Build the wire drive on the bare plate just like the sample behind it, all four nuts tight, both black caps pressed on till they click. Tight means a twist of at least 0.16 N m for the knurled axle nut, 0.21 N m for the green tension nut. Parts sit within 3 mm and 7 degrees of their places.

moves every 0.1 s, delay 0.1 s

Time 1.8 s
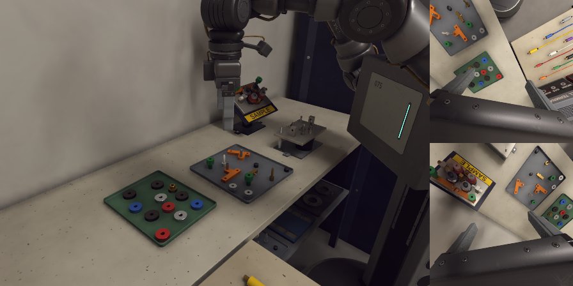C528 R516553525500600500508500400110e577490500 L507564399500600500507500400110e570507388

hold
R500498500 L500498500
R500493500e500493500 L500493500e500493500
R500486500e500486499 L500486500e500486499
R501479500e500479499 L501479500e500479499
R501474499e501477503 L501474499e501477503
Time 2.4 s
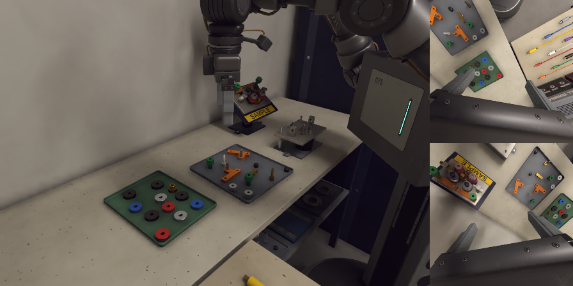C528 R516549525500600500508500400110e577487501 L507560399500600500507500400110e570504388

R501471500e502475506 L500471499e502476507
R500473501e501476504 L500473500e501477505
R500477501e500477500 L500477501e500477501
R500479500e499478499 L500478501e500477499
R500478499e500478499 L500478499e500478500
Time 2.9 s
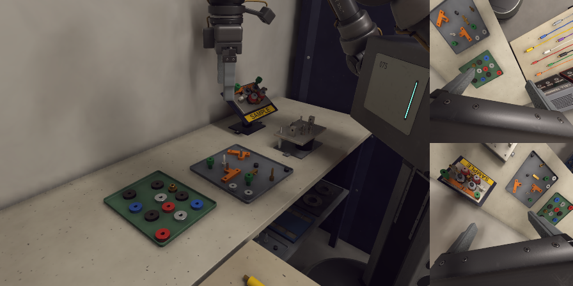C528 R516536525500600500508500400110e577476502 L507547399500600500507500400110e570492390

R500477499e500478500 L500478499e500478500
R500477499e500477500 L500478500e500478500
R500478500e500478500 L500477501e500478500
R500478500e500477500 L500477501e500477500
R500477500e500477499 L500477500e500477499
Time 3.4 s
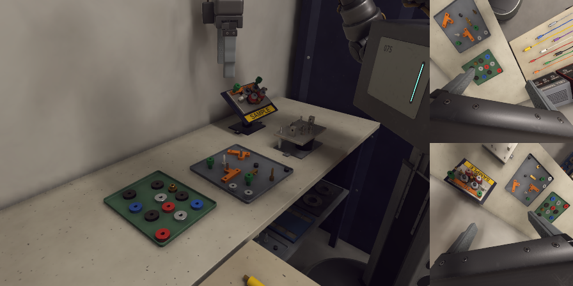C528 R516525525500600500508500400110e577464502 L507536399500600500507500400110e570481390

R501477500e500477499 L501478499e500477499
R501480500e499479497 L501480499e499478497
R500485500e498481494 L500485500e497481493
Le498489495
hold
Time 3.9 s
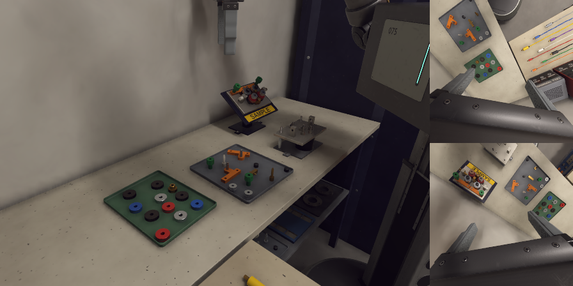C528 R516516525500600500508500400110e577454501 L507526399500600500507500400110e570470389

hold
R500499500
hold
hold
L501499499 B500500498
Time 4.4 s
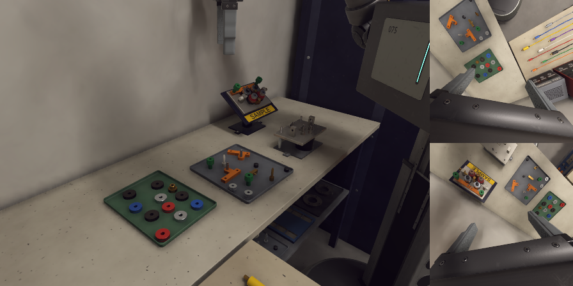C528 R516516525500600500508500400110e577453500 L507526399500600500507500400110e570469388

B500500492
B500500482
B500500470
R501500504 L500499504 B500500460
B500500451
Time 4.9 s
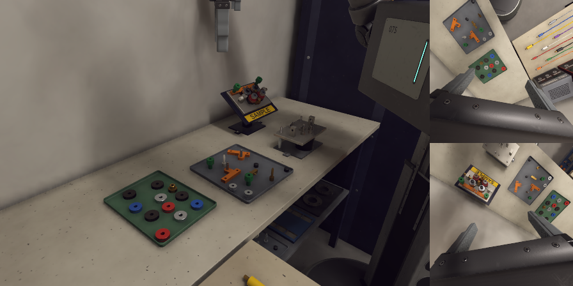C528 R521516533500600501501501400110e580453504 L504526408500600500501500400110e567469392

R502500503 B500500442
B500500434
B500500430
R501499500 L501500500 B500500424
B500500423
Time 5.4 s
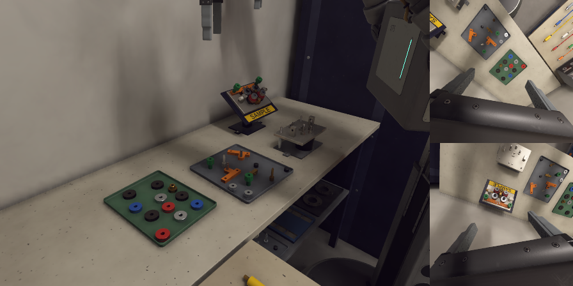C528 R547516563500600500478500403110e595453519 L500526445500600500478500403110e558469414

L501499501 B500500419
B500500419
B500500421
B500500425
B500500429
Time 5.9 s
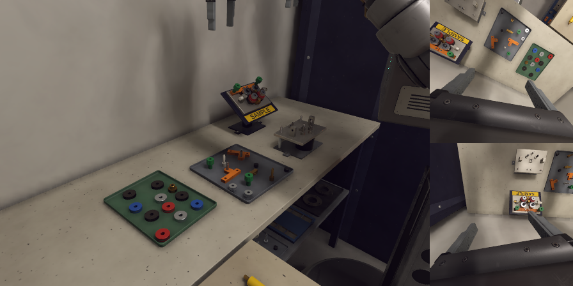C528 R588516590500600500450500413110e621453534 L508526491500600500450500413110e554469444

B500500436
B500500442
B500500450
R499500499 L500500499 B500500460
L499500498 B500500470
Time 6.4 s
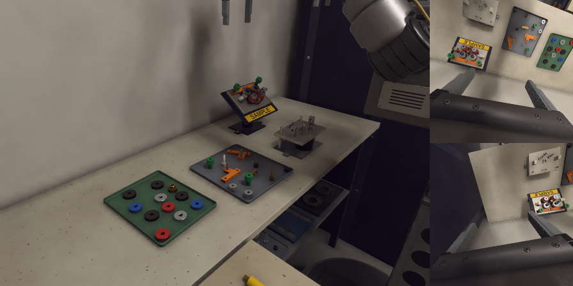C528 R621516601500600500432500426110e643453539 L522526522500600500432500427110e558469467

R498499498 B500500481
R497499498
R497499498 L497500497
L498500498
hold
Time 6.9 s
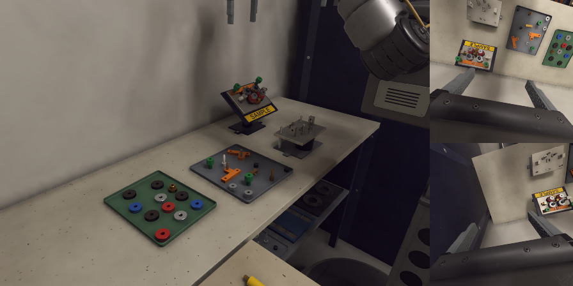C528 R628516602500600500429500430110e649453539 L526526527500600500429500430110e559469473

hold
hold
hold
hold
hold
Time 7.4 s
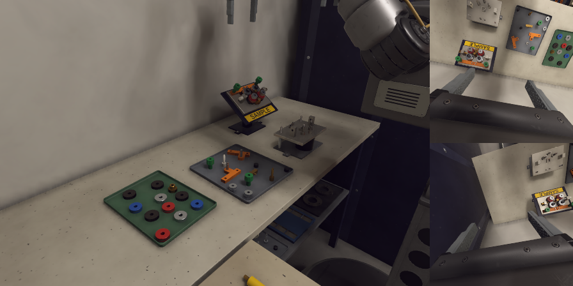C528 R628516602500600500429500430110e648453539 L526526527500600500429500430110e559469472

R500494509504503499500
R502488520509507498500
R503482531514510497500
R503477537518511497500
R501468543523513496500
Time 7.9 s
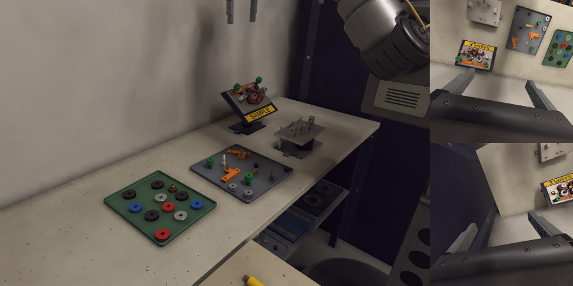C528 R629511610504599513423511438110e647453539 L526526527500600500429500430110e559469472

R500459548527515496500
R498451547530515495500
R496447546532514494500
R493446541532513494500
R490447536532512494500
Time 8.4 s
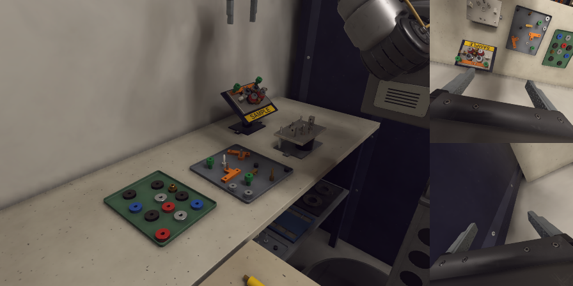C528 R629489633520582554413541471110e638458537 L526526527500600500429500430110e559469472

R488448531533511493500
R486449528534510491500
R485455524533509490500
R484460521532508489500
R485466519532508489500
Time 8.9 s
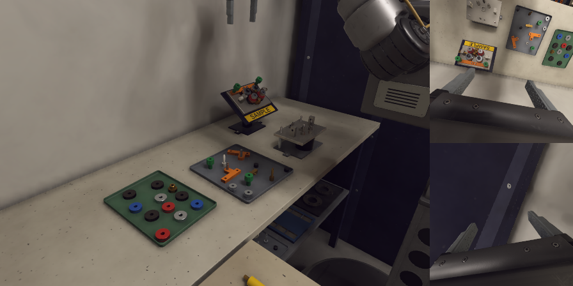C528 R622465647541539583418556514110e625469537 L526526527500600500429500430110e559469472

R487470517532508488500
R487473513532508487500
R487474508532507486500
R485475502533506486500
R483475496533504486500
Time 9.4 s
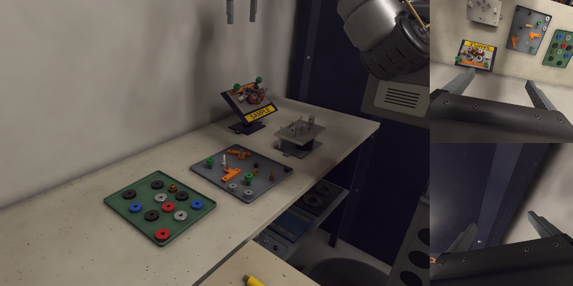C528 R616450654554483582435553554110e614491544 L526526527500600500429500430110e559469472

R479475489533502485500
R476475483533500485500
R472477477532498484500
R470478473531496484500
R467480468531494483500
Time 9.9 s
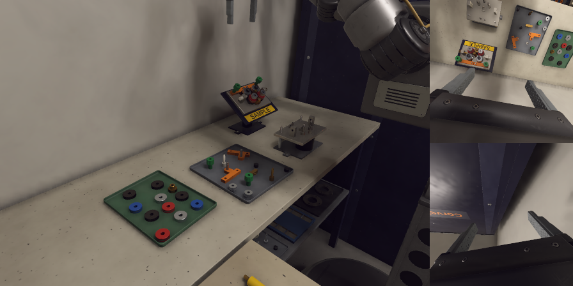C528 R604438647544432558446531578110e612512554 L526526527500600500429500430110e559469472

R466481465530493483500e514521523
R465483462529491482500e516515522
R465485459529490481500e519510524
R467488459528489480500e522506524
R470490460526490479500e524498524
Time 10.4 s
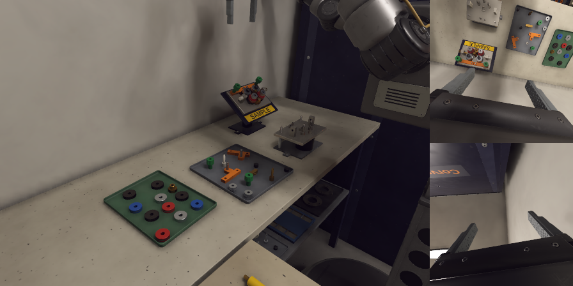C528 R587430629513403521439509579110e619522564 L526526527500600500429500430110e559469472

R472491462524490477500
R474493463523490475500
R477496466522490473500
R480500470520491472500
R483505476518493470500
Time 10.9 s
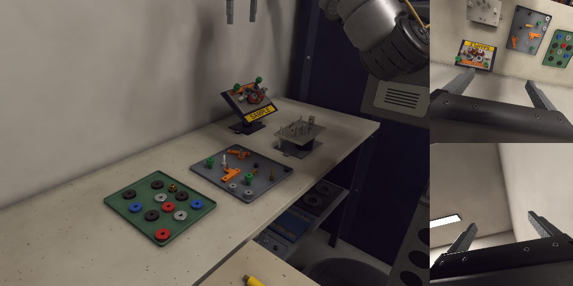C528 R574427611474405482428507570110e631518575 L526526527500600500429500430110e559469472

R486510481515494468500
R489516487512496467500
R490521491510498466500e532467508
R489529494507500466500e527471505
R488536495505501465500
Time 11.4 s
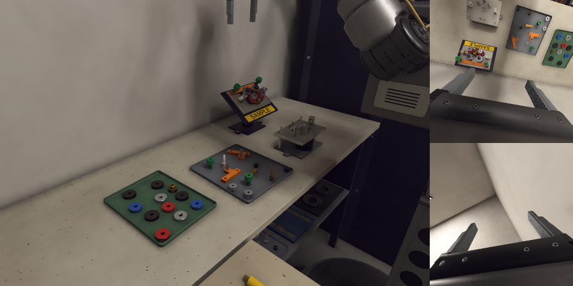C528 R567434604432438461433531567110e647504582 L526526527500600500429500430110e559469472

R486546495503502465500e517491504
R483554495502503465500e513498505
R481564493501503466500e510507507
R480569490500502466500e508506505
R483572488500502468500e507506505
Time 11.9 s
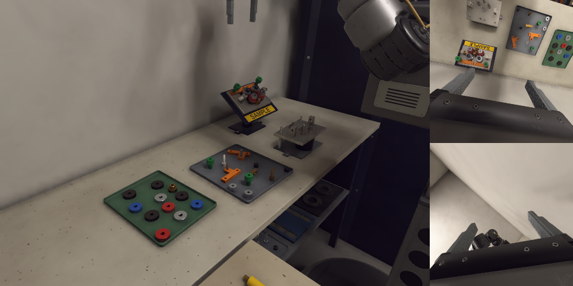C528 R559460601408487463463561570110e655500584 L526526527500600500429500430110e559469472

R486571487501502470500e505503503
R490573487501502471500e503503502
R494571488502503472500e504499502
R498572489502503472500e504497501
R503572489503503472500e503494499
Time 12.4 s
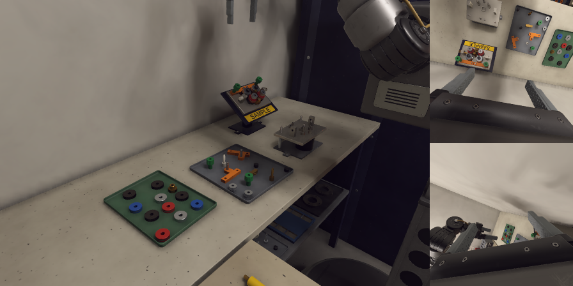C528 R553496595412535467500570572110e657503586 L526526527500600500429500430110e559469472

R509572491503503472500e501493498
R514573492504504471500e500489496
R520571494505504471500e499488495
R526568495505505472500e498487495
R532563499506505472500e497486493
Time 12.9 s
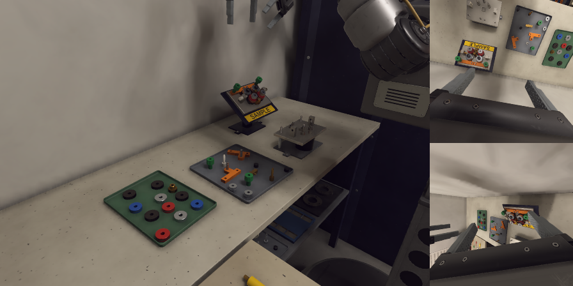C528 R559533591437574475537556574110e658499585 L526526527500600500429500430110e559469472

R538562502507505471500e494484491
R545557505508506471500e492481489
R550551507509507471500e491481488
R552542510510507473500e489481487
R548532510509506476500e488487489
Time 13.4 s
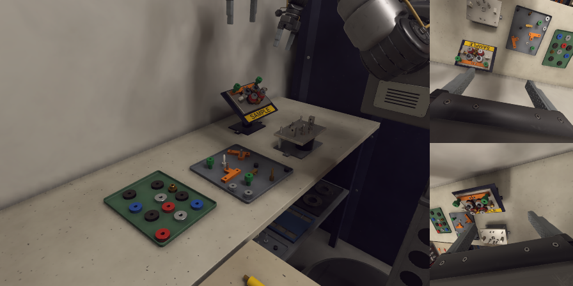C528 R581562593478597491565521573110e656492581 L526526527500600500429500430110e559469472

R536519508507504483500
R523511505504503489500
R511504503502501494500
hold
hold
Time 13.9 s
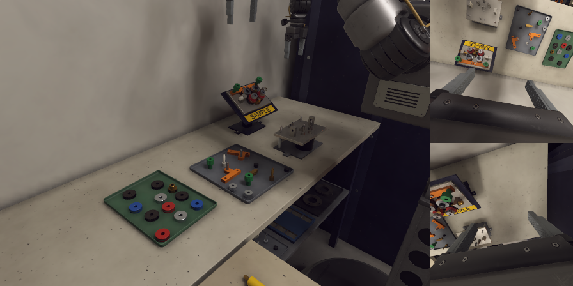C528 R594569597500600500571500571110e653488578 L526526527500600500429500430110e558469472

hold
hold
L500499496500502500460
L499500491500505500460e491492485
L496510481500511500460e475487468
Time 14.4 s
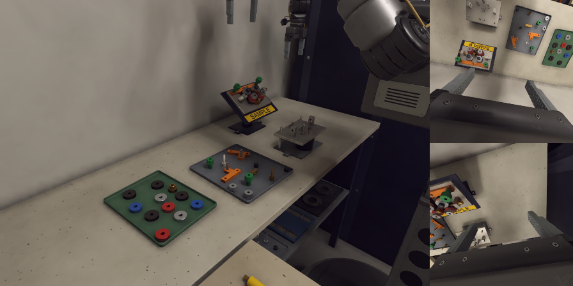C528 R594569597500600500571500571110e652488578 L526526526500600500428500431110e558469472

L495523472500517500500e461487454
L494537465501522500460e451494447
L493546461501524499460e450504449
L493552460500525499463e452515455
L494554460500525500500
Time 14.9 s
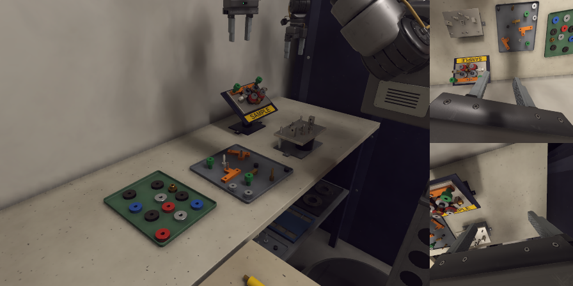C528 R594569596500600500571500571110e652488578 L523542511500600500409500458044e540466451

L495554462500524500500
L495554461500524499500
L494554461500524499500e467532471
L494555462500524500500e469535473
L494556462500523500500e471538475
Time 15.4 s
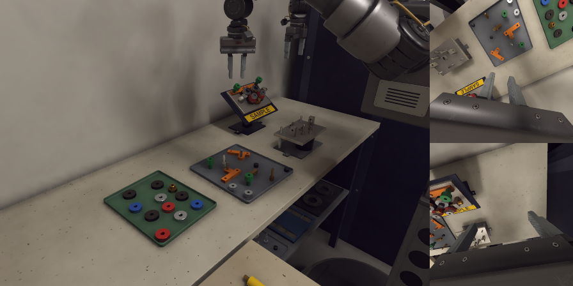C528 R594569596500600500571500571110e652488578 L520570492500600500400500500029e520478434

L494555464500522500500e473541475
L494556465500522500500e475545475
L494556465500522500500e480544476
L494557465500522500500e482547475
L495556465500521500500e485547475
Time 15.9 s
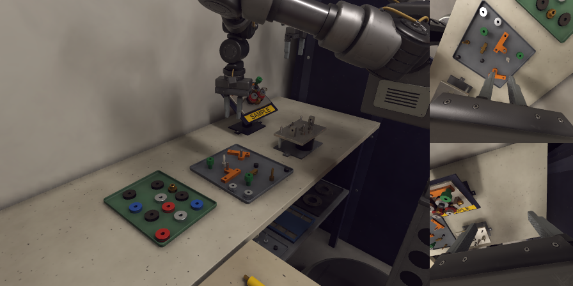C528 R594569597500600500571500571110e652488578 L516598474500600500408500538029e507499421

L495556468500519500500e488549476
L495554471500518500500e492546478
L496548477500514500500e495541482
L498540483500510501500e497534486
L499528491500505501500
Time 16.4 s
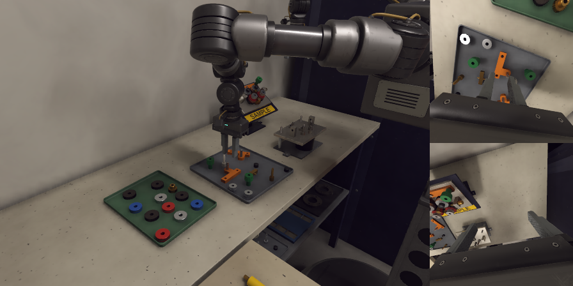C528 R594569596500600500571500571110e652488578 L514624460501600500423501564029e502522410

L500519497
L500509500
hold
hold
hold
hold
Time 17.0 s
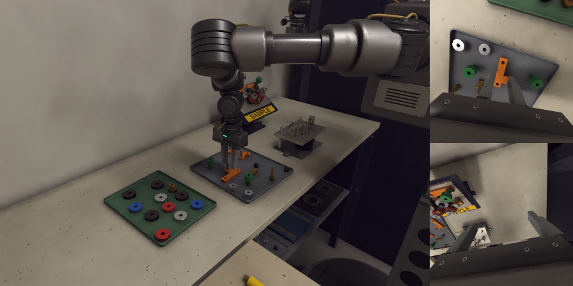C528 R594569596500600500571500571110e652488578 L514631458500600500425500566029e501529409

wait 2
L501503500500501500500
L501506500
L501510500
L500511500
L500515500
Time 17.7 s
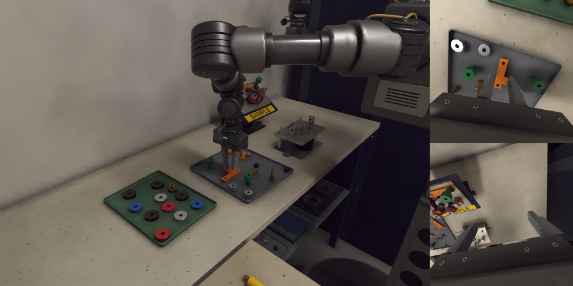C528 R594569596500600500571500571110e652488578 L514633458500600500425500567029e501530409

L500517500
L501518500
L500517500
L500513500
L500509500
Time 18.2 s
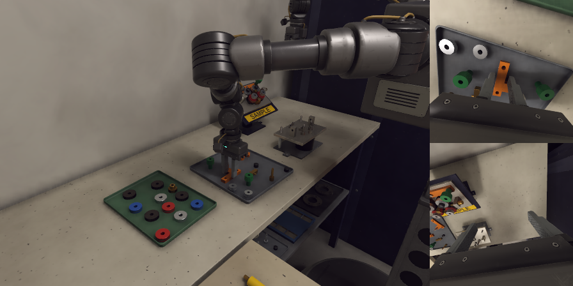C528 R594569596500600500571500571110e652488578 L514642458500600500425500567029e502536411

L500504500
hold
hold
L501500500500500500471
hold
L500500500
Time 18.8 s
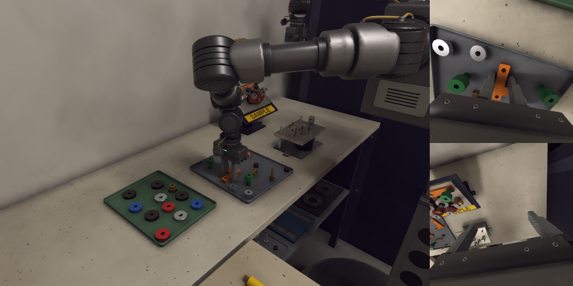C528 R594569596500600500571500571110e652488578 L514644458500600500425500566029e502537411

hold
L500499500
L500494500500501500500
L501487503500503500500
L505481512500510500500e499485509
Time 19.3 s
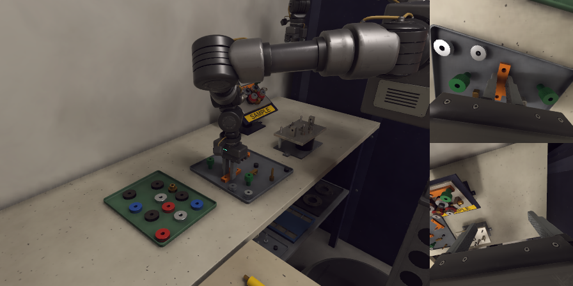C528 R594569596500600500571500571110e652488578 L514643458500600500426500567019e502537411

L511476523500519500500e500482522
L518474536500530500500e502480537
L522474546500539500500
L527475551500546500500
L530476551500548500500
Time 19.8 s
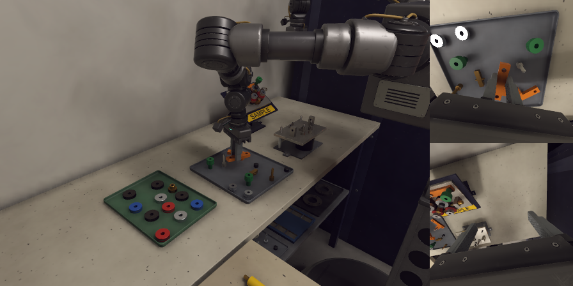C528 R594569596500600500571500571110e652488578 L521631474500600500464500593019e503529424

L533478550500549500500e517481555
L535479550500550500500e521480555
L537481547500550499500e525481553
L540482546501550499500
L541483544501549500500
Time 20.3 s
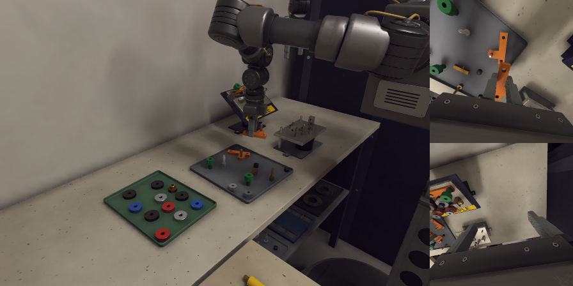C528 R594569596500600500571500571110e652488578 L539621498500600499548500588019e512520451

L542485541501549500500
L544485540500550500500
L547486538500551500500e541484543
L550487537500551500500e545483541
L550489534501549500500e545486536
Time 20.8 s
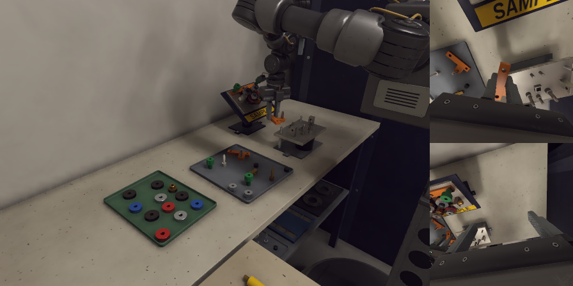C528 R594569596500600500571500571110e652488578 L561613519500600500598500519019e529512474

L550491531501548499500e547489533
L548494528500546499500
L544497523500541500500
L538502518500534500500e534504520
L527508513501524500500e521513514
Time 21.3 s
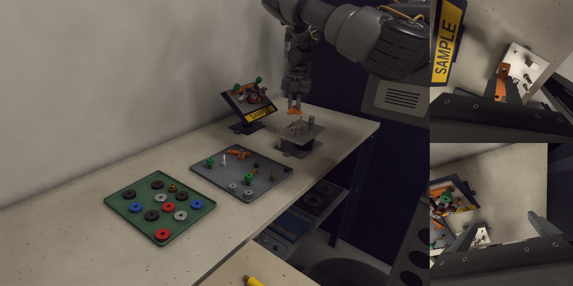C528 R594569597500600500571500571110e652488578 L585611533500600500583500445019e552507490

L517513508501515499500e512517510
L508514503500507499500e505517506
L502512500500502500500e500515503
L500508499
hold
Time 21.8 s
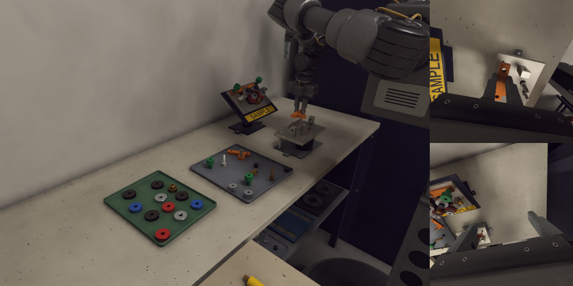C528 R594569597500600500571500571110e652488578 L591617535500600500571500430019e558513495

L500499500500500500500
hold
hold
L500500500
hold
hold
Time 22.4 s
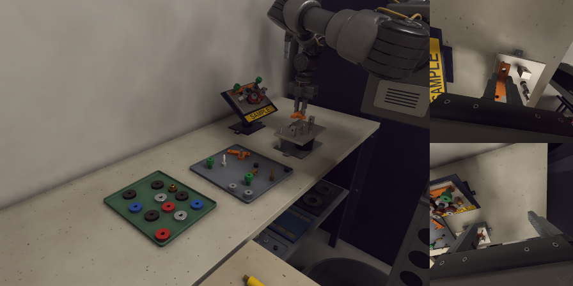C528 R594569597500600500571500571110e652488578 L591617536500600500571500430019e558514495

hold
L500502500
L500505500
L500508500
L500510500
L500514500e500516502
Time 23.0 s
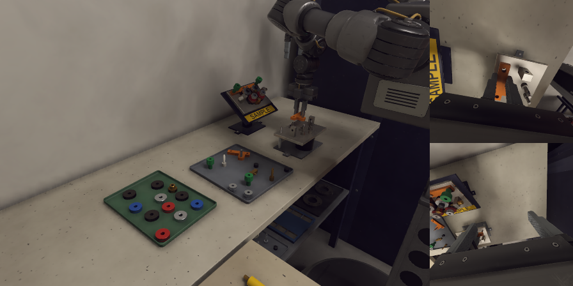C528 R594569597500600500571500571110e652488578 L591619536500600500571500430019e559516495

L500516500e497522501
L500515500
R500500500 L500511500
L500506500
hold
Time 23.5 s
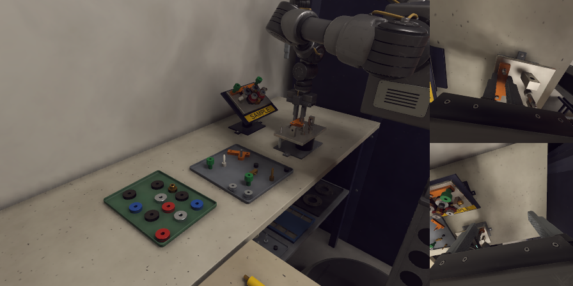C528 R594569597500600500571500571110e652488578 L591626536500600500571500430019e558524496

hold
hold
L500500500500500500510
hold
hold
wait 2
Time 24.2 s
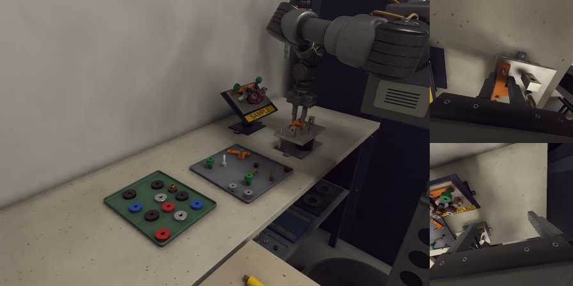C528 R594569597500600500571500571110e652488578 L591626536500600500571500430029e558524496

hold
L500496499
L500490499
L495485499500496500500
L487481497500490500500
L474482492500480500500
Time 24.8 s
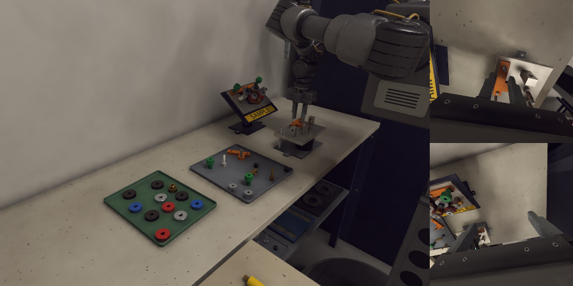C528 R594569597500600500571500571110e652488578 L590622536500600500574500432029e557522495

L460485487500469500500
L448490483500460500500
L443493479500454500500
L441498476499451500500
L444501474499452500500
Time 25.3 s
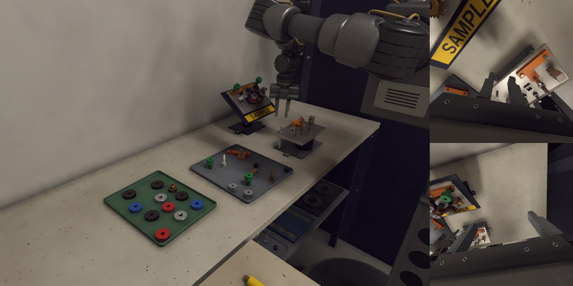C528 R594569597500600500571500571110e652488578 L568616528500600500599500488029e539519484

L445503471500452500500
L446505469500452500500
L448508467500452500500
L450511465499453500500e472510460
L454513466500456500500
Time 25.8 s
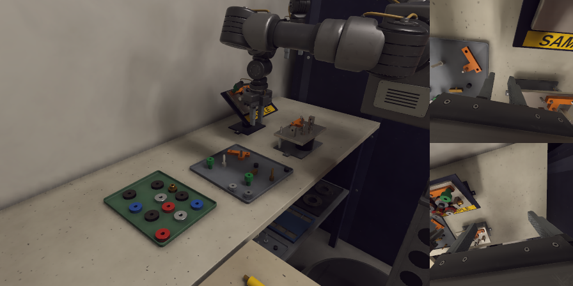C528 R594569597500600500571500571110e652488578 L540619513500600500575500566029e519525464

L461515469500461500500
L469518474500469501500
L478519481500478501500
L487519489500487500500
L494516495
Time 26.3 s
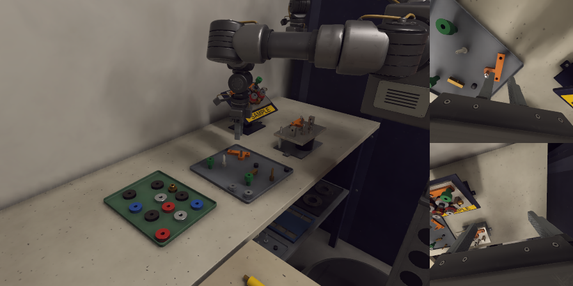C528 R594569596500600500571500571110e652489578 L524627500500600500529500596029e510531448

L499511499
hold
hold
hold
hold
hold
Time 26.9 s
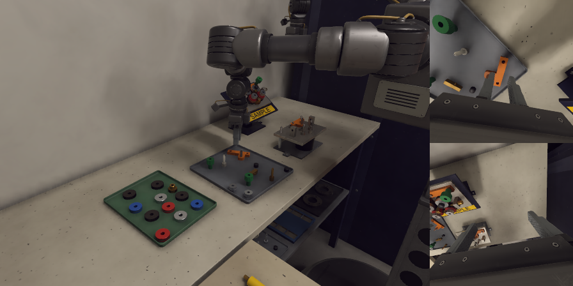C528 R594569596500600500571500571110e652489578 L523631500500600500526500596029e509535447

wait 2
L499503500499501501500
L499507500499502501500
L499510500
L499511500
L500514500
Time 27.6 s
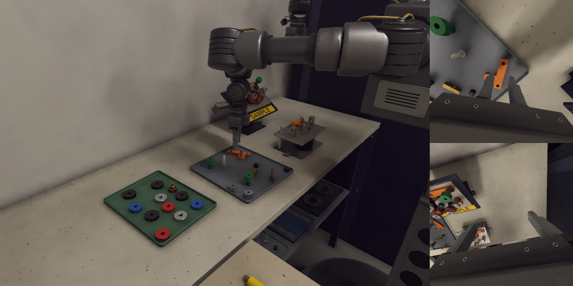C528 R594569597500600500571500571110e652489578 L523634500500600499528501596029e510536448

L501518500
L500519500
L500518500
L500514499
L500509500
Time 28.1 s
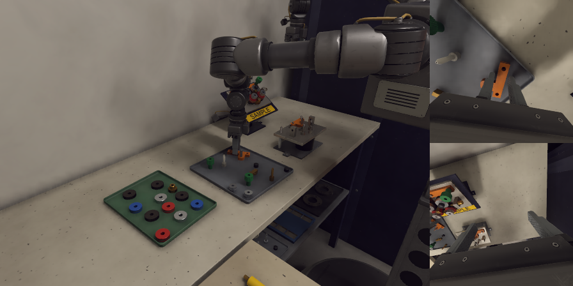C528 R594569597500600500571500571110e652488578 L523643500500600499528501596029e511542449

L500504500
hold
hold
L500500500500500500471
hold
hold
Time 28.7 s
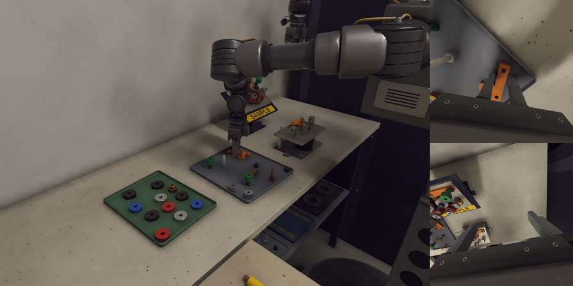C528 R594569597500600500571500571110e652489578 L523644500500600499528501596029e511544449

hold
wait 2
L500499499
L501493500
L503485501500498500500
L512473504500492500500e499482502
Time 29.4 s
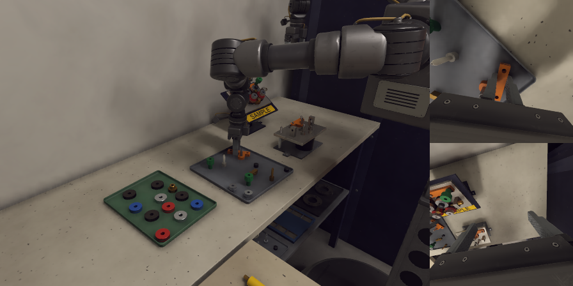C528 R594569597500600500571500571110e652489578 L523643500500600500528501596019e511543449

L523463508500486500500
L535458513500478500500
L545459515500472500500e510473523
L552462517500468500500e516464532
L553465518499467500500e522459537
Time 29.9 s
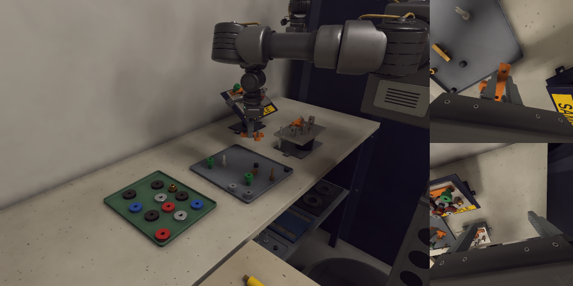C528 R594569596500600500571500571110e652488578 L538625505499600501494499600019e513533454

L556468519499465499500e527468538
L555473519499465499500e528474535
L551481516500468499500e529480532
L544489515500472500500e527489529
L532502510500479500500e519502521
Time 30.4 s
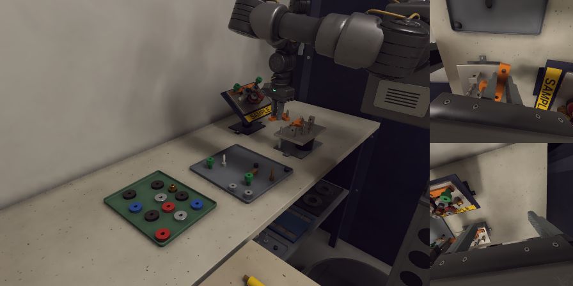C528 R594569597500600500571500571110e652488578 L564612514500600500441500581019e526518472

L520512507500487500500
L509516503500494499500
L503514501
L500508500
L500503499
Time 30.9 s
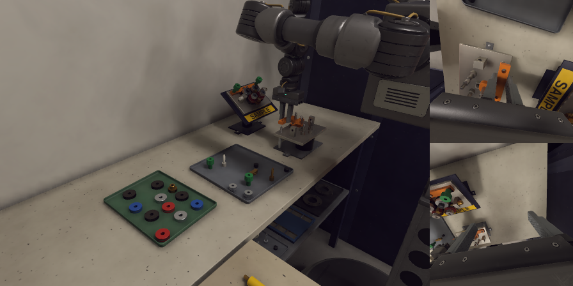C528 R594569597500600500571500571110e652488578 L572617516500600499429501570019e532522478

hold
hold
hold
hold
hold
L500502500500499501500
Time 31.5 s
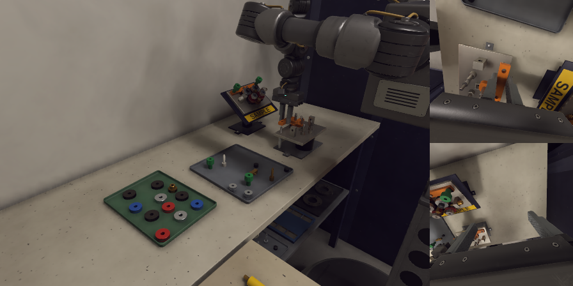C528 R594569597500600500571500571110e652488578 L572618516500600500429501570019e532522478

L500505499
L500508499
L500509500501500500500
L500513500
L500516499
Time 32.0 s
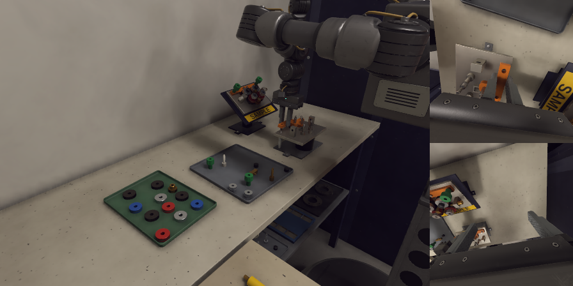C528 R594569597500600500571500571110e652488578 L572621516499600500428500569019e532525479

L500515499
L500511500
L500506500
hold
L500500500
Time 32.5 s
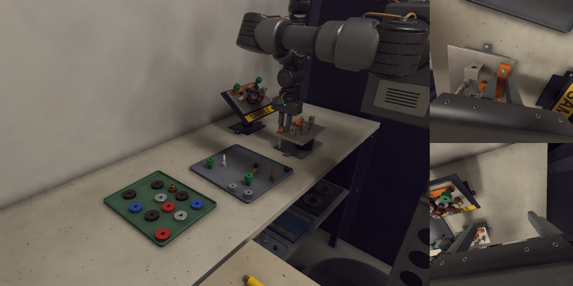C528 R594569597500600500571500571110e652488578 L572627516500600500428500570019e532529479

hold
hold
L500500500500500500510
L500500500500500500508
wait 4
L500496500
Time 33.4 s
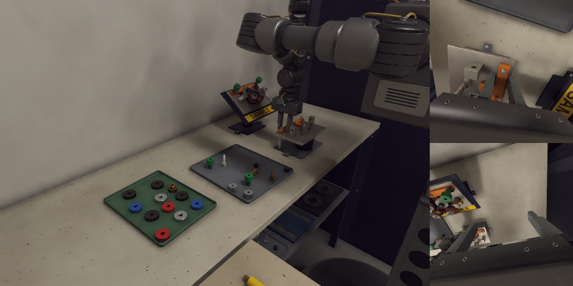C528 R594569597500600500571500571110e652488578 L572627516500600500428500569027e532530479

L500490500
L494481496
L485475488e486477485
L471474478
L458480469
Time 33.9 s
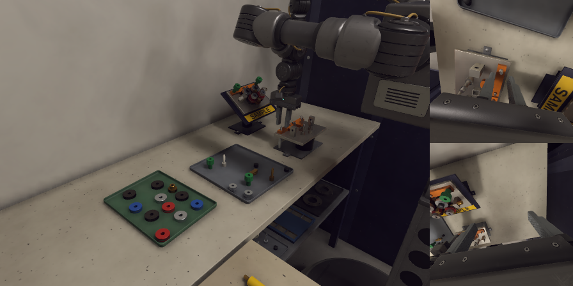C528 R594569597500600500571500571110e652488578 L568619513500600500428499570027e530524476

L450487464
L447493461
L447497461499501500500e469493447
L447499461e474494447
L447501461e476496444
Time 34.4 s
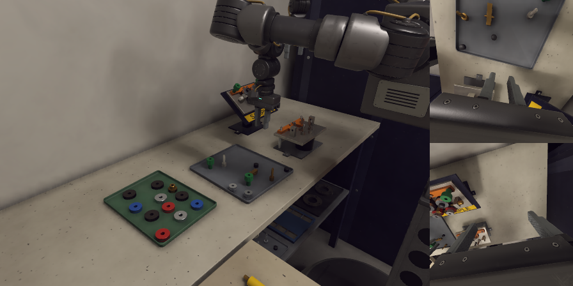C528 R594569596500600500571500571110e652488578 L542614495500600500429500570027e513518453

L448504461e480501445
L447505461e485500448
L446506461
L447507462500501500500
L447508462
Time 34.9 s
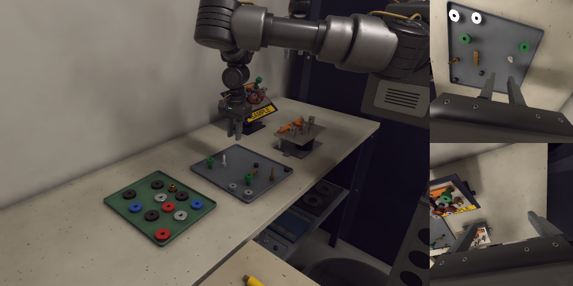C528 R594569596500600500571500571110e652488578 L516616476500600500429500570027e504518426

L448509462
L448510461e498505464
L448512462e500505471
L448514463e500513474
L449516463
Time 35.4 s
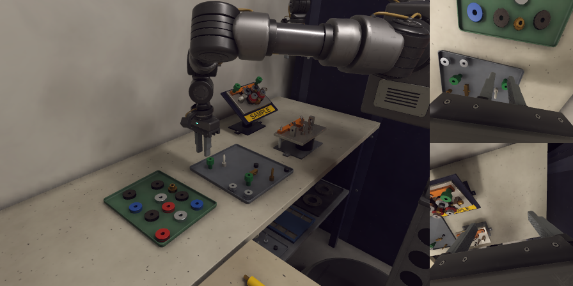C528 R594569596500600500571500571110e652488578 L489621457500600500429500571027e502521407

L452517465
L459520469500501501500
L469521477
L480520486
L491517495
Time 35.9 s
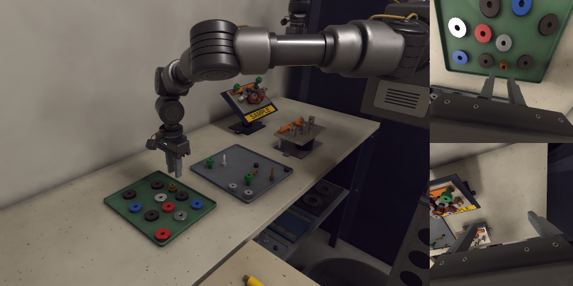C528 R594569596500600500571500571110e652488578 L469631442500600500430500571027e502529401

L498511500
L500505501
hold
hold
hold
hold
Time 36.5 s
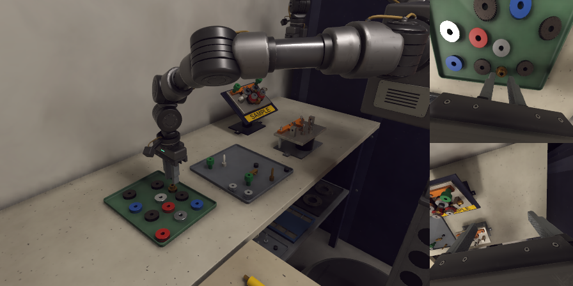C528 R594569596500600500571500571110e652488578 L467635441500600500430500571027e502532402

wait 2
L500503499
L500507499
L500511500
L500513500
L500513500
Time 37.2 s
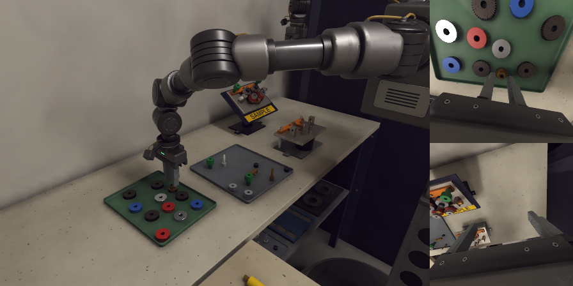C528 R594569596500600500571500571110e652488578 L467638441500600500430500571027e502533403

L500511500
hold
L501502500
hold
L500500500
hold
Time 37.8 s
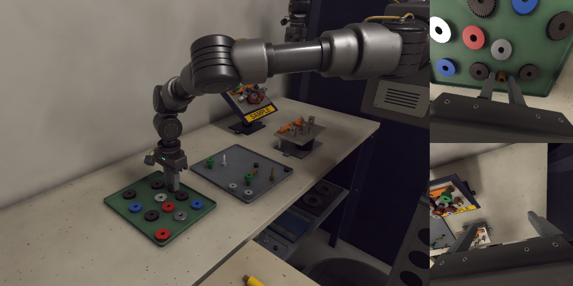C528 R594569596500600500571500571110e652488578 L467642441500600500430500571027e502536404

L500500500500500500473
hold
hold
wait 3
L501496500
L501490500
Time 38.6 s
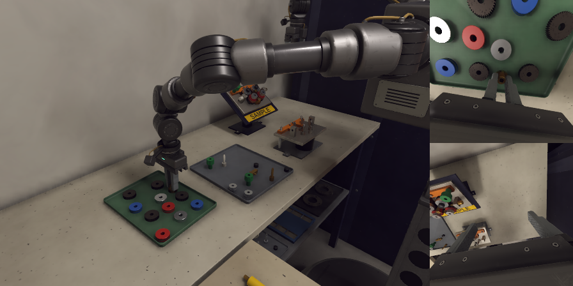C528 R594569597500600500571500571110e652488578 L467642441500600500430500571017e502536404

L508483505500502500500
L520479511500504500500
L534476518500506500500e500481493
L545476524500508500500e500482497
L552477528500510499500e500483504
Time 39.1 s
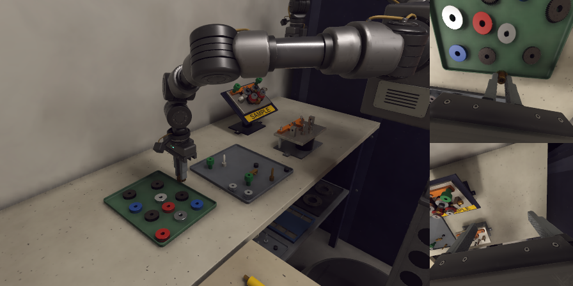C528 R594569596500600500571500571110e652489578 L477633446499600500434499575017e502531401

L554479530500510499500
L555481530500510499500
L555482531500511499500
L555484530500511499500
L556484530500511500500e502490537
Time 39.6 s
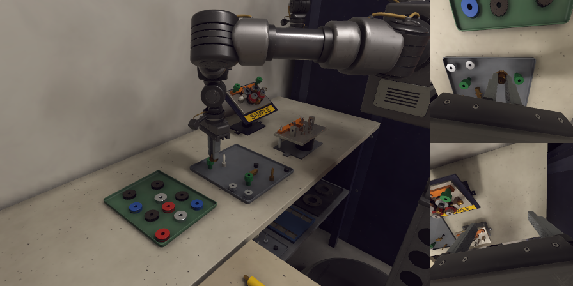C528 R594569596500600500571500571110e652488578 L503623461500600500449499586017e502524406

L556485530499510500500e502489540
L556485530500510499500e506490546
L556486531500510499500e508491549
L556487530500510500500e511491552
L556487530500511500500e516491556
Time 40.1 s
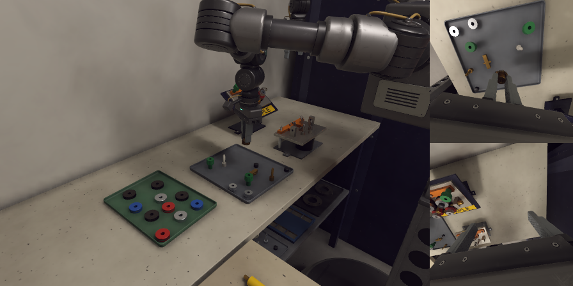C528 R594569597500600500571500571110e652488578 L531615476499600500465500594017e504519426

L557488531500511499500e520491557
L556488531500511499500e525491557
L556490530500510500500e529492557
L556490530500511500500
L556491530500511500500
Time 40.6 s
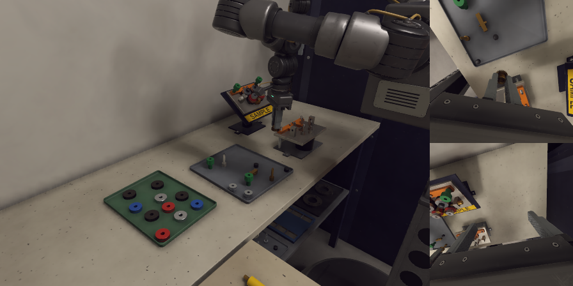C528 R594569597500600500571500571110e652489578 L560610491499600500483500599017e515515455

L556492531500511499500
L556494531500510499500
L554497529500510500500e544498543
L550500526500509500500e545498538
L539504521501507500500
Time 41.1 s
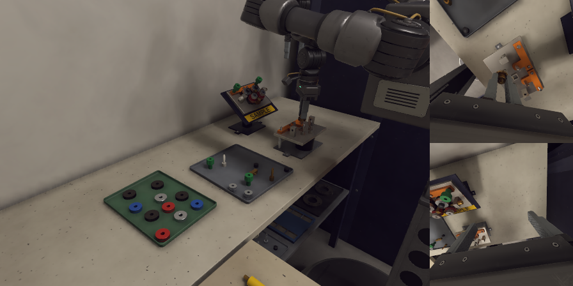C528 R594569597500600500571500571110e652488578 L587607506499600500501500600017e535513480

L527510515501505500500
L514514508
L505514502
L501510500
hold
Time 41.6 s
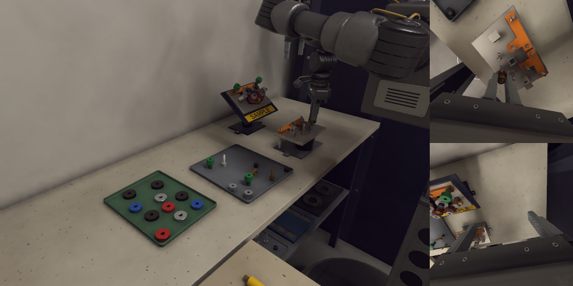C528 R594569597500600500571500571110e652488578 L597613511499600500507500600017e547517489

L500501500
hold
hold
hold
hold
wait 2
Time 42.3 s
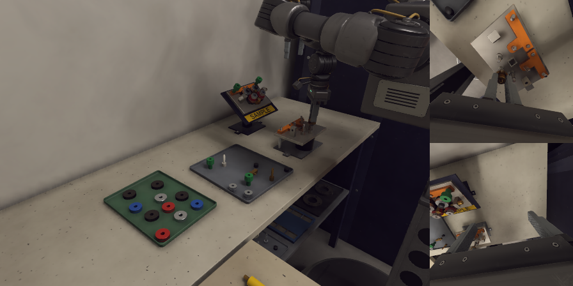C528 R594569597500600500571500571110e652488578 L597613511499600500507500600017e547518490

L499503499500501500500
L498506499
L498507499500501499500
L499507500
L500510500
L501513500
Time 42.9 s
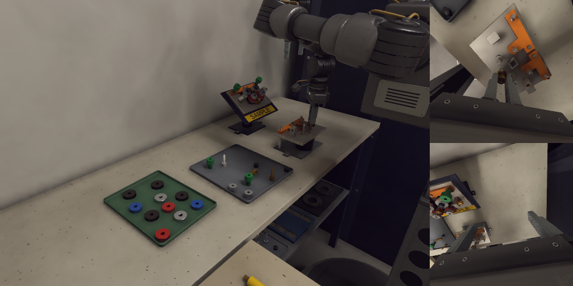C528 R594569597500600500571500571110e652488578 L596616511500600500508500600017e546520489

L499513500
L499509500
L499504500
hold
hold
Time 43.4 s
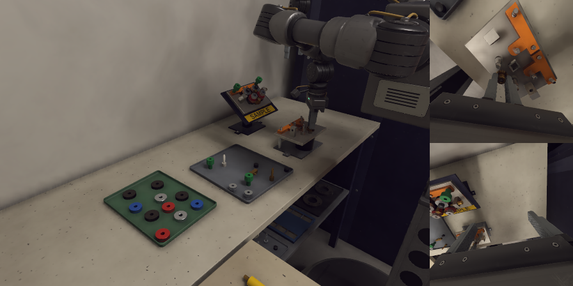C528 R594569597500600500571500571110e652488578 L597621511500600500508500600017e546524490

L499500500500500501510
L499500500500500501509
L500500500500500500500
hold
L501499499
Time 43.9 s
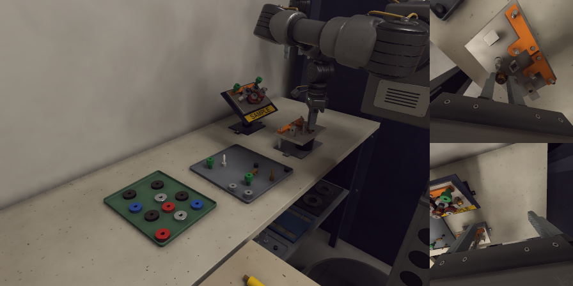C528 R594569597500600500571500571110e652488578 L596621511500600500508500600026e547524490

L500493499
L498485498
L488478493500501500500
L476476484500503500500
L461481474500505500500
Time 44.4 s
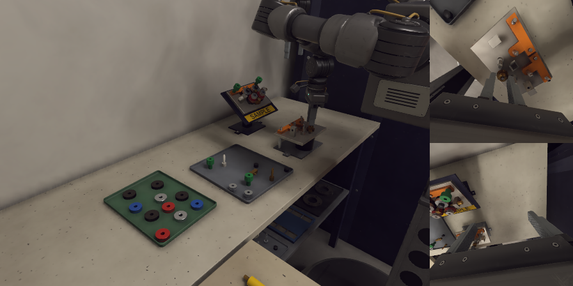C528 R594569597500600500571500571110e652488578 L594615509500600500509500600026e545520488

L451488467500507500500e457484461
L444494464499507500500
L444498463499507500500
L444502463499507500500
L445504463500507500500
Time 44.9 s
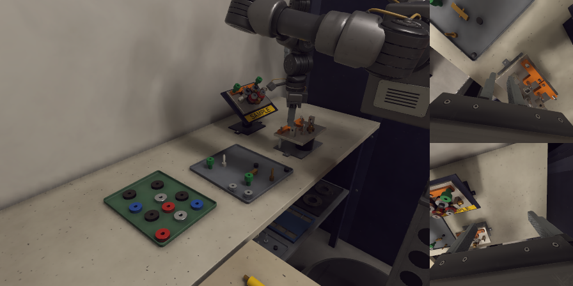C528 R594569596500600500571500571110e652488578 L568610493500600500521500598026e524514468

L444505462500507500500e465502437
L445506463500507500500e471502436
L444508463499508500500e476504436
L445509463499508500500e481507436
L445509464500507500500e486507436
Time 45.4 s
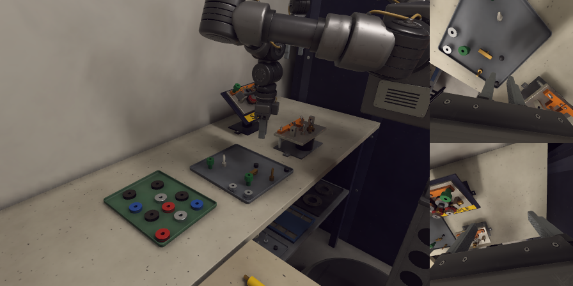C528 R594569596500600500571500571110e652489578 L540613474501600500533500594026e506516436

L444511463500507501500e490508437
L445512464500507501500e495508445
L445512464500507501500e499508451
L445513464500507500500
L446515464500507500500e502515456
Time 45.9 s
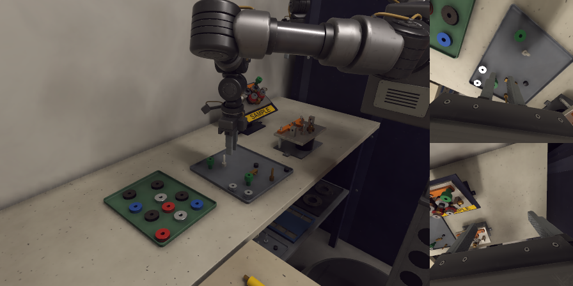C528 R594569596500600500571500571110e652488578 L512619456500600500544500590026e502519407

L446516464500508501500e503516463
L446518464500507501500
L449520466500507501500
L452521469500506501500
L461522474499506501500
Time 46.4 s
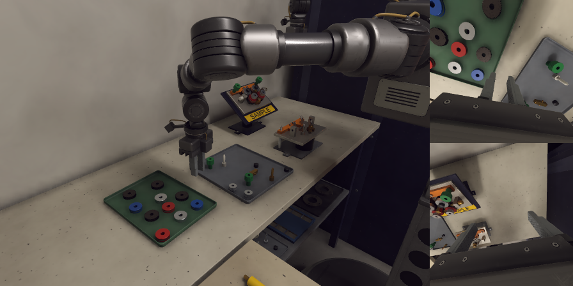C528 R594569596500600500571500571110e652488578 L486628438501600500555500584026e503526390

L472522483500504501500e499515501
L485519492e499515502
L495515497
L499507501
hold
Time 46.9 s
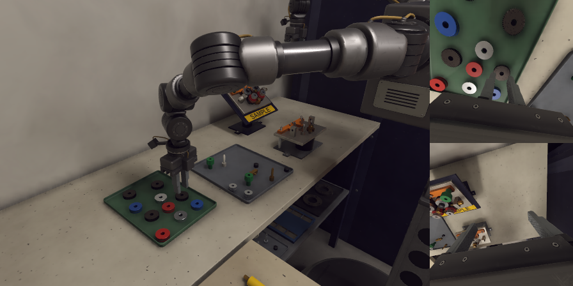C528 R594569596500600500571500571110e652488578 L476637432500600500558500581026e503533390

L501500500
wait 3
L500500500
hold
hold
L500500500500500500523
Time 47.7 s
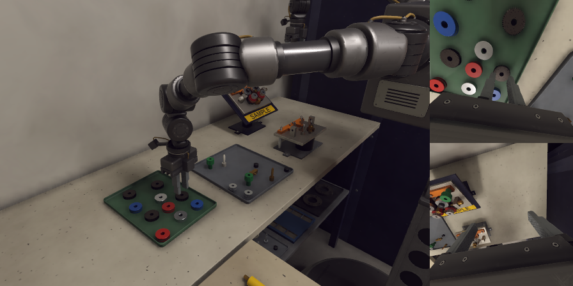C528 R594569597500600500571500571110e652488578 L476638432500600500558500581026e503533390

hold
hold
hold
hold
hold
L501502500
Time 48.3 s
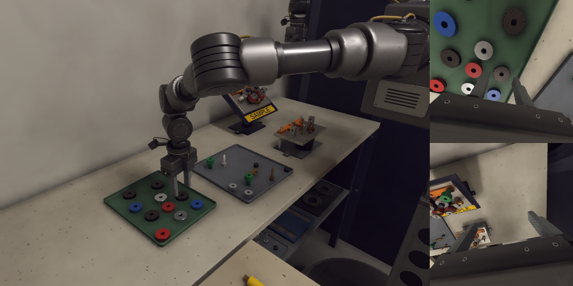C528 R594569597500600500571500571110e652488578 L476638432500600500558500581049e503533390

L500505501
L500509501
L500511501
L500512500
L500511499
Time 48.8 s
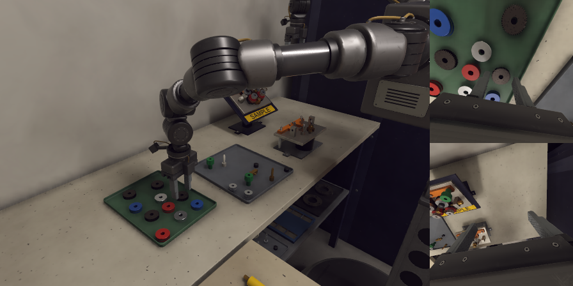C528 R594569597500600500571500571110e652488578 L476642432500600500558500581049e503535391

L500508500
hold
hold
hold
L500499500500500499460
L500500500500500499460
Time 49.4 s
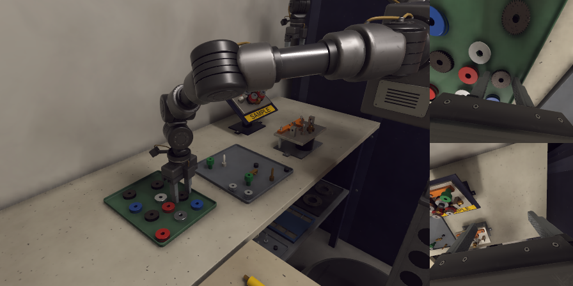C528 R594569597500600500571500571110e652488578 L476644432500600500558500581049e503537392

L500500500500500500460
L500500499500500500462
L500499499
L501494500
L504487503500501501500
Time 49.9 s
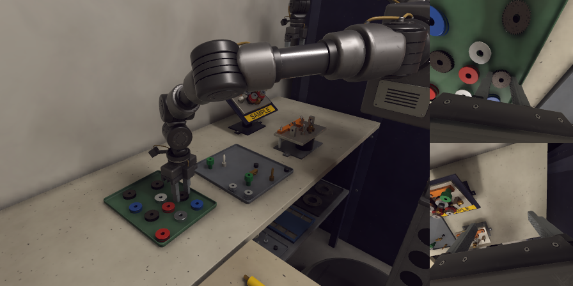C528 R594569597500600500571500571110e652488578 L476644432501600500558500581038e503537392

L514480511500503501500
L527475519500504500500
L539474527499506499500
L546475533499507499500
Re499500500 L551477537500508500500e497488519
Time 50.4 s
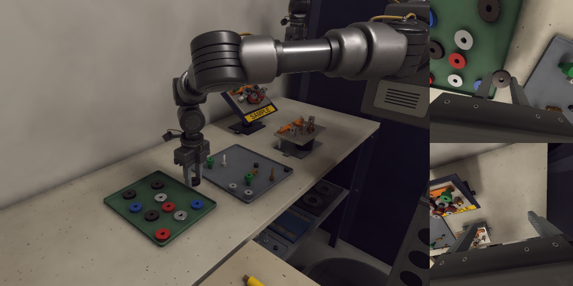C528 R594569596500600500571500571110e652488578 L487634440500600499564500577038e503532391

L551479537500508500500e496488525
L552481536500508499500e496489530
L552482537500508499500e497490538
L552482537500508499500
L553483538500509500500
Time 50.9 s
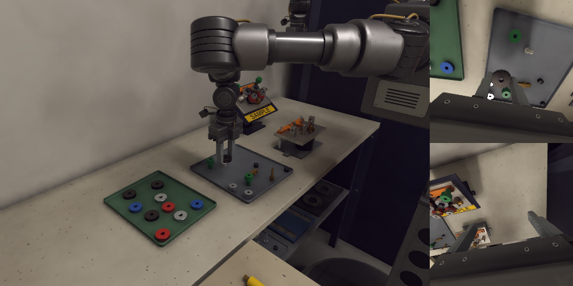C528 R594569596500600500571500571110e652488578 L513624458500600500574500568038e502527404

L553484538500509500500
L553485538500508500500
L552485537500508499500e512490559
L553486537500508499500e517488562
L553486537500508499500e524480564
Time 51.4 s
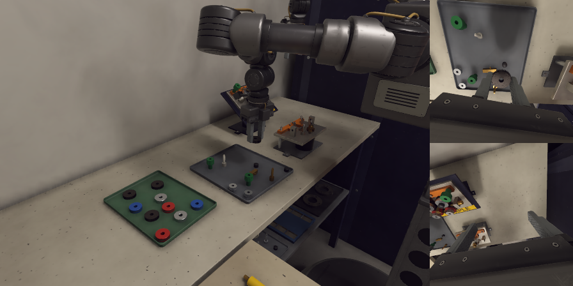C528 R594569597500600500571500571110e652488578 L539616477500600500583500556038e504523431

L553487537500508500500e529479564
L553487537500509500500e533483561
L553488537500509500500e535491556
L553489538500509500500e540492554
L553491538500508500500e542493550
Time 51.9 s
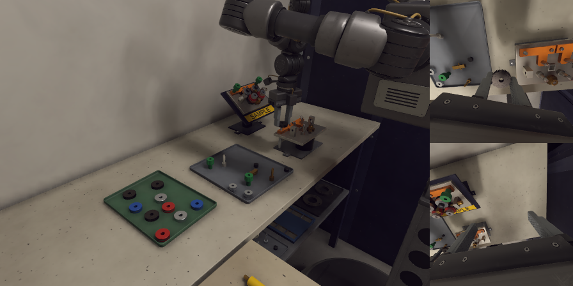C528 R594569597500600500571500571110e652488578 L566610496500600499590501543038e519515462

L553492537500508499500e544495545
L553493537501508499500e546497541
L550496535501508500500
L544500530501507500500
L532507523501505500500
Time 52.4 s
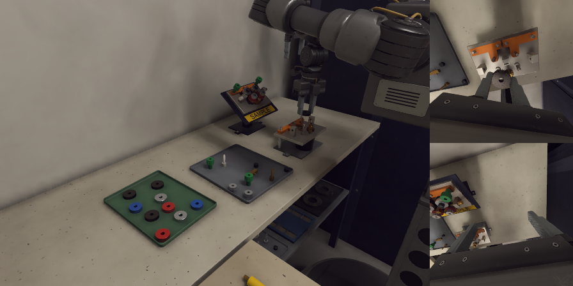C528 R594569597500600500571500571110e652488578 L592607514499600499595501530038e542512485

L520512515500503500500
L509514506
L503512502
L500508499
hold
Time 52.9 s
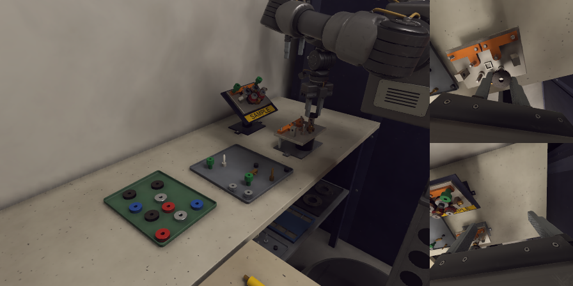C528 R594569597500600500571500571110e652488578 L599612519500600499596501527038e552517492

hold
hold
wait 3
L499502500501501500500
L499505500
L500507500501500499500
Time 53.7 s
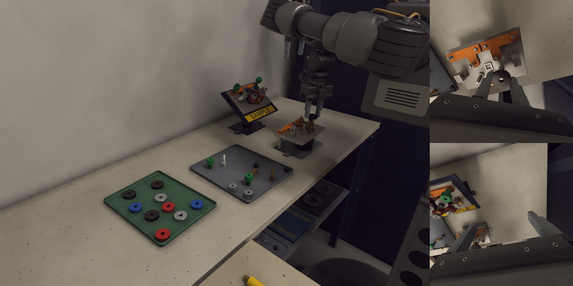C528 R594569597500600500571500571110e652488578 L599613519499600500597501526038e552518492

L500508500
L500510500
L500512500
L500515500
L500516500
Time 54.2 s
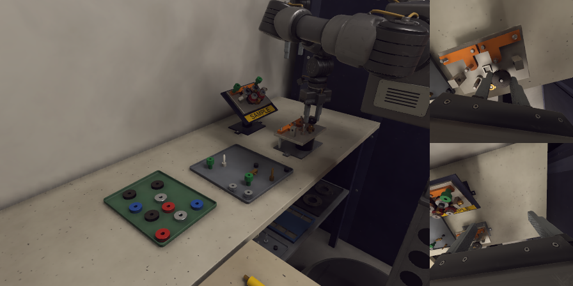C528 R594569597500600500571500571110e652488578 L599618519501600501596499526038e551522492

L500514500
L500509500
hold
hold
hold
L500501500500500500510
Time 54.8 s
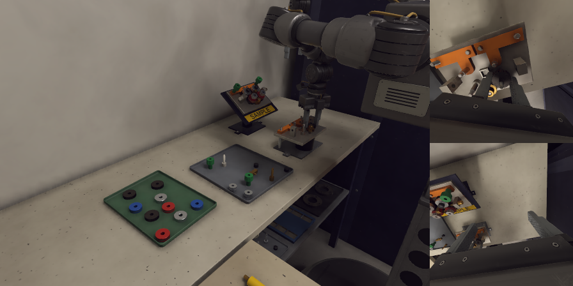C528 R594569597500600500571500571110e652488578 L599623519500600501596499526038e552526493

hold
hold
hold
L500496500
L500489499
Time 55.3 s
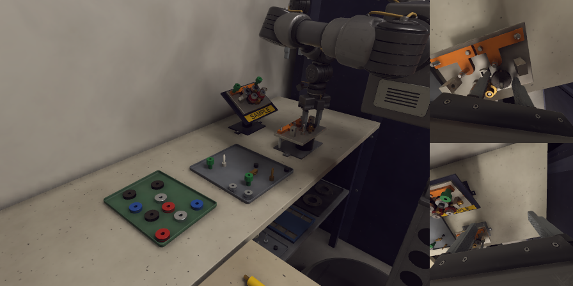C528 R594569597500600500571500571110e652488578 L599624519500600501596500526048e552526493

L495479497
L486470493
L472467486500499500500
L458472478e464472471
L447481473500498500500
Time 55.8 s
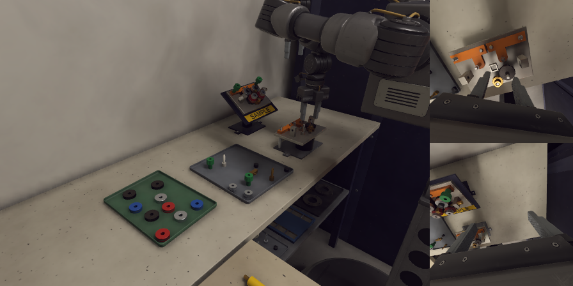C528 R594569597500600500571500571110e652488578 L594613517500600501596500527048e546518489

L442488471
L442494471499498500500
L442498471499498500500
L442501470
L443502471500498500500
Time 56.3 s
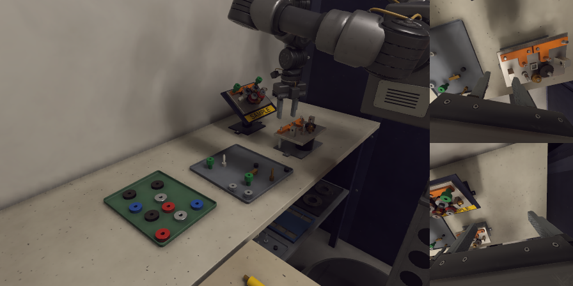C528 R594569597500600500571500571110e652488578 L566607503500600501595500530048e524512467

L442504470e470500448
L442506470500498500500e475501449
L442507470
L443508471499498501500
L442509471499498501500
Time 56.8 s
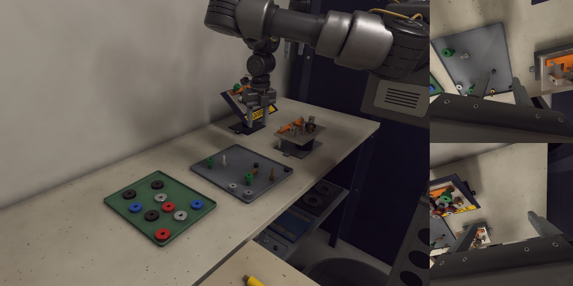C528 R594569596500600500571500571110e652488578 L537609488501600501595499532048e509513441

L443510471500498500500
L443511472500498500500e491506460
L443512471500498501500e494506466
L443512472500498501500e496506471
L444514472e497509476
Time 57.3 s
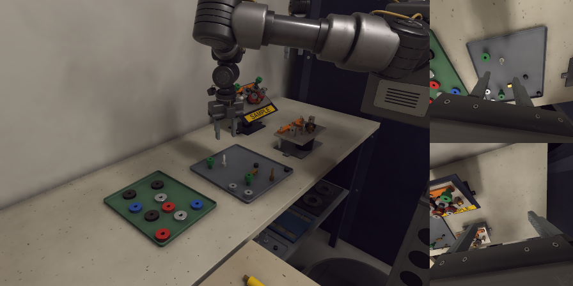C528 R594569596500600500571500571110e652488578 L508615474500600500594499535048e503516421

L443514472500498500500e497513478
L444515472e497518482
L443517471500498501500
L445518472500498501500
L447519473500498501500e499522502
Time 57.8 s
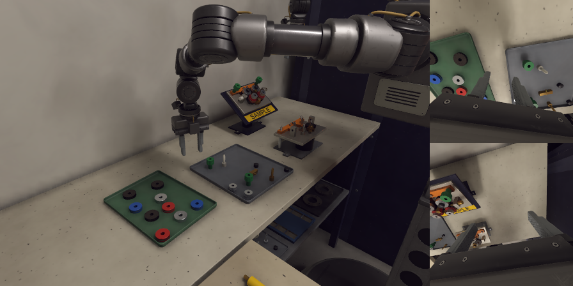C528 R594569596500600500571500571110e652488578 L479622460501600500593499538048e502523411

L449520475
L456523478500499501500
L465522484500499501500
L478521491
L491517497
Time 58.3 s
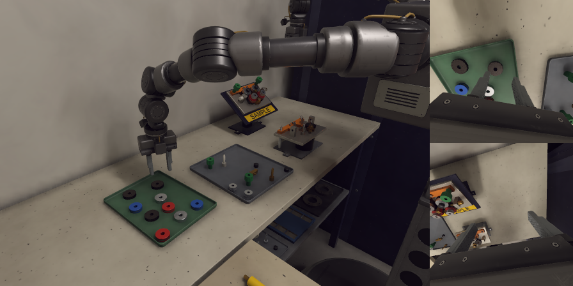C528 R594569596500600500571500571110e652488578 L456633448501600500592499540048e502535417

L499511500e501513504
L501505501
hold
hold
hold
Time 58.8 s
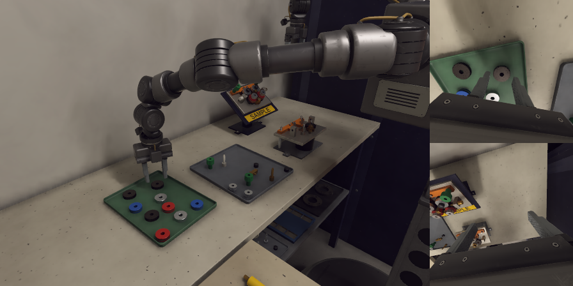C528 R594569596500600500571500571110e652488578 L454638447500600500591500540048e503540420

hold
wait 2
L501503500500499500500
L501507500
L501511500
L500512500
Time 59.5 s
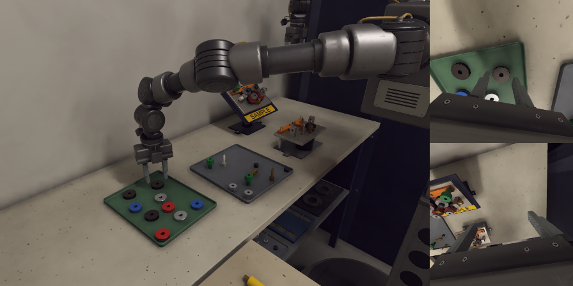C528 R594569596500600500571500571110e652488578 L454639447500600500591500541048e503541420

L500512500
L501510500
L500505500
hold
hold
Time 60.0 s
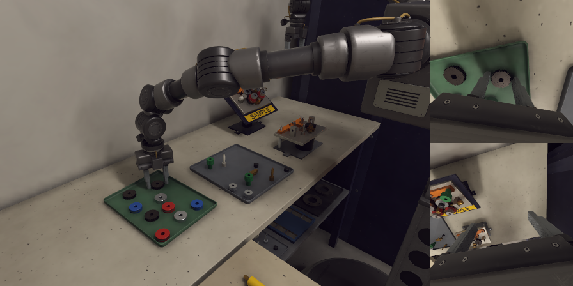C528 R594569597500600500571500571110e652488578 L454644447500600500591500541048e504545422

hold
L501500500500500500460
L501500500500500500460
L500500500500500500460
L500500500500500500462
hold
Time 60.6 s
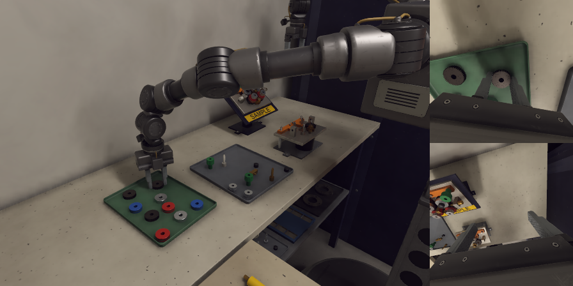C528 R594569596500600500571500571110e652488578 L454644447500600500591500541038e504545422

hold
L500496500
L501491500
L508484504500499500500
L520478511500497500500
L534475520500496500500
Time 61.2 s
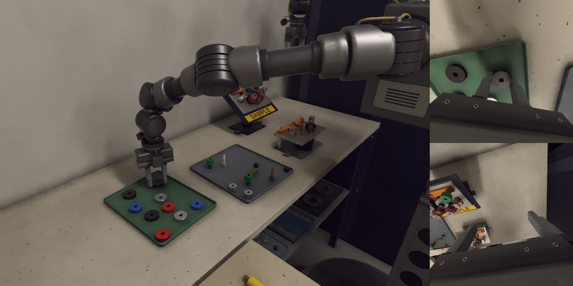C528 R594569597500600500571500571110e652488578 L455641448500600500591500542038e503542420

L544475526500495500500
L550477529500495500500
L553479530500494499500
L554481531500494499500
L554483531500494499500
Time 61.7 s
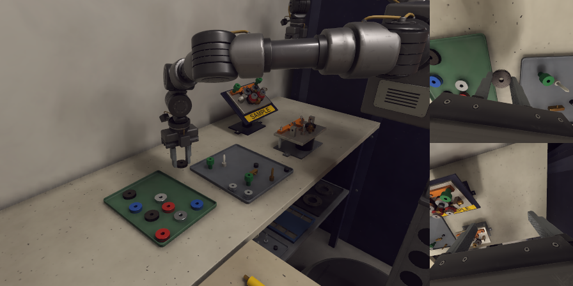C528 R594569596500600500571500571110e652488578 L476630460499600500587501549038e501533411

L555483532500494499500e500491517
L555484532500494499500
Re500500500 L556485532500494499500e502488529
Re500501500 L554486531500494499500e504487534
L555485532500494500500e507482540
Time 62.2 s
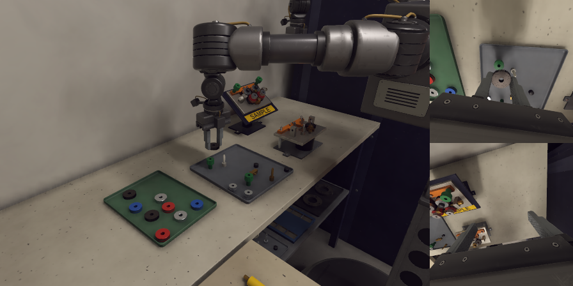C528 R594569596500600500571500571110e652488578 L503622475500600501581500558038e502529419

L554486531500493500500e509481542
L556487532500493499500e512486545
L555488531500494499500e517487549
L555488532500494500500e519484549
L555488532500494500500e523485550
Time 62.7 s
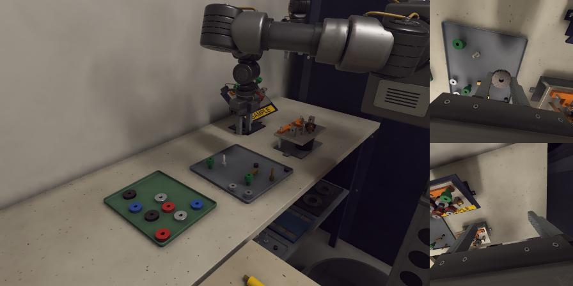C528 R594569597500600500571500571110e652488578 L531615491500600501574500567038e507521440

L555488531500494499500
L556489532500494499500e530490549
L555490531500494500500e535485549
L556491532500494500500e539488548
L555493531500494500500e539494543
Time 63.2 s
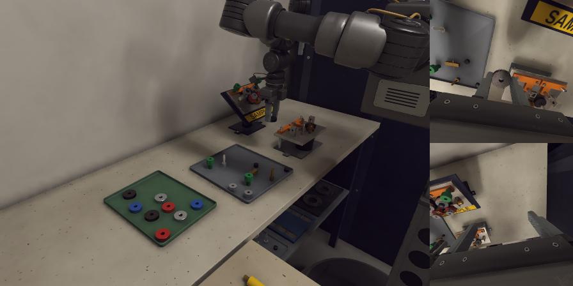C528 R594569597500600500571500571110e652488578 L558609507500600501567500574038e522515466

L555494532500494500500e543498542
L551496530500494500500
L548499527500494500500
L538504521501496500500
L527510515501497500500
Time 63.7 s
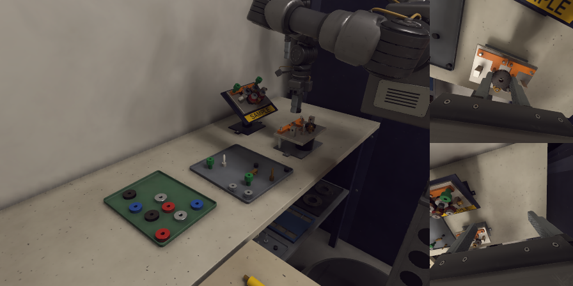C528 R594569597500600500571500571110e652489578 L585607522499600500559501581038e542514486

L514513508
L505514503
L500510500
L499505499
hold
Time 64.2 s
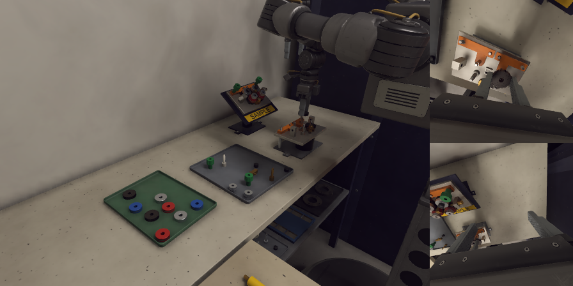C528 R594569597500600500571500571110e652489578 L592613526499600501556500583038e549519491

hold
hold
hold
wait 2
L500502500
L500505500
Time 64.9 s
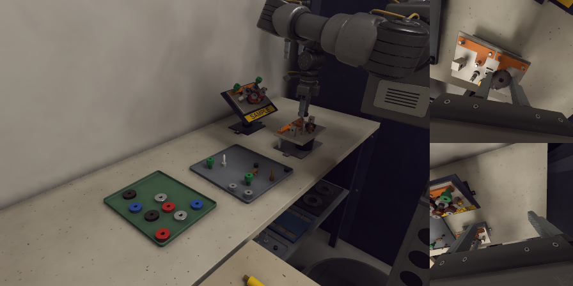C528 R594569597500600500571500571110e652489578 L592613526499600501557500582038e549519491

L500507500
L500507500
L500509500
L500511500
L500514500
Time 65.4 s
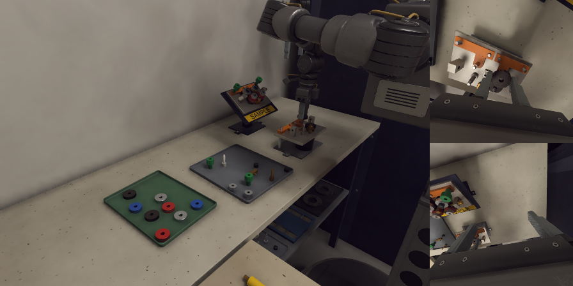C528 R594569597500600500571500571110e652489578 L592617526499600501556500583038e549522491

L500515500
L500512500
L500508500
hold
L500501499
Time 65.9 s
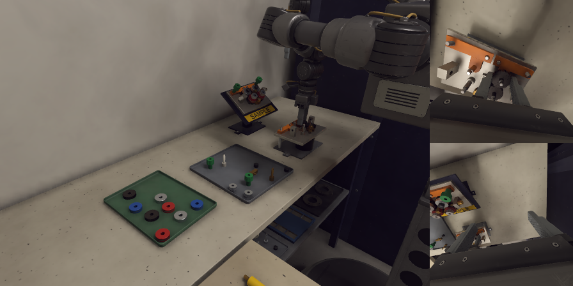C528 R594569597500600500571500571110e652489578 L592623526499600501557500582038e550527492

hold
hold
hold
L500500500500500500510
hold
hold
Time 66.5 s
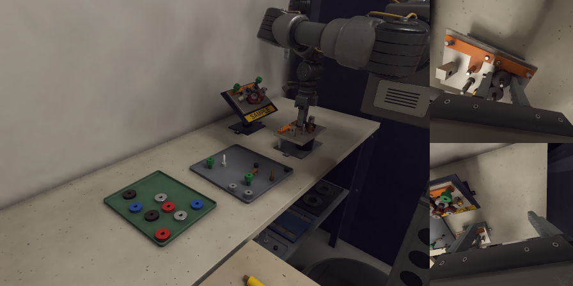C528 R594569597500600500571500571110e652489578 L592623526499600501557500582038e550527492

hold
L500496500
L500489500
L495479496500499500500
L487470488e484475488
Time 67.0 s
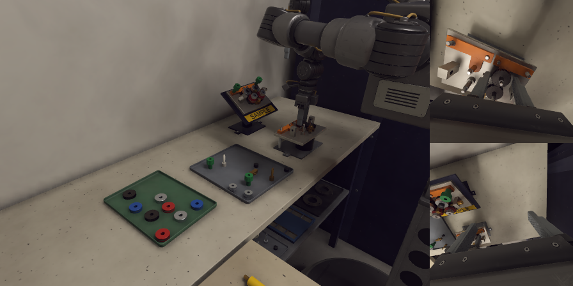C528 R594569597500600500571500571110e652489578 L592622526499600501557500582048e550526492

L475468478500498500500e472473479
L463473468499497500500e461475469
L455482460499497499500e455483461
L451489457499497499500
L450494457500497500500
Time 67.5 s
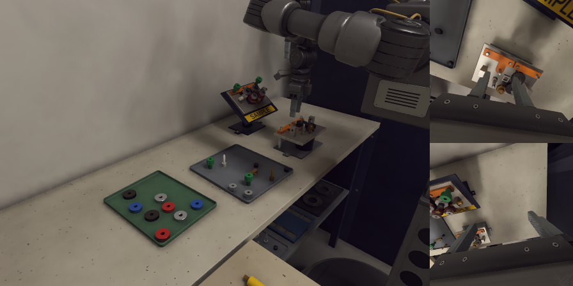C528 R594569597500600500571500571110e652489578 L578609514500600501553500585048e535515480

L451497457499496500500
L451500457499496500500
L451502457499497500500e465499444
L450504456500497500500e470498441
L451504457500497500500e475501441
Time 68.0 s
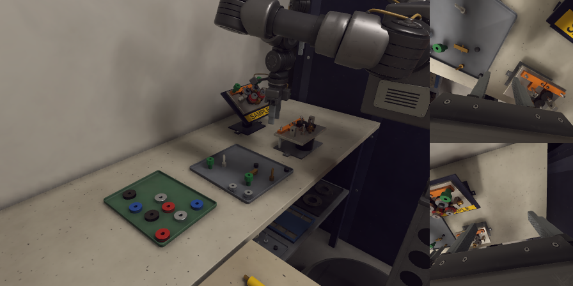C528 R594569597500600500571500571110e652489578 L553607493500600500548500588048e514513454

L450505456500496500500e478504437
L451506457499496500500
L451508457499497500500
L451509457500497500500
L451509457500497501500
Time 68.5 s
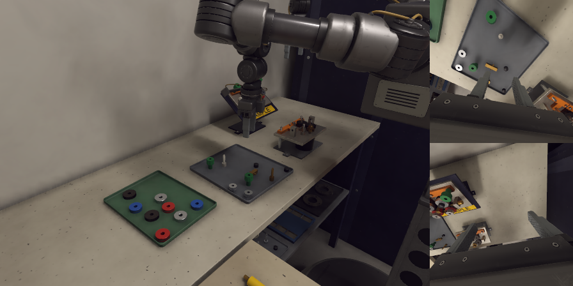C528 R594569596500600500571500571110e652489578 L528610472500600500543500590048e503515423

L451510457500496501500e499508446
L451511458500496500500e502507451
L451511457500496500500e504507454
L451512458500497501500
L451513458500497501500
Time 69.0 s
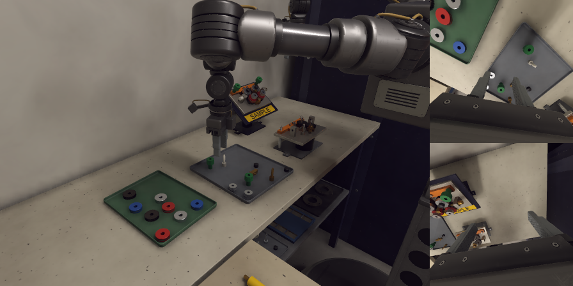C528 R594569596500600500571500571110e652488578 L503615450501600500537499593048e503520396

L451514458499497500500
L451514458499496500500
L452515459500496501500
L453517459500497501500
L454519460500497501500
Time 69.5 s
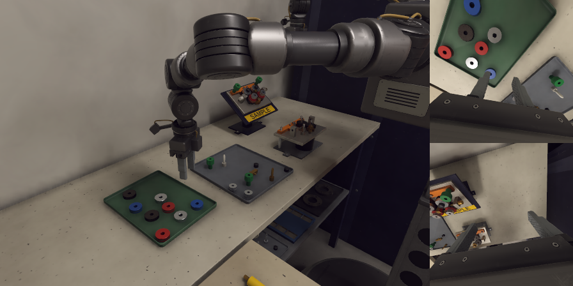C528 R594569596500600500571500571110e652488578 L479622429501600500532500595048e505525383

L456520462500497501500
L461521467500497501500e498518508
L470521475e496521511
L481520486500499501500
L491517495500499501500
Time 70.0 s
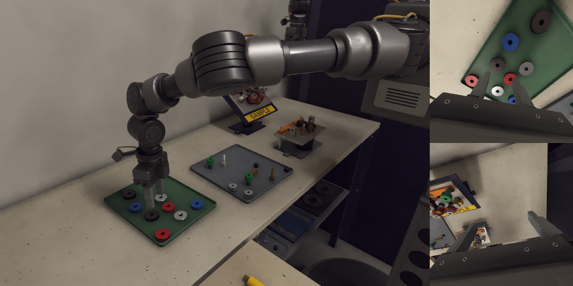C528 R594569596500600500571500571110e652488578 L459633411501600500528500596048e505533384

L498512500
hold
hold
hold
hold
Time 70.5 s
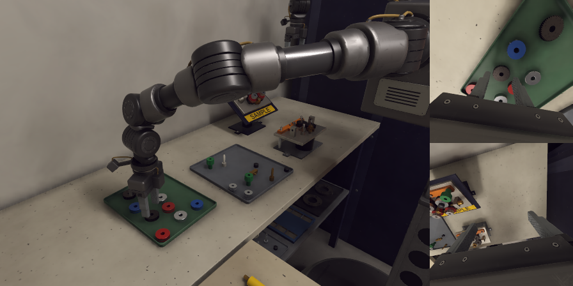C528 R594569597500600500571500571110e652488578 L456638410500600500527500596048e504536387

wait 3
L500503500
L500507500
L500511500
L500513500499500500500
L500512500
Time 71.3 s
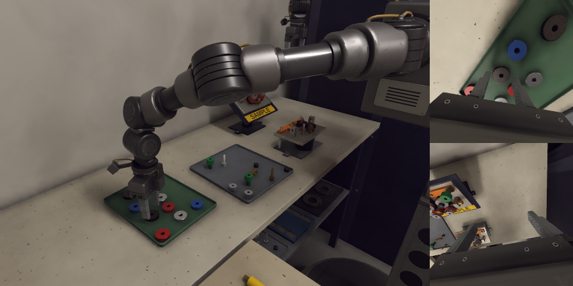C528 R594569596500600500571500571110e652488578 L456640410500600500527500596048e504538388

L501510500
hold
hold
hold
L500500500500500500460
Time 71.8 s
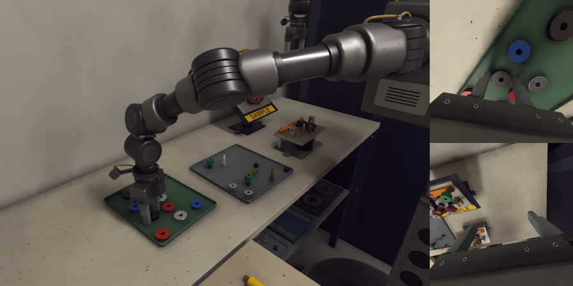C528 R594569596500600500571500571110e652488578 L456644410500600499527501596048e504540390

L500500500500500500460
L500500500500500500460
L500500500500500500460
L500500500500500500490
L500500500500500500490
L501499500500500500490
L501493500
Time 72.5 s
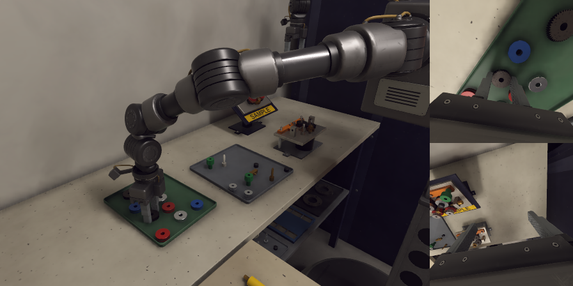C528 R594569596500600500571500571110e652488578 L456644410500600499527500596037e504540390

L503486502
L514480510
L527477520
L538475529
L546476535
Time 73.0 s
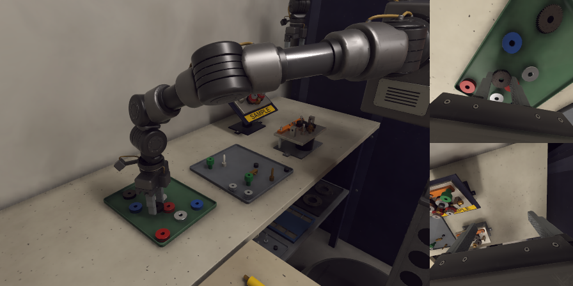C528 R594569596500600500571500571110e652488578 L461637414500600499527501596037e505535384

L550478538e502487493
L551480539e499490501
L551482538e497491508
L552483539
L552483539
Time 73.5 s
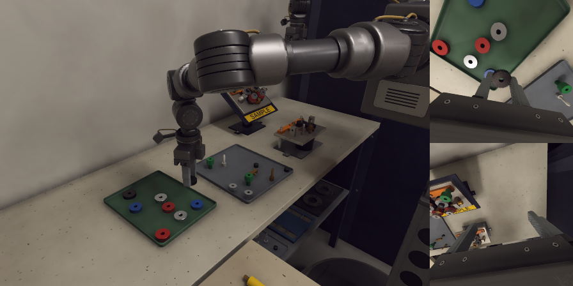C528 R594569597500600500571500571110e652489578 L485627432499600499527501596037e505530382

L552484539500499499500
L553485540
L553486540e492491541
L552486540e494484550
L552486539e497481556
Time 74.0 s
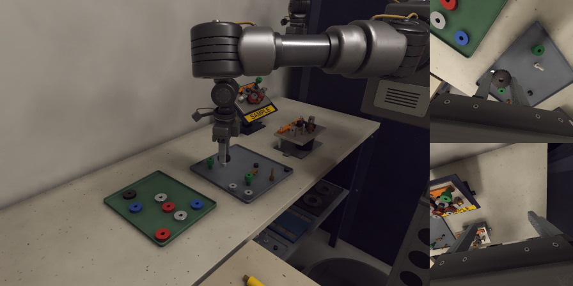C528 R594569596500600500571500571110e652488578 L511619451500600500526500597037e502527396

L554487539e501486562
L553487539e504489562
L553488540e510482567
L552489539e517479570
L553489539e522483569
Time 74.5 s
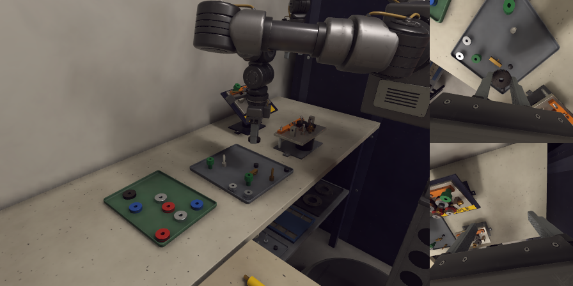C528 R594569597500600500571500571110e652488578 L537612470500600500526500597037e504519427

L554489540e526488566
L553491539500499500500e531492563
L552491539e536493560
L552492539e537495555
L552494539e540497551
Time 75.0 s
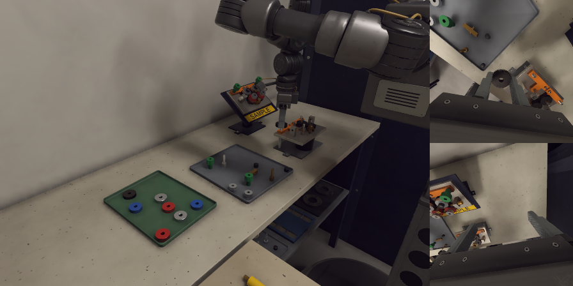C528 R594569597500600500571500571110e652489578 L564608490500600499525501597037e518513460

L548497535e539500544
L543501531e536504537
L532507524e527507527
L520512515e517509517
L509514507
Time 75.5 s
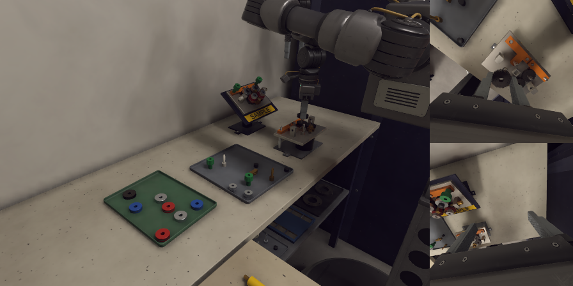C528 R594569597500600500571500571110e652488578 L586607506500600499525501597037e537513482

L503512502
L500508499
hold
L500500500501500500500
hold
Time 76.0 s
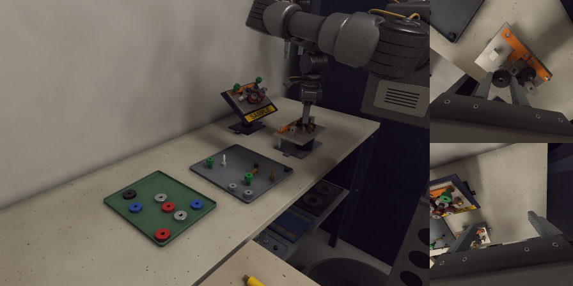C528 R594569597500600500571500571110e652489578 L589613508500600499525501597037e540517484

hold
hold
hold
L499502500500499500500
L499505500
L500507500
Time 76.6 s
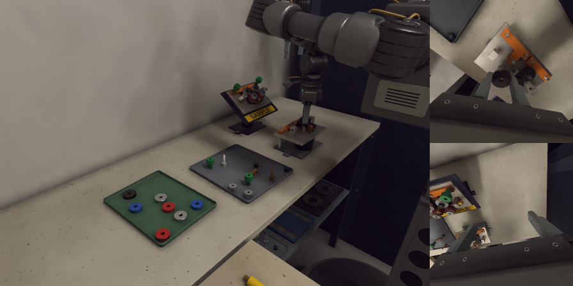C528 R594569597500600500571500571110e652489578 L589613508500600500525500597037e539518484

L500508500
L500510500
L500513500
L500516499
L500516499
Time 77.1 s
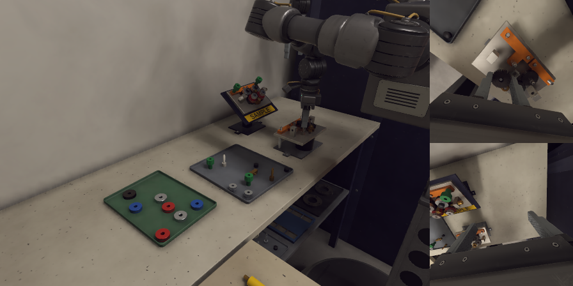C528 R594569597500600500571500571110e652489578 L588618508500600500524500597037e539522485

L500514500
L500509500
L500504500
L500501500
hold
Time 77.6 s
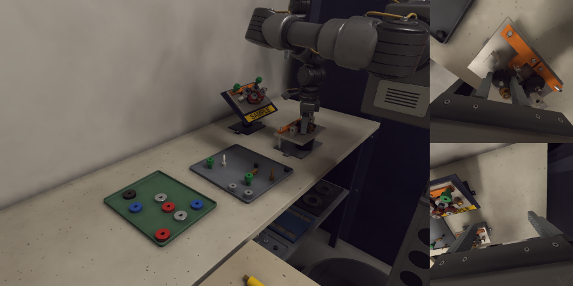C528 R594569597500600500571500571110e652489578 L589623508500600500524500597037e540527485

hold
L500500500500500500511
hold
hold
hold
L500499500
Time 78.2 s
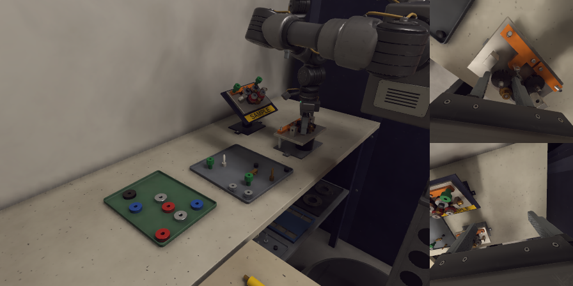C528 R594569597500600500571500571110e652489578 L589623508500600500524500597048e540527485

L500493500
L498484499
L489473494500500501500
L477467488500501502500
L460469481500502502500e473470471
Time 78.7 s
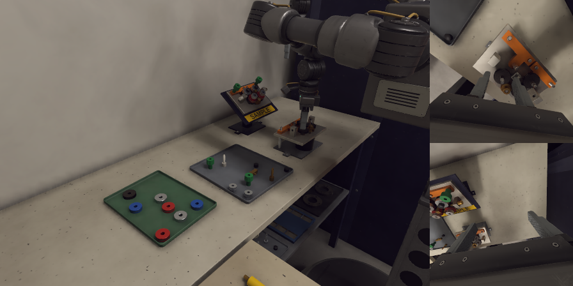C528 R594569597500600500571500571110e652489578 L586616507499600500524500597048e538522484

L448477475500502503500e466474462
L440486471501502503500e461482453
L438492470501502504500e462489450
L438497470501502504500e465494448
L439499470501502504500
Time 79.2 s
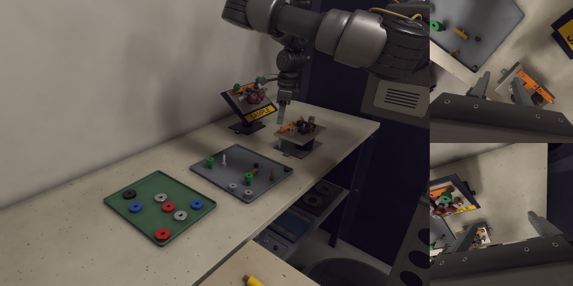C528 R594569596500600500571500571110e652489578 L559607494494600502528500596048e521511464

L440502471501502504500
L439503471501502504500
L438505470501502504500
L439506470501502504500e483504443
L439507470501502504500e488505446
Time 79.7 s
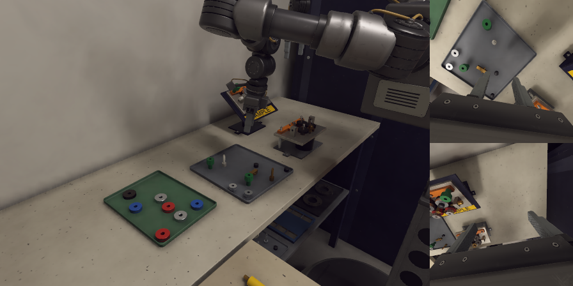C528 R594569597500600500571500571110e652489578 L528608480488599504531500595048e507512435

L440508471501503504500e491507448
L439509471501503505500e493510448
L440510472501502505500e496511454
L439511471501502504500e499510459
L440512471502502504500e500517462
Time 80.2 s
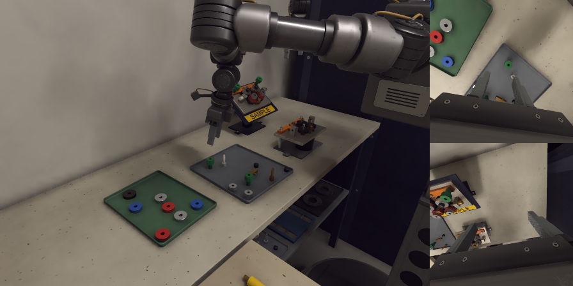C528 R594569596500600500571500571110e652488578 L497613465481598507535500594048e502516410

L439512471502502504500e501521463
L439513471502502504500e502518469
L441514472502502504500e502513480
L440515472502502505500e502511485
L440516473502502505500
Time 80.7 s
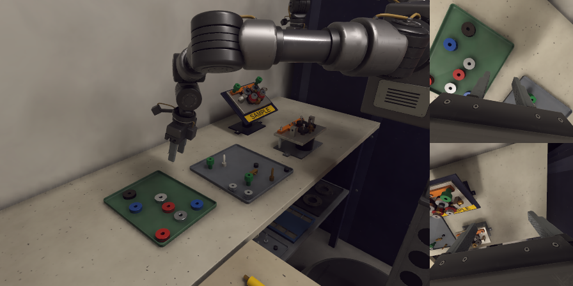C528 R594569596500600500571500571110e652488578 L467620451476597510539500592048e503524394

Re500500500 L441518473502503504500e500519497
L443519474502502504500e499521504
L447521475501502504500
L457522482501502503500
L468522488501501503500
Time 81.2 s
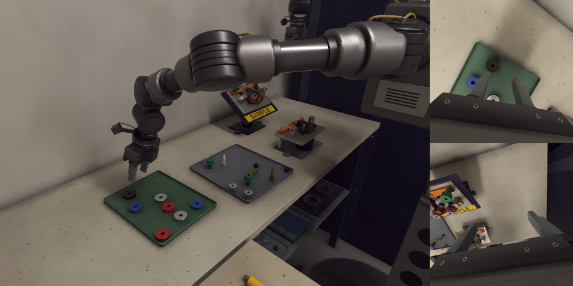C528 R594569596500600500571500571110e652488578 L439629437471595513542500591048e503532394

L484519496501501502500
L495515500
L500508502
hold
hold
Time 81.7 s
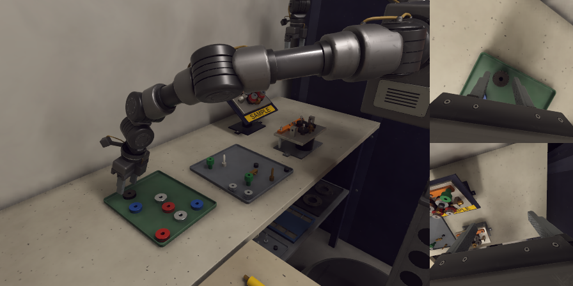C528 R594569596500600500571500571110e652489578 L432637434469594514543500590048e502540400

hold
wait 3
L501504501
L502507501
L502511501
L500512501
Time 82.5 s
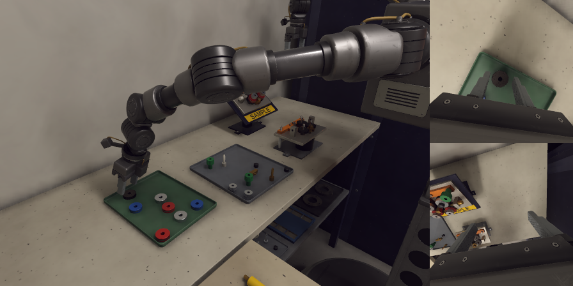C528 R594569596500600500571500571110e652489578 L433638435469594514543500590048e503541400

L500512501
L500510500
L500505499
hold
hold
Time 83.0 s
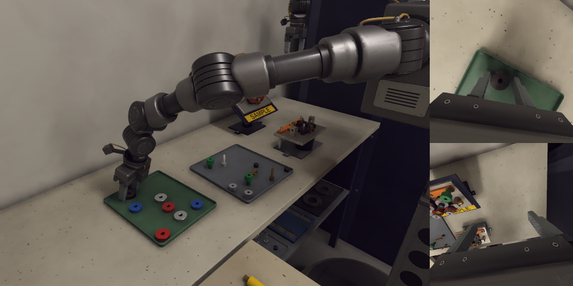C528 R594569597500600500571500571110e652489578 L433643435469594514543500590048e503545402

L500500500501500500460
L500500500501500500460
L500500500500500500460
L501500500500500500460
L501500500500500500490
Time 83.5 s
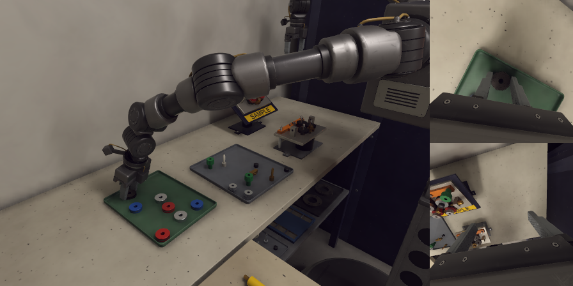C528 R594569596500600500571500571110e652489578 L433643435469594515543500590038e503545402

L500500500500500500490
L500499500500500500490
L501493501
L504486502
L516480508500501500500
L530476516500503500500
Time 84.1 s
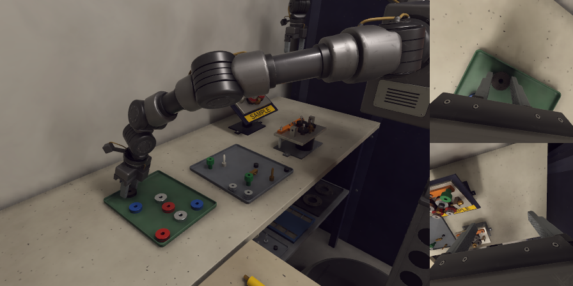C528 R594569597500600500571500571110e652489578 L433641436469594515543500590038e503543401

L544475525500505500500
L551476529500505500500
L556479532500505500500
L557481532500506499500e500484495
L557482532500506499500
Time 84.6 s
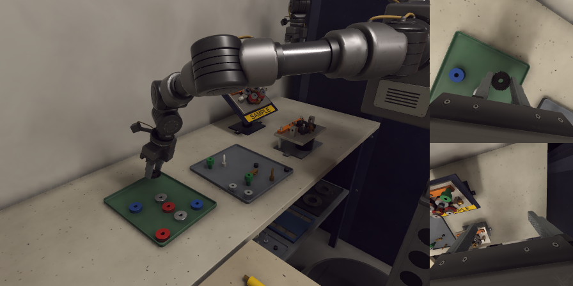C528 R594569596500600500571500571110e652489578 L454630447469594517549500587038e503533390

L558483533500506499500
L557484533500505499500
L558485532500506499500
L558485532500506500500
L558486533499506500500e496489538
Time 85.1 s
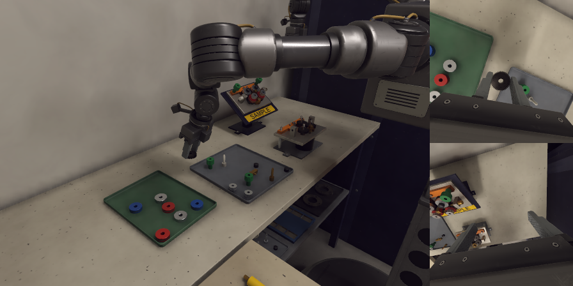C528 R594569596500600500571500571110e652489578 L483621463472594520558500582038e503528394

L558486534500505500500e497487545
L558487533500505499500e499488551
L559488532500506499500e502491554
L559488533499506499500e506488561
L559488533500506500500e512487569
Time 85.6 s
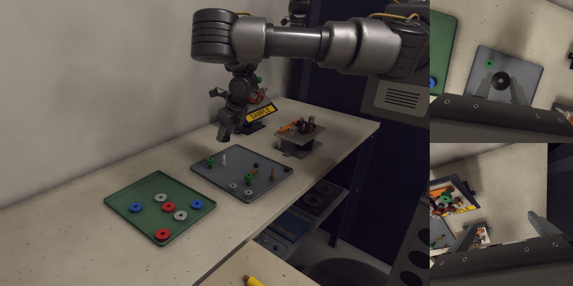C528 R594569597500600500571500571110e652489578 L512615479474594523565500576038e502523415

L558489533500506500500
L559489533500506500500e526479573
L559490532500505500500e534476574
L558491532500506500500e539480569
L559492532499506499500e546479564
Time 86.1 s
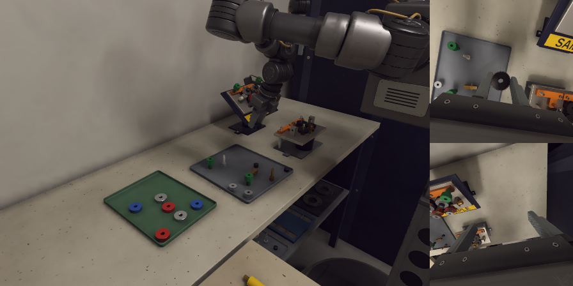C528 R594569597500600500571500571110e652488578 L541609495476594525572500569038e512514451

L559493532500506500500e552478561
L558494531500505500500e553484554
L555497529500505500500e549495545
L547501526500505500500e539502534
L535507520500504499500e531508525
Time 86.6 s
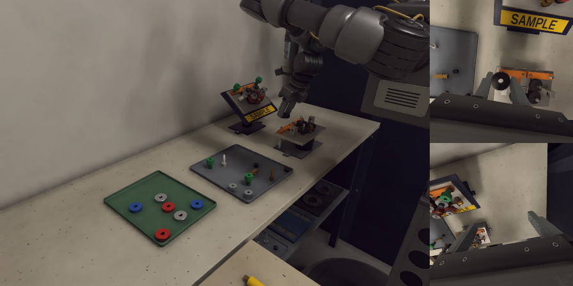C528 R594569597500600500571500571110e652489578 L570607511478594527579501562038e537507480

L523512513
L512514506
L504513501501501500500
hold
L499503499
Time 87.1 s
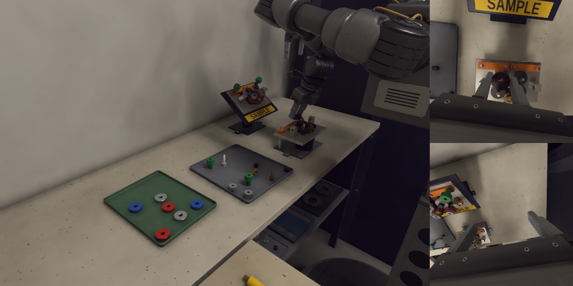C528 R594569597500600500571500571110e652489578 L581612517480594528581500559038e547512488

hold
hold
L500499500
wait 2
L500502499
L500505499
L500507500
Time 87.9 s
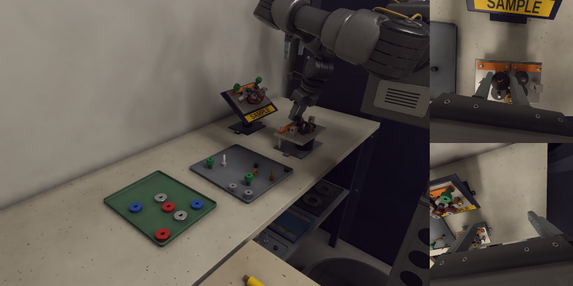C528 R594569597500600500571500571110e652489578 L581613517480594528581500558038e546513488

L500507500
L500509500
L500512499
L500514499
L500514500
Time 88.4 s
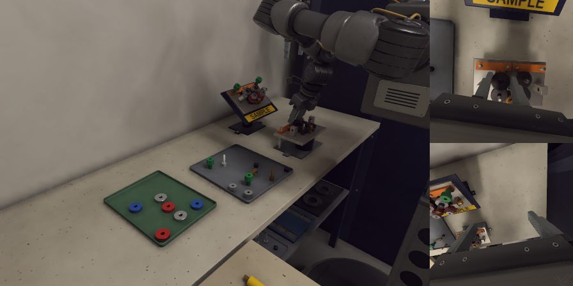C528 R594569597500600500571500571110e652489578 L581617517480594528581500559038e546517489

L501512500
L500508500
hold
hold
hold
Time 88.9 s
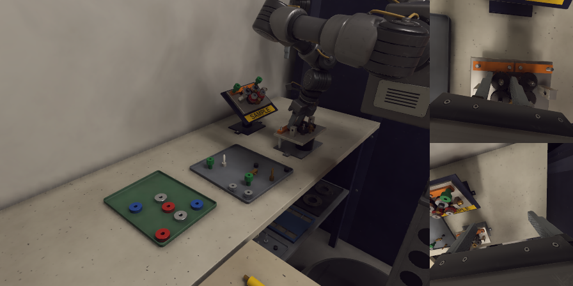C528 R594569597500600500571500571110e652489578 L581623517480594528581500559038e546522489

L500500500500500500510
hold
hold
hold
L501496499
L500489499
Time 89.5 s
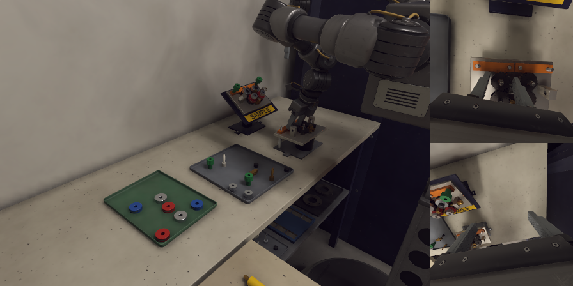C528 R594569597500600500571500571110e652489578 L581623517480594528581500559048e546522489

L496479496499500500500
L488470490
L477467480498501499500
L464472469497502498500e459471461
L455481461497503497500e450479449
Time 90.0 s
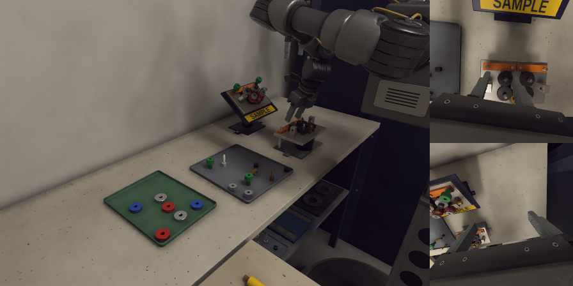C528 R594569597500600500571500571110e652489578 L576612513480594527581500558048e541512484

L451490458497503497500
L450496456496502497500
L451500456496502498500
L452502457496502498500
L451504457496503498500e467508425
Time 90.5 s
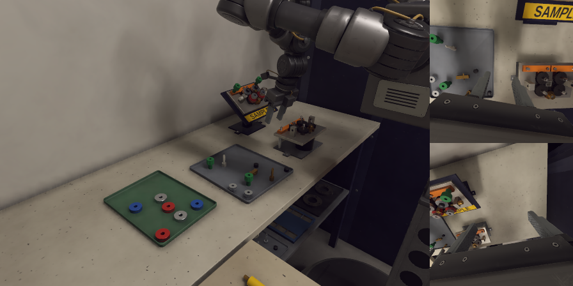C528 R594569596500600500571500571110e652489578 L553607492486596522584500554048e516507455

L450506457496502498500e473508422
L451508457496502498500e481510425
L451510457496502498500e487513426
L452510457496503498500e494513432
L452511458496503498500e498518435
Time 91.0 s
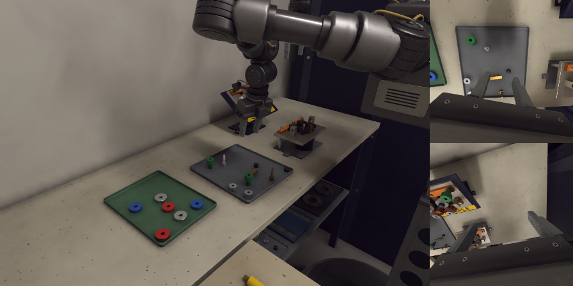C528 R594569596500600500571500571110e652489578 L528610471490598516586500551048e503513417

L452512458496503498500e502521441
L452513457496502498500
L452514458496502498500
L452515458496502499500
L452517459496503499500
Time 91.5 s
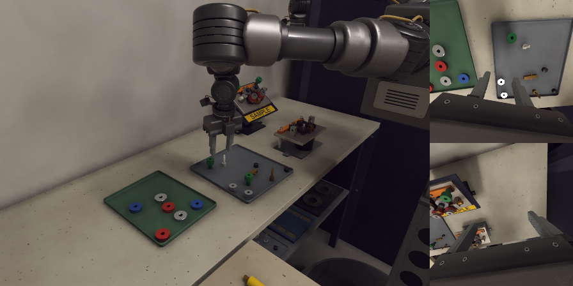C528 R594569596500600500571500571110e652489578 L504616450495599510588499547048e504521388

L453517459496503499500
L453519459496502499500
L454521459496502499500
L456522462496502499500
L462523468497502499500
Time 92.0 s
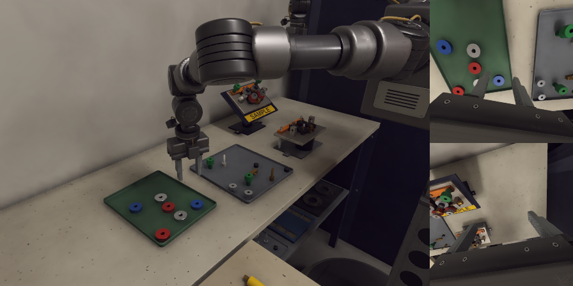C528 R594569596500600500571500571110e652489578 L480625429499600503590500543048e506526380

L471523475497502500500e497516509
L482521485e497515508
L492517493e499512505
L498511499500500500500
hold
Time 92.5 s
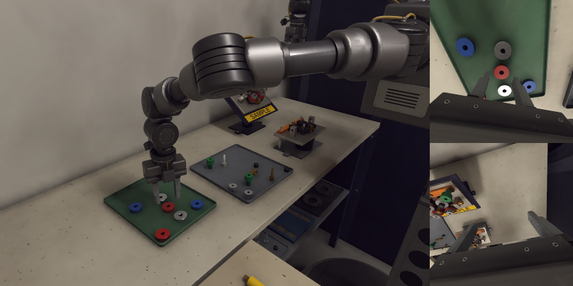C528 R594569596500600500571500571110e652489578 L467636418500600500591500541048e505533383

L501501501
hold
hold
hold
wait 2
L500503501
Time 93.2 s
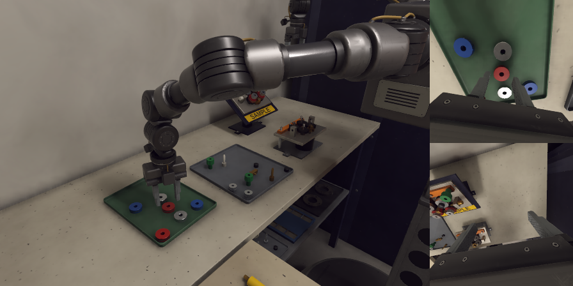C528 R594569596500600500571500571110e652489578 L467638418500600500591500541048e505534384

L500507501
L500511501
L500513500
L500512500
L500510500
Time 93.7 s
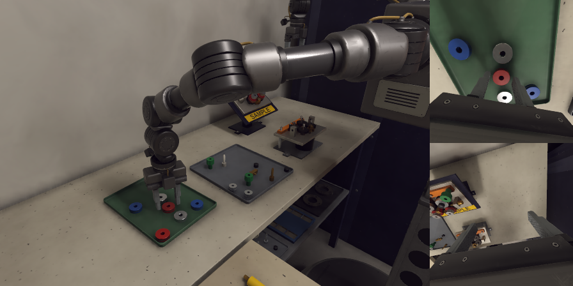C528 R594569597500600500571500571110e652489578 L467642418500600500591500541048e505536386

L500505500
hold
hold
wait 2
L500500500501500500460
L500500500501500500460
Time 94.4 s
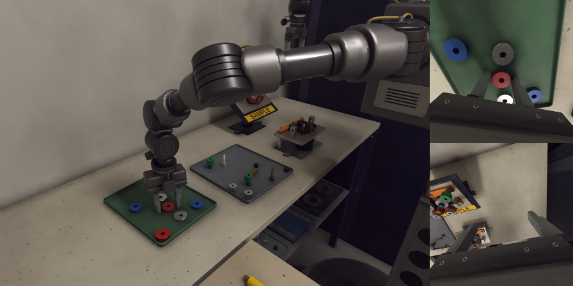C528 R594569596500600500571500571110e652489578 L467644418500600500591500541048e504537387

L501500500500500500460
L501500500500500500460
hold
L500500500
L500497500
L501491501
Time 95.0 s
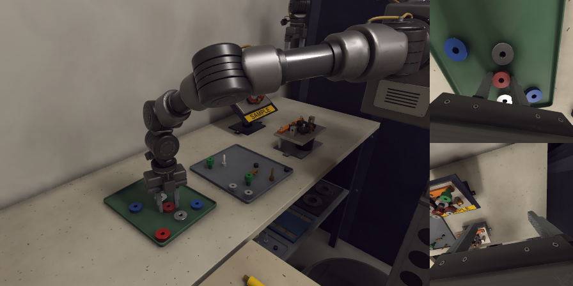C528 R594569597500600500571500571110e652489578 L467644418500600500591500541037e505537386

L508483507
L520477516500501501500
L534475525
L543475533500502500500
L548477537
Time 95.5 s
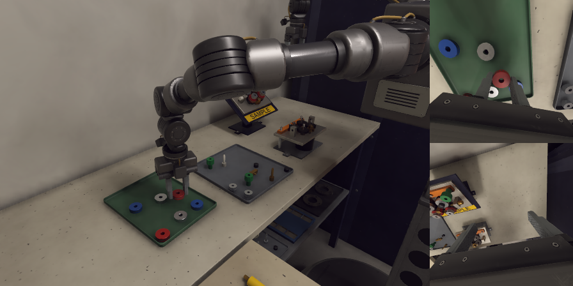C528 R594569596500600500571500571110e652489578 L476635425499600500591501540037e505533382

Re500500500 L550479539500502499500e496490514
L551481540e494489520
L552482540500502499500
L553483540
L552484539499502499500
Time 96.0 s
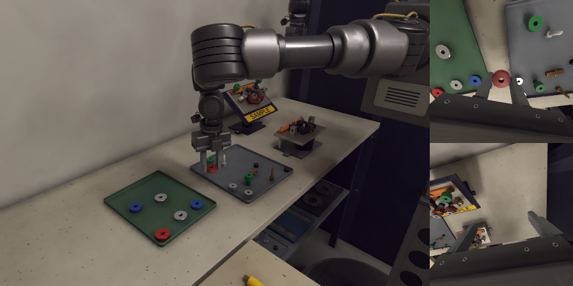C528 R594569596500600500571500571110e652488578 L501625445499600501593501537037e504528389

L551485540
L551486540500502499500e497491552
L552486540500502500500
L552486540500502500500e504486563
L553485541e510480569
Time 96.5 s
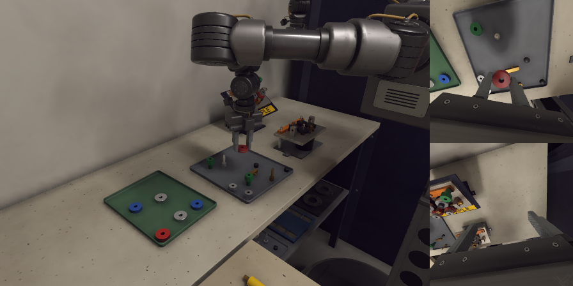C528 R594569597500600500571500571110e652489578 L527618464499600500594501535037e502525412

L553487540500502499500e514481567
L552488539e519487565
L552488539500502499500e524491564
L552488540500502500500e529491564
L552489540e535492562
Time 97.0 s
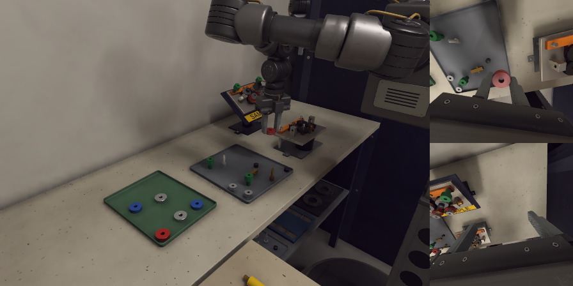C528 R594569597500600500571500571110e652489578 L553611484500600500595500532037e510517446

L552490540500501500500e538490557
L553490541500502500500e545482555
L553492540e548483551
L552494539501502500500e547491544
L550495538501502499500e546498538
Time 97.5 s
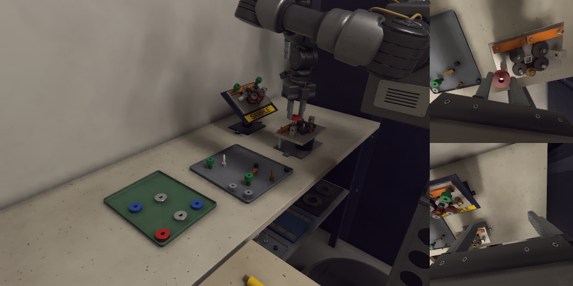C528 R594569597500600500571500571110e652489578 L580607504499600499596501529037e531511475

L546498535
L537503528500501500500
L526510520
L514513511
L506514505
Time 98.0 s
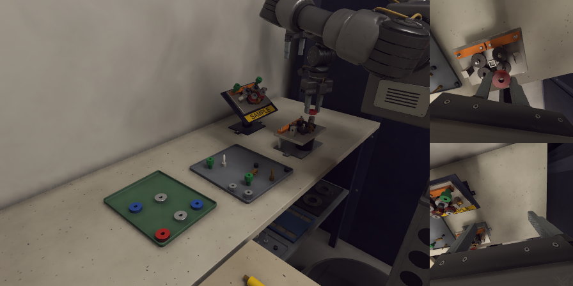C528 R594569597500600500571500571110e652489578 L598609519499600499596501527037e551513491

L501511500
hold
hold
L500499500
hold
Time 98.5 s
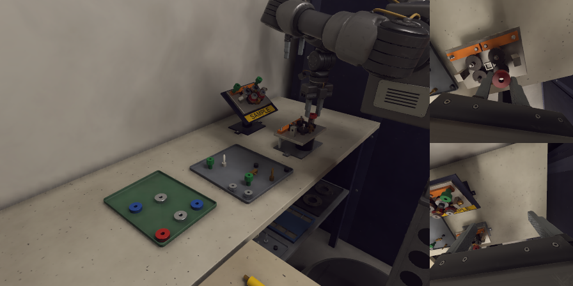C528 R594569597500600500571500571110e652489578 L599612519499600500596501527037e552516492

hold
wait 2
L500503500500501499500
L500506500
L500507500
L499508500
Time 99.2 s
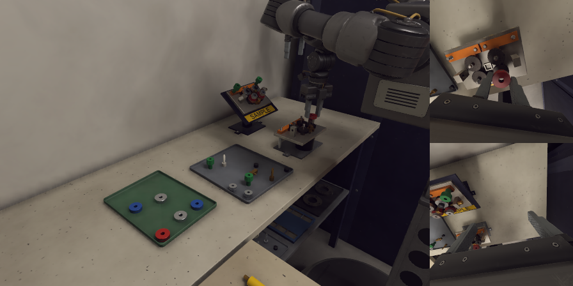C528 R594569597500600500571500571110e652489578 L599613519500600500596500526037e552517492

L500511500
L500514499
L500513500
L500510500
hold
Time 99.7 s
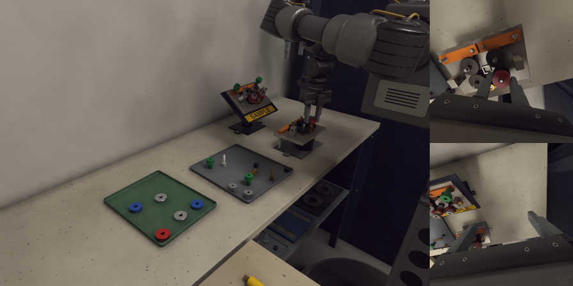C528 R594569596500600500571500571110e652489578 L599619519500600500596500526037e552522493

hold
hold
L499501501500500500510
hold
L499500501
hold
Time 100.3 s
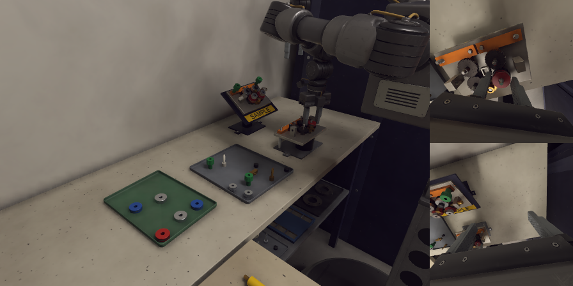C528 R594569596500600500571500571110e652489578 L599621519500600499596500526047e552523493

L500498499
L501493499
L499486498
L491480491
L480477482500499500500
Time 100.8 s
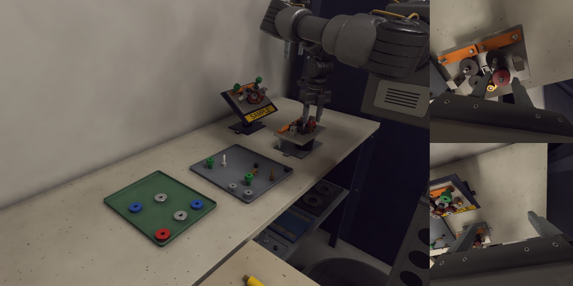C528 R594569597500600500571500571110e652489578 L599618519500600500596500526047e552521492

L467481471
L458486462500498500500e458484467
L453493456e455488461
L452497456500498500500
L452500456
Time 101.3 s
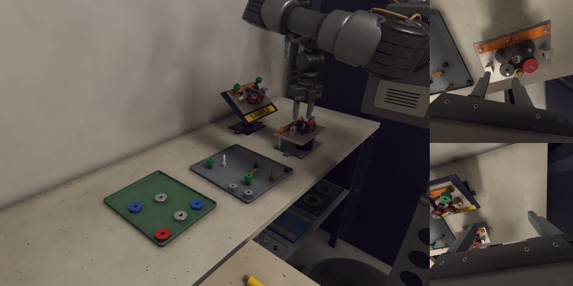C528 R594569597500600500571500571110e652489578 L583610504500600500596500528047e535513479

L453501456499498500500
L453503456
L452504456500498500500e465502441
L452506456e469502437
L453506456500498500500
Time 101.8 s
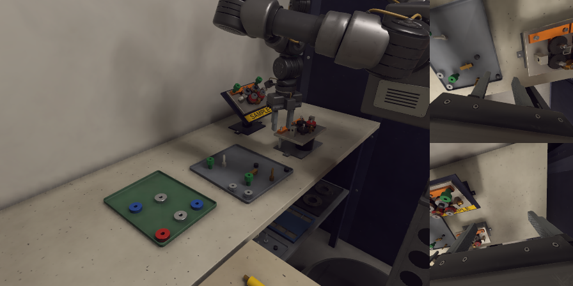C528 R594569597500600500571500571110e652489578 L558611482501600500595499531047e513513452

L454507456
L453507456499498501500
L452509456
L452509456500498500500e494508428
L453510456500498500500e499506431
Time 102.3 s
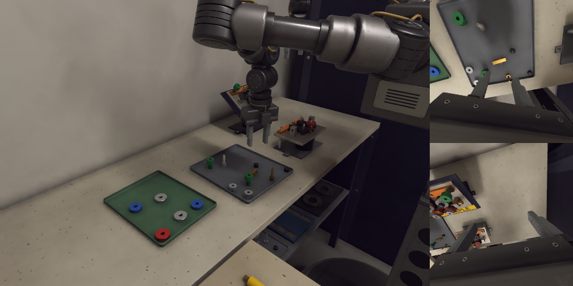C528 R594569597500600500571500571110e652489578 L534614461500600500594500534047e503517417

L453510457
L453511457500498501500
L454512458e510516444
L453513458500498501500e512518452
L453514457e512513461
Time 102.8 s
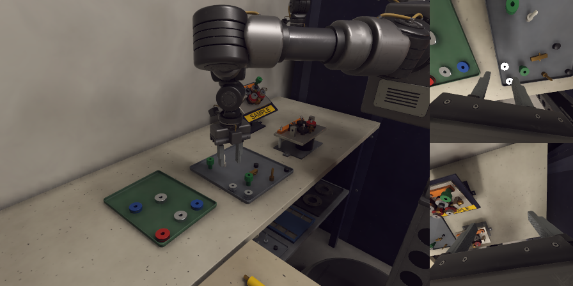C528 R594569596500600500571500571110e652488578 L511620439501600500593499537047e505522385

L454514457500498500500e512511469
L454515458e510512475
L457518460500498501500
L460518464
L467520471
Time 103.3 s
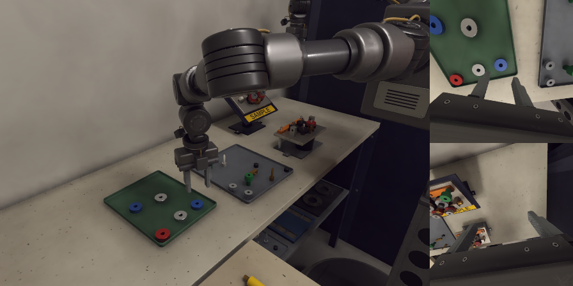C528 R594569596500600500571500571110e652489578 L487628418501600501592499540047e510529370

L476520479500499501500
L487518489
L496514497
hold
L501502501
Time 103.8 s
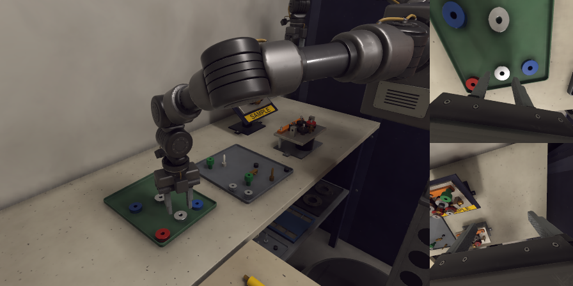C528 R594569596500600500571500571110e652489578 L477637408500600501591499541047e510533370

L501500501500500500500
L500500500
L500500500
hold
hold
L500503500
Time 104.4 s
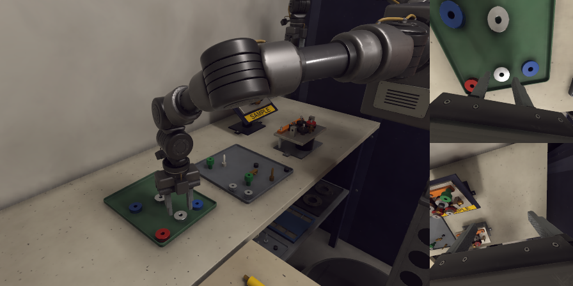C528 R594569596500600500571500571110e652489578 L477638408500600500591500541047e510533370

L500507500499500500500
L500511500
L500512501
L501512500
L500509500
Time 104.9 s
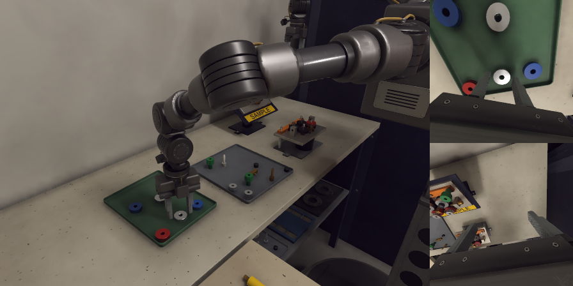C528 R594569597500600500571500571110e652489578 L477642409500600499591500541047e509534372

L500505500
hold
hold
hold
L500500500500500500460
L500500500500500500460
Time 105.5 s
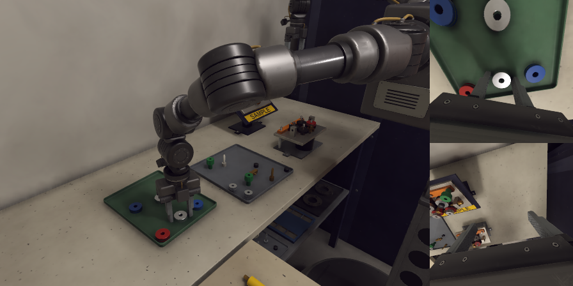C528 R594569597500600500571500571110e652489578 L477644409500600500591500541047e509536373

L501500500500500500460
L500500500500500500490
L501496500500500500490
L501490501500500500490
L507483507
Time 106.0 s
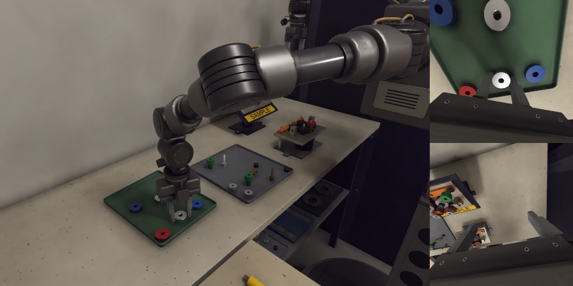C528 R594569597500600500571500571110e652489578 L477644409500600499591500541037e509535373

L517479517
L529476530
L537476539
L542477544e493490516
L544480545e491490523
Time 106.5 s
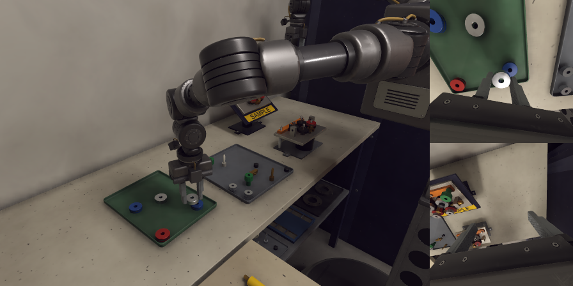C528 R594569596500600500571500571110e652489578 L487634419500600500591500541037e509532372

L544482545500499500500e489491529
L544483545e489493535
L544483546e489494543
L546484547500500499500e489492549
L546485547e491492554
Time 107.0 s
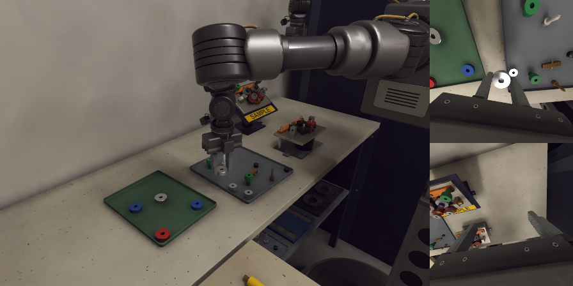C528 R594569596500600500571500571110e652489578 L509625441499600500591501542037e504528388

L546485547e495492561
L545486546e499491564
L545486546
L545487545
L546488546e515483570
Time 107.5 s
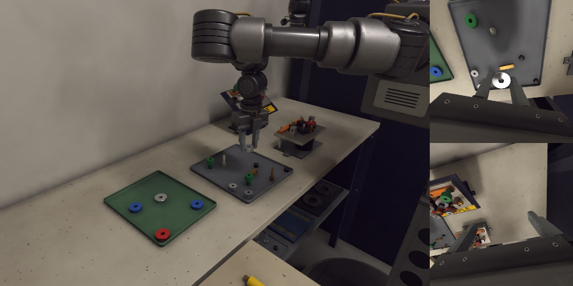C528 R594569597500600500571500571110e652488578 L532617465500600500591500542037e502523419

L545488547e521478570
L544488546e526482566
L545488546
L546489546
L545490546
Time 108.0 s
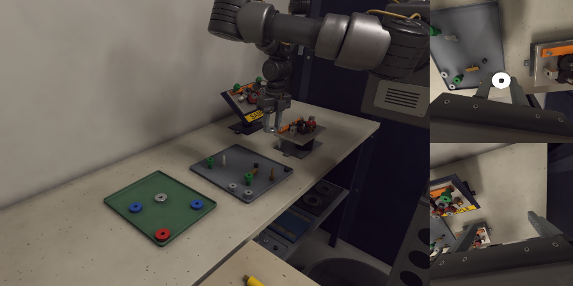C528 R594569597500600500571500571110e652489578 L555612488500600499591500542037e513516453

L545491547
L546492548501499500500e543495549
L546494547e543496544
L544496544e545498540
L540499540
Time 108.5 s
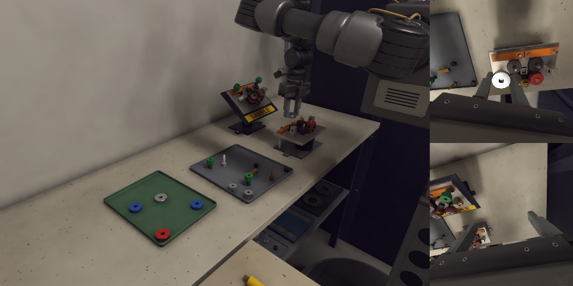C528 R594569597500600500571500571110e652489578 L577608511500600500590500543037e533514478

L533504533
L522510523
L512513513
L504514505
L500510501
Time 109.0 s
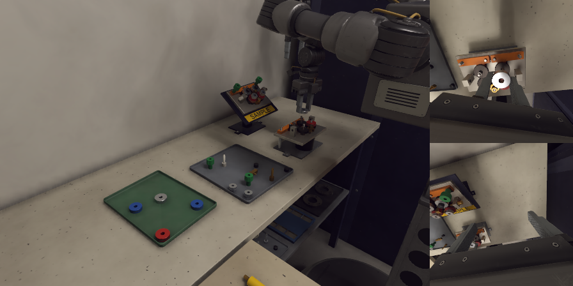C528 R594569597500600500571500571110e652489578 L592611526500600500590500543037e549517490

L499505499
L500501499
hold
hold
hold
hold
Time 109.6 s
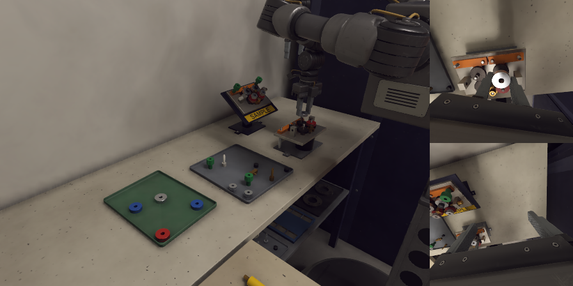C528 R594569597500600500571500571110e652489578 L592613526500600500590500543037e549520491

hold
L500502499
L500505499499500499500
L500507500
L500508500
L500510500
L500513499
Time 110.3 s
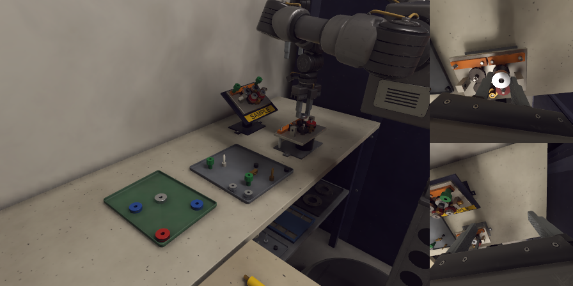C528 R594569597500600500571500571110e652489578 L592616526501600499590500543037e549522491

L500512500
L500509500
hold
hold
L500500499501500500500
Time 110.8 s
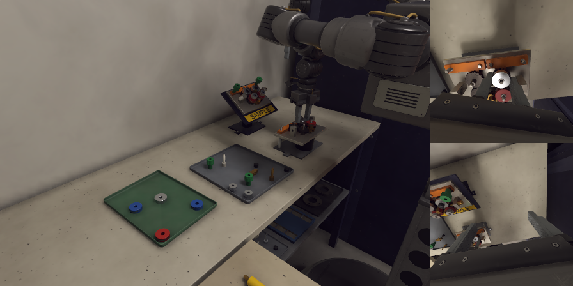C528 R594569597500600500571500571110e652489578 L592621526501600499590500543037e549525491

hold
L500500500
hold
L500500500500500500510
L500500500500500500509
hold
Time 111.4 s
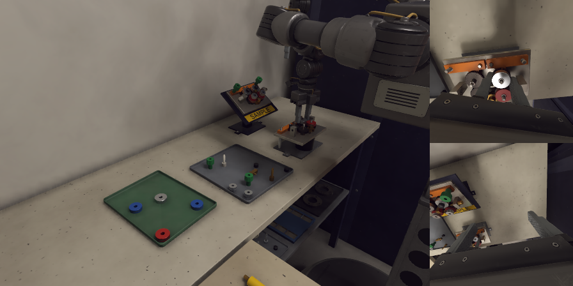C528 R594569597500600500571500571110e652489578 L592621526501600500590499543037e549525491

hold
L500497499
L500490499
L495482494
L486477485
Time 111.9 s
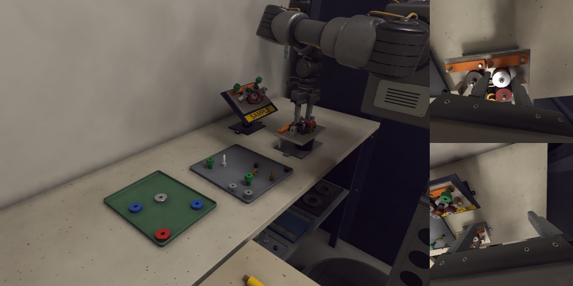C528 R594569597500600500571500571110e652489578 L592620526501600500590499543046e549524491

L474478472
L463483460500501500500
L457489453e456486461
L455494451499501500500
L455497450499501500500
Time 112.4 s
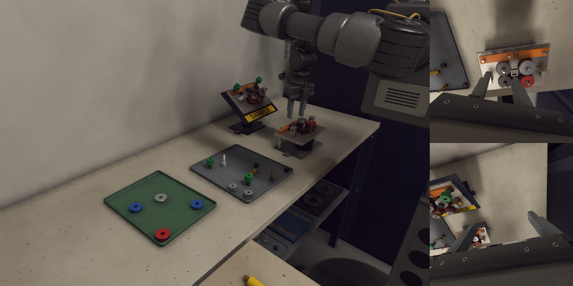C528 R594569597500600500571500571110e652489578 L578610511500600501591499542046e533517479

L455499450
L455500451499501500500
L455502450499501500500e466498441
L455503451500501500500e470499437
L455504451500501500500e474502434
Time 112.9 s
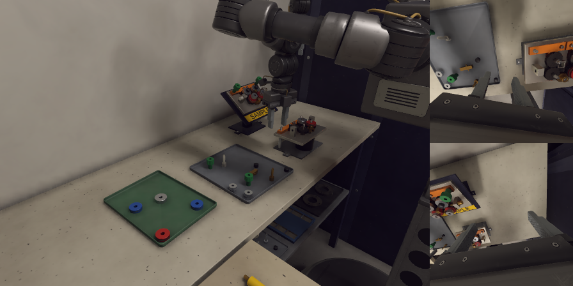C528 R594569597500600500571500571110e652489578 L556610487501600500591499540046e513515452

L455505450499501500500e477504430
L456505451499501500500e484505431
L456506451500502501500e489507428
L455506451e495507428
L454507450
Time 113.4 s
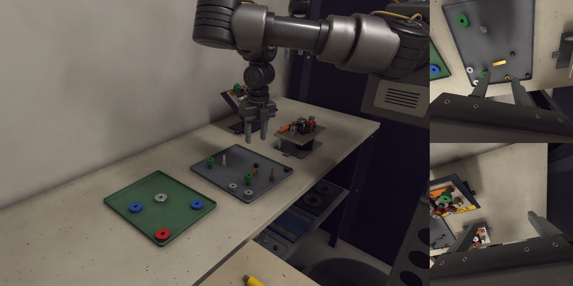C528 R594569597500600500571500571110e652489578 L533612463501600500592499538046e503517417

L455508450499501500500
L456508451
L456509452
L456509452500501501500
L455510451e516508454
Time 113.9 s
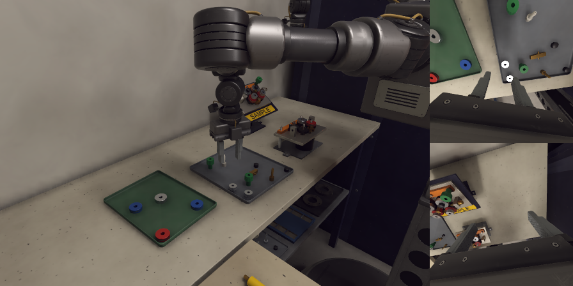C528 R594569596500600500571500571110e652489578 L510616438501600500593499537046e505522384

L456510451500501500500e515506462
L455511451500501500500
L456512452500502501500
L456514453
L456515454499501501500
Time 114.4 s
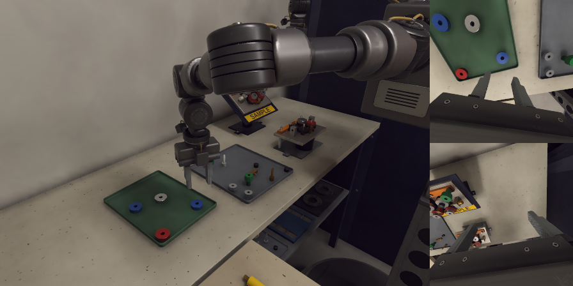C528 R594569596500600500571500571110e652489578 L488622414501600500594499535046e512526365

L459517456
L464518462499501501500
L472519471500501501500e498511506
L482518483e498511506
L492516492
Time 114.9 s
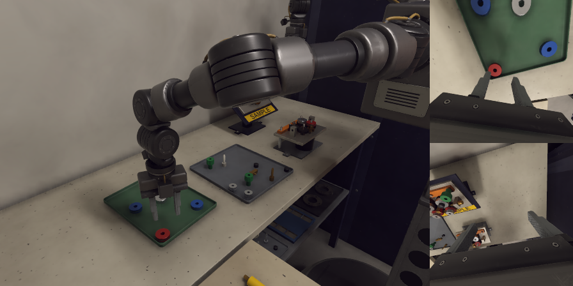C528 R594569596500600500571500571110e652489578 L469630393501600500594499533046e513531364

L498511499
L500505501
hold
hold
hold
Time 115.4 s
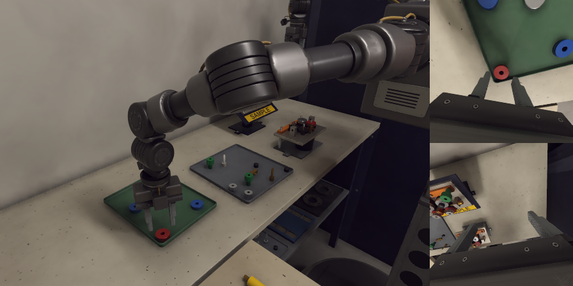C528 R594569597500600500571500571110e652489578 L467635391500600500594500533046e512533366

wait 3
L501500500500500500460
L500500500500500500460
L500500500500500500460
L500500500500500500460
hold
hold
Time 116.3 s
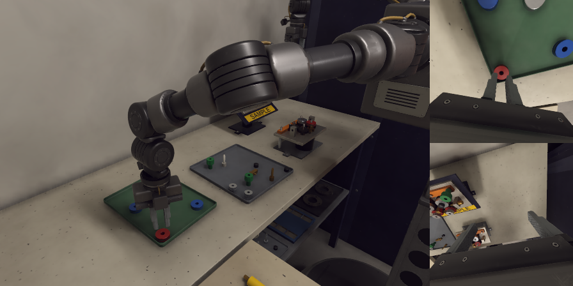C528 R594569596500600500571500571110e652489578 L467635391500600500594500533012e512533366

hold
hold
L500501500
L500505500
L500508500
L500510500
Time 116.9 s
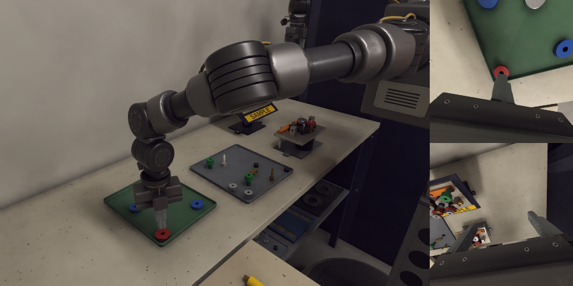C528 R594569596500600500571500571110e652489578 L467636391500600500594500533000e512533366

L500510501
L501511501
L501510500
L500507500
L500504500
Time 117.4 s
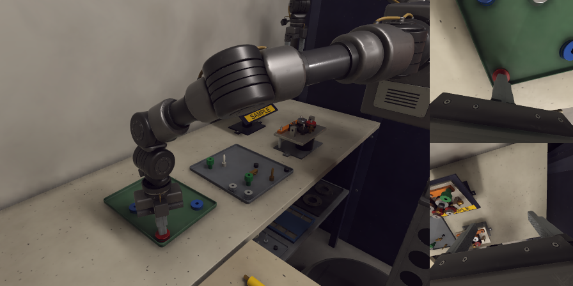C528 R594569597500600500571500571110e652489578 L467641391500600499594500533000e511535368

hold
hold
L501503502
L502503504
L503503507
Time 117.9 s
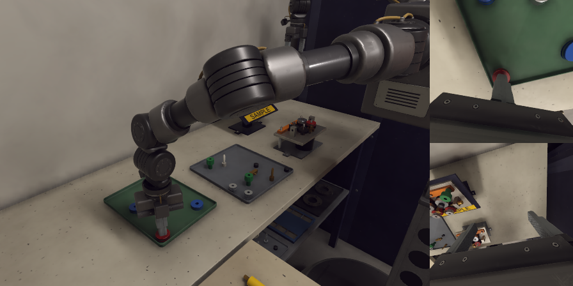C528 R594569596500600500571500571110e652489578 L467642391500600500594500533000e511536368

L504502507
L504503508
L504502507
L503503506
L501498503
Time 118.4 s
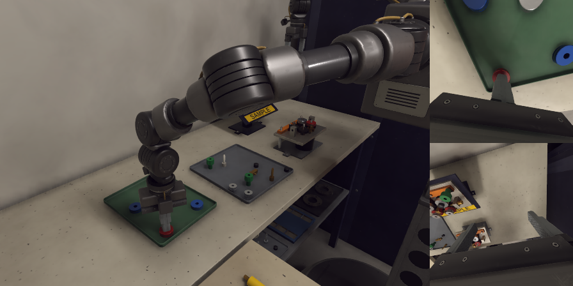C528 R594569597500600500571500571110e652489578 L469642395500600500594500533000e511536369

L501490502
L500483501
L501481500
L501486500
L501493500
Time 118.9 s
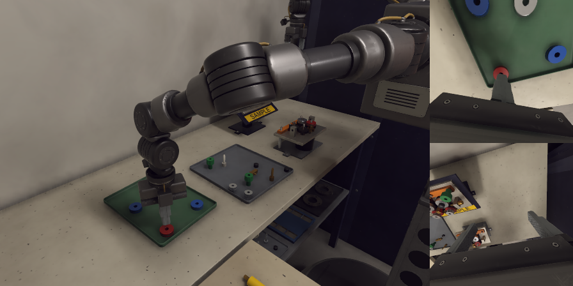C528 R594569596500600500571500571110e652489578 L469636396500600500594500533000e512534367

L500498500500500500500
hold
hold
L500494500500496500540
L500490499500491500540
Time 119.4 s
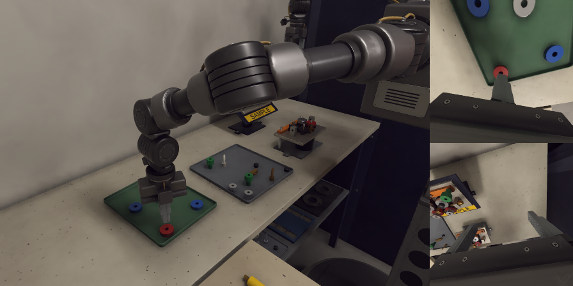C528 R594569596500600500571500571110e652489578 L469635396500600500594500534000e512533366

L500496499500483500540
L500506499500479500539
L499513499500485500500
L499514499500493500500
L500509500
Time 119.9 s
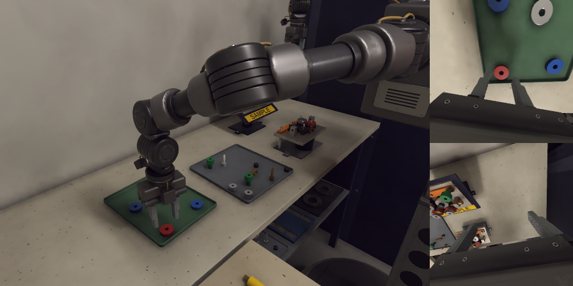C528 R594569596500600500571500571110e652489578 L469636395500600500583500556047e512534366

hold
hold
hold
hold
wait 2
L501503500
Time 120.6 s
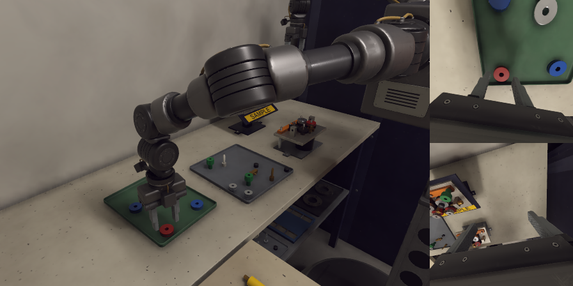C528 R594569596500600500571500571110e652489578 L469638395500600500583500556047e512535367

L501507500
L501511500
L500513500
L500512500
L500510499
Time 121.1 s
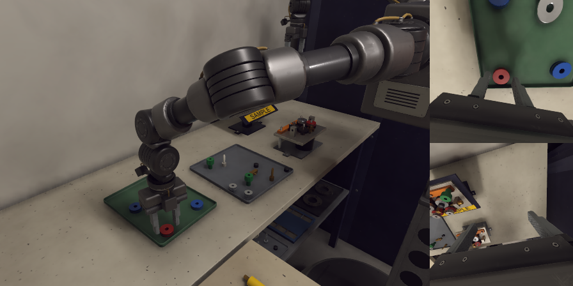C528 R594569596500600500571500571110e652489578 L469642395500600500583500556047e511536368

L500506500
hold
hold
hold
L500499500500500500460
L500499500500500500460
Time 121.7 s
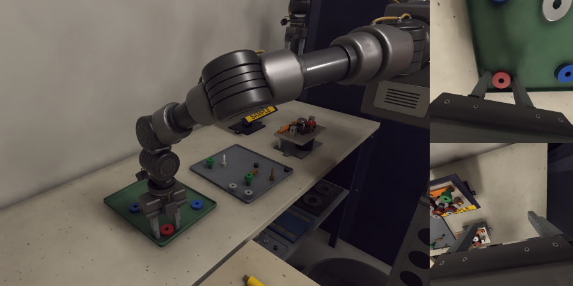C528 R594569596500600500571500571110e652489578 L469644395500600500583500556047e511537369

L500500500500500500460
hold
L501496500
L502490501
L507483507500499500500
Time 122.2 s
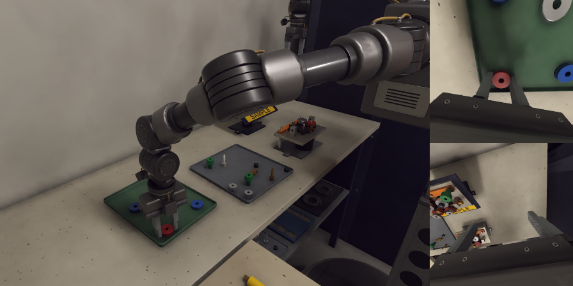C528 R594569597500600500571500571110e652489578 L469644395500600500583500556036e511537369

L518479517500497500500
L529476528500495500500e504488491
L539476537500494500500e503489494
L544477542500493500500e499490500
L546479544500492499500
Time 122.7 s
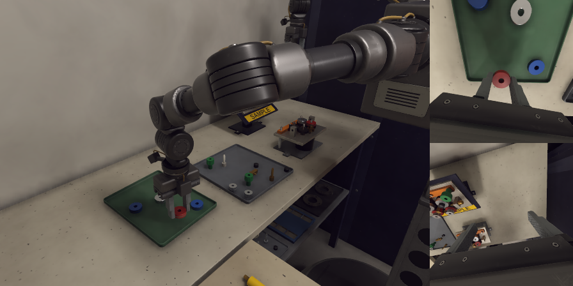C528 R594569596500600500571500571110e652488578 L479634405499600500579500561036e512533365

L546481544500492499500
L547482545500492499500
L548483545500492499500
L547484545500492499500
L547485545500492499500
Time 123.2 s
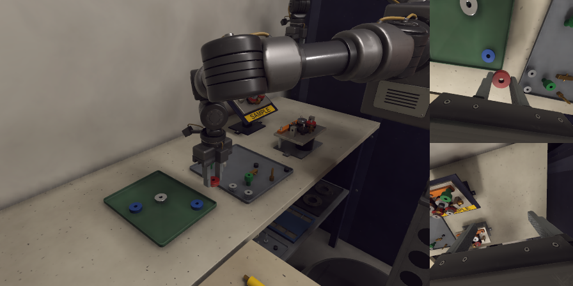C528 R594569596500600500571500571110e652489578 L502624427499600500570500571036e509530372

Re500499500 L547486545500492499500e485491551
L548486546500492499500e486482562
L548486545500491499500e489481566
L548486545500491500500e494484572
L548487545500492500500e499484574
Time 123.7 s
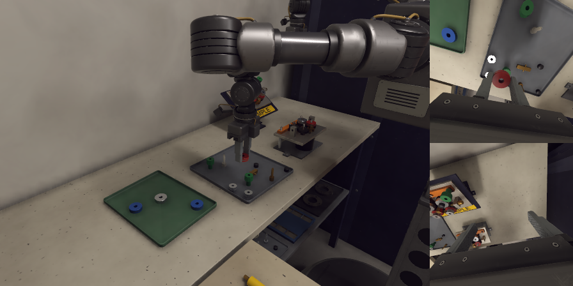C528 R594569596500600500571500571110e652488578 L526617449500600500559500581036e502524399

L548487546500492499500e508479580
L548488545500492499500e514480578
L547489545500492500500e520485575
L547489545500491500500e525490571
L547490544500491500500e530491567
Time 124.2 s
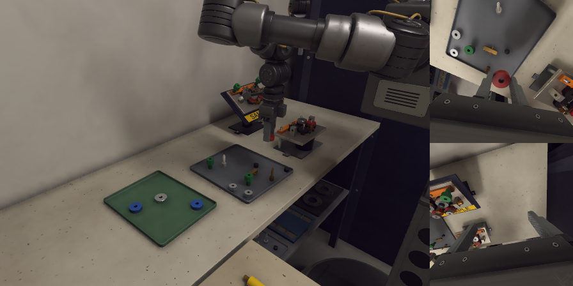C528 R594569597500600500571500571110e652488578 L550611472500600500547500588036e507516438

L547491545500492499500e533492561
L547493545501492499500e538494557
L547493545501492500500
L545495542501492500500
L541498539500493500500
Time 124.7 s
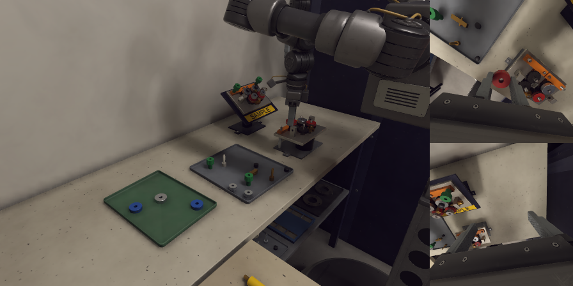C528 R594569597500600500571500571110e652488578 L573607494500600500534500594036e525512469

L533504531500494500500
L523510522501496500500
L513514512
L505514505
L501510501
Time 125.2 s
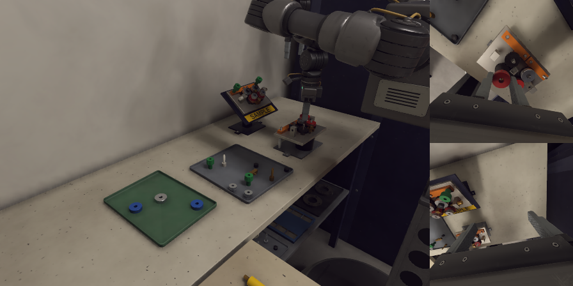C528 R594569597500600500571500571110e652488578 L588610508500600500525500597036e539516483

hold
L500501499
hold
hold
hold
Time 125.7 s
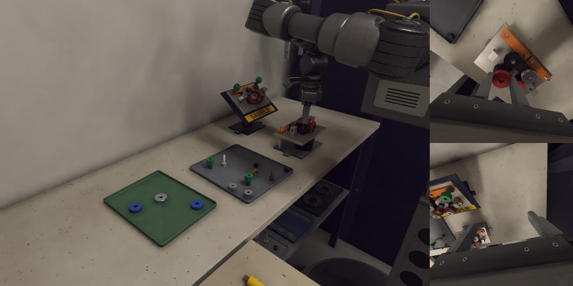C528 R594569597500600500571500571110e652488578 L589613508500600501526499597036e539519484

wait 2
L499502500499499499500
L499505500
L499507500
L499508500
L500511500
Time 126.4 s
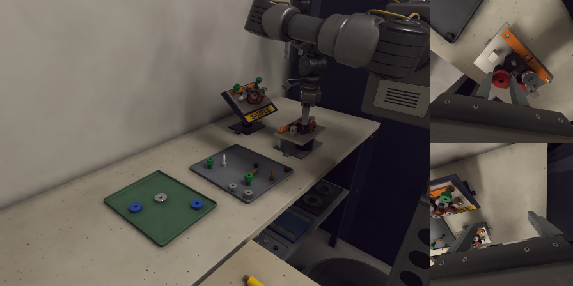C528 R594569597500600500571500571110e652488578 L588615508501600500525500597036e539520484

L500513499
L500512499
L500509500
L499505500
hold
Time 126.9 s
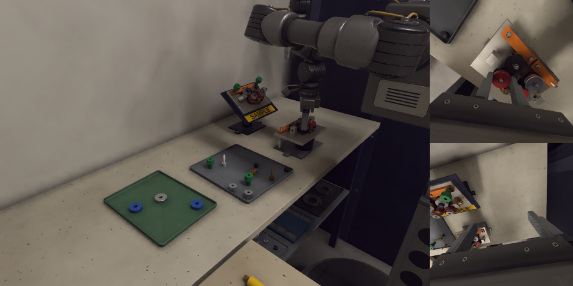C528 R594569597500600500571500571110e652488578 L588620508501600500525500597036e539525485

hold
L499500500500500500511
hold
hold
hold
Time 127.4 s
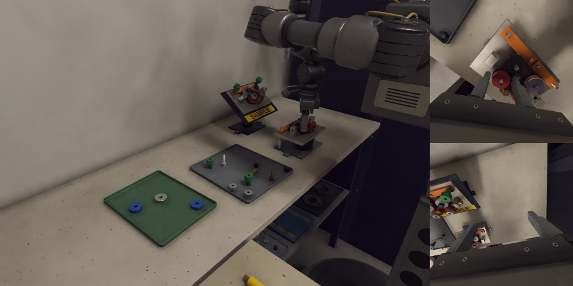C528 R594569597500600500571500571110e652488578 L588621508501600500525500597047e539525484

L500499500
L500493500
L498486498e500486498
L490479493
L478476486
L463480477
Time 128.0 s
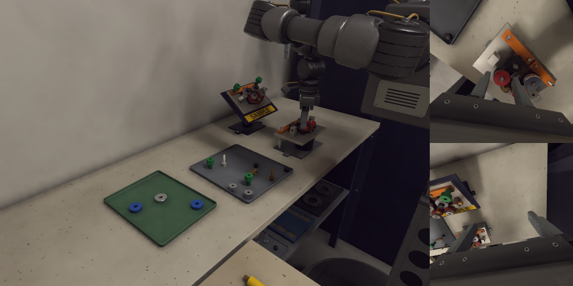C528 R594569597500600500571500571110e652489578 L587616507501600500525500597047e537521483

L452487470
L446493466
L445497465e460493446
L445500465e465496444
L445503465e468498441
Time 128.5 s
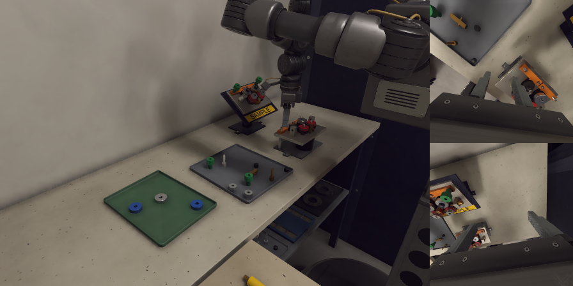C528 R594569596500600500571500571110e652488578 L564610493501600500525500597047e519515462

L445505465
L445505466
L445506466
L446507466500501501500
L446508466e491505447
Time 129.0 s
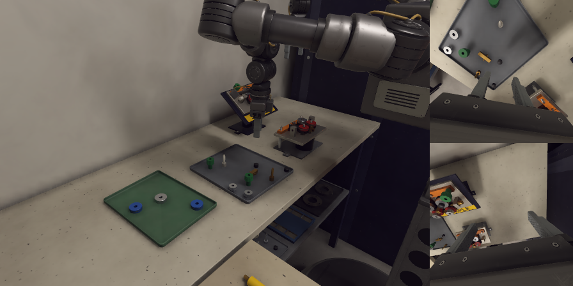C528 R594569596500600500571500571110e652489578 L536612476501600500525500597047e505516431

L445509465e494505448
L445510466e497505453
L446511466
L445512466
L447512466
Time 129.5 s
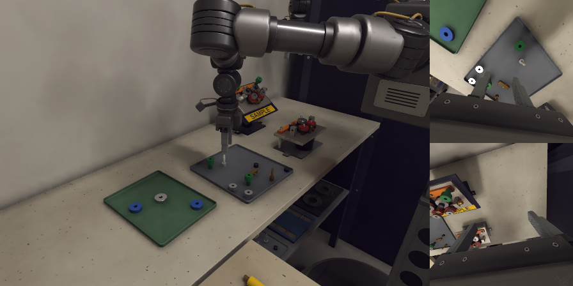C528 R594569597500600500571500571110e652488578 L509617459501600500526500597047e502519406

L447513466
L446514466
L447516467
L448517468500501501500
L450518469
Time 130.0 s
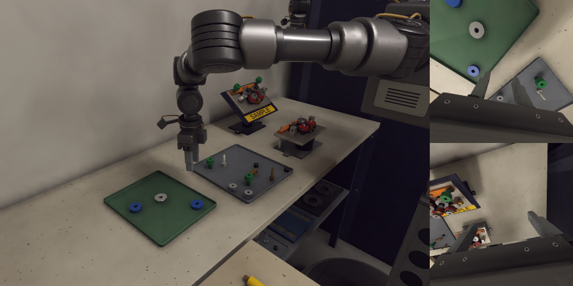C528 R594569596500600500571500571110e652488578 L482624442501600500526500597047e503524394

L453520471e499518505
L462521477e499522508
L473522485
L486519493
L495514498
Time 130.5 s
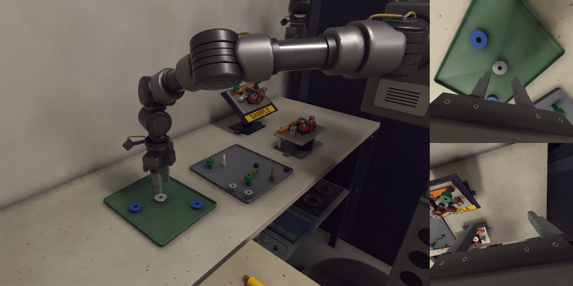C528 R594569596500600500571500571110e652488578 L461634429501600500527500596047e502533396

L500508501
hold
hold
hold
hold
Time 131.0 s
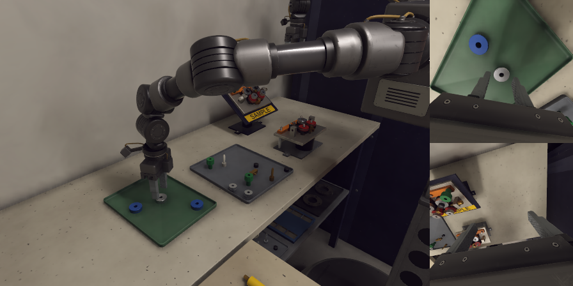C528 R594569596500600500571500571110e652488578 L459638429500600500526500596047e502536398

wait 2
L500503500
L500507500499501500500
L500511500
L500512500
L501511500
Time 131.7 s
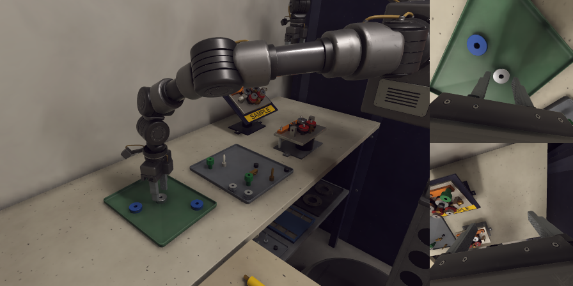C528 R594569596500600500571500571110e652488578 L459640429500600499527501596047e502537400

L501509500
L500506500
L500502500
hold
hold
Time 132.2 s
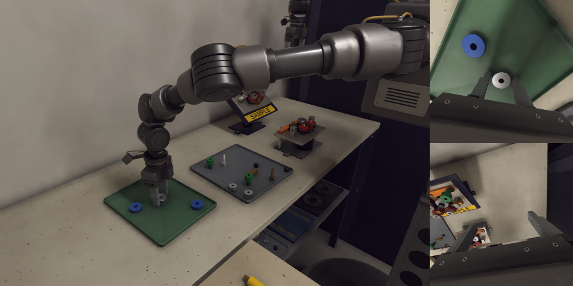C528 R594569596500600500571500571110e652488578 L459644429500600499527501596047e502540401

hold
L500500500500500500460
L500500500500500500460
L500500500500500500460
hold
L500499500500500500490
L500499500500500500490
L501496500500500500490
L502490501
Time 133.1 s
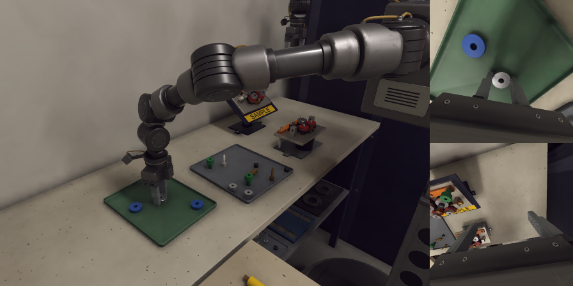C528 R594569596500600500571500571110e652488578 L459644429500600499527501596037e502540401

L508483506
L519477514
L532475522500501500500
L543475530500502500500
L549476535500502499500
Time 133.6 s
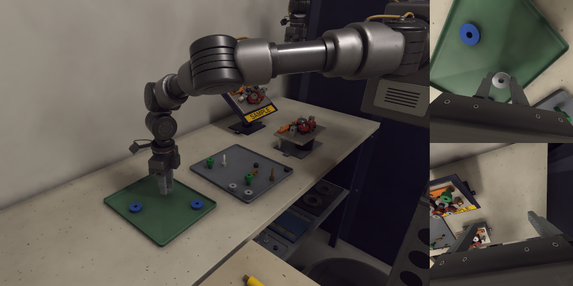C528 R594569596500600500571500571110e652488578 L466636434500600499528501596037e502534396

L551478537500502499500e498487506
L551480537500502499500e497488512
L551482537500502499500e498492518
L551482537500502499500e497492523
L552484537500502499500e498492530
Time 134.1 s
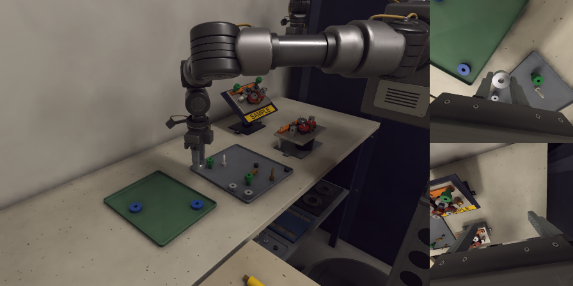C528 R594569597500600500571500571110e652488578 L491625452499600500531501595037e502528399

L553484538500502499500
L552485536500502499500
L552485537
L553486537500502500500e506484552
L553487538500502500500e510480558
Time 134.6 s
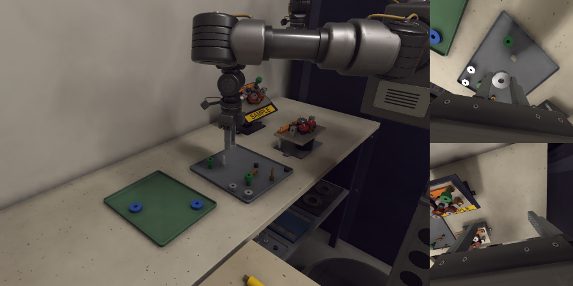C528 R594569597500600500571500571110e652489578 L517617470500600500534500594037e502525416

L552487538500502500500e513483557
L553487538500502499500e518490558
L553488537500502499500e521491556
L552489537500502499500e528483558
L552490537500502500500e533483558
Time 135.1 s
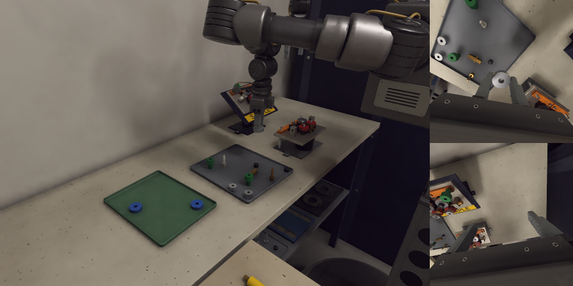C528 R594569597500600500571500571110e652488578 L543611489500600500537500593037e509517445

L553490538500502500500e535489555
L554493538500502500500e538495552
L550496535500502500500
L546498533501502500500
L537503526
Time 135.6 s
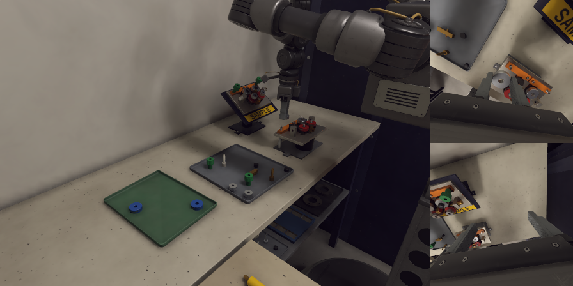C528 R594569597500600500571500571110e652488578 L570607507500600499540501591037e528512472

L525510518
L514514510
L505514504
L501510500
hold
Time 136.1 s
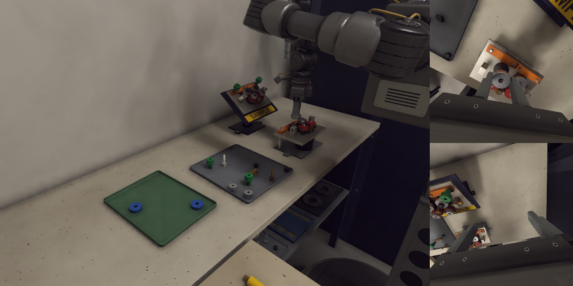C528 R594569597500600500571500571110e652488578 L582612515500600500541500591037e537517483

L500501499500501500500
hold
hold
hold
hold
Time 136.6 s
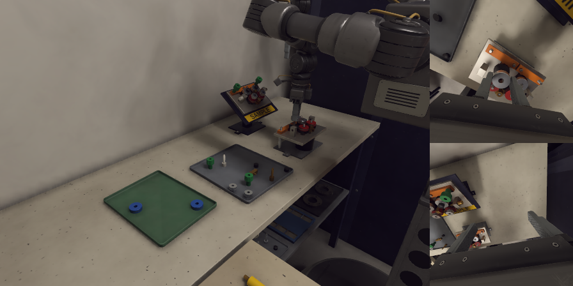C528 R594569597500600500571500571110e652488578 L581613515500600500542500591037e537518483

L500499500
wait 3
L500503500
L500506501
L500507500500499500500
L500507500
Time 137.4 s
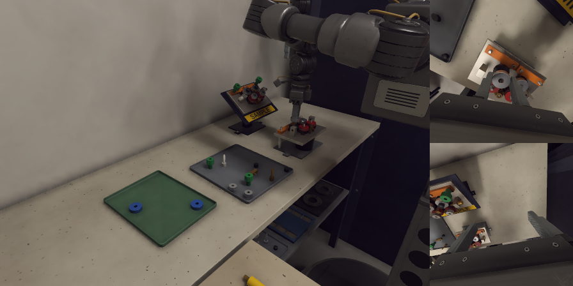C528 R594569597500600500571500571110e652488578 L581615516500600500542500591037e538519483

L500510500
L500513500
L500512500
L500509500
hold
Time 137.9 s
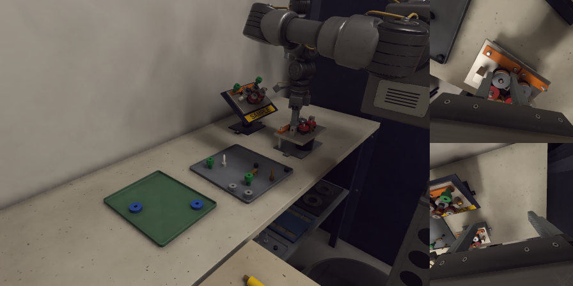C528 R594569597500600500571500571110e652488578 L581620516500600500541500591037e538523484

hold
hold
L500500500500500501510
L500500500500500501509
hold
hold
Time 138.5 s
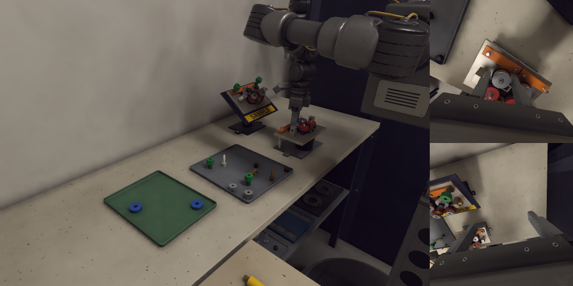C528 R594569597500600500571500571110e652488578 L581621516499600500541501591047e538524484

L500496499
L500489499
L493484496e493483493
L481481490500499499500
L465484482500498499500
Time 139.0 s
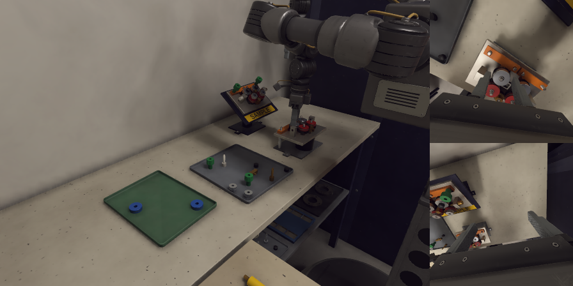C528 R594569597500600500571500571110e652488578 L581617515499600500541500591046e537521483

L450489475500497500500
L441495471500497500500
L439500469500497500500
L439503469500497500500e465498449
L440505470500497500500e469499448
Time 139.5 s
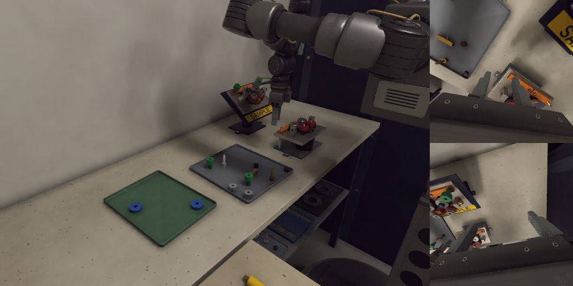C528 R594569596500600500571500571110e652489578 L557613503500600500537500593046e520516464

L439506470500497500500e475501451
L439509469499496500500
L440511470500497500500
L440513470500497500500
L442515471500497500500
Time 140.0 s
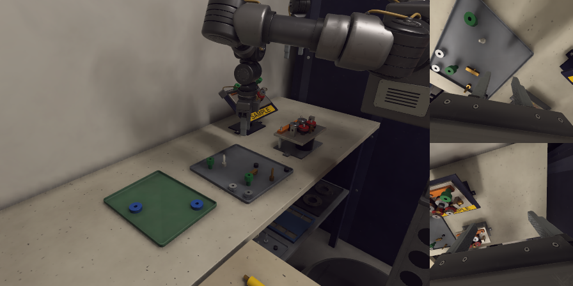C528 R594569597500600500571500571110e652488578 L526617489500600500532500595046e507518439

L444518472500497500500e492508468
L451521475500497501500
L461523481500498501500
L475523488
L488520495500499500500
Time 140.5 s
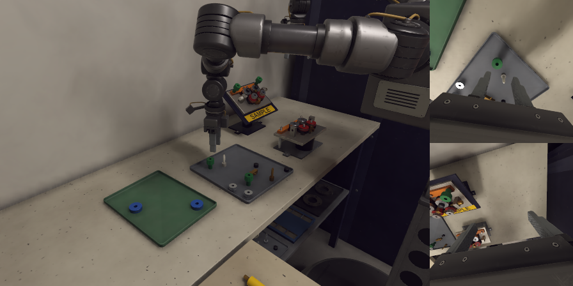C528 R594569596500600500571500571110e652489578 L500626476501600500528500596046e503523424

L497512499
L501505500
L501501500500500501500
hold
hold
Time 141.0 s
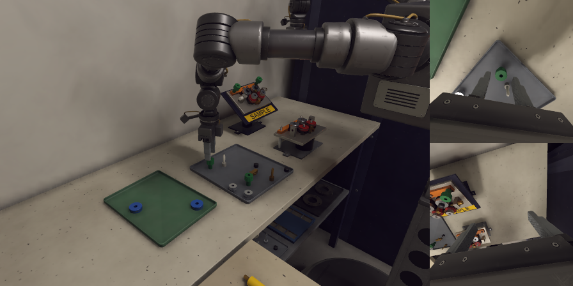C528 R594569597500600500571500571110e652489578 L497632474500600500527500596046e503527424

hold
hold
L501499501
hold
hold
hold
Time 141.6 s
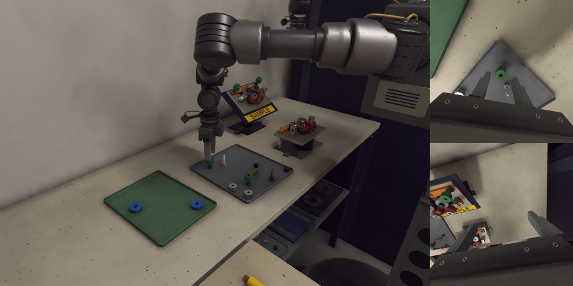C528 R594569597500600500571500571110e652489578 L497632474500600500527500596046e503527424

L500503499500500500491
L500507499
L501512499
L501514500
L500514500
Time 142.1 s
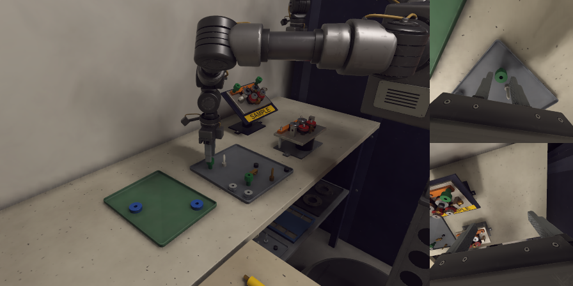C528 R594569596500600500571500571110e652489578 L498635474500600500527500596037e503529425

L499511500
L500507500
hold
hold
hold
L500500500500500500463
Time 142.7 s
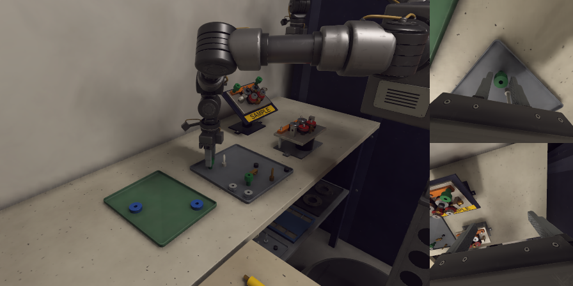C528 R594569597500600500571500571110e652489578 L498639474500600500527500596037e503532426

hold
hold
hold
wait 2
L500496500
L501490501
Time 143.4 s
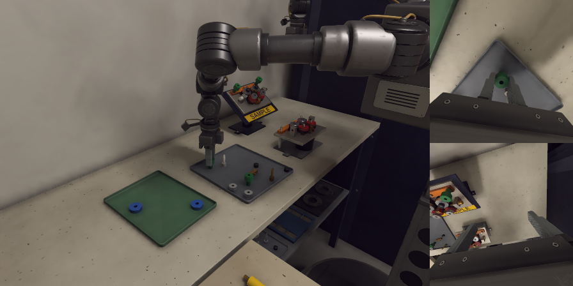C528 R594569597500600500571500571110e652489578 L498639474500600500527500596026e503532426

L506483507500498500500
L514478517500496500500
L522474530500493500500
L531474539500490500500e508486532
L537476544500488500500e511486539
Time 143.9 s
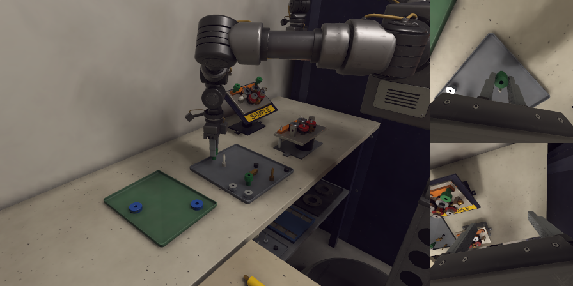C528 R594569596500600500571500571110e652489578 L502631481500600500522500598026e504528429

L540478546500487500500
L541480543500487500500
L544481542500487499500
L546482540500487499500
L548483539500487500500
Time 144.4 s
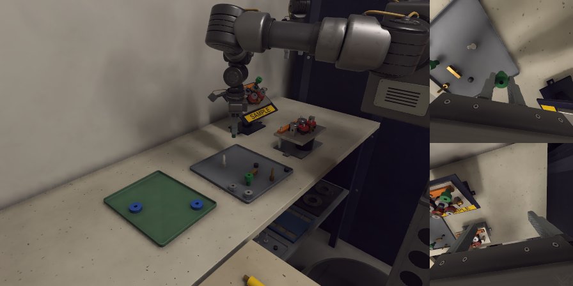C528 R594569597500600500571500571110e652488578 L522620502500600500500500600026e510523449

L550484538500486500500e526494542
L551484536500486500500e530489542
L552485534500487500500e534483541
L554486532500487500500
L555487528500487500500e537487536
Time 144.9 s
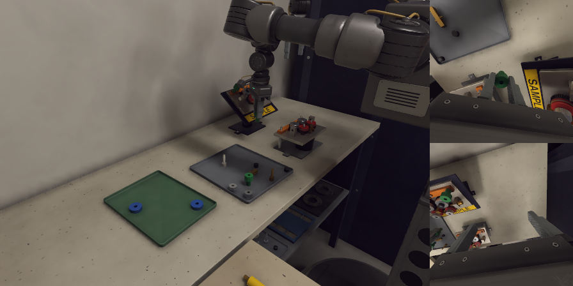C528 R594569597500600500571500571110e652488578 L547612521500600500476500597026e524518470

L557489526501486500500e539488534
L558490525501486500500e540493532
L559492523500486499500e542499531
L556495520500488499500e541504528
L552499516500489500500
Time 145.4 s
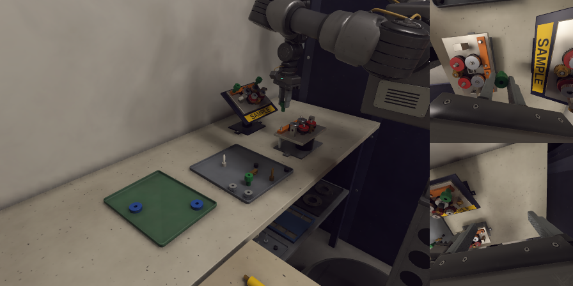C528 R594569597500600500571500571110e652488578 L576606534500600500454500589026e544514487

L542505511501491500500
L528511507501494500500
L516515504500497499500
L506515501
L501510500500499500500
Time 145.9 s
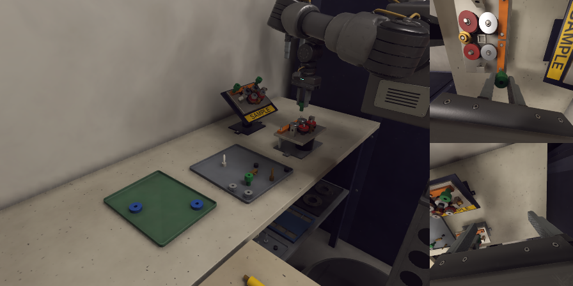C528 R594569597500600500571500571110e652488578 L595610540500600500442500582026e558519495

L500505500
L500501500
hold
hold
hold
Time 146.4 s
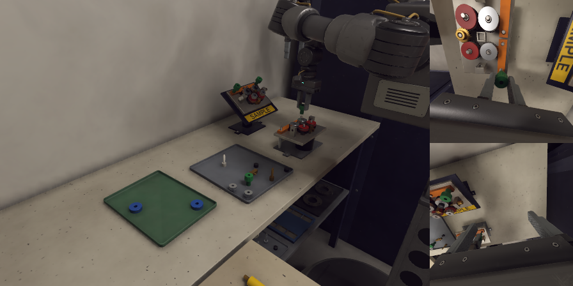C528 R594569597500600500571500571110e652488578 L595612540500600500442500581026e559521496

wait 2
L500502500
L501505500
L501507500
L500506500
L500507499
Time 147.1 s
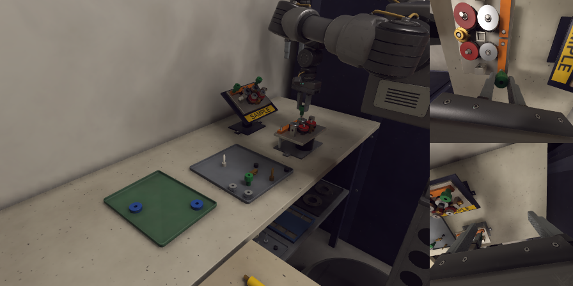C528 R594569597500600500571500571110e652488578 L595614540500600500442500581026e559522496

L500509499
L500508500
L500506500
L500503500
hold
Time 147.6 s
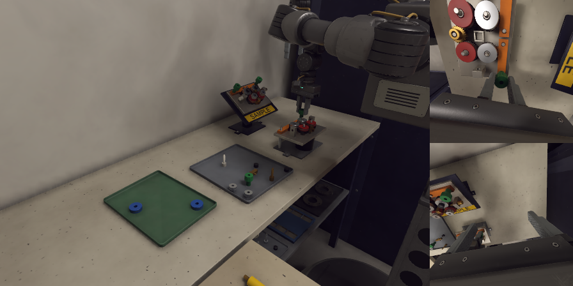C528 R594569597500600500571500571110e652488578 L595617540500600500442500581026e559525496

hold
hold
L500502500501517500500
L500502500501534500500
L500502500501546500500e505486501
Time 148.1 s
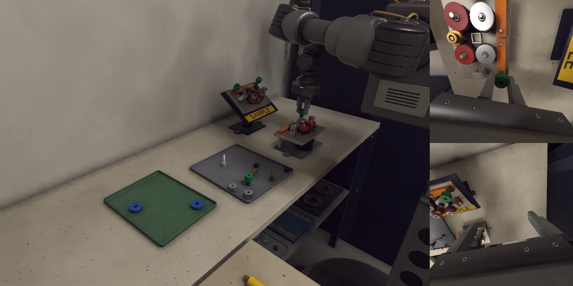C528 R594569596500600500571500571110e652488578 L595617540500600500453500588026e559525496

L500502500501552500500
L500502500501556500500
L500502500500556500500e502493500
L500502500500556499500
L500502499500557499500e500500500
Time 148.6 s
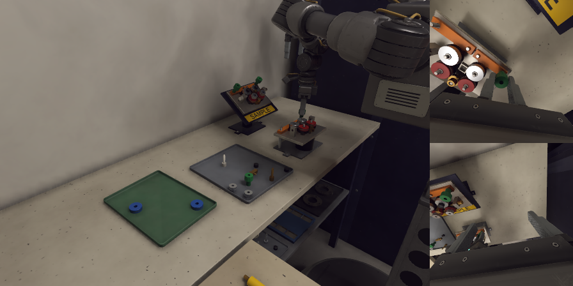C528 R594569596500600500571500571110e652488578 L595618540500600500540500592026e562518497

L500502499500557500500e499503500
L500502499500556500500
L500502499500556499500e499502500
L500502499500556499500e499502500
L500502499500557499500e499503500
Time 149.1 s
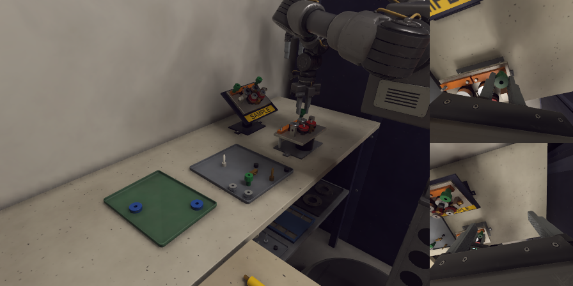C528 R594569597500600500571500571110e652488578 L595618540500600499598500519026e563517497

L500502499500557500500e499503500
L500501499500556500500e499503500
L500501500499557499500e499503500
L500501500500557500500e500500500
L500501500500557500500e503499501
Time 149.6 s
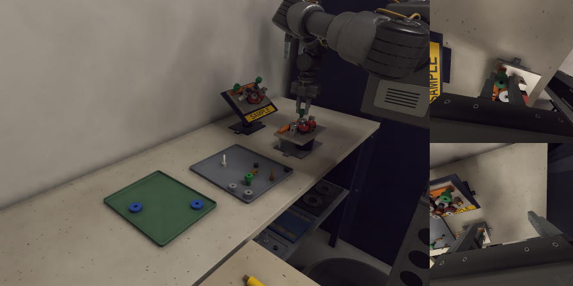C528 R594569597500600500571500571110e652488578 L595618540500600499571500430026e563518497

L500501500499556500500e500500500
L500501500500556500500e500500500
L500501500500556500500e500500500
L500501500500555500500
L500501500500551500500
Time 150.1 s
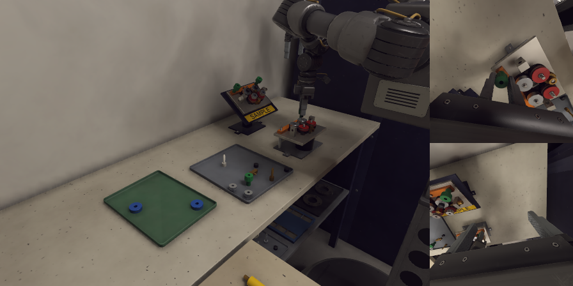C528 R594569596500600500571500571110e652488578 L595618540499600500482500402026e563518497

L500501500500543500500
L500501500500527500500
hold
hold
hold
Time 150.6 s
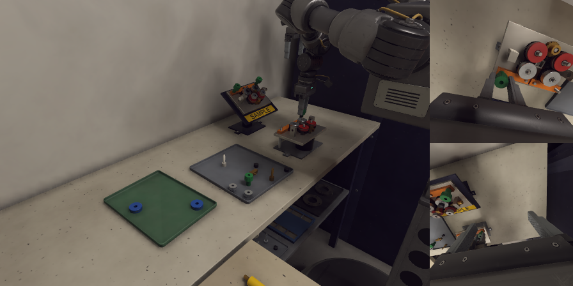C528 R594569596500600500571500571110e652488578 L595618540499600500437500423026e565514497

L499501500500500500510
L499501500500500500509
hold
hold
L500500499500490500500
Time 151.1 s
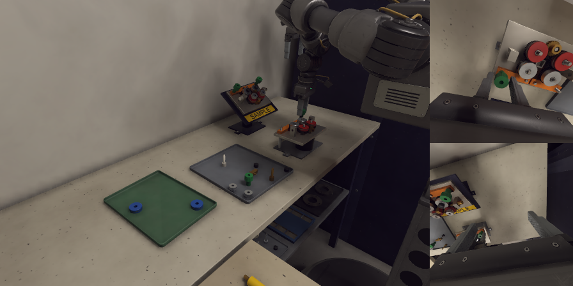C528 R594569597500600500571500571110e652488578 L595618540499600500436500423035e565514497

L501499499500475500500
L501499499500460500500
L500499500500451500500
L500500500500446500500
L500499500500444500500
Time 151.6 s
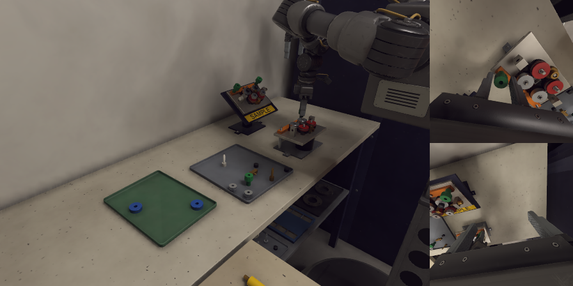C528 R594569597500600500571500571110e652488578 L595618540499600500488500401035e563518497

L500499499500444500500
L500499500500444500500
L500500500500444500500
L500500500500444500500e498508499
L500500500500444500500e498500500
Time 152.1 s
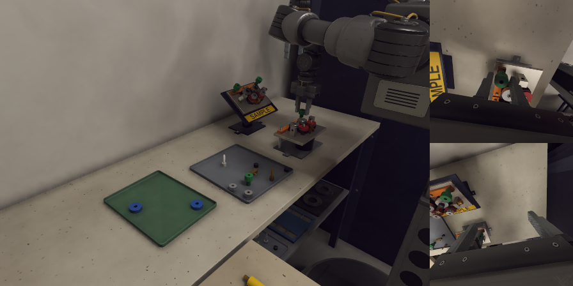C528 R594569597500600500571500571110e652488578 L595617540500600500575500434035e559525496

L500500500500444500500e499497500
L500500500500444500500e499499500
L500500499500443501500e499503500
L500499500500444501500e499498500
L500500500500445500500
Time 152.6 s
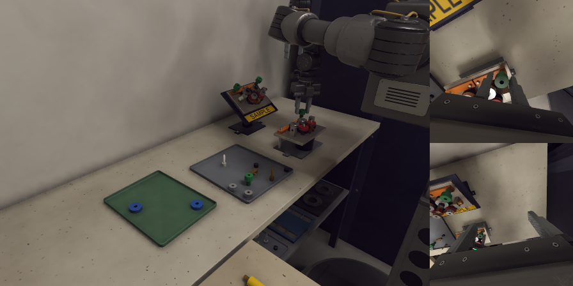C528 R594569597500600500571500571110e652488578 L595617540500600500597500525035e559526496

L500499500500444500500e499498500
L500500499500444500500e499499500
L501500499500444500500e501497500
L501501499500445500500
L500500500500444500500e500500500
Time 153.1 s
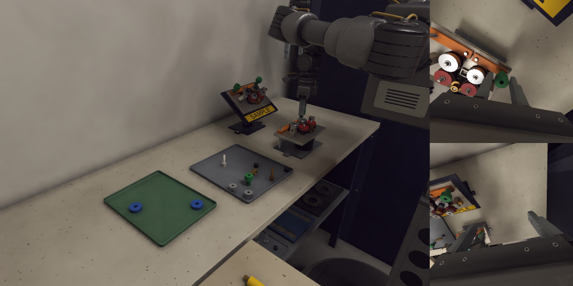C528 R594569596500600500571500571110e652489578 L595618540500600500534500594035e559526496

L499499501500444500500e501496501
L500500500500444500500e501496501
L500501499499444500500e500501501
L500500499499444500500e501502500
L500499500500443500500e500498500
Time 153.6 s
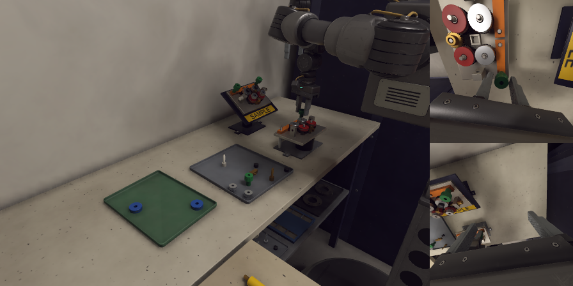C528 R594569597500600500571500571110e652488578 L595618540500600500442500582035e559526496

L500500500500446500500
L500499500500452500500e500500500
L500500499500465500500e501496500
L500499500500482500500
hold
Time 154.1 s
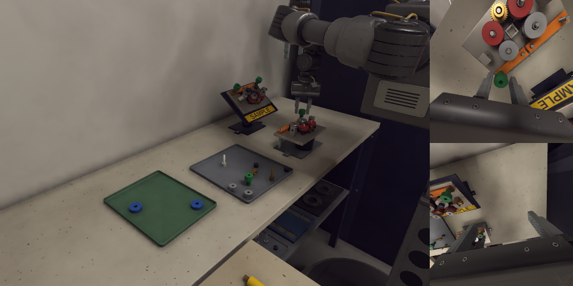C528 R594569597500600500571500571110e652489578 L595618540500600500401500517035e559525496

hold
hold
L500500500500500500465
hold
hold
hold
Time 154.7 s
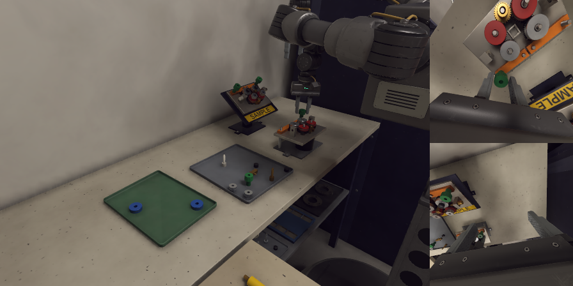C528 R594569597500600500571500571110e652489578 L595617540500600500401500515027e559525496

hold
hold
L500500499500503500500
L500500499500516500500
L500500499500532500500
L500500499500546500500e504486501
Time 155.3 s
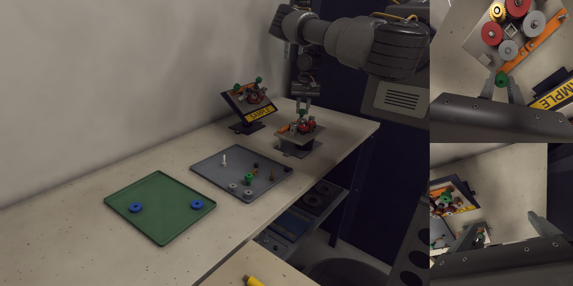C528 R594569597500600500571500571110e652489578 L595617540500600500404500529026e559525496

L500500499500553500500
L500500500500555500500
L499500500500556500500
L499500500500557500500e503492500
L499500500500557500500e500500500
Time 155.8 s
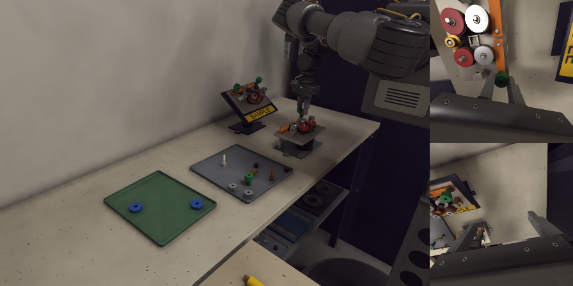C528 R594569596500600500571500571110e652488578 L595617540500600500464500593026e562518497

L499500500500556500500
L499500500500556500500e500499500
L499500500500556500500e500500500
L499500500500556500500e500500500
L499500500500556500500e500500500
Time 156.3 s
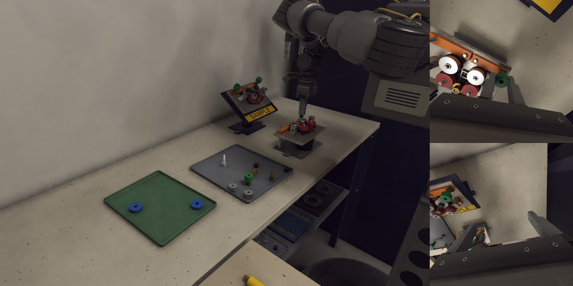C528 R594569597500600500571500571110e652488578 L595617540500600500557500582026e563517497

L499501500500556500500e499503500
L499501500500557500500e499503500
L500501500500557500500e499503500
L500501500500555500500
L500501500500555500500e500500500
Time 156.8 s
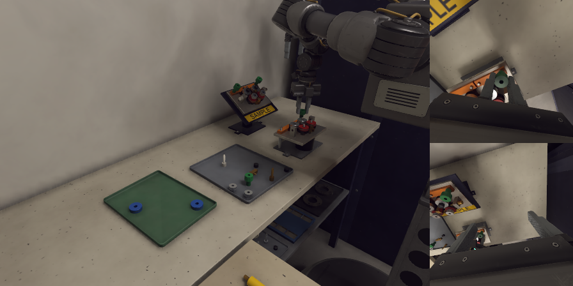C528 R594569596500600500571500571110e652488578 L595617540500600500600500499026e562518497

L500501500500556500500e499503500
L500501500500557500500
L500501500500556500500e500500500
L500501500500556500500e500500500
L500501500500556500500e499503500
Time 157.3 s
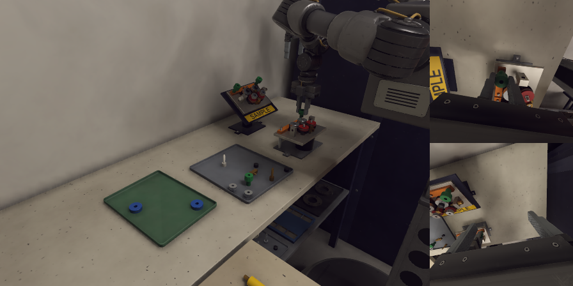C528 R594569596500600500571500571110e652488578 L595617540500600500556500417026e563517497

L500501500500556500500e500501500
L500501500500556500500e500500500
L500501500500555500500
L500501500500551500500
L500501500500543500500
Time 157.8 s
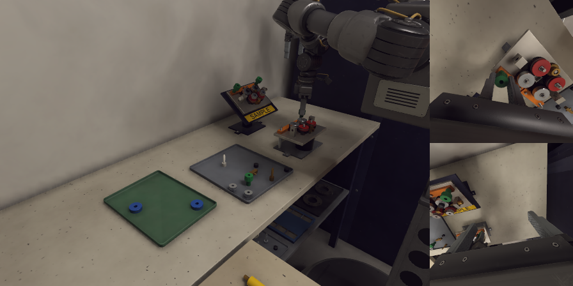C528 R594569596500600500571500571110e652488578 L595618540500600500464500407026e563517497

L500501500500526500500
L500501499500511500500
hold
hold
hold
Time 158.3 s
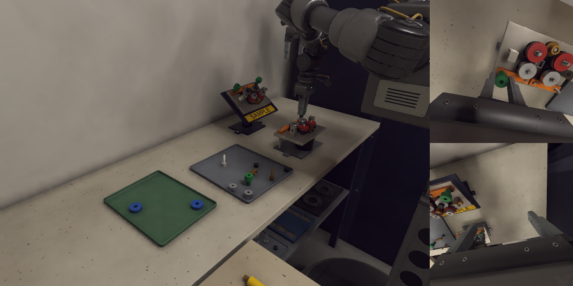C528 R594569597500600500571500571110e652488578 L595618540500600500437500423026e565513497

L500500499500500500510
L500500499500500500509
hold
L500500500
L500500500500491500500
L500500500500475500500
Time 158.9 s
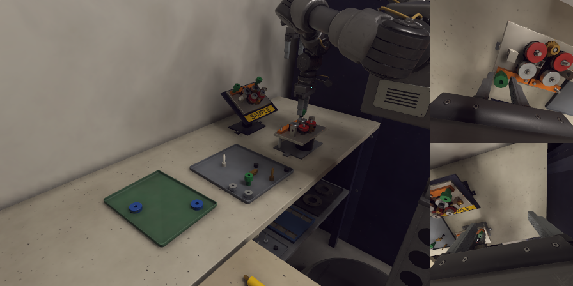C528 R594569597500600500571500571110e652488578 L595618540500600500437500422035e565513497

L500500500500460500500
L500500500500451500500
L500500500500446500500
L500500500500445500500
L500500500500444500500
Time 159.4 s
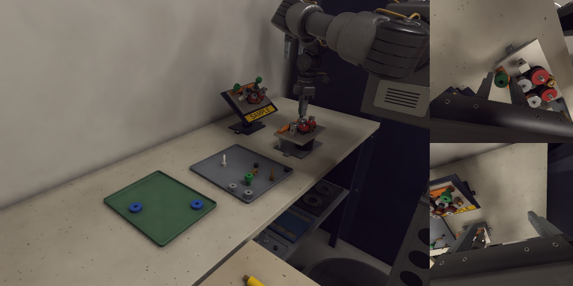C528 R594569597500600500571500571110e652488578 L595618540500600500508500400035e562519497

L500500500500444500500
L500501499500443500500
L500501499500444500500e497507499
L500500500500444501500
L500499500499444500500e501500500
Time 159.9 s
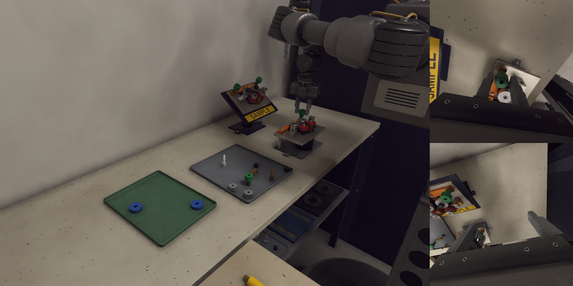C528 R594569597500600500571500571110e652488578 L595618540500600500587500450035e559526496

L501500500500445500500e500500501
L500500500500444500500e501497500
L500499500500444500500
L500501499500444500500e499500500
L499499500500445500500e501498499
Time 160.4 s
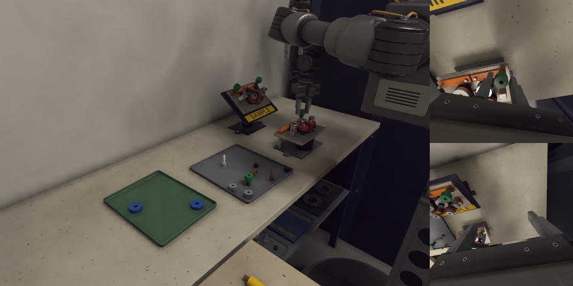C528 R594569597500600500571500571110e652488578 L595618540501600500590499543035e559526496

Re501501500 L499500500500444500500e501497500
L501500499499444500500e499501501
L500498500500443500500e500500500
L501502499500445500500e501500500
L499500500500445500500
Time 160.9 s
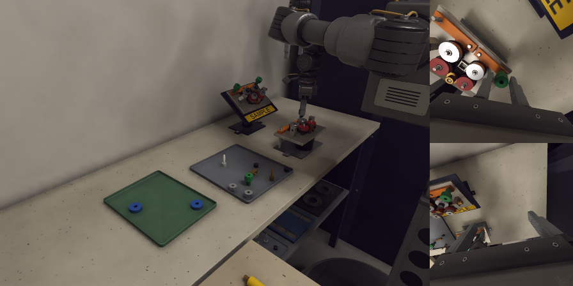C528 R594569597500600500571500571110e652488578 L595618540500600500515500599035e559526496

L500500499499444500500e502500500
L500498500500444500500e500498500
L500500500500445500500e502497501
L500500499500444500500e500502499
L500500500500447500500e501500500
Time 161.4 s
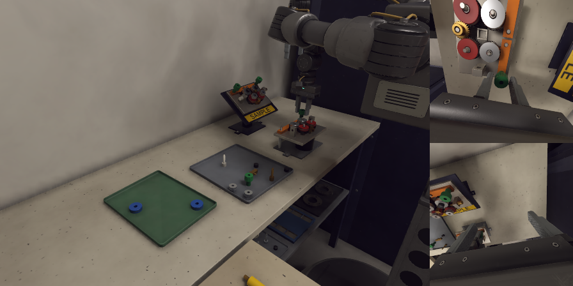C528 R594569597500600500571500571110e652489578 L595617540500600500427500569035e559526496

L500502499500452500500
L499499500500466500500e500502500
L500499500500482500500
hold
hold
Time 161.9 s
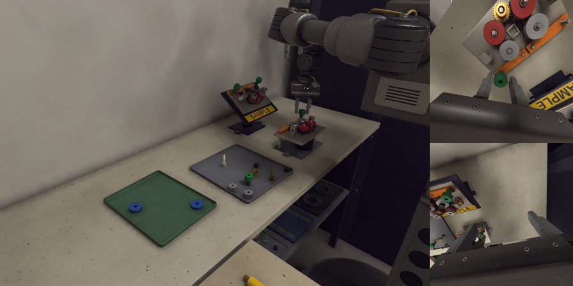C528 R594569597500600500571500571110e652488578 L595618540500600500401500516035e559526496

hold
L499500500500500500465
hold
L500500499
hold
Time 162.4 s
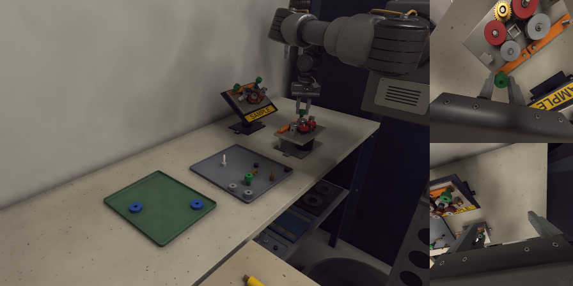C528 R594569597500600500571500571110e652488578 L595618540500600500401500516027e559527496

L500500499500503500500
L500500499500518500500
L500500499500535500500
L500500500500549500500
L500500500500556500500e507483502
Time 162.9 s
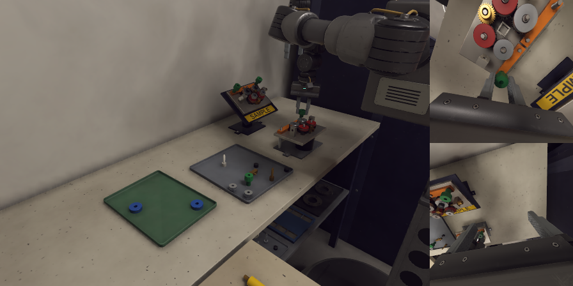C528 R594569597500600500571500571110e652488578 L595618540500600500411500545027e559526496

L500500500500559500500
L499500500500560500500
L499500500500560500500e502491500
L499500500500559500500
L499500500500559500500e501497500
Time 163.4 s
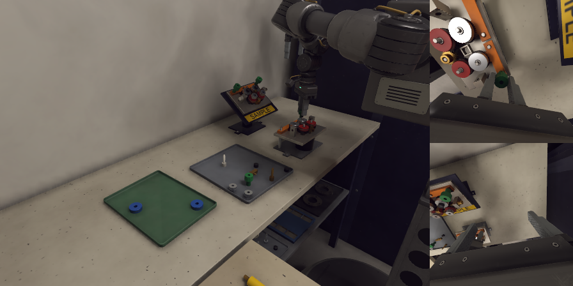C528 R594569597500600500571500571110e652488578 L595618540500600500493500600027e562518497

L499500500500560500500e499504500
L499500500500560500500
L499500500500560500500e500499500
L499500500500561500500e500501500
L499500500500560500500e500501500
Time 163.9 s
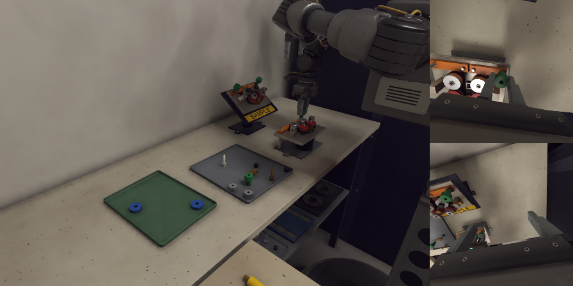C528 R594569597500600500571500571110e652488578 L595618540500600500582500557027e562518497

L500500500500560500500e500500500
L500500500500561500500e500500500
L500500500500559500500e500500500
L500500500500560500500e500500500
L500500500500561500500e500500500
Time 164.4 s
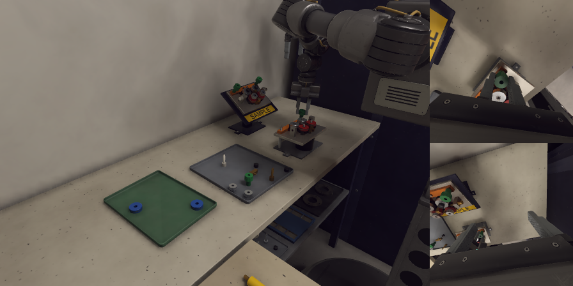C528 R594569597500600500571500571110e652488578 L595618540500600500591500458027e562518497

L500500500500560500500e500500500
L500500500500560500500e500500500
L500500500500560500500e500500500
L500500500500561500500e501496500
L500500500500560500500e500499500
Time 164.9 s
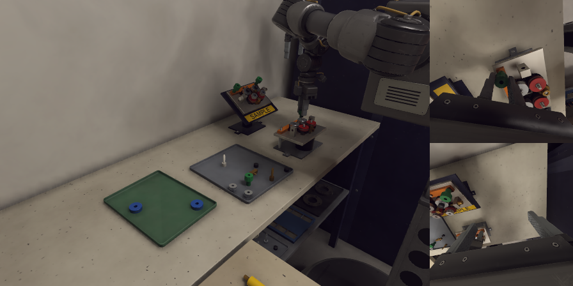C528 R594569597500600500571500571110e652488578 L595618540500600500509500400027e562518497

L500500500500554500500
L500500500500545500500
L500500500500528500500
hold
L500500499500502500500
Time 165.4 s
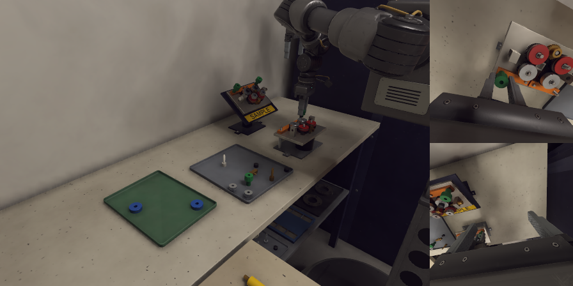C528 R594569597500600500571500571110e652488578 L595618540500600500440500420027e564515497

hold
hold
L500500499500500500510
L500500499500500500508
hold
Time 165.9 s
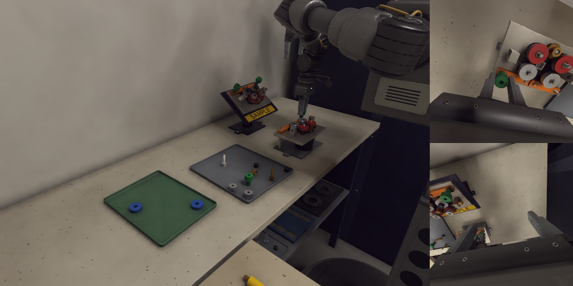C528 R594569597500600500571500571110e652488578 L595618540500600500439500421034e564515497

hold
L500499500500491500500
L500499501500475500500
L500500500500459500500
L500500500500449500500
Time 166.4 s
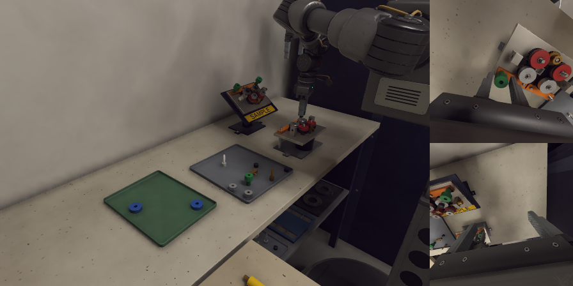C528 R594569597500600500571500571110e652488578 L595618540500600500458500409035e563516497

L500500500500444500500
L499500500500443500500
L500501500500442500500
L500501499500442500500
L500500499500442500500e498508499
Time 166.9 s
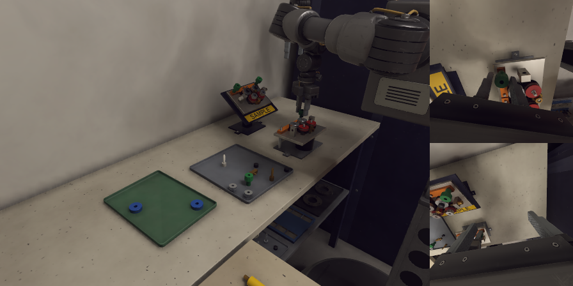C528 R594569597500600500571500571110e652488578 L595618540500600500551500414035e560524497

Re501499500 L500500500500442500500e499502500
L500500500500443500500e499499500
L501501499500442500500e499500500
L500498500500442501500e500500501
L500499500500442500500e500499500
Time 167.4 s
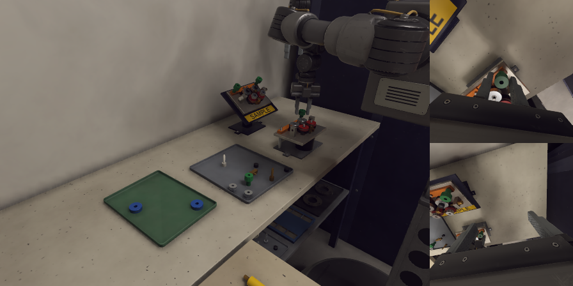C528 R594569597500600500571500571110e652488578 L595618540500600500600500497035e559526496

L500500500500442500500e500500500
L499500500500442500500e500498500
L500500500499442500500e501500501
L500499500500442500500e499501500
L501501499500442500500e500500500
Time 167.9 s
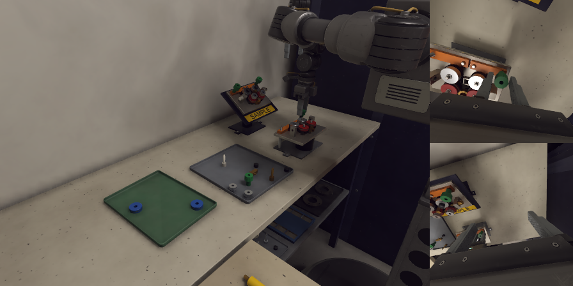C528 R594569597500600500571500571110e652487579 L595618540500600500556500583035e559526496

L500499500500443500500e500498500
L500500500500442500500e501498501
L500500500500442500500e500501500
L500500500500443500500e500500500
L500500499499442500500e500501501
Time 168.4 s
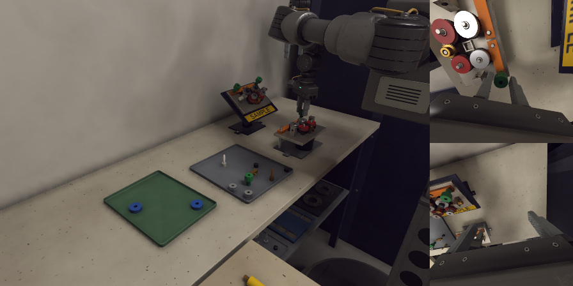C528 R594569597500600500571500571110e652487579 L595618540500600501461499592035e559526496

L499498500500442500500e499500500
L500500500500442500500e501500500
L500501499500444500500e499503500
L500500500500450500500
L500500500500464500500e500501500
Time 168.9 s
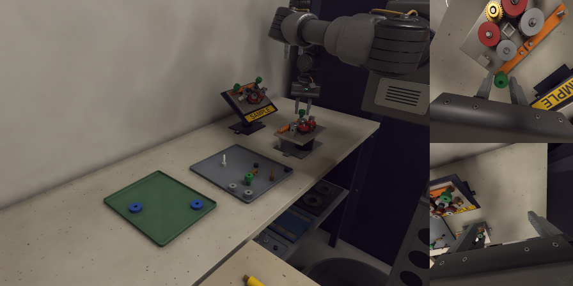C528 R594569597500600500571500571110e652488578 L595618540500600500402500519035e559526496

L500500500500481500500
hold
hold
hold
L500500499500500500465
hold
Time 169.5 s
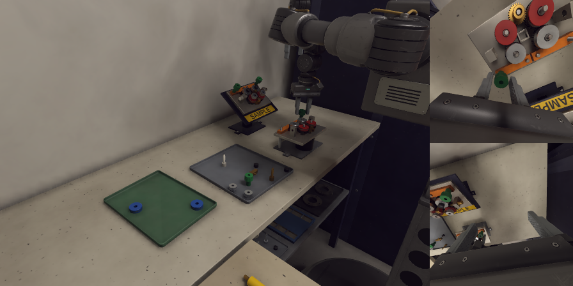C528 R594569597500600500571500571110e652488578 L595618540500600500400500494035e559527496

hold
hold
L500500500500503500500
L500500500500517500500
L500500500500532500500
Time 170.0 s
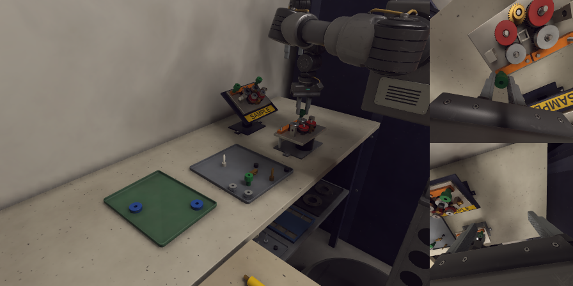C528 R594569597500600500571500571110e652488578 L595618540500600500400500495026e559527496

L500500500500545500500
L500500500500552500500e504484501
L500500500500556500500
L500500500500557500500
L500500500500557500500e504492501
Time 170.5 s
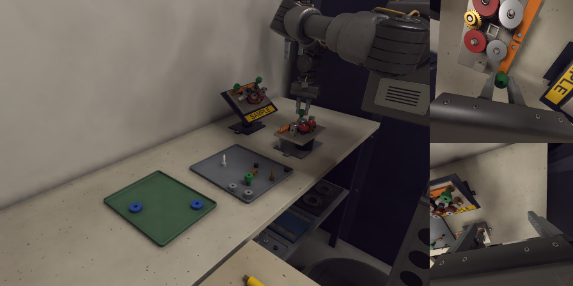C528 R594569596500600500571500571110e652488578 L595618540500600500424500565026e561521497

L500500500500556500500e501495500
L500500500500556500500e500499500
L500500500500556500500e500500500
L500500500500557500500e500499500
L500500500500557500500e500500500
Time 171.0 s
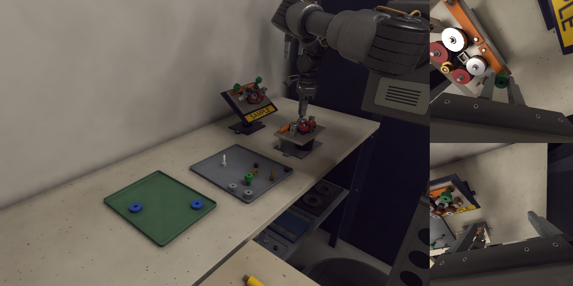C528 R594569597500600500571500571110e652488578 L595618540500600500511500599026e562519497

L500500500500556500500e500499500
L500500500500557500500e500500500
L500500500500557500500e500500500
L500500499500556500500e500500500
L500500499500556500500e500500500
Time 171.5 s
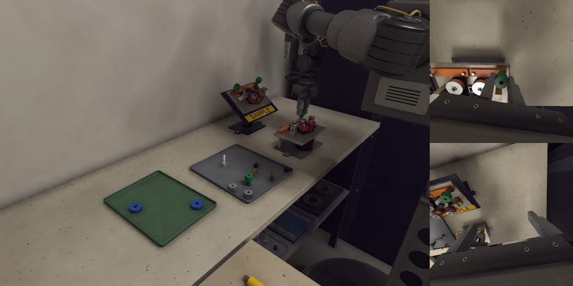C528 R594569597500600500571500571110e652488578 L595618540500600500589500546026e562518497

L500500499500556500500e500501500
L500500499500557500500e500501500
L500500499500556500500e499503500
L500500499500556500500
L500500499500556500500e500499500
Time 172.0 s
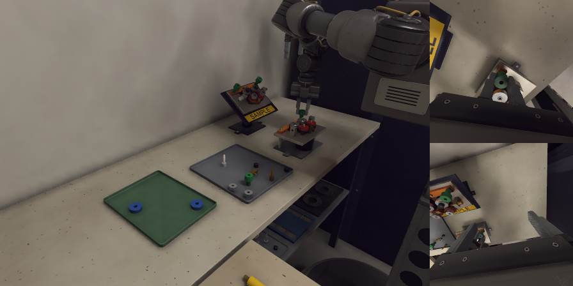C528 R594569597500600500571500571110e652488578 L595618540500600500588500453026e562519497

L499500499500556500500e500501500
L499500500500557500500e500500500
L499500500500558500500e500500500
L500500500500558500500
L500500500500553500500
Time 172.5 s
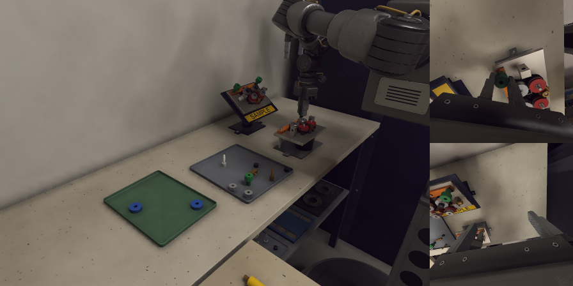C528 R594569596500600500571500571110e652488578 L595618540500600500512500401026e562518497

L501500500500547500500
L500500499500530500500
L500500499
hold
hold
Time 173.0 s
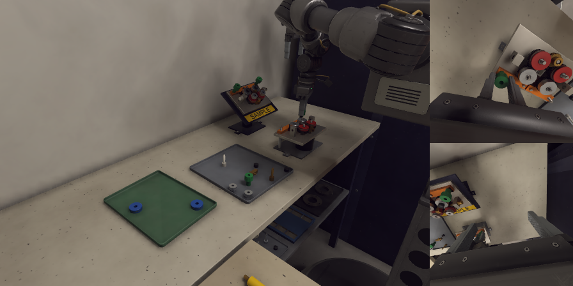C528 R594569597500600500571500571110e652488578 L595618540500600500453500412027e564515498

L500500500500501500510
hold
hold
hold
hold
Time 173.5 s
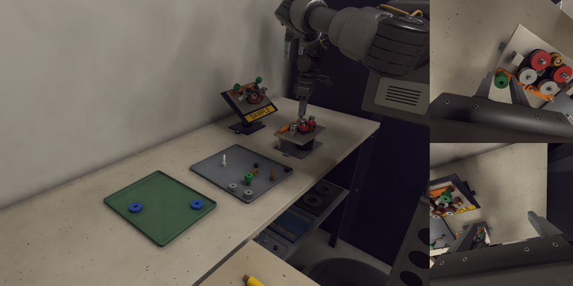C528 R594569597500600500571500571110e652488578 L595619540500600500452500412037e565515498

hold
L499496499
L500489499
L497482496500498500500
L493479490500493500500
L485483478500485500500
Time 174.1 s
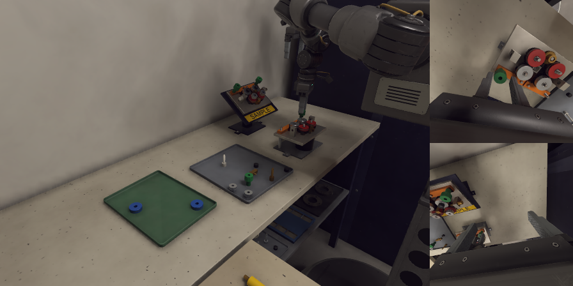C528 R594569597500600500571500571110e652488578 L594614539500600500454500411037e564512497

L475488465500476500500
L466494453499470500500
L462498447499465499500
L461502444500463499500
L461504445500463500500
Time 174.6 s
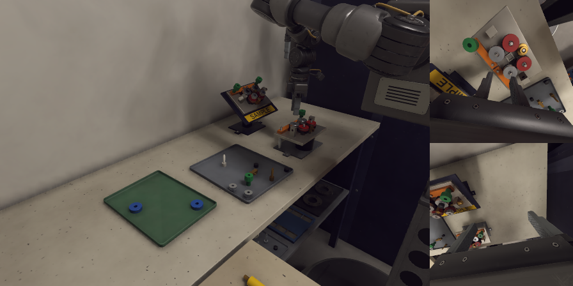C528 R594569597500600500571500571110e652488578 L580609519500600500500500400037e544508485

L461506445499463500500
L462507445499464500500
L461509444499463500500
L461510445499464500500
L461511445499464500500e466508444
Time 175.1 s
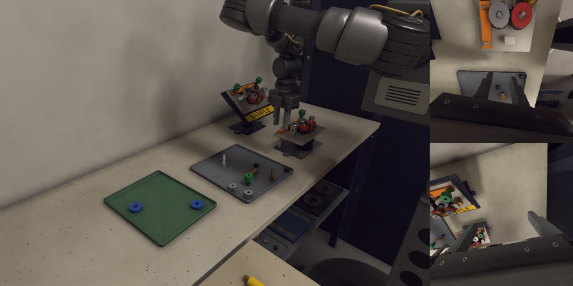C528 R594569597500600500571500571110e652488578 L560613491500600500559500420037e520512463

L462512445500463500500e471508441
L463513446500464500500
L462515446499464500500
L463517448499466500500e483521430
L466519452500468501500e488526429
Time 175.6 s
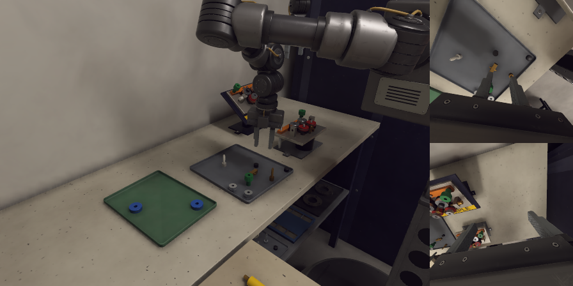C528 R594569597500600500571500571110e652488578 L541620464501600500595499470037e505517431

L471521459500472501500e494525440
L478521469500479500500e498517458
Re500500500 L487520481499488500500e500513476
L494517492
L499512499500499501500
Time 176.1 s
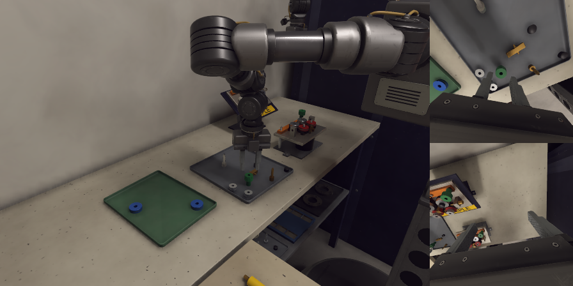C528 R594569596500600500571500571110e652488578 L529630448501600500600499507037e501527405

hold
hold
hold
hold
hold
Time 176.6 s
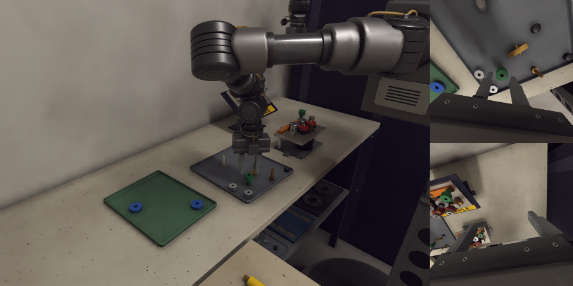C528 R594569596500600500571500571110e652488578 L529632448500600500600500507037e502530405

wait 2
L501503500
L501507500500499499500
L501512501e501512501
L500514501e501516498
L500513500e502516499
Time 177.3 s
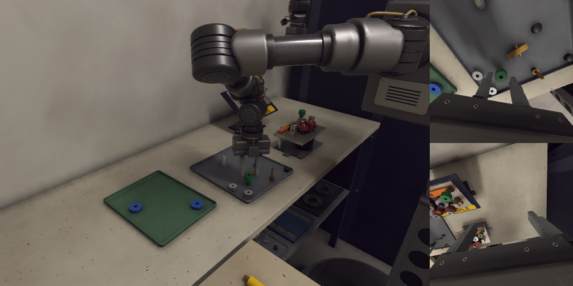C528 R594569596500600500571500571110e652488578 L530635448501600500600499508037e502532405

L500510499
L500506500
hold
L500500500
hold
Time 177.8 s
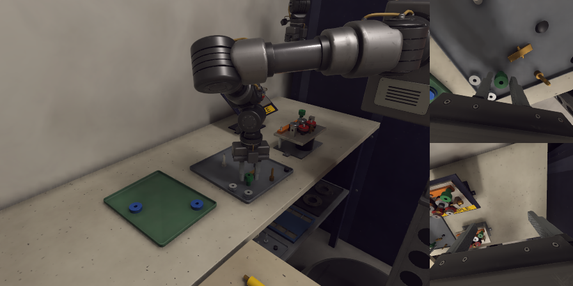C528 R594569596500600500571500571110e652488578 L530639448501600500600499508037e502537405

hold
L500500500500500500463
hold
hold
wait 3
L500496500
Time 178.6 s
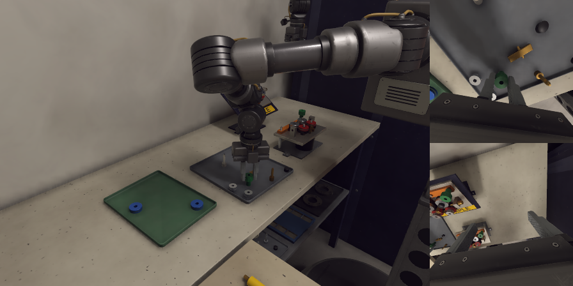C528 R594569597500600500571500571110e652488578 L529639448501600500600499508027e502536405

L501490501
L504481506500495500500
L509474515500486500500
L516469527500475500500
L522468537499465500500
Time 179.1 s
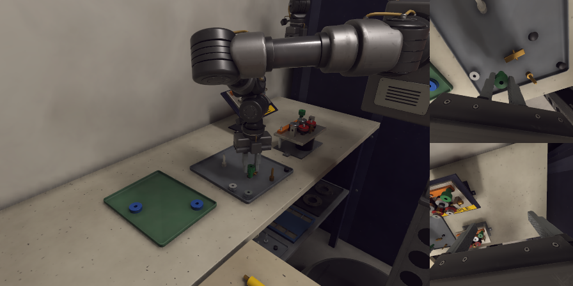C528 R594569596500600500571500571110e652488578 L532631452501600501598499521027e502533407

Re500500500 L526469544499458500500e505478558
L529470548499454500500
L530473550500453500500
L530474551500451500500
L531477551500450500500e522479558
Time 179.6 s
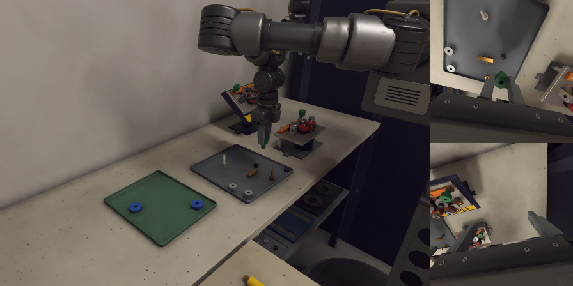C528 R594569597500600500571500571110e652488578 L545616475500600500558500581027e505523434

L531478551500450500500e529472558
L531482551500451500500e530476553
L530485550501452500500e529486546
L528489546501455500500
L523495539500461500500
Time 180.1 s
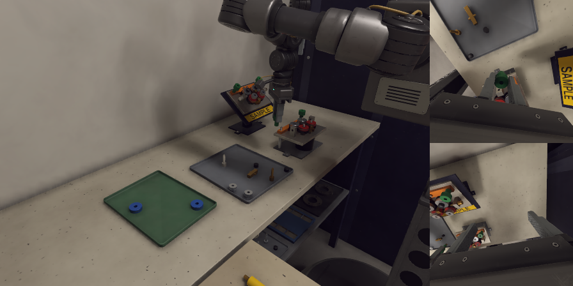C528 R594569597500600500571500571110e652488578 L561607500500600501477499597027e518512461

L518503530500471500500e522498527
L512511520501480500500e518499520
L507514511501489500500
L503514504
L500511501
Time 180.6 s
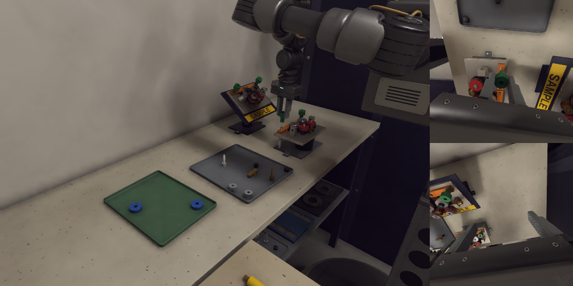C528 R594569597500600500571500571110e652488578 L568610512499600500442499581027e529513474

hold
L500501499500500500500
hold
hold
L500500500
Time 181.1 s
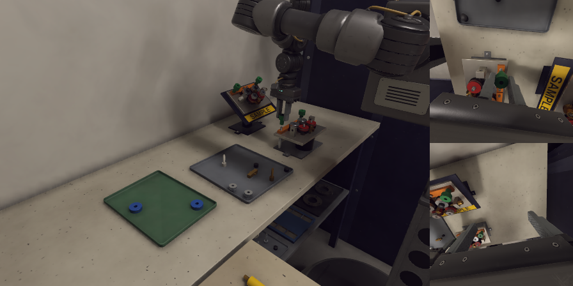C528 R594569597500600500571500571110e652488578 L568612512499600501441499581027e529515474

hold
hold
hold
L500503499
L500505499501499499500
L500506500
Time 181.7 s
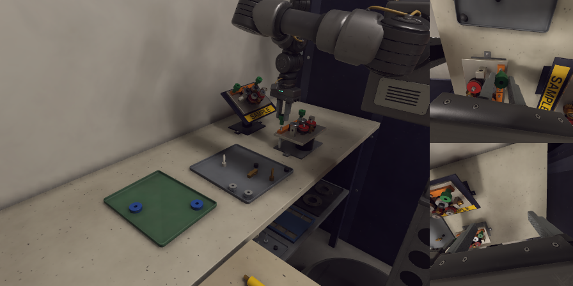C528 R594569597500600500571500571110e652488578 L568613512499600501442499581027e529516474

L500506500
L500508500
L500509500
L500509500
L500507500
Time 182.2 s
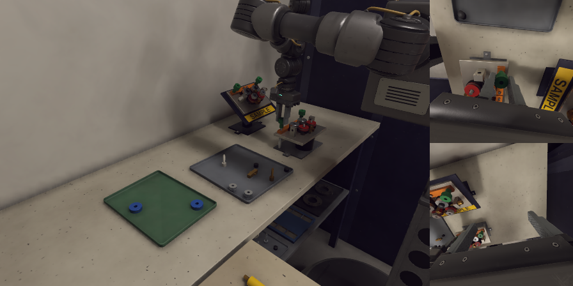C528 R594569597500600500571500571110e652488578 L568616512500600501441499581027e528519474

hold
hold
hold
L500503500500517500500
L500503500500534500500e504494503
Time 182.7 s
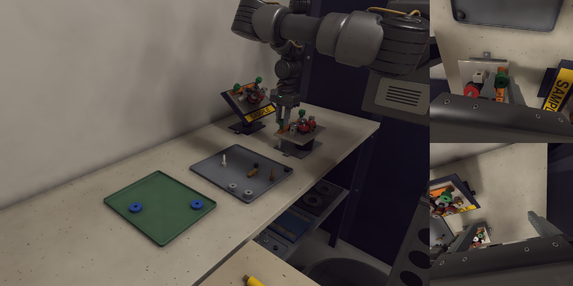C528 R594569596500600500571500571110e652488578 L568617512500600501441499581027e528520475

L500503500500547500500
L500503500500553500500
L500503500500556500500
L500503500500557500500e506489504
L500503500500557500500
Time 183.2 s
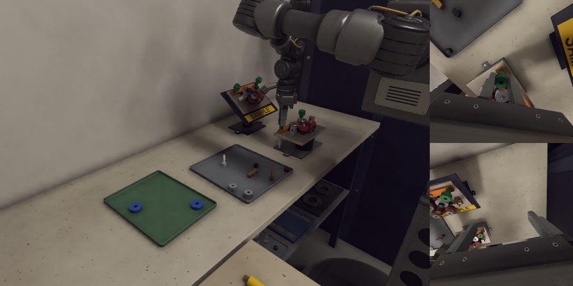C528 R594569596500600500571500571110e652488578 L568617512501600501513499599027e530516476

L500502500500557500500
L500502500500557500500
L500502500500557500500
L500502500500558500500e508489505
L500502500500557500500
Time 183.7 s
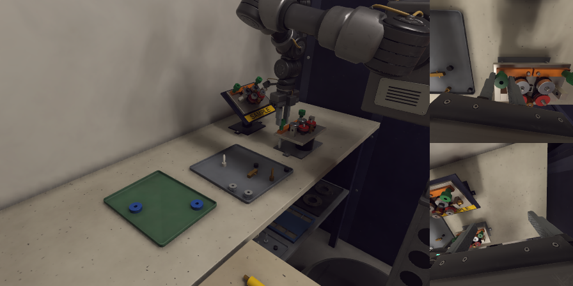C528 R594569596500600500571500571110e652488578 L568618512501600499589499545027e533511477

L500502500500557500500
L500502500500557499500
L500502500500558500500e503497502
L501502500500558500500
L501502500500558499500e501501501
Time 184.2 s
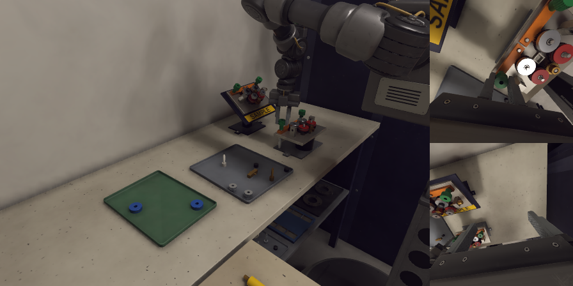C528 R594569596500600500571500571110e652488578 L568618512500600499588500452027e536506479

L501502500500557500500e500502501
L501501500500557500500
L501501500500556500500e499503500
L501501500500557500500
L501501500500556500500
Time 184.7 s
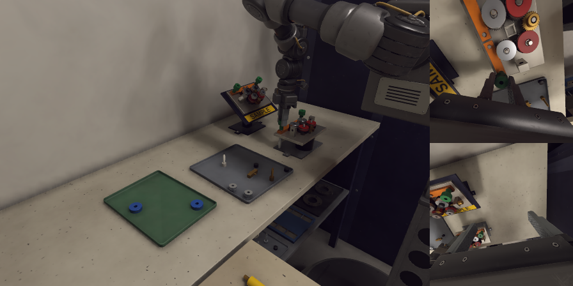C528 R594569596500600500571500571110e652488578 L568618512499600499509500400027e537506480

L501501500500552500500
L501501500500544500500
L501501500499528500500
hold
hold
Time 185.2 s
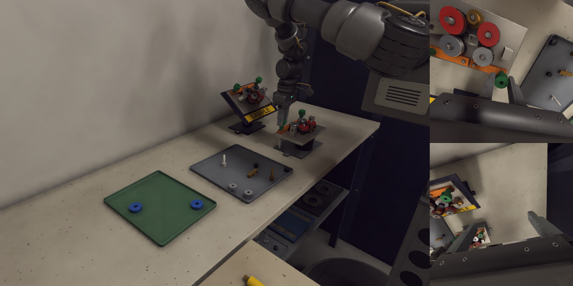C528 R594569596500600500571500571110e652488578 L568618512499600500436499423027e539504481

hold
hold
L501501500500500500510
L501501500500500500508
hold
hold
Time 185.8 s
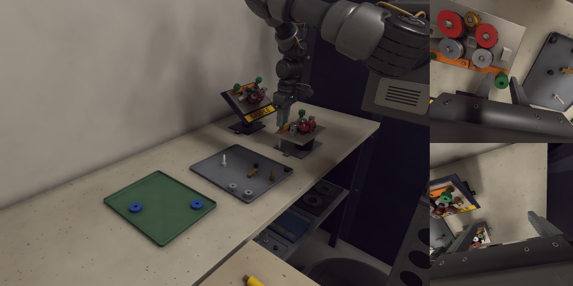C528 R594569597500600500571500571110e652488578 L568618512499600500434500425035e539504481

L500500500500491500500
L499499499500476500500
L499499499500461500500
L500499500500451499500
L500500500500446499500
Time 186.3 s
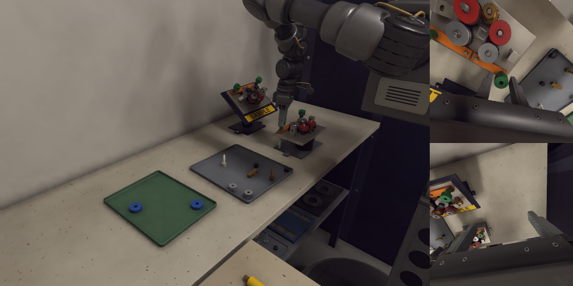C528 R594569597500600500571500571110e652488578 L568618512499600500467499406035e537505480

L500500500500444500500e492509496
L500500500500444500500
L500499500500444500500
L500499500500445500500
L500500500500444500500e495507497
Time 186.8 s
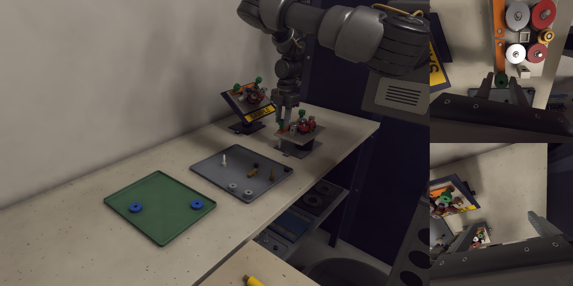C528 R594569597500600500571500571110e652488578 L568617512500600499559499419035e533511478

L500500500500445501500
L500500500500445501500
L500500500500444500500
L500500500500444500500
L500500500500445500500
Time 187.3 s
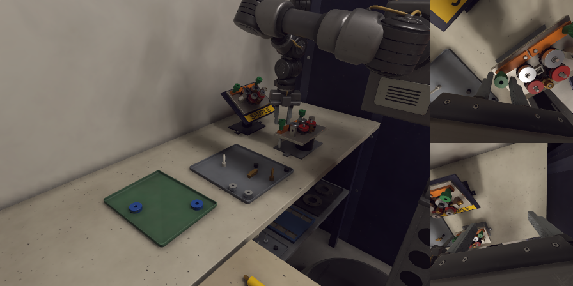C528 R594569597500600500571500571110e652488578 L568617512500600500600500503035e530515476

L500500499500445501500e498508499
L500500500500444501500
L501500500500444500500
L500500500500445500500
L500500499500445500500
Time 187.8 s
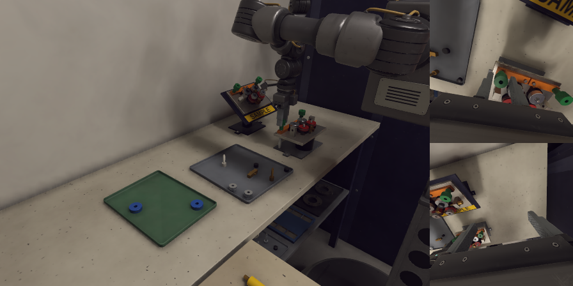C528 R594569597500600500571500571110e652488578 L568617512500600500554500584035e528521475

L500500499500445500500e498509498
L500500500500444500500e500498500
L500500500500444500500e503495502
L501499500500444500500
L501500500500444500500e500502500
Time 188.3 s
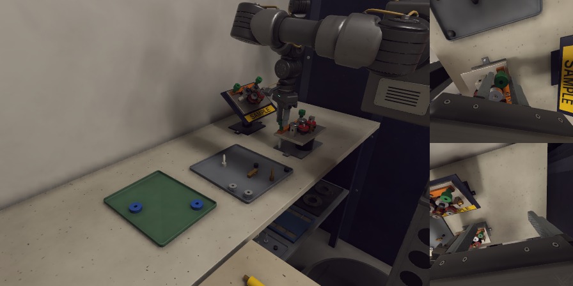C528 R594569597500600500571500571110e652488578 L568617512500600500463500593035e528523474

L500500500500443500500e501497501
L499500500500446500500
L500500500500453500500
L500500500500466500500
L500500499500482500500
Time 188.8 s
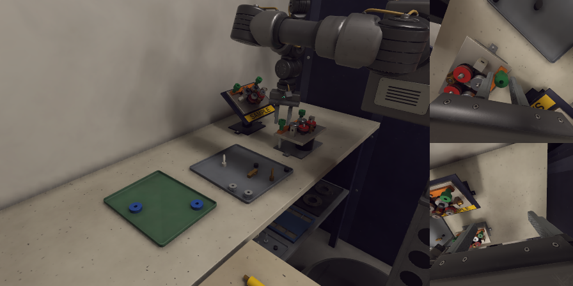C528 R594569597500600500571500571110e652488578 L568618512500600500404500529035e527524474

hold
hold
hold
L500500500500500500465
hold
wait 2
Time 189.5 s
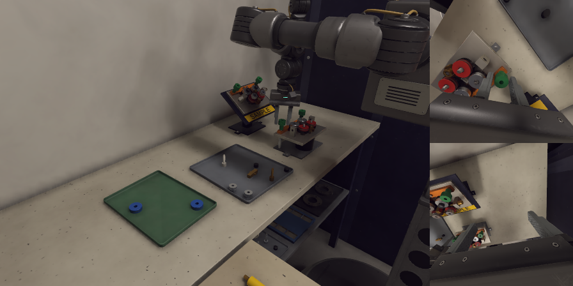C528 R594569597500600500571500571110e652488578 L568618512500600500402500520034e527525474

hold
hold
L500500500500510500500e501496501
L500500500500526500500
L500500500500542500500
L500500500500553500500e504488503
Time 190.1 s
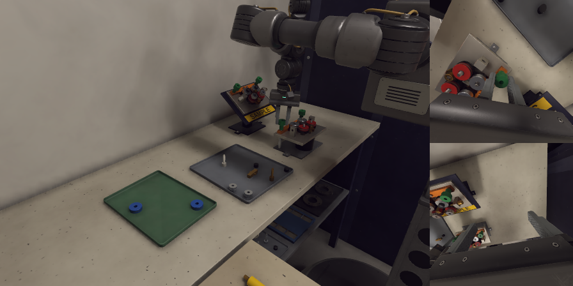C528 R594569596500600500571500571110e652488578 L568618512500600500406500534026e527524474

L500500500500559500500
L500500500500561500500
L500500500500560500500
L500500500500560500500
L500500500500561500500e505487503
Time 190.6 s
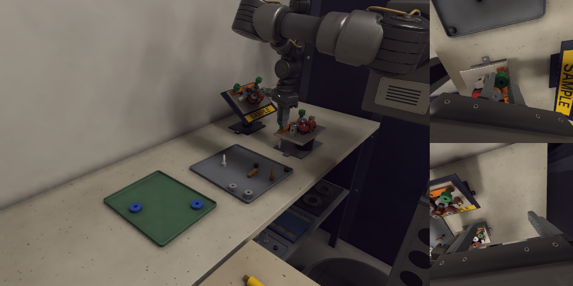C528 R594569597500600500571500571110e652488578 L568618512500600500475500597026e529519475

L500500500500560500500
L500500500500560500500
L500500500500560500500
L500500500500560500500e507487504
L500500500500561500500
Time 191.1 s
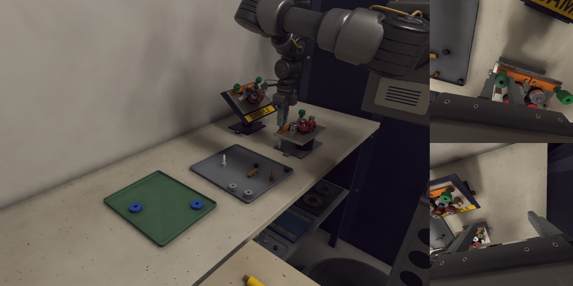C528 R594569597500600500571500571110e652488578 L568618512500600500571500570026e531514477

L500500500500561500500
L500500500500559500500
L500500500500560500500e510486505
L500500500500560500500
L500500500500561500500e504495502
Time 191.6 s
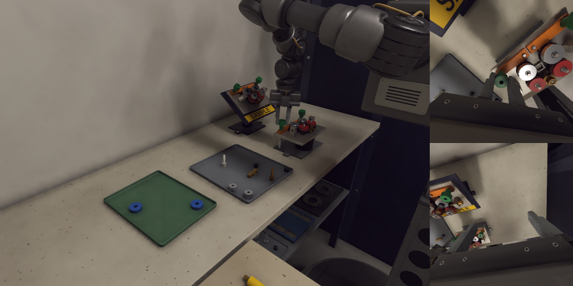C528 R594569597500600500571500571110e652488578 L568618512500600500597500474026e535508479

L500500500500560500500
L500500500500561500500e502497501
L500500500500560500500e498502499
L500500500500560500500
L500500500500561500500
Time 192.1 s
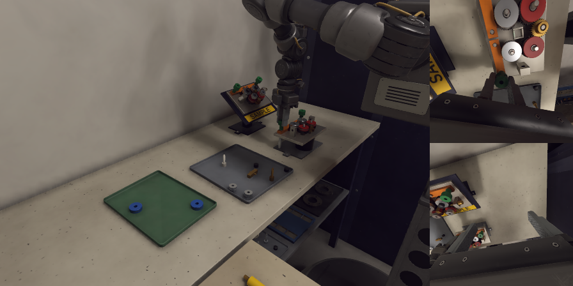C528 R594569597500600500571500571110e652488578 L568618512500600500526500403026e537506480

L501500500500557499500
L501500500500552499500
L501500500500537500500
L500500500500520500500
hold
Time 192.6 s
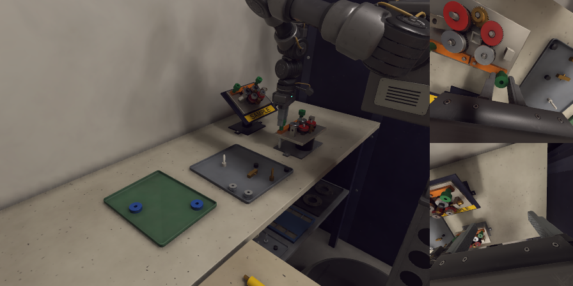C528 R594569597500600500571500571110e652488578 L568618512500600500440500420026e539503480

hold
hold
L500500500500500500510
L500500500500500500509
hold
hold
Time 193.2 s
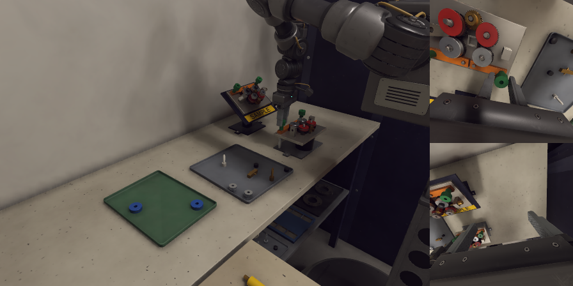C528 R594569597500600500571500571110e652488578 L568618512500600500435500424035e539503481

L501500500500491500500
L500500500500475500500
L500500500500460500500
L500500499500451500500e493507497
L500500500500447500500
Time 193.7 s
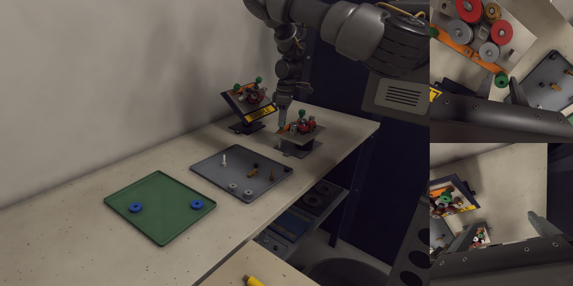C528 R594569597500600500571500571110e652488578 L568618512500600500469500405035e538505480

L500500500500445500500
L500500500500444500500
L500500500500443500500e494509497
L500500500500444500500
L500500500500444500500
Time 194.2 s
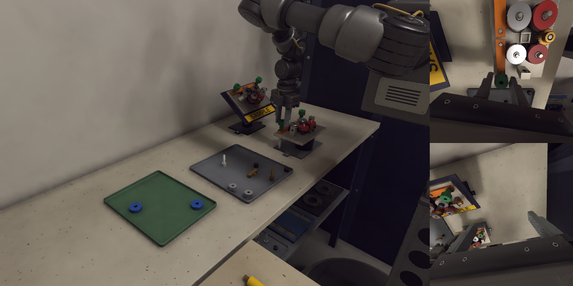C528 R594569597500600500571500571110e652488578 L568618512500600500560500420035e534509478

L500500499500445500500
L500500499500445501500
L500500500500444501500e496509498
L500500500500444500500
L500500500500444500500
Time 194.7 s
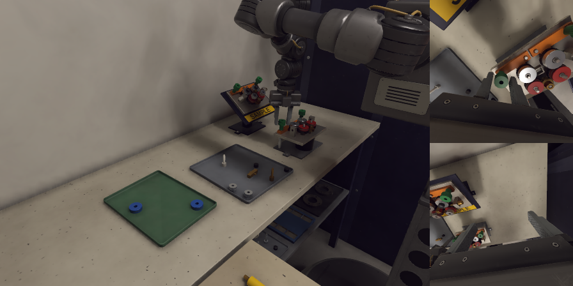C528 R594569597500600500571500571110e652488578 L568618512500600500600500504035e531515477

L501500500500444500500
L500500500500444500500e498508499
L500500500500443500500
L500500500500443500500
L501500499500444500500
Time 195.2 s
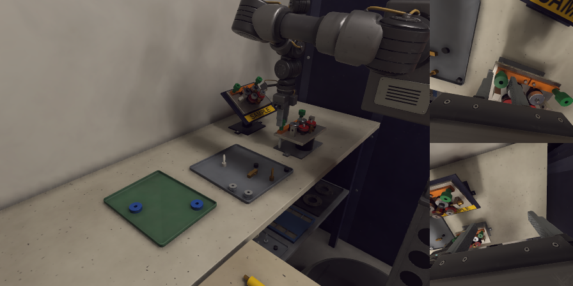C528 R594569597500600500571500571110e652488578 L568618512500600500553500585035e529519475

L500500500500444500500
L500500500499445500500e498507499
L500500500499445500500e501499501
L500500500500444500500e503495502
L500500500500443501500
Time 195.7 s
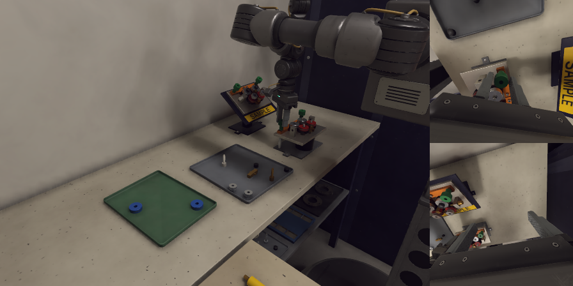C528 R594569597500600500571500571110e652488578 L568618512500600500461500592035e528524474

L500499500500443500500
L500500499500447500500e500498500
L499500499500453500500
L500500500500465500500
L501500500500482500500
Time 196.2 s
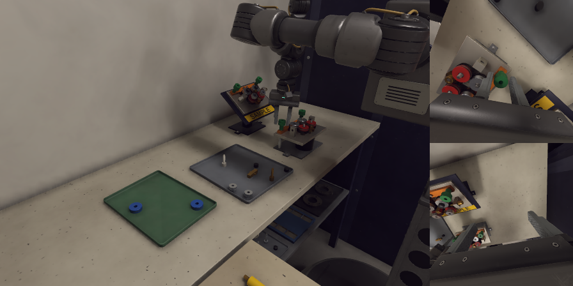C528 R594569597500600500571500571110e652488578 L568618512500600500404500526035e528523474

hold
hold
hold
L500500500500500500465
hold
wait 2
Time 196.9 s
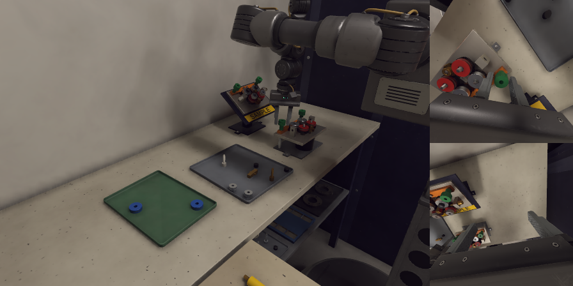C528 R594569597500600500571500571110e652488578 L568618512500600500401500517028e528524474

hold
hold
L500500499500509500500e500495500
L500500499500524500500
L500500499500539500500
L500500499500549500500
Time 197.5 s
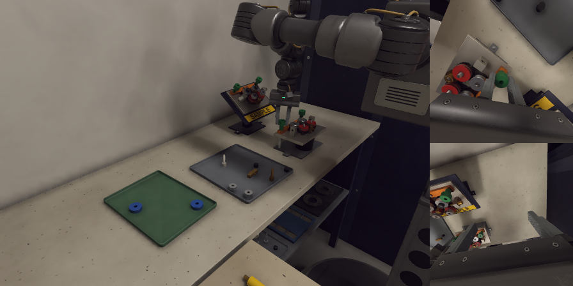C528 R594569597500600500571500571110e652488578 L568618512500600500407500537026e528523475

L500500499500555500500e504489503
L500500500500556500500
L500500500500556500500
L500500500500555500500
L500500500500556500500e505488503
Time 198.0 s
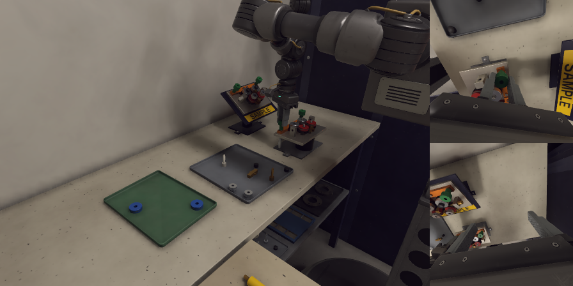C528 R594569596500600500571500571110e652488578 L568618512500600500475500597026e529518476

L500500500500557500500
L500500500500557500500
L500500500500556500500e507488504
L500500500500556500500
L500500500500555500500
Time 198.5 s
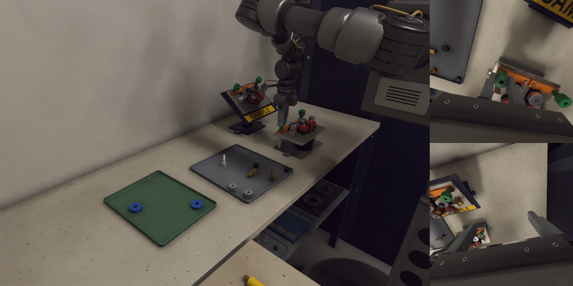C528 R594569596500600500571500571110e652488578 L568618512500600500566500575026e532513477

L500500500500555500500
L500500501500556500500
L500500501500556500500e509488505
L500500501500556500500
L500500501500556500500e504495502
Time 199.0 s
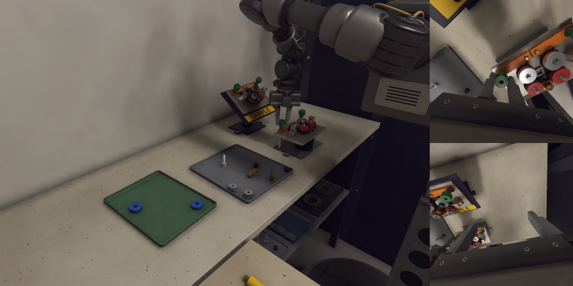C528 R594569596500600500571500571110e652488578 L568618512500600500599500488026e535508479

L500500501500556500500e500500500
L501500501500556500500
L501500501500556500500e499502500
L501500500500555500500
L501500500500556500500
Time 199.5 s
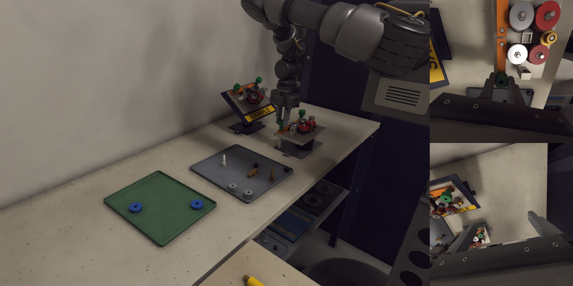C528 R594569596500600500571500571110e652488578 L568618512500600500546500411026e536506479

L501500500500556500500e500500500
L501500500500557500500
L501500500500552499500
L501500500500547499500
L501500500500535500500
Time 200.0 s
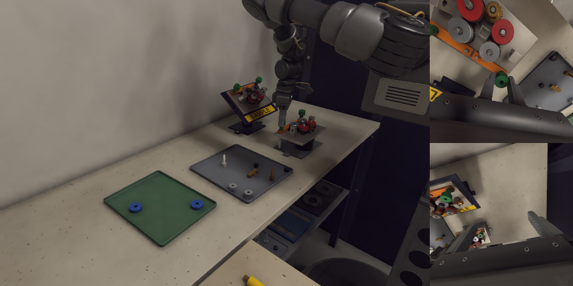C528 R594569596500600500571500571110e652488578 L568618512500600500456500410026e537505480

L501500500500518500500
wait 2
L501500500500500500500
hold
L501500500500500500510
L501500500500500500509
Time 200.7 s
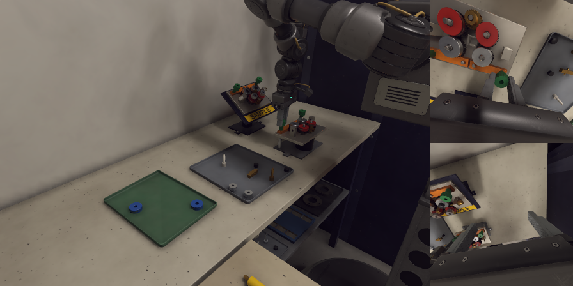C528 R594569597500600500571500571110e652488578 L568618512500600500436500423026e538504480

hold
hold
L499500499500497500500
L499500499500483500500
L500500500500467500500
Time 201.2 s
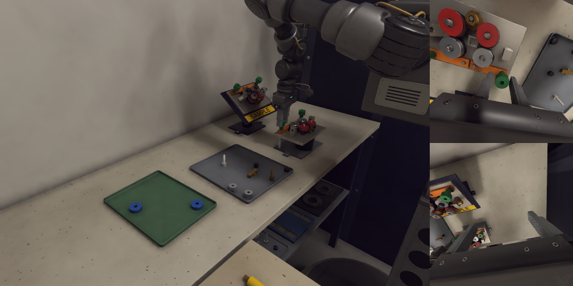C528 R594569597500600500571500571110e652488578 L568618512500600500436500423035e538504480

L500500500500453500500
L500500500500446500500
L500500500500442500500
L500500500500442500500e494509497
L500500500500442500500
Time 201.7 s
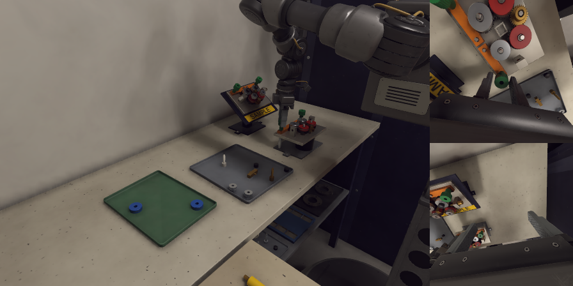C528 R594569597500600500571500571110e652488578 L568618512500600500509500400035e535509479

L500500500500442500500
L500500499500442500500
L500500500500443501500
L500500500500442501500
L501500500500442500500e495509497
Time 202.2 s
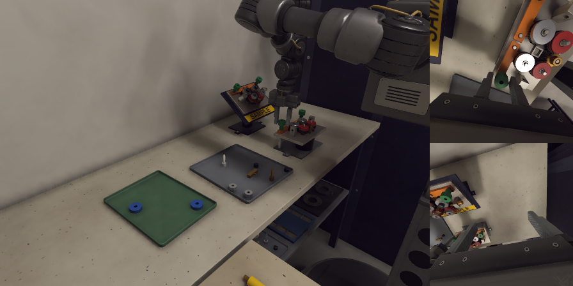C528 R594569597500600500571500571110e652488578 L568618512500600500589500454035e531514477

L501500499500442500500
L500500500500443500500
L500500500500442500500
L500500500500442500500e497509498
L500500500500442500500
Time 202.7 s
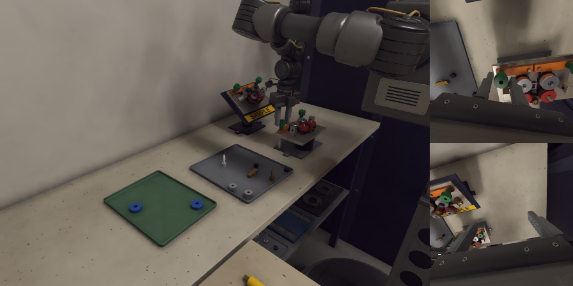C528 R594569597500600500571500571110e652488578 L568618512500600500587500550035e529520475

L500500500500442500500
L500500499500442500500
L500500500499442500500e500504500
L500500500499442500500e502496502
L500500500500442500500
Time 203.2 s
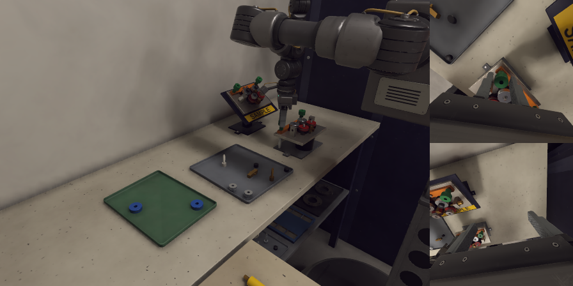C528 R594569597500600500571500571110e652488578 L568618512500600500505500600035e527524474

L501500500500442500500e499503499
L500500499500442500500e502497501
L500500500500442500500
L500500500500443500500e499503499
L500500500500448500500e500502500
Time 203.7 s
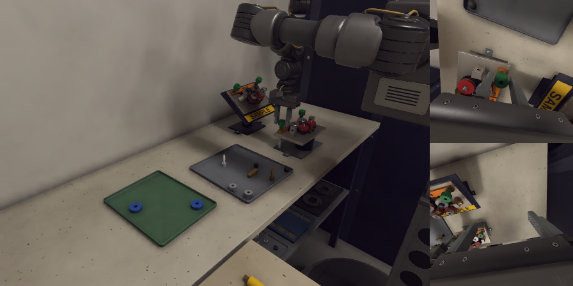C528 R594569597500600500571500571110e652488578 L568618512500600500418500557035e528524474

L500499499499456500500e502493502
L500499500500472500500
hold
L500500500500498500500
hold
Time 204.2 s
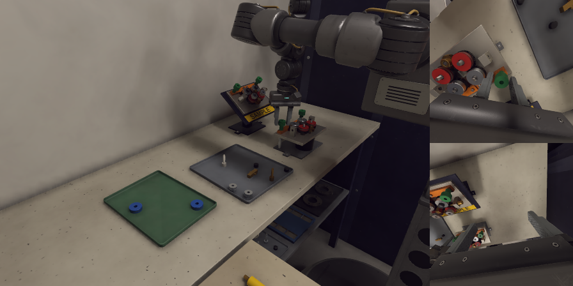C528 R594569597500600500571500571110e652488578 L568618512500600500400500499035e528523475

hold
L500500500500500500465
hold
hold
hold
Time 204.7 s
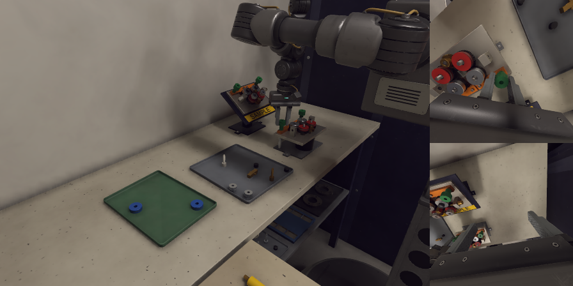C528 R594569597500600500571500571110e652488578 L568618512500600500400500499027e528523475

L500500500500509500500
L500500500500525500500
L500500500500540500500e504491503
L500500500500549500500
L500500500500554500500
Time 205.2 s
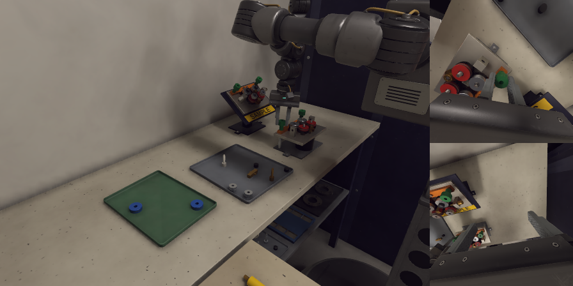C528 R594569596500600500571500571110e652488578 L568618512500600500407500537026e528522475

L500500500500555500500
L500500500500556500500e503489502
L500500500500556500500
L500500500500556500500
L500500500500556500500e507488504
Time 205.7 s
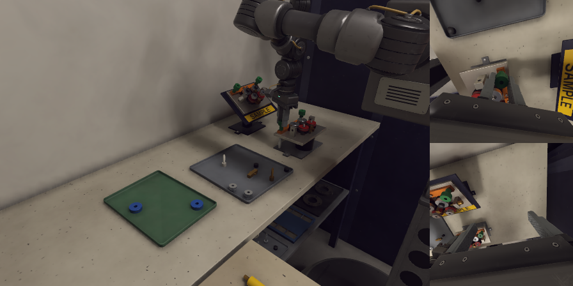C528 R594569596500600500571500571110e652488578 L568618512500600500477500597026e530517476

L500500500500556500500
L500500500500556500500
L500500500500556500500
L500500500500555500500e507489504
L500500500500555500500
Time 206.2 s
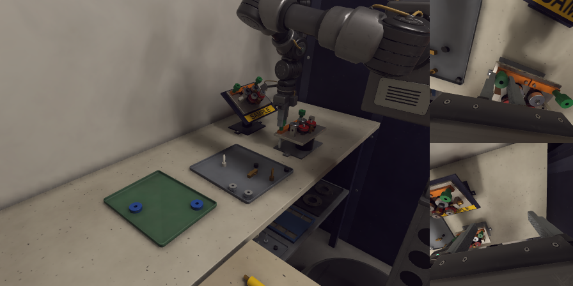C528 R594569597500600500571500571110e652488578 L568618512500600500567500574026e533512478

L500500500500556500500
L500500500500557500500e507489503
L500500500500556500500e504495502
L500500500500556500500
L500500500500556500500e502499501
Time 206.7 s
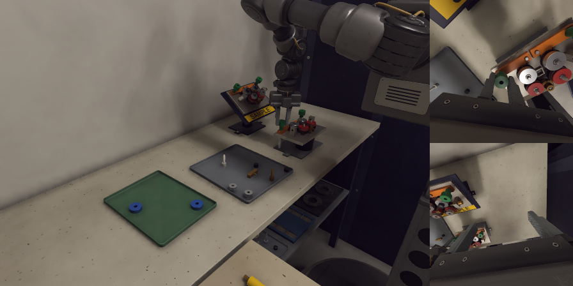C528 R594569597500600500571500571110e652488578 L568618512500600500599500488026e536507479

L500500500500557500500e498503499
L501500500500557500500
L501500500500556500500e501501501
L501500500500556500500e501502501
L501500500500556500500
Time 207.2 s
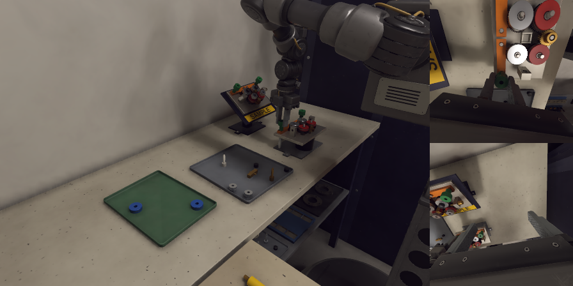C528 R594569597500600500571500571110e652488578 L568618512500600500546500411026e536507479

L501500500500557500500e499502500
L500500500500554500500
L500500500500550500500
L499500500500537500500
L500500500500519500500
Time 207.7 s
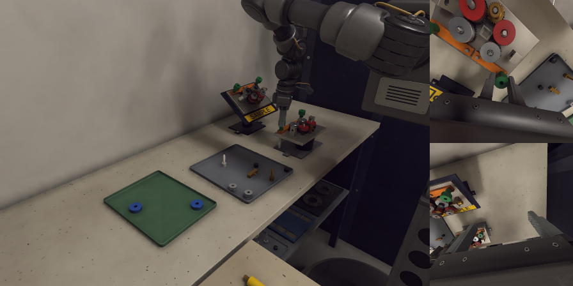C528 R594569596500600500571500571110e652488578 L568619512500600500460500408026e536506480

hold
hold
hold
L500500500500502500510
hold
hold
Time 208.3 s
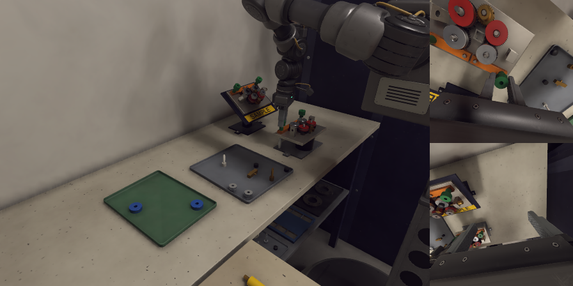C528 R594569596500600500571500571110e652488578 L568619512500600500452500412033e537506480

hold
L500496500
L500489500
L497483496500498500500
L492480489500495500500
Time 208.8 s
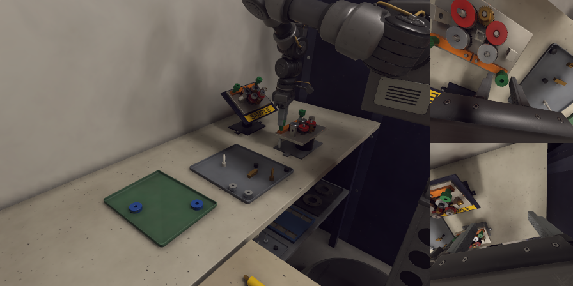C528 R594569597500600500571500571110e652488578 L568616512500600500451500413036e537504479

L484483477500488500500
L473491463500481500500
L465500452500475500500e457509454
L460506446500472500500e450521443
L460510444500471500500e453527438
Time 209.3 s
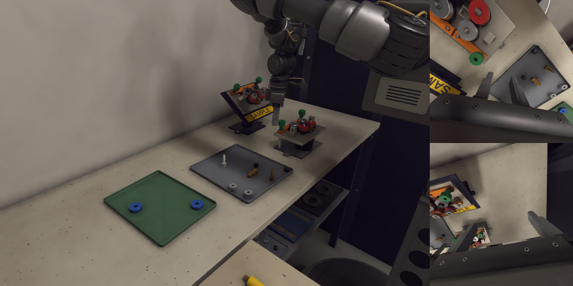C528 R594569597500600500571500571110e652488578 L556611496500600501478501402036e525500466

L460512445499472500500e458530434
L461514445499472500500e465528431
L462516446499472500500e472528429
L462518447500472500500e480529427
L462521447500472500500
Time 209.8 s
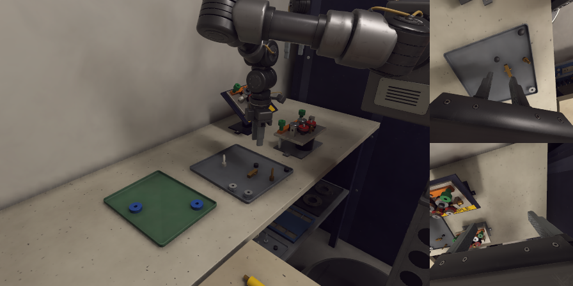C528 R594569597500600500571500571110e652488578 L536618469500600500527500404036e505514432

L463523448500473501500e493527428
L465525451499475501500e499526435
L469527457499478500500e502522446
L477528468500483500500
L485525480500489501500
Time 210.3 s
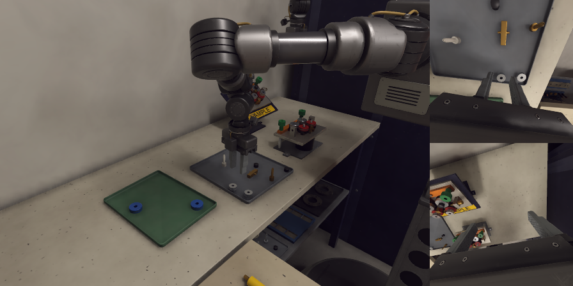C528 R594569596500600500571500571110e652488578 L519630445501600500565499424036e502528398

L494520491
L498513498
L501506501500500500500
hold
L500499500
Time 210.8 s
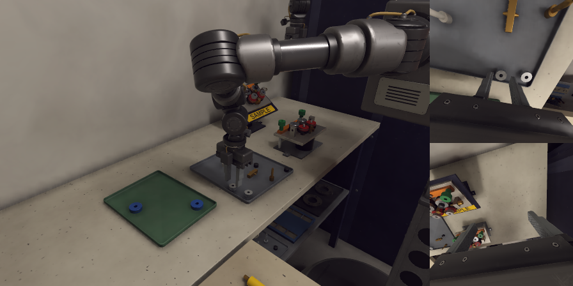C528 R594569597500600500571500571110e652488578 L516638442500600500570500429036e503533394

hold
hold
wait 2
L500503500
L500507500
L500511500
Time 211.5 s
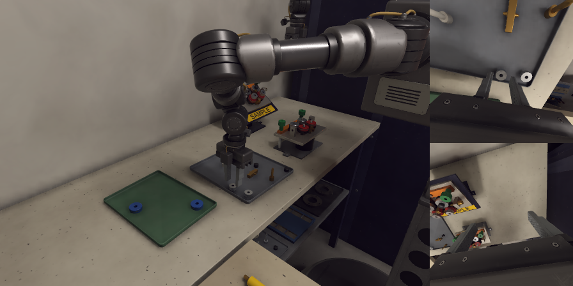C528 R594569597500600500571500571110e652488578 L516638442500600500570500429036e503533394

L500512500
L500512501
L500509501
L500505500
hold
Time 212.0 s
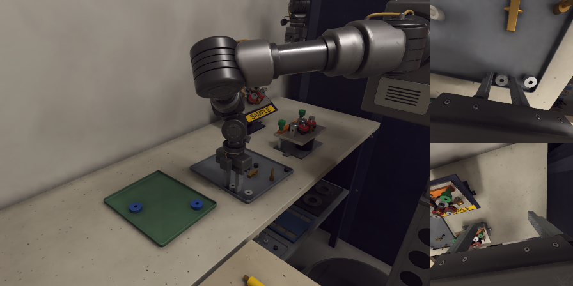C528 R594569597500600500571500571110e652488578 L516643442500600500570500429036e503536396

hold
hold
L501500500501501500464
hold
L500500500500500500500
hold
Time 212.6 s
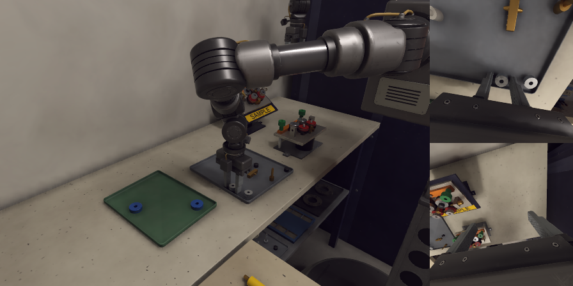C528 R594569597500600500571500571110e652488578 L516644442500600501570500428033e503536395

hold
hold
L501496500
L501490500
L506484505500495500500
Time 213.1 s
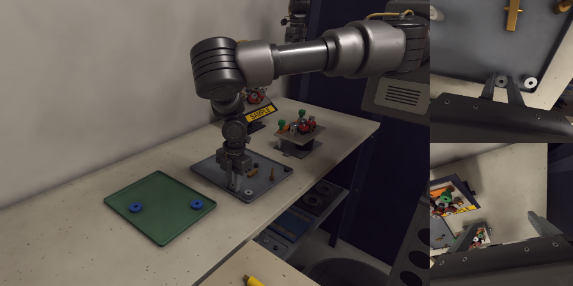C528 R594569597500600500571500571110e652488578 L516643442500600500570500428024e503536395

L514478513500487500500
L524474523500477500500e496486526
L532472531500468500500e496485539
L539473537499462499500
L543474540499459499500
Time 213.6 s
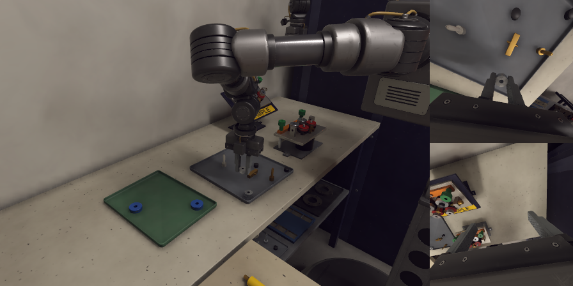C528 R594569596500600500571500571110e652488578 L526631451500600501590501457024e502531403

L543476541500458500500
L544477541500456500500
Re500501500 L545479541500456500500e515486569
L545480542500456500500e520485568
L545481542500456500500e525486565
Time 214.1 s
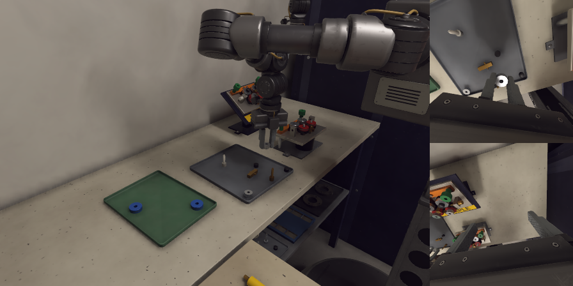C528 R594569596500600500571500571110e652488578 L548620472500600500596500528024e505525434

L545481542500455499500e529486560
L545482542500455499500e533486557
L545484542500455500500e539478556
L545485542500455500500e543477552
L546486543500455500500e542484546
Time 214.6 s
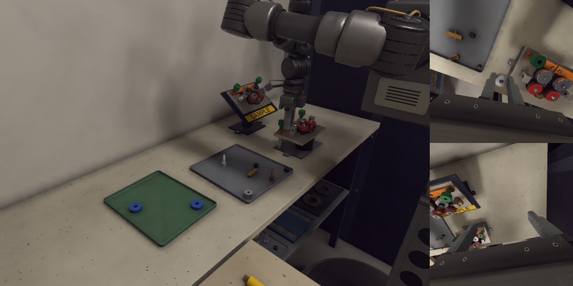C528 R594569596500600500571500571110e652488578 L571611493500600500549500587024e520517465

L545487542501456500500e541493540
L544490541501457500500e540498536
L540494537501460500500e542496532
L535498532500465499500e539493526
L526503525500474500500e530498519
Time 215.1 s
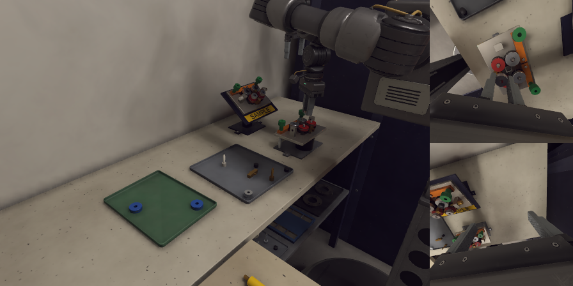C528 R594569597500600500571500571110e652488578 L593606513499600500478500598024e542512485

L518509517501482500500e519508513
L510514508501490500500e510512508
L503514503
L499510500
L500505500
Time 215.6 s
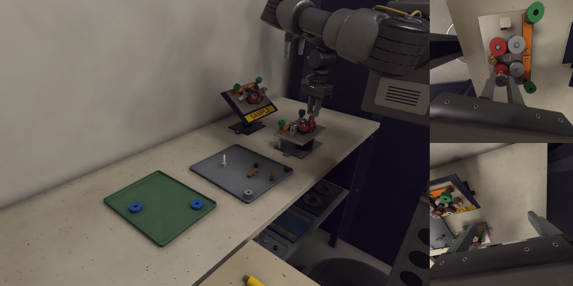C528 R594569597500600500571500571110e652488578 L599611519500600500456499590024e552515492

hold
hold
hold
hold
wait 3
L499502499
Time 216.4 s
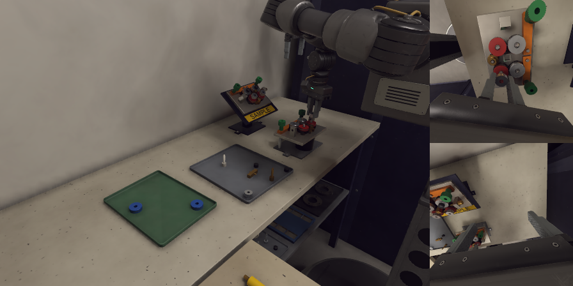C528 R594569597500600500571500571110e652488578 L599612519500600501457499590024e552516492

L499505498
L499508498
L499508499
L500508500
L500508500
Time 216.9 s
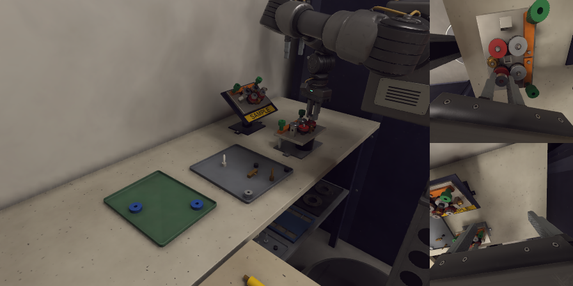C528 R594569597500600500571500571110e652488578 L599615519500600501457499590024e552518492

L499507499499500500500
hold
hold
L499501499499516500500
L499501499499534500500
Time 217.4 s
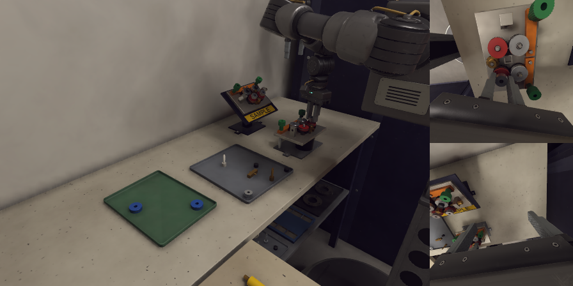C528 R594569597500600500571500571110e652488578 L599617519500600501457500590024e552519492

L499501500500548500500
L499501500500554500500e507488502
L499501500500557501500
L499501500500558501500
L499501500500559500500e509487502
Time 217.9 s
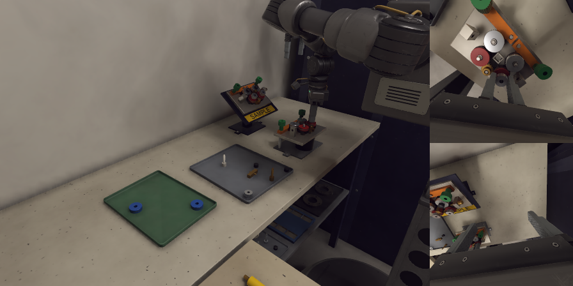C528 R594569596500600500571500571110e652488578 L599617519500600500531500595024e554515493

L500501500500558500500
L500501500500558500500e503497501
L500501500500558500500
L500501500500558500500e499502500
L500501500500557500500
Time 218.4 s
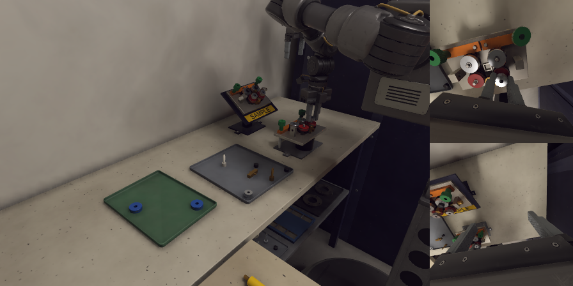C528 R594569597500600500571500571110e652488578 L599617519500600500597500524024e556511494

L500501500500557500500e500500500
L500501500500558500500e498503500
L500501500500558500500
L500501500500558500500e500500500
L500501500500558500500e500501500
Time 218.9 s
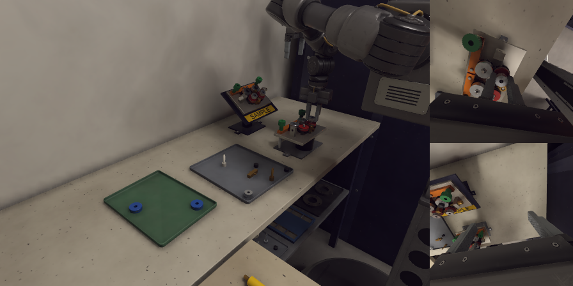C528 R594569597500600500571500571110e652488578 L599617519500600500573500432024e557511494

L500501500500558500500
L500501500500558499500e499503500
L500501500500557499500
L500501500500557500500e498505500
L500501500500557500500
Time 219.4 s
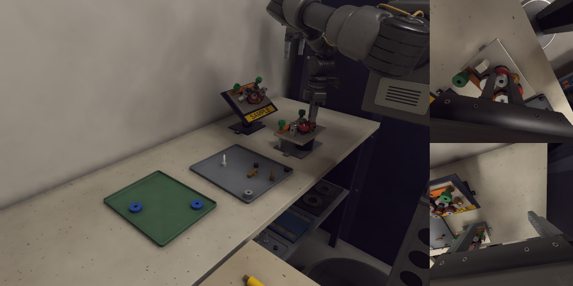C528 R594569597500600500571500571110e652488578 L599617519500600500484500401024e557510494

L500501500500552500500
L500501500500545500500
L500501500500528500500
hold
L500500500500502500500
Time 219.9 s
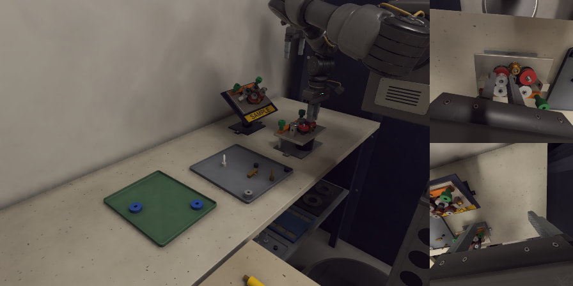C528 R594569596500600500571500571110e652488578 L599617519500600500418500443024e558508494

hold
hold
L500501500500500500510
L500501500500500500509
hold
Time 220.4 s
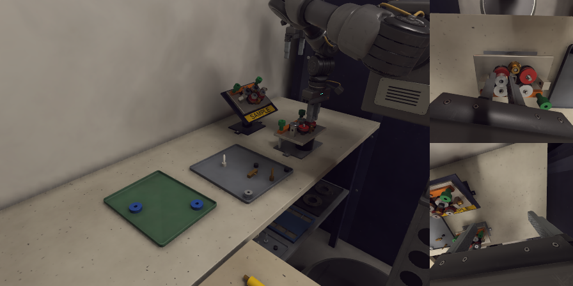C528 R594569596500600500571500571110e652488578 L599617519500600500416500445032e558508494

hold
L500499499500491500500
L500499499500475500500
L500499499500459500500
L501500500500448499500
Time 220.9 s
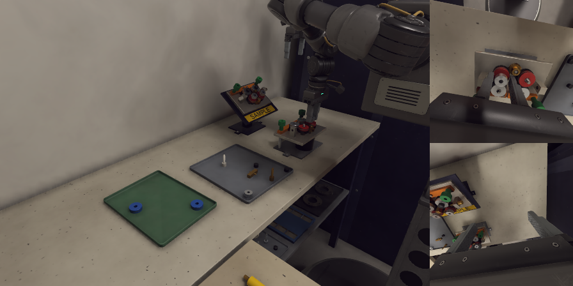C528 R594569597500600500571500571110e652488578 L599617519500600500430500428033e558509494

L500500500500444500500
L500500500500443500500
L500499500500442500500
L500499500500441500500
L499499500500442501500
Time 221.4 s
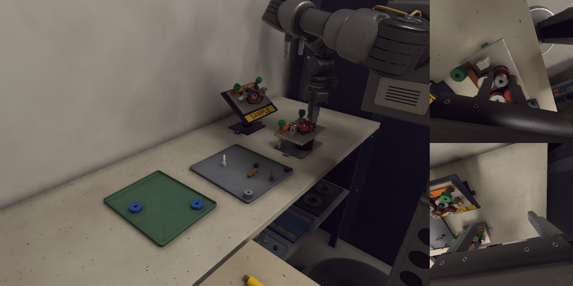C528 R594569597500600500571500571110e652488578 L599617519500600500520500402033e554516493

L499500500500442501500
L500500500500442500500
L501500500500442500500
L500500500500443500500e498509499
L500500500500442501500e502499501
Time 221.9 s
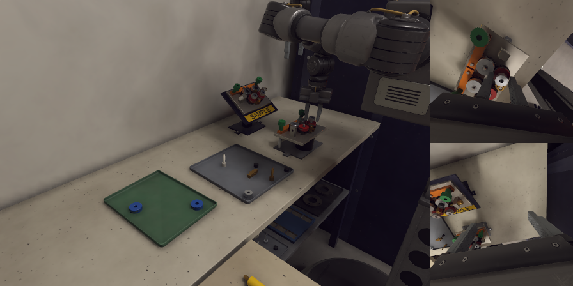C528 R594569597500600500571500571110e652488578 L599617519500600500594500465033e551523492

L500500499500442501500e502499501
L500500499500443500500e501498500
L500500499500443500500e501498500
L500500500500442500500
L500500500500443500500e500497500
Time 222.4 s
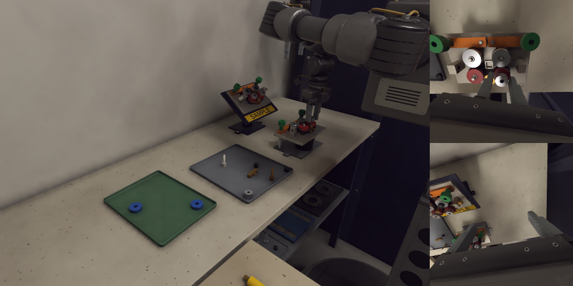C528 R594569597500600500571500571110e652488578 L599617519500600500580500560033e551522492

L500500500500442500500e500498500
L500500500500442500500e500499500
L501500500500442500500e500498500
L500500500500442500500
L500499499499442500500e500502500
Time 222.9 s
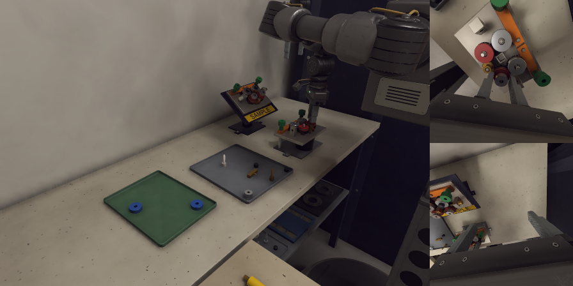C528 R594569597500600500571500571110e652488578 L599617519500600500493500600033e551522492

L500499500499446500500e502496501
L500500500500451500500
L500501499500464500500
L500500500500481500500
L500500500500494500500
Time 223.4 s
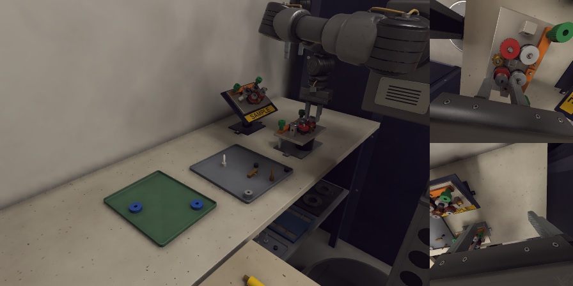C528 R594569597500600500571500571110e652488579 L599617519500600500423500564033e550523492

hold
hold
L500500499500501500467
hold
hold
hold
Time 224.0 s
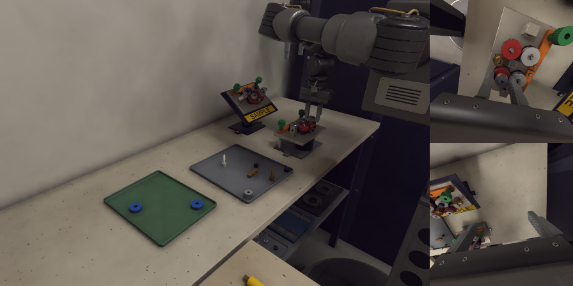C528 R594569597500600500571500571110e652488579 L599617519500600500422500563027e550523492

L500500500500502500500
L500500500500516500500e503493501
L500500500500533500500
L500500500500547500500
L500500500500553500500
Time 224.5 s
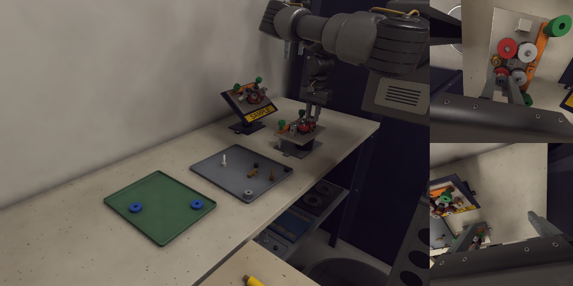C528 R594569596500600500571500571110e652488578 L599617519500600500438500578024e551521492

L500500500500557500500
L500500500500558500500e507485502
L500500500500558500500
L500500500500557500500
L500500499500558500500
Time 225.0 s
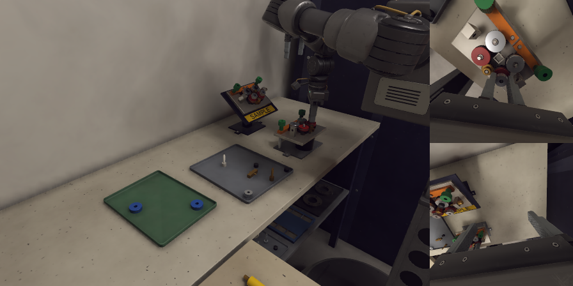C528 R594569596500600500571500571110e652488578 L599617519500600499528501596024e554515493

L500500499500558500500e507486501
L500500499500557500500e505492501
L500500499500558500500e501497500
L500500499500558500500
L500500499500558500500e500500500
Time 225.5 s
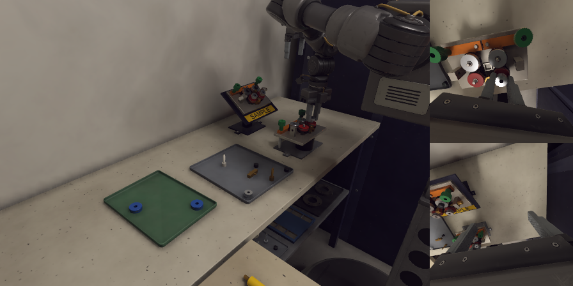C528 R594569597500600500571500571110e652488578 L599617519499600500596501528024e557511494

L500500499500557500500
L500500499500557499500e497502499
L500500499500557500500e496502499
L500500499500557500500
L500500499500558500500e497501499
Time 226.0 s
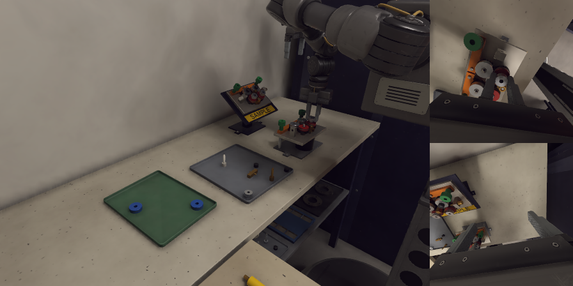C528 R594569597500600500571500571110e652488578 L599617519499600500576501435024e557511494

L500500500500558500500
L500500500500557500500e497501499
L500500500500557500500e499503500
L500500500500557500500
L500500500500557500500
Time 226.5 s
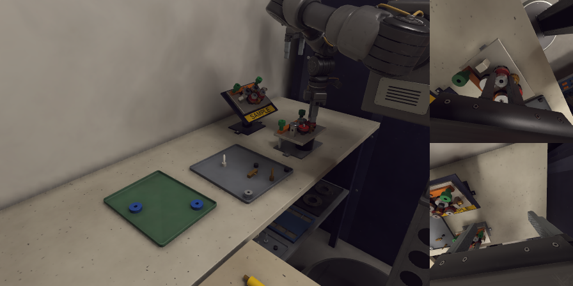C528 R594569597500600500571500571110e652488578 L599617519500600501486500401024e557511494

L500500500500552500500
L500500500500545500500
L500500500500528500500
hold
hold
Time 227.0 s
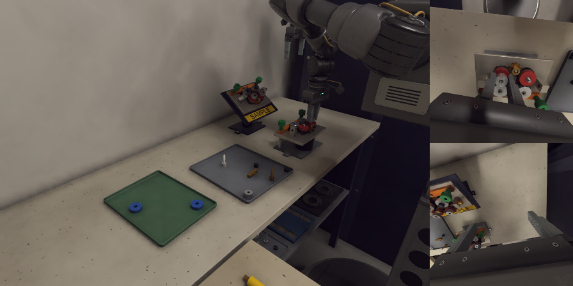C528 R594569597500600500571500571110e652488578 L599617519500600500419500441024e559507494

hold
L500500500500500500510
L500500500500500500509
hold
hold
L500500500500491500500
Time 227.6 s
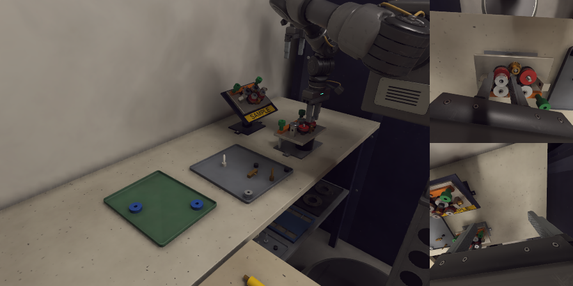C528 R594569597500600500571500571110e652488578 L599617519500600500418500443033e559507494

L500500500500475500500
L500500500500459500500
L500500499500449500500
L500500499500444500500
L499500500500442500500e494511499
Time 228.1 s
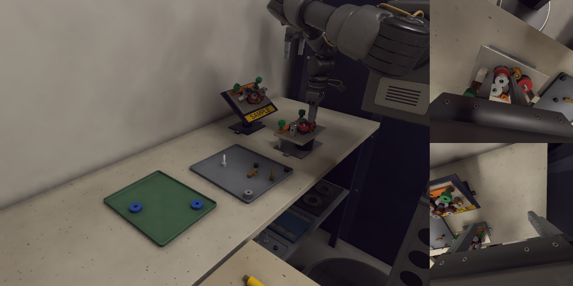C528 R594569597500600500571500571110e652488578 L599617519500600500454500411033e557510494

L500500500500441500500
L500500499500442500500
L501500499500442500500
L500500500500442500500
L500500500500442500500
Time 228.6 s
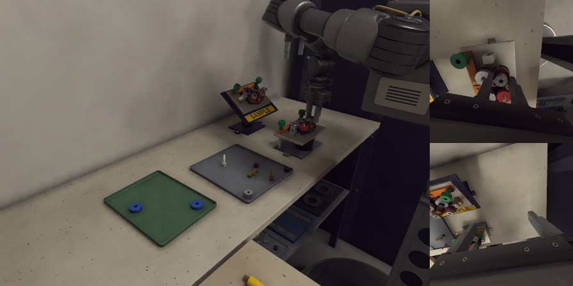C528 R594569597500600500571500571110e652488578 L599617519500600500551500414033e553517493

L500500500500442500500
L500500500500442501500e498510500
L500500500500442501500
L500500500500443500500e498504499
L500500500500442500500e500499500
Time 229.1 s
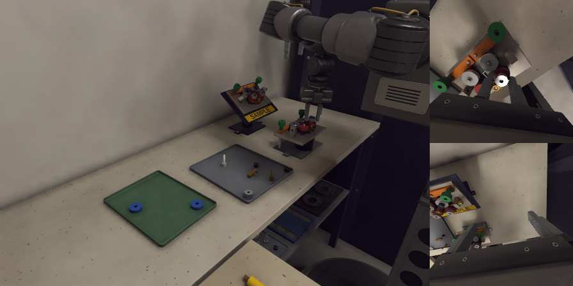C528 R594569597500600500571500571110e652488579 L599617519499600500600501498033e551523492

L499500499500442500500
L500499500500442500500e500497500
L500501499500442500500e500499500
L500500500500441500500
L501500500500442500500e500500500
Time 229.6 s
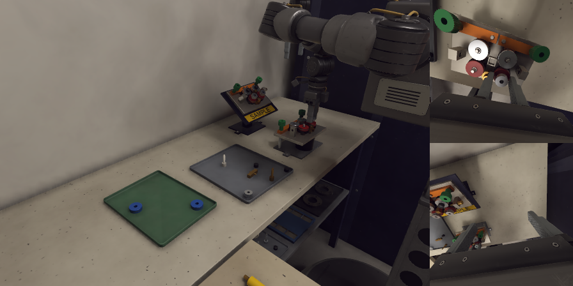C528 R594569596500600500571500571110e652488578 L599617519500600500556500583033e551523492

L500500499499442500500e503496501
L500499499499442500500
L500499500500442500500e500498500
L500501500500445500500
L500500500500450500500e501501500
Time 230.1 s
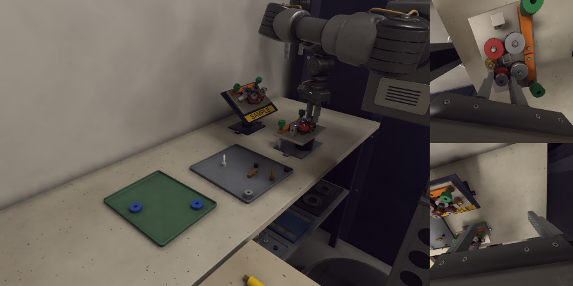C528 R594569597500600500571500571110e652488578 L599617519500600500460500592033e551523492

L500500500500463500500
L500500500500482500500
hold
hold
hold
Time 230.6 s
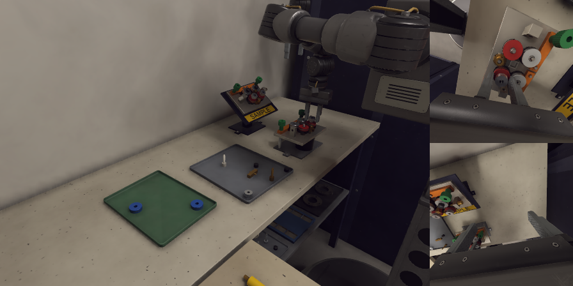C528 R594569597500600500571500571110e652488579 L599617519501600500420501560033e550524492

L500499499500500500467
hold
L500500500
hold
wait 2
L500500500500509500500
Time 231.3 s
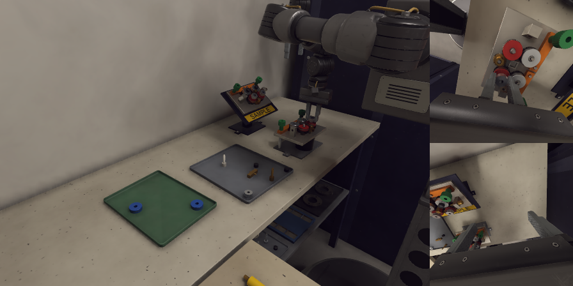C528 R594569596500600500571500571110e652487579 L599617519500600500420500559024e550524492

L500500500500525500500
L500500500500541500500
L500500500500551500500
L500500500500556500500e505486502
L500500500500558500500
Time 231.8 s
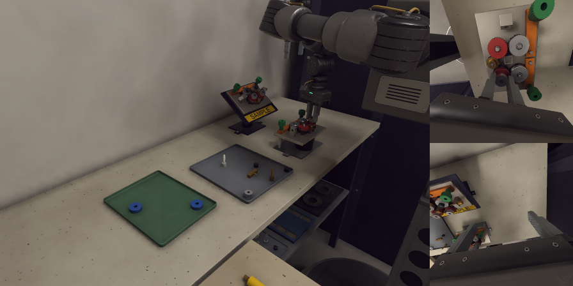C528 R594569597500600500571500571110e652487579 L599617519500600500466501594024e551521492

L500500500500558500500
L500500500500558500500
L500500499500558500500e508485502
L500500499500558500500
L500500499500558500500
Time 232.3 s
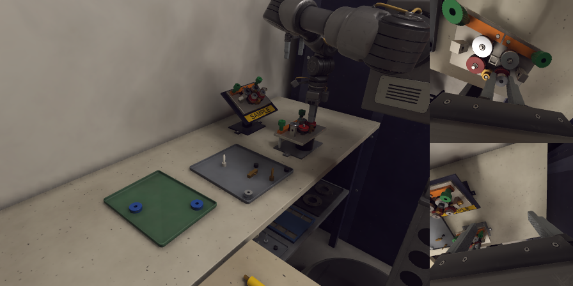C528 R594569597500600500571500571110e652488579 L599617519500600500561500579024e554515493

L500500499500558500500e501495500
L500500499500558500500
L500500499500558500500
L500500499500558500500e500501500
L500500499500558500500
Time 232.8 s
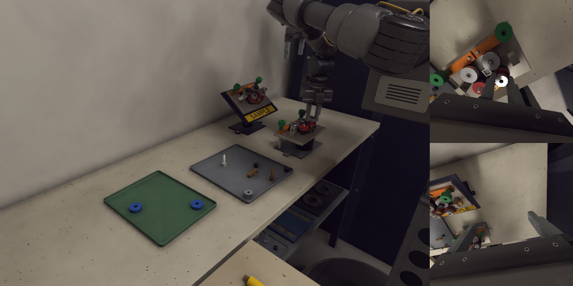C528 R594569597500600500571500571110e652487579 L599617519499600500600501490024e557510494

L500500499500558499500e496505499
L500500499500558500500
L500500499500558500500e497501499
L500500499500558500500e497504499
L499500499500557500500
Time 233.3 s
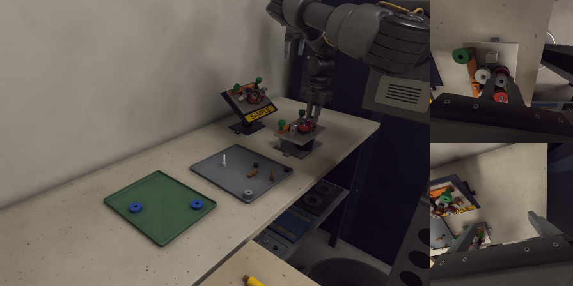C528 R594569597500600500571500571110e652487579 L599617519500600501545501411024e557511494

L499501499500557500500e500501500
L499501500500558500500e500500500
L499501500500559500500
L499501500500555500500
L500500500500549500500
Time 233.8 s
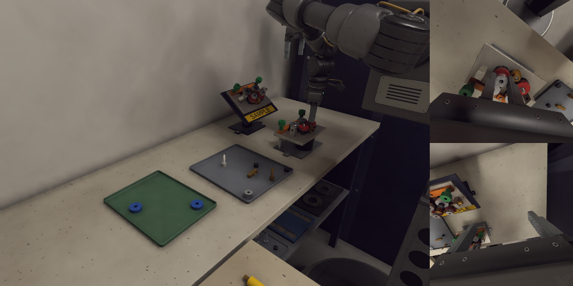C528 R594569596500600500571500571110e652488579 L599617519500600501449501414024e557511494

L500500500500536500500
L500500500500519500500
hold
hold
hold
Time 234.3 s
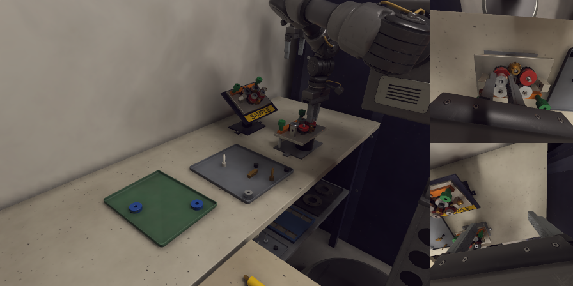C528 R594569597500600500571500571110e652488579 L599617519500600500419500442024e559508494

L500500500500500500510
L500500500500500500509
hold
hold
L500500500500491500500
L500500500500476500500
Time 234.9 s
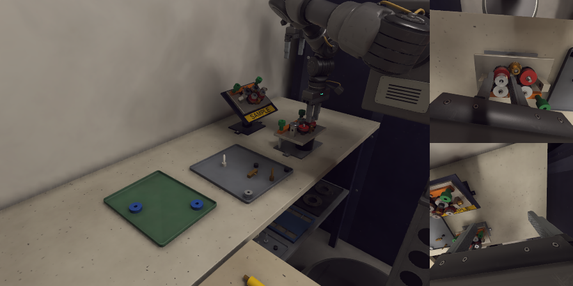C528 R594569597500600500571500571110e652488579 L599617519500600500419500441033e559508494

L500500500500461500500
L500500500500451500500
L499500500500446500500
L500500499500444500500
L500500499500444500500
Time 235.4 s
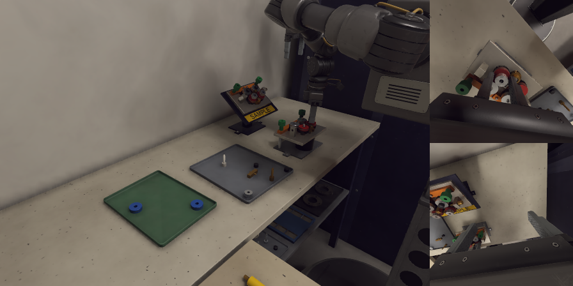C528 R594569597500600500571500571110e652488579 L599617519500600500481500402033e556512494

L500500500500444500500
L500500500500444500500
L500500500500444500500e496510499
L500500500500444501500
L500500500500444501500
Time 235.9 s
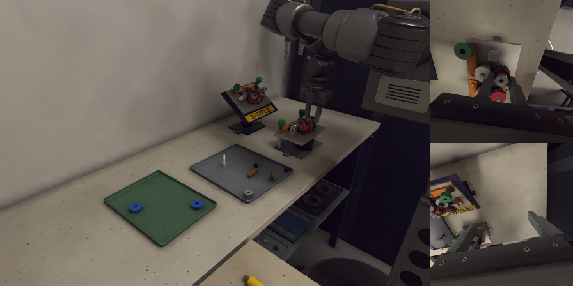C528 R594569597500600500571500571110e652487579 L599617519500600500570500429033e552519493

L500500499500444500500
L500500499500444500500
L500500500500444500500e498504500
L500500500500444500500e502498500
L500500500500445500500
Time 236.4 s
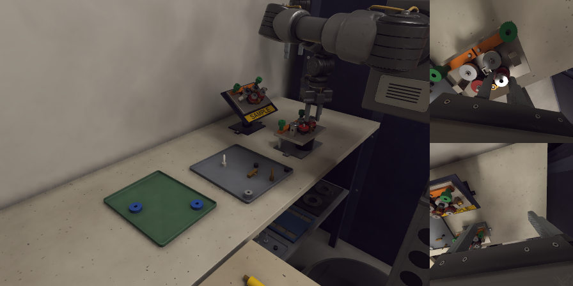C528 R594569597500600500571500571110e652487579 L599617519500600500598500518033e551524492

L501500499500445500500e501501500
L500499500500444500500e501495501
L499501500500443500500
Re500500500 L500501500500444500500e499504500
L500500500500445500500e500498500
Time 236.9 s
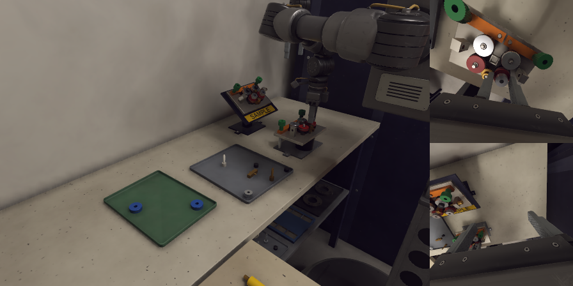C528 R594569597500600500571500571110e652487579 L599617519500600500540500591033e551523492

L500499500499445500500
Re499501499 L500499500500445500500e499501500
L501499499500444500500e499497500
L500500499500444500500
L500500500500447500500e500504499
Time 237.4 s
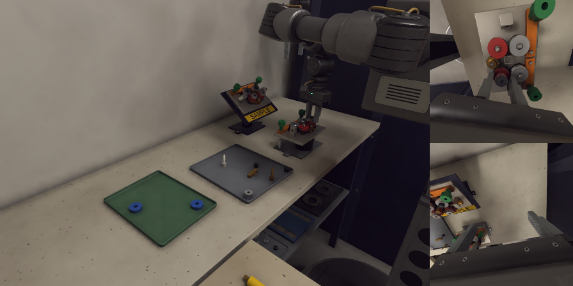C528 R594569597500600500571500571110e652487579 L599617519500600500448500586033e551523492

L500500500500452500500e500499500
L500500500500465500500
L500500500500482500500e500497500
hold
hold
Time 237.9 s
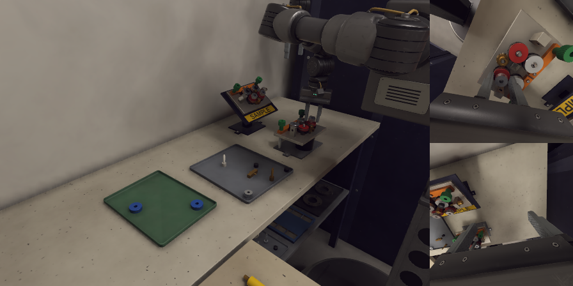C528 R594569597500600500571500571110e652488578 L599617519500600500409500541033e551524492

hold
L500500499500500500467
hold
hold
hold
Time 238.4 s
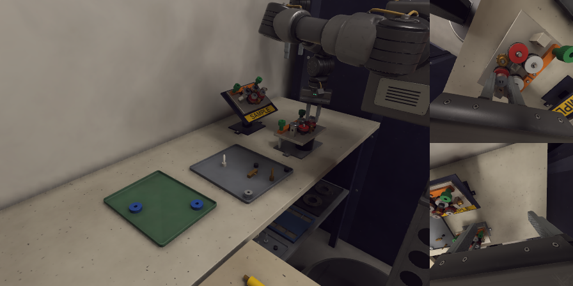C528 R594569597500600500571500571110e652488578 L599617519500600500409500541025e551523492

L500500500500503500500
L500500500500517500500
L500500500500534500500
L500500500500547500500
L500500500500554500500e506487502
L500500500500557500500
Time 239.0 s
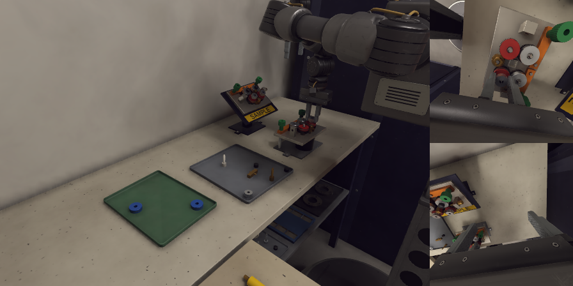C528 R594569597500600500571500571110e652488578 L599617519500600500432500574025e551521492

L500500500500558500500
L500500500500559500500
L500500500500559500500e509485502
L500500499500559500500
L500500499500558500500
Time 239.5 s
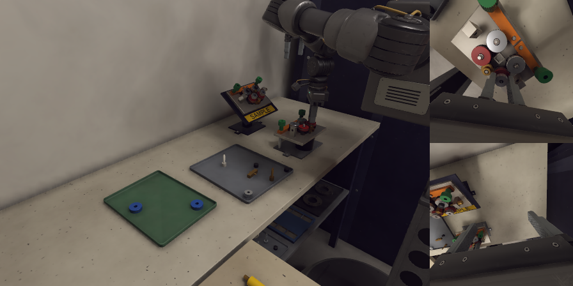C528 R594569597500600500571500571110e652488578 L599617519500600500525500597025e554515493

L500500499500558500500e504494501
L500500499500559500500e503498501
L500500499500558500500
L500500499500558500500e499502500
L500500499500559500500
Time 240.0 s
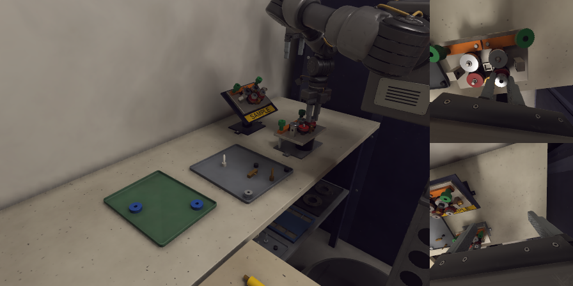C528 R594569597500600500571500571110e652488578 L599617519500600500595500531025e557511494

L500500499500559500500e500501500
L500500499500559500500e500500500
L500500499500558500500e500501500
L500500499500558500500e497501499
L500500499500559500500
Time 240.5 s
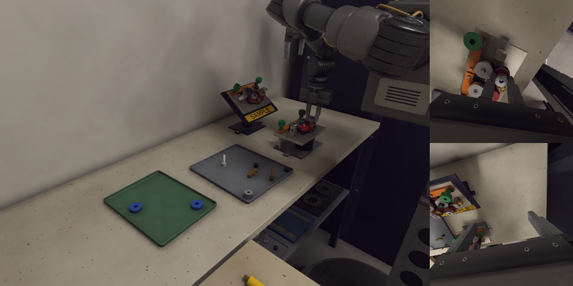C528 R594569597500600500571500571110e652488578 L599617519500600500577500436025e557511494

L500500499500559500500e496503499
L500500500500558500500
L500500500500558500500e500499500
L500500500500558500500e500500500
L500500500500554500500
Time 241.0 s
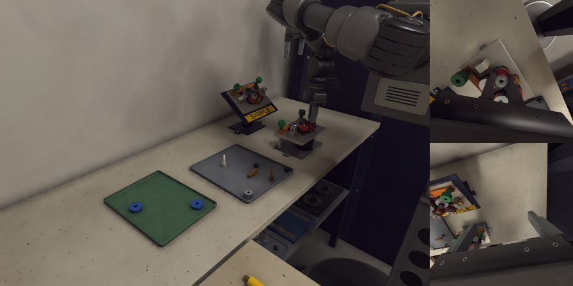C528 R594569597500600500571500571110e652488578 L599617519500600500488500401024e557511494

L500500500500547500500
L500500500500529500500
hold
hold
hold
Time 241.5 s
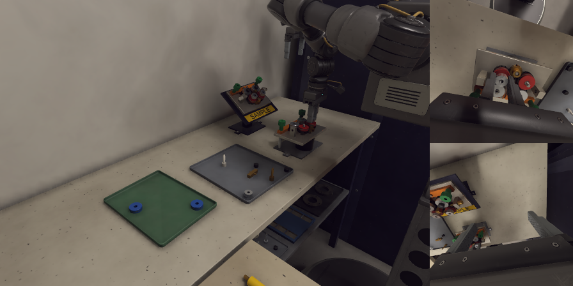C528 R594569597500600500571500571110e652488578 L599618519500600500432500426024e558510494

L500500499500502500510
hold
hold
hold
L500496500
L500490500
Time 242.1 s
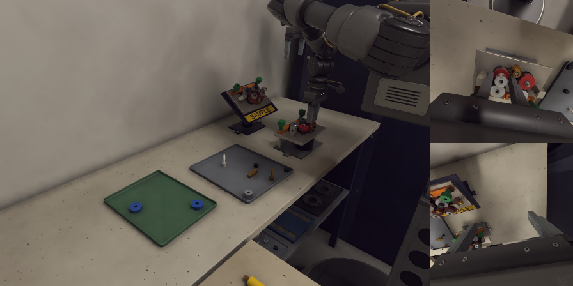C528 R594569597500600500571500571110e652488578 L599618519500600500431500428034e558510494

L496485495500495500500
L489484487500488500500
L479486476501479501500
L469491464501469502500
L461497454501462502500
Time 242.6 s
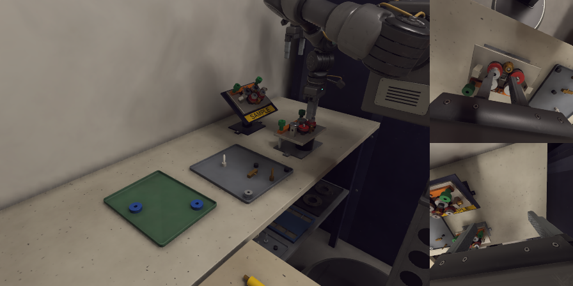C528 R594569597500600500571500571110e652488578 L595611514499600501443500418034e552505490

L457501450501458503500
L457504449500456503500
L458506449499456503500e464502469
L457508447499455503500e465503466
L458508448499456503500e467504464
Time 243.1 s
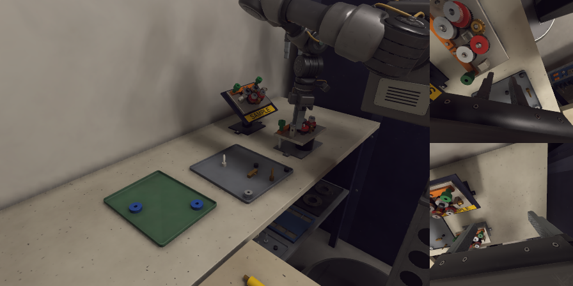C528 R594569597500600500571500571110e652488578 L574612490494600500511500401034e532505475

L458509448498457503500
L458511447497456502500e459518447
L458513447497456502500e458527437
L458514447497457502500e461529428
L459515449497458502500e469524425
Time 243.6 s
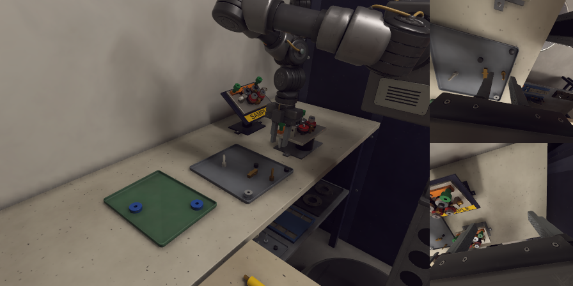C528 R594569597500600500571500571110e652488578 L553617464494599492577500436034e513512451

L460516449497457502500e476524420
L463518452497459501500e484523420
L466519456497463501500e492519429
L472520464498470501500e498517444
L479521474498478501500e500520458
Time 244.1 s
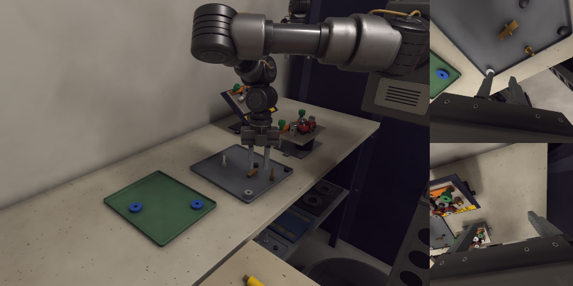C528 R594569596500600500571500571110e652488578 L534626440501599484600500502034e502523412

Re500501500 L487520484499486500500e502521473
Re500500500 L495517493e501516488
L499511498
L500505500500500501500
hold
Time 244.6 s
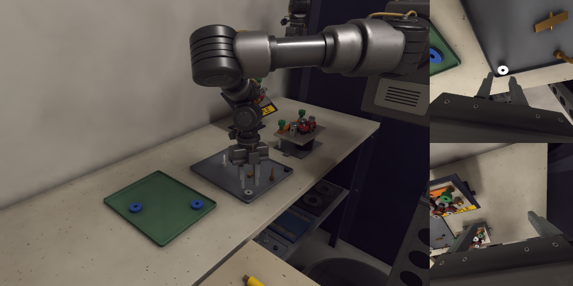C528 R594569596500600500571500571110e652488578 L528635432504598483597500525034e502531400

hold
hold
hold
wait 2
L501503501
L502507502500500499500
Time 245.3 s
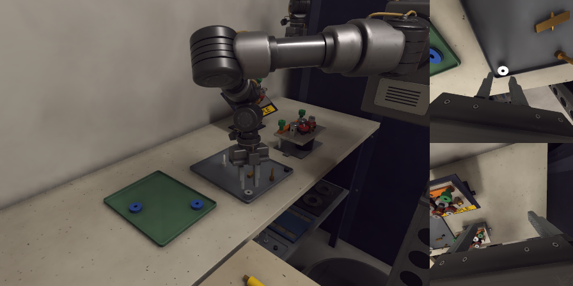C528 R594569597500600500571500571110e652488578 L527635432504598483597501525034e502532400

L501511502
L500513501
L500512500
L501510500e501511499
hold
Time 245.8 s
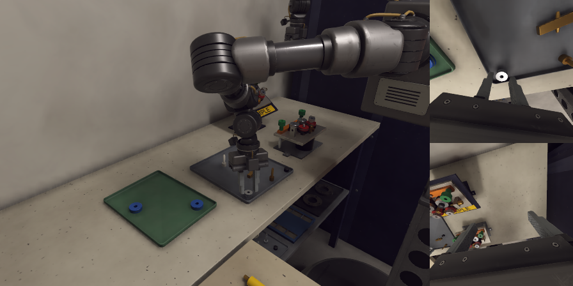C528 R594569597500600500571500571110e652488578 L528640432505598483597500525034e502535402

L500502499
hold
L500500500
hold
L501500500500500500466
L500500500
hold
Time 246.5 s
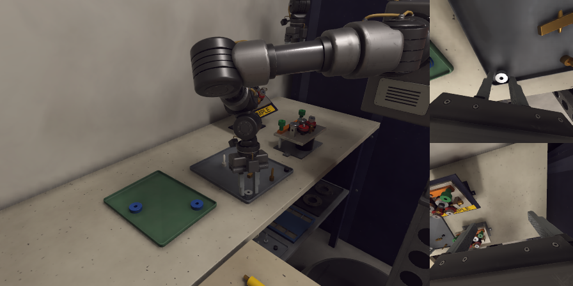C528 R594569597500600500571500571110e652488578 L528641432505598483597500525034e502537401

hold
hold
hold
L501496500
L501489501
L506481508500495500500
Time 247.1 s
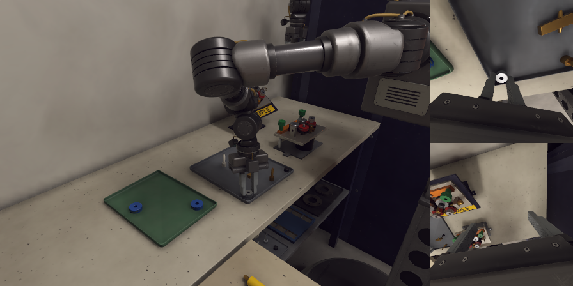C528 R594569597500600500571500571110e652488578 L528641432505598483597500525025e502537401

L515474518500488500500
L525469529500481500500
L532468539500475500500
Re500500500 L537469545500470499500e501482546
L539471547499468499500
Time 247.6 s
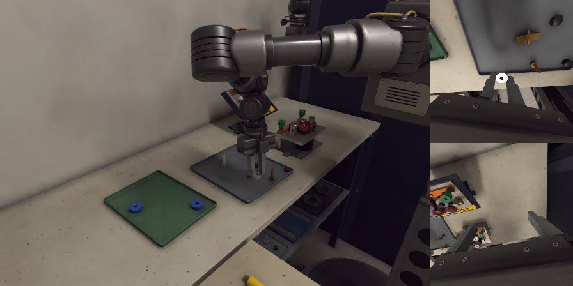C528 R594569596500600500571500571110e652488578 L537628443508599486588500547025e501531410

L540473548500467499500
L540475549500467500500
L540476550500467500500
L540478550500467500500e514485550
L541479551500466499500
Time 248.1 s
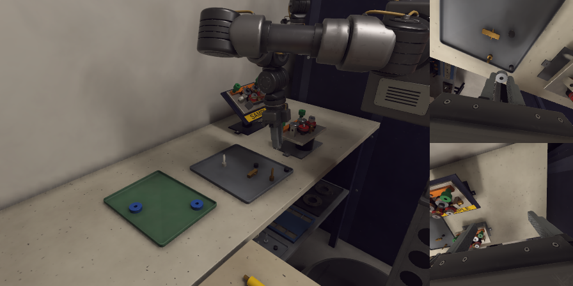C528 R594569596500600500571500571110e652488578 L556615467515599492550500587025e505523435

L541480552500465499500
L540482551500466500500
L540485551501466500500
L539488549501467500500
L535493544501470500500e531496541
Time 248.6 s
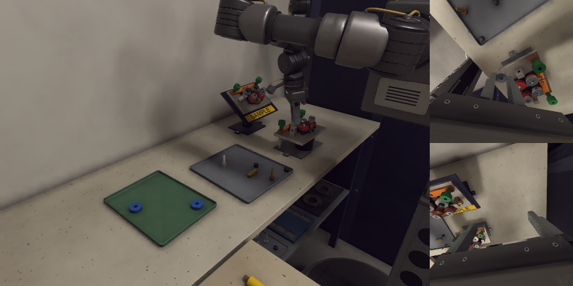C528 R594569597500600500571500571110e652488578 L577605493517599501493500600025e517518460

L528500535500476500500e526499533
L518509524500484500500
L510514514501490500500
L504515505
L501511501
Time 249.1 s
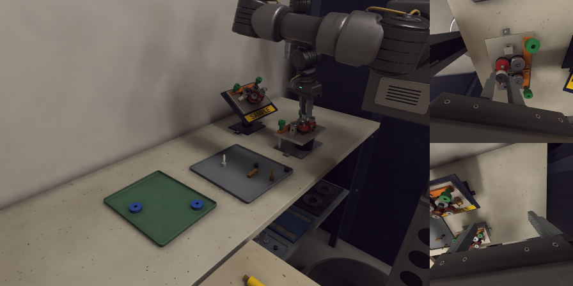C528 R594569597500600500571500571110e652488578 L589607508515599508458499591025e528520475

hold
hold
hold
hold
L499500499
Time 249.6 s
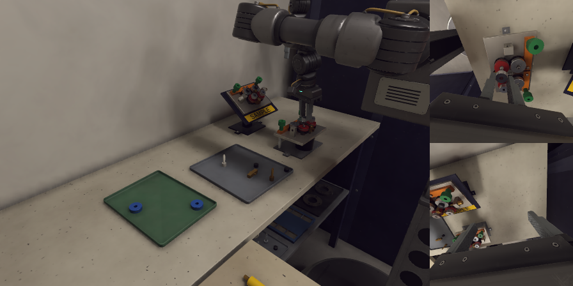C528 R594569597500600500571500571110e652488578 L590610509515598509457499590025e529522475

hold
hold
hold
L500502499499500499500
L499505498
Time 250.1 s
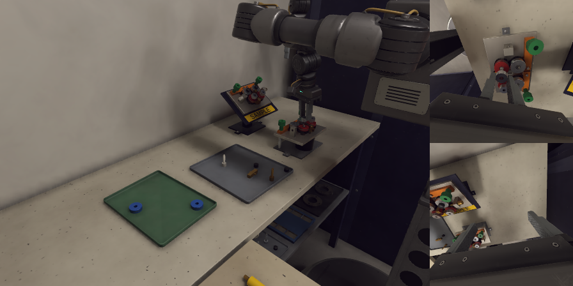C528 R594569597500600500571500571110e652488578 L589610509515598509457499590025e528522475

L499508498
L499509499
L500508500
L500507500
L500505499
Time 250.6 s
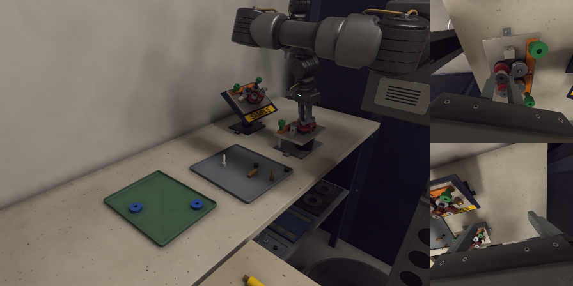C528 R594569597500600500571500571110e652488578 L589614508516598508457500590025e528525475

hold
L499502499
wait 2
L499502499499500500510
L499502499499500500508
hold
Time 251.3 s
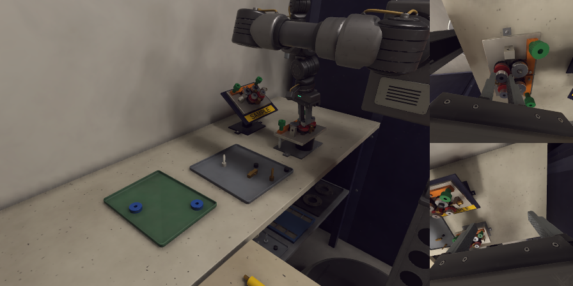C528 R594569597500600500571500571110e652488578 L589614508516598507457500590027e528526475

hold
L500500500500496501500
L501500500500488502500
L500501501498476503500
L500502501496462504500
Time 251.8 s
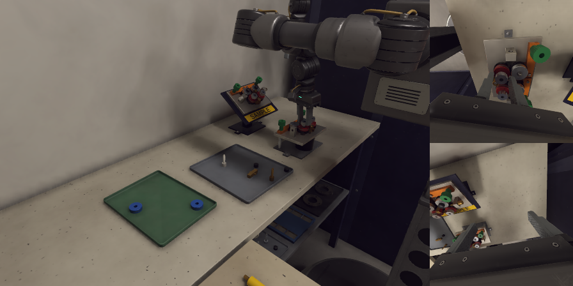C528 R594569597500600500571500571110e652488578 L589615508514599508447500585033e528526475

Re500500499 L499502501495452504500e516496515
L500502500494448504500e519486517
L500502499494448503500e518487515
L500502499493451502500
L500502499494460500500
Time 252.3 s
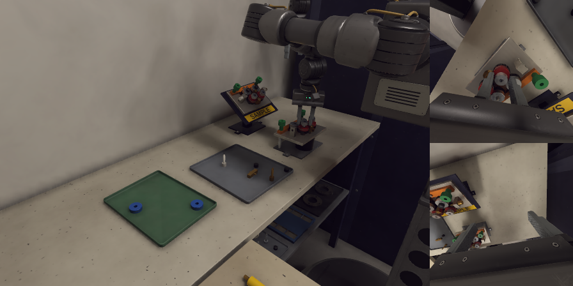C528 R594569597500600500571500571110e652488578 L589616508501600505402500519033e536523482

L500501499496473500500
L500501500498485500500
hold
L501500500500498500500
hold
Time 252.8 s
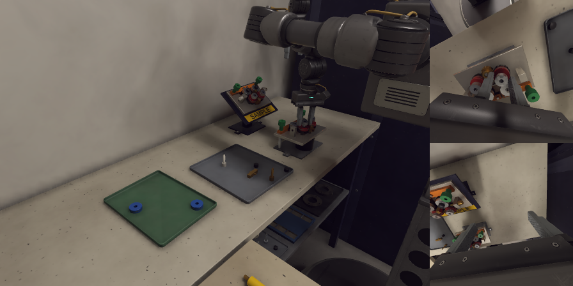C528 R594569597500600500571500571110e652488578 L589617508501600500401501484033e538525484

hold
L499500499500500500467
hold
hold
hold
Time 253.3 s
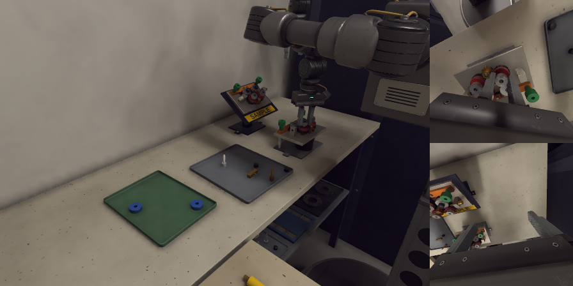C528 R594569597500600500571500571110e652488578 L589617508501600500401501483025e538525484

hold
L501501500
L501502500
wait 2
L501502500500517500500e500495501
L500502500500535500500
L500502500500549500500
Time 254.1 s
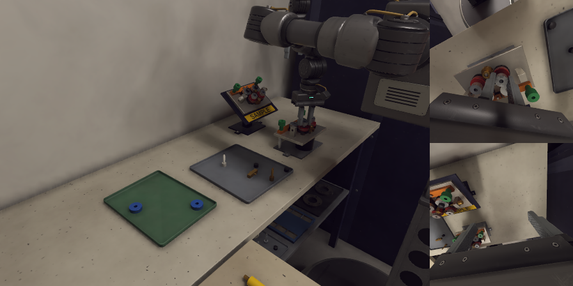C528 R594569596500600500571500571110e652488578 L589617508500600500401500490025e538524484

L500502500500555500500
L500502500500558500500
L500502500500559500500e503492502
L500502500500559500500
L500502500500559500500e506490503
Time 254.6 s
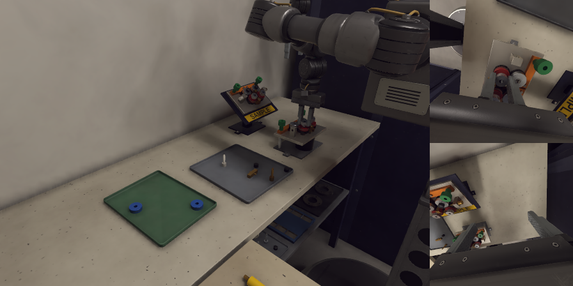C528 R594569596500600500571500571110e652488578 L589617508500600500432501573025e540521485

L500502500500559500500
L500502500500559500500
L500502500500559500500e504491502
L500502500500558500500
L500502500500558500500
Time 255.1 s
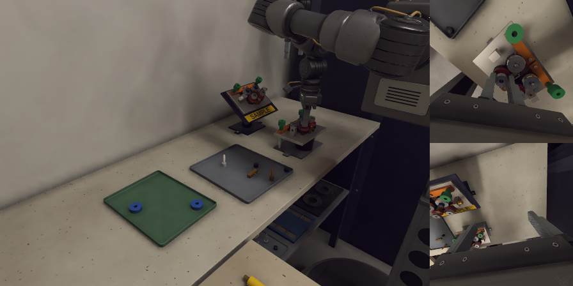C528 R594569596500600500571500571110e652488578 L589617508500600500526501596025e542516486

L500502500500559500500e507491503
L500502500500559500500
L500502500500559500500
L500502500500559500500
L500502500500559500500e506491502
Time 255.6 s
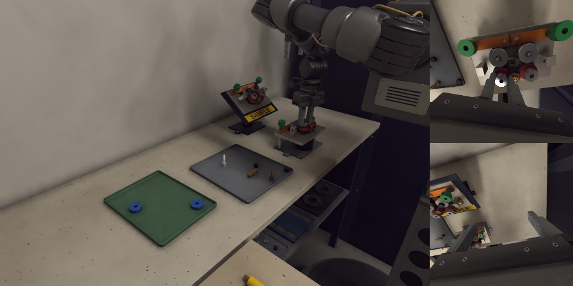C528 R594569596500600500571500571110e652488578 L589617508499600500596501530025e545511487

L500502500500559500500
L500502500500559500500
L500502500500559500500e507492502
L500502500500559500500
L500502500500559500500e502501501
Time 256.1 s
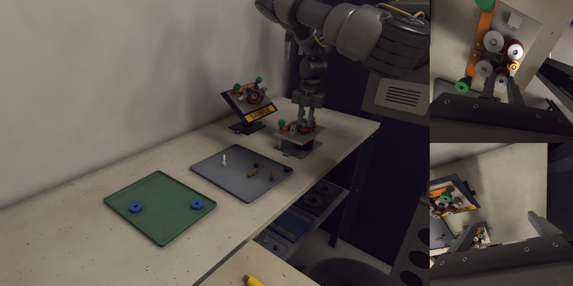C528 R594569596500600500571500571110e652488578 L589617508499600501576501435025e547507488

L500502500500559500500
L501502500500559500500
L501502500500559500500e504499502
L501502500500560500500e497506500
L501502500500558500500
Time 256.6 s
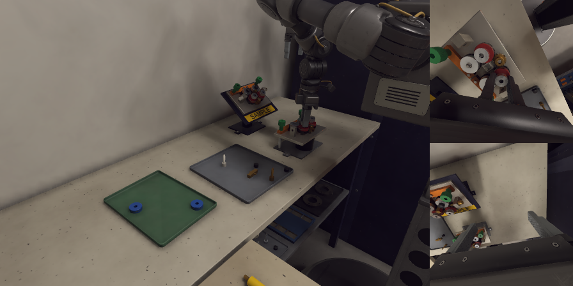C528 R594569596500600500571500571110e652488578 L589617508500600501485501401025e548505488

L501502500500553500500
L501502500500545500500
L501502500500529500500
hold
hold
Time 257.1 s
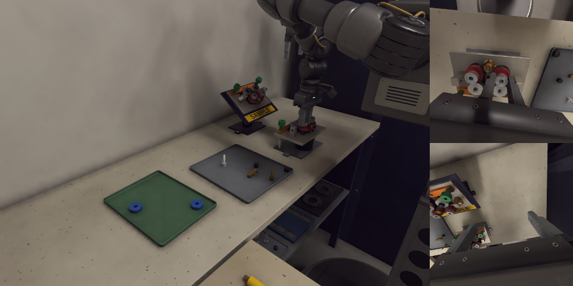C528 R594569596500600500571500571110e652488578 L589617508500600500418501442025e549505488

hold
L501502500500500500510
L501502500500500500508
hold
hold
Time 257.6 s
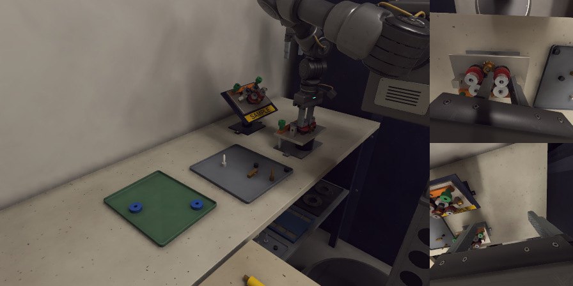C528 R594569597500600500571500571110e652488578 L589617508500600500417500444033e549505488

L500500500500491500500
L500499500500476500500
L500499500500460500500
L499500500500450500500
L500500500500445500500e494506498
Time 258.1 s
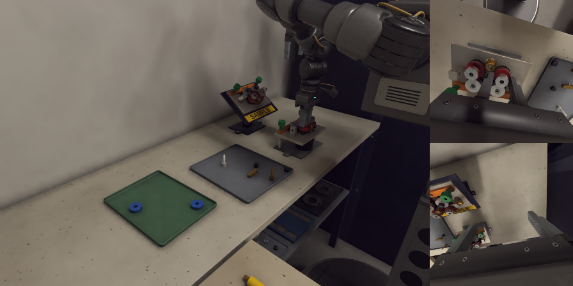C528 R594569597500600500571500571110e652488578 L589617508500600500438500422033e548506488

L500499500500442500500
L500499499500442500500
L500499499500442500500
L500500499500443500500
L500500500500443500500e499506500
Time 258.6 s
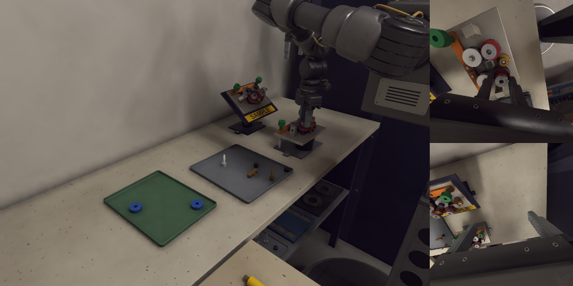C528 R594569597500600500571500571110e652488578 L589617508500600500530500405033e544511487

L500500500500442501500
L500499500500443501500
L500500500500442500500
L499501500500442500500
L500500500500443500500
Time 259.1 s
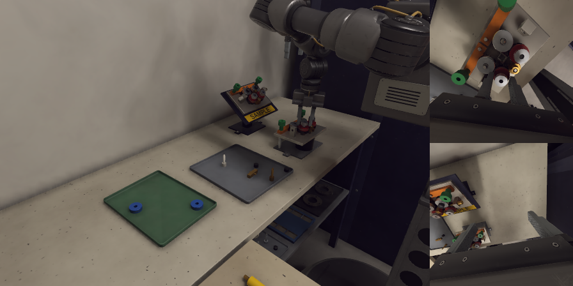C528 R594569597500600500571500571110e652488578 L589617508499600500597501474033e543515486

L501500499500443500500
L501500499500443500500e497506499
L500500500500442500500
L500500500500443500500
L500500500500442500500
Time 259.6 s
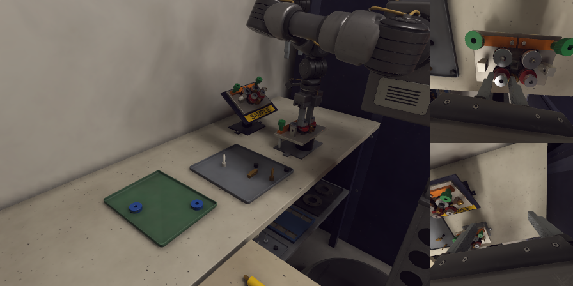C528 R594569597500600500571500571110e652488578 L589617508500600500575500567033e541519485

L500500500500442500500
L500500500500442500500e501503500
L500500500499446500500e502492501
L500500500499451500500
L500500499500464500500
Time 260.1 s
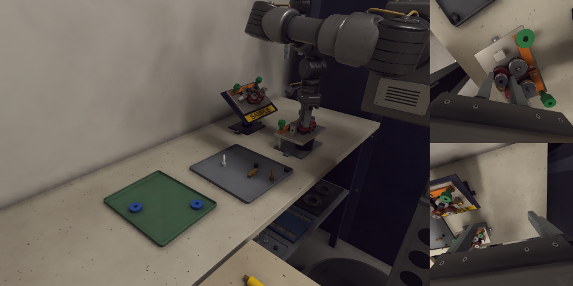C528 R594569597500600500571500571110e652488578 L589617508500600500486500599033e539521485

L501500499500482500500
hold
hold
L500500500
L500500500500500500467
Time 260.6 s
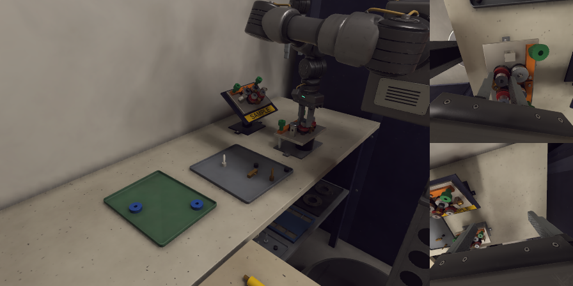C528 R594569597500600500571500571110e652488578 L589617508501600499454501589033e539522485

hold
hold
hold
L500500500500503500500
L500500500500517500500
L500500500500533500500
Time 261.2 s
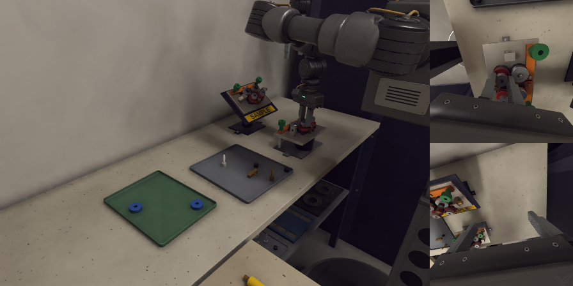C528 R594569597500600500571500571110e652488578 L589617508501600499455501590025e539522485

L500500500500547500500e504490502
L500500500500553500500
L500500500500556500500
L500500500500557500500
L500500500500558500500e506490503
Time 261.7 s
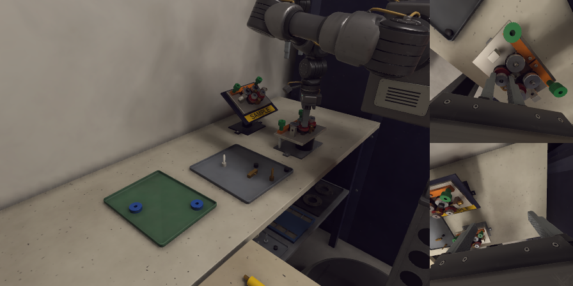C528 R594569596500600500571500571110e652488578 L589617508500600499530501595024e541518486

L500500500500558500500
L500500501500558500500
L500500501500557499500
L500500501500558499500e505488501
L500500501500558500500
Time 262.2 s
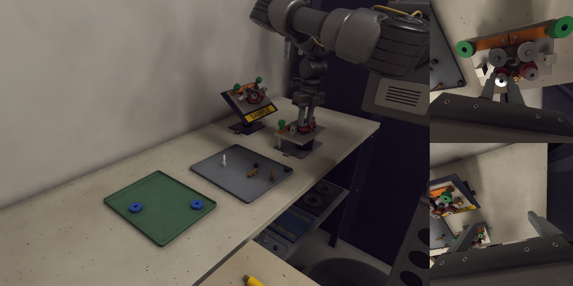C528 R594569596500600500571500571110e652488578 L589617508499600499597501526025e543514486

L500500501500558500500
L500500501500557499500
L501500501500558499500
L501500501500558500500e506490502
L501500501500558499500
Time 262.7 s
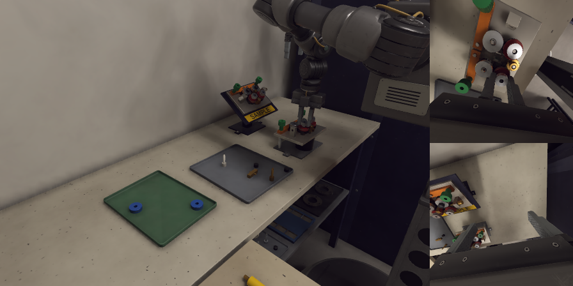C528 R594569596500600500571500571110e652488578 L589617508499600500574501433024e546509487

L501500501500558499500
L501500501500558500500
L501500500500558500500e500499500
L501500500500558499500
L501500500500557499500
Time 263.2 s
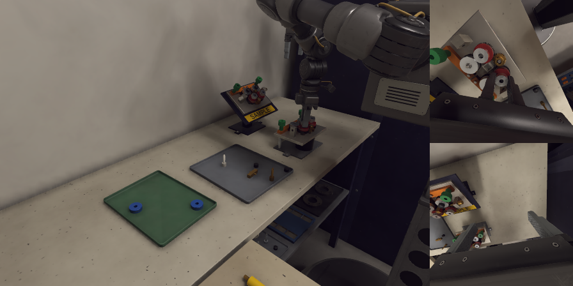C528 R594569596500600500571500571110e652488578 L589617508500600501484501401024e548506488

L501500500500552500500
L501500500500544500500
L501500500500528500500
hold
hold
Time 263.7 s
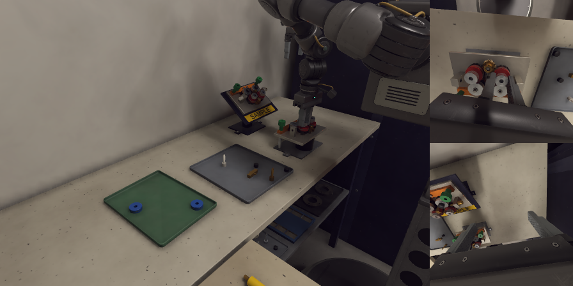C528 R594569597500600500571500571110e652488578 L589617508500600501418500443024e549504488

hold
L501500500500500500510
L501500500500500500509
hold
hold
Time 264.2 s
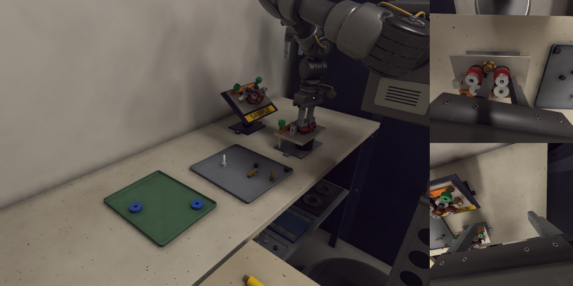C528 R594569597500600500571500571110e652488578 L589617508500600500416500445033e550504488

L499500500500490500500
L499500499500475500500
L500500500500459500500
L500500500500449500500
L500500500500444500500
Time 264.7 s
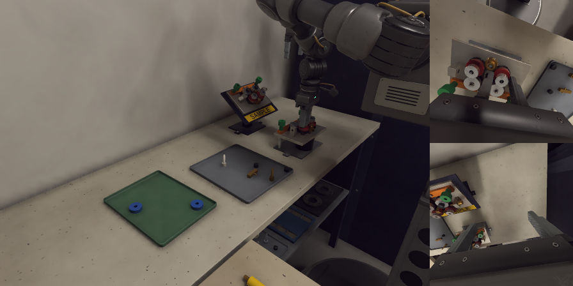C528 R594569597500600500571500571110e652488578 L589617508500600500444500417033e548506488

L500500500500442500500e494506498
L500500499500443500500
L500500499500443500500
L501500500500442500500
L500500500500442500500
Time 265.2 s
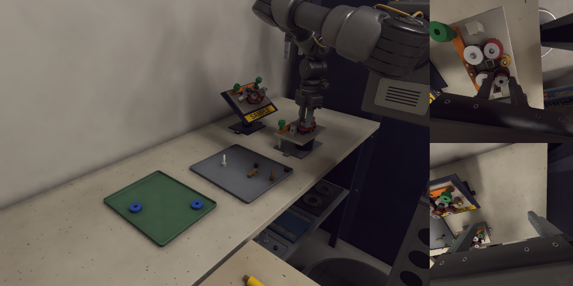C528 R594569597500600500571500571110e652488578 L589617508500600500539500408033e545510487

L500500500500443500500e496507499
L499500500500443501500
L500500500500443501500
L501500499500442500500
L500500499500442500500
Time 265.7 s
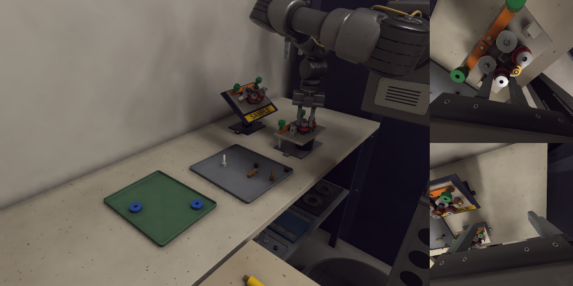C528 R594569597500600500571500571110e652488578 L589617508499600500598501482033e543514486

L500500499500442500500e498507499
L500500500500443500500
L500499500500443500500
L500500500500442500500
L500500500500442500500
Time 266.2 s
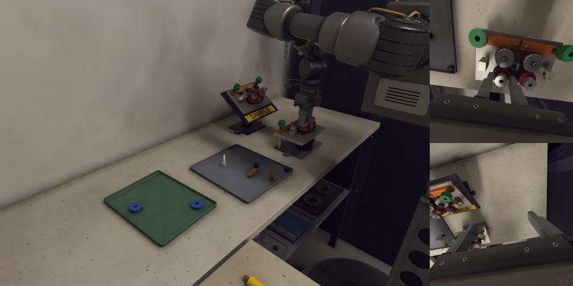C528 R594569597500600500571500571110e652488578 L589617508500600500568500573033e541519485

L500500499500442500500e498506499
L501500500500443500500
L500500500499445500500e501504500
L500500500499451500500e503497501
L500499500500463500500
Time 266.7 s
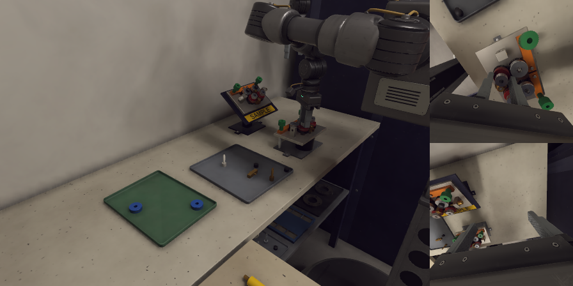C528 R594569597500600500571500571110e652488578 L589617508500600499478501597033e539523485

L500500499500482500500
hold
L500500500
hold
L500500500500500500467
hold
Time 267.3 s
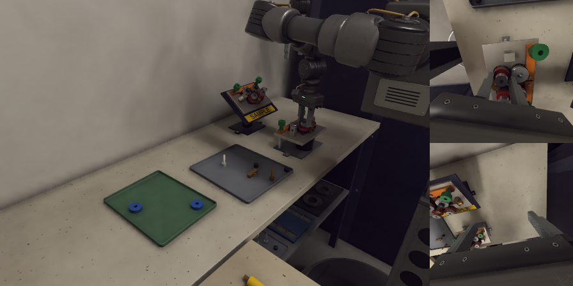C528 R594569597500600500571500571110e652488578 L589617508501600499455501589033e539522485

hold
hold
L500500500500503500500
L500500500500517500500
L500500500500533500500e503491502
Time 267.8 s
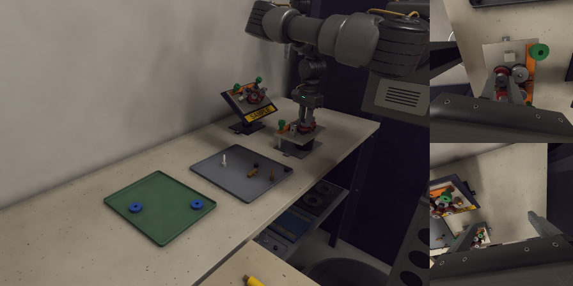C528 R594569597500600500571500571110e652488578 L589617508501600499456501590024e539522485

L500500500500547500500
L500500500500554500500
L500500500500557500500
L500500500500557500500
L500500500500558500500e505489502
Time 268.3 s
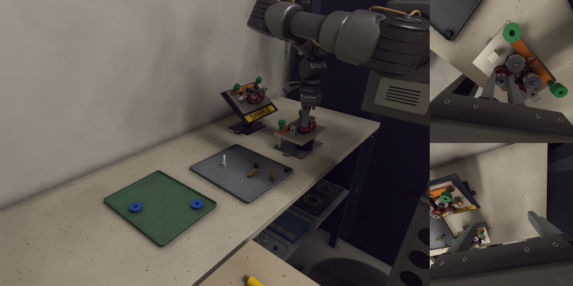C528 R594569596500600500571500571110e652488578 L589617508500600499531501595024e541518486

L500500500500557500500
L500500500500558500500
L500500500500558500500e505490502
L500500500500558500500
L500500501500558500500
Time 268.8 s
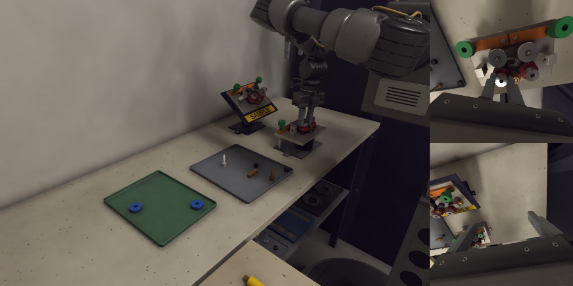C528 R594569597500600500571500571110e652488578 L589617508499600499597501526024e544513487

L500500501500558499500e505490501
L500500501500558499500
L500500501500558500500
L500500501500557500500
L501500500500557500500
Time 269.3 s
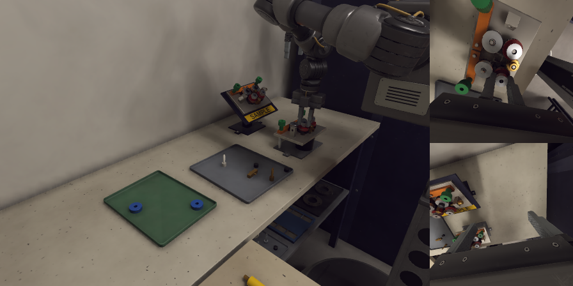C528 R594569596500600500571500571110e652488578 L589617508499600500574501432024e547508488

L501500500500558500500e505490501
L501500500500558499500e499499499
L501500500500558500500
L501500500500557500500
L501500500500556500500
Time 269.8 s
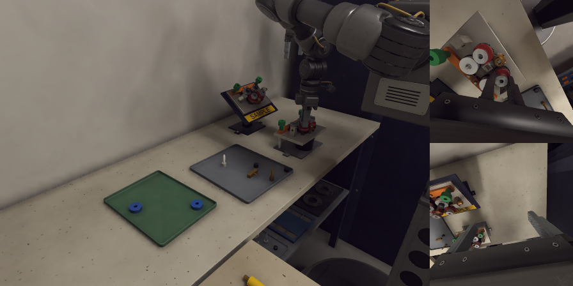C528 R594569597500600500571500571110e652488578 L589617508500600501483501401024e548506488

L501500500500552500500
L501500500500545500500
L501500500500527500500
L501500500500511500500
hold
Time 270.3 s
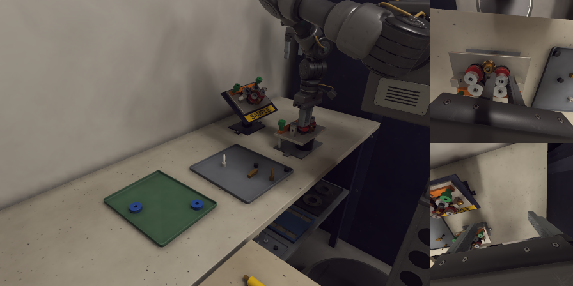C528 R594569597500600500571500571110e652488578 L589617508500600501418500443024e550504488

hold
L501500500500500500510
L501500500500500500509
hold
hold
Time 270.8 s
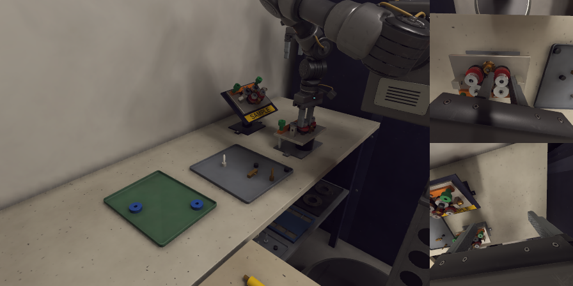C528 R594569597500600500571500571110e652488578 L589617508500600501416500445034e550504488

L499500500500497500500
L499500500500483500500
L499500500500468500500
L500500500500455500500
L500499500500449500500
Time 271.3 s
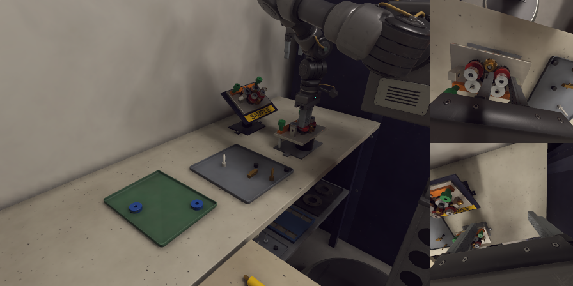C528 R594569597500600500571500571110e652488578 L589617508500600501436500423033e549505488

L500500499500446500500e496506499
L500500500500444500500
L500500500500444500500
L500500500500445500500
L500500499500444500500
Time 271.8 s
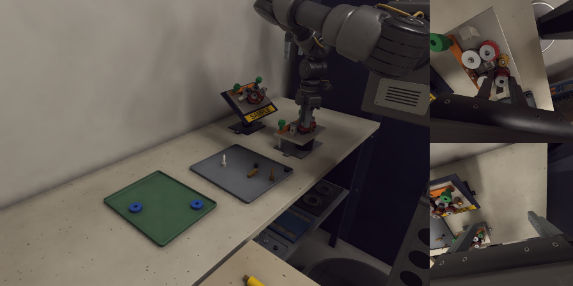C528 R594569597500600500571500571110e652488578 L589617508500600500524500403033e546509487

L500500499500444500500e496507499
L500500500500445500500
L500500500500445500500
L500500500500444501500
L500500500500444501500
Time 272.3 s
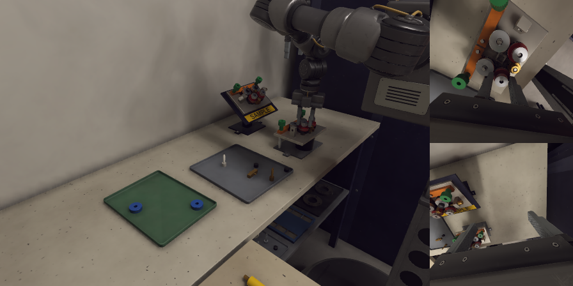C528 R594569597500600500571500571110e652488578 L589617508500600500594500465033e543513487

L500500500500444500500e497507499
L500500500500444500500
L500500499500445500500
L501500499500445500500
L500500500500444500500
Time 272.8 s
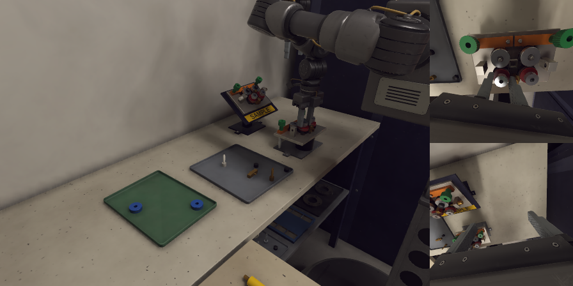C528 R594569597500600500571500571110e652488578 L589617508500600500583500556033e541518486

L500500500500444500500e499508499
L500500500500444500500
L500500499500445500500
L500500499500445500500
L500500500499446500500e502499501
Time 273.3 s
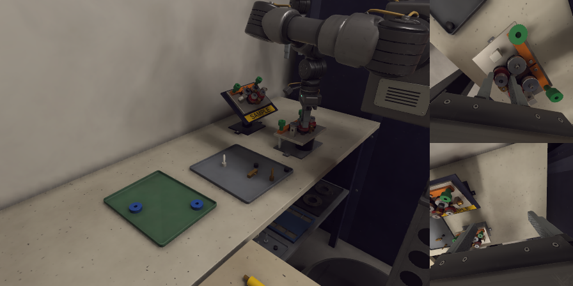C528 R594569597500600500571500571110e652488578 L589617508500600500500500600033e539522485

L500499500499450500500e504491502
L501499500500458500500
L501500500500474500500
L500500500500489500500
hold
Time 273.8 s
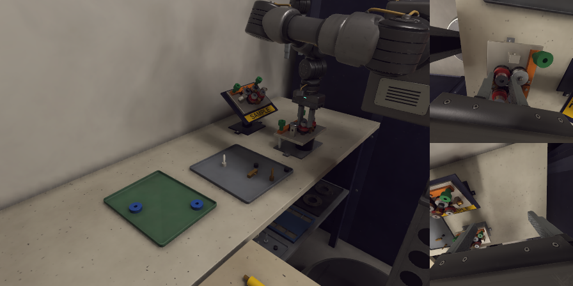C528 R594569597500600500571500571110e652488578 L589617508501600500437501578033e539522485

hold
hold
L501500500500501500467
hold
L500500500500500500500
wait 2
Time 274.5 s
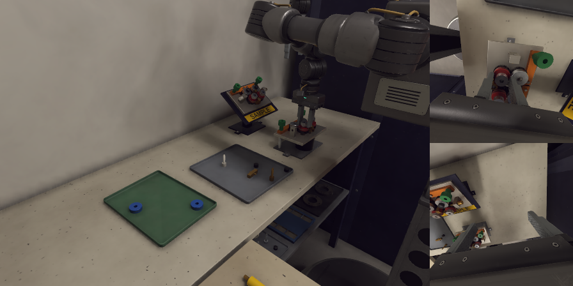C528 R594569597500600500571500571110e652488578 L589617508501600500437501578033e539522485

hold
hold
hold
L500500500500509500500
L500500500500525500500
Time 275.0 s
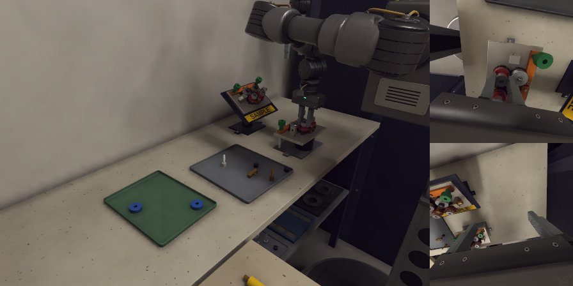C528 R594569597500600500571500571110e652488578 L589617508501600500437501578025e539522485

L500500500500541500500e504493502
L500500500500551500500
L500500500500556500500
L500500500500557500500e506489503
L500500500500557500500
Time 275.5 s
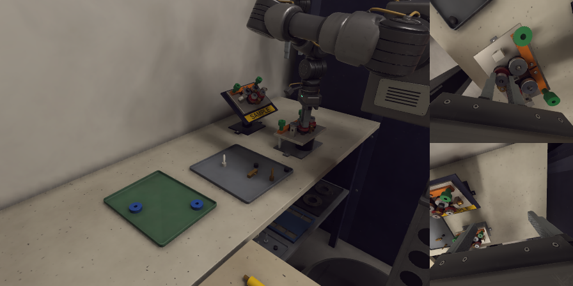C528 R594569596500600500571500571110e652488578 L589617508500600499510501599025e541519485

L500500500500557500500
L500500500500557500500
L500500500500558500500e505489502
L500500500500558500500
L500500501500558500500
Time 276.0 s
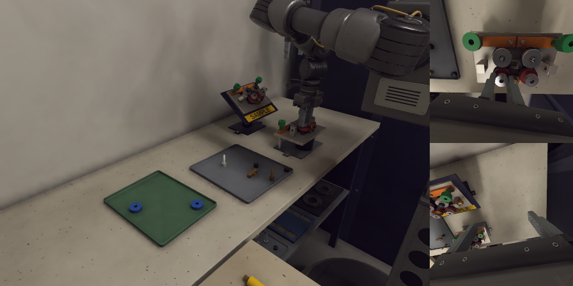C528 R594569596500600500571500571110e652488578 L589617508499600500589501546025e543514487

L500500501500558500500
L500500501500558500500e507488502
L500500501500558500500
L500500501500557500500
L500500501500557500500
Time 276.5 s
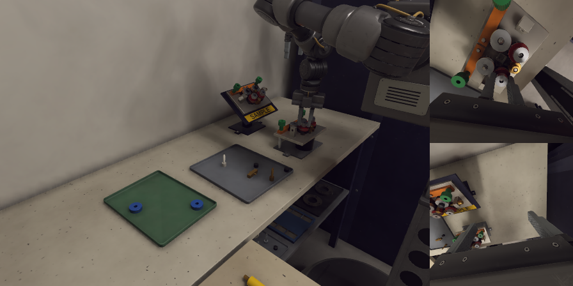C528 R594569596500600500571500571110e652488578 L589617508499600500587501450025e546509488

L501500501500558500500
L501500501500558500500
L501500501500558500500e500499500
L501500500500558500500
L501500500500558500500
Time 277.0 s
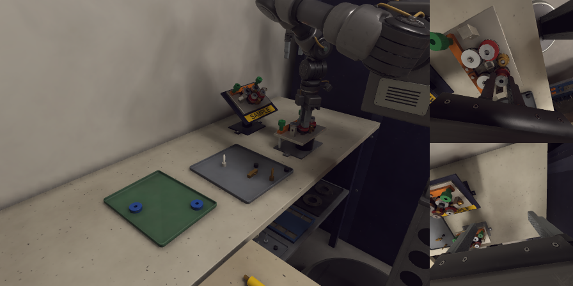C528 R594569596500600500571500571110e652488578 L589618508500600501506501400025e548507488

L500500500500556500500
L500500500500550500500
L500500500500538500500
L500500500500521500500
hold
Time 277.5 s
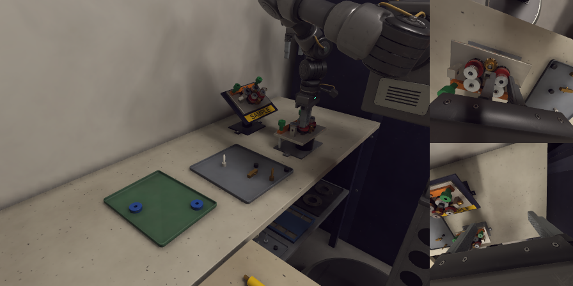C528 R594569596500600500571500571110e652488578 L589618508500600501433501426025e549505488

L500500501
hold
L500500501500502500500
L500500501500508500500
L500500501500514500500
L500500500500518500500
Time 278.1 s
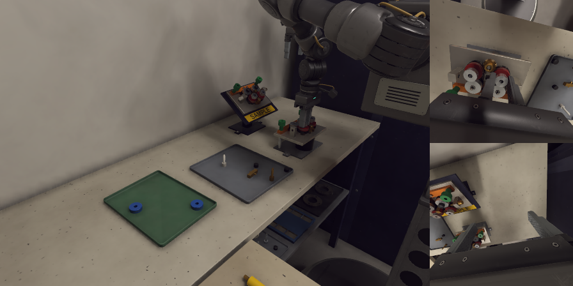C528 R594569596500600500571500571110e652488578 L589618508500600500427500432025e549504488

L501500500500518500500
L501500500500513500500
hold
hold
hold
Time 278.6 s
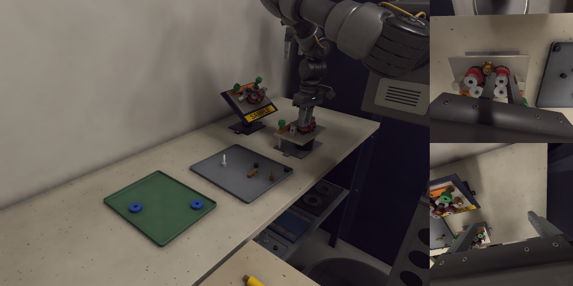C528 R594569596500600500571500571110e652488578 L589618508500600500414500448024e550503488

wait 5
L501500500500500500510
hold
hold
hold
L499497499
L499490499
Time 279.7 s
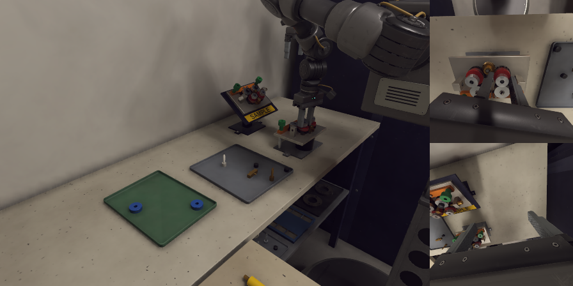C528 R594569597500600500571500571110e652488578 L589618508500600500414500448034e551504489

L496484496500497500500
L490482487500490500500
L479488476500481500500e478486480
L467497466500471500500e467494474
L456506460500464500500e452510465
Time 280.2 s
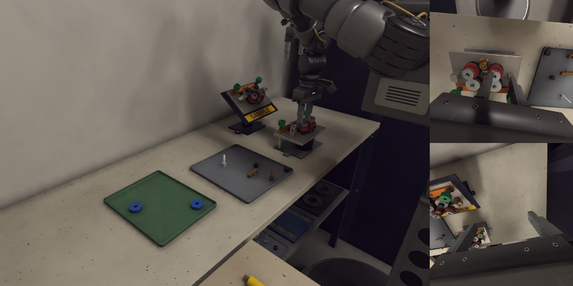C528 R594569597500600500571500571110e652488578 L585611504500600500422500438034e546498484

L450514458500460500500e440527456
L446521461500459500500e438538448
L446525466500460500500e444543443
L447527472500462500500e453546440
L448530477500464501500e463545443
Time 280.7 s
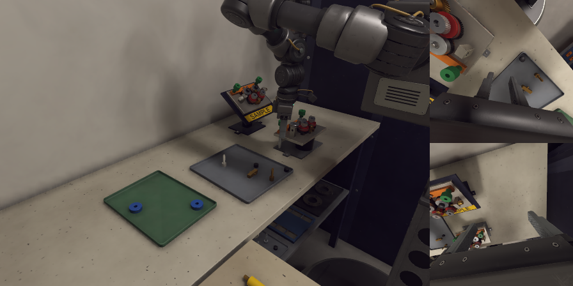C528 R594569597500600500571500571110e652488578 L561619485501600501477501403034e519511461

L455532482500470501500
L466532488500479501500
L479528494500487500500
L490522498
L498514500500498500500
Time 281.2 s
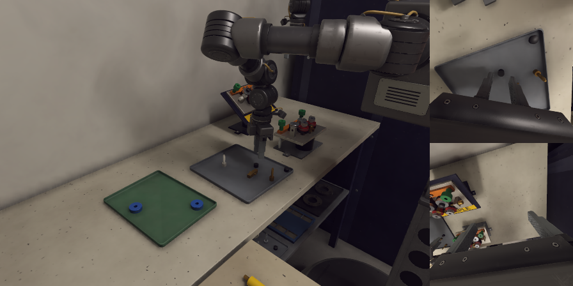C528 R594569596500600500571500571110e652488578 L541634477500600501523501403034e507528441

hold
L500501500
hold
hold
hold
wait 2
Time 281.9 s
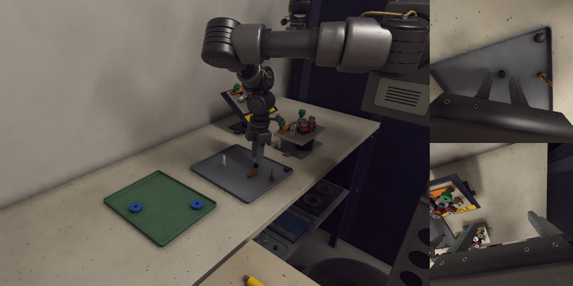C528 R594569597500600500571500571110e652488578 L540638477500600501525501403034e507531441

L500503500500500500493
L499507500e500510498
L499511499499500500500e500516497
L499513499e500516497
L500512500e501513499
L501510500
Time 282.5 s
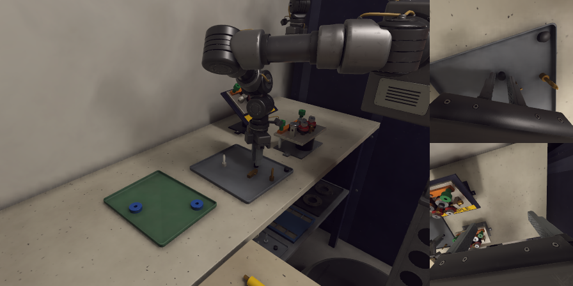C528 R594569597500600500571500571110e652488578 L539641477500600500525500403027e507536440

L501506500
hold
L500500500
hold
hold
L500500500500500500473
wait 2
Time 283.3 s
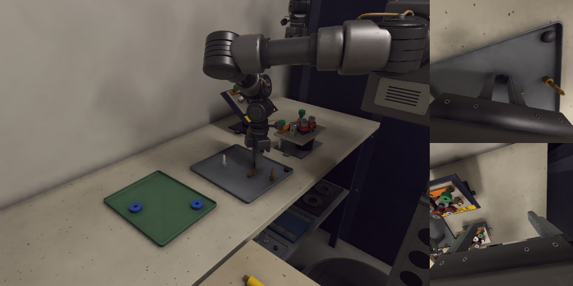C528 R594569597500600500571500571110e652488578 L540644477500600500525500403027e507538440

hold
hold
hold
L500496500
L501490500
L505480504500497500500
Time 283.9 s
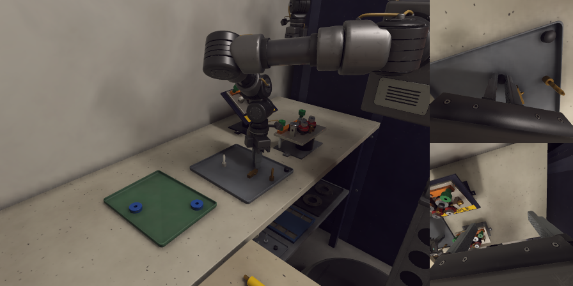C528 R594569597500600500571500571110e652488578 L540644477500600500525500403017e507538440

L511470511500491500500
L519462519500485500500
L527458526500479500500
L533458531500475500500
L535460533499473500500e523473542
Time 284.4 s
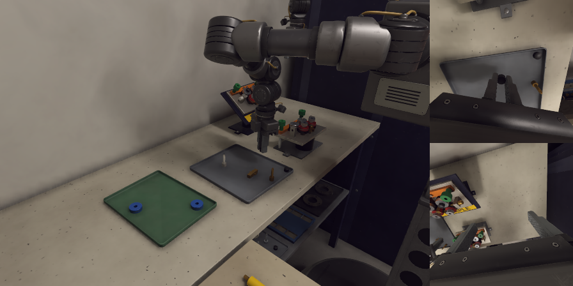C528 R594569596500600500571500571110e652488578 L546629483500600500543500410017e509529447

L537464534499472500500e525473542
L539467537500470500500
L541471539500468500500e534477543
L542476539500467500500e540475543
L543480541500466500500e542479541
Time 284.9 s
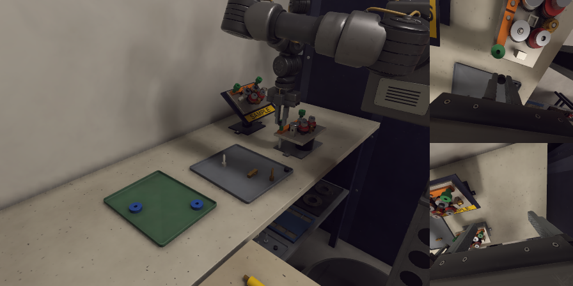C528 R594569596500600500571500571110e652488578 L565611501500600500581500441017e522516467

L544486542500465500500
L543494540500467500500
L539501536501470500500
L530509528501477500500e535505525
L520517519501484500500e527505518
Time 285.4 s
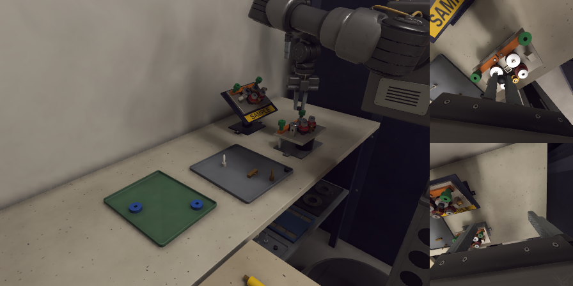C528 R594569597500600500571500571110e652488578 L587605521500600499600500494017e543513486

L510519510501492500500
L504517503
L500511500500499500500
hold
hold
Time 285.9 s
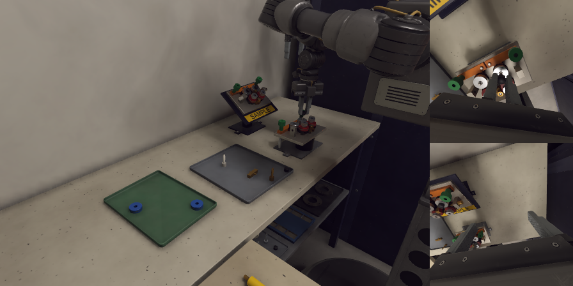C528 R594569597500600500571500571110e652488578 L592613526500600500600500510017e550516491

hold
hold
L499500500
hold
hold
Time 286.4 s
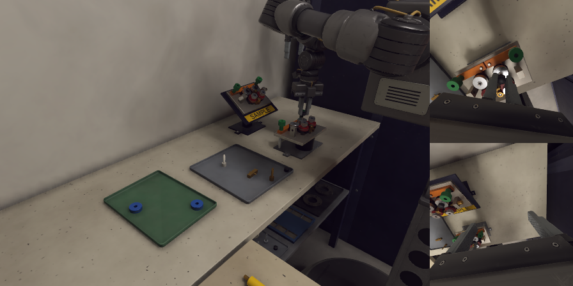C528 R594569597500600500571500571110e652488578 L592613526500600500600500510017e551517491

hold
L500503499501500500500
L500505499
L499507499
L499507500
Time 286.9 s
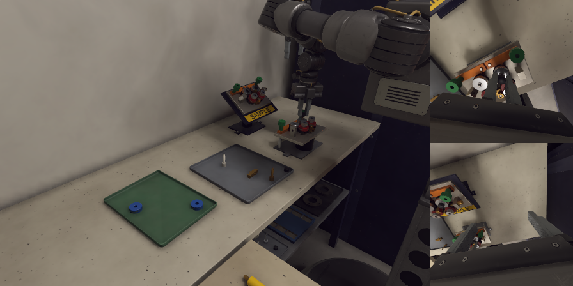C528 R594569597500600500571500571110e652488578 L592615526500600500600500510017e550518491

L500508500
L501507500
hold
hold
hold
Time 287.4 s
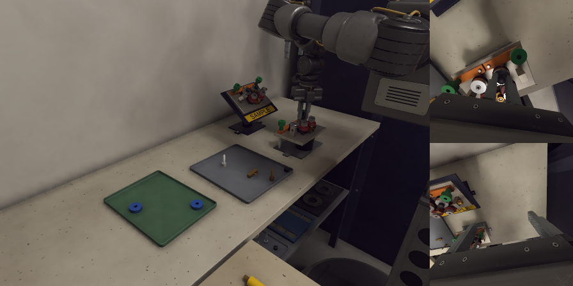C528 R594569596500600500571500571110e652488578 L592618526500600500600500510017e550520492

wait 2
L499503500
L499505500
L499507500
L499509500
hold
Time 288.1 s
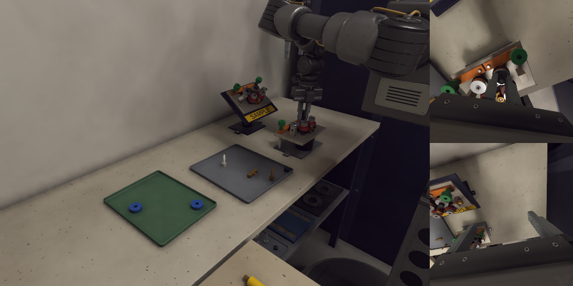C528 R594569596500600500571500571110e652488578 L592618526500600500600500510017e550520492

hold
L499506501
L499503501
L499500501
L499498501
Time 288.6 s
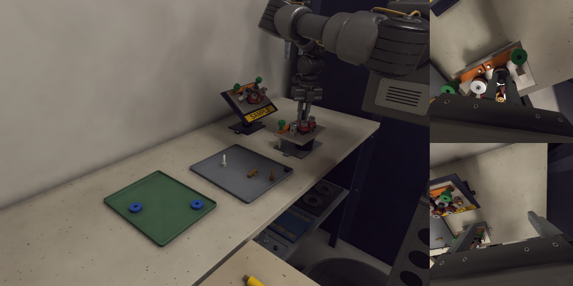C528 R594569596500600500571500571110e652488578 L592618526500600500600500510017e550520492

hold
hold
L499498501501500500510
L499498501501500500509
hold
hold
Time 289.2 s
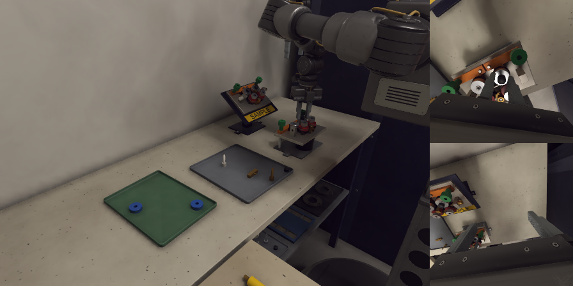C528 R594569597500600500571500571110e652488578 L592617526500600501600500510027e550520492

L500498499
L500492499
L499485497
L494481486
L488481471
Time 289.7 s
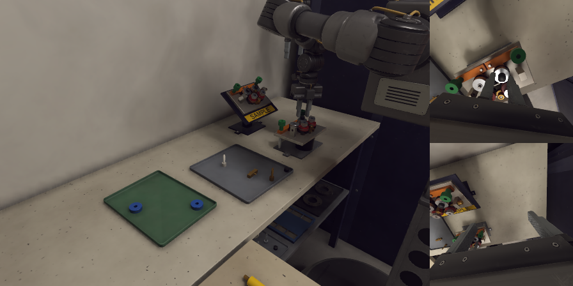C528 R594569597500600500571500571110e652488578 L592614526500600501600500510026e549518491

L480487455
L474496443499501500500e462491470
L472505438
L472511436
L473517438
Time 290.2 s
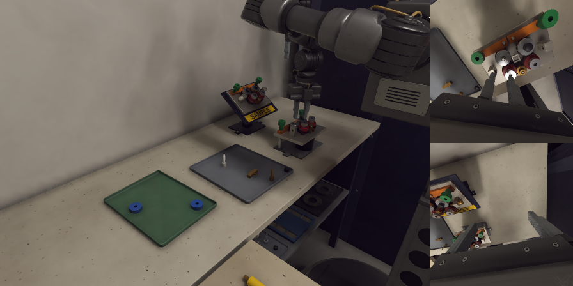C528 R594569596500600500571500571110e652488578 L582610504500600501600500509026e534513479

L474522441499501500500
L475529444
Re499500500 L478536449e473534466
L484539462e480538473
L490537477e489536481
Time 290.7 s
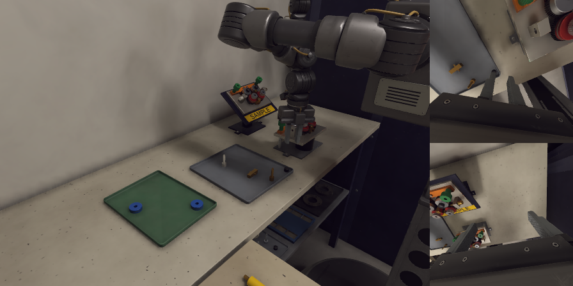C528 R594569597500600500571500571110e652488578 L569622475500600500600500508026e517525461

L496529489e495528490
L499520497
L500509500
hold
L500500500
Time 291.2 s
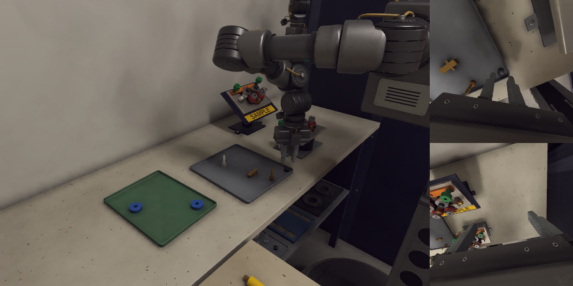C528 R594569597500600500571500571110e652488578 L566635469500600500600500508026e514537456

hold
hold
hold
hold
L500500500500500500474
hold
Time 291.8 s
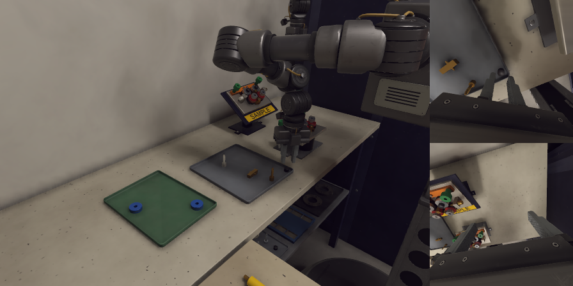C528 R594569597500600500571500571110e652488578 L566635469500600500600500508026e514537456

hold
hold
hold
hold
L500502500
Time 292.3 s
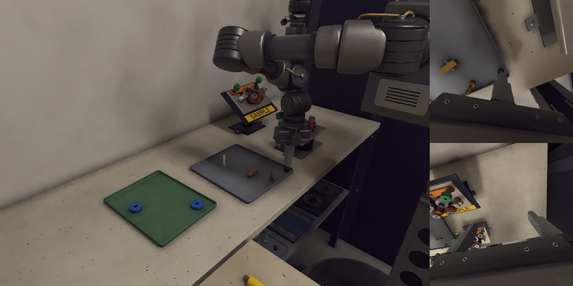C528 R594569597500600500571500571110e652488578 L566635469500600500600500508000e514537456

L500505500
L499508500
L500509500
L500510500
L500512500
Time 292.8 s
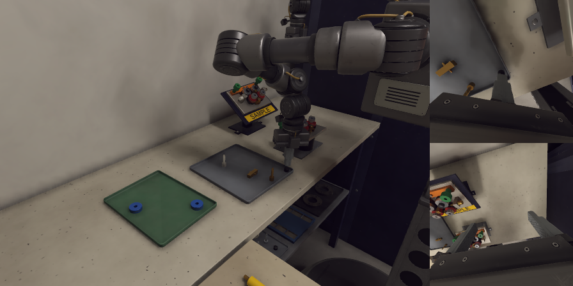C528 R594569597500600500571500571110e652488578 L566639469500600500600500508000e514540455

L500511499
L500508499
L500504500
hold
hold
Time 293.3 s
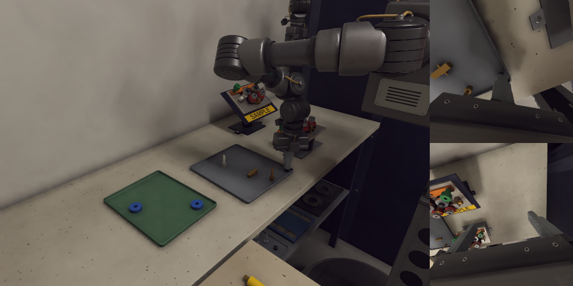C528 R594569596500600500571500571110e652488578 L566641469500600500600500508000e514543455

L498504499500500499500
L496504498
L493504496
L490504495
L488505494
L490505495
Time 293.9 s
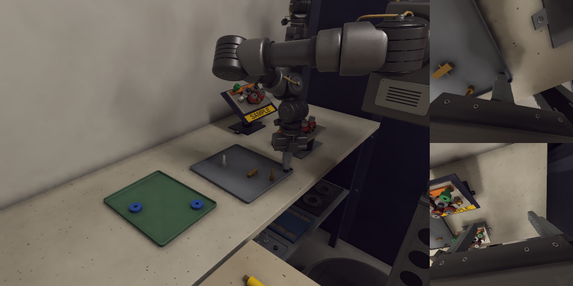C528 R594569597500600500571500571110e652488578 L564641469501600500600499508000e513543451

L491505496
L494500497
L495492498
L498485499
L500481501
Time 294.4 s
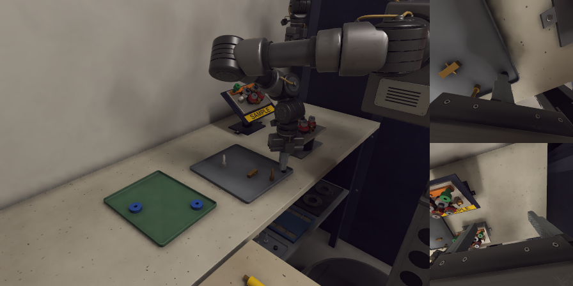C528 R594569597500600500571500571110e652488578 L561641467501600500600499508000e511542448

L502486500
L501492500
hold
L499500500
hold
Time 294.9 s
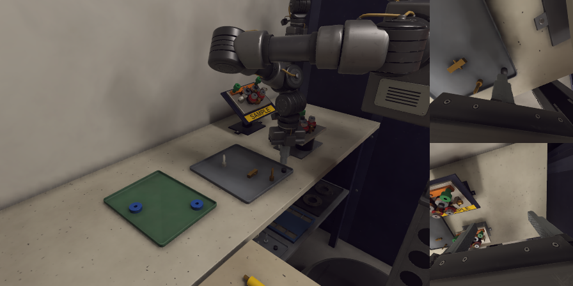C528 R594569597500600500571500571110e652488578 L562635467500600500600500508000e511537449

L500499500500499500527
L501494500500495500500
L501491500500488500500
L501497501500479500500e502494504
L501506500500473500500
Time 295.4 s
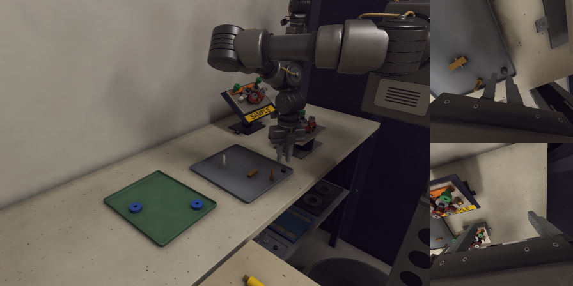C528 R594569597500600500571500571110e652488578 L561633467500600500599500515027e510535449

L501512500500479500500
L501514500
L500509500
hold
hold
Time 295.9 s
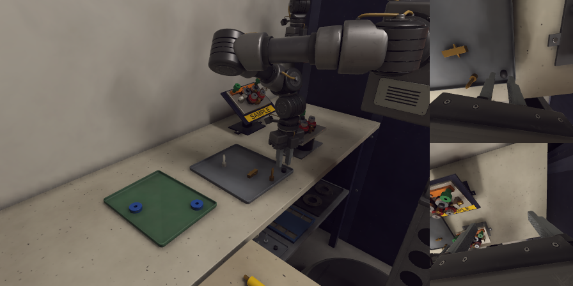C528 R594569597500600500571500571110e652488578 L562638467500600500591499541027e511538450

L500500500
hold
hold
hold
L500500500500500500495
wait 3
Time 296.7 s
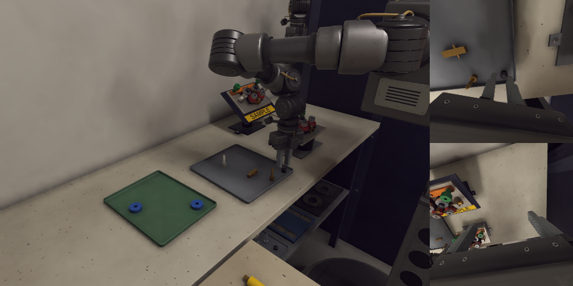C528 R594569597500600500571500571110e652488578 L562638467500600500591500541022e511539449

L501501500500497500500
L503502501500492500500
L504504502499489501500
L504504502499487501500
L503506501500490500500
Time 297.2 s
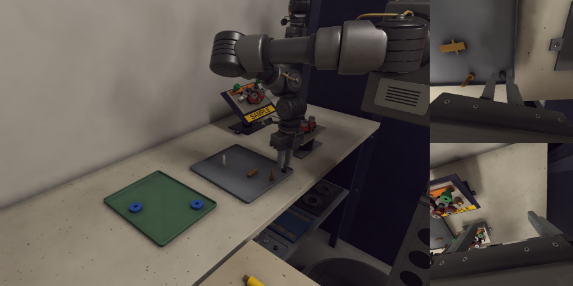C528 R594569596500600500571500571110e652488578 L563639468500600500586500550022e512540451

L501510500500495500500
L500513499
L500512500
L500508500
hold
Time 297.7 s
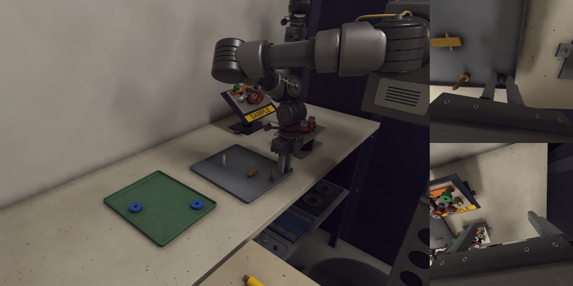C528 R594569596500600500571500571110e652488578 L563644468500600499583501556022e513544451

hold
hold
hold
L500500500500500500478
hold
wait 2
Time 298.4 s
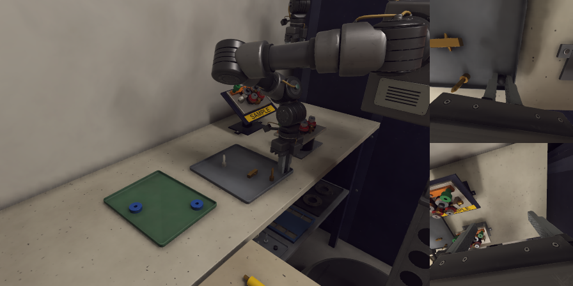C528 R594569597500600500571500571110e652488578 L563644468500600499583501556017e513545451

L501496500
L501489500
L500479507
L500468519e502468514
L502460532500499500500e507458522
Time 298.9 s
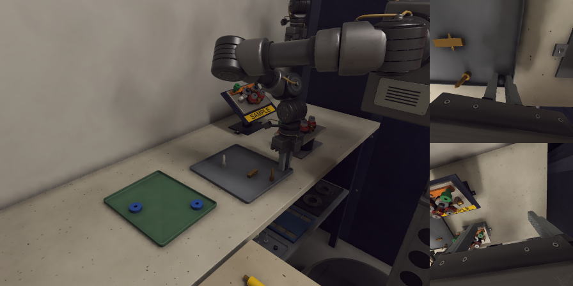C528 R594569596500600500571500571110e652488578 L563640469500600500583500556017e513541452

L505457542
L509458548
L513460551
L517463551
L522467551500499500500
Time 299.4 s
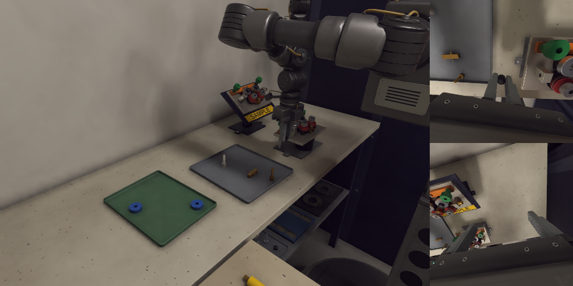C528 R594569597500600500571500571110e652488578 L566620489500600499582501557017e520522465

L526473549
L528480544e532483530
L525491535501500500500
L518505523
L510515512
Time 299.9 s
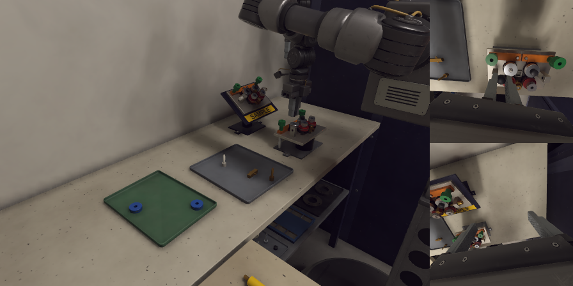C528 R594569597500600500571500571110e652488578 L579608512499600499582501558017e535512480

L503516504
L500511500
L500505500
hold
L501500500
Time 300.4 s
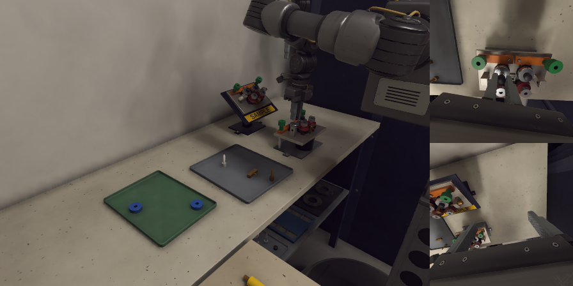C528 R594569597500600500571500571110e652488578 L581614515500600500582500558017e538517483

hold
hold
hold
hold
hold
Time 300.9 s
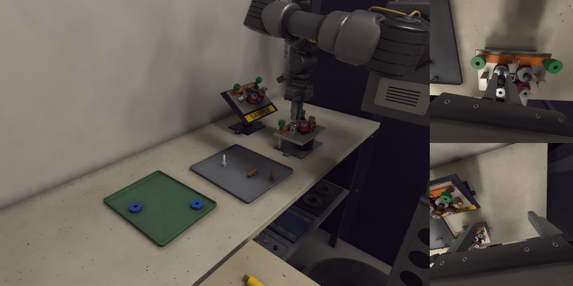C528 R594569597500600500571500571110e652488578 L581614515500600500582500558017e538517483

L500503500
L499506500500499500500
L499507500
L500507499
L500507499
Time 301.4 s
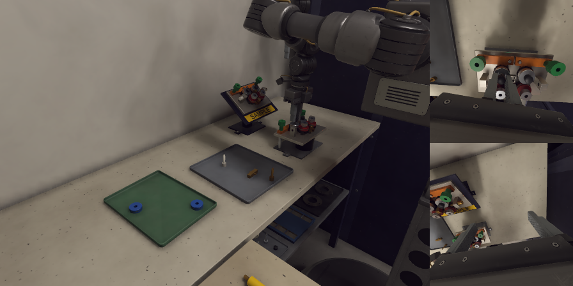C528 R594569597500600500571500571110e652488578 L581616515500600500581500559017e538519483

L500506500
hold
hold
hold
L500503499
L500505499
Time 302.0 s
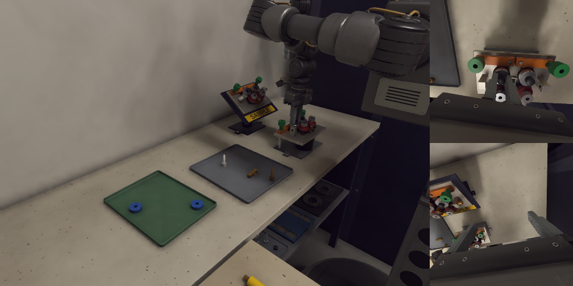C528 R594569597500600500571500571110e652488578 L581618515500600500581500558017e538520484

L500507499
L500509499
hold
L499508499
L499506499
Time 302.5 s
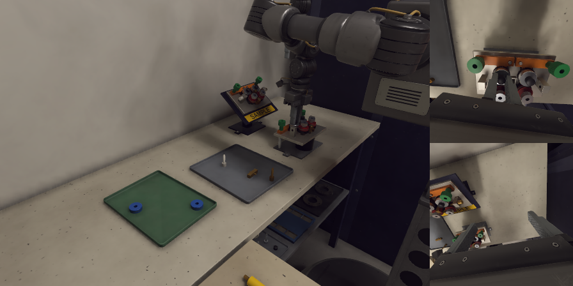C528 R594569596500600500571500571110e652488578 L581618515499600500581500559017e538521484

L499503499
L499500499
L499498499
hold
hold
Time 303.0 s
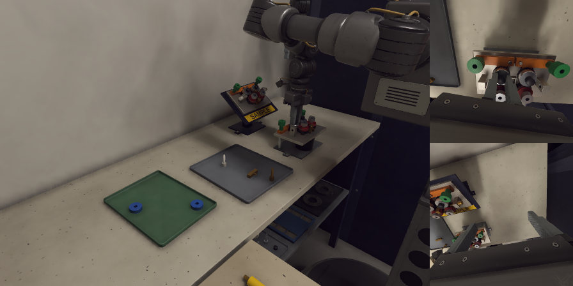C528 R594569597500600500571500571110e652488578 L581618515500600500581500558017e538521484

L499498499500500500510
L499498499500500500509
hold
hold
hold
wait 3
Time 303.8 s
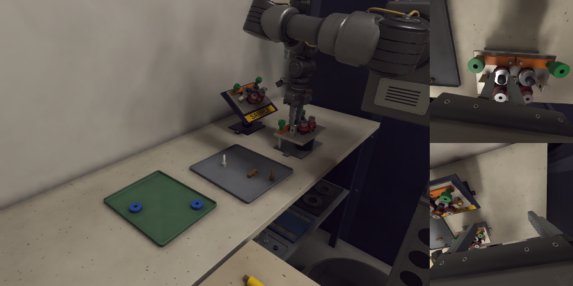C528 R594569597500600500571500571110e652488578 L581617515500600500581500559026e538520483

L501498500
L501493500
L499486498500499500500
L494483489500492500500
L488485478500482500500
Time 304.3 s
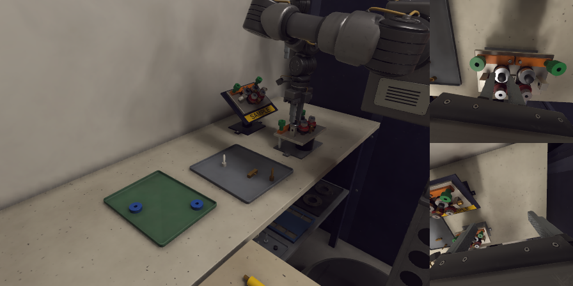C528 R594569597500600500571500571110e652488578 L581615515500600500581500559026e537518483

L479492463500470500500e473495474
L470500452500461500500e463500463
L464507445500455500500e459507455
L461513445500453500500e461512451
L458516447499452500500
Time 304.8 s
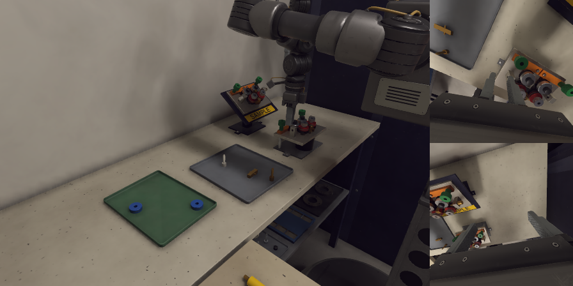C528 R594569597500600500571500571110e652488578 L570612497500600501541500591026e523517468

L457519450499453499500
L455522453499453500500
L454524456500454500500
L455526461500458500500e480517437
L458528466500462500500
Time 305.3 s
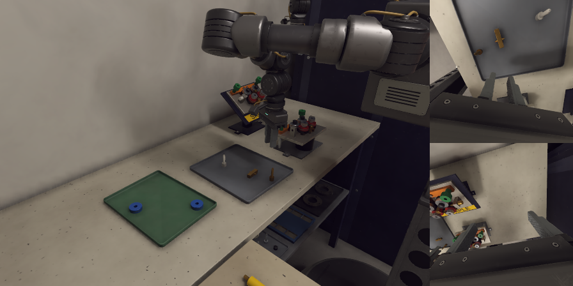C528 R594569597500600500571500571110e652488578 L548622472500600500460500592026e506526438

L466529474500470501500
L476528482500479501500
L487523491500489500500
L495516498500496500500
L499509500
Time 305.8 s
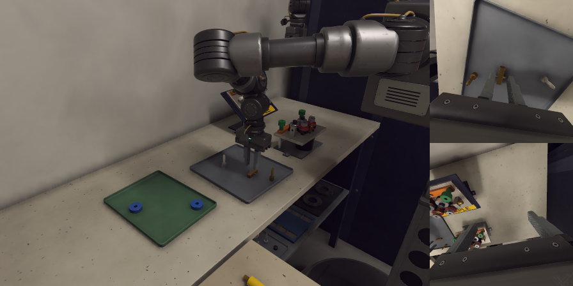C528 R594569596500600500571500571110e652488578 L532636460500600500423500564026e502535418

hold
hold
hold
hold
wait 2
L501503501500501500496
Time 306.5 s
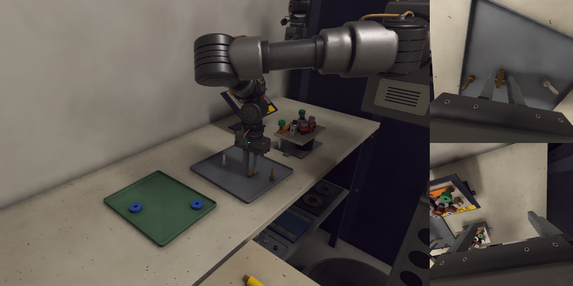C528 R594569596500600500571500571110e652488578 L532638460500600500423500564026e502537418

L501507501
L501511501
L501512500
L500512500
L500510500
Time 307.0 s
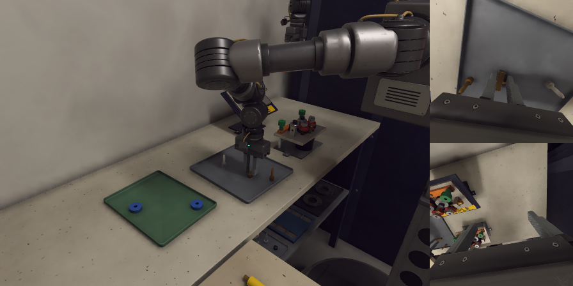C528 R594569597500600500571500571110e652488578 L533642461500600500423500564022e503540419

hold
hold
hold
R500500500500500500460 L500500500499500500478
R500500500500500500460
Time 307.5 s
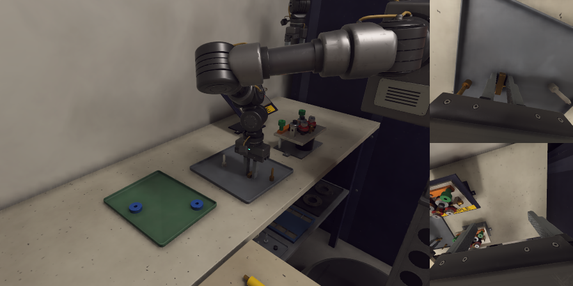C528 R594569597500600500571500571110e652488578 L533644461500600500424500564022e503542419

R500500500500500500460 L500500500500500500500
hold
R500500500500500500460
R500499500500500500460
R500500500500500500460
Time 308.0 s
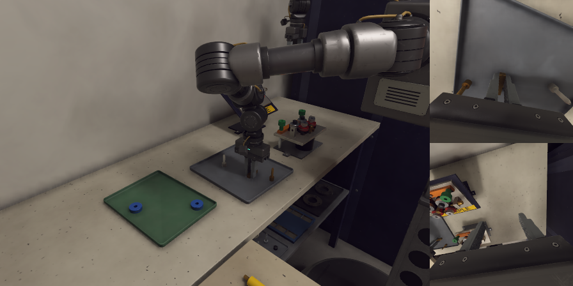C528 R594569597500600500571500571070e652488578 L532644461500600500424500564012e503542419

R501500500500500500467
hold
hold
R500499499 L500499500
R499495495500500501500 L500493500
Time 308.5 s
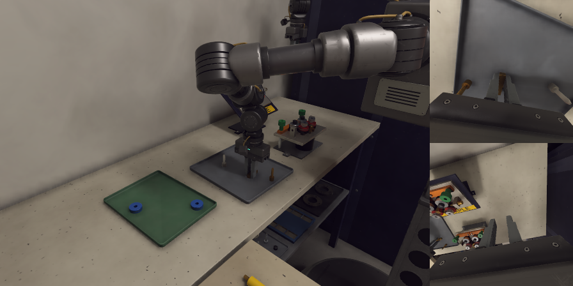C528 R594569597500600500571500571023e652488578 L533644461500600500424500564012e503542419

R497491488498500503500e506491499 L501485501501500499500
R494491472495501505500e512490501 L504473505504501497500
R491495455492501508500e517497506 L509461510507501494500
R488502441490500510500e520507512 L514450517512502489500e497472472
R486507435489500511500e517519516 L519446524516503485500e498475464
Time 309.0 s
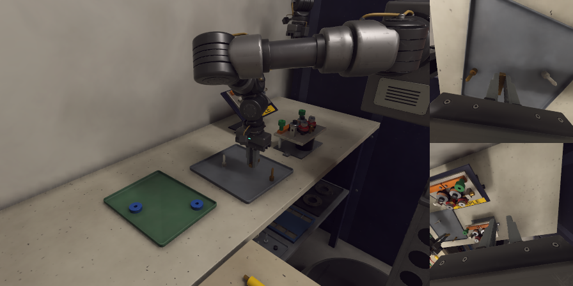C528 R591566584492599493571511570023e656485579 L535632464506600507424500565012e502535415

R484511433488500512500 L523444529520503483500e500481459
R484513434488500512500 L525446531521503481500
R484515433487500512500 L528448534521503480500
R484516433488500512500 L529453535521504480500
R483517434488500512500 L529465534519503482500
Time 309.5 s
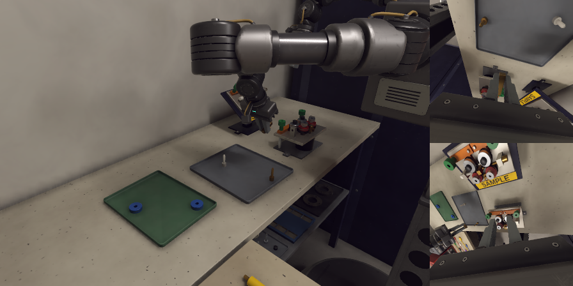C528 R583573550473593474566537565023e661496586 L547605478535586537428500569012e502527398

R483518436488500512500 L526479531515502486500
R483519435488500511500e481533501 L523496526509501491500
R483520436489500511500 L519510520504501495500e498511520
R482522438489500510500 L514514514e499511519
R482523441490500510500 L509511509e499507511
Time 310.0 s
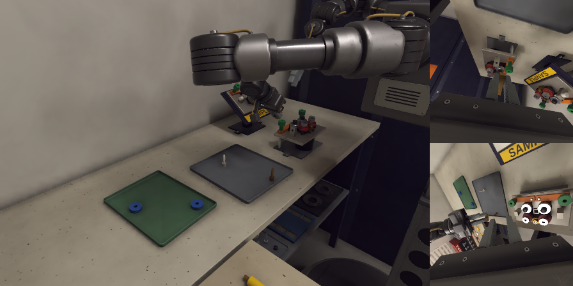C528 R574582519457580458557560556023e653512587 L558601491551571549430501572012e502533400

R483522451492500508500 L504506504
R485520463495500506500
R488515477
R492512487
R496506496
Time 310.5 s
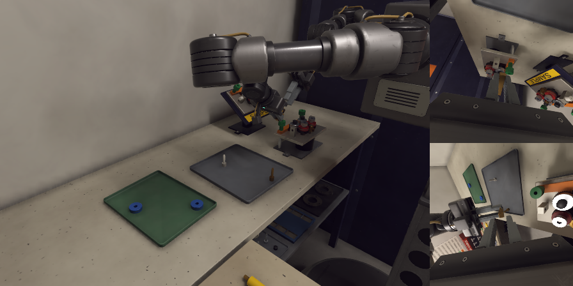C528 R567591500450571451550571550023e641529582 L560603493551571549430500571012e502535403

R499503498
hold
hold
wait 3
R498502500498500500500
R496505499497500500500
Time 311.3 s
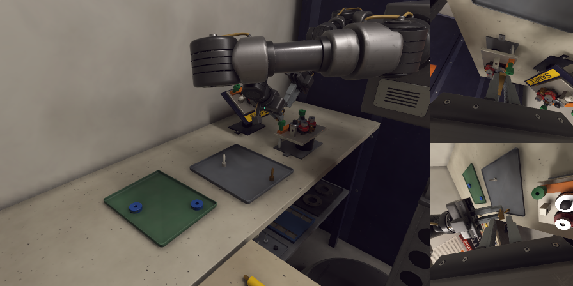C528 R566593499449571451550571550023e639531581 L560603493551571549430501571012e502535403

R493509496
R492511493
R493510492
R494508493
R497505496
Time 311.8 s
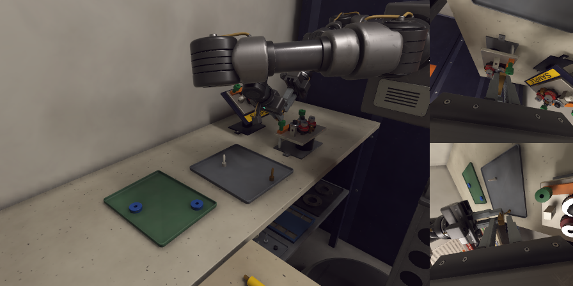C528 R563597497450570449550572548023e637536580 L560603493551571549430501571012e502535403

R499502499
hold
hold
hold
R500500500500500500477
hold
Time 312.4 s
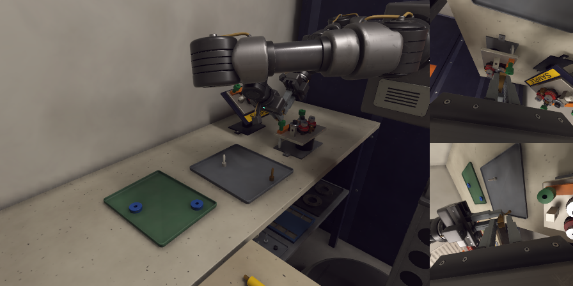C528 R562598496450569449550572548023e636537579 L560603493551571549430500571012e502535403

hold
hold
hold
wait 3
L501499500501500500511
hold
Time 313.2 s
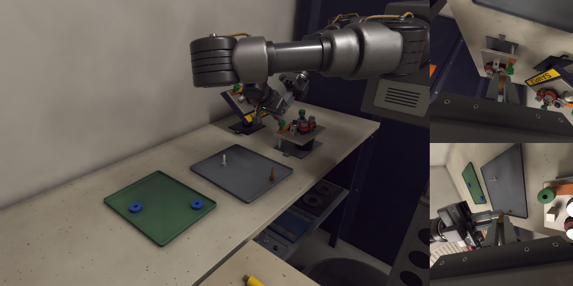C528 R562598496449569449550572548012e636537579 L560603493551571549430501571012e502535403

hold
R500499499
L498498498
L495494495
L492491489498500502500
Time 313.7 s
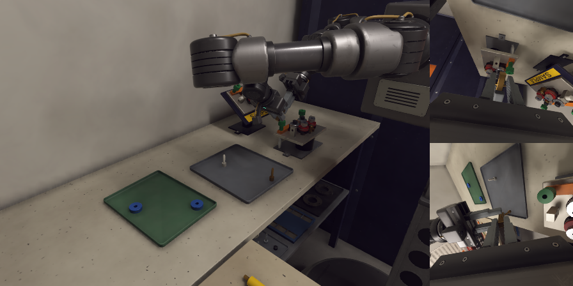C528 R562598496450570449550572548012e636537579 L560603493551570550430500571023e502535403

L489490481496500504500
R502497502500501500500 L487498470490500509500
R505494506500502499500 L487512458483500516500
R511491512503509496500 L489526451478500522500
R518490518506520491500e495464498 L491536447475501525500e498482539
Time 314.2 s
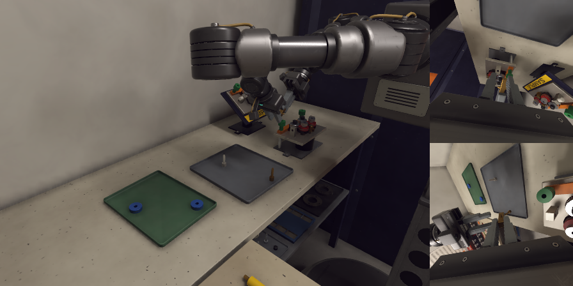C528 R563597496449570450551572547012e637536579 L554601481541582540430500571023e502528398

R522491522509531486500e482446486 L492540450475501525500e498490555
R524494524510537482500 L493540456478501523500
R524498524509541480500 L495538465483501518500
R524498523506543478500 L497534477488501512500
R526501521503545477500 L498529487493500507500
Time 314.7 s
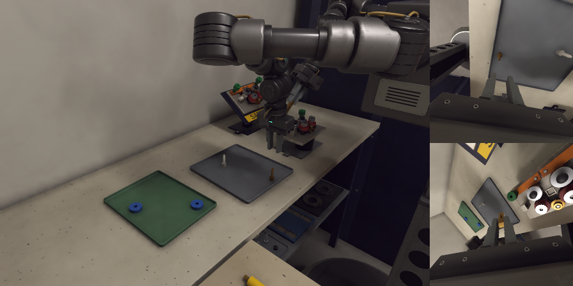C528 R573594507451586485584551520012e628512571 L551620459507600506430500572023e502527420

R527502520499546476500 L500521494496500504500
R527505517495544477500e492487486 L501512498
R526508514492542479500 L501505500
R522512511492536483500 L500501501
R515517507493526488500
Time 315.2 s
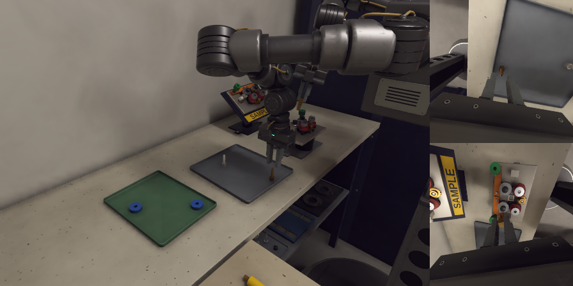C528 R586595516487599505586514450012e621501561 L550629455500600499430500572023e503534428

R508518503495515493500
R504516500
R502511500
hold
R500501500500500500500
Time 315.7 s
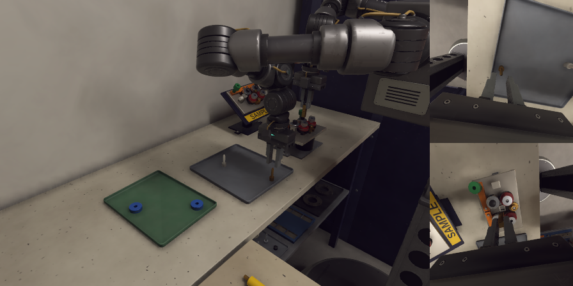C528 R590603518499600500571501430012e621509564 L550629455500600499430500572023e503534428

hold
hold
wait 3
R501504499501500505500
R501508498501500509500
R502511498501500508500
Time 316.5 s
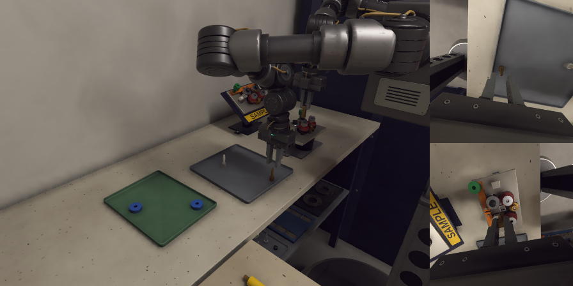C528 R590604518497600500571502430012e621510565 L550629455500600499430500572023e503534428

R501512499
R500516500
R499519500
R500516500
R501513500
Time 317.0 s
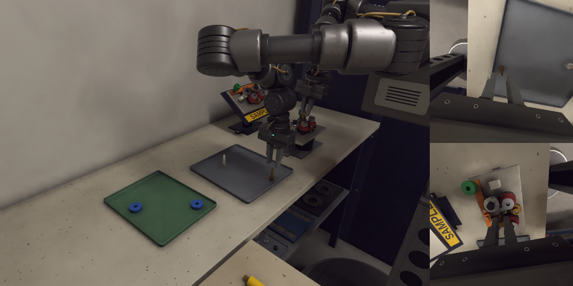C528 R590611517490600501571508430012e621516566 L550629455500600499430500572023e503534428

R501508500
R501507500
R503504500
R504504500
R503506500500500496500
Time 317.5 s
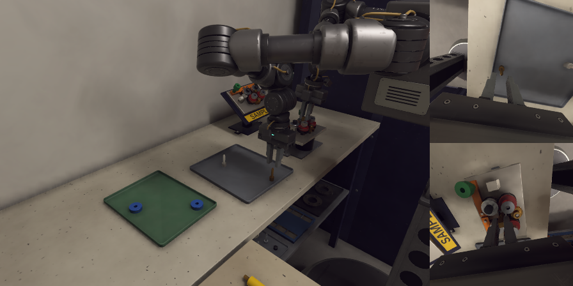C528 R591615517490599501571508430012e620520566 L550629455500600499430500572023e503534428

R500507501500500492500
R499510501500500491500e491503490
R499512500500500493500
hold
hold
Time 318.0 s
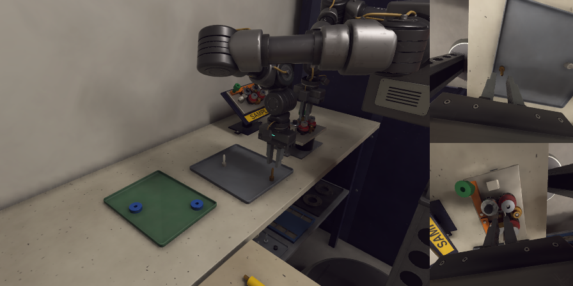C528 R590615517498600501571502430012e619519564 L550629455500600500430500572023e503534428

hold
R501507501500500498500
R501501501
R501492501
R501482501
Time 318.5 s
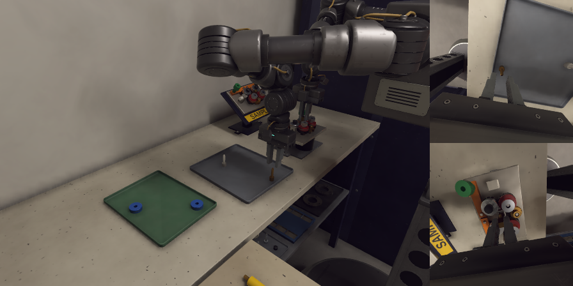C528 R590615517499600501571501430012e618519563 L550629455500600499430500572023e503534428

R500474500
R501475499
R501480499
R500487500
hold
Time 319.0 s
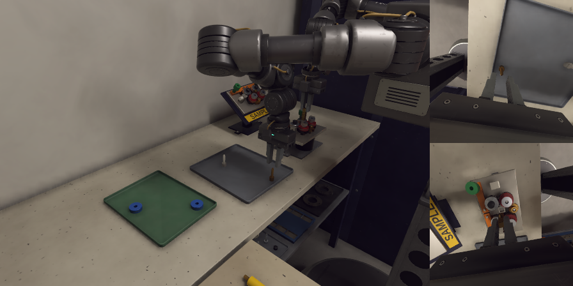C528 R591605517500600501571501430012e620511563 L550629455500600499430500572023e503534428

R500498500
hold
hold
hold
hold
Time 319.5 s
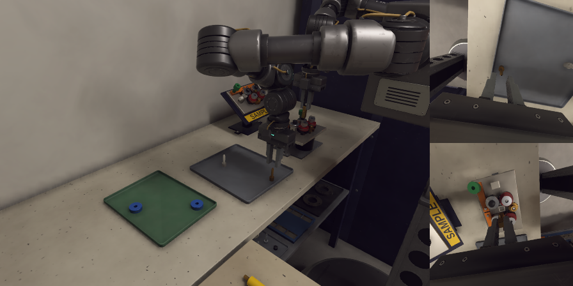C528 R590603517500600501571501430012e620510563 L550629455500600499430500572023e503534428

hold
R501504501497500509500
R502507501495499516500
R503510501495500513500
R503512501498500506500
R500516500e499511502
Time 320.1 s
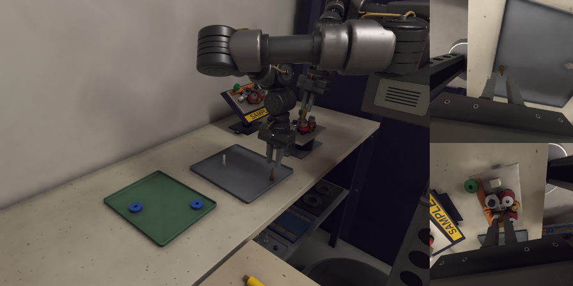C528 R591607518485599496571508430012e626514570 L550629455500600499430500572023e503534428

R499517498500500500500
R499515499
R500512500
R501508501
R501506501
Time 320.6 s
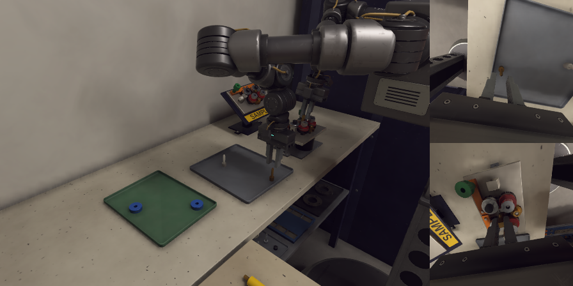C528 R591614517485599496571508430012e625520570 L550629455500600499430500572023e503534428

R503504500
R504502499
R503503499500500496500
R499504500500500493500
R498506500500500492500
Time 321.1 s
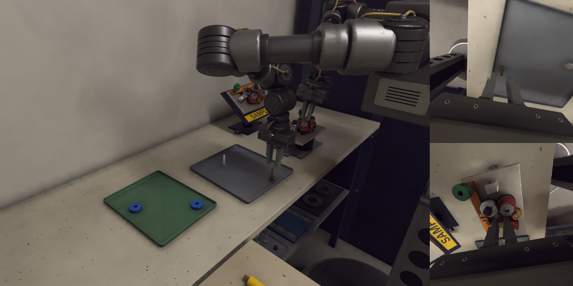C528 R592615517487599496571506430012e625521570 L550629455500600499430500572023e503534428

R497509500500500494500
hold
hold
hold
R499504500500500499500
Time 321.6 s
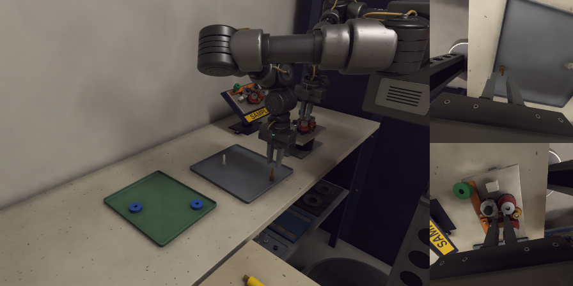C528 R591615517493600496571502430012e623521568 L550629455500600500430500572023e503534428

R499499500
R499490500
R500480500
R501474500
R502476500
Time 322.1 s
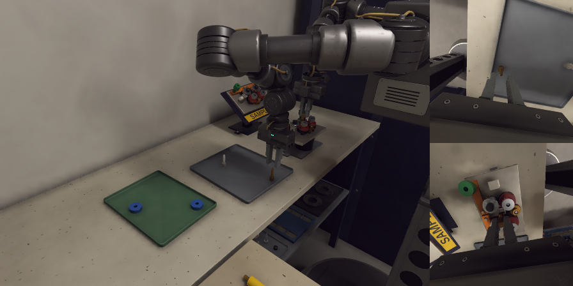C528 R591610517494600496571501430012e623518568 L550629455500600499430500572023e503534428

R500481500
R499487500
hold
R500498500
hold
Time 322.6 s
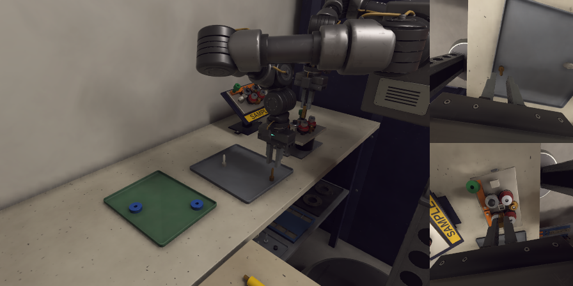C528 R591603517494600496571501430012e624512568 L550629455500600499430500572023e503534428

hold
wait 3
R500503499504500503500e494496493
R499507498507500505500
R499511498506500504500
R500514499
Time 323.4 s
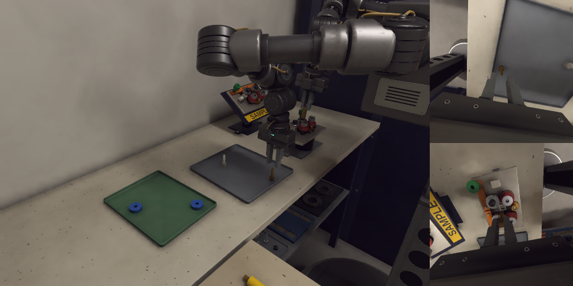C528 R591605517491600501571507430012e622511566 L550629455500600499430500572023e503534428

R500517501
R501520501
R501517501
R501513499
R500509499
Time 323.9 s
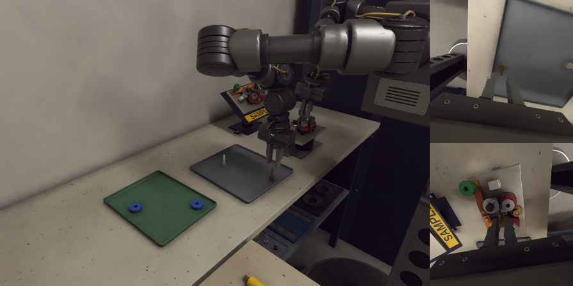C528 R591613517490599503571509430012e620518565 L550629455500600499430500572023e503534428

R500507499
R502504500
R504505500500500499500
R503507500500500496500
R501509500500500492500
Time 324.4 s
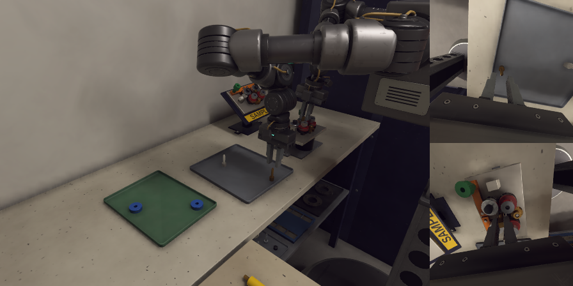C528 R591615517489599503571510430012e620520565 L550629455500600499430500572023e503534428

R500511500500500491500
R500513500500500492500
R500514500
hold
hold
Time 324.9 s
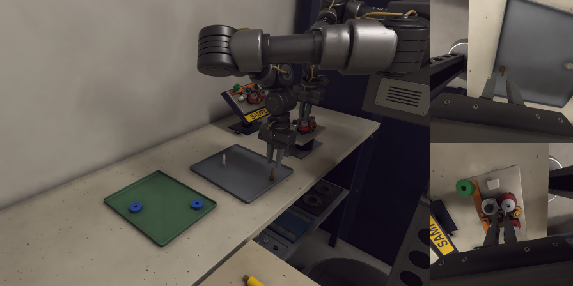C528 R590615517498600503571504430012e617519562 L550629455500600500430500572023e503534428

R502509500
R502502500
R502493500 L499500501
R502483500
R501475500e503476499
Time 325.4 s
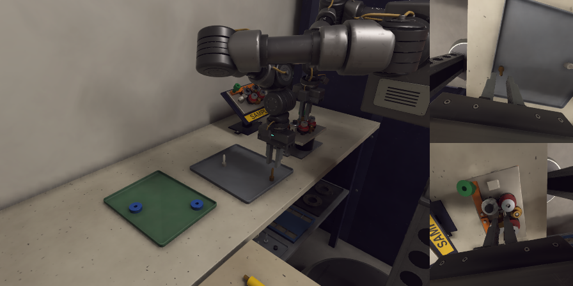C528 R590614517499600503571502430012e617519562 L550629455500600499430500572023e503534428

R501473500e503470496
R500479500e502473494
R500486500e502479495
R500494500e501489497
hold
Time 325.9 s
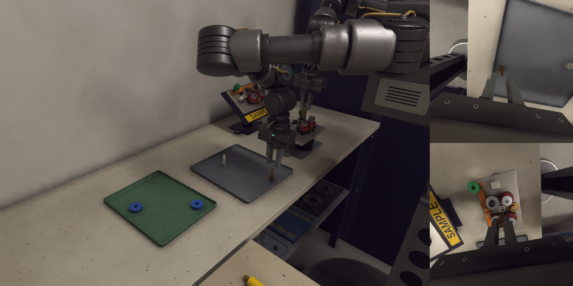C528 R590603517499600503571503430012e619507561 L550629455500600499430500572023e503534428

hold
hold
hold
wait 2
R501503501499500505500
R502507501499500510500
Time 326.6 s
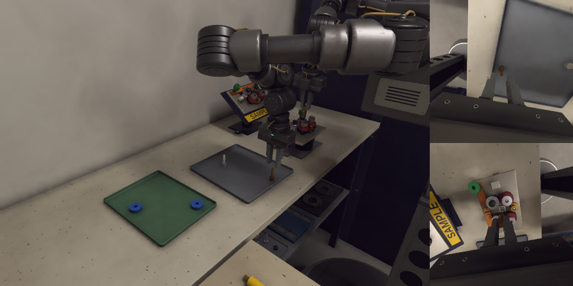C528 R590603517500600503571502430012e619506561 L550629455500600499430500572023e503534428

R503512501499500509500
R502515500
R500517500
R499518499
R499514500
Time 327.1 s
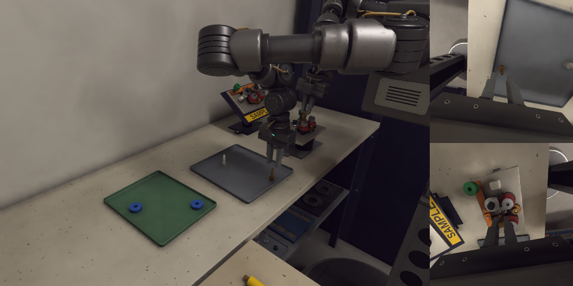C528 R591610517490599502571509430012e621512564 L550629455500600499430500572023e503534428

R501510500
R501504500
hold
R500500499
hold
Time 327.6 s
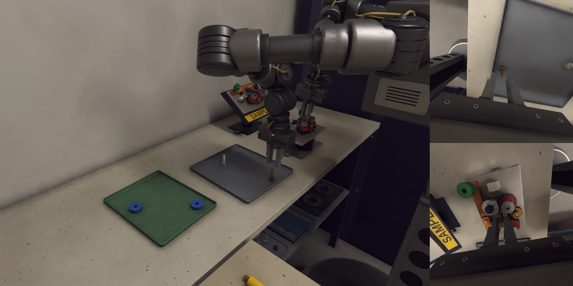C528 R591614517490599502571509430012e620516564 L550629455500600499430500572023e503534428

hold
hold
hold
R501502500500501500500
R501504500500501501500
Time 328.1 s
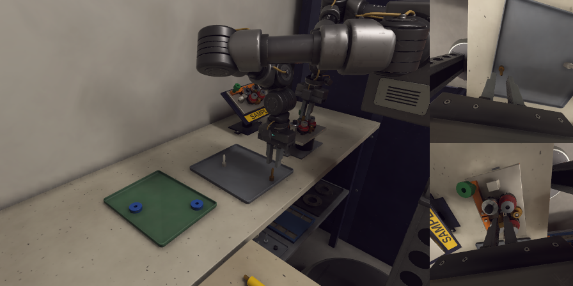C528 R591614517490599502571509430012e620516564 L550629455500600499430500572023e503534428

R501504500
R503502501
R504502501
R504502501500500499500
R500502500500500496500
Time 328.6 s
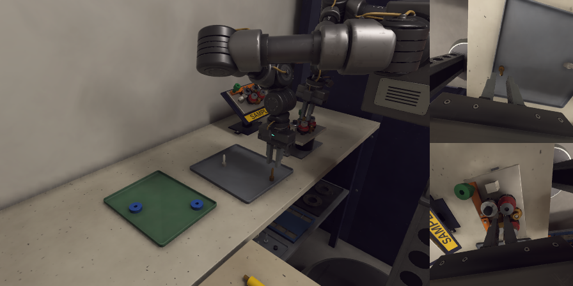C528 R592615517489599502570509429012e620517565 L550629455500600499430500572023e503534428

R499503500500500493500
hold
R500501500
hold
hold
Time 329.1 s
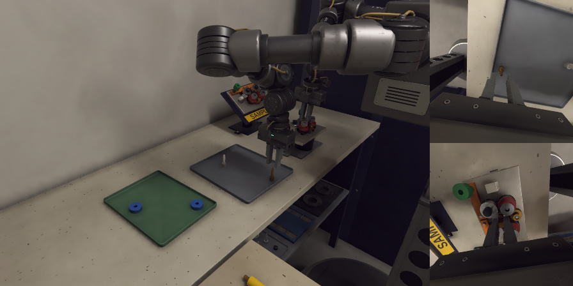C528 R591617517495600502570505429012e619517563 L550629455500600499430500572023e503534428

R499502500500500497500
R498504500500500495500
R498504500
hold
hold
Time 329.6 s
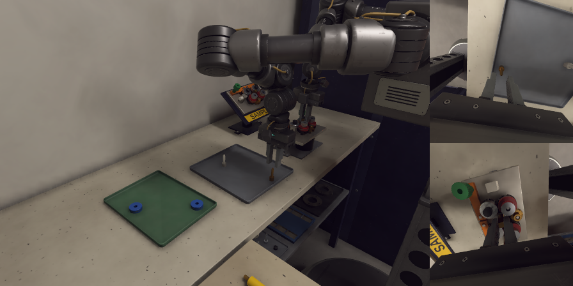C528 R591618517499600502570502429012e617518562 L550629455500600499430500572023e503534428

L500503500501500500494
L500507499
L499510499
L499512500500499500500
L500514500
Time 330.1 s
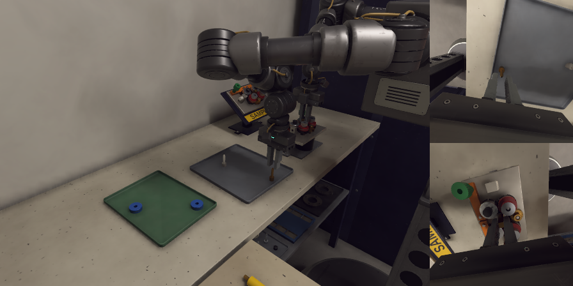C528 R591618517499600502570502429012e617518562 L550632455500600500430500572017e503536427

L501515500
L500513500
L500510500
hold
hold
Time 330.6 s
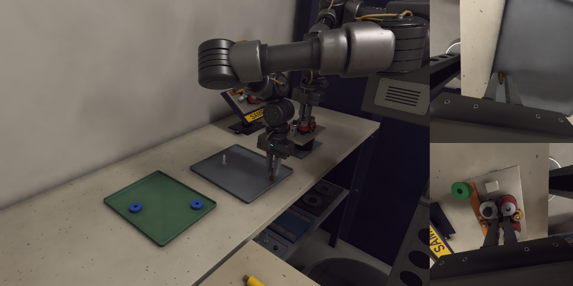C528 R591618517499600502571502429012e617518562 L550638455500600500430500571017e504541426

hold
R500500500500500500512 L500500500500500500483
hold
hold
hold
hold
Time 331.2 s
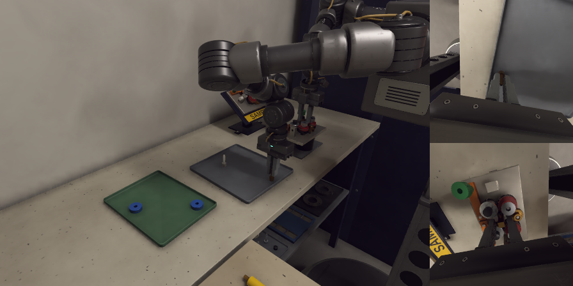C528 R591618517499600502571502429024e617518562 L550639455500600500430500571007e504542426

hold
R501499500 L500498500
R501493500 L501492500500500499500
R500487500501499500500 L501483502501500498500
R500482501502491499500e499480494 L505470511503498495500e496474494
R500481501504481497500 L508458522506496491500
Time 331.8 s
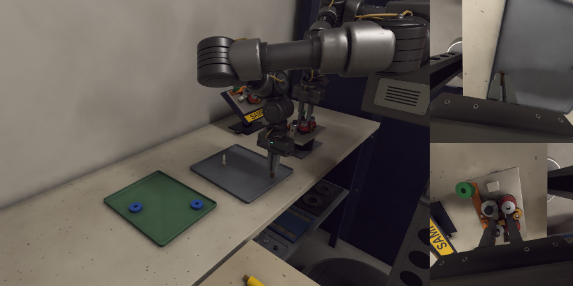C528 R591615517499600503572502430024e618516562 L550634456502600501430500571006e503539425

R500481503507467495500 L513450533510495486500
R500483505510457495500 L516447541513494482500
R498484505512451496500 L518447547515494480500
R497486504512450497500e490476474 L519449550516494480500
R496487505513450499500e493477477 L521452554517494480500
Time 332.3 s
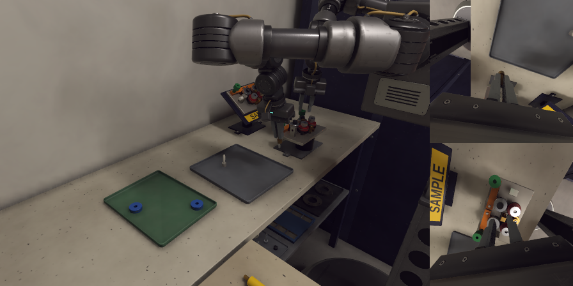C528 R590606519499598518599503489024e614505554 L557609474527594521424507565006e502526416

R496488505513450502500e497479484 L523456556518494480500e499502494
R495488504512449505500e501484492 L523464554517495482500
R493489502511450507500e504489500 L523475549515496485500
R493490501509450508500e510495512 L522493539511497490500
R492490499508451509500e517502527 L519508529506498495500
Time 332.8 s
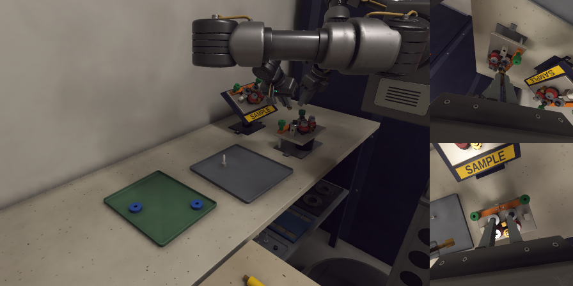C528 R587600521472592527572502570024e613496547 L569592499549574547422513562006e502527415

R493490498506453511500e527512544 L514514518
R494492497504455511500e538525558 L509512512
R496493496502459510500 L506507506
R496494495500462510500
R497494495499463510500
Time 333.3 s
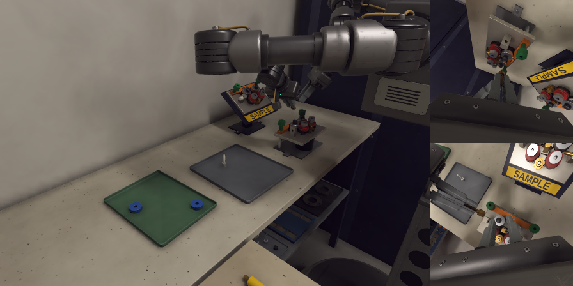C528 R584596519445584501502501600024e627503569 L574596506550571550422513561006e503533423

R497495494498462510500
R497495493496461509500
R496496492495463509500e548536522
R495498491494468508500e530525511 Le500500500
R494502490495476506500
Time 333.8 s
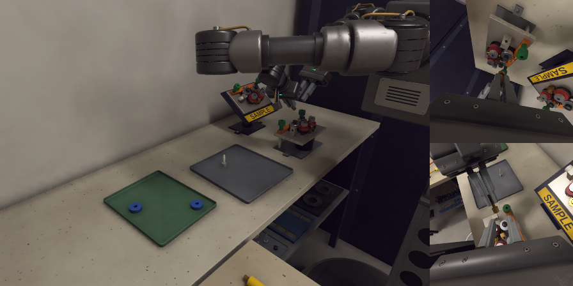C528 R583594516445574461442500581024e657527590 L574596507550571550422513561006e503533423

R493506491
R495507494499496501500
R497504497
R500501499
hold
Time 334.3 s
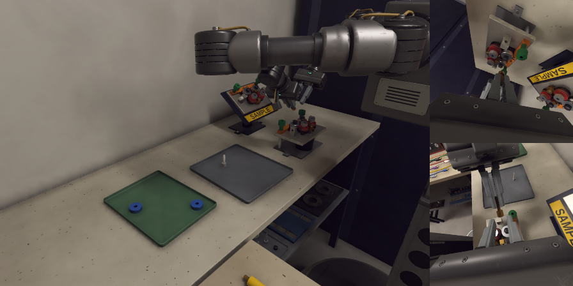C528 R580596513449571450430500571024e659533590 L574596506550571550422513561006e503533423

hold
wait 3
R498502498
R497504495
R495507494
R494508494
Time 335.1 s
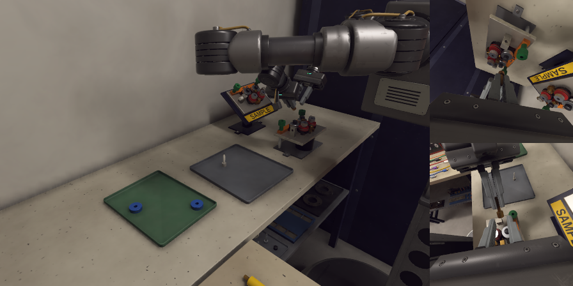C528 R580597512449571450430500571024e658533590 L574596506550571550422513561006e503533423

R493510493
R493511492
R494509493
R495506495
hold
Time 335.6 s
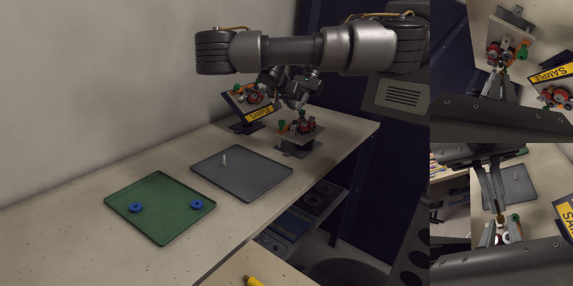C528 R576601509450571450430500571024e653538588 L574596506550571550422513561006e503533423

R499501499
hold
hold
R500500500500500500476
hold
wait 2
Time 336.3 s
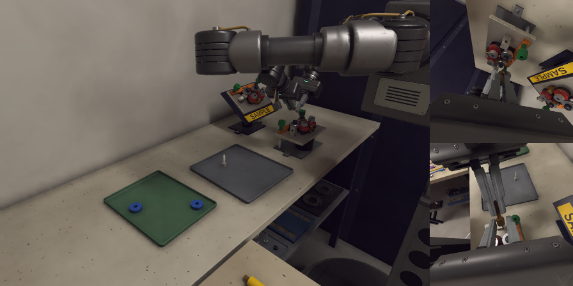C528 R576602508450571450430500571015e652538587 L574596506550571550422513561006e503533423

hold
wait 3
L500500500500500500512
hold
hold
hold
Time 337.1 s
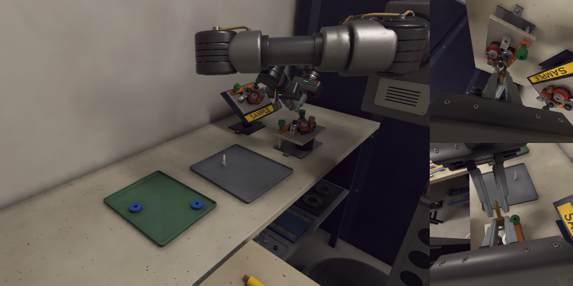C528 R576602508449571450430500571014e652538587 L574596506550571550422513561018e503533423

L499497498
L495493495
L489486490
L483481484
R502497501 L473484479497500503500
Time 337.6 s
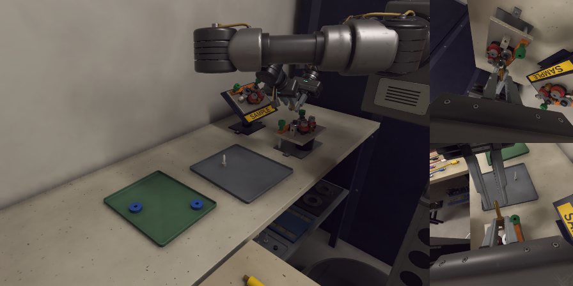C528 R576602508449571450430500571014e652538587 L571593504550571550422513561018e502532420

R506494504 L461496477492500507500
R514492512503500497500 L450509476488500511500
R525493523507500493500 L444521476485499514500e501480494
R535498532512499487500 L441529476483499515500
R544506538517499482500e503454501 L441532477482500516500
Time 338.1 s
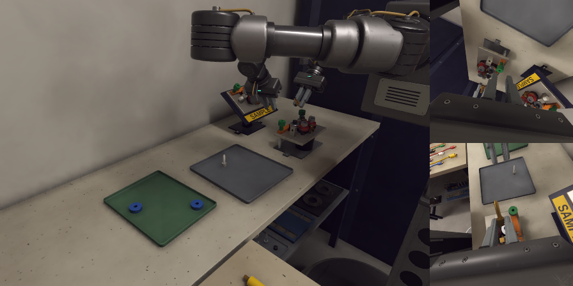C528 R583599515454576455430500571014e656533589 L549595492538585537419510558018e502523410

R549514542521499478500 L442535478483501517500
R551521544524499476500 L442538479483501517500
R548526542524499476500 L445541479484501517500
R543529538521500478500 L449541482485501516500
R534532530517500482500e472500487 L457541485488502514500e503511526
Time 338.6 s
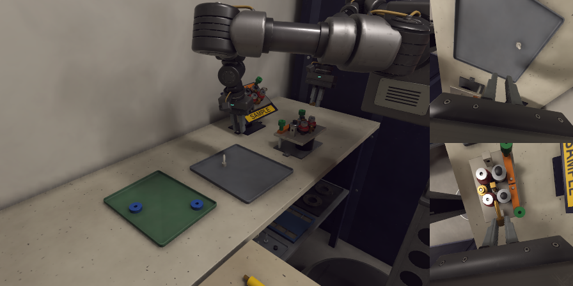C528 R606608534487598486429501570014e653516587 L521613482513599511418504557018e502521417

R522532519512500488500 L470539489491501511500e502512522
R512528510507500494500 L482532494495501507500e502513516
R505520503 L492523497e501512509
R502512501 L498513499e500509503
L501505500500500501500
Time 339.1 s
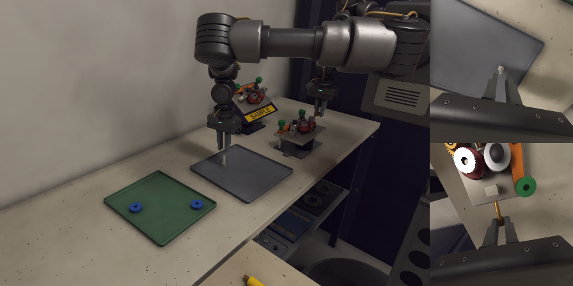C528 R614621541501600500429501571014e644520584 L510629478501600500419501558018e503527426

hold
hold
hold
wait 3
R498500498500499499500
R496500496501499499500
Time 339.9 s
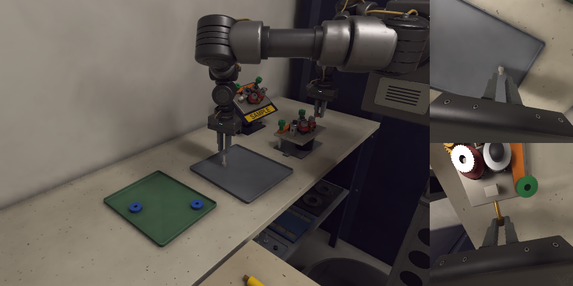C528 R614622541501600500429501571014e644521584 L510629478500600500419500558018e503528426

R495500494
R494499494
R492499492
R490500490
R487500487
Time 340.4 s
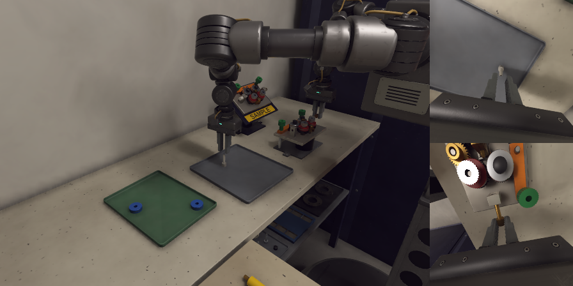C528 R611622538502600501429501570014e639521581 L510629478500600500419500558018e503528426

R487499486
R489499488
R492499492
R496499496
hold
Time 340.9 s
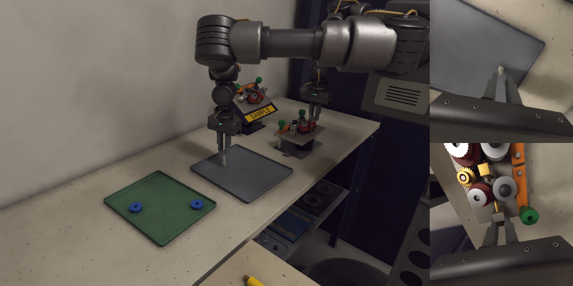C528 R606622533503600501429501570014e633522577 L510629478500600500419500558018e503528426

hold
L499500499
hold
L500502499
L500505499
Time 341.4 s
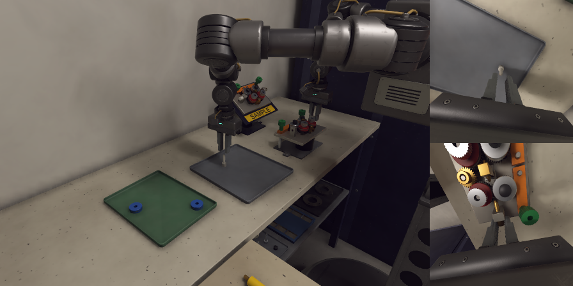C528 R606622533503600501429501570014e632522576 L510629478500600500419500558018e503528426

L500509498499500500500
L500511498
L500513499
L499515500
L499516500
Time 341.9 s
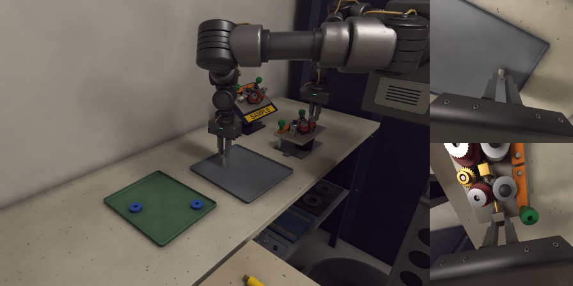C528 R606622533503600501429501570014e632522576 L510634478500600499419501558018e503531428

L500512500
L500507499
L500503499
hold
hold
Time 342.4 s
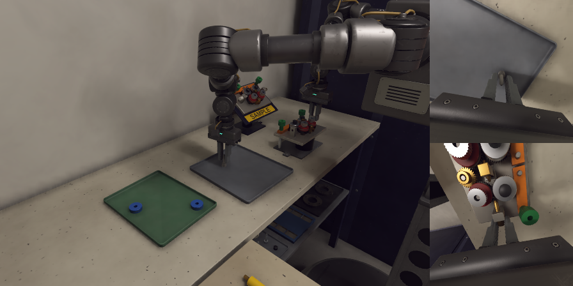C528 R606622533503600501429501570014e632522576 L510639478500600499419501558018e504534428

R498499498500500500510 L500500500501500500482
R498499498500500500509
L499500499500500500500
hold
R501499500 L500499500
R502493501 L501493501
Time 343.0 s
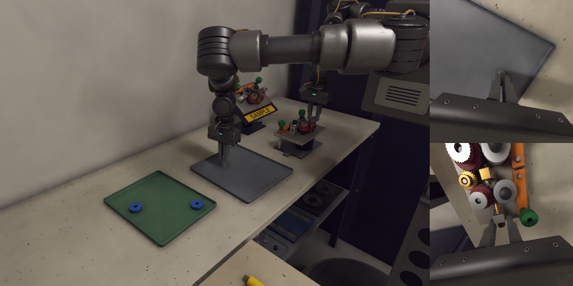C528 R606622533503600501429501570023e632522576 L510639478500600500419500558006e504534428

R500484500499500501500 L503485501501499499500
R492472496496500504500 L509471502503498495500
R482462489492500508500 L518459504505496491500
R468458480487500513500 L527450508509494486500e496476472
R457459473481500518500 L536447510512493482500
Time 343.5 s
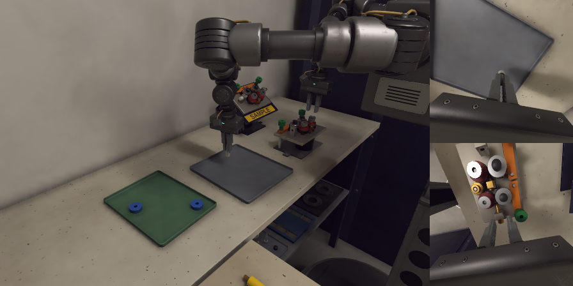C528 R601610530495600494429501570023e636515578 L515626479508600505417504555006e503529424

R447463469478501522500e524506515 L541446513515493479500
R443468466477501523500 L544447516516494478500
R442474465477501523500 L547450518518494478500
R444481465479500521500 L548454519519495479500e501504466
R454494470484501516500 L545465519518496482500
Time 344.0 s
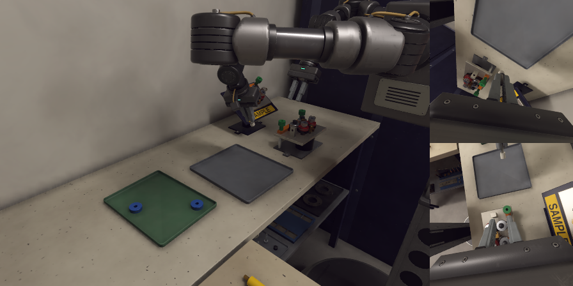C528 R574593514461583460429500571023e645519584 L536600486538586533415519548006e502524405

R465503475489501511500 L541477520515497486500
R477510482494501506500 L533495519510498491500
R487510489498500503500 L524509518505499495500
R495507495 L516514514502500498500
L510511509
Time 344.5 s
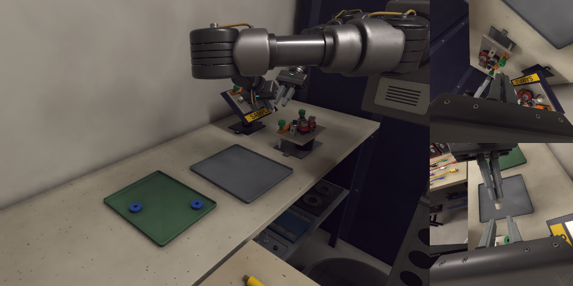C528 R561595504450571450429500571023e640533582 L552595495550571549417525550006e502530402

L505506504
hold
hold
hold
hold
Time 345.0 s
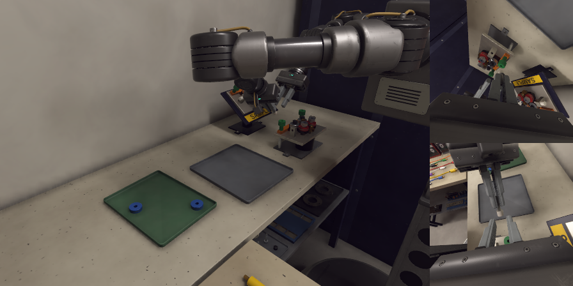C528 R561595504450571450429500571023e640534581 L554597497550571549417525550006e502532405

hold
hold
R499502497499500500500
R498504495
R496507493
R494509493
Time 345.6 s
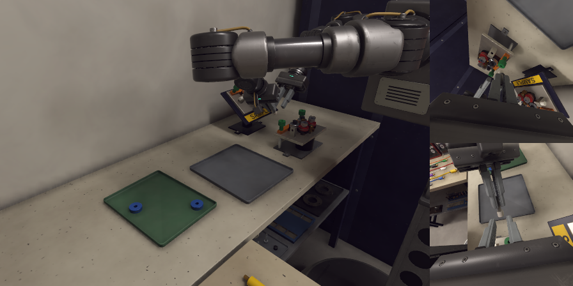C528 R560596503450570450429500571023e639535581 L554597497550571549417525550006e502532405

R492511492
R491512491
R492511492
R494508495
hold
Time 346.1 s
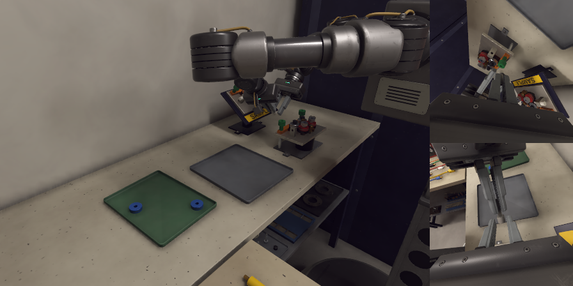C528 R557602499450570450429500571023e635539578 L554597497550571549417525550006e502532405

hold
hold
R500500500
hold
R500500500500500500476
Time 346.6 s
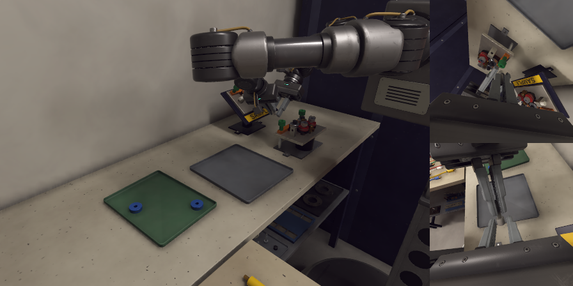C528 R556603499450570450429500571023e634540577 L554597497550571549417525550006e502532405

hold
hold
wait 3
L500500500500500500512
hold
hold
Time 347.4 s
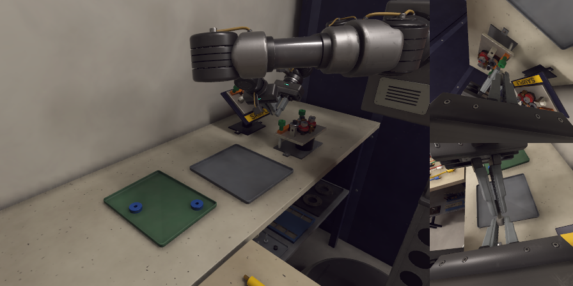C528 R556603499450570450429500571014e634540577 L554597497551571549417525550006e502532405

hold
hold
hold
L498497498
L495491494
L490484489500501501500
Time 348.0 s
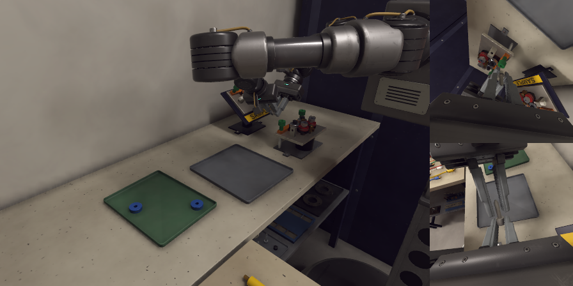C528 R556603499450570450429500571014e634540577 L554597497551571549417525550018e502532404

L485477484499503501500
R502497501 L482473478497513503500
R505493505500501500500 L480472474493526508500e501463511
R512485512500504500500 L479473473491537513500e502452531
R520477520501508499500e517476514 L479475475491543516500e505446544
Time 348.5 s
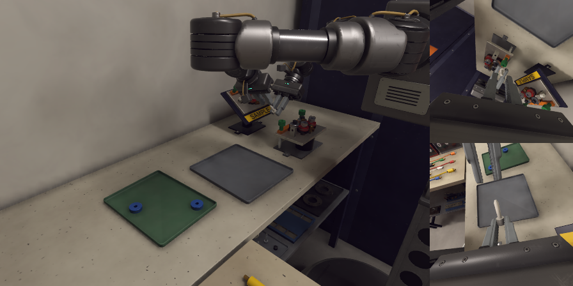C528 R557602499450571450430500571014e635539578 L546586488554575537425523562018e502522400

R524474524503518496500 L481478476493545518500
R525477523504530493500 L481480477496546519500e515446544
R522485517504538491500 L481483478499544519500e519446534
R517493511504541490500 L479485480502542518500e520452523
R512499507503541489500 L479487482505542516500e520457512
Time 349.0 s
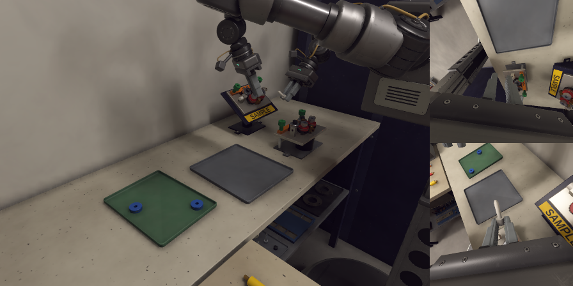C528 R568591510441576474461502592014e638523581 L536575476539592494481515597018e507497419

R509504505502542489500 L480490485508542515500e518463500
R508506503501544488500e447451428 L481491487510543514500e514471489
R507509500499546488500e455457425 L484494489511541512500
R506511497497548488500e464474431 L486499490512538510500
R505513493495549489500e473484442 L490505493510528506500e494509477
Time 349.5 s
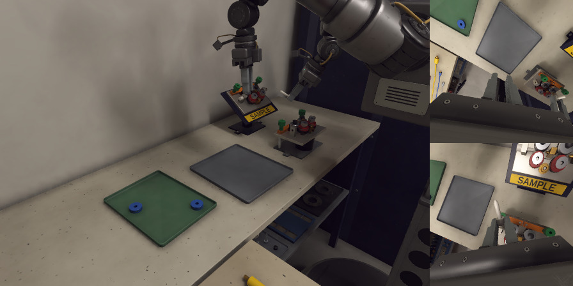C528 R573593512454587514533502594014e614500552 L527570469507599491549504587018e515481417

R503515490493549490500e480497457 L494508497506516503500e493512486
R501517489491548492500e484511473 L498507500502506501500e496508496
R499518487489549494500e487522487 L500504502
R498519485488549496500e489525492
R496520482488547498500e492520494 L501499501500500500500
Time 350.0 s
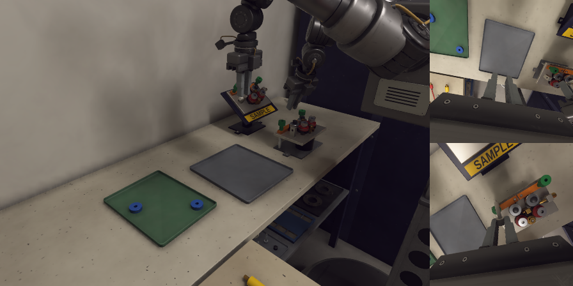C528 R574601507488595527593501537014e604501533 L524573467500600500571500571018e512484410

R492522479488548500500e493523497
R489522477488547502500e495529504
R487523478489545504500e496534507
R487524481490541505500e498534509
R490523486493531505500 L501500501
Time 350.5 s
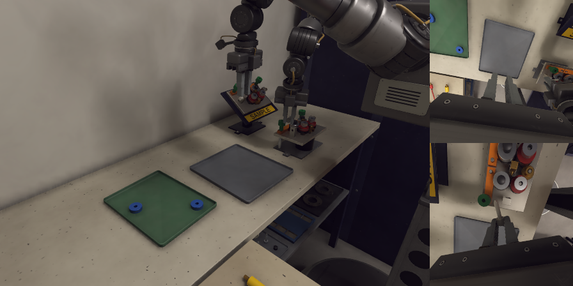C528 R569611497504600509590501457014e601514533 L524573467500600500571500571018e512484410

R493521490495521504500
R496518494498511502500
R498514497
R500508499
R500503500500500501500
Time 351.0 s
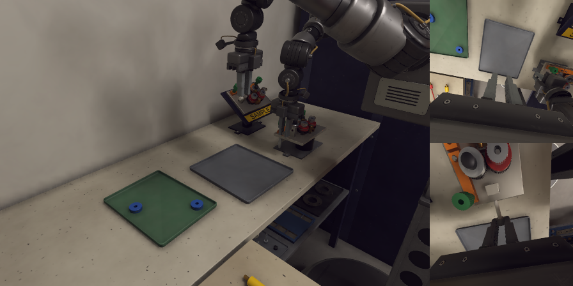C528 R566621492500600501571501430014e600525534 L524573467500600500571500571018e512484410

R501500501
R501500501
hold
hold
hold
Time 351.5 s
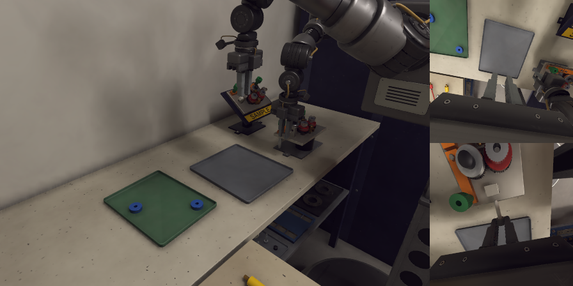C528 R566622492499600501571501430014e600526534 L524573467500600500571500571018e512484410

R502499502
R505499504499499499500
R506499505
R507500506
R508500508
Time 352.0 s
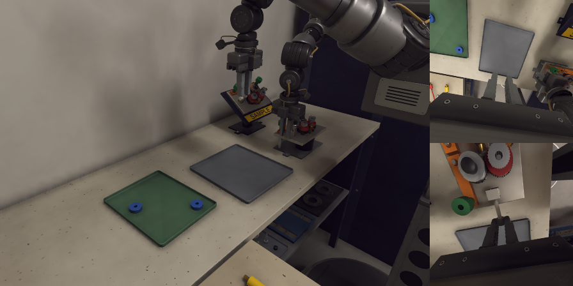C528 R568622494500600500572500430014e601526536 L524573467500600500571500571018e512484410

R511500511
R513500513
R513500514
R511500511
R508500507
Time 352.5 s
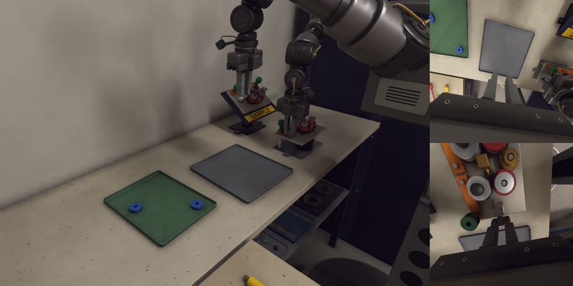C528 R573622500500600500572500430014e604526543 L524573467500600500571500571018e512484410

R504500503
hold
hold
hold
hold
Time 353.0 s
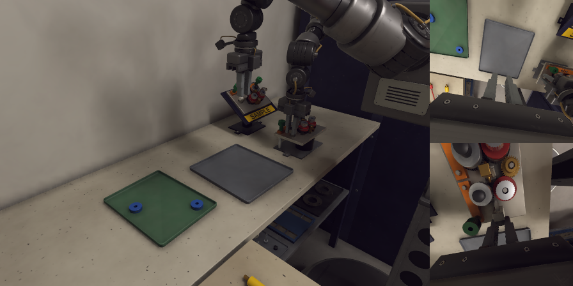C528 R574622500500600500572500430014e605526545 L524573467500600500571500571018e512484410

R501500501500500500520
hold
hold
hold
R500496500
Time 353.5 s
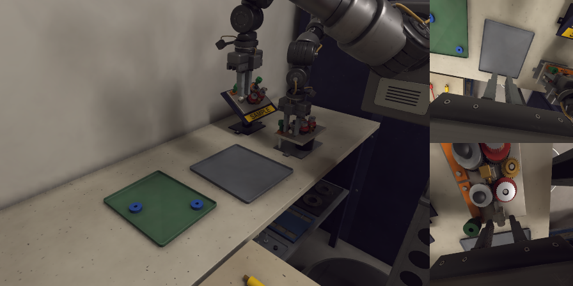C528 R575622501500600500572500430034e605526546 L524573467500600500571500571018e512484410

R500490500
R501478502e503480504
R504465505e506470506
R507454512
R511448519e519456518
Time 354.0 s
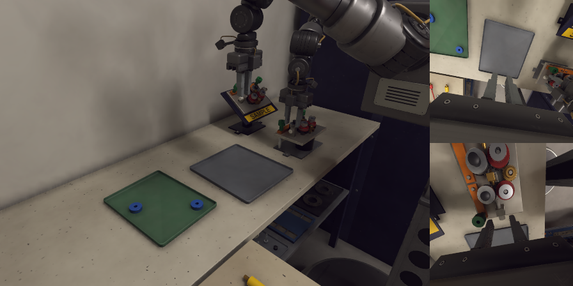C528 R575612502500600500572500430034e606519547 L524573467500600500571500571018e512484410

R513449523e523449516
R514454525e525455516
R514464523e524467516
R512476521
R508490515
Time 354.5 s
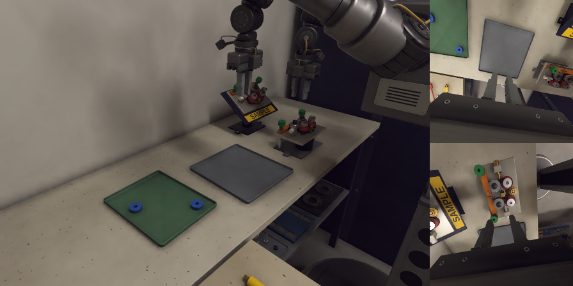C528 R582590513500600500572500430034e618498555 L524573467500600500571500571018e512484410

R505501509
R502506504
hold
hold
hold
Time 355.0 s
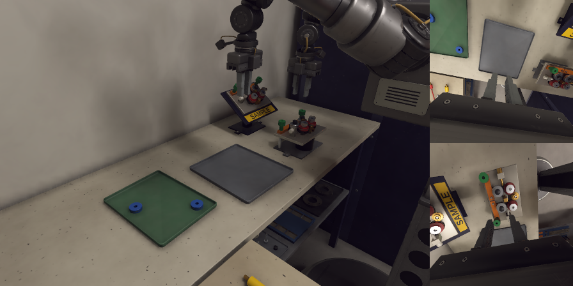C528 R583590517500600500572500430034e621497559 L524573467500600500571500571018e512484410

hold
hold
hold
hold
hold
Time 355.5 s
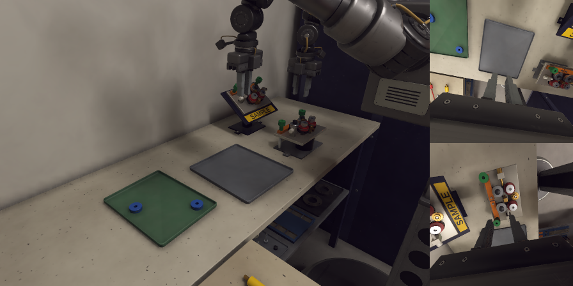C528 R583590517500600500572500430034e621497559 L524573467500600500571500571018e512484410

hold
hold
hold
hold
hold
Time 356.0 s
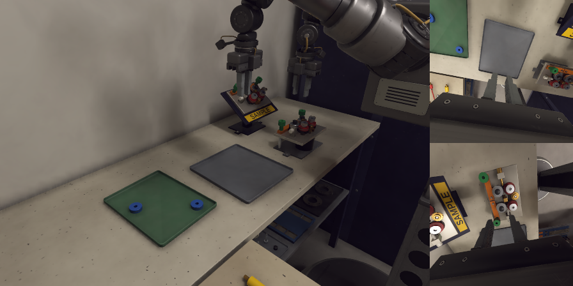C528 R583590517500600500572500430034e621497559 L524573467500600500571500571018e512484410

done
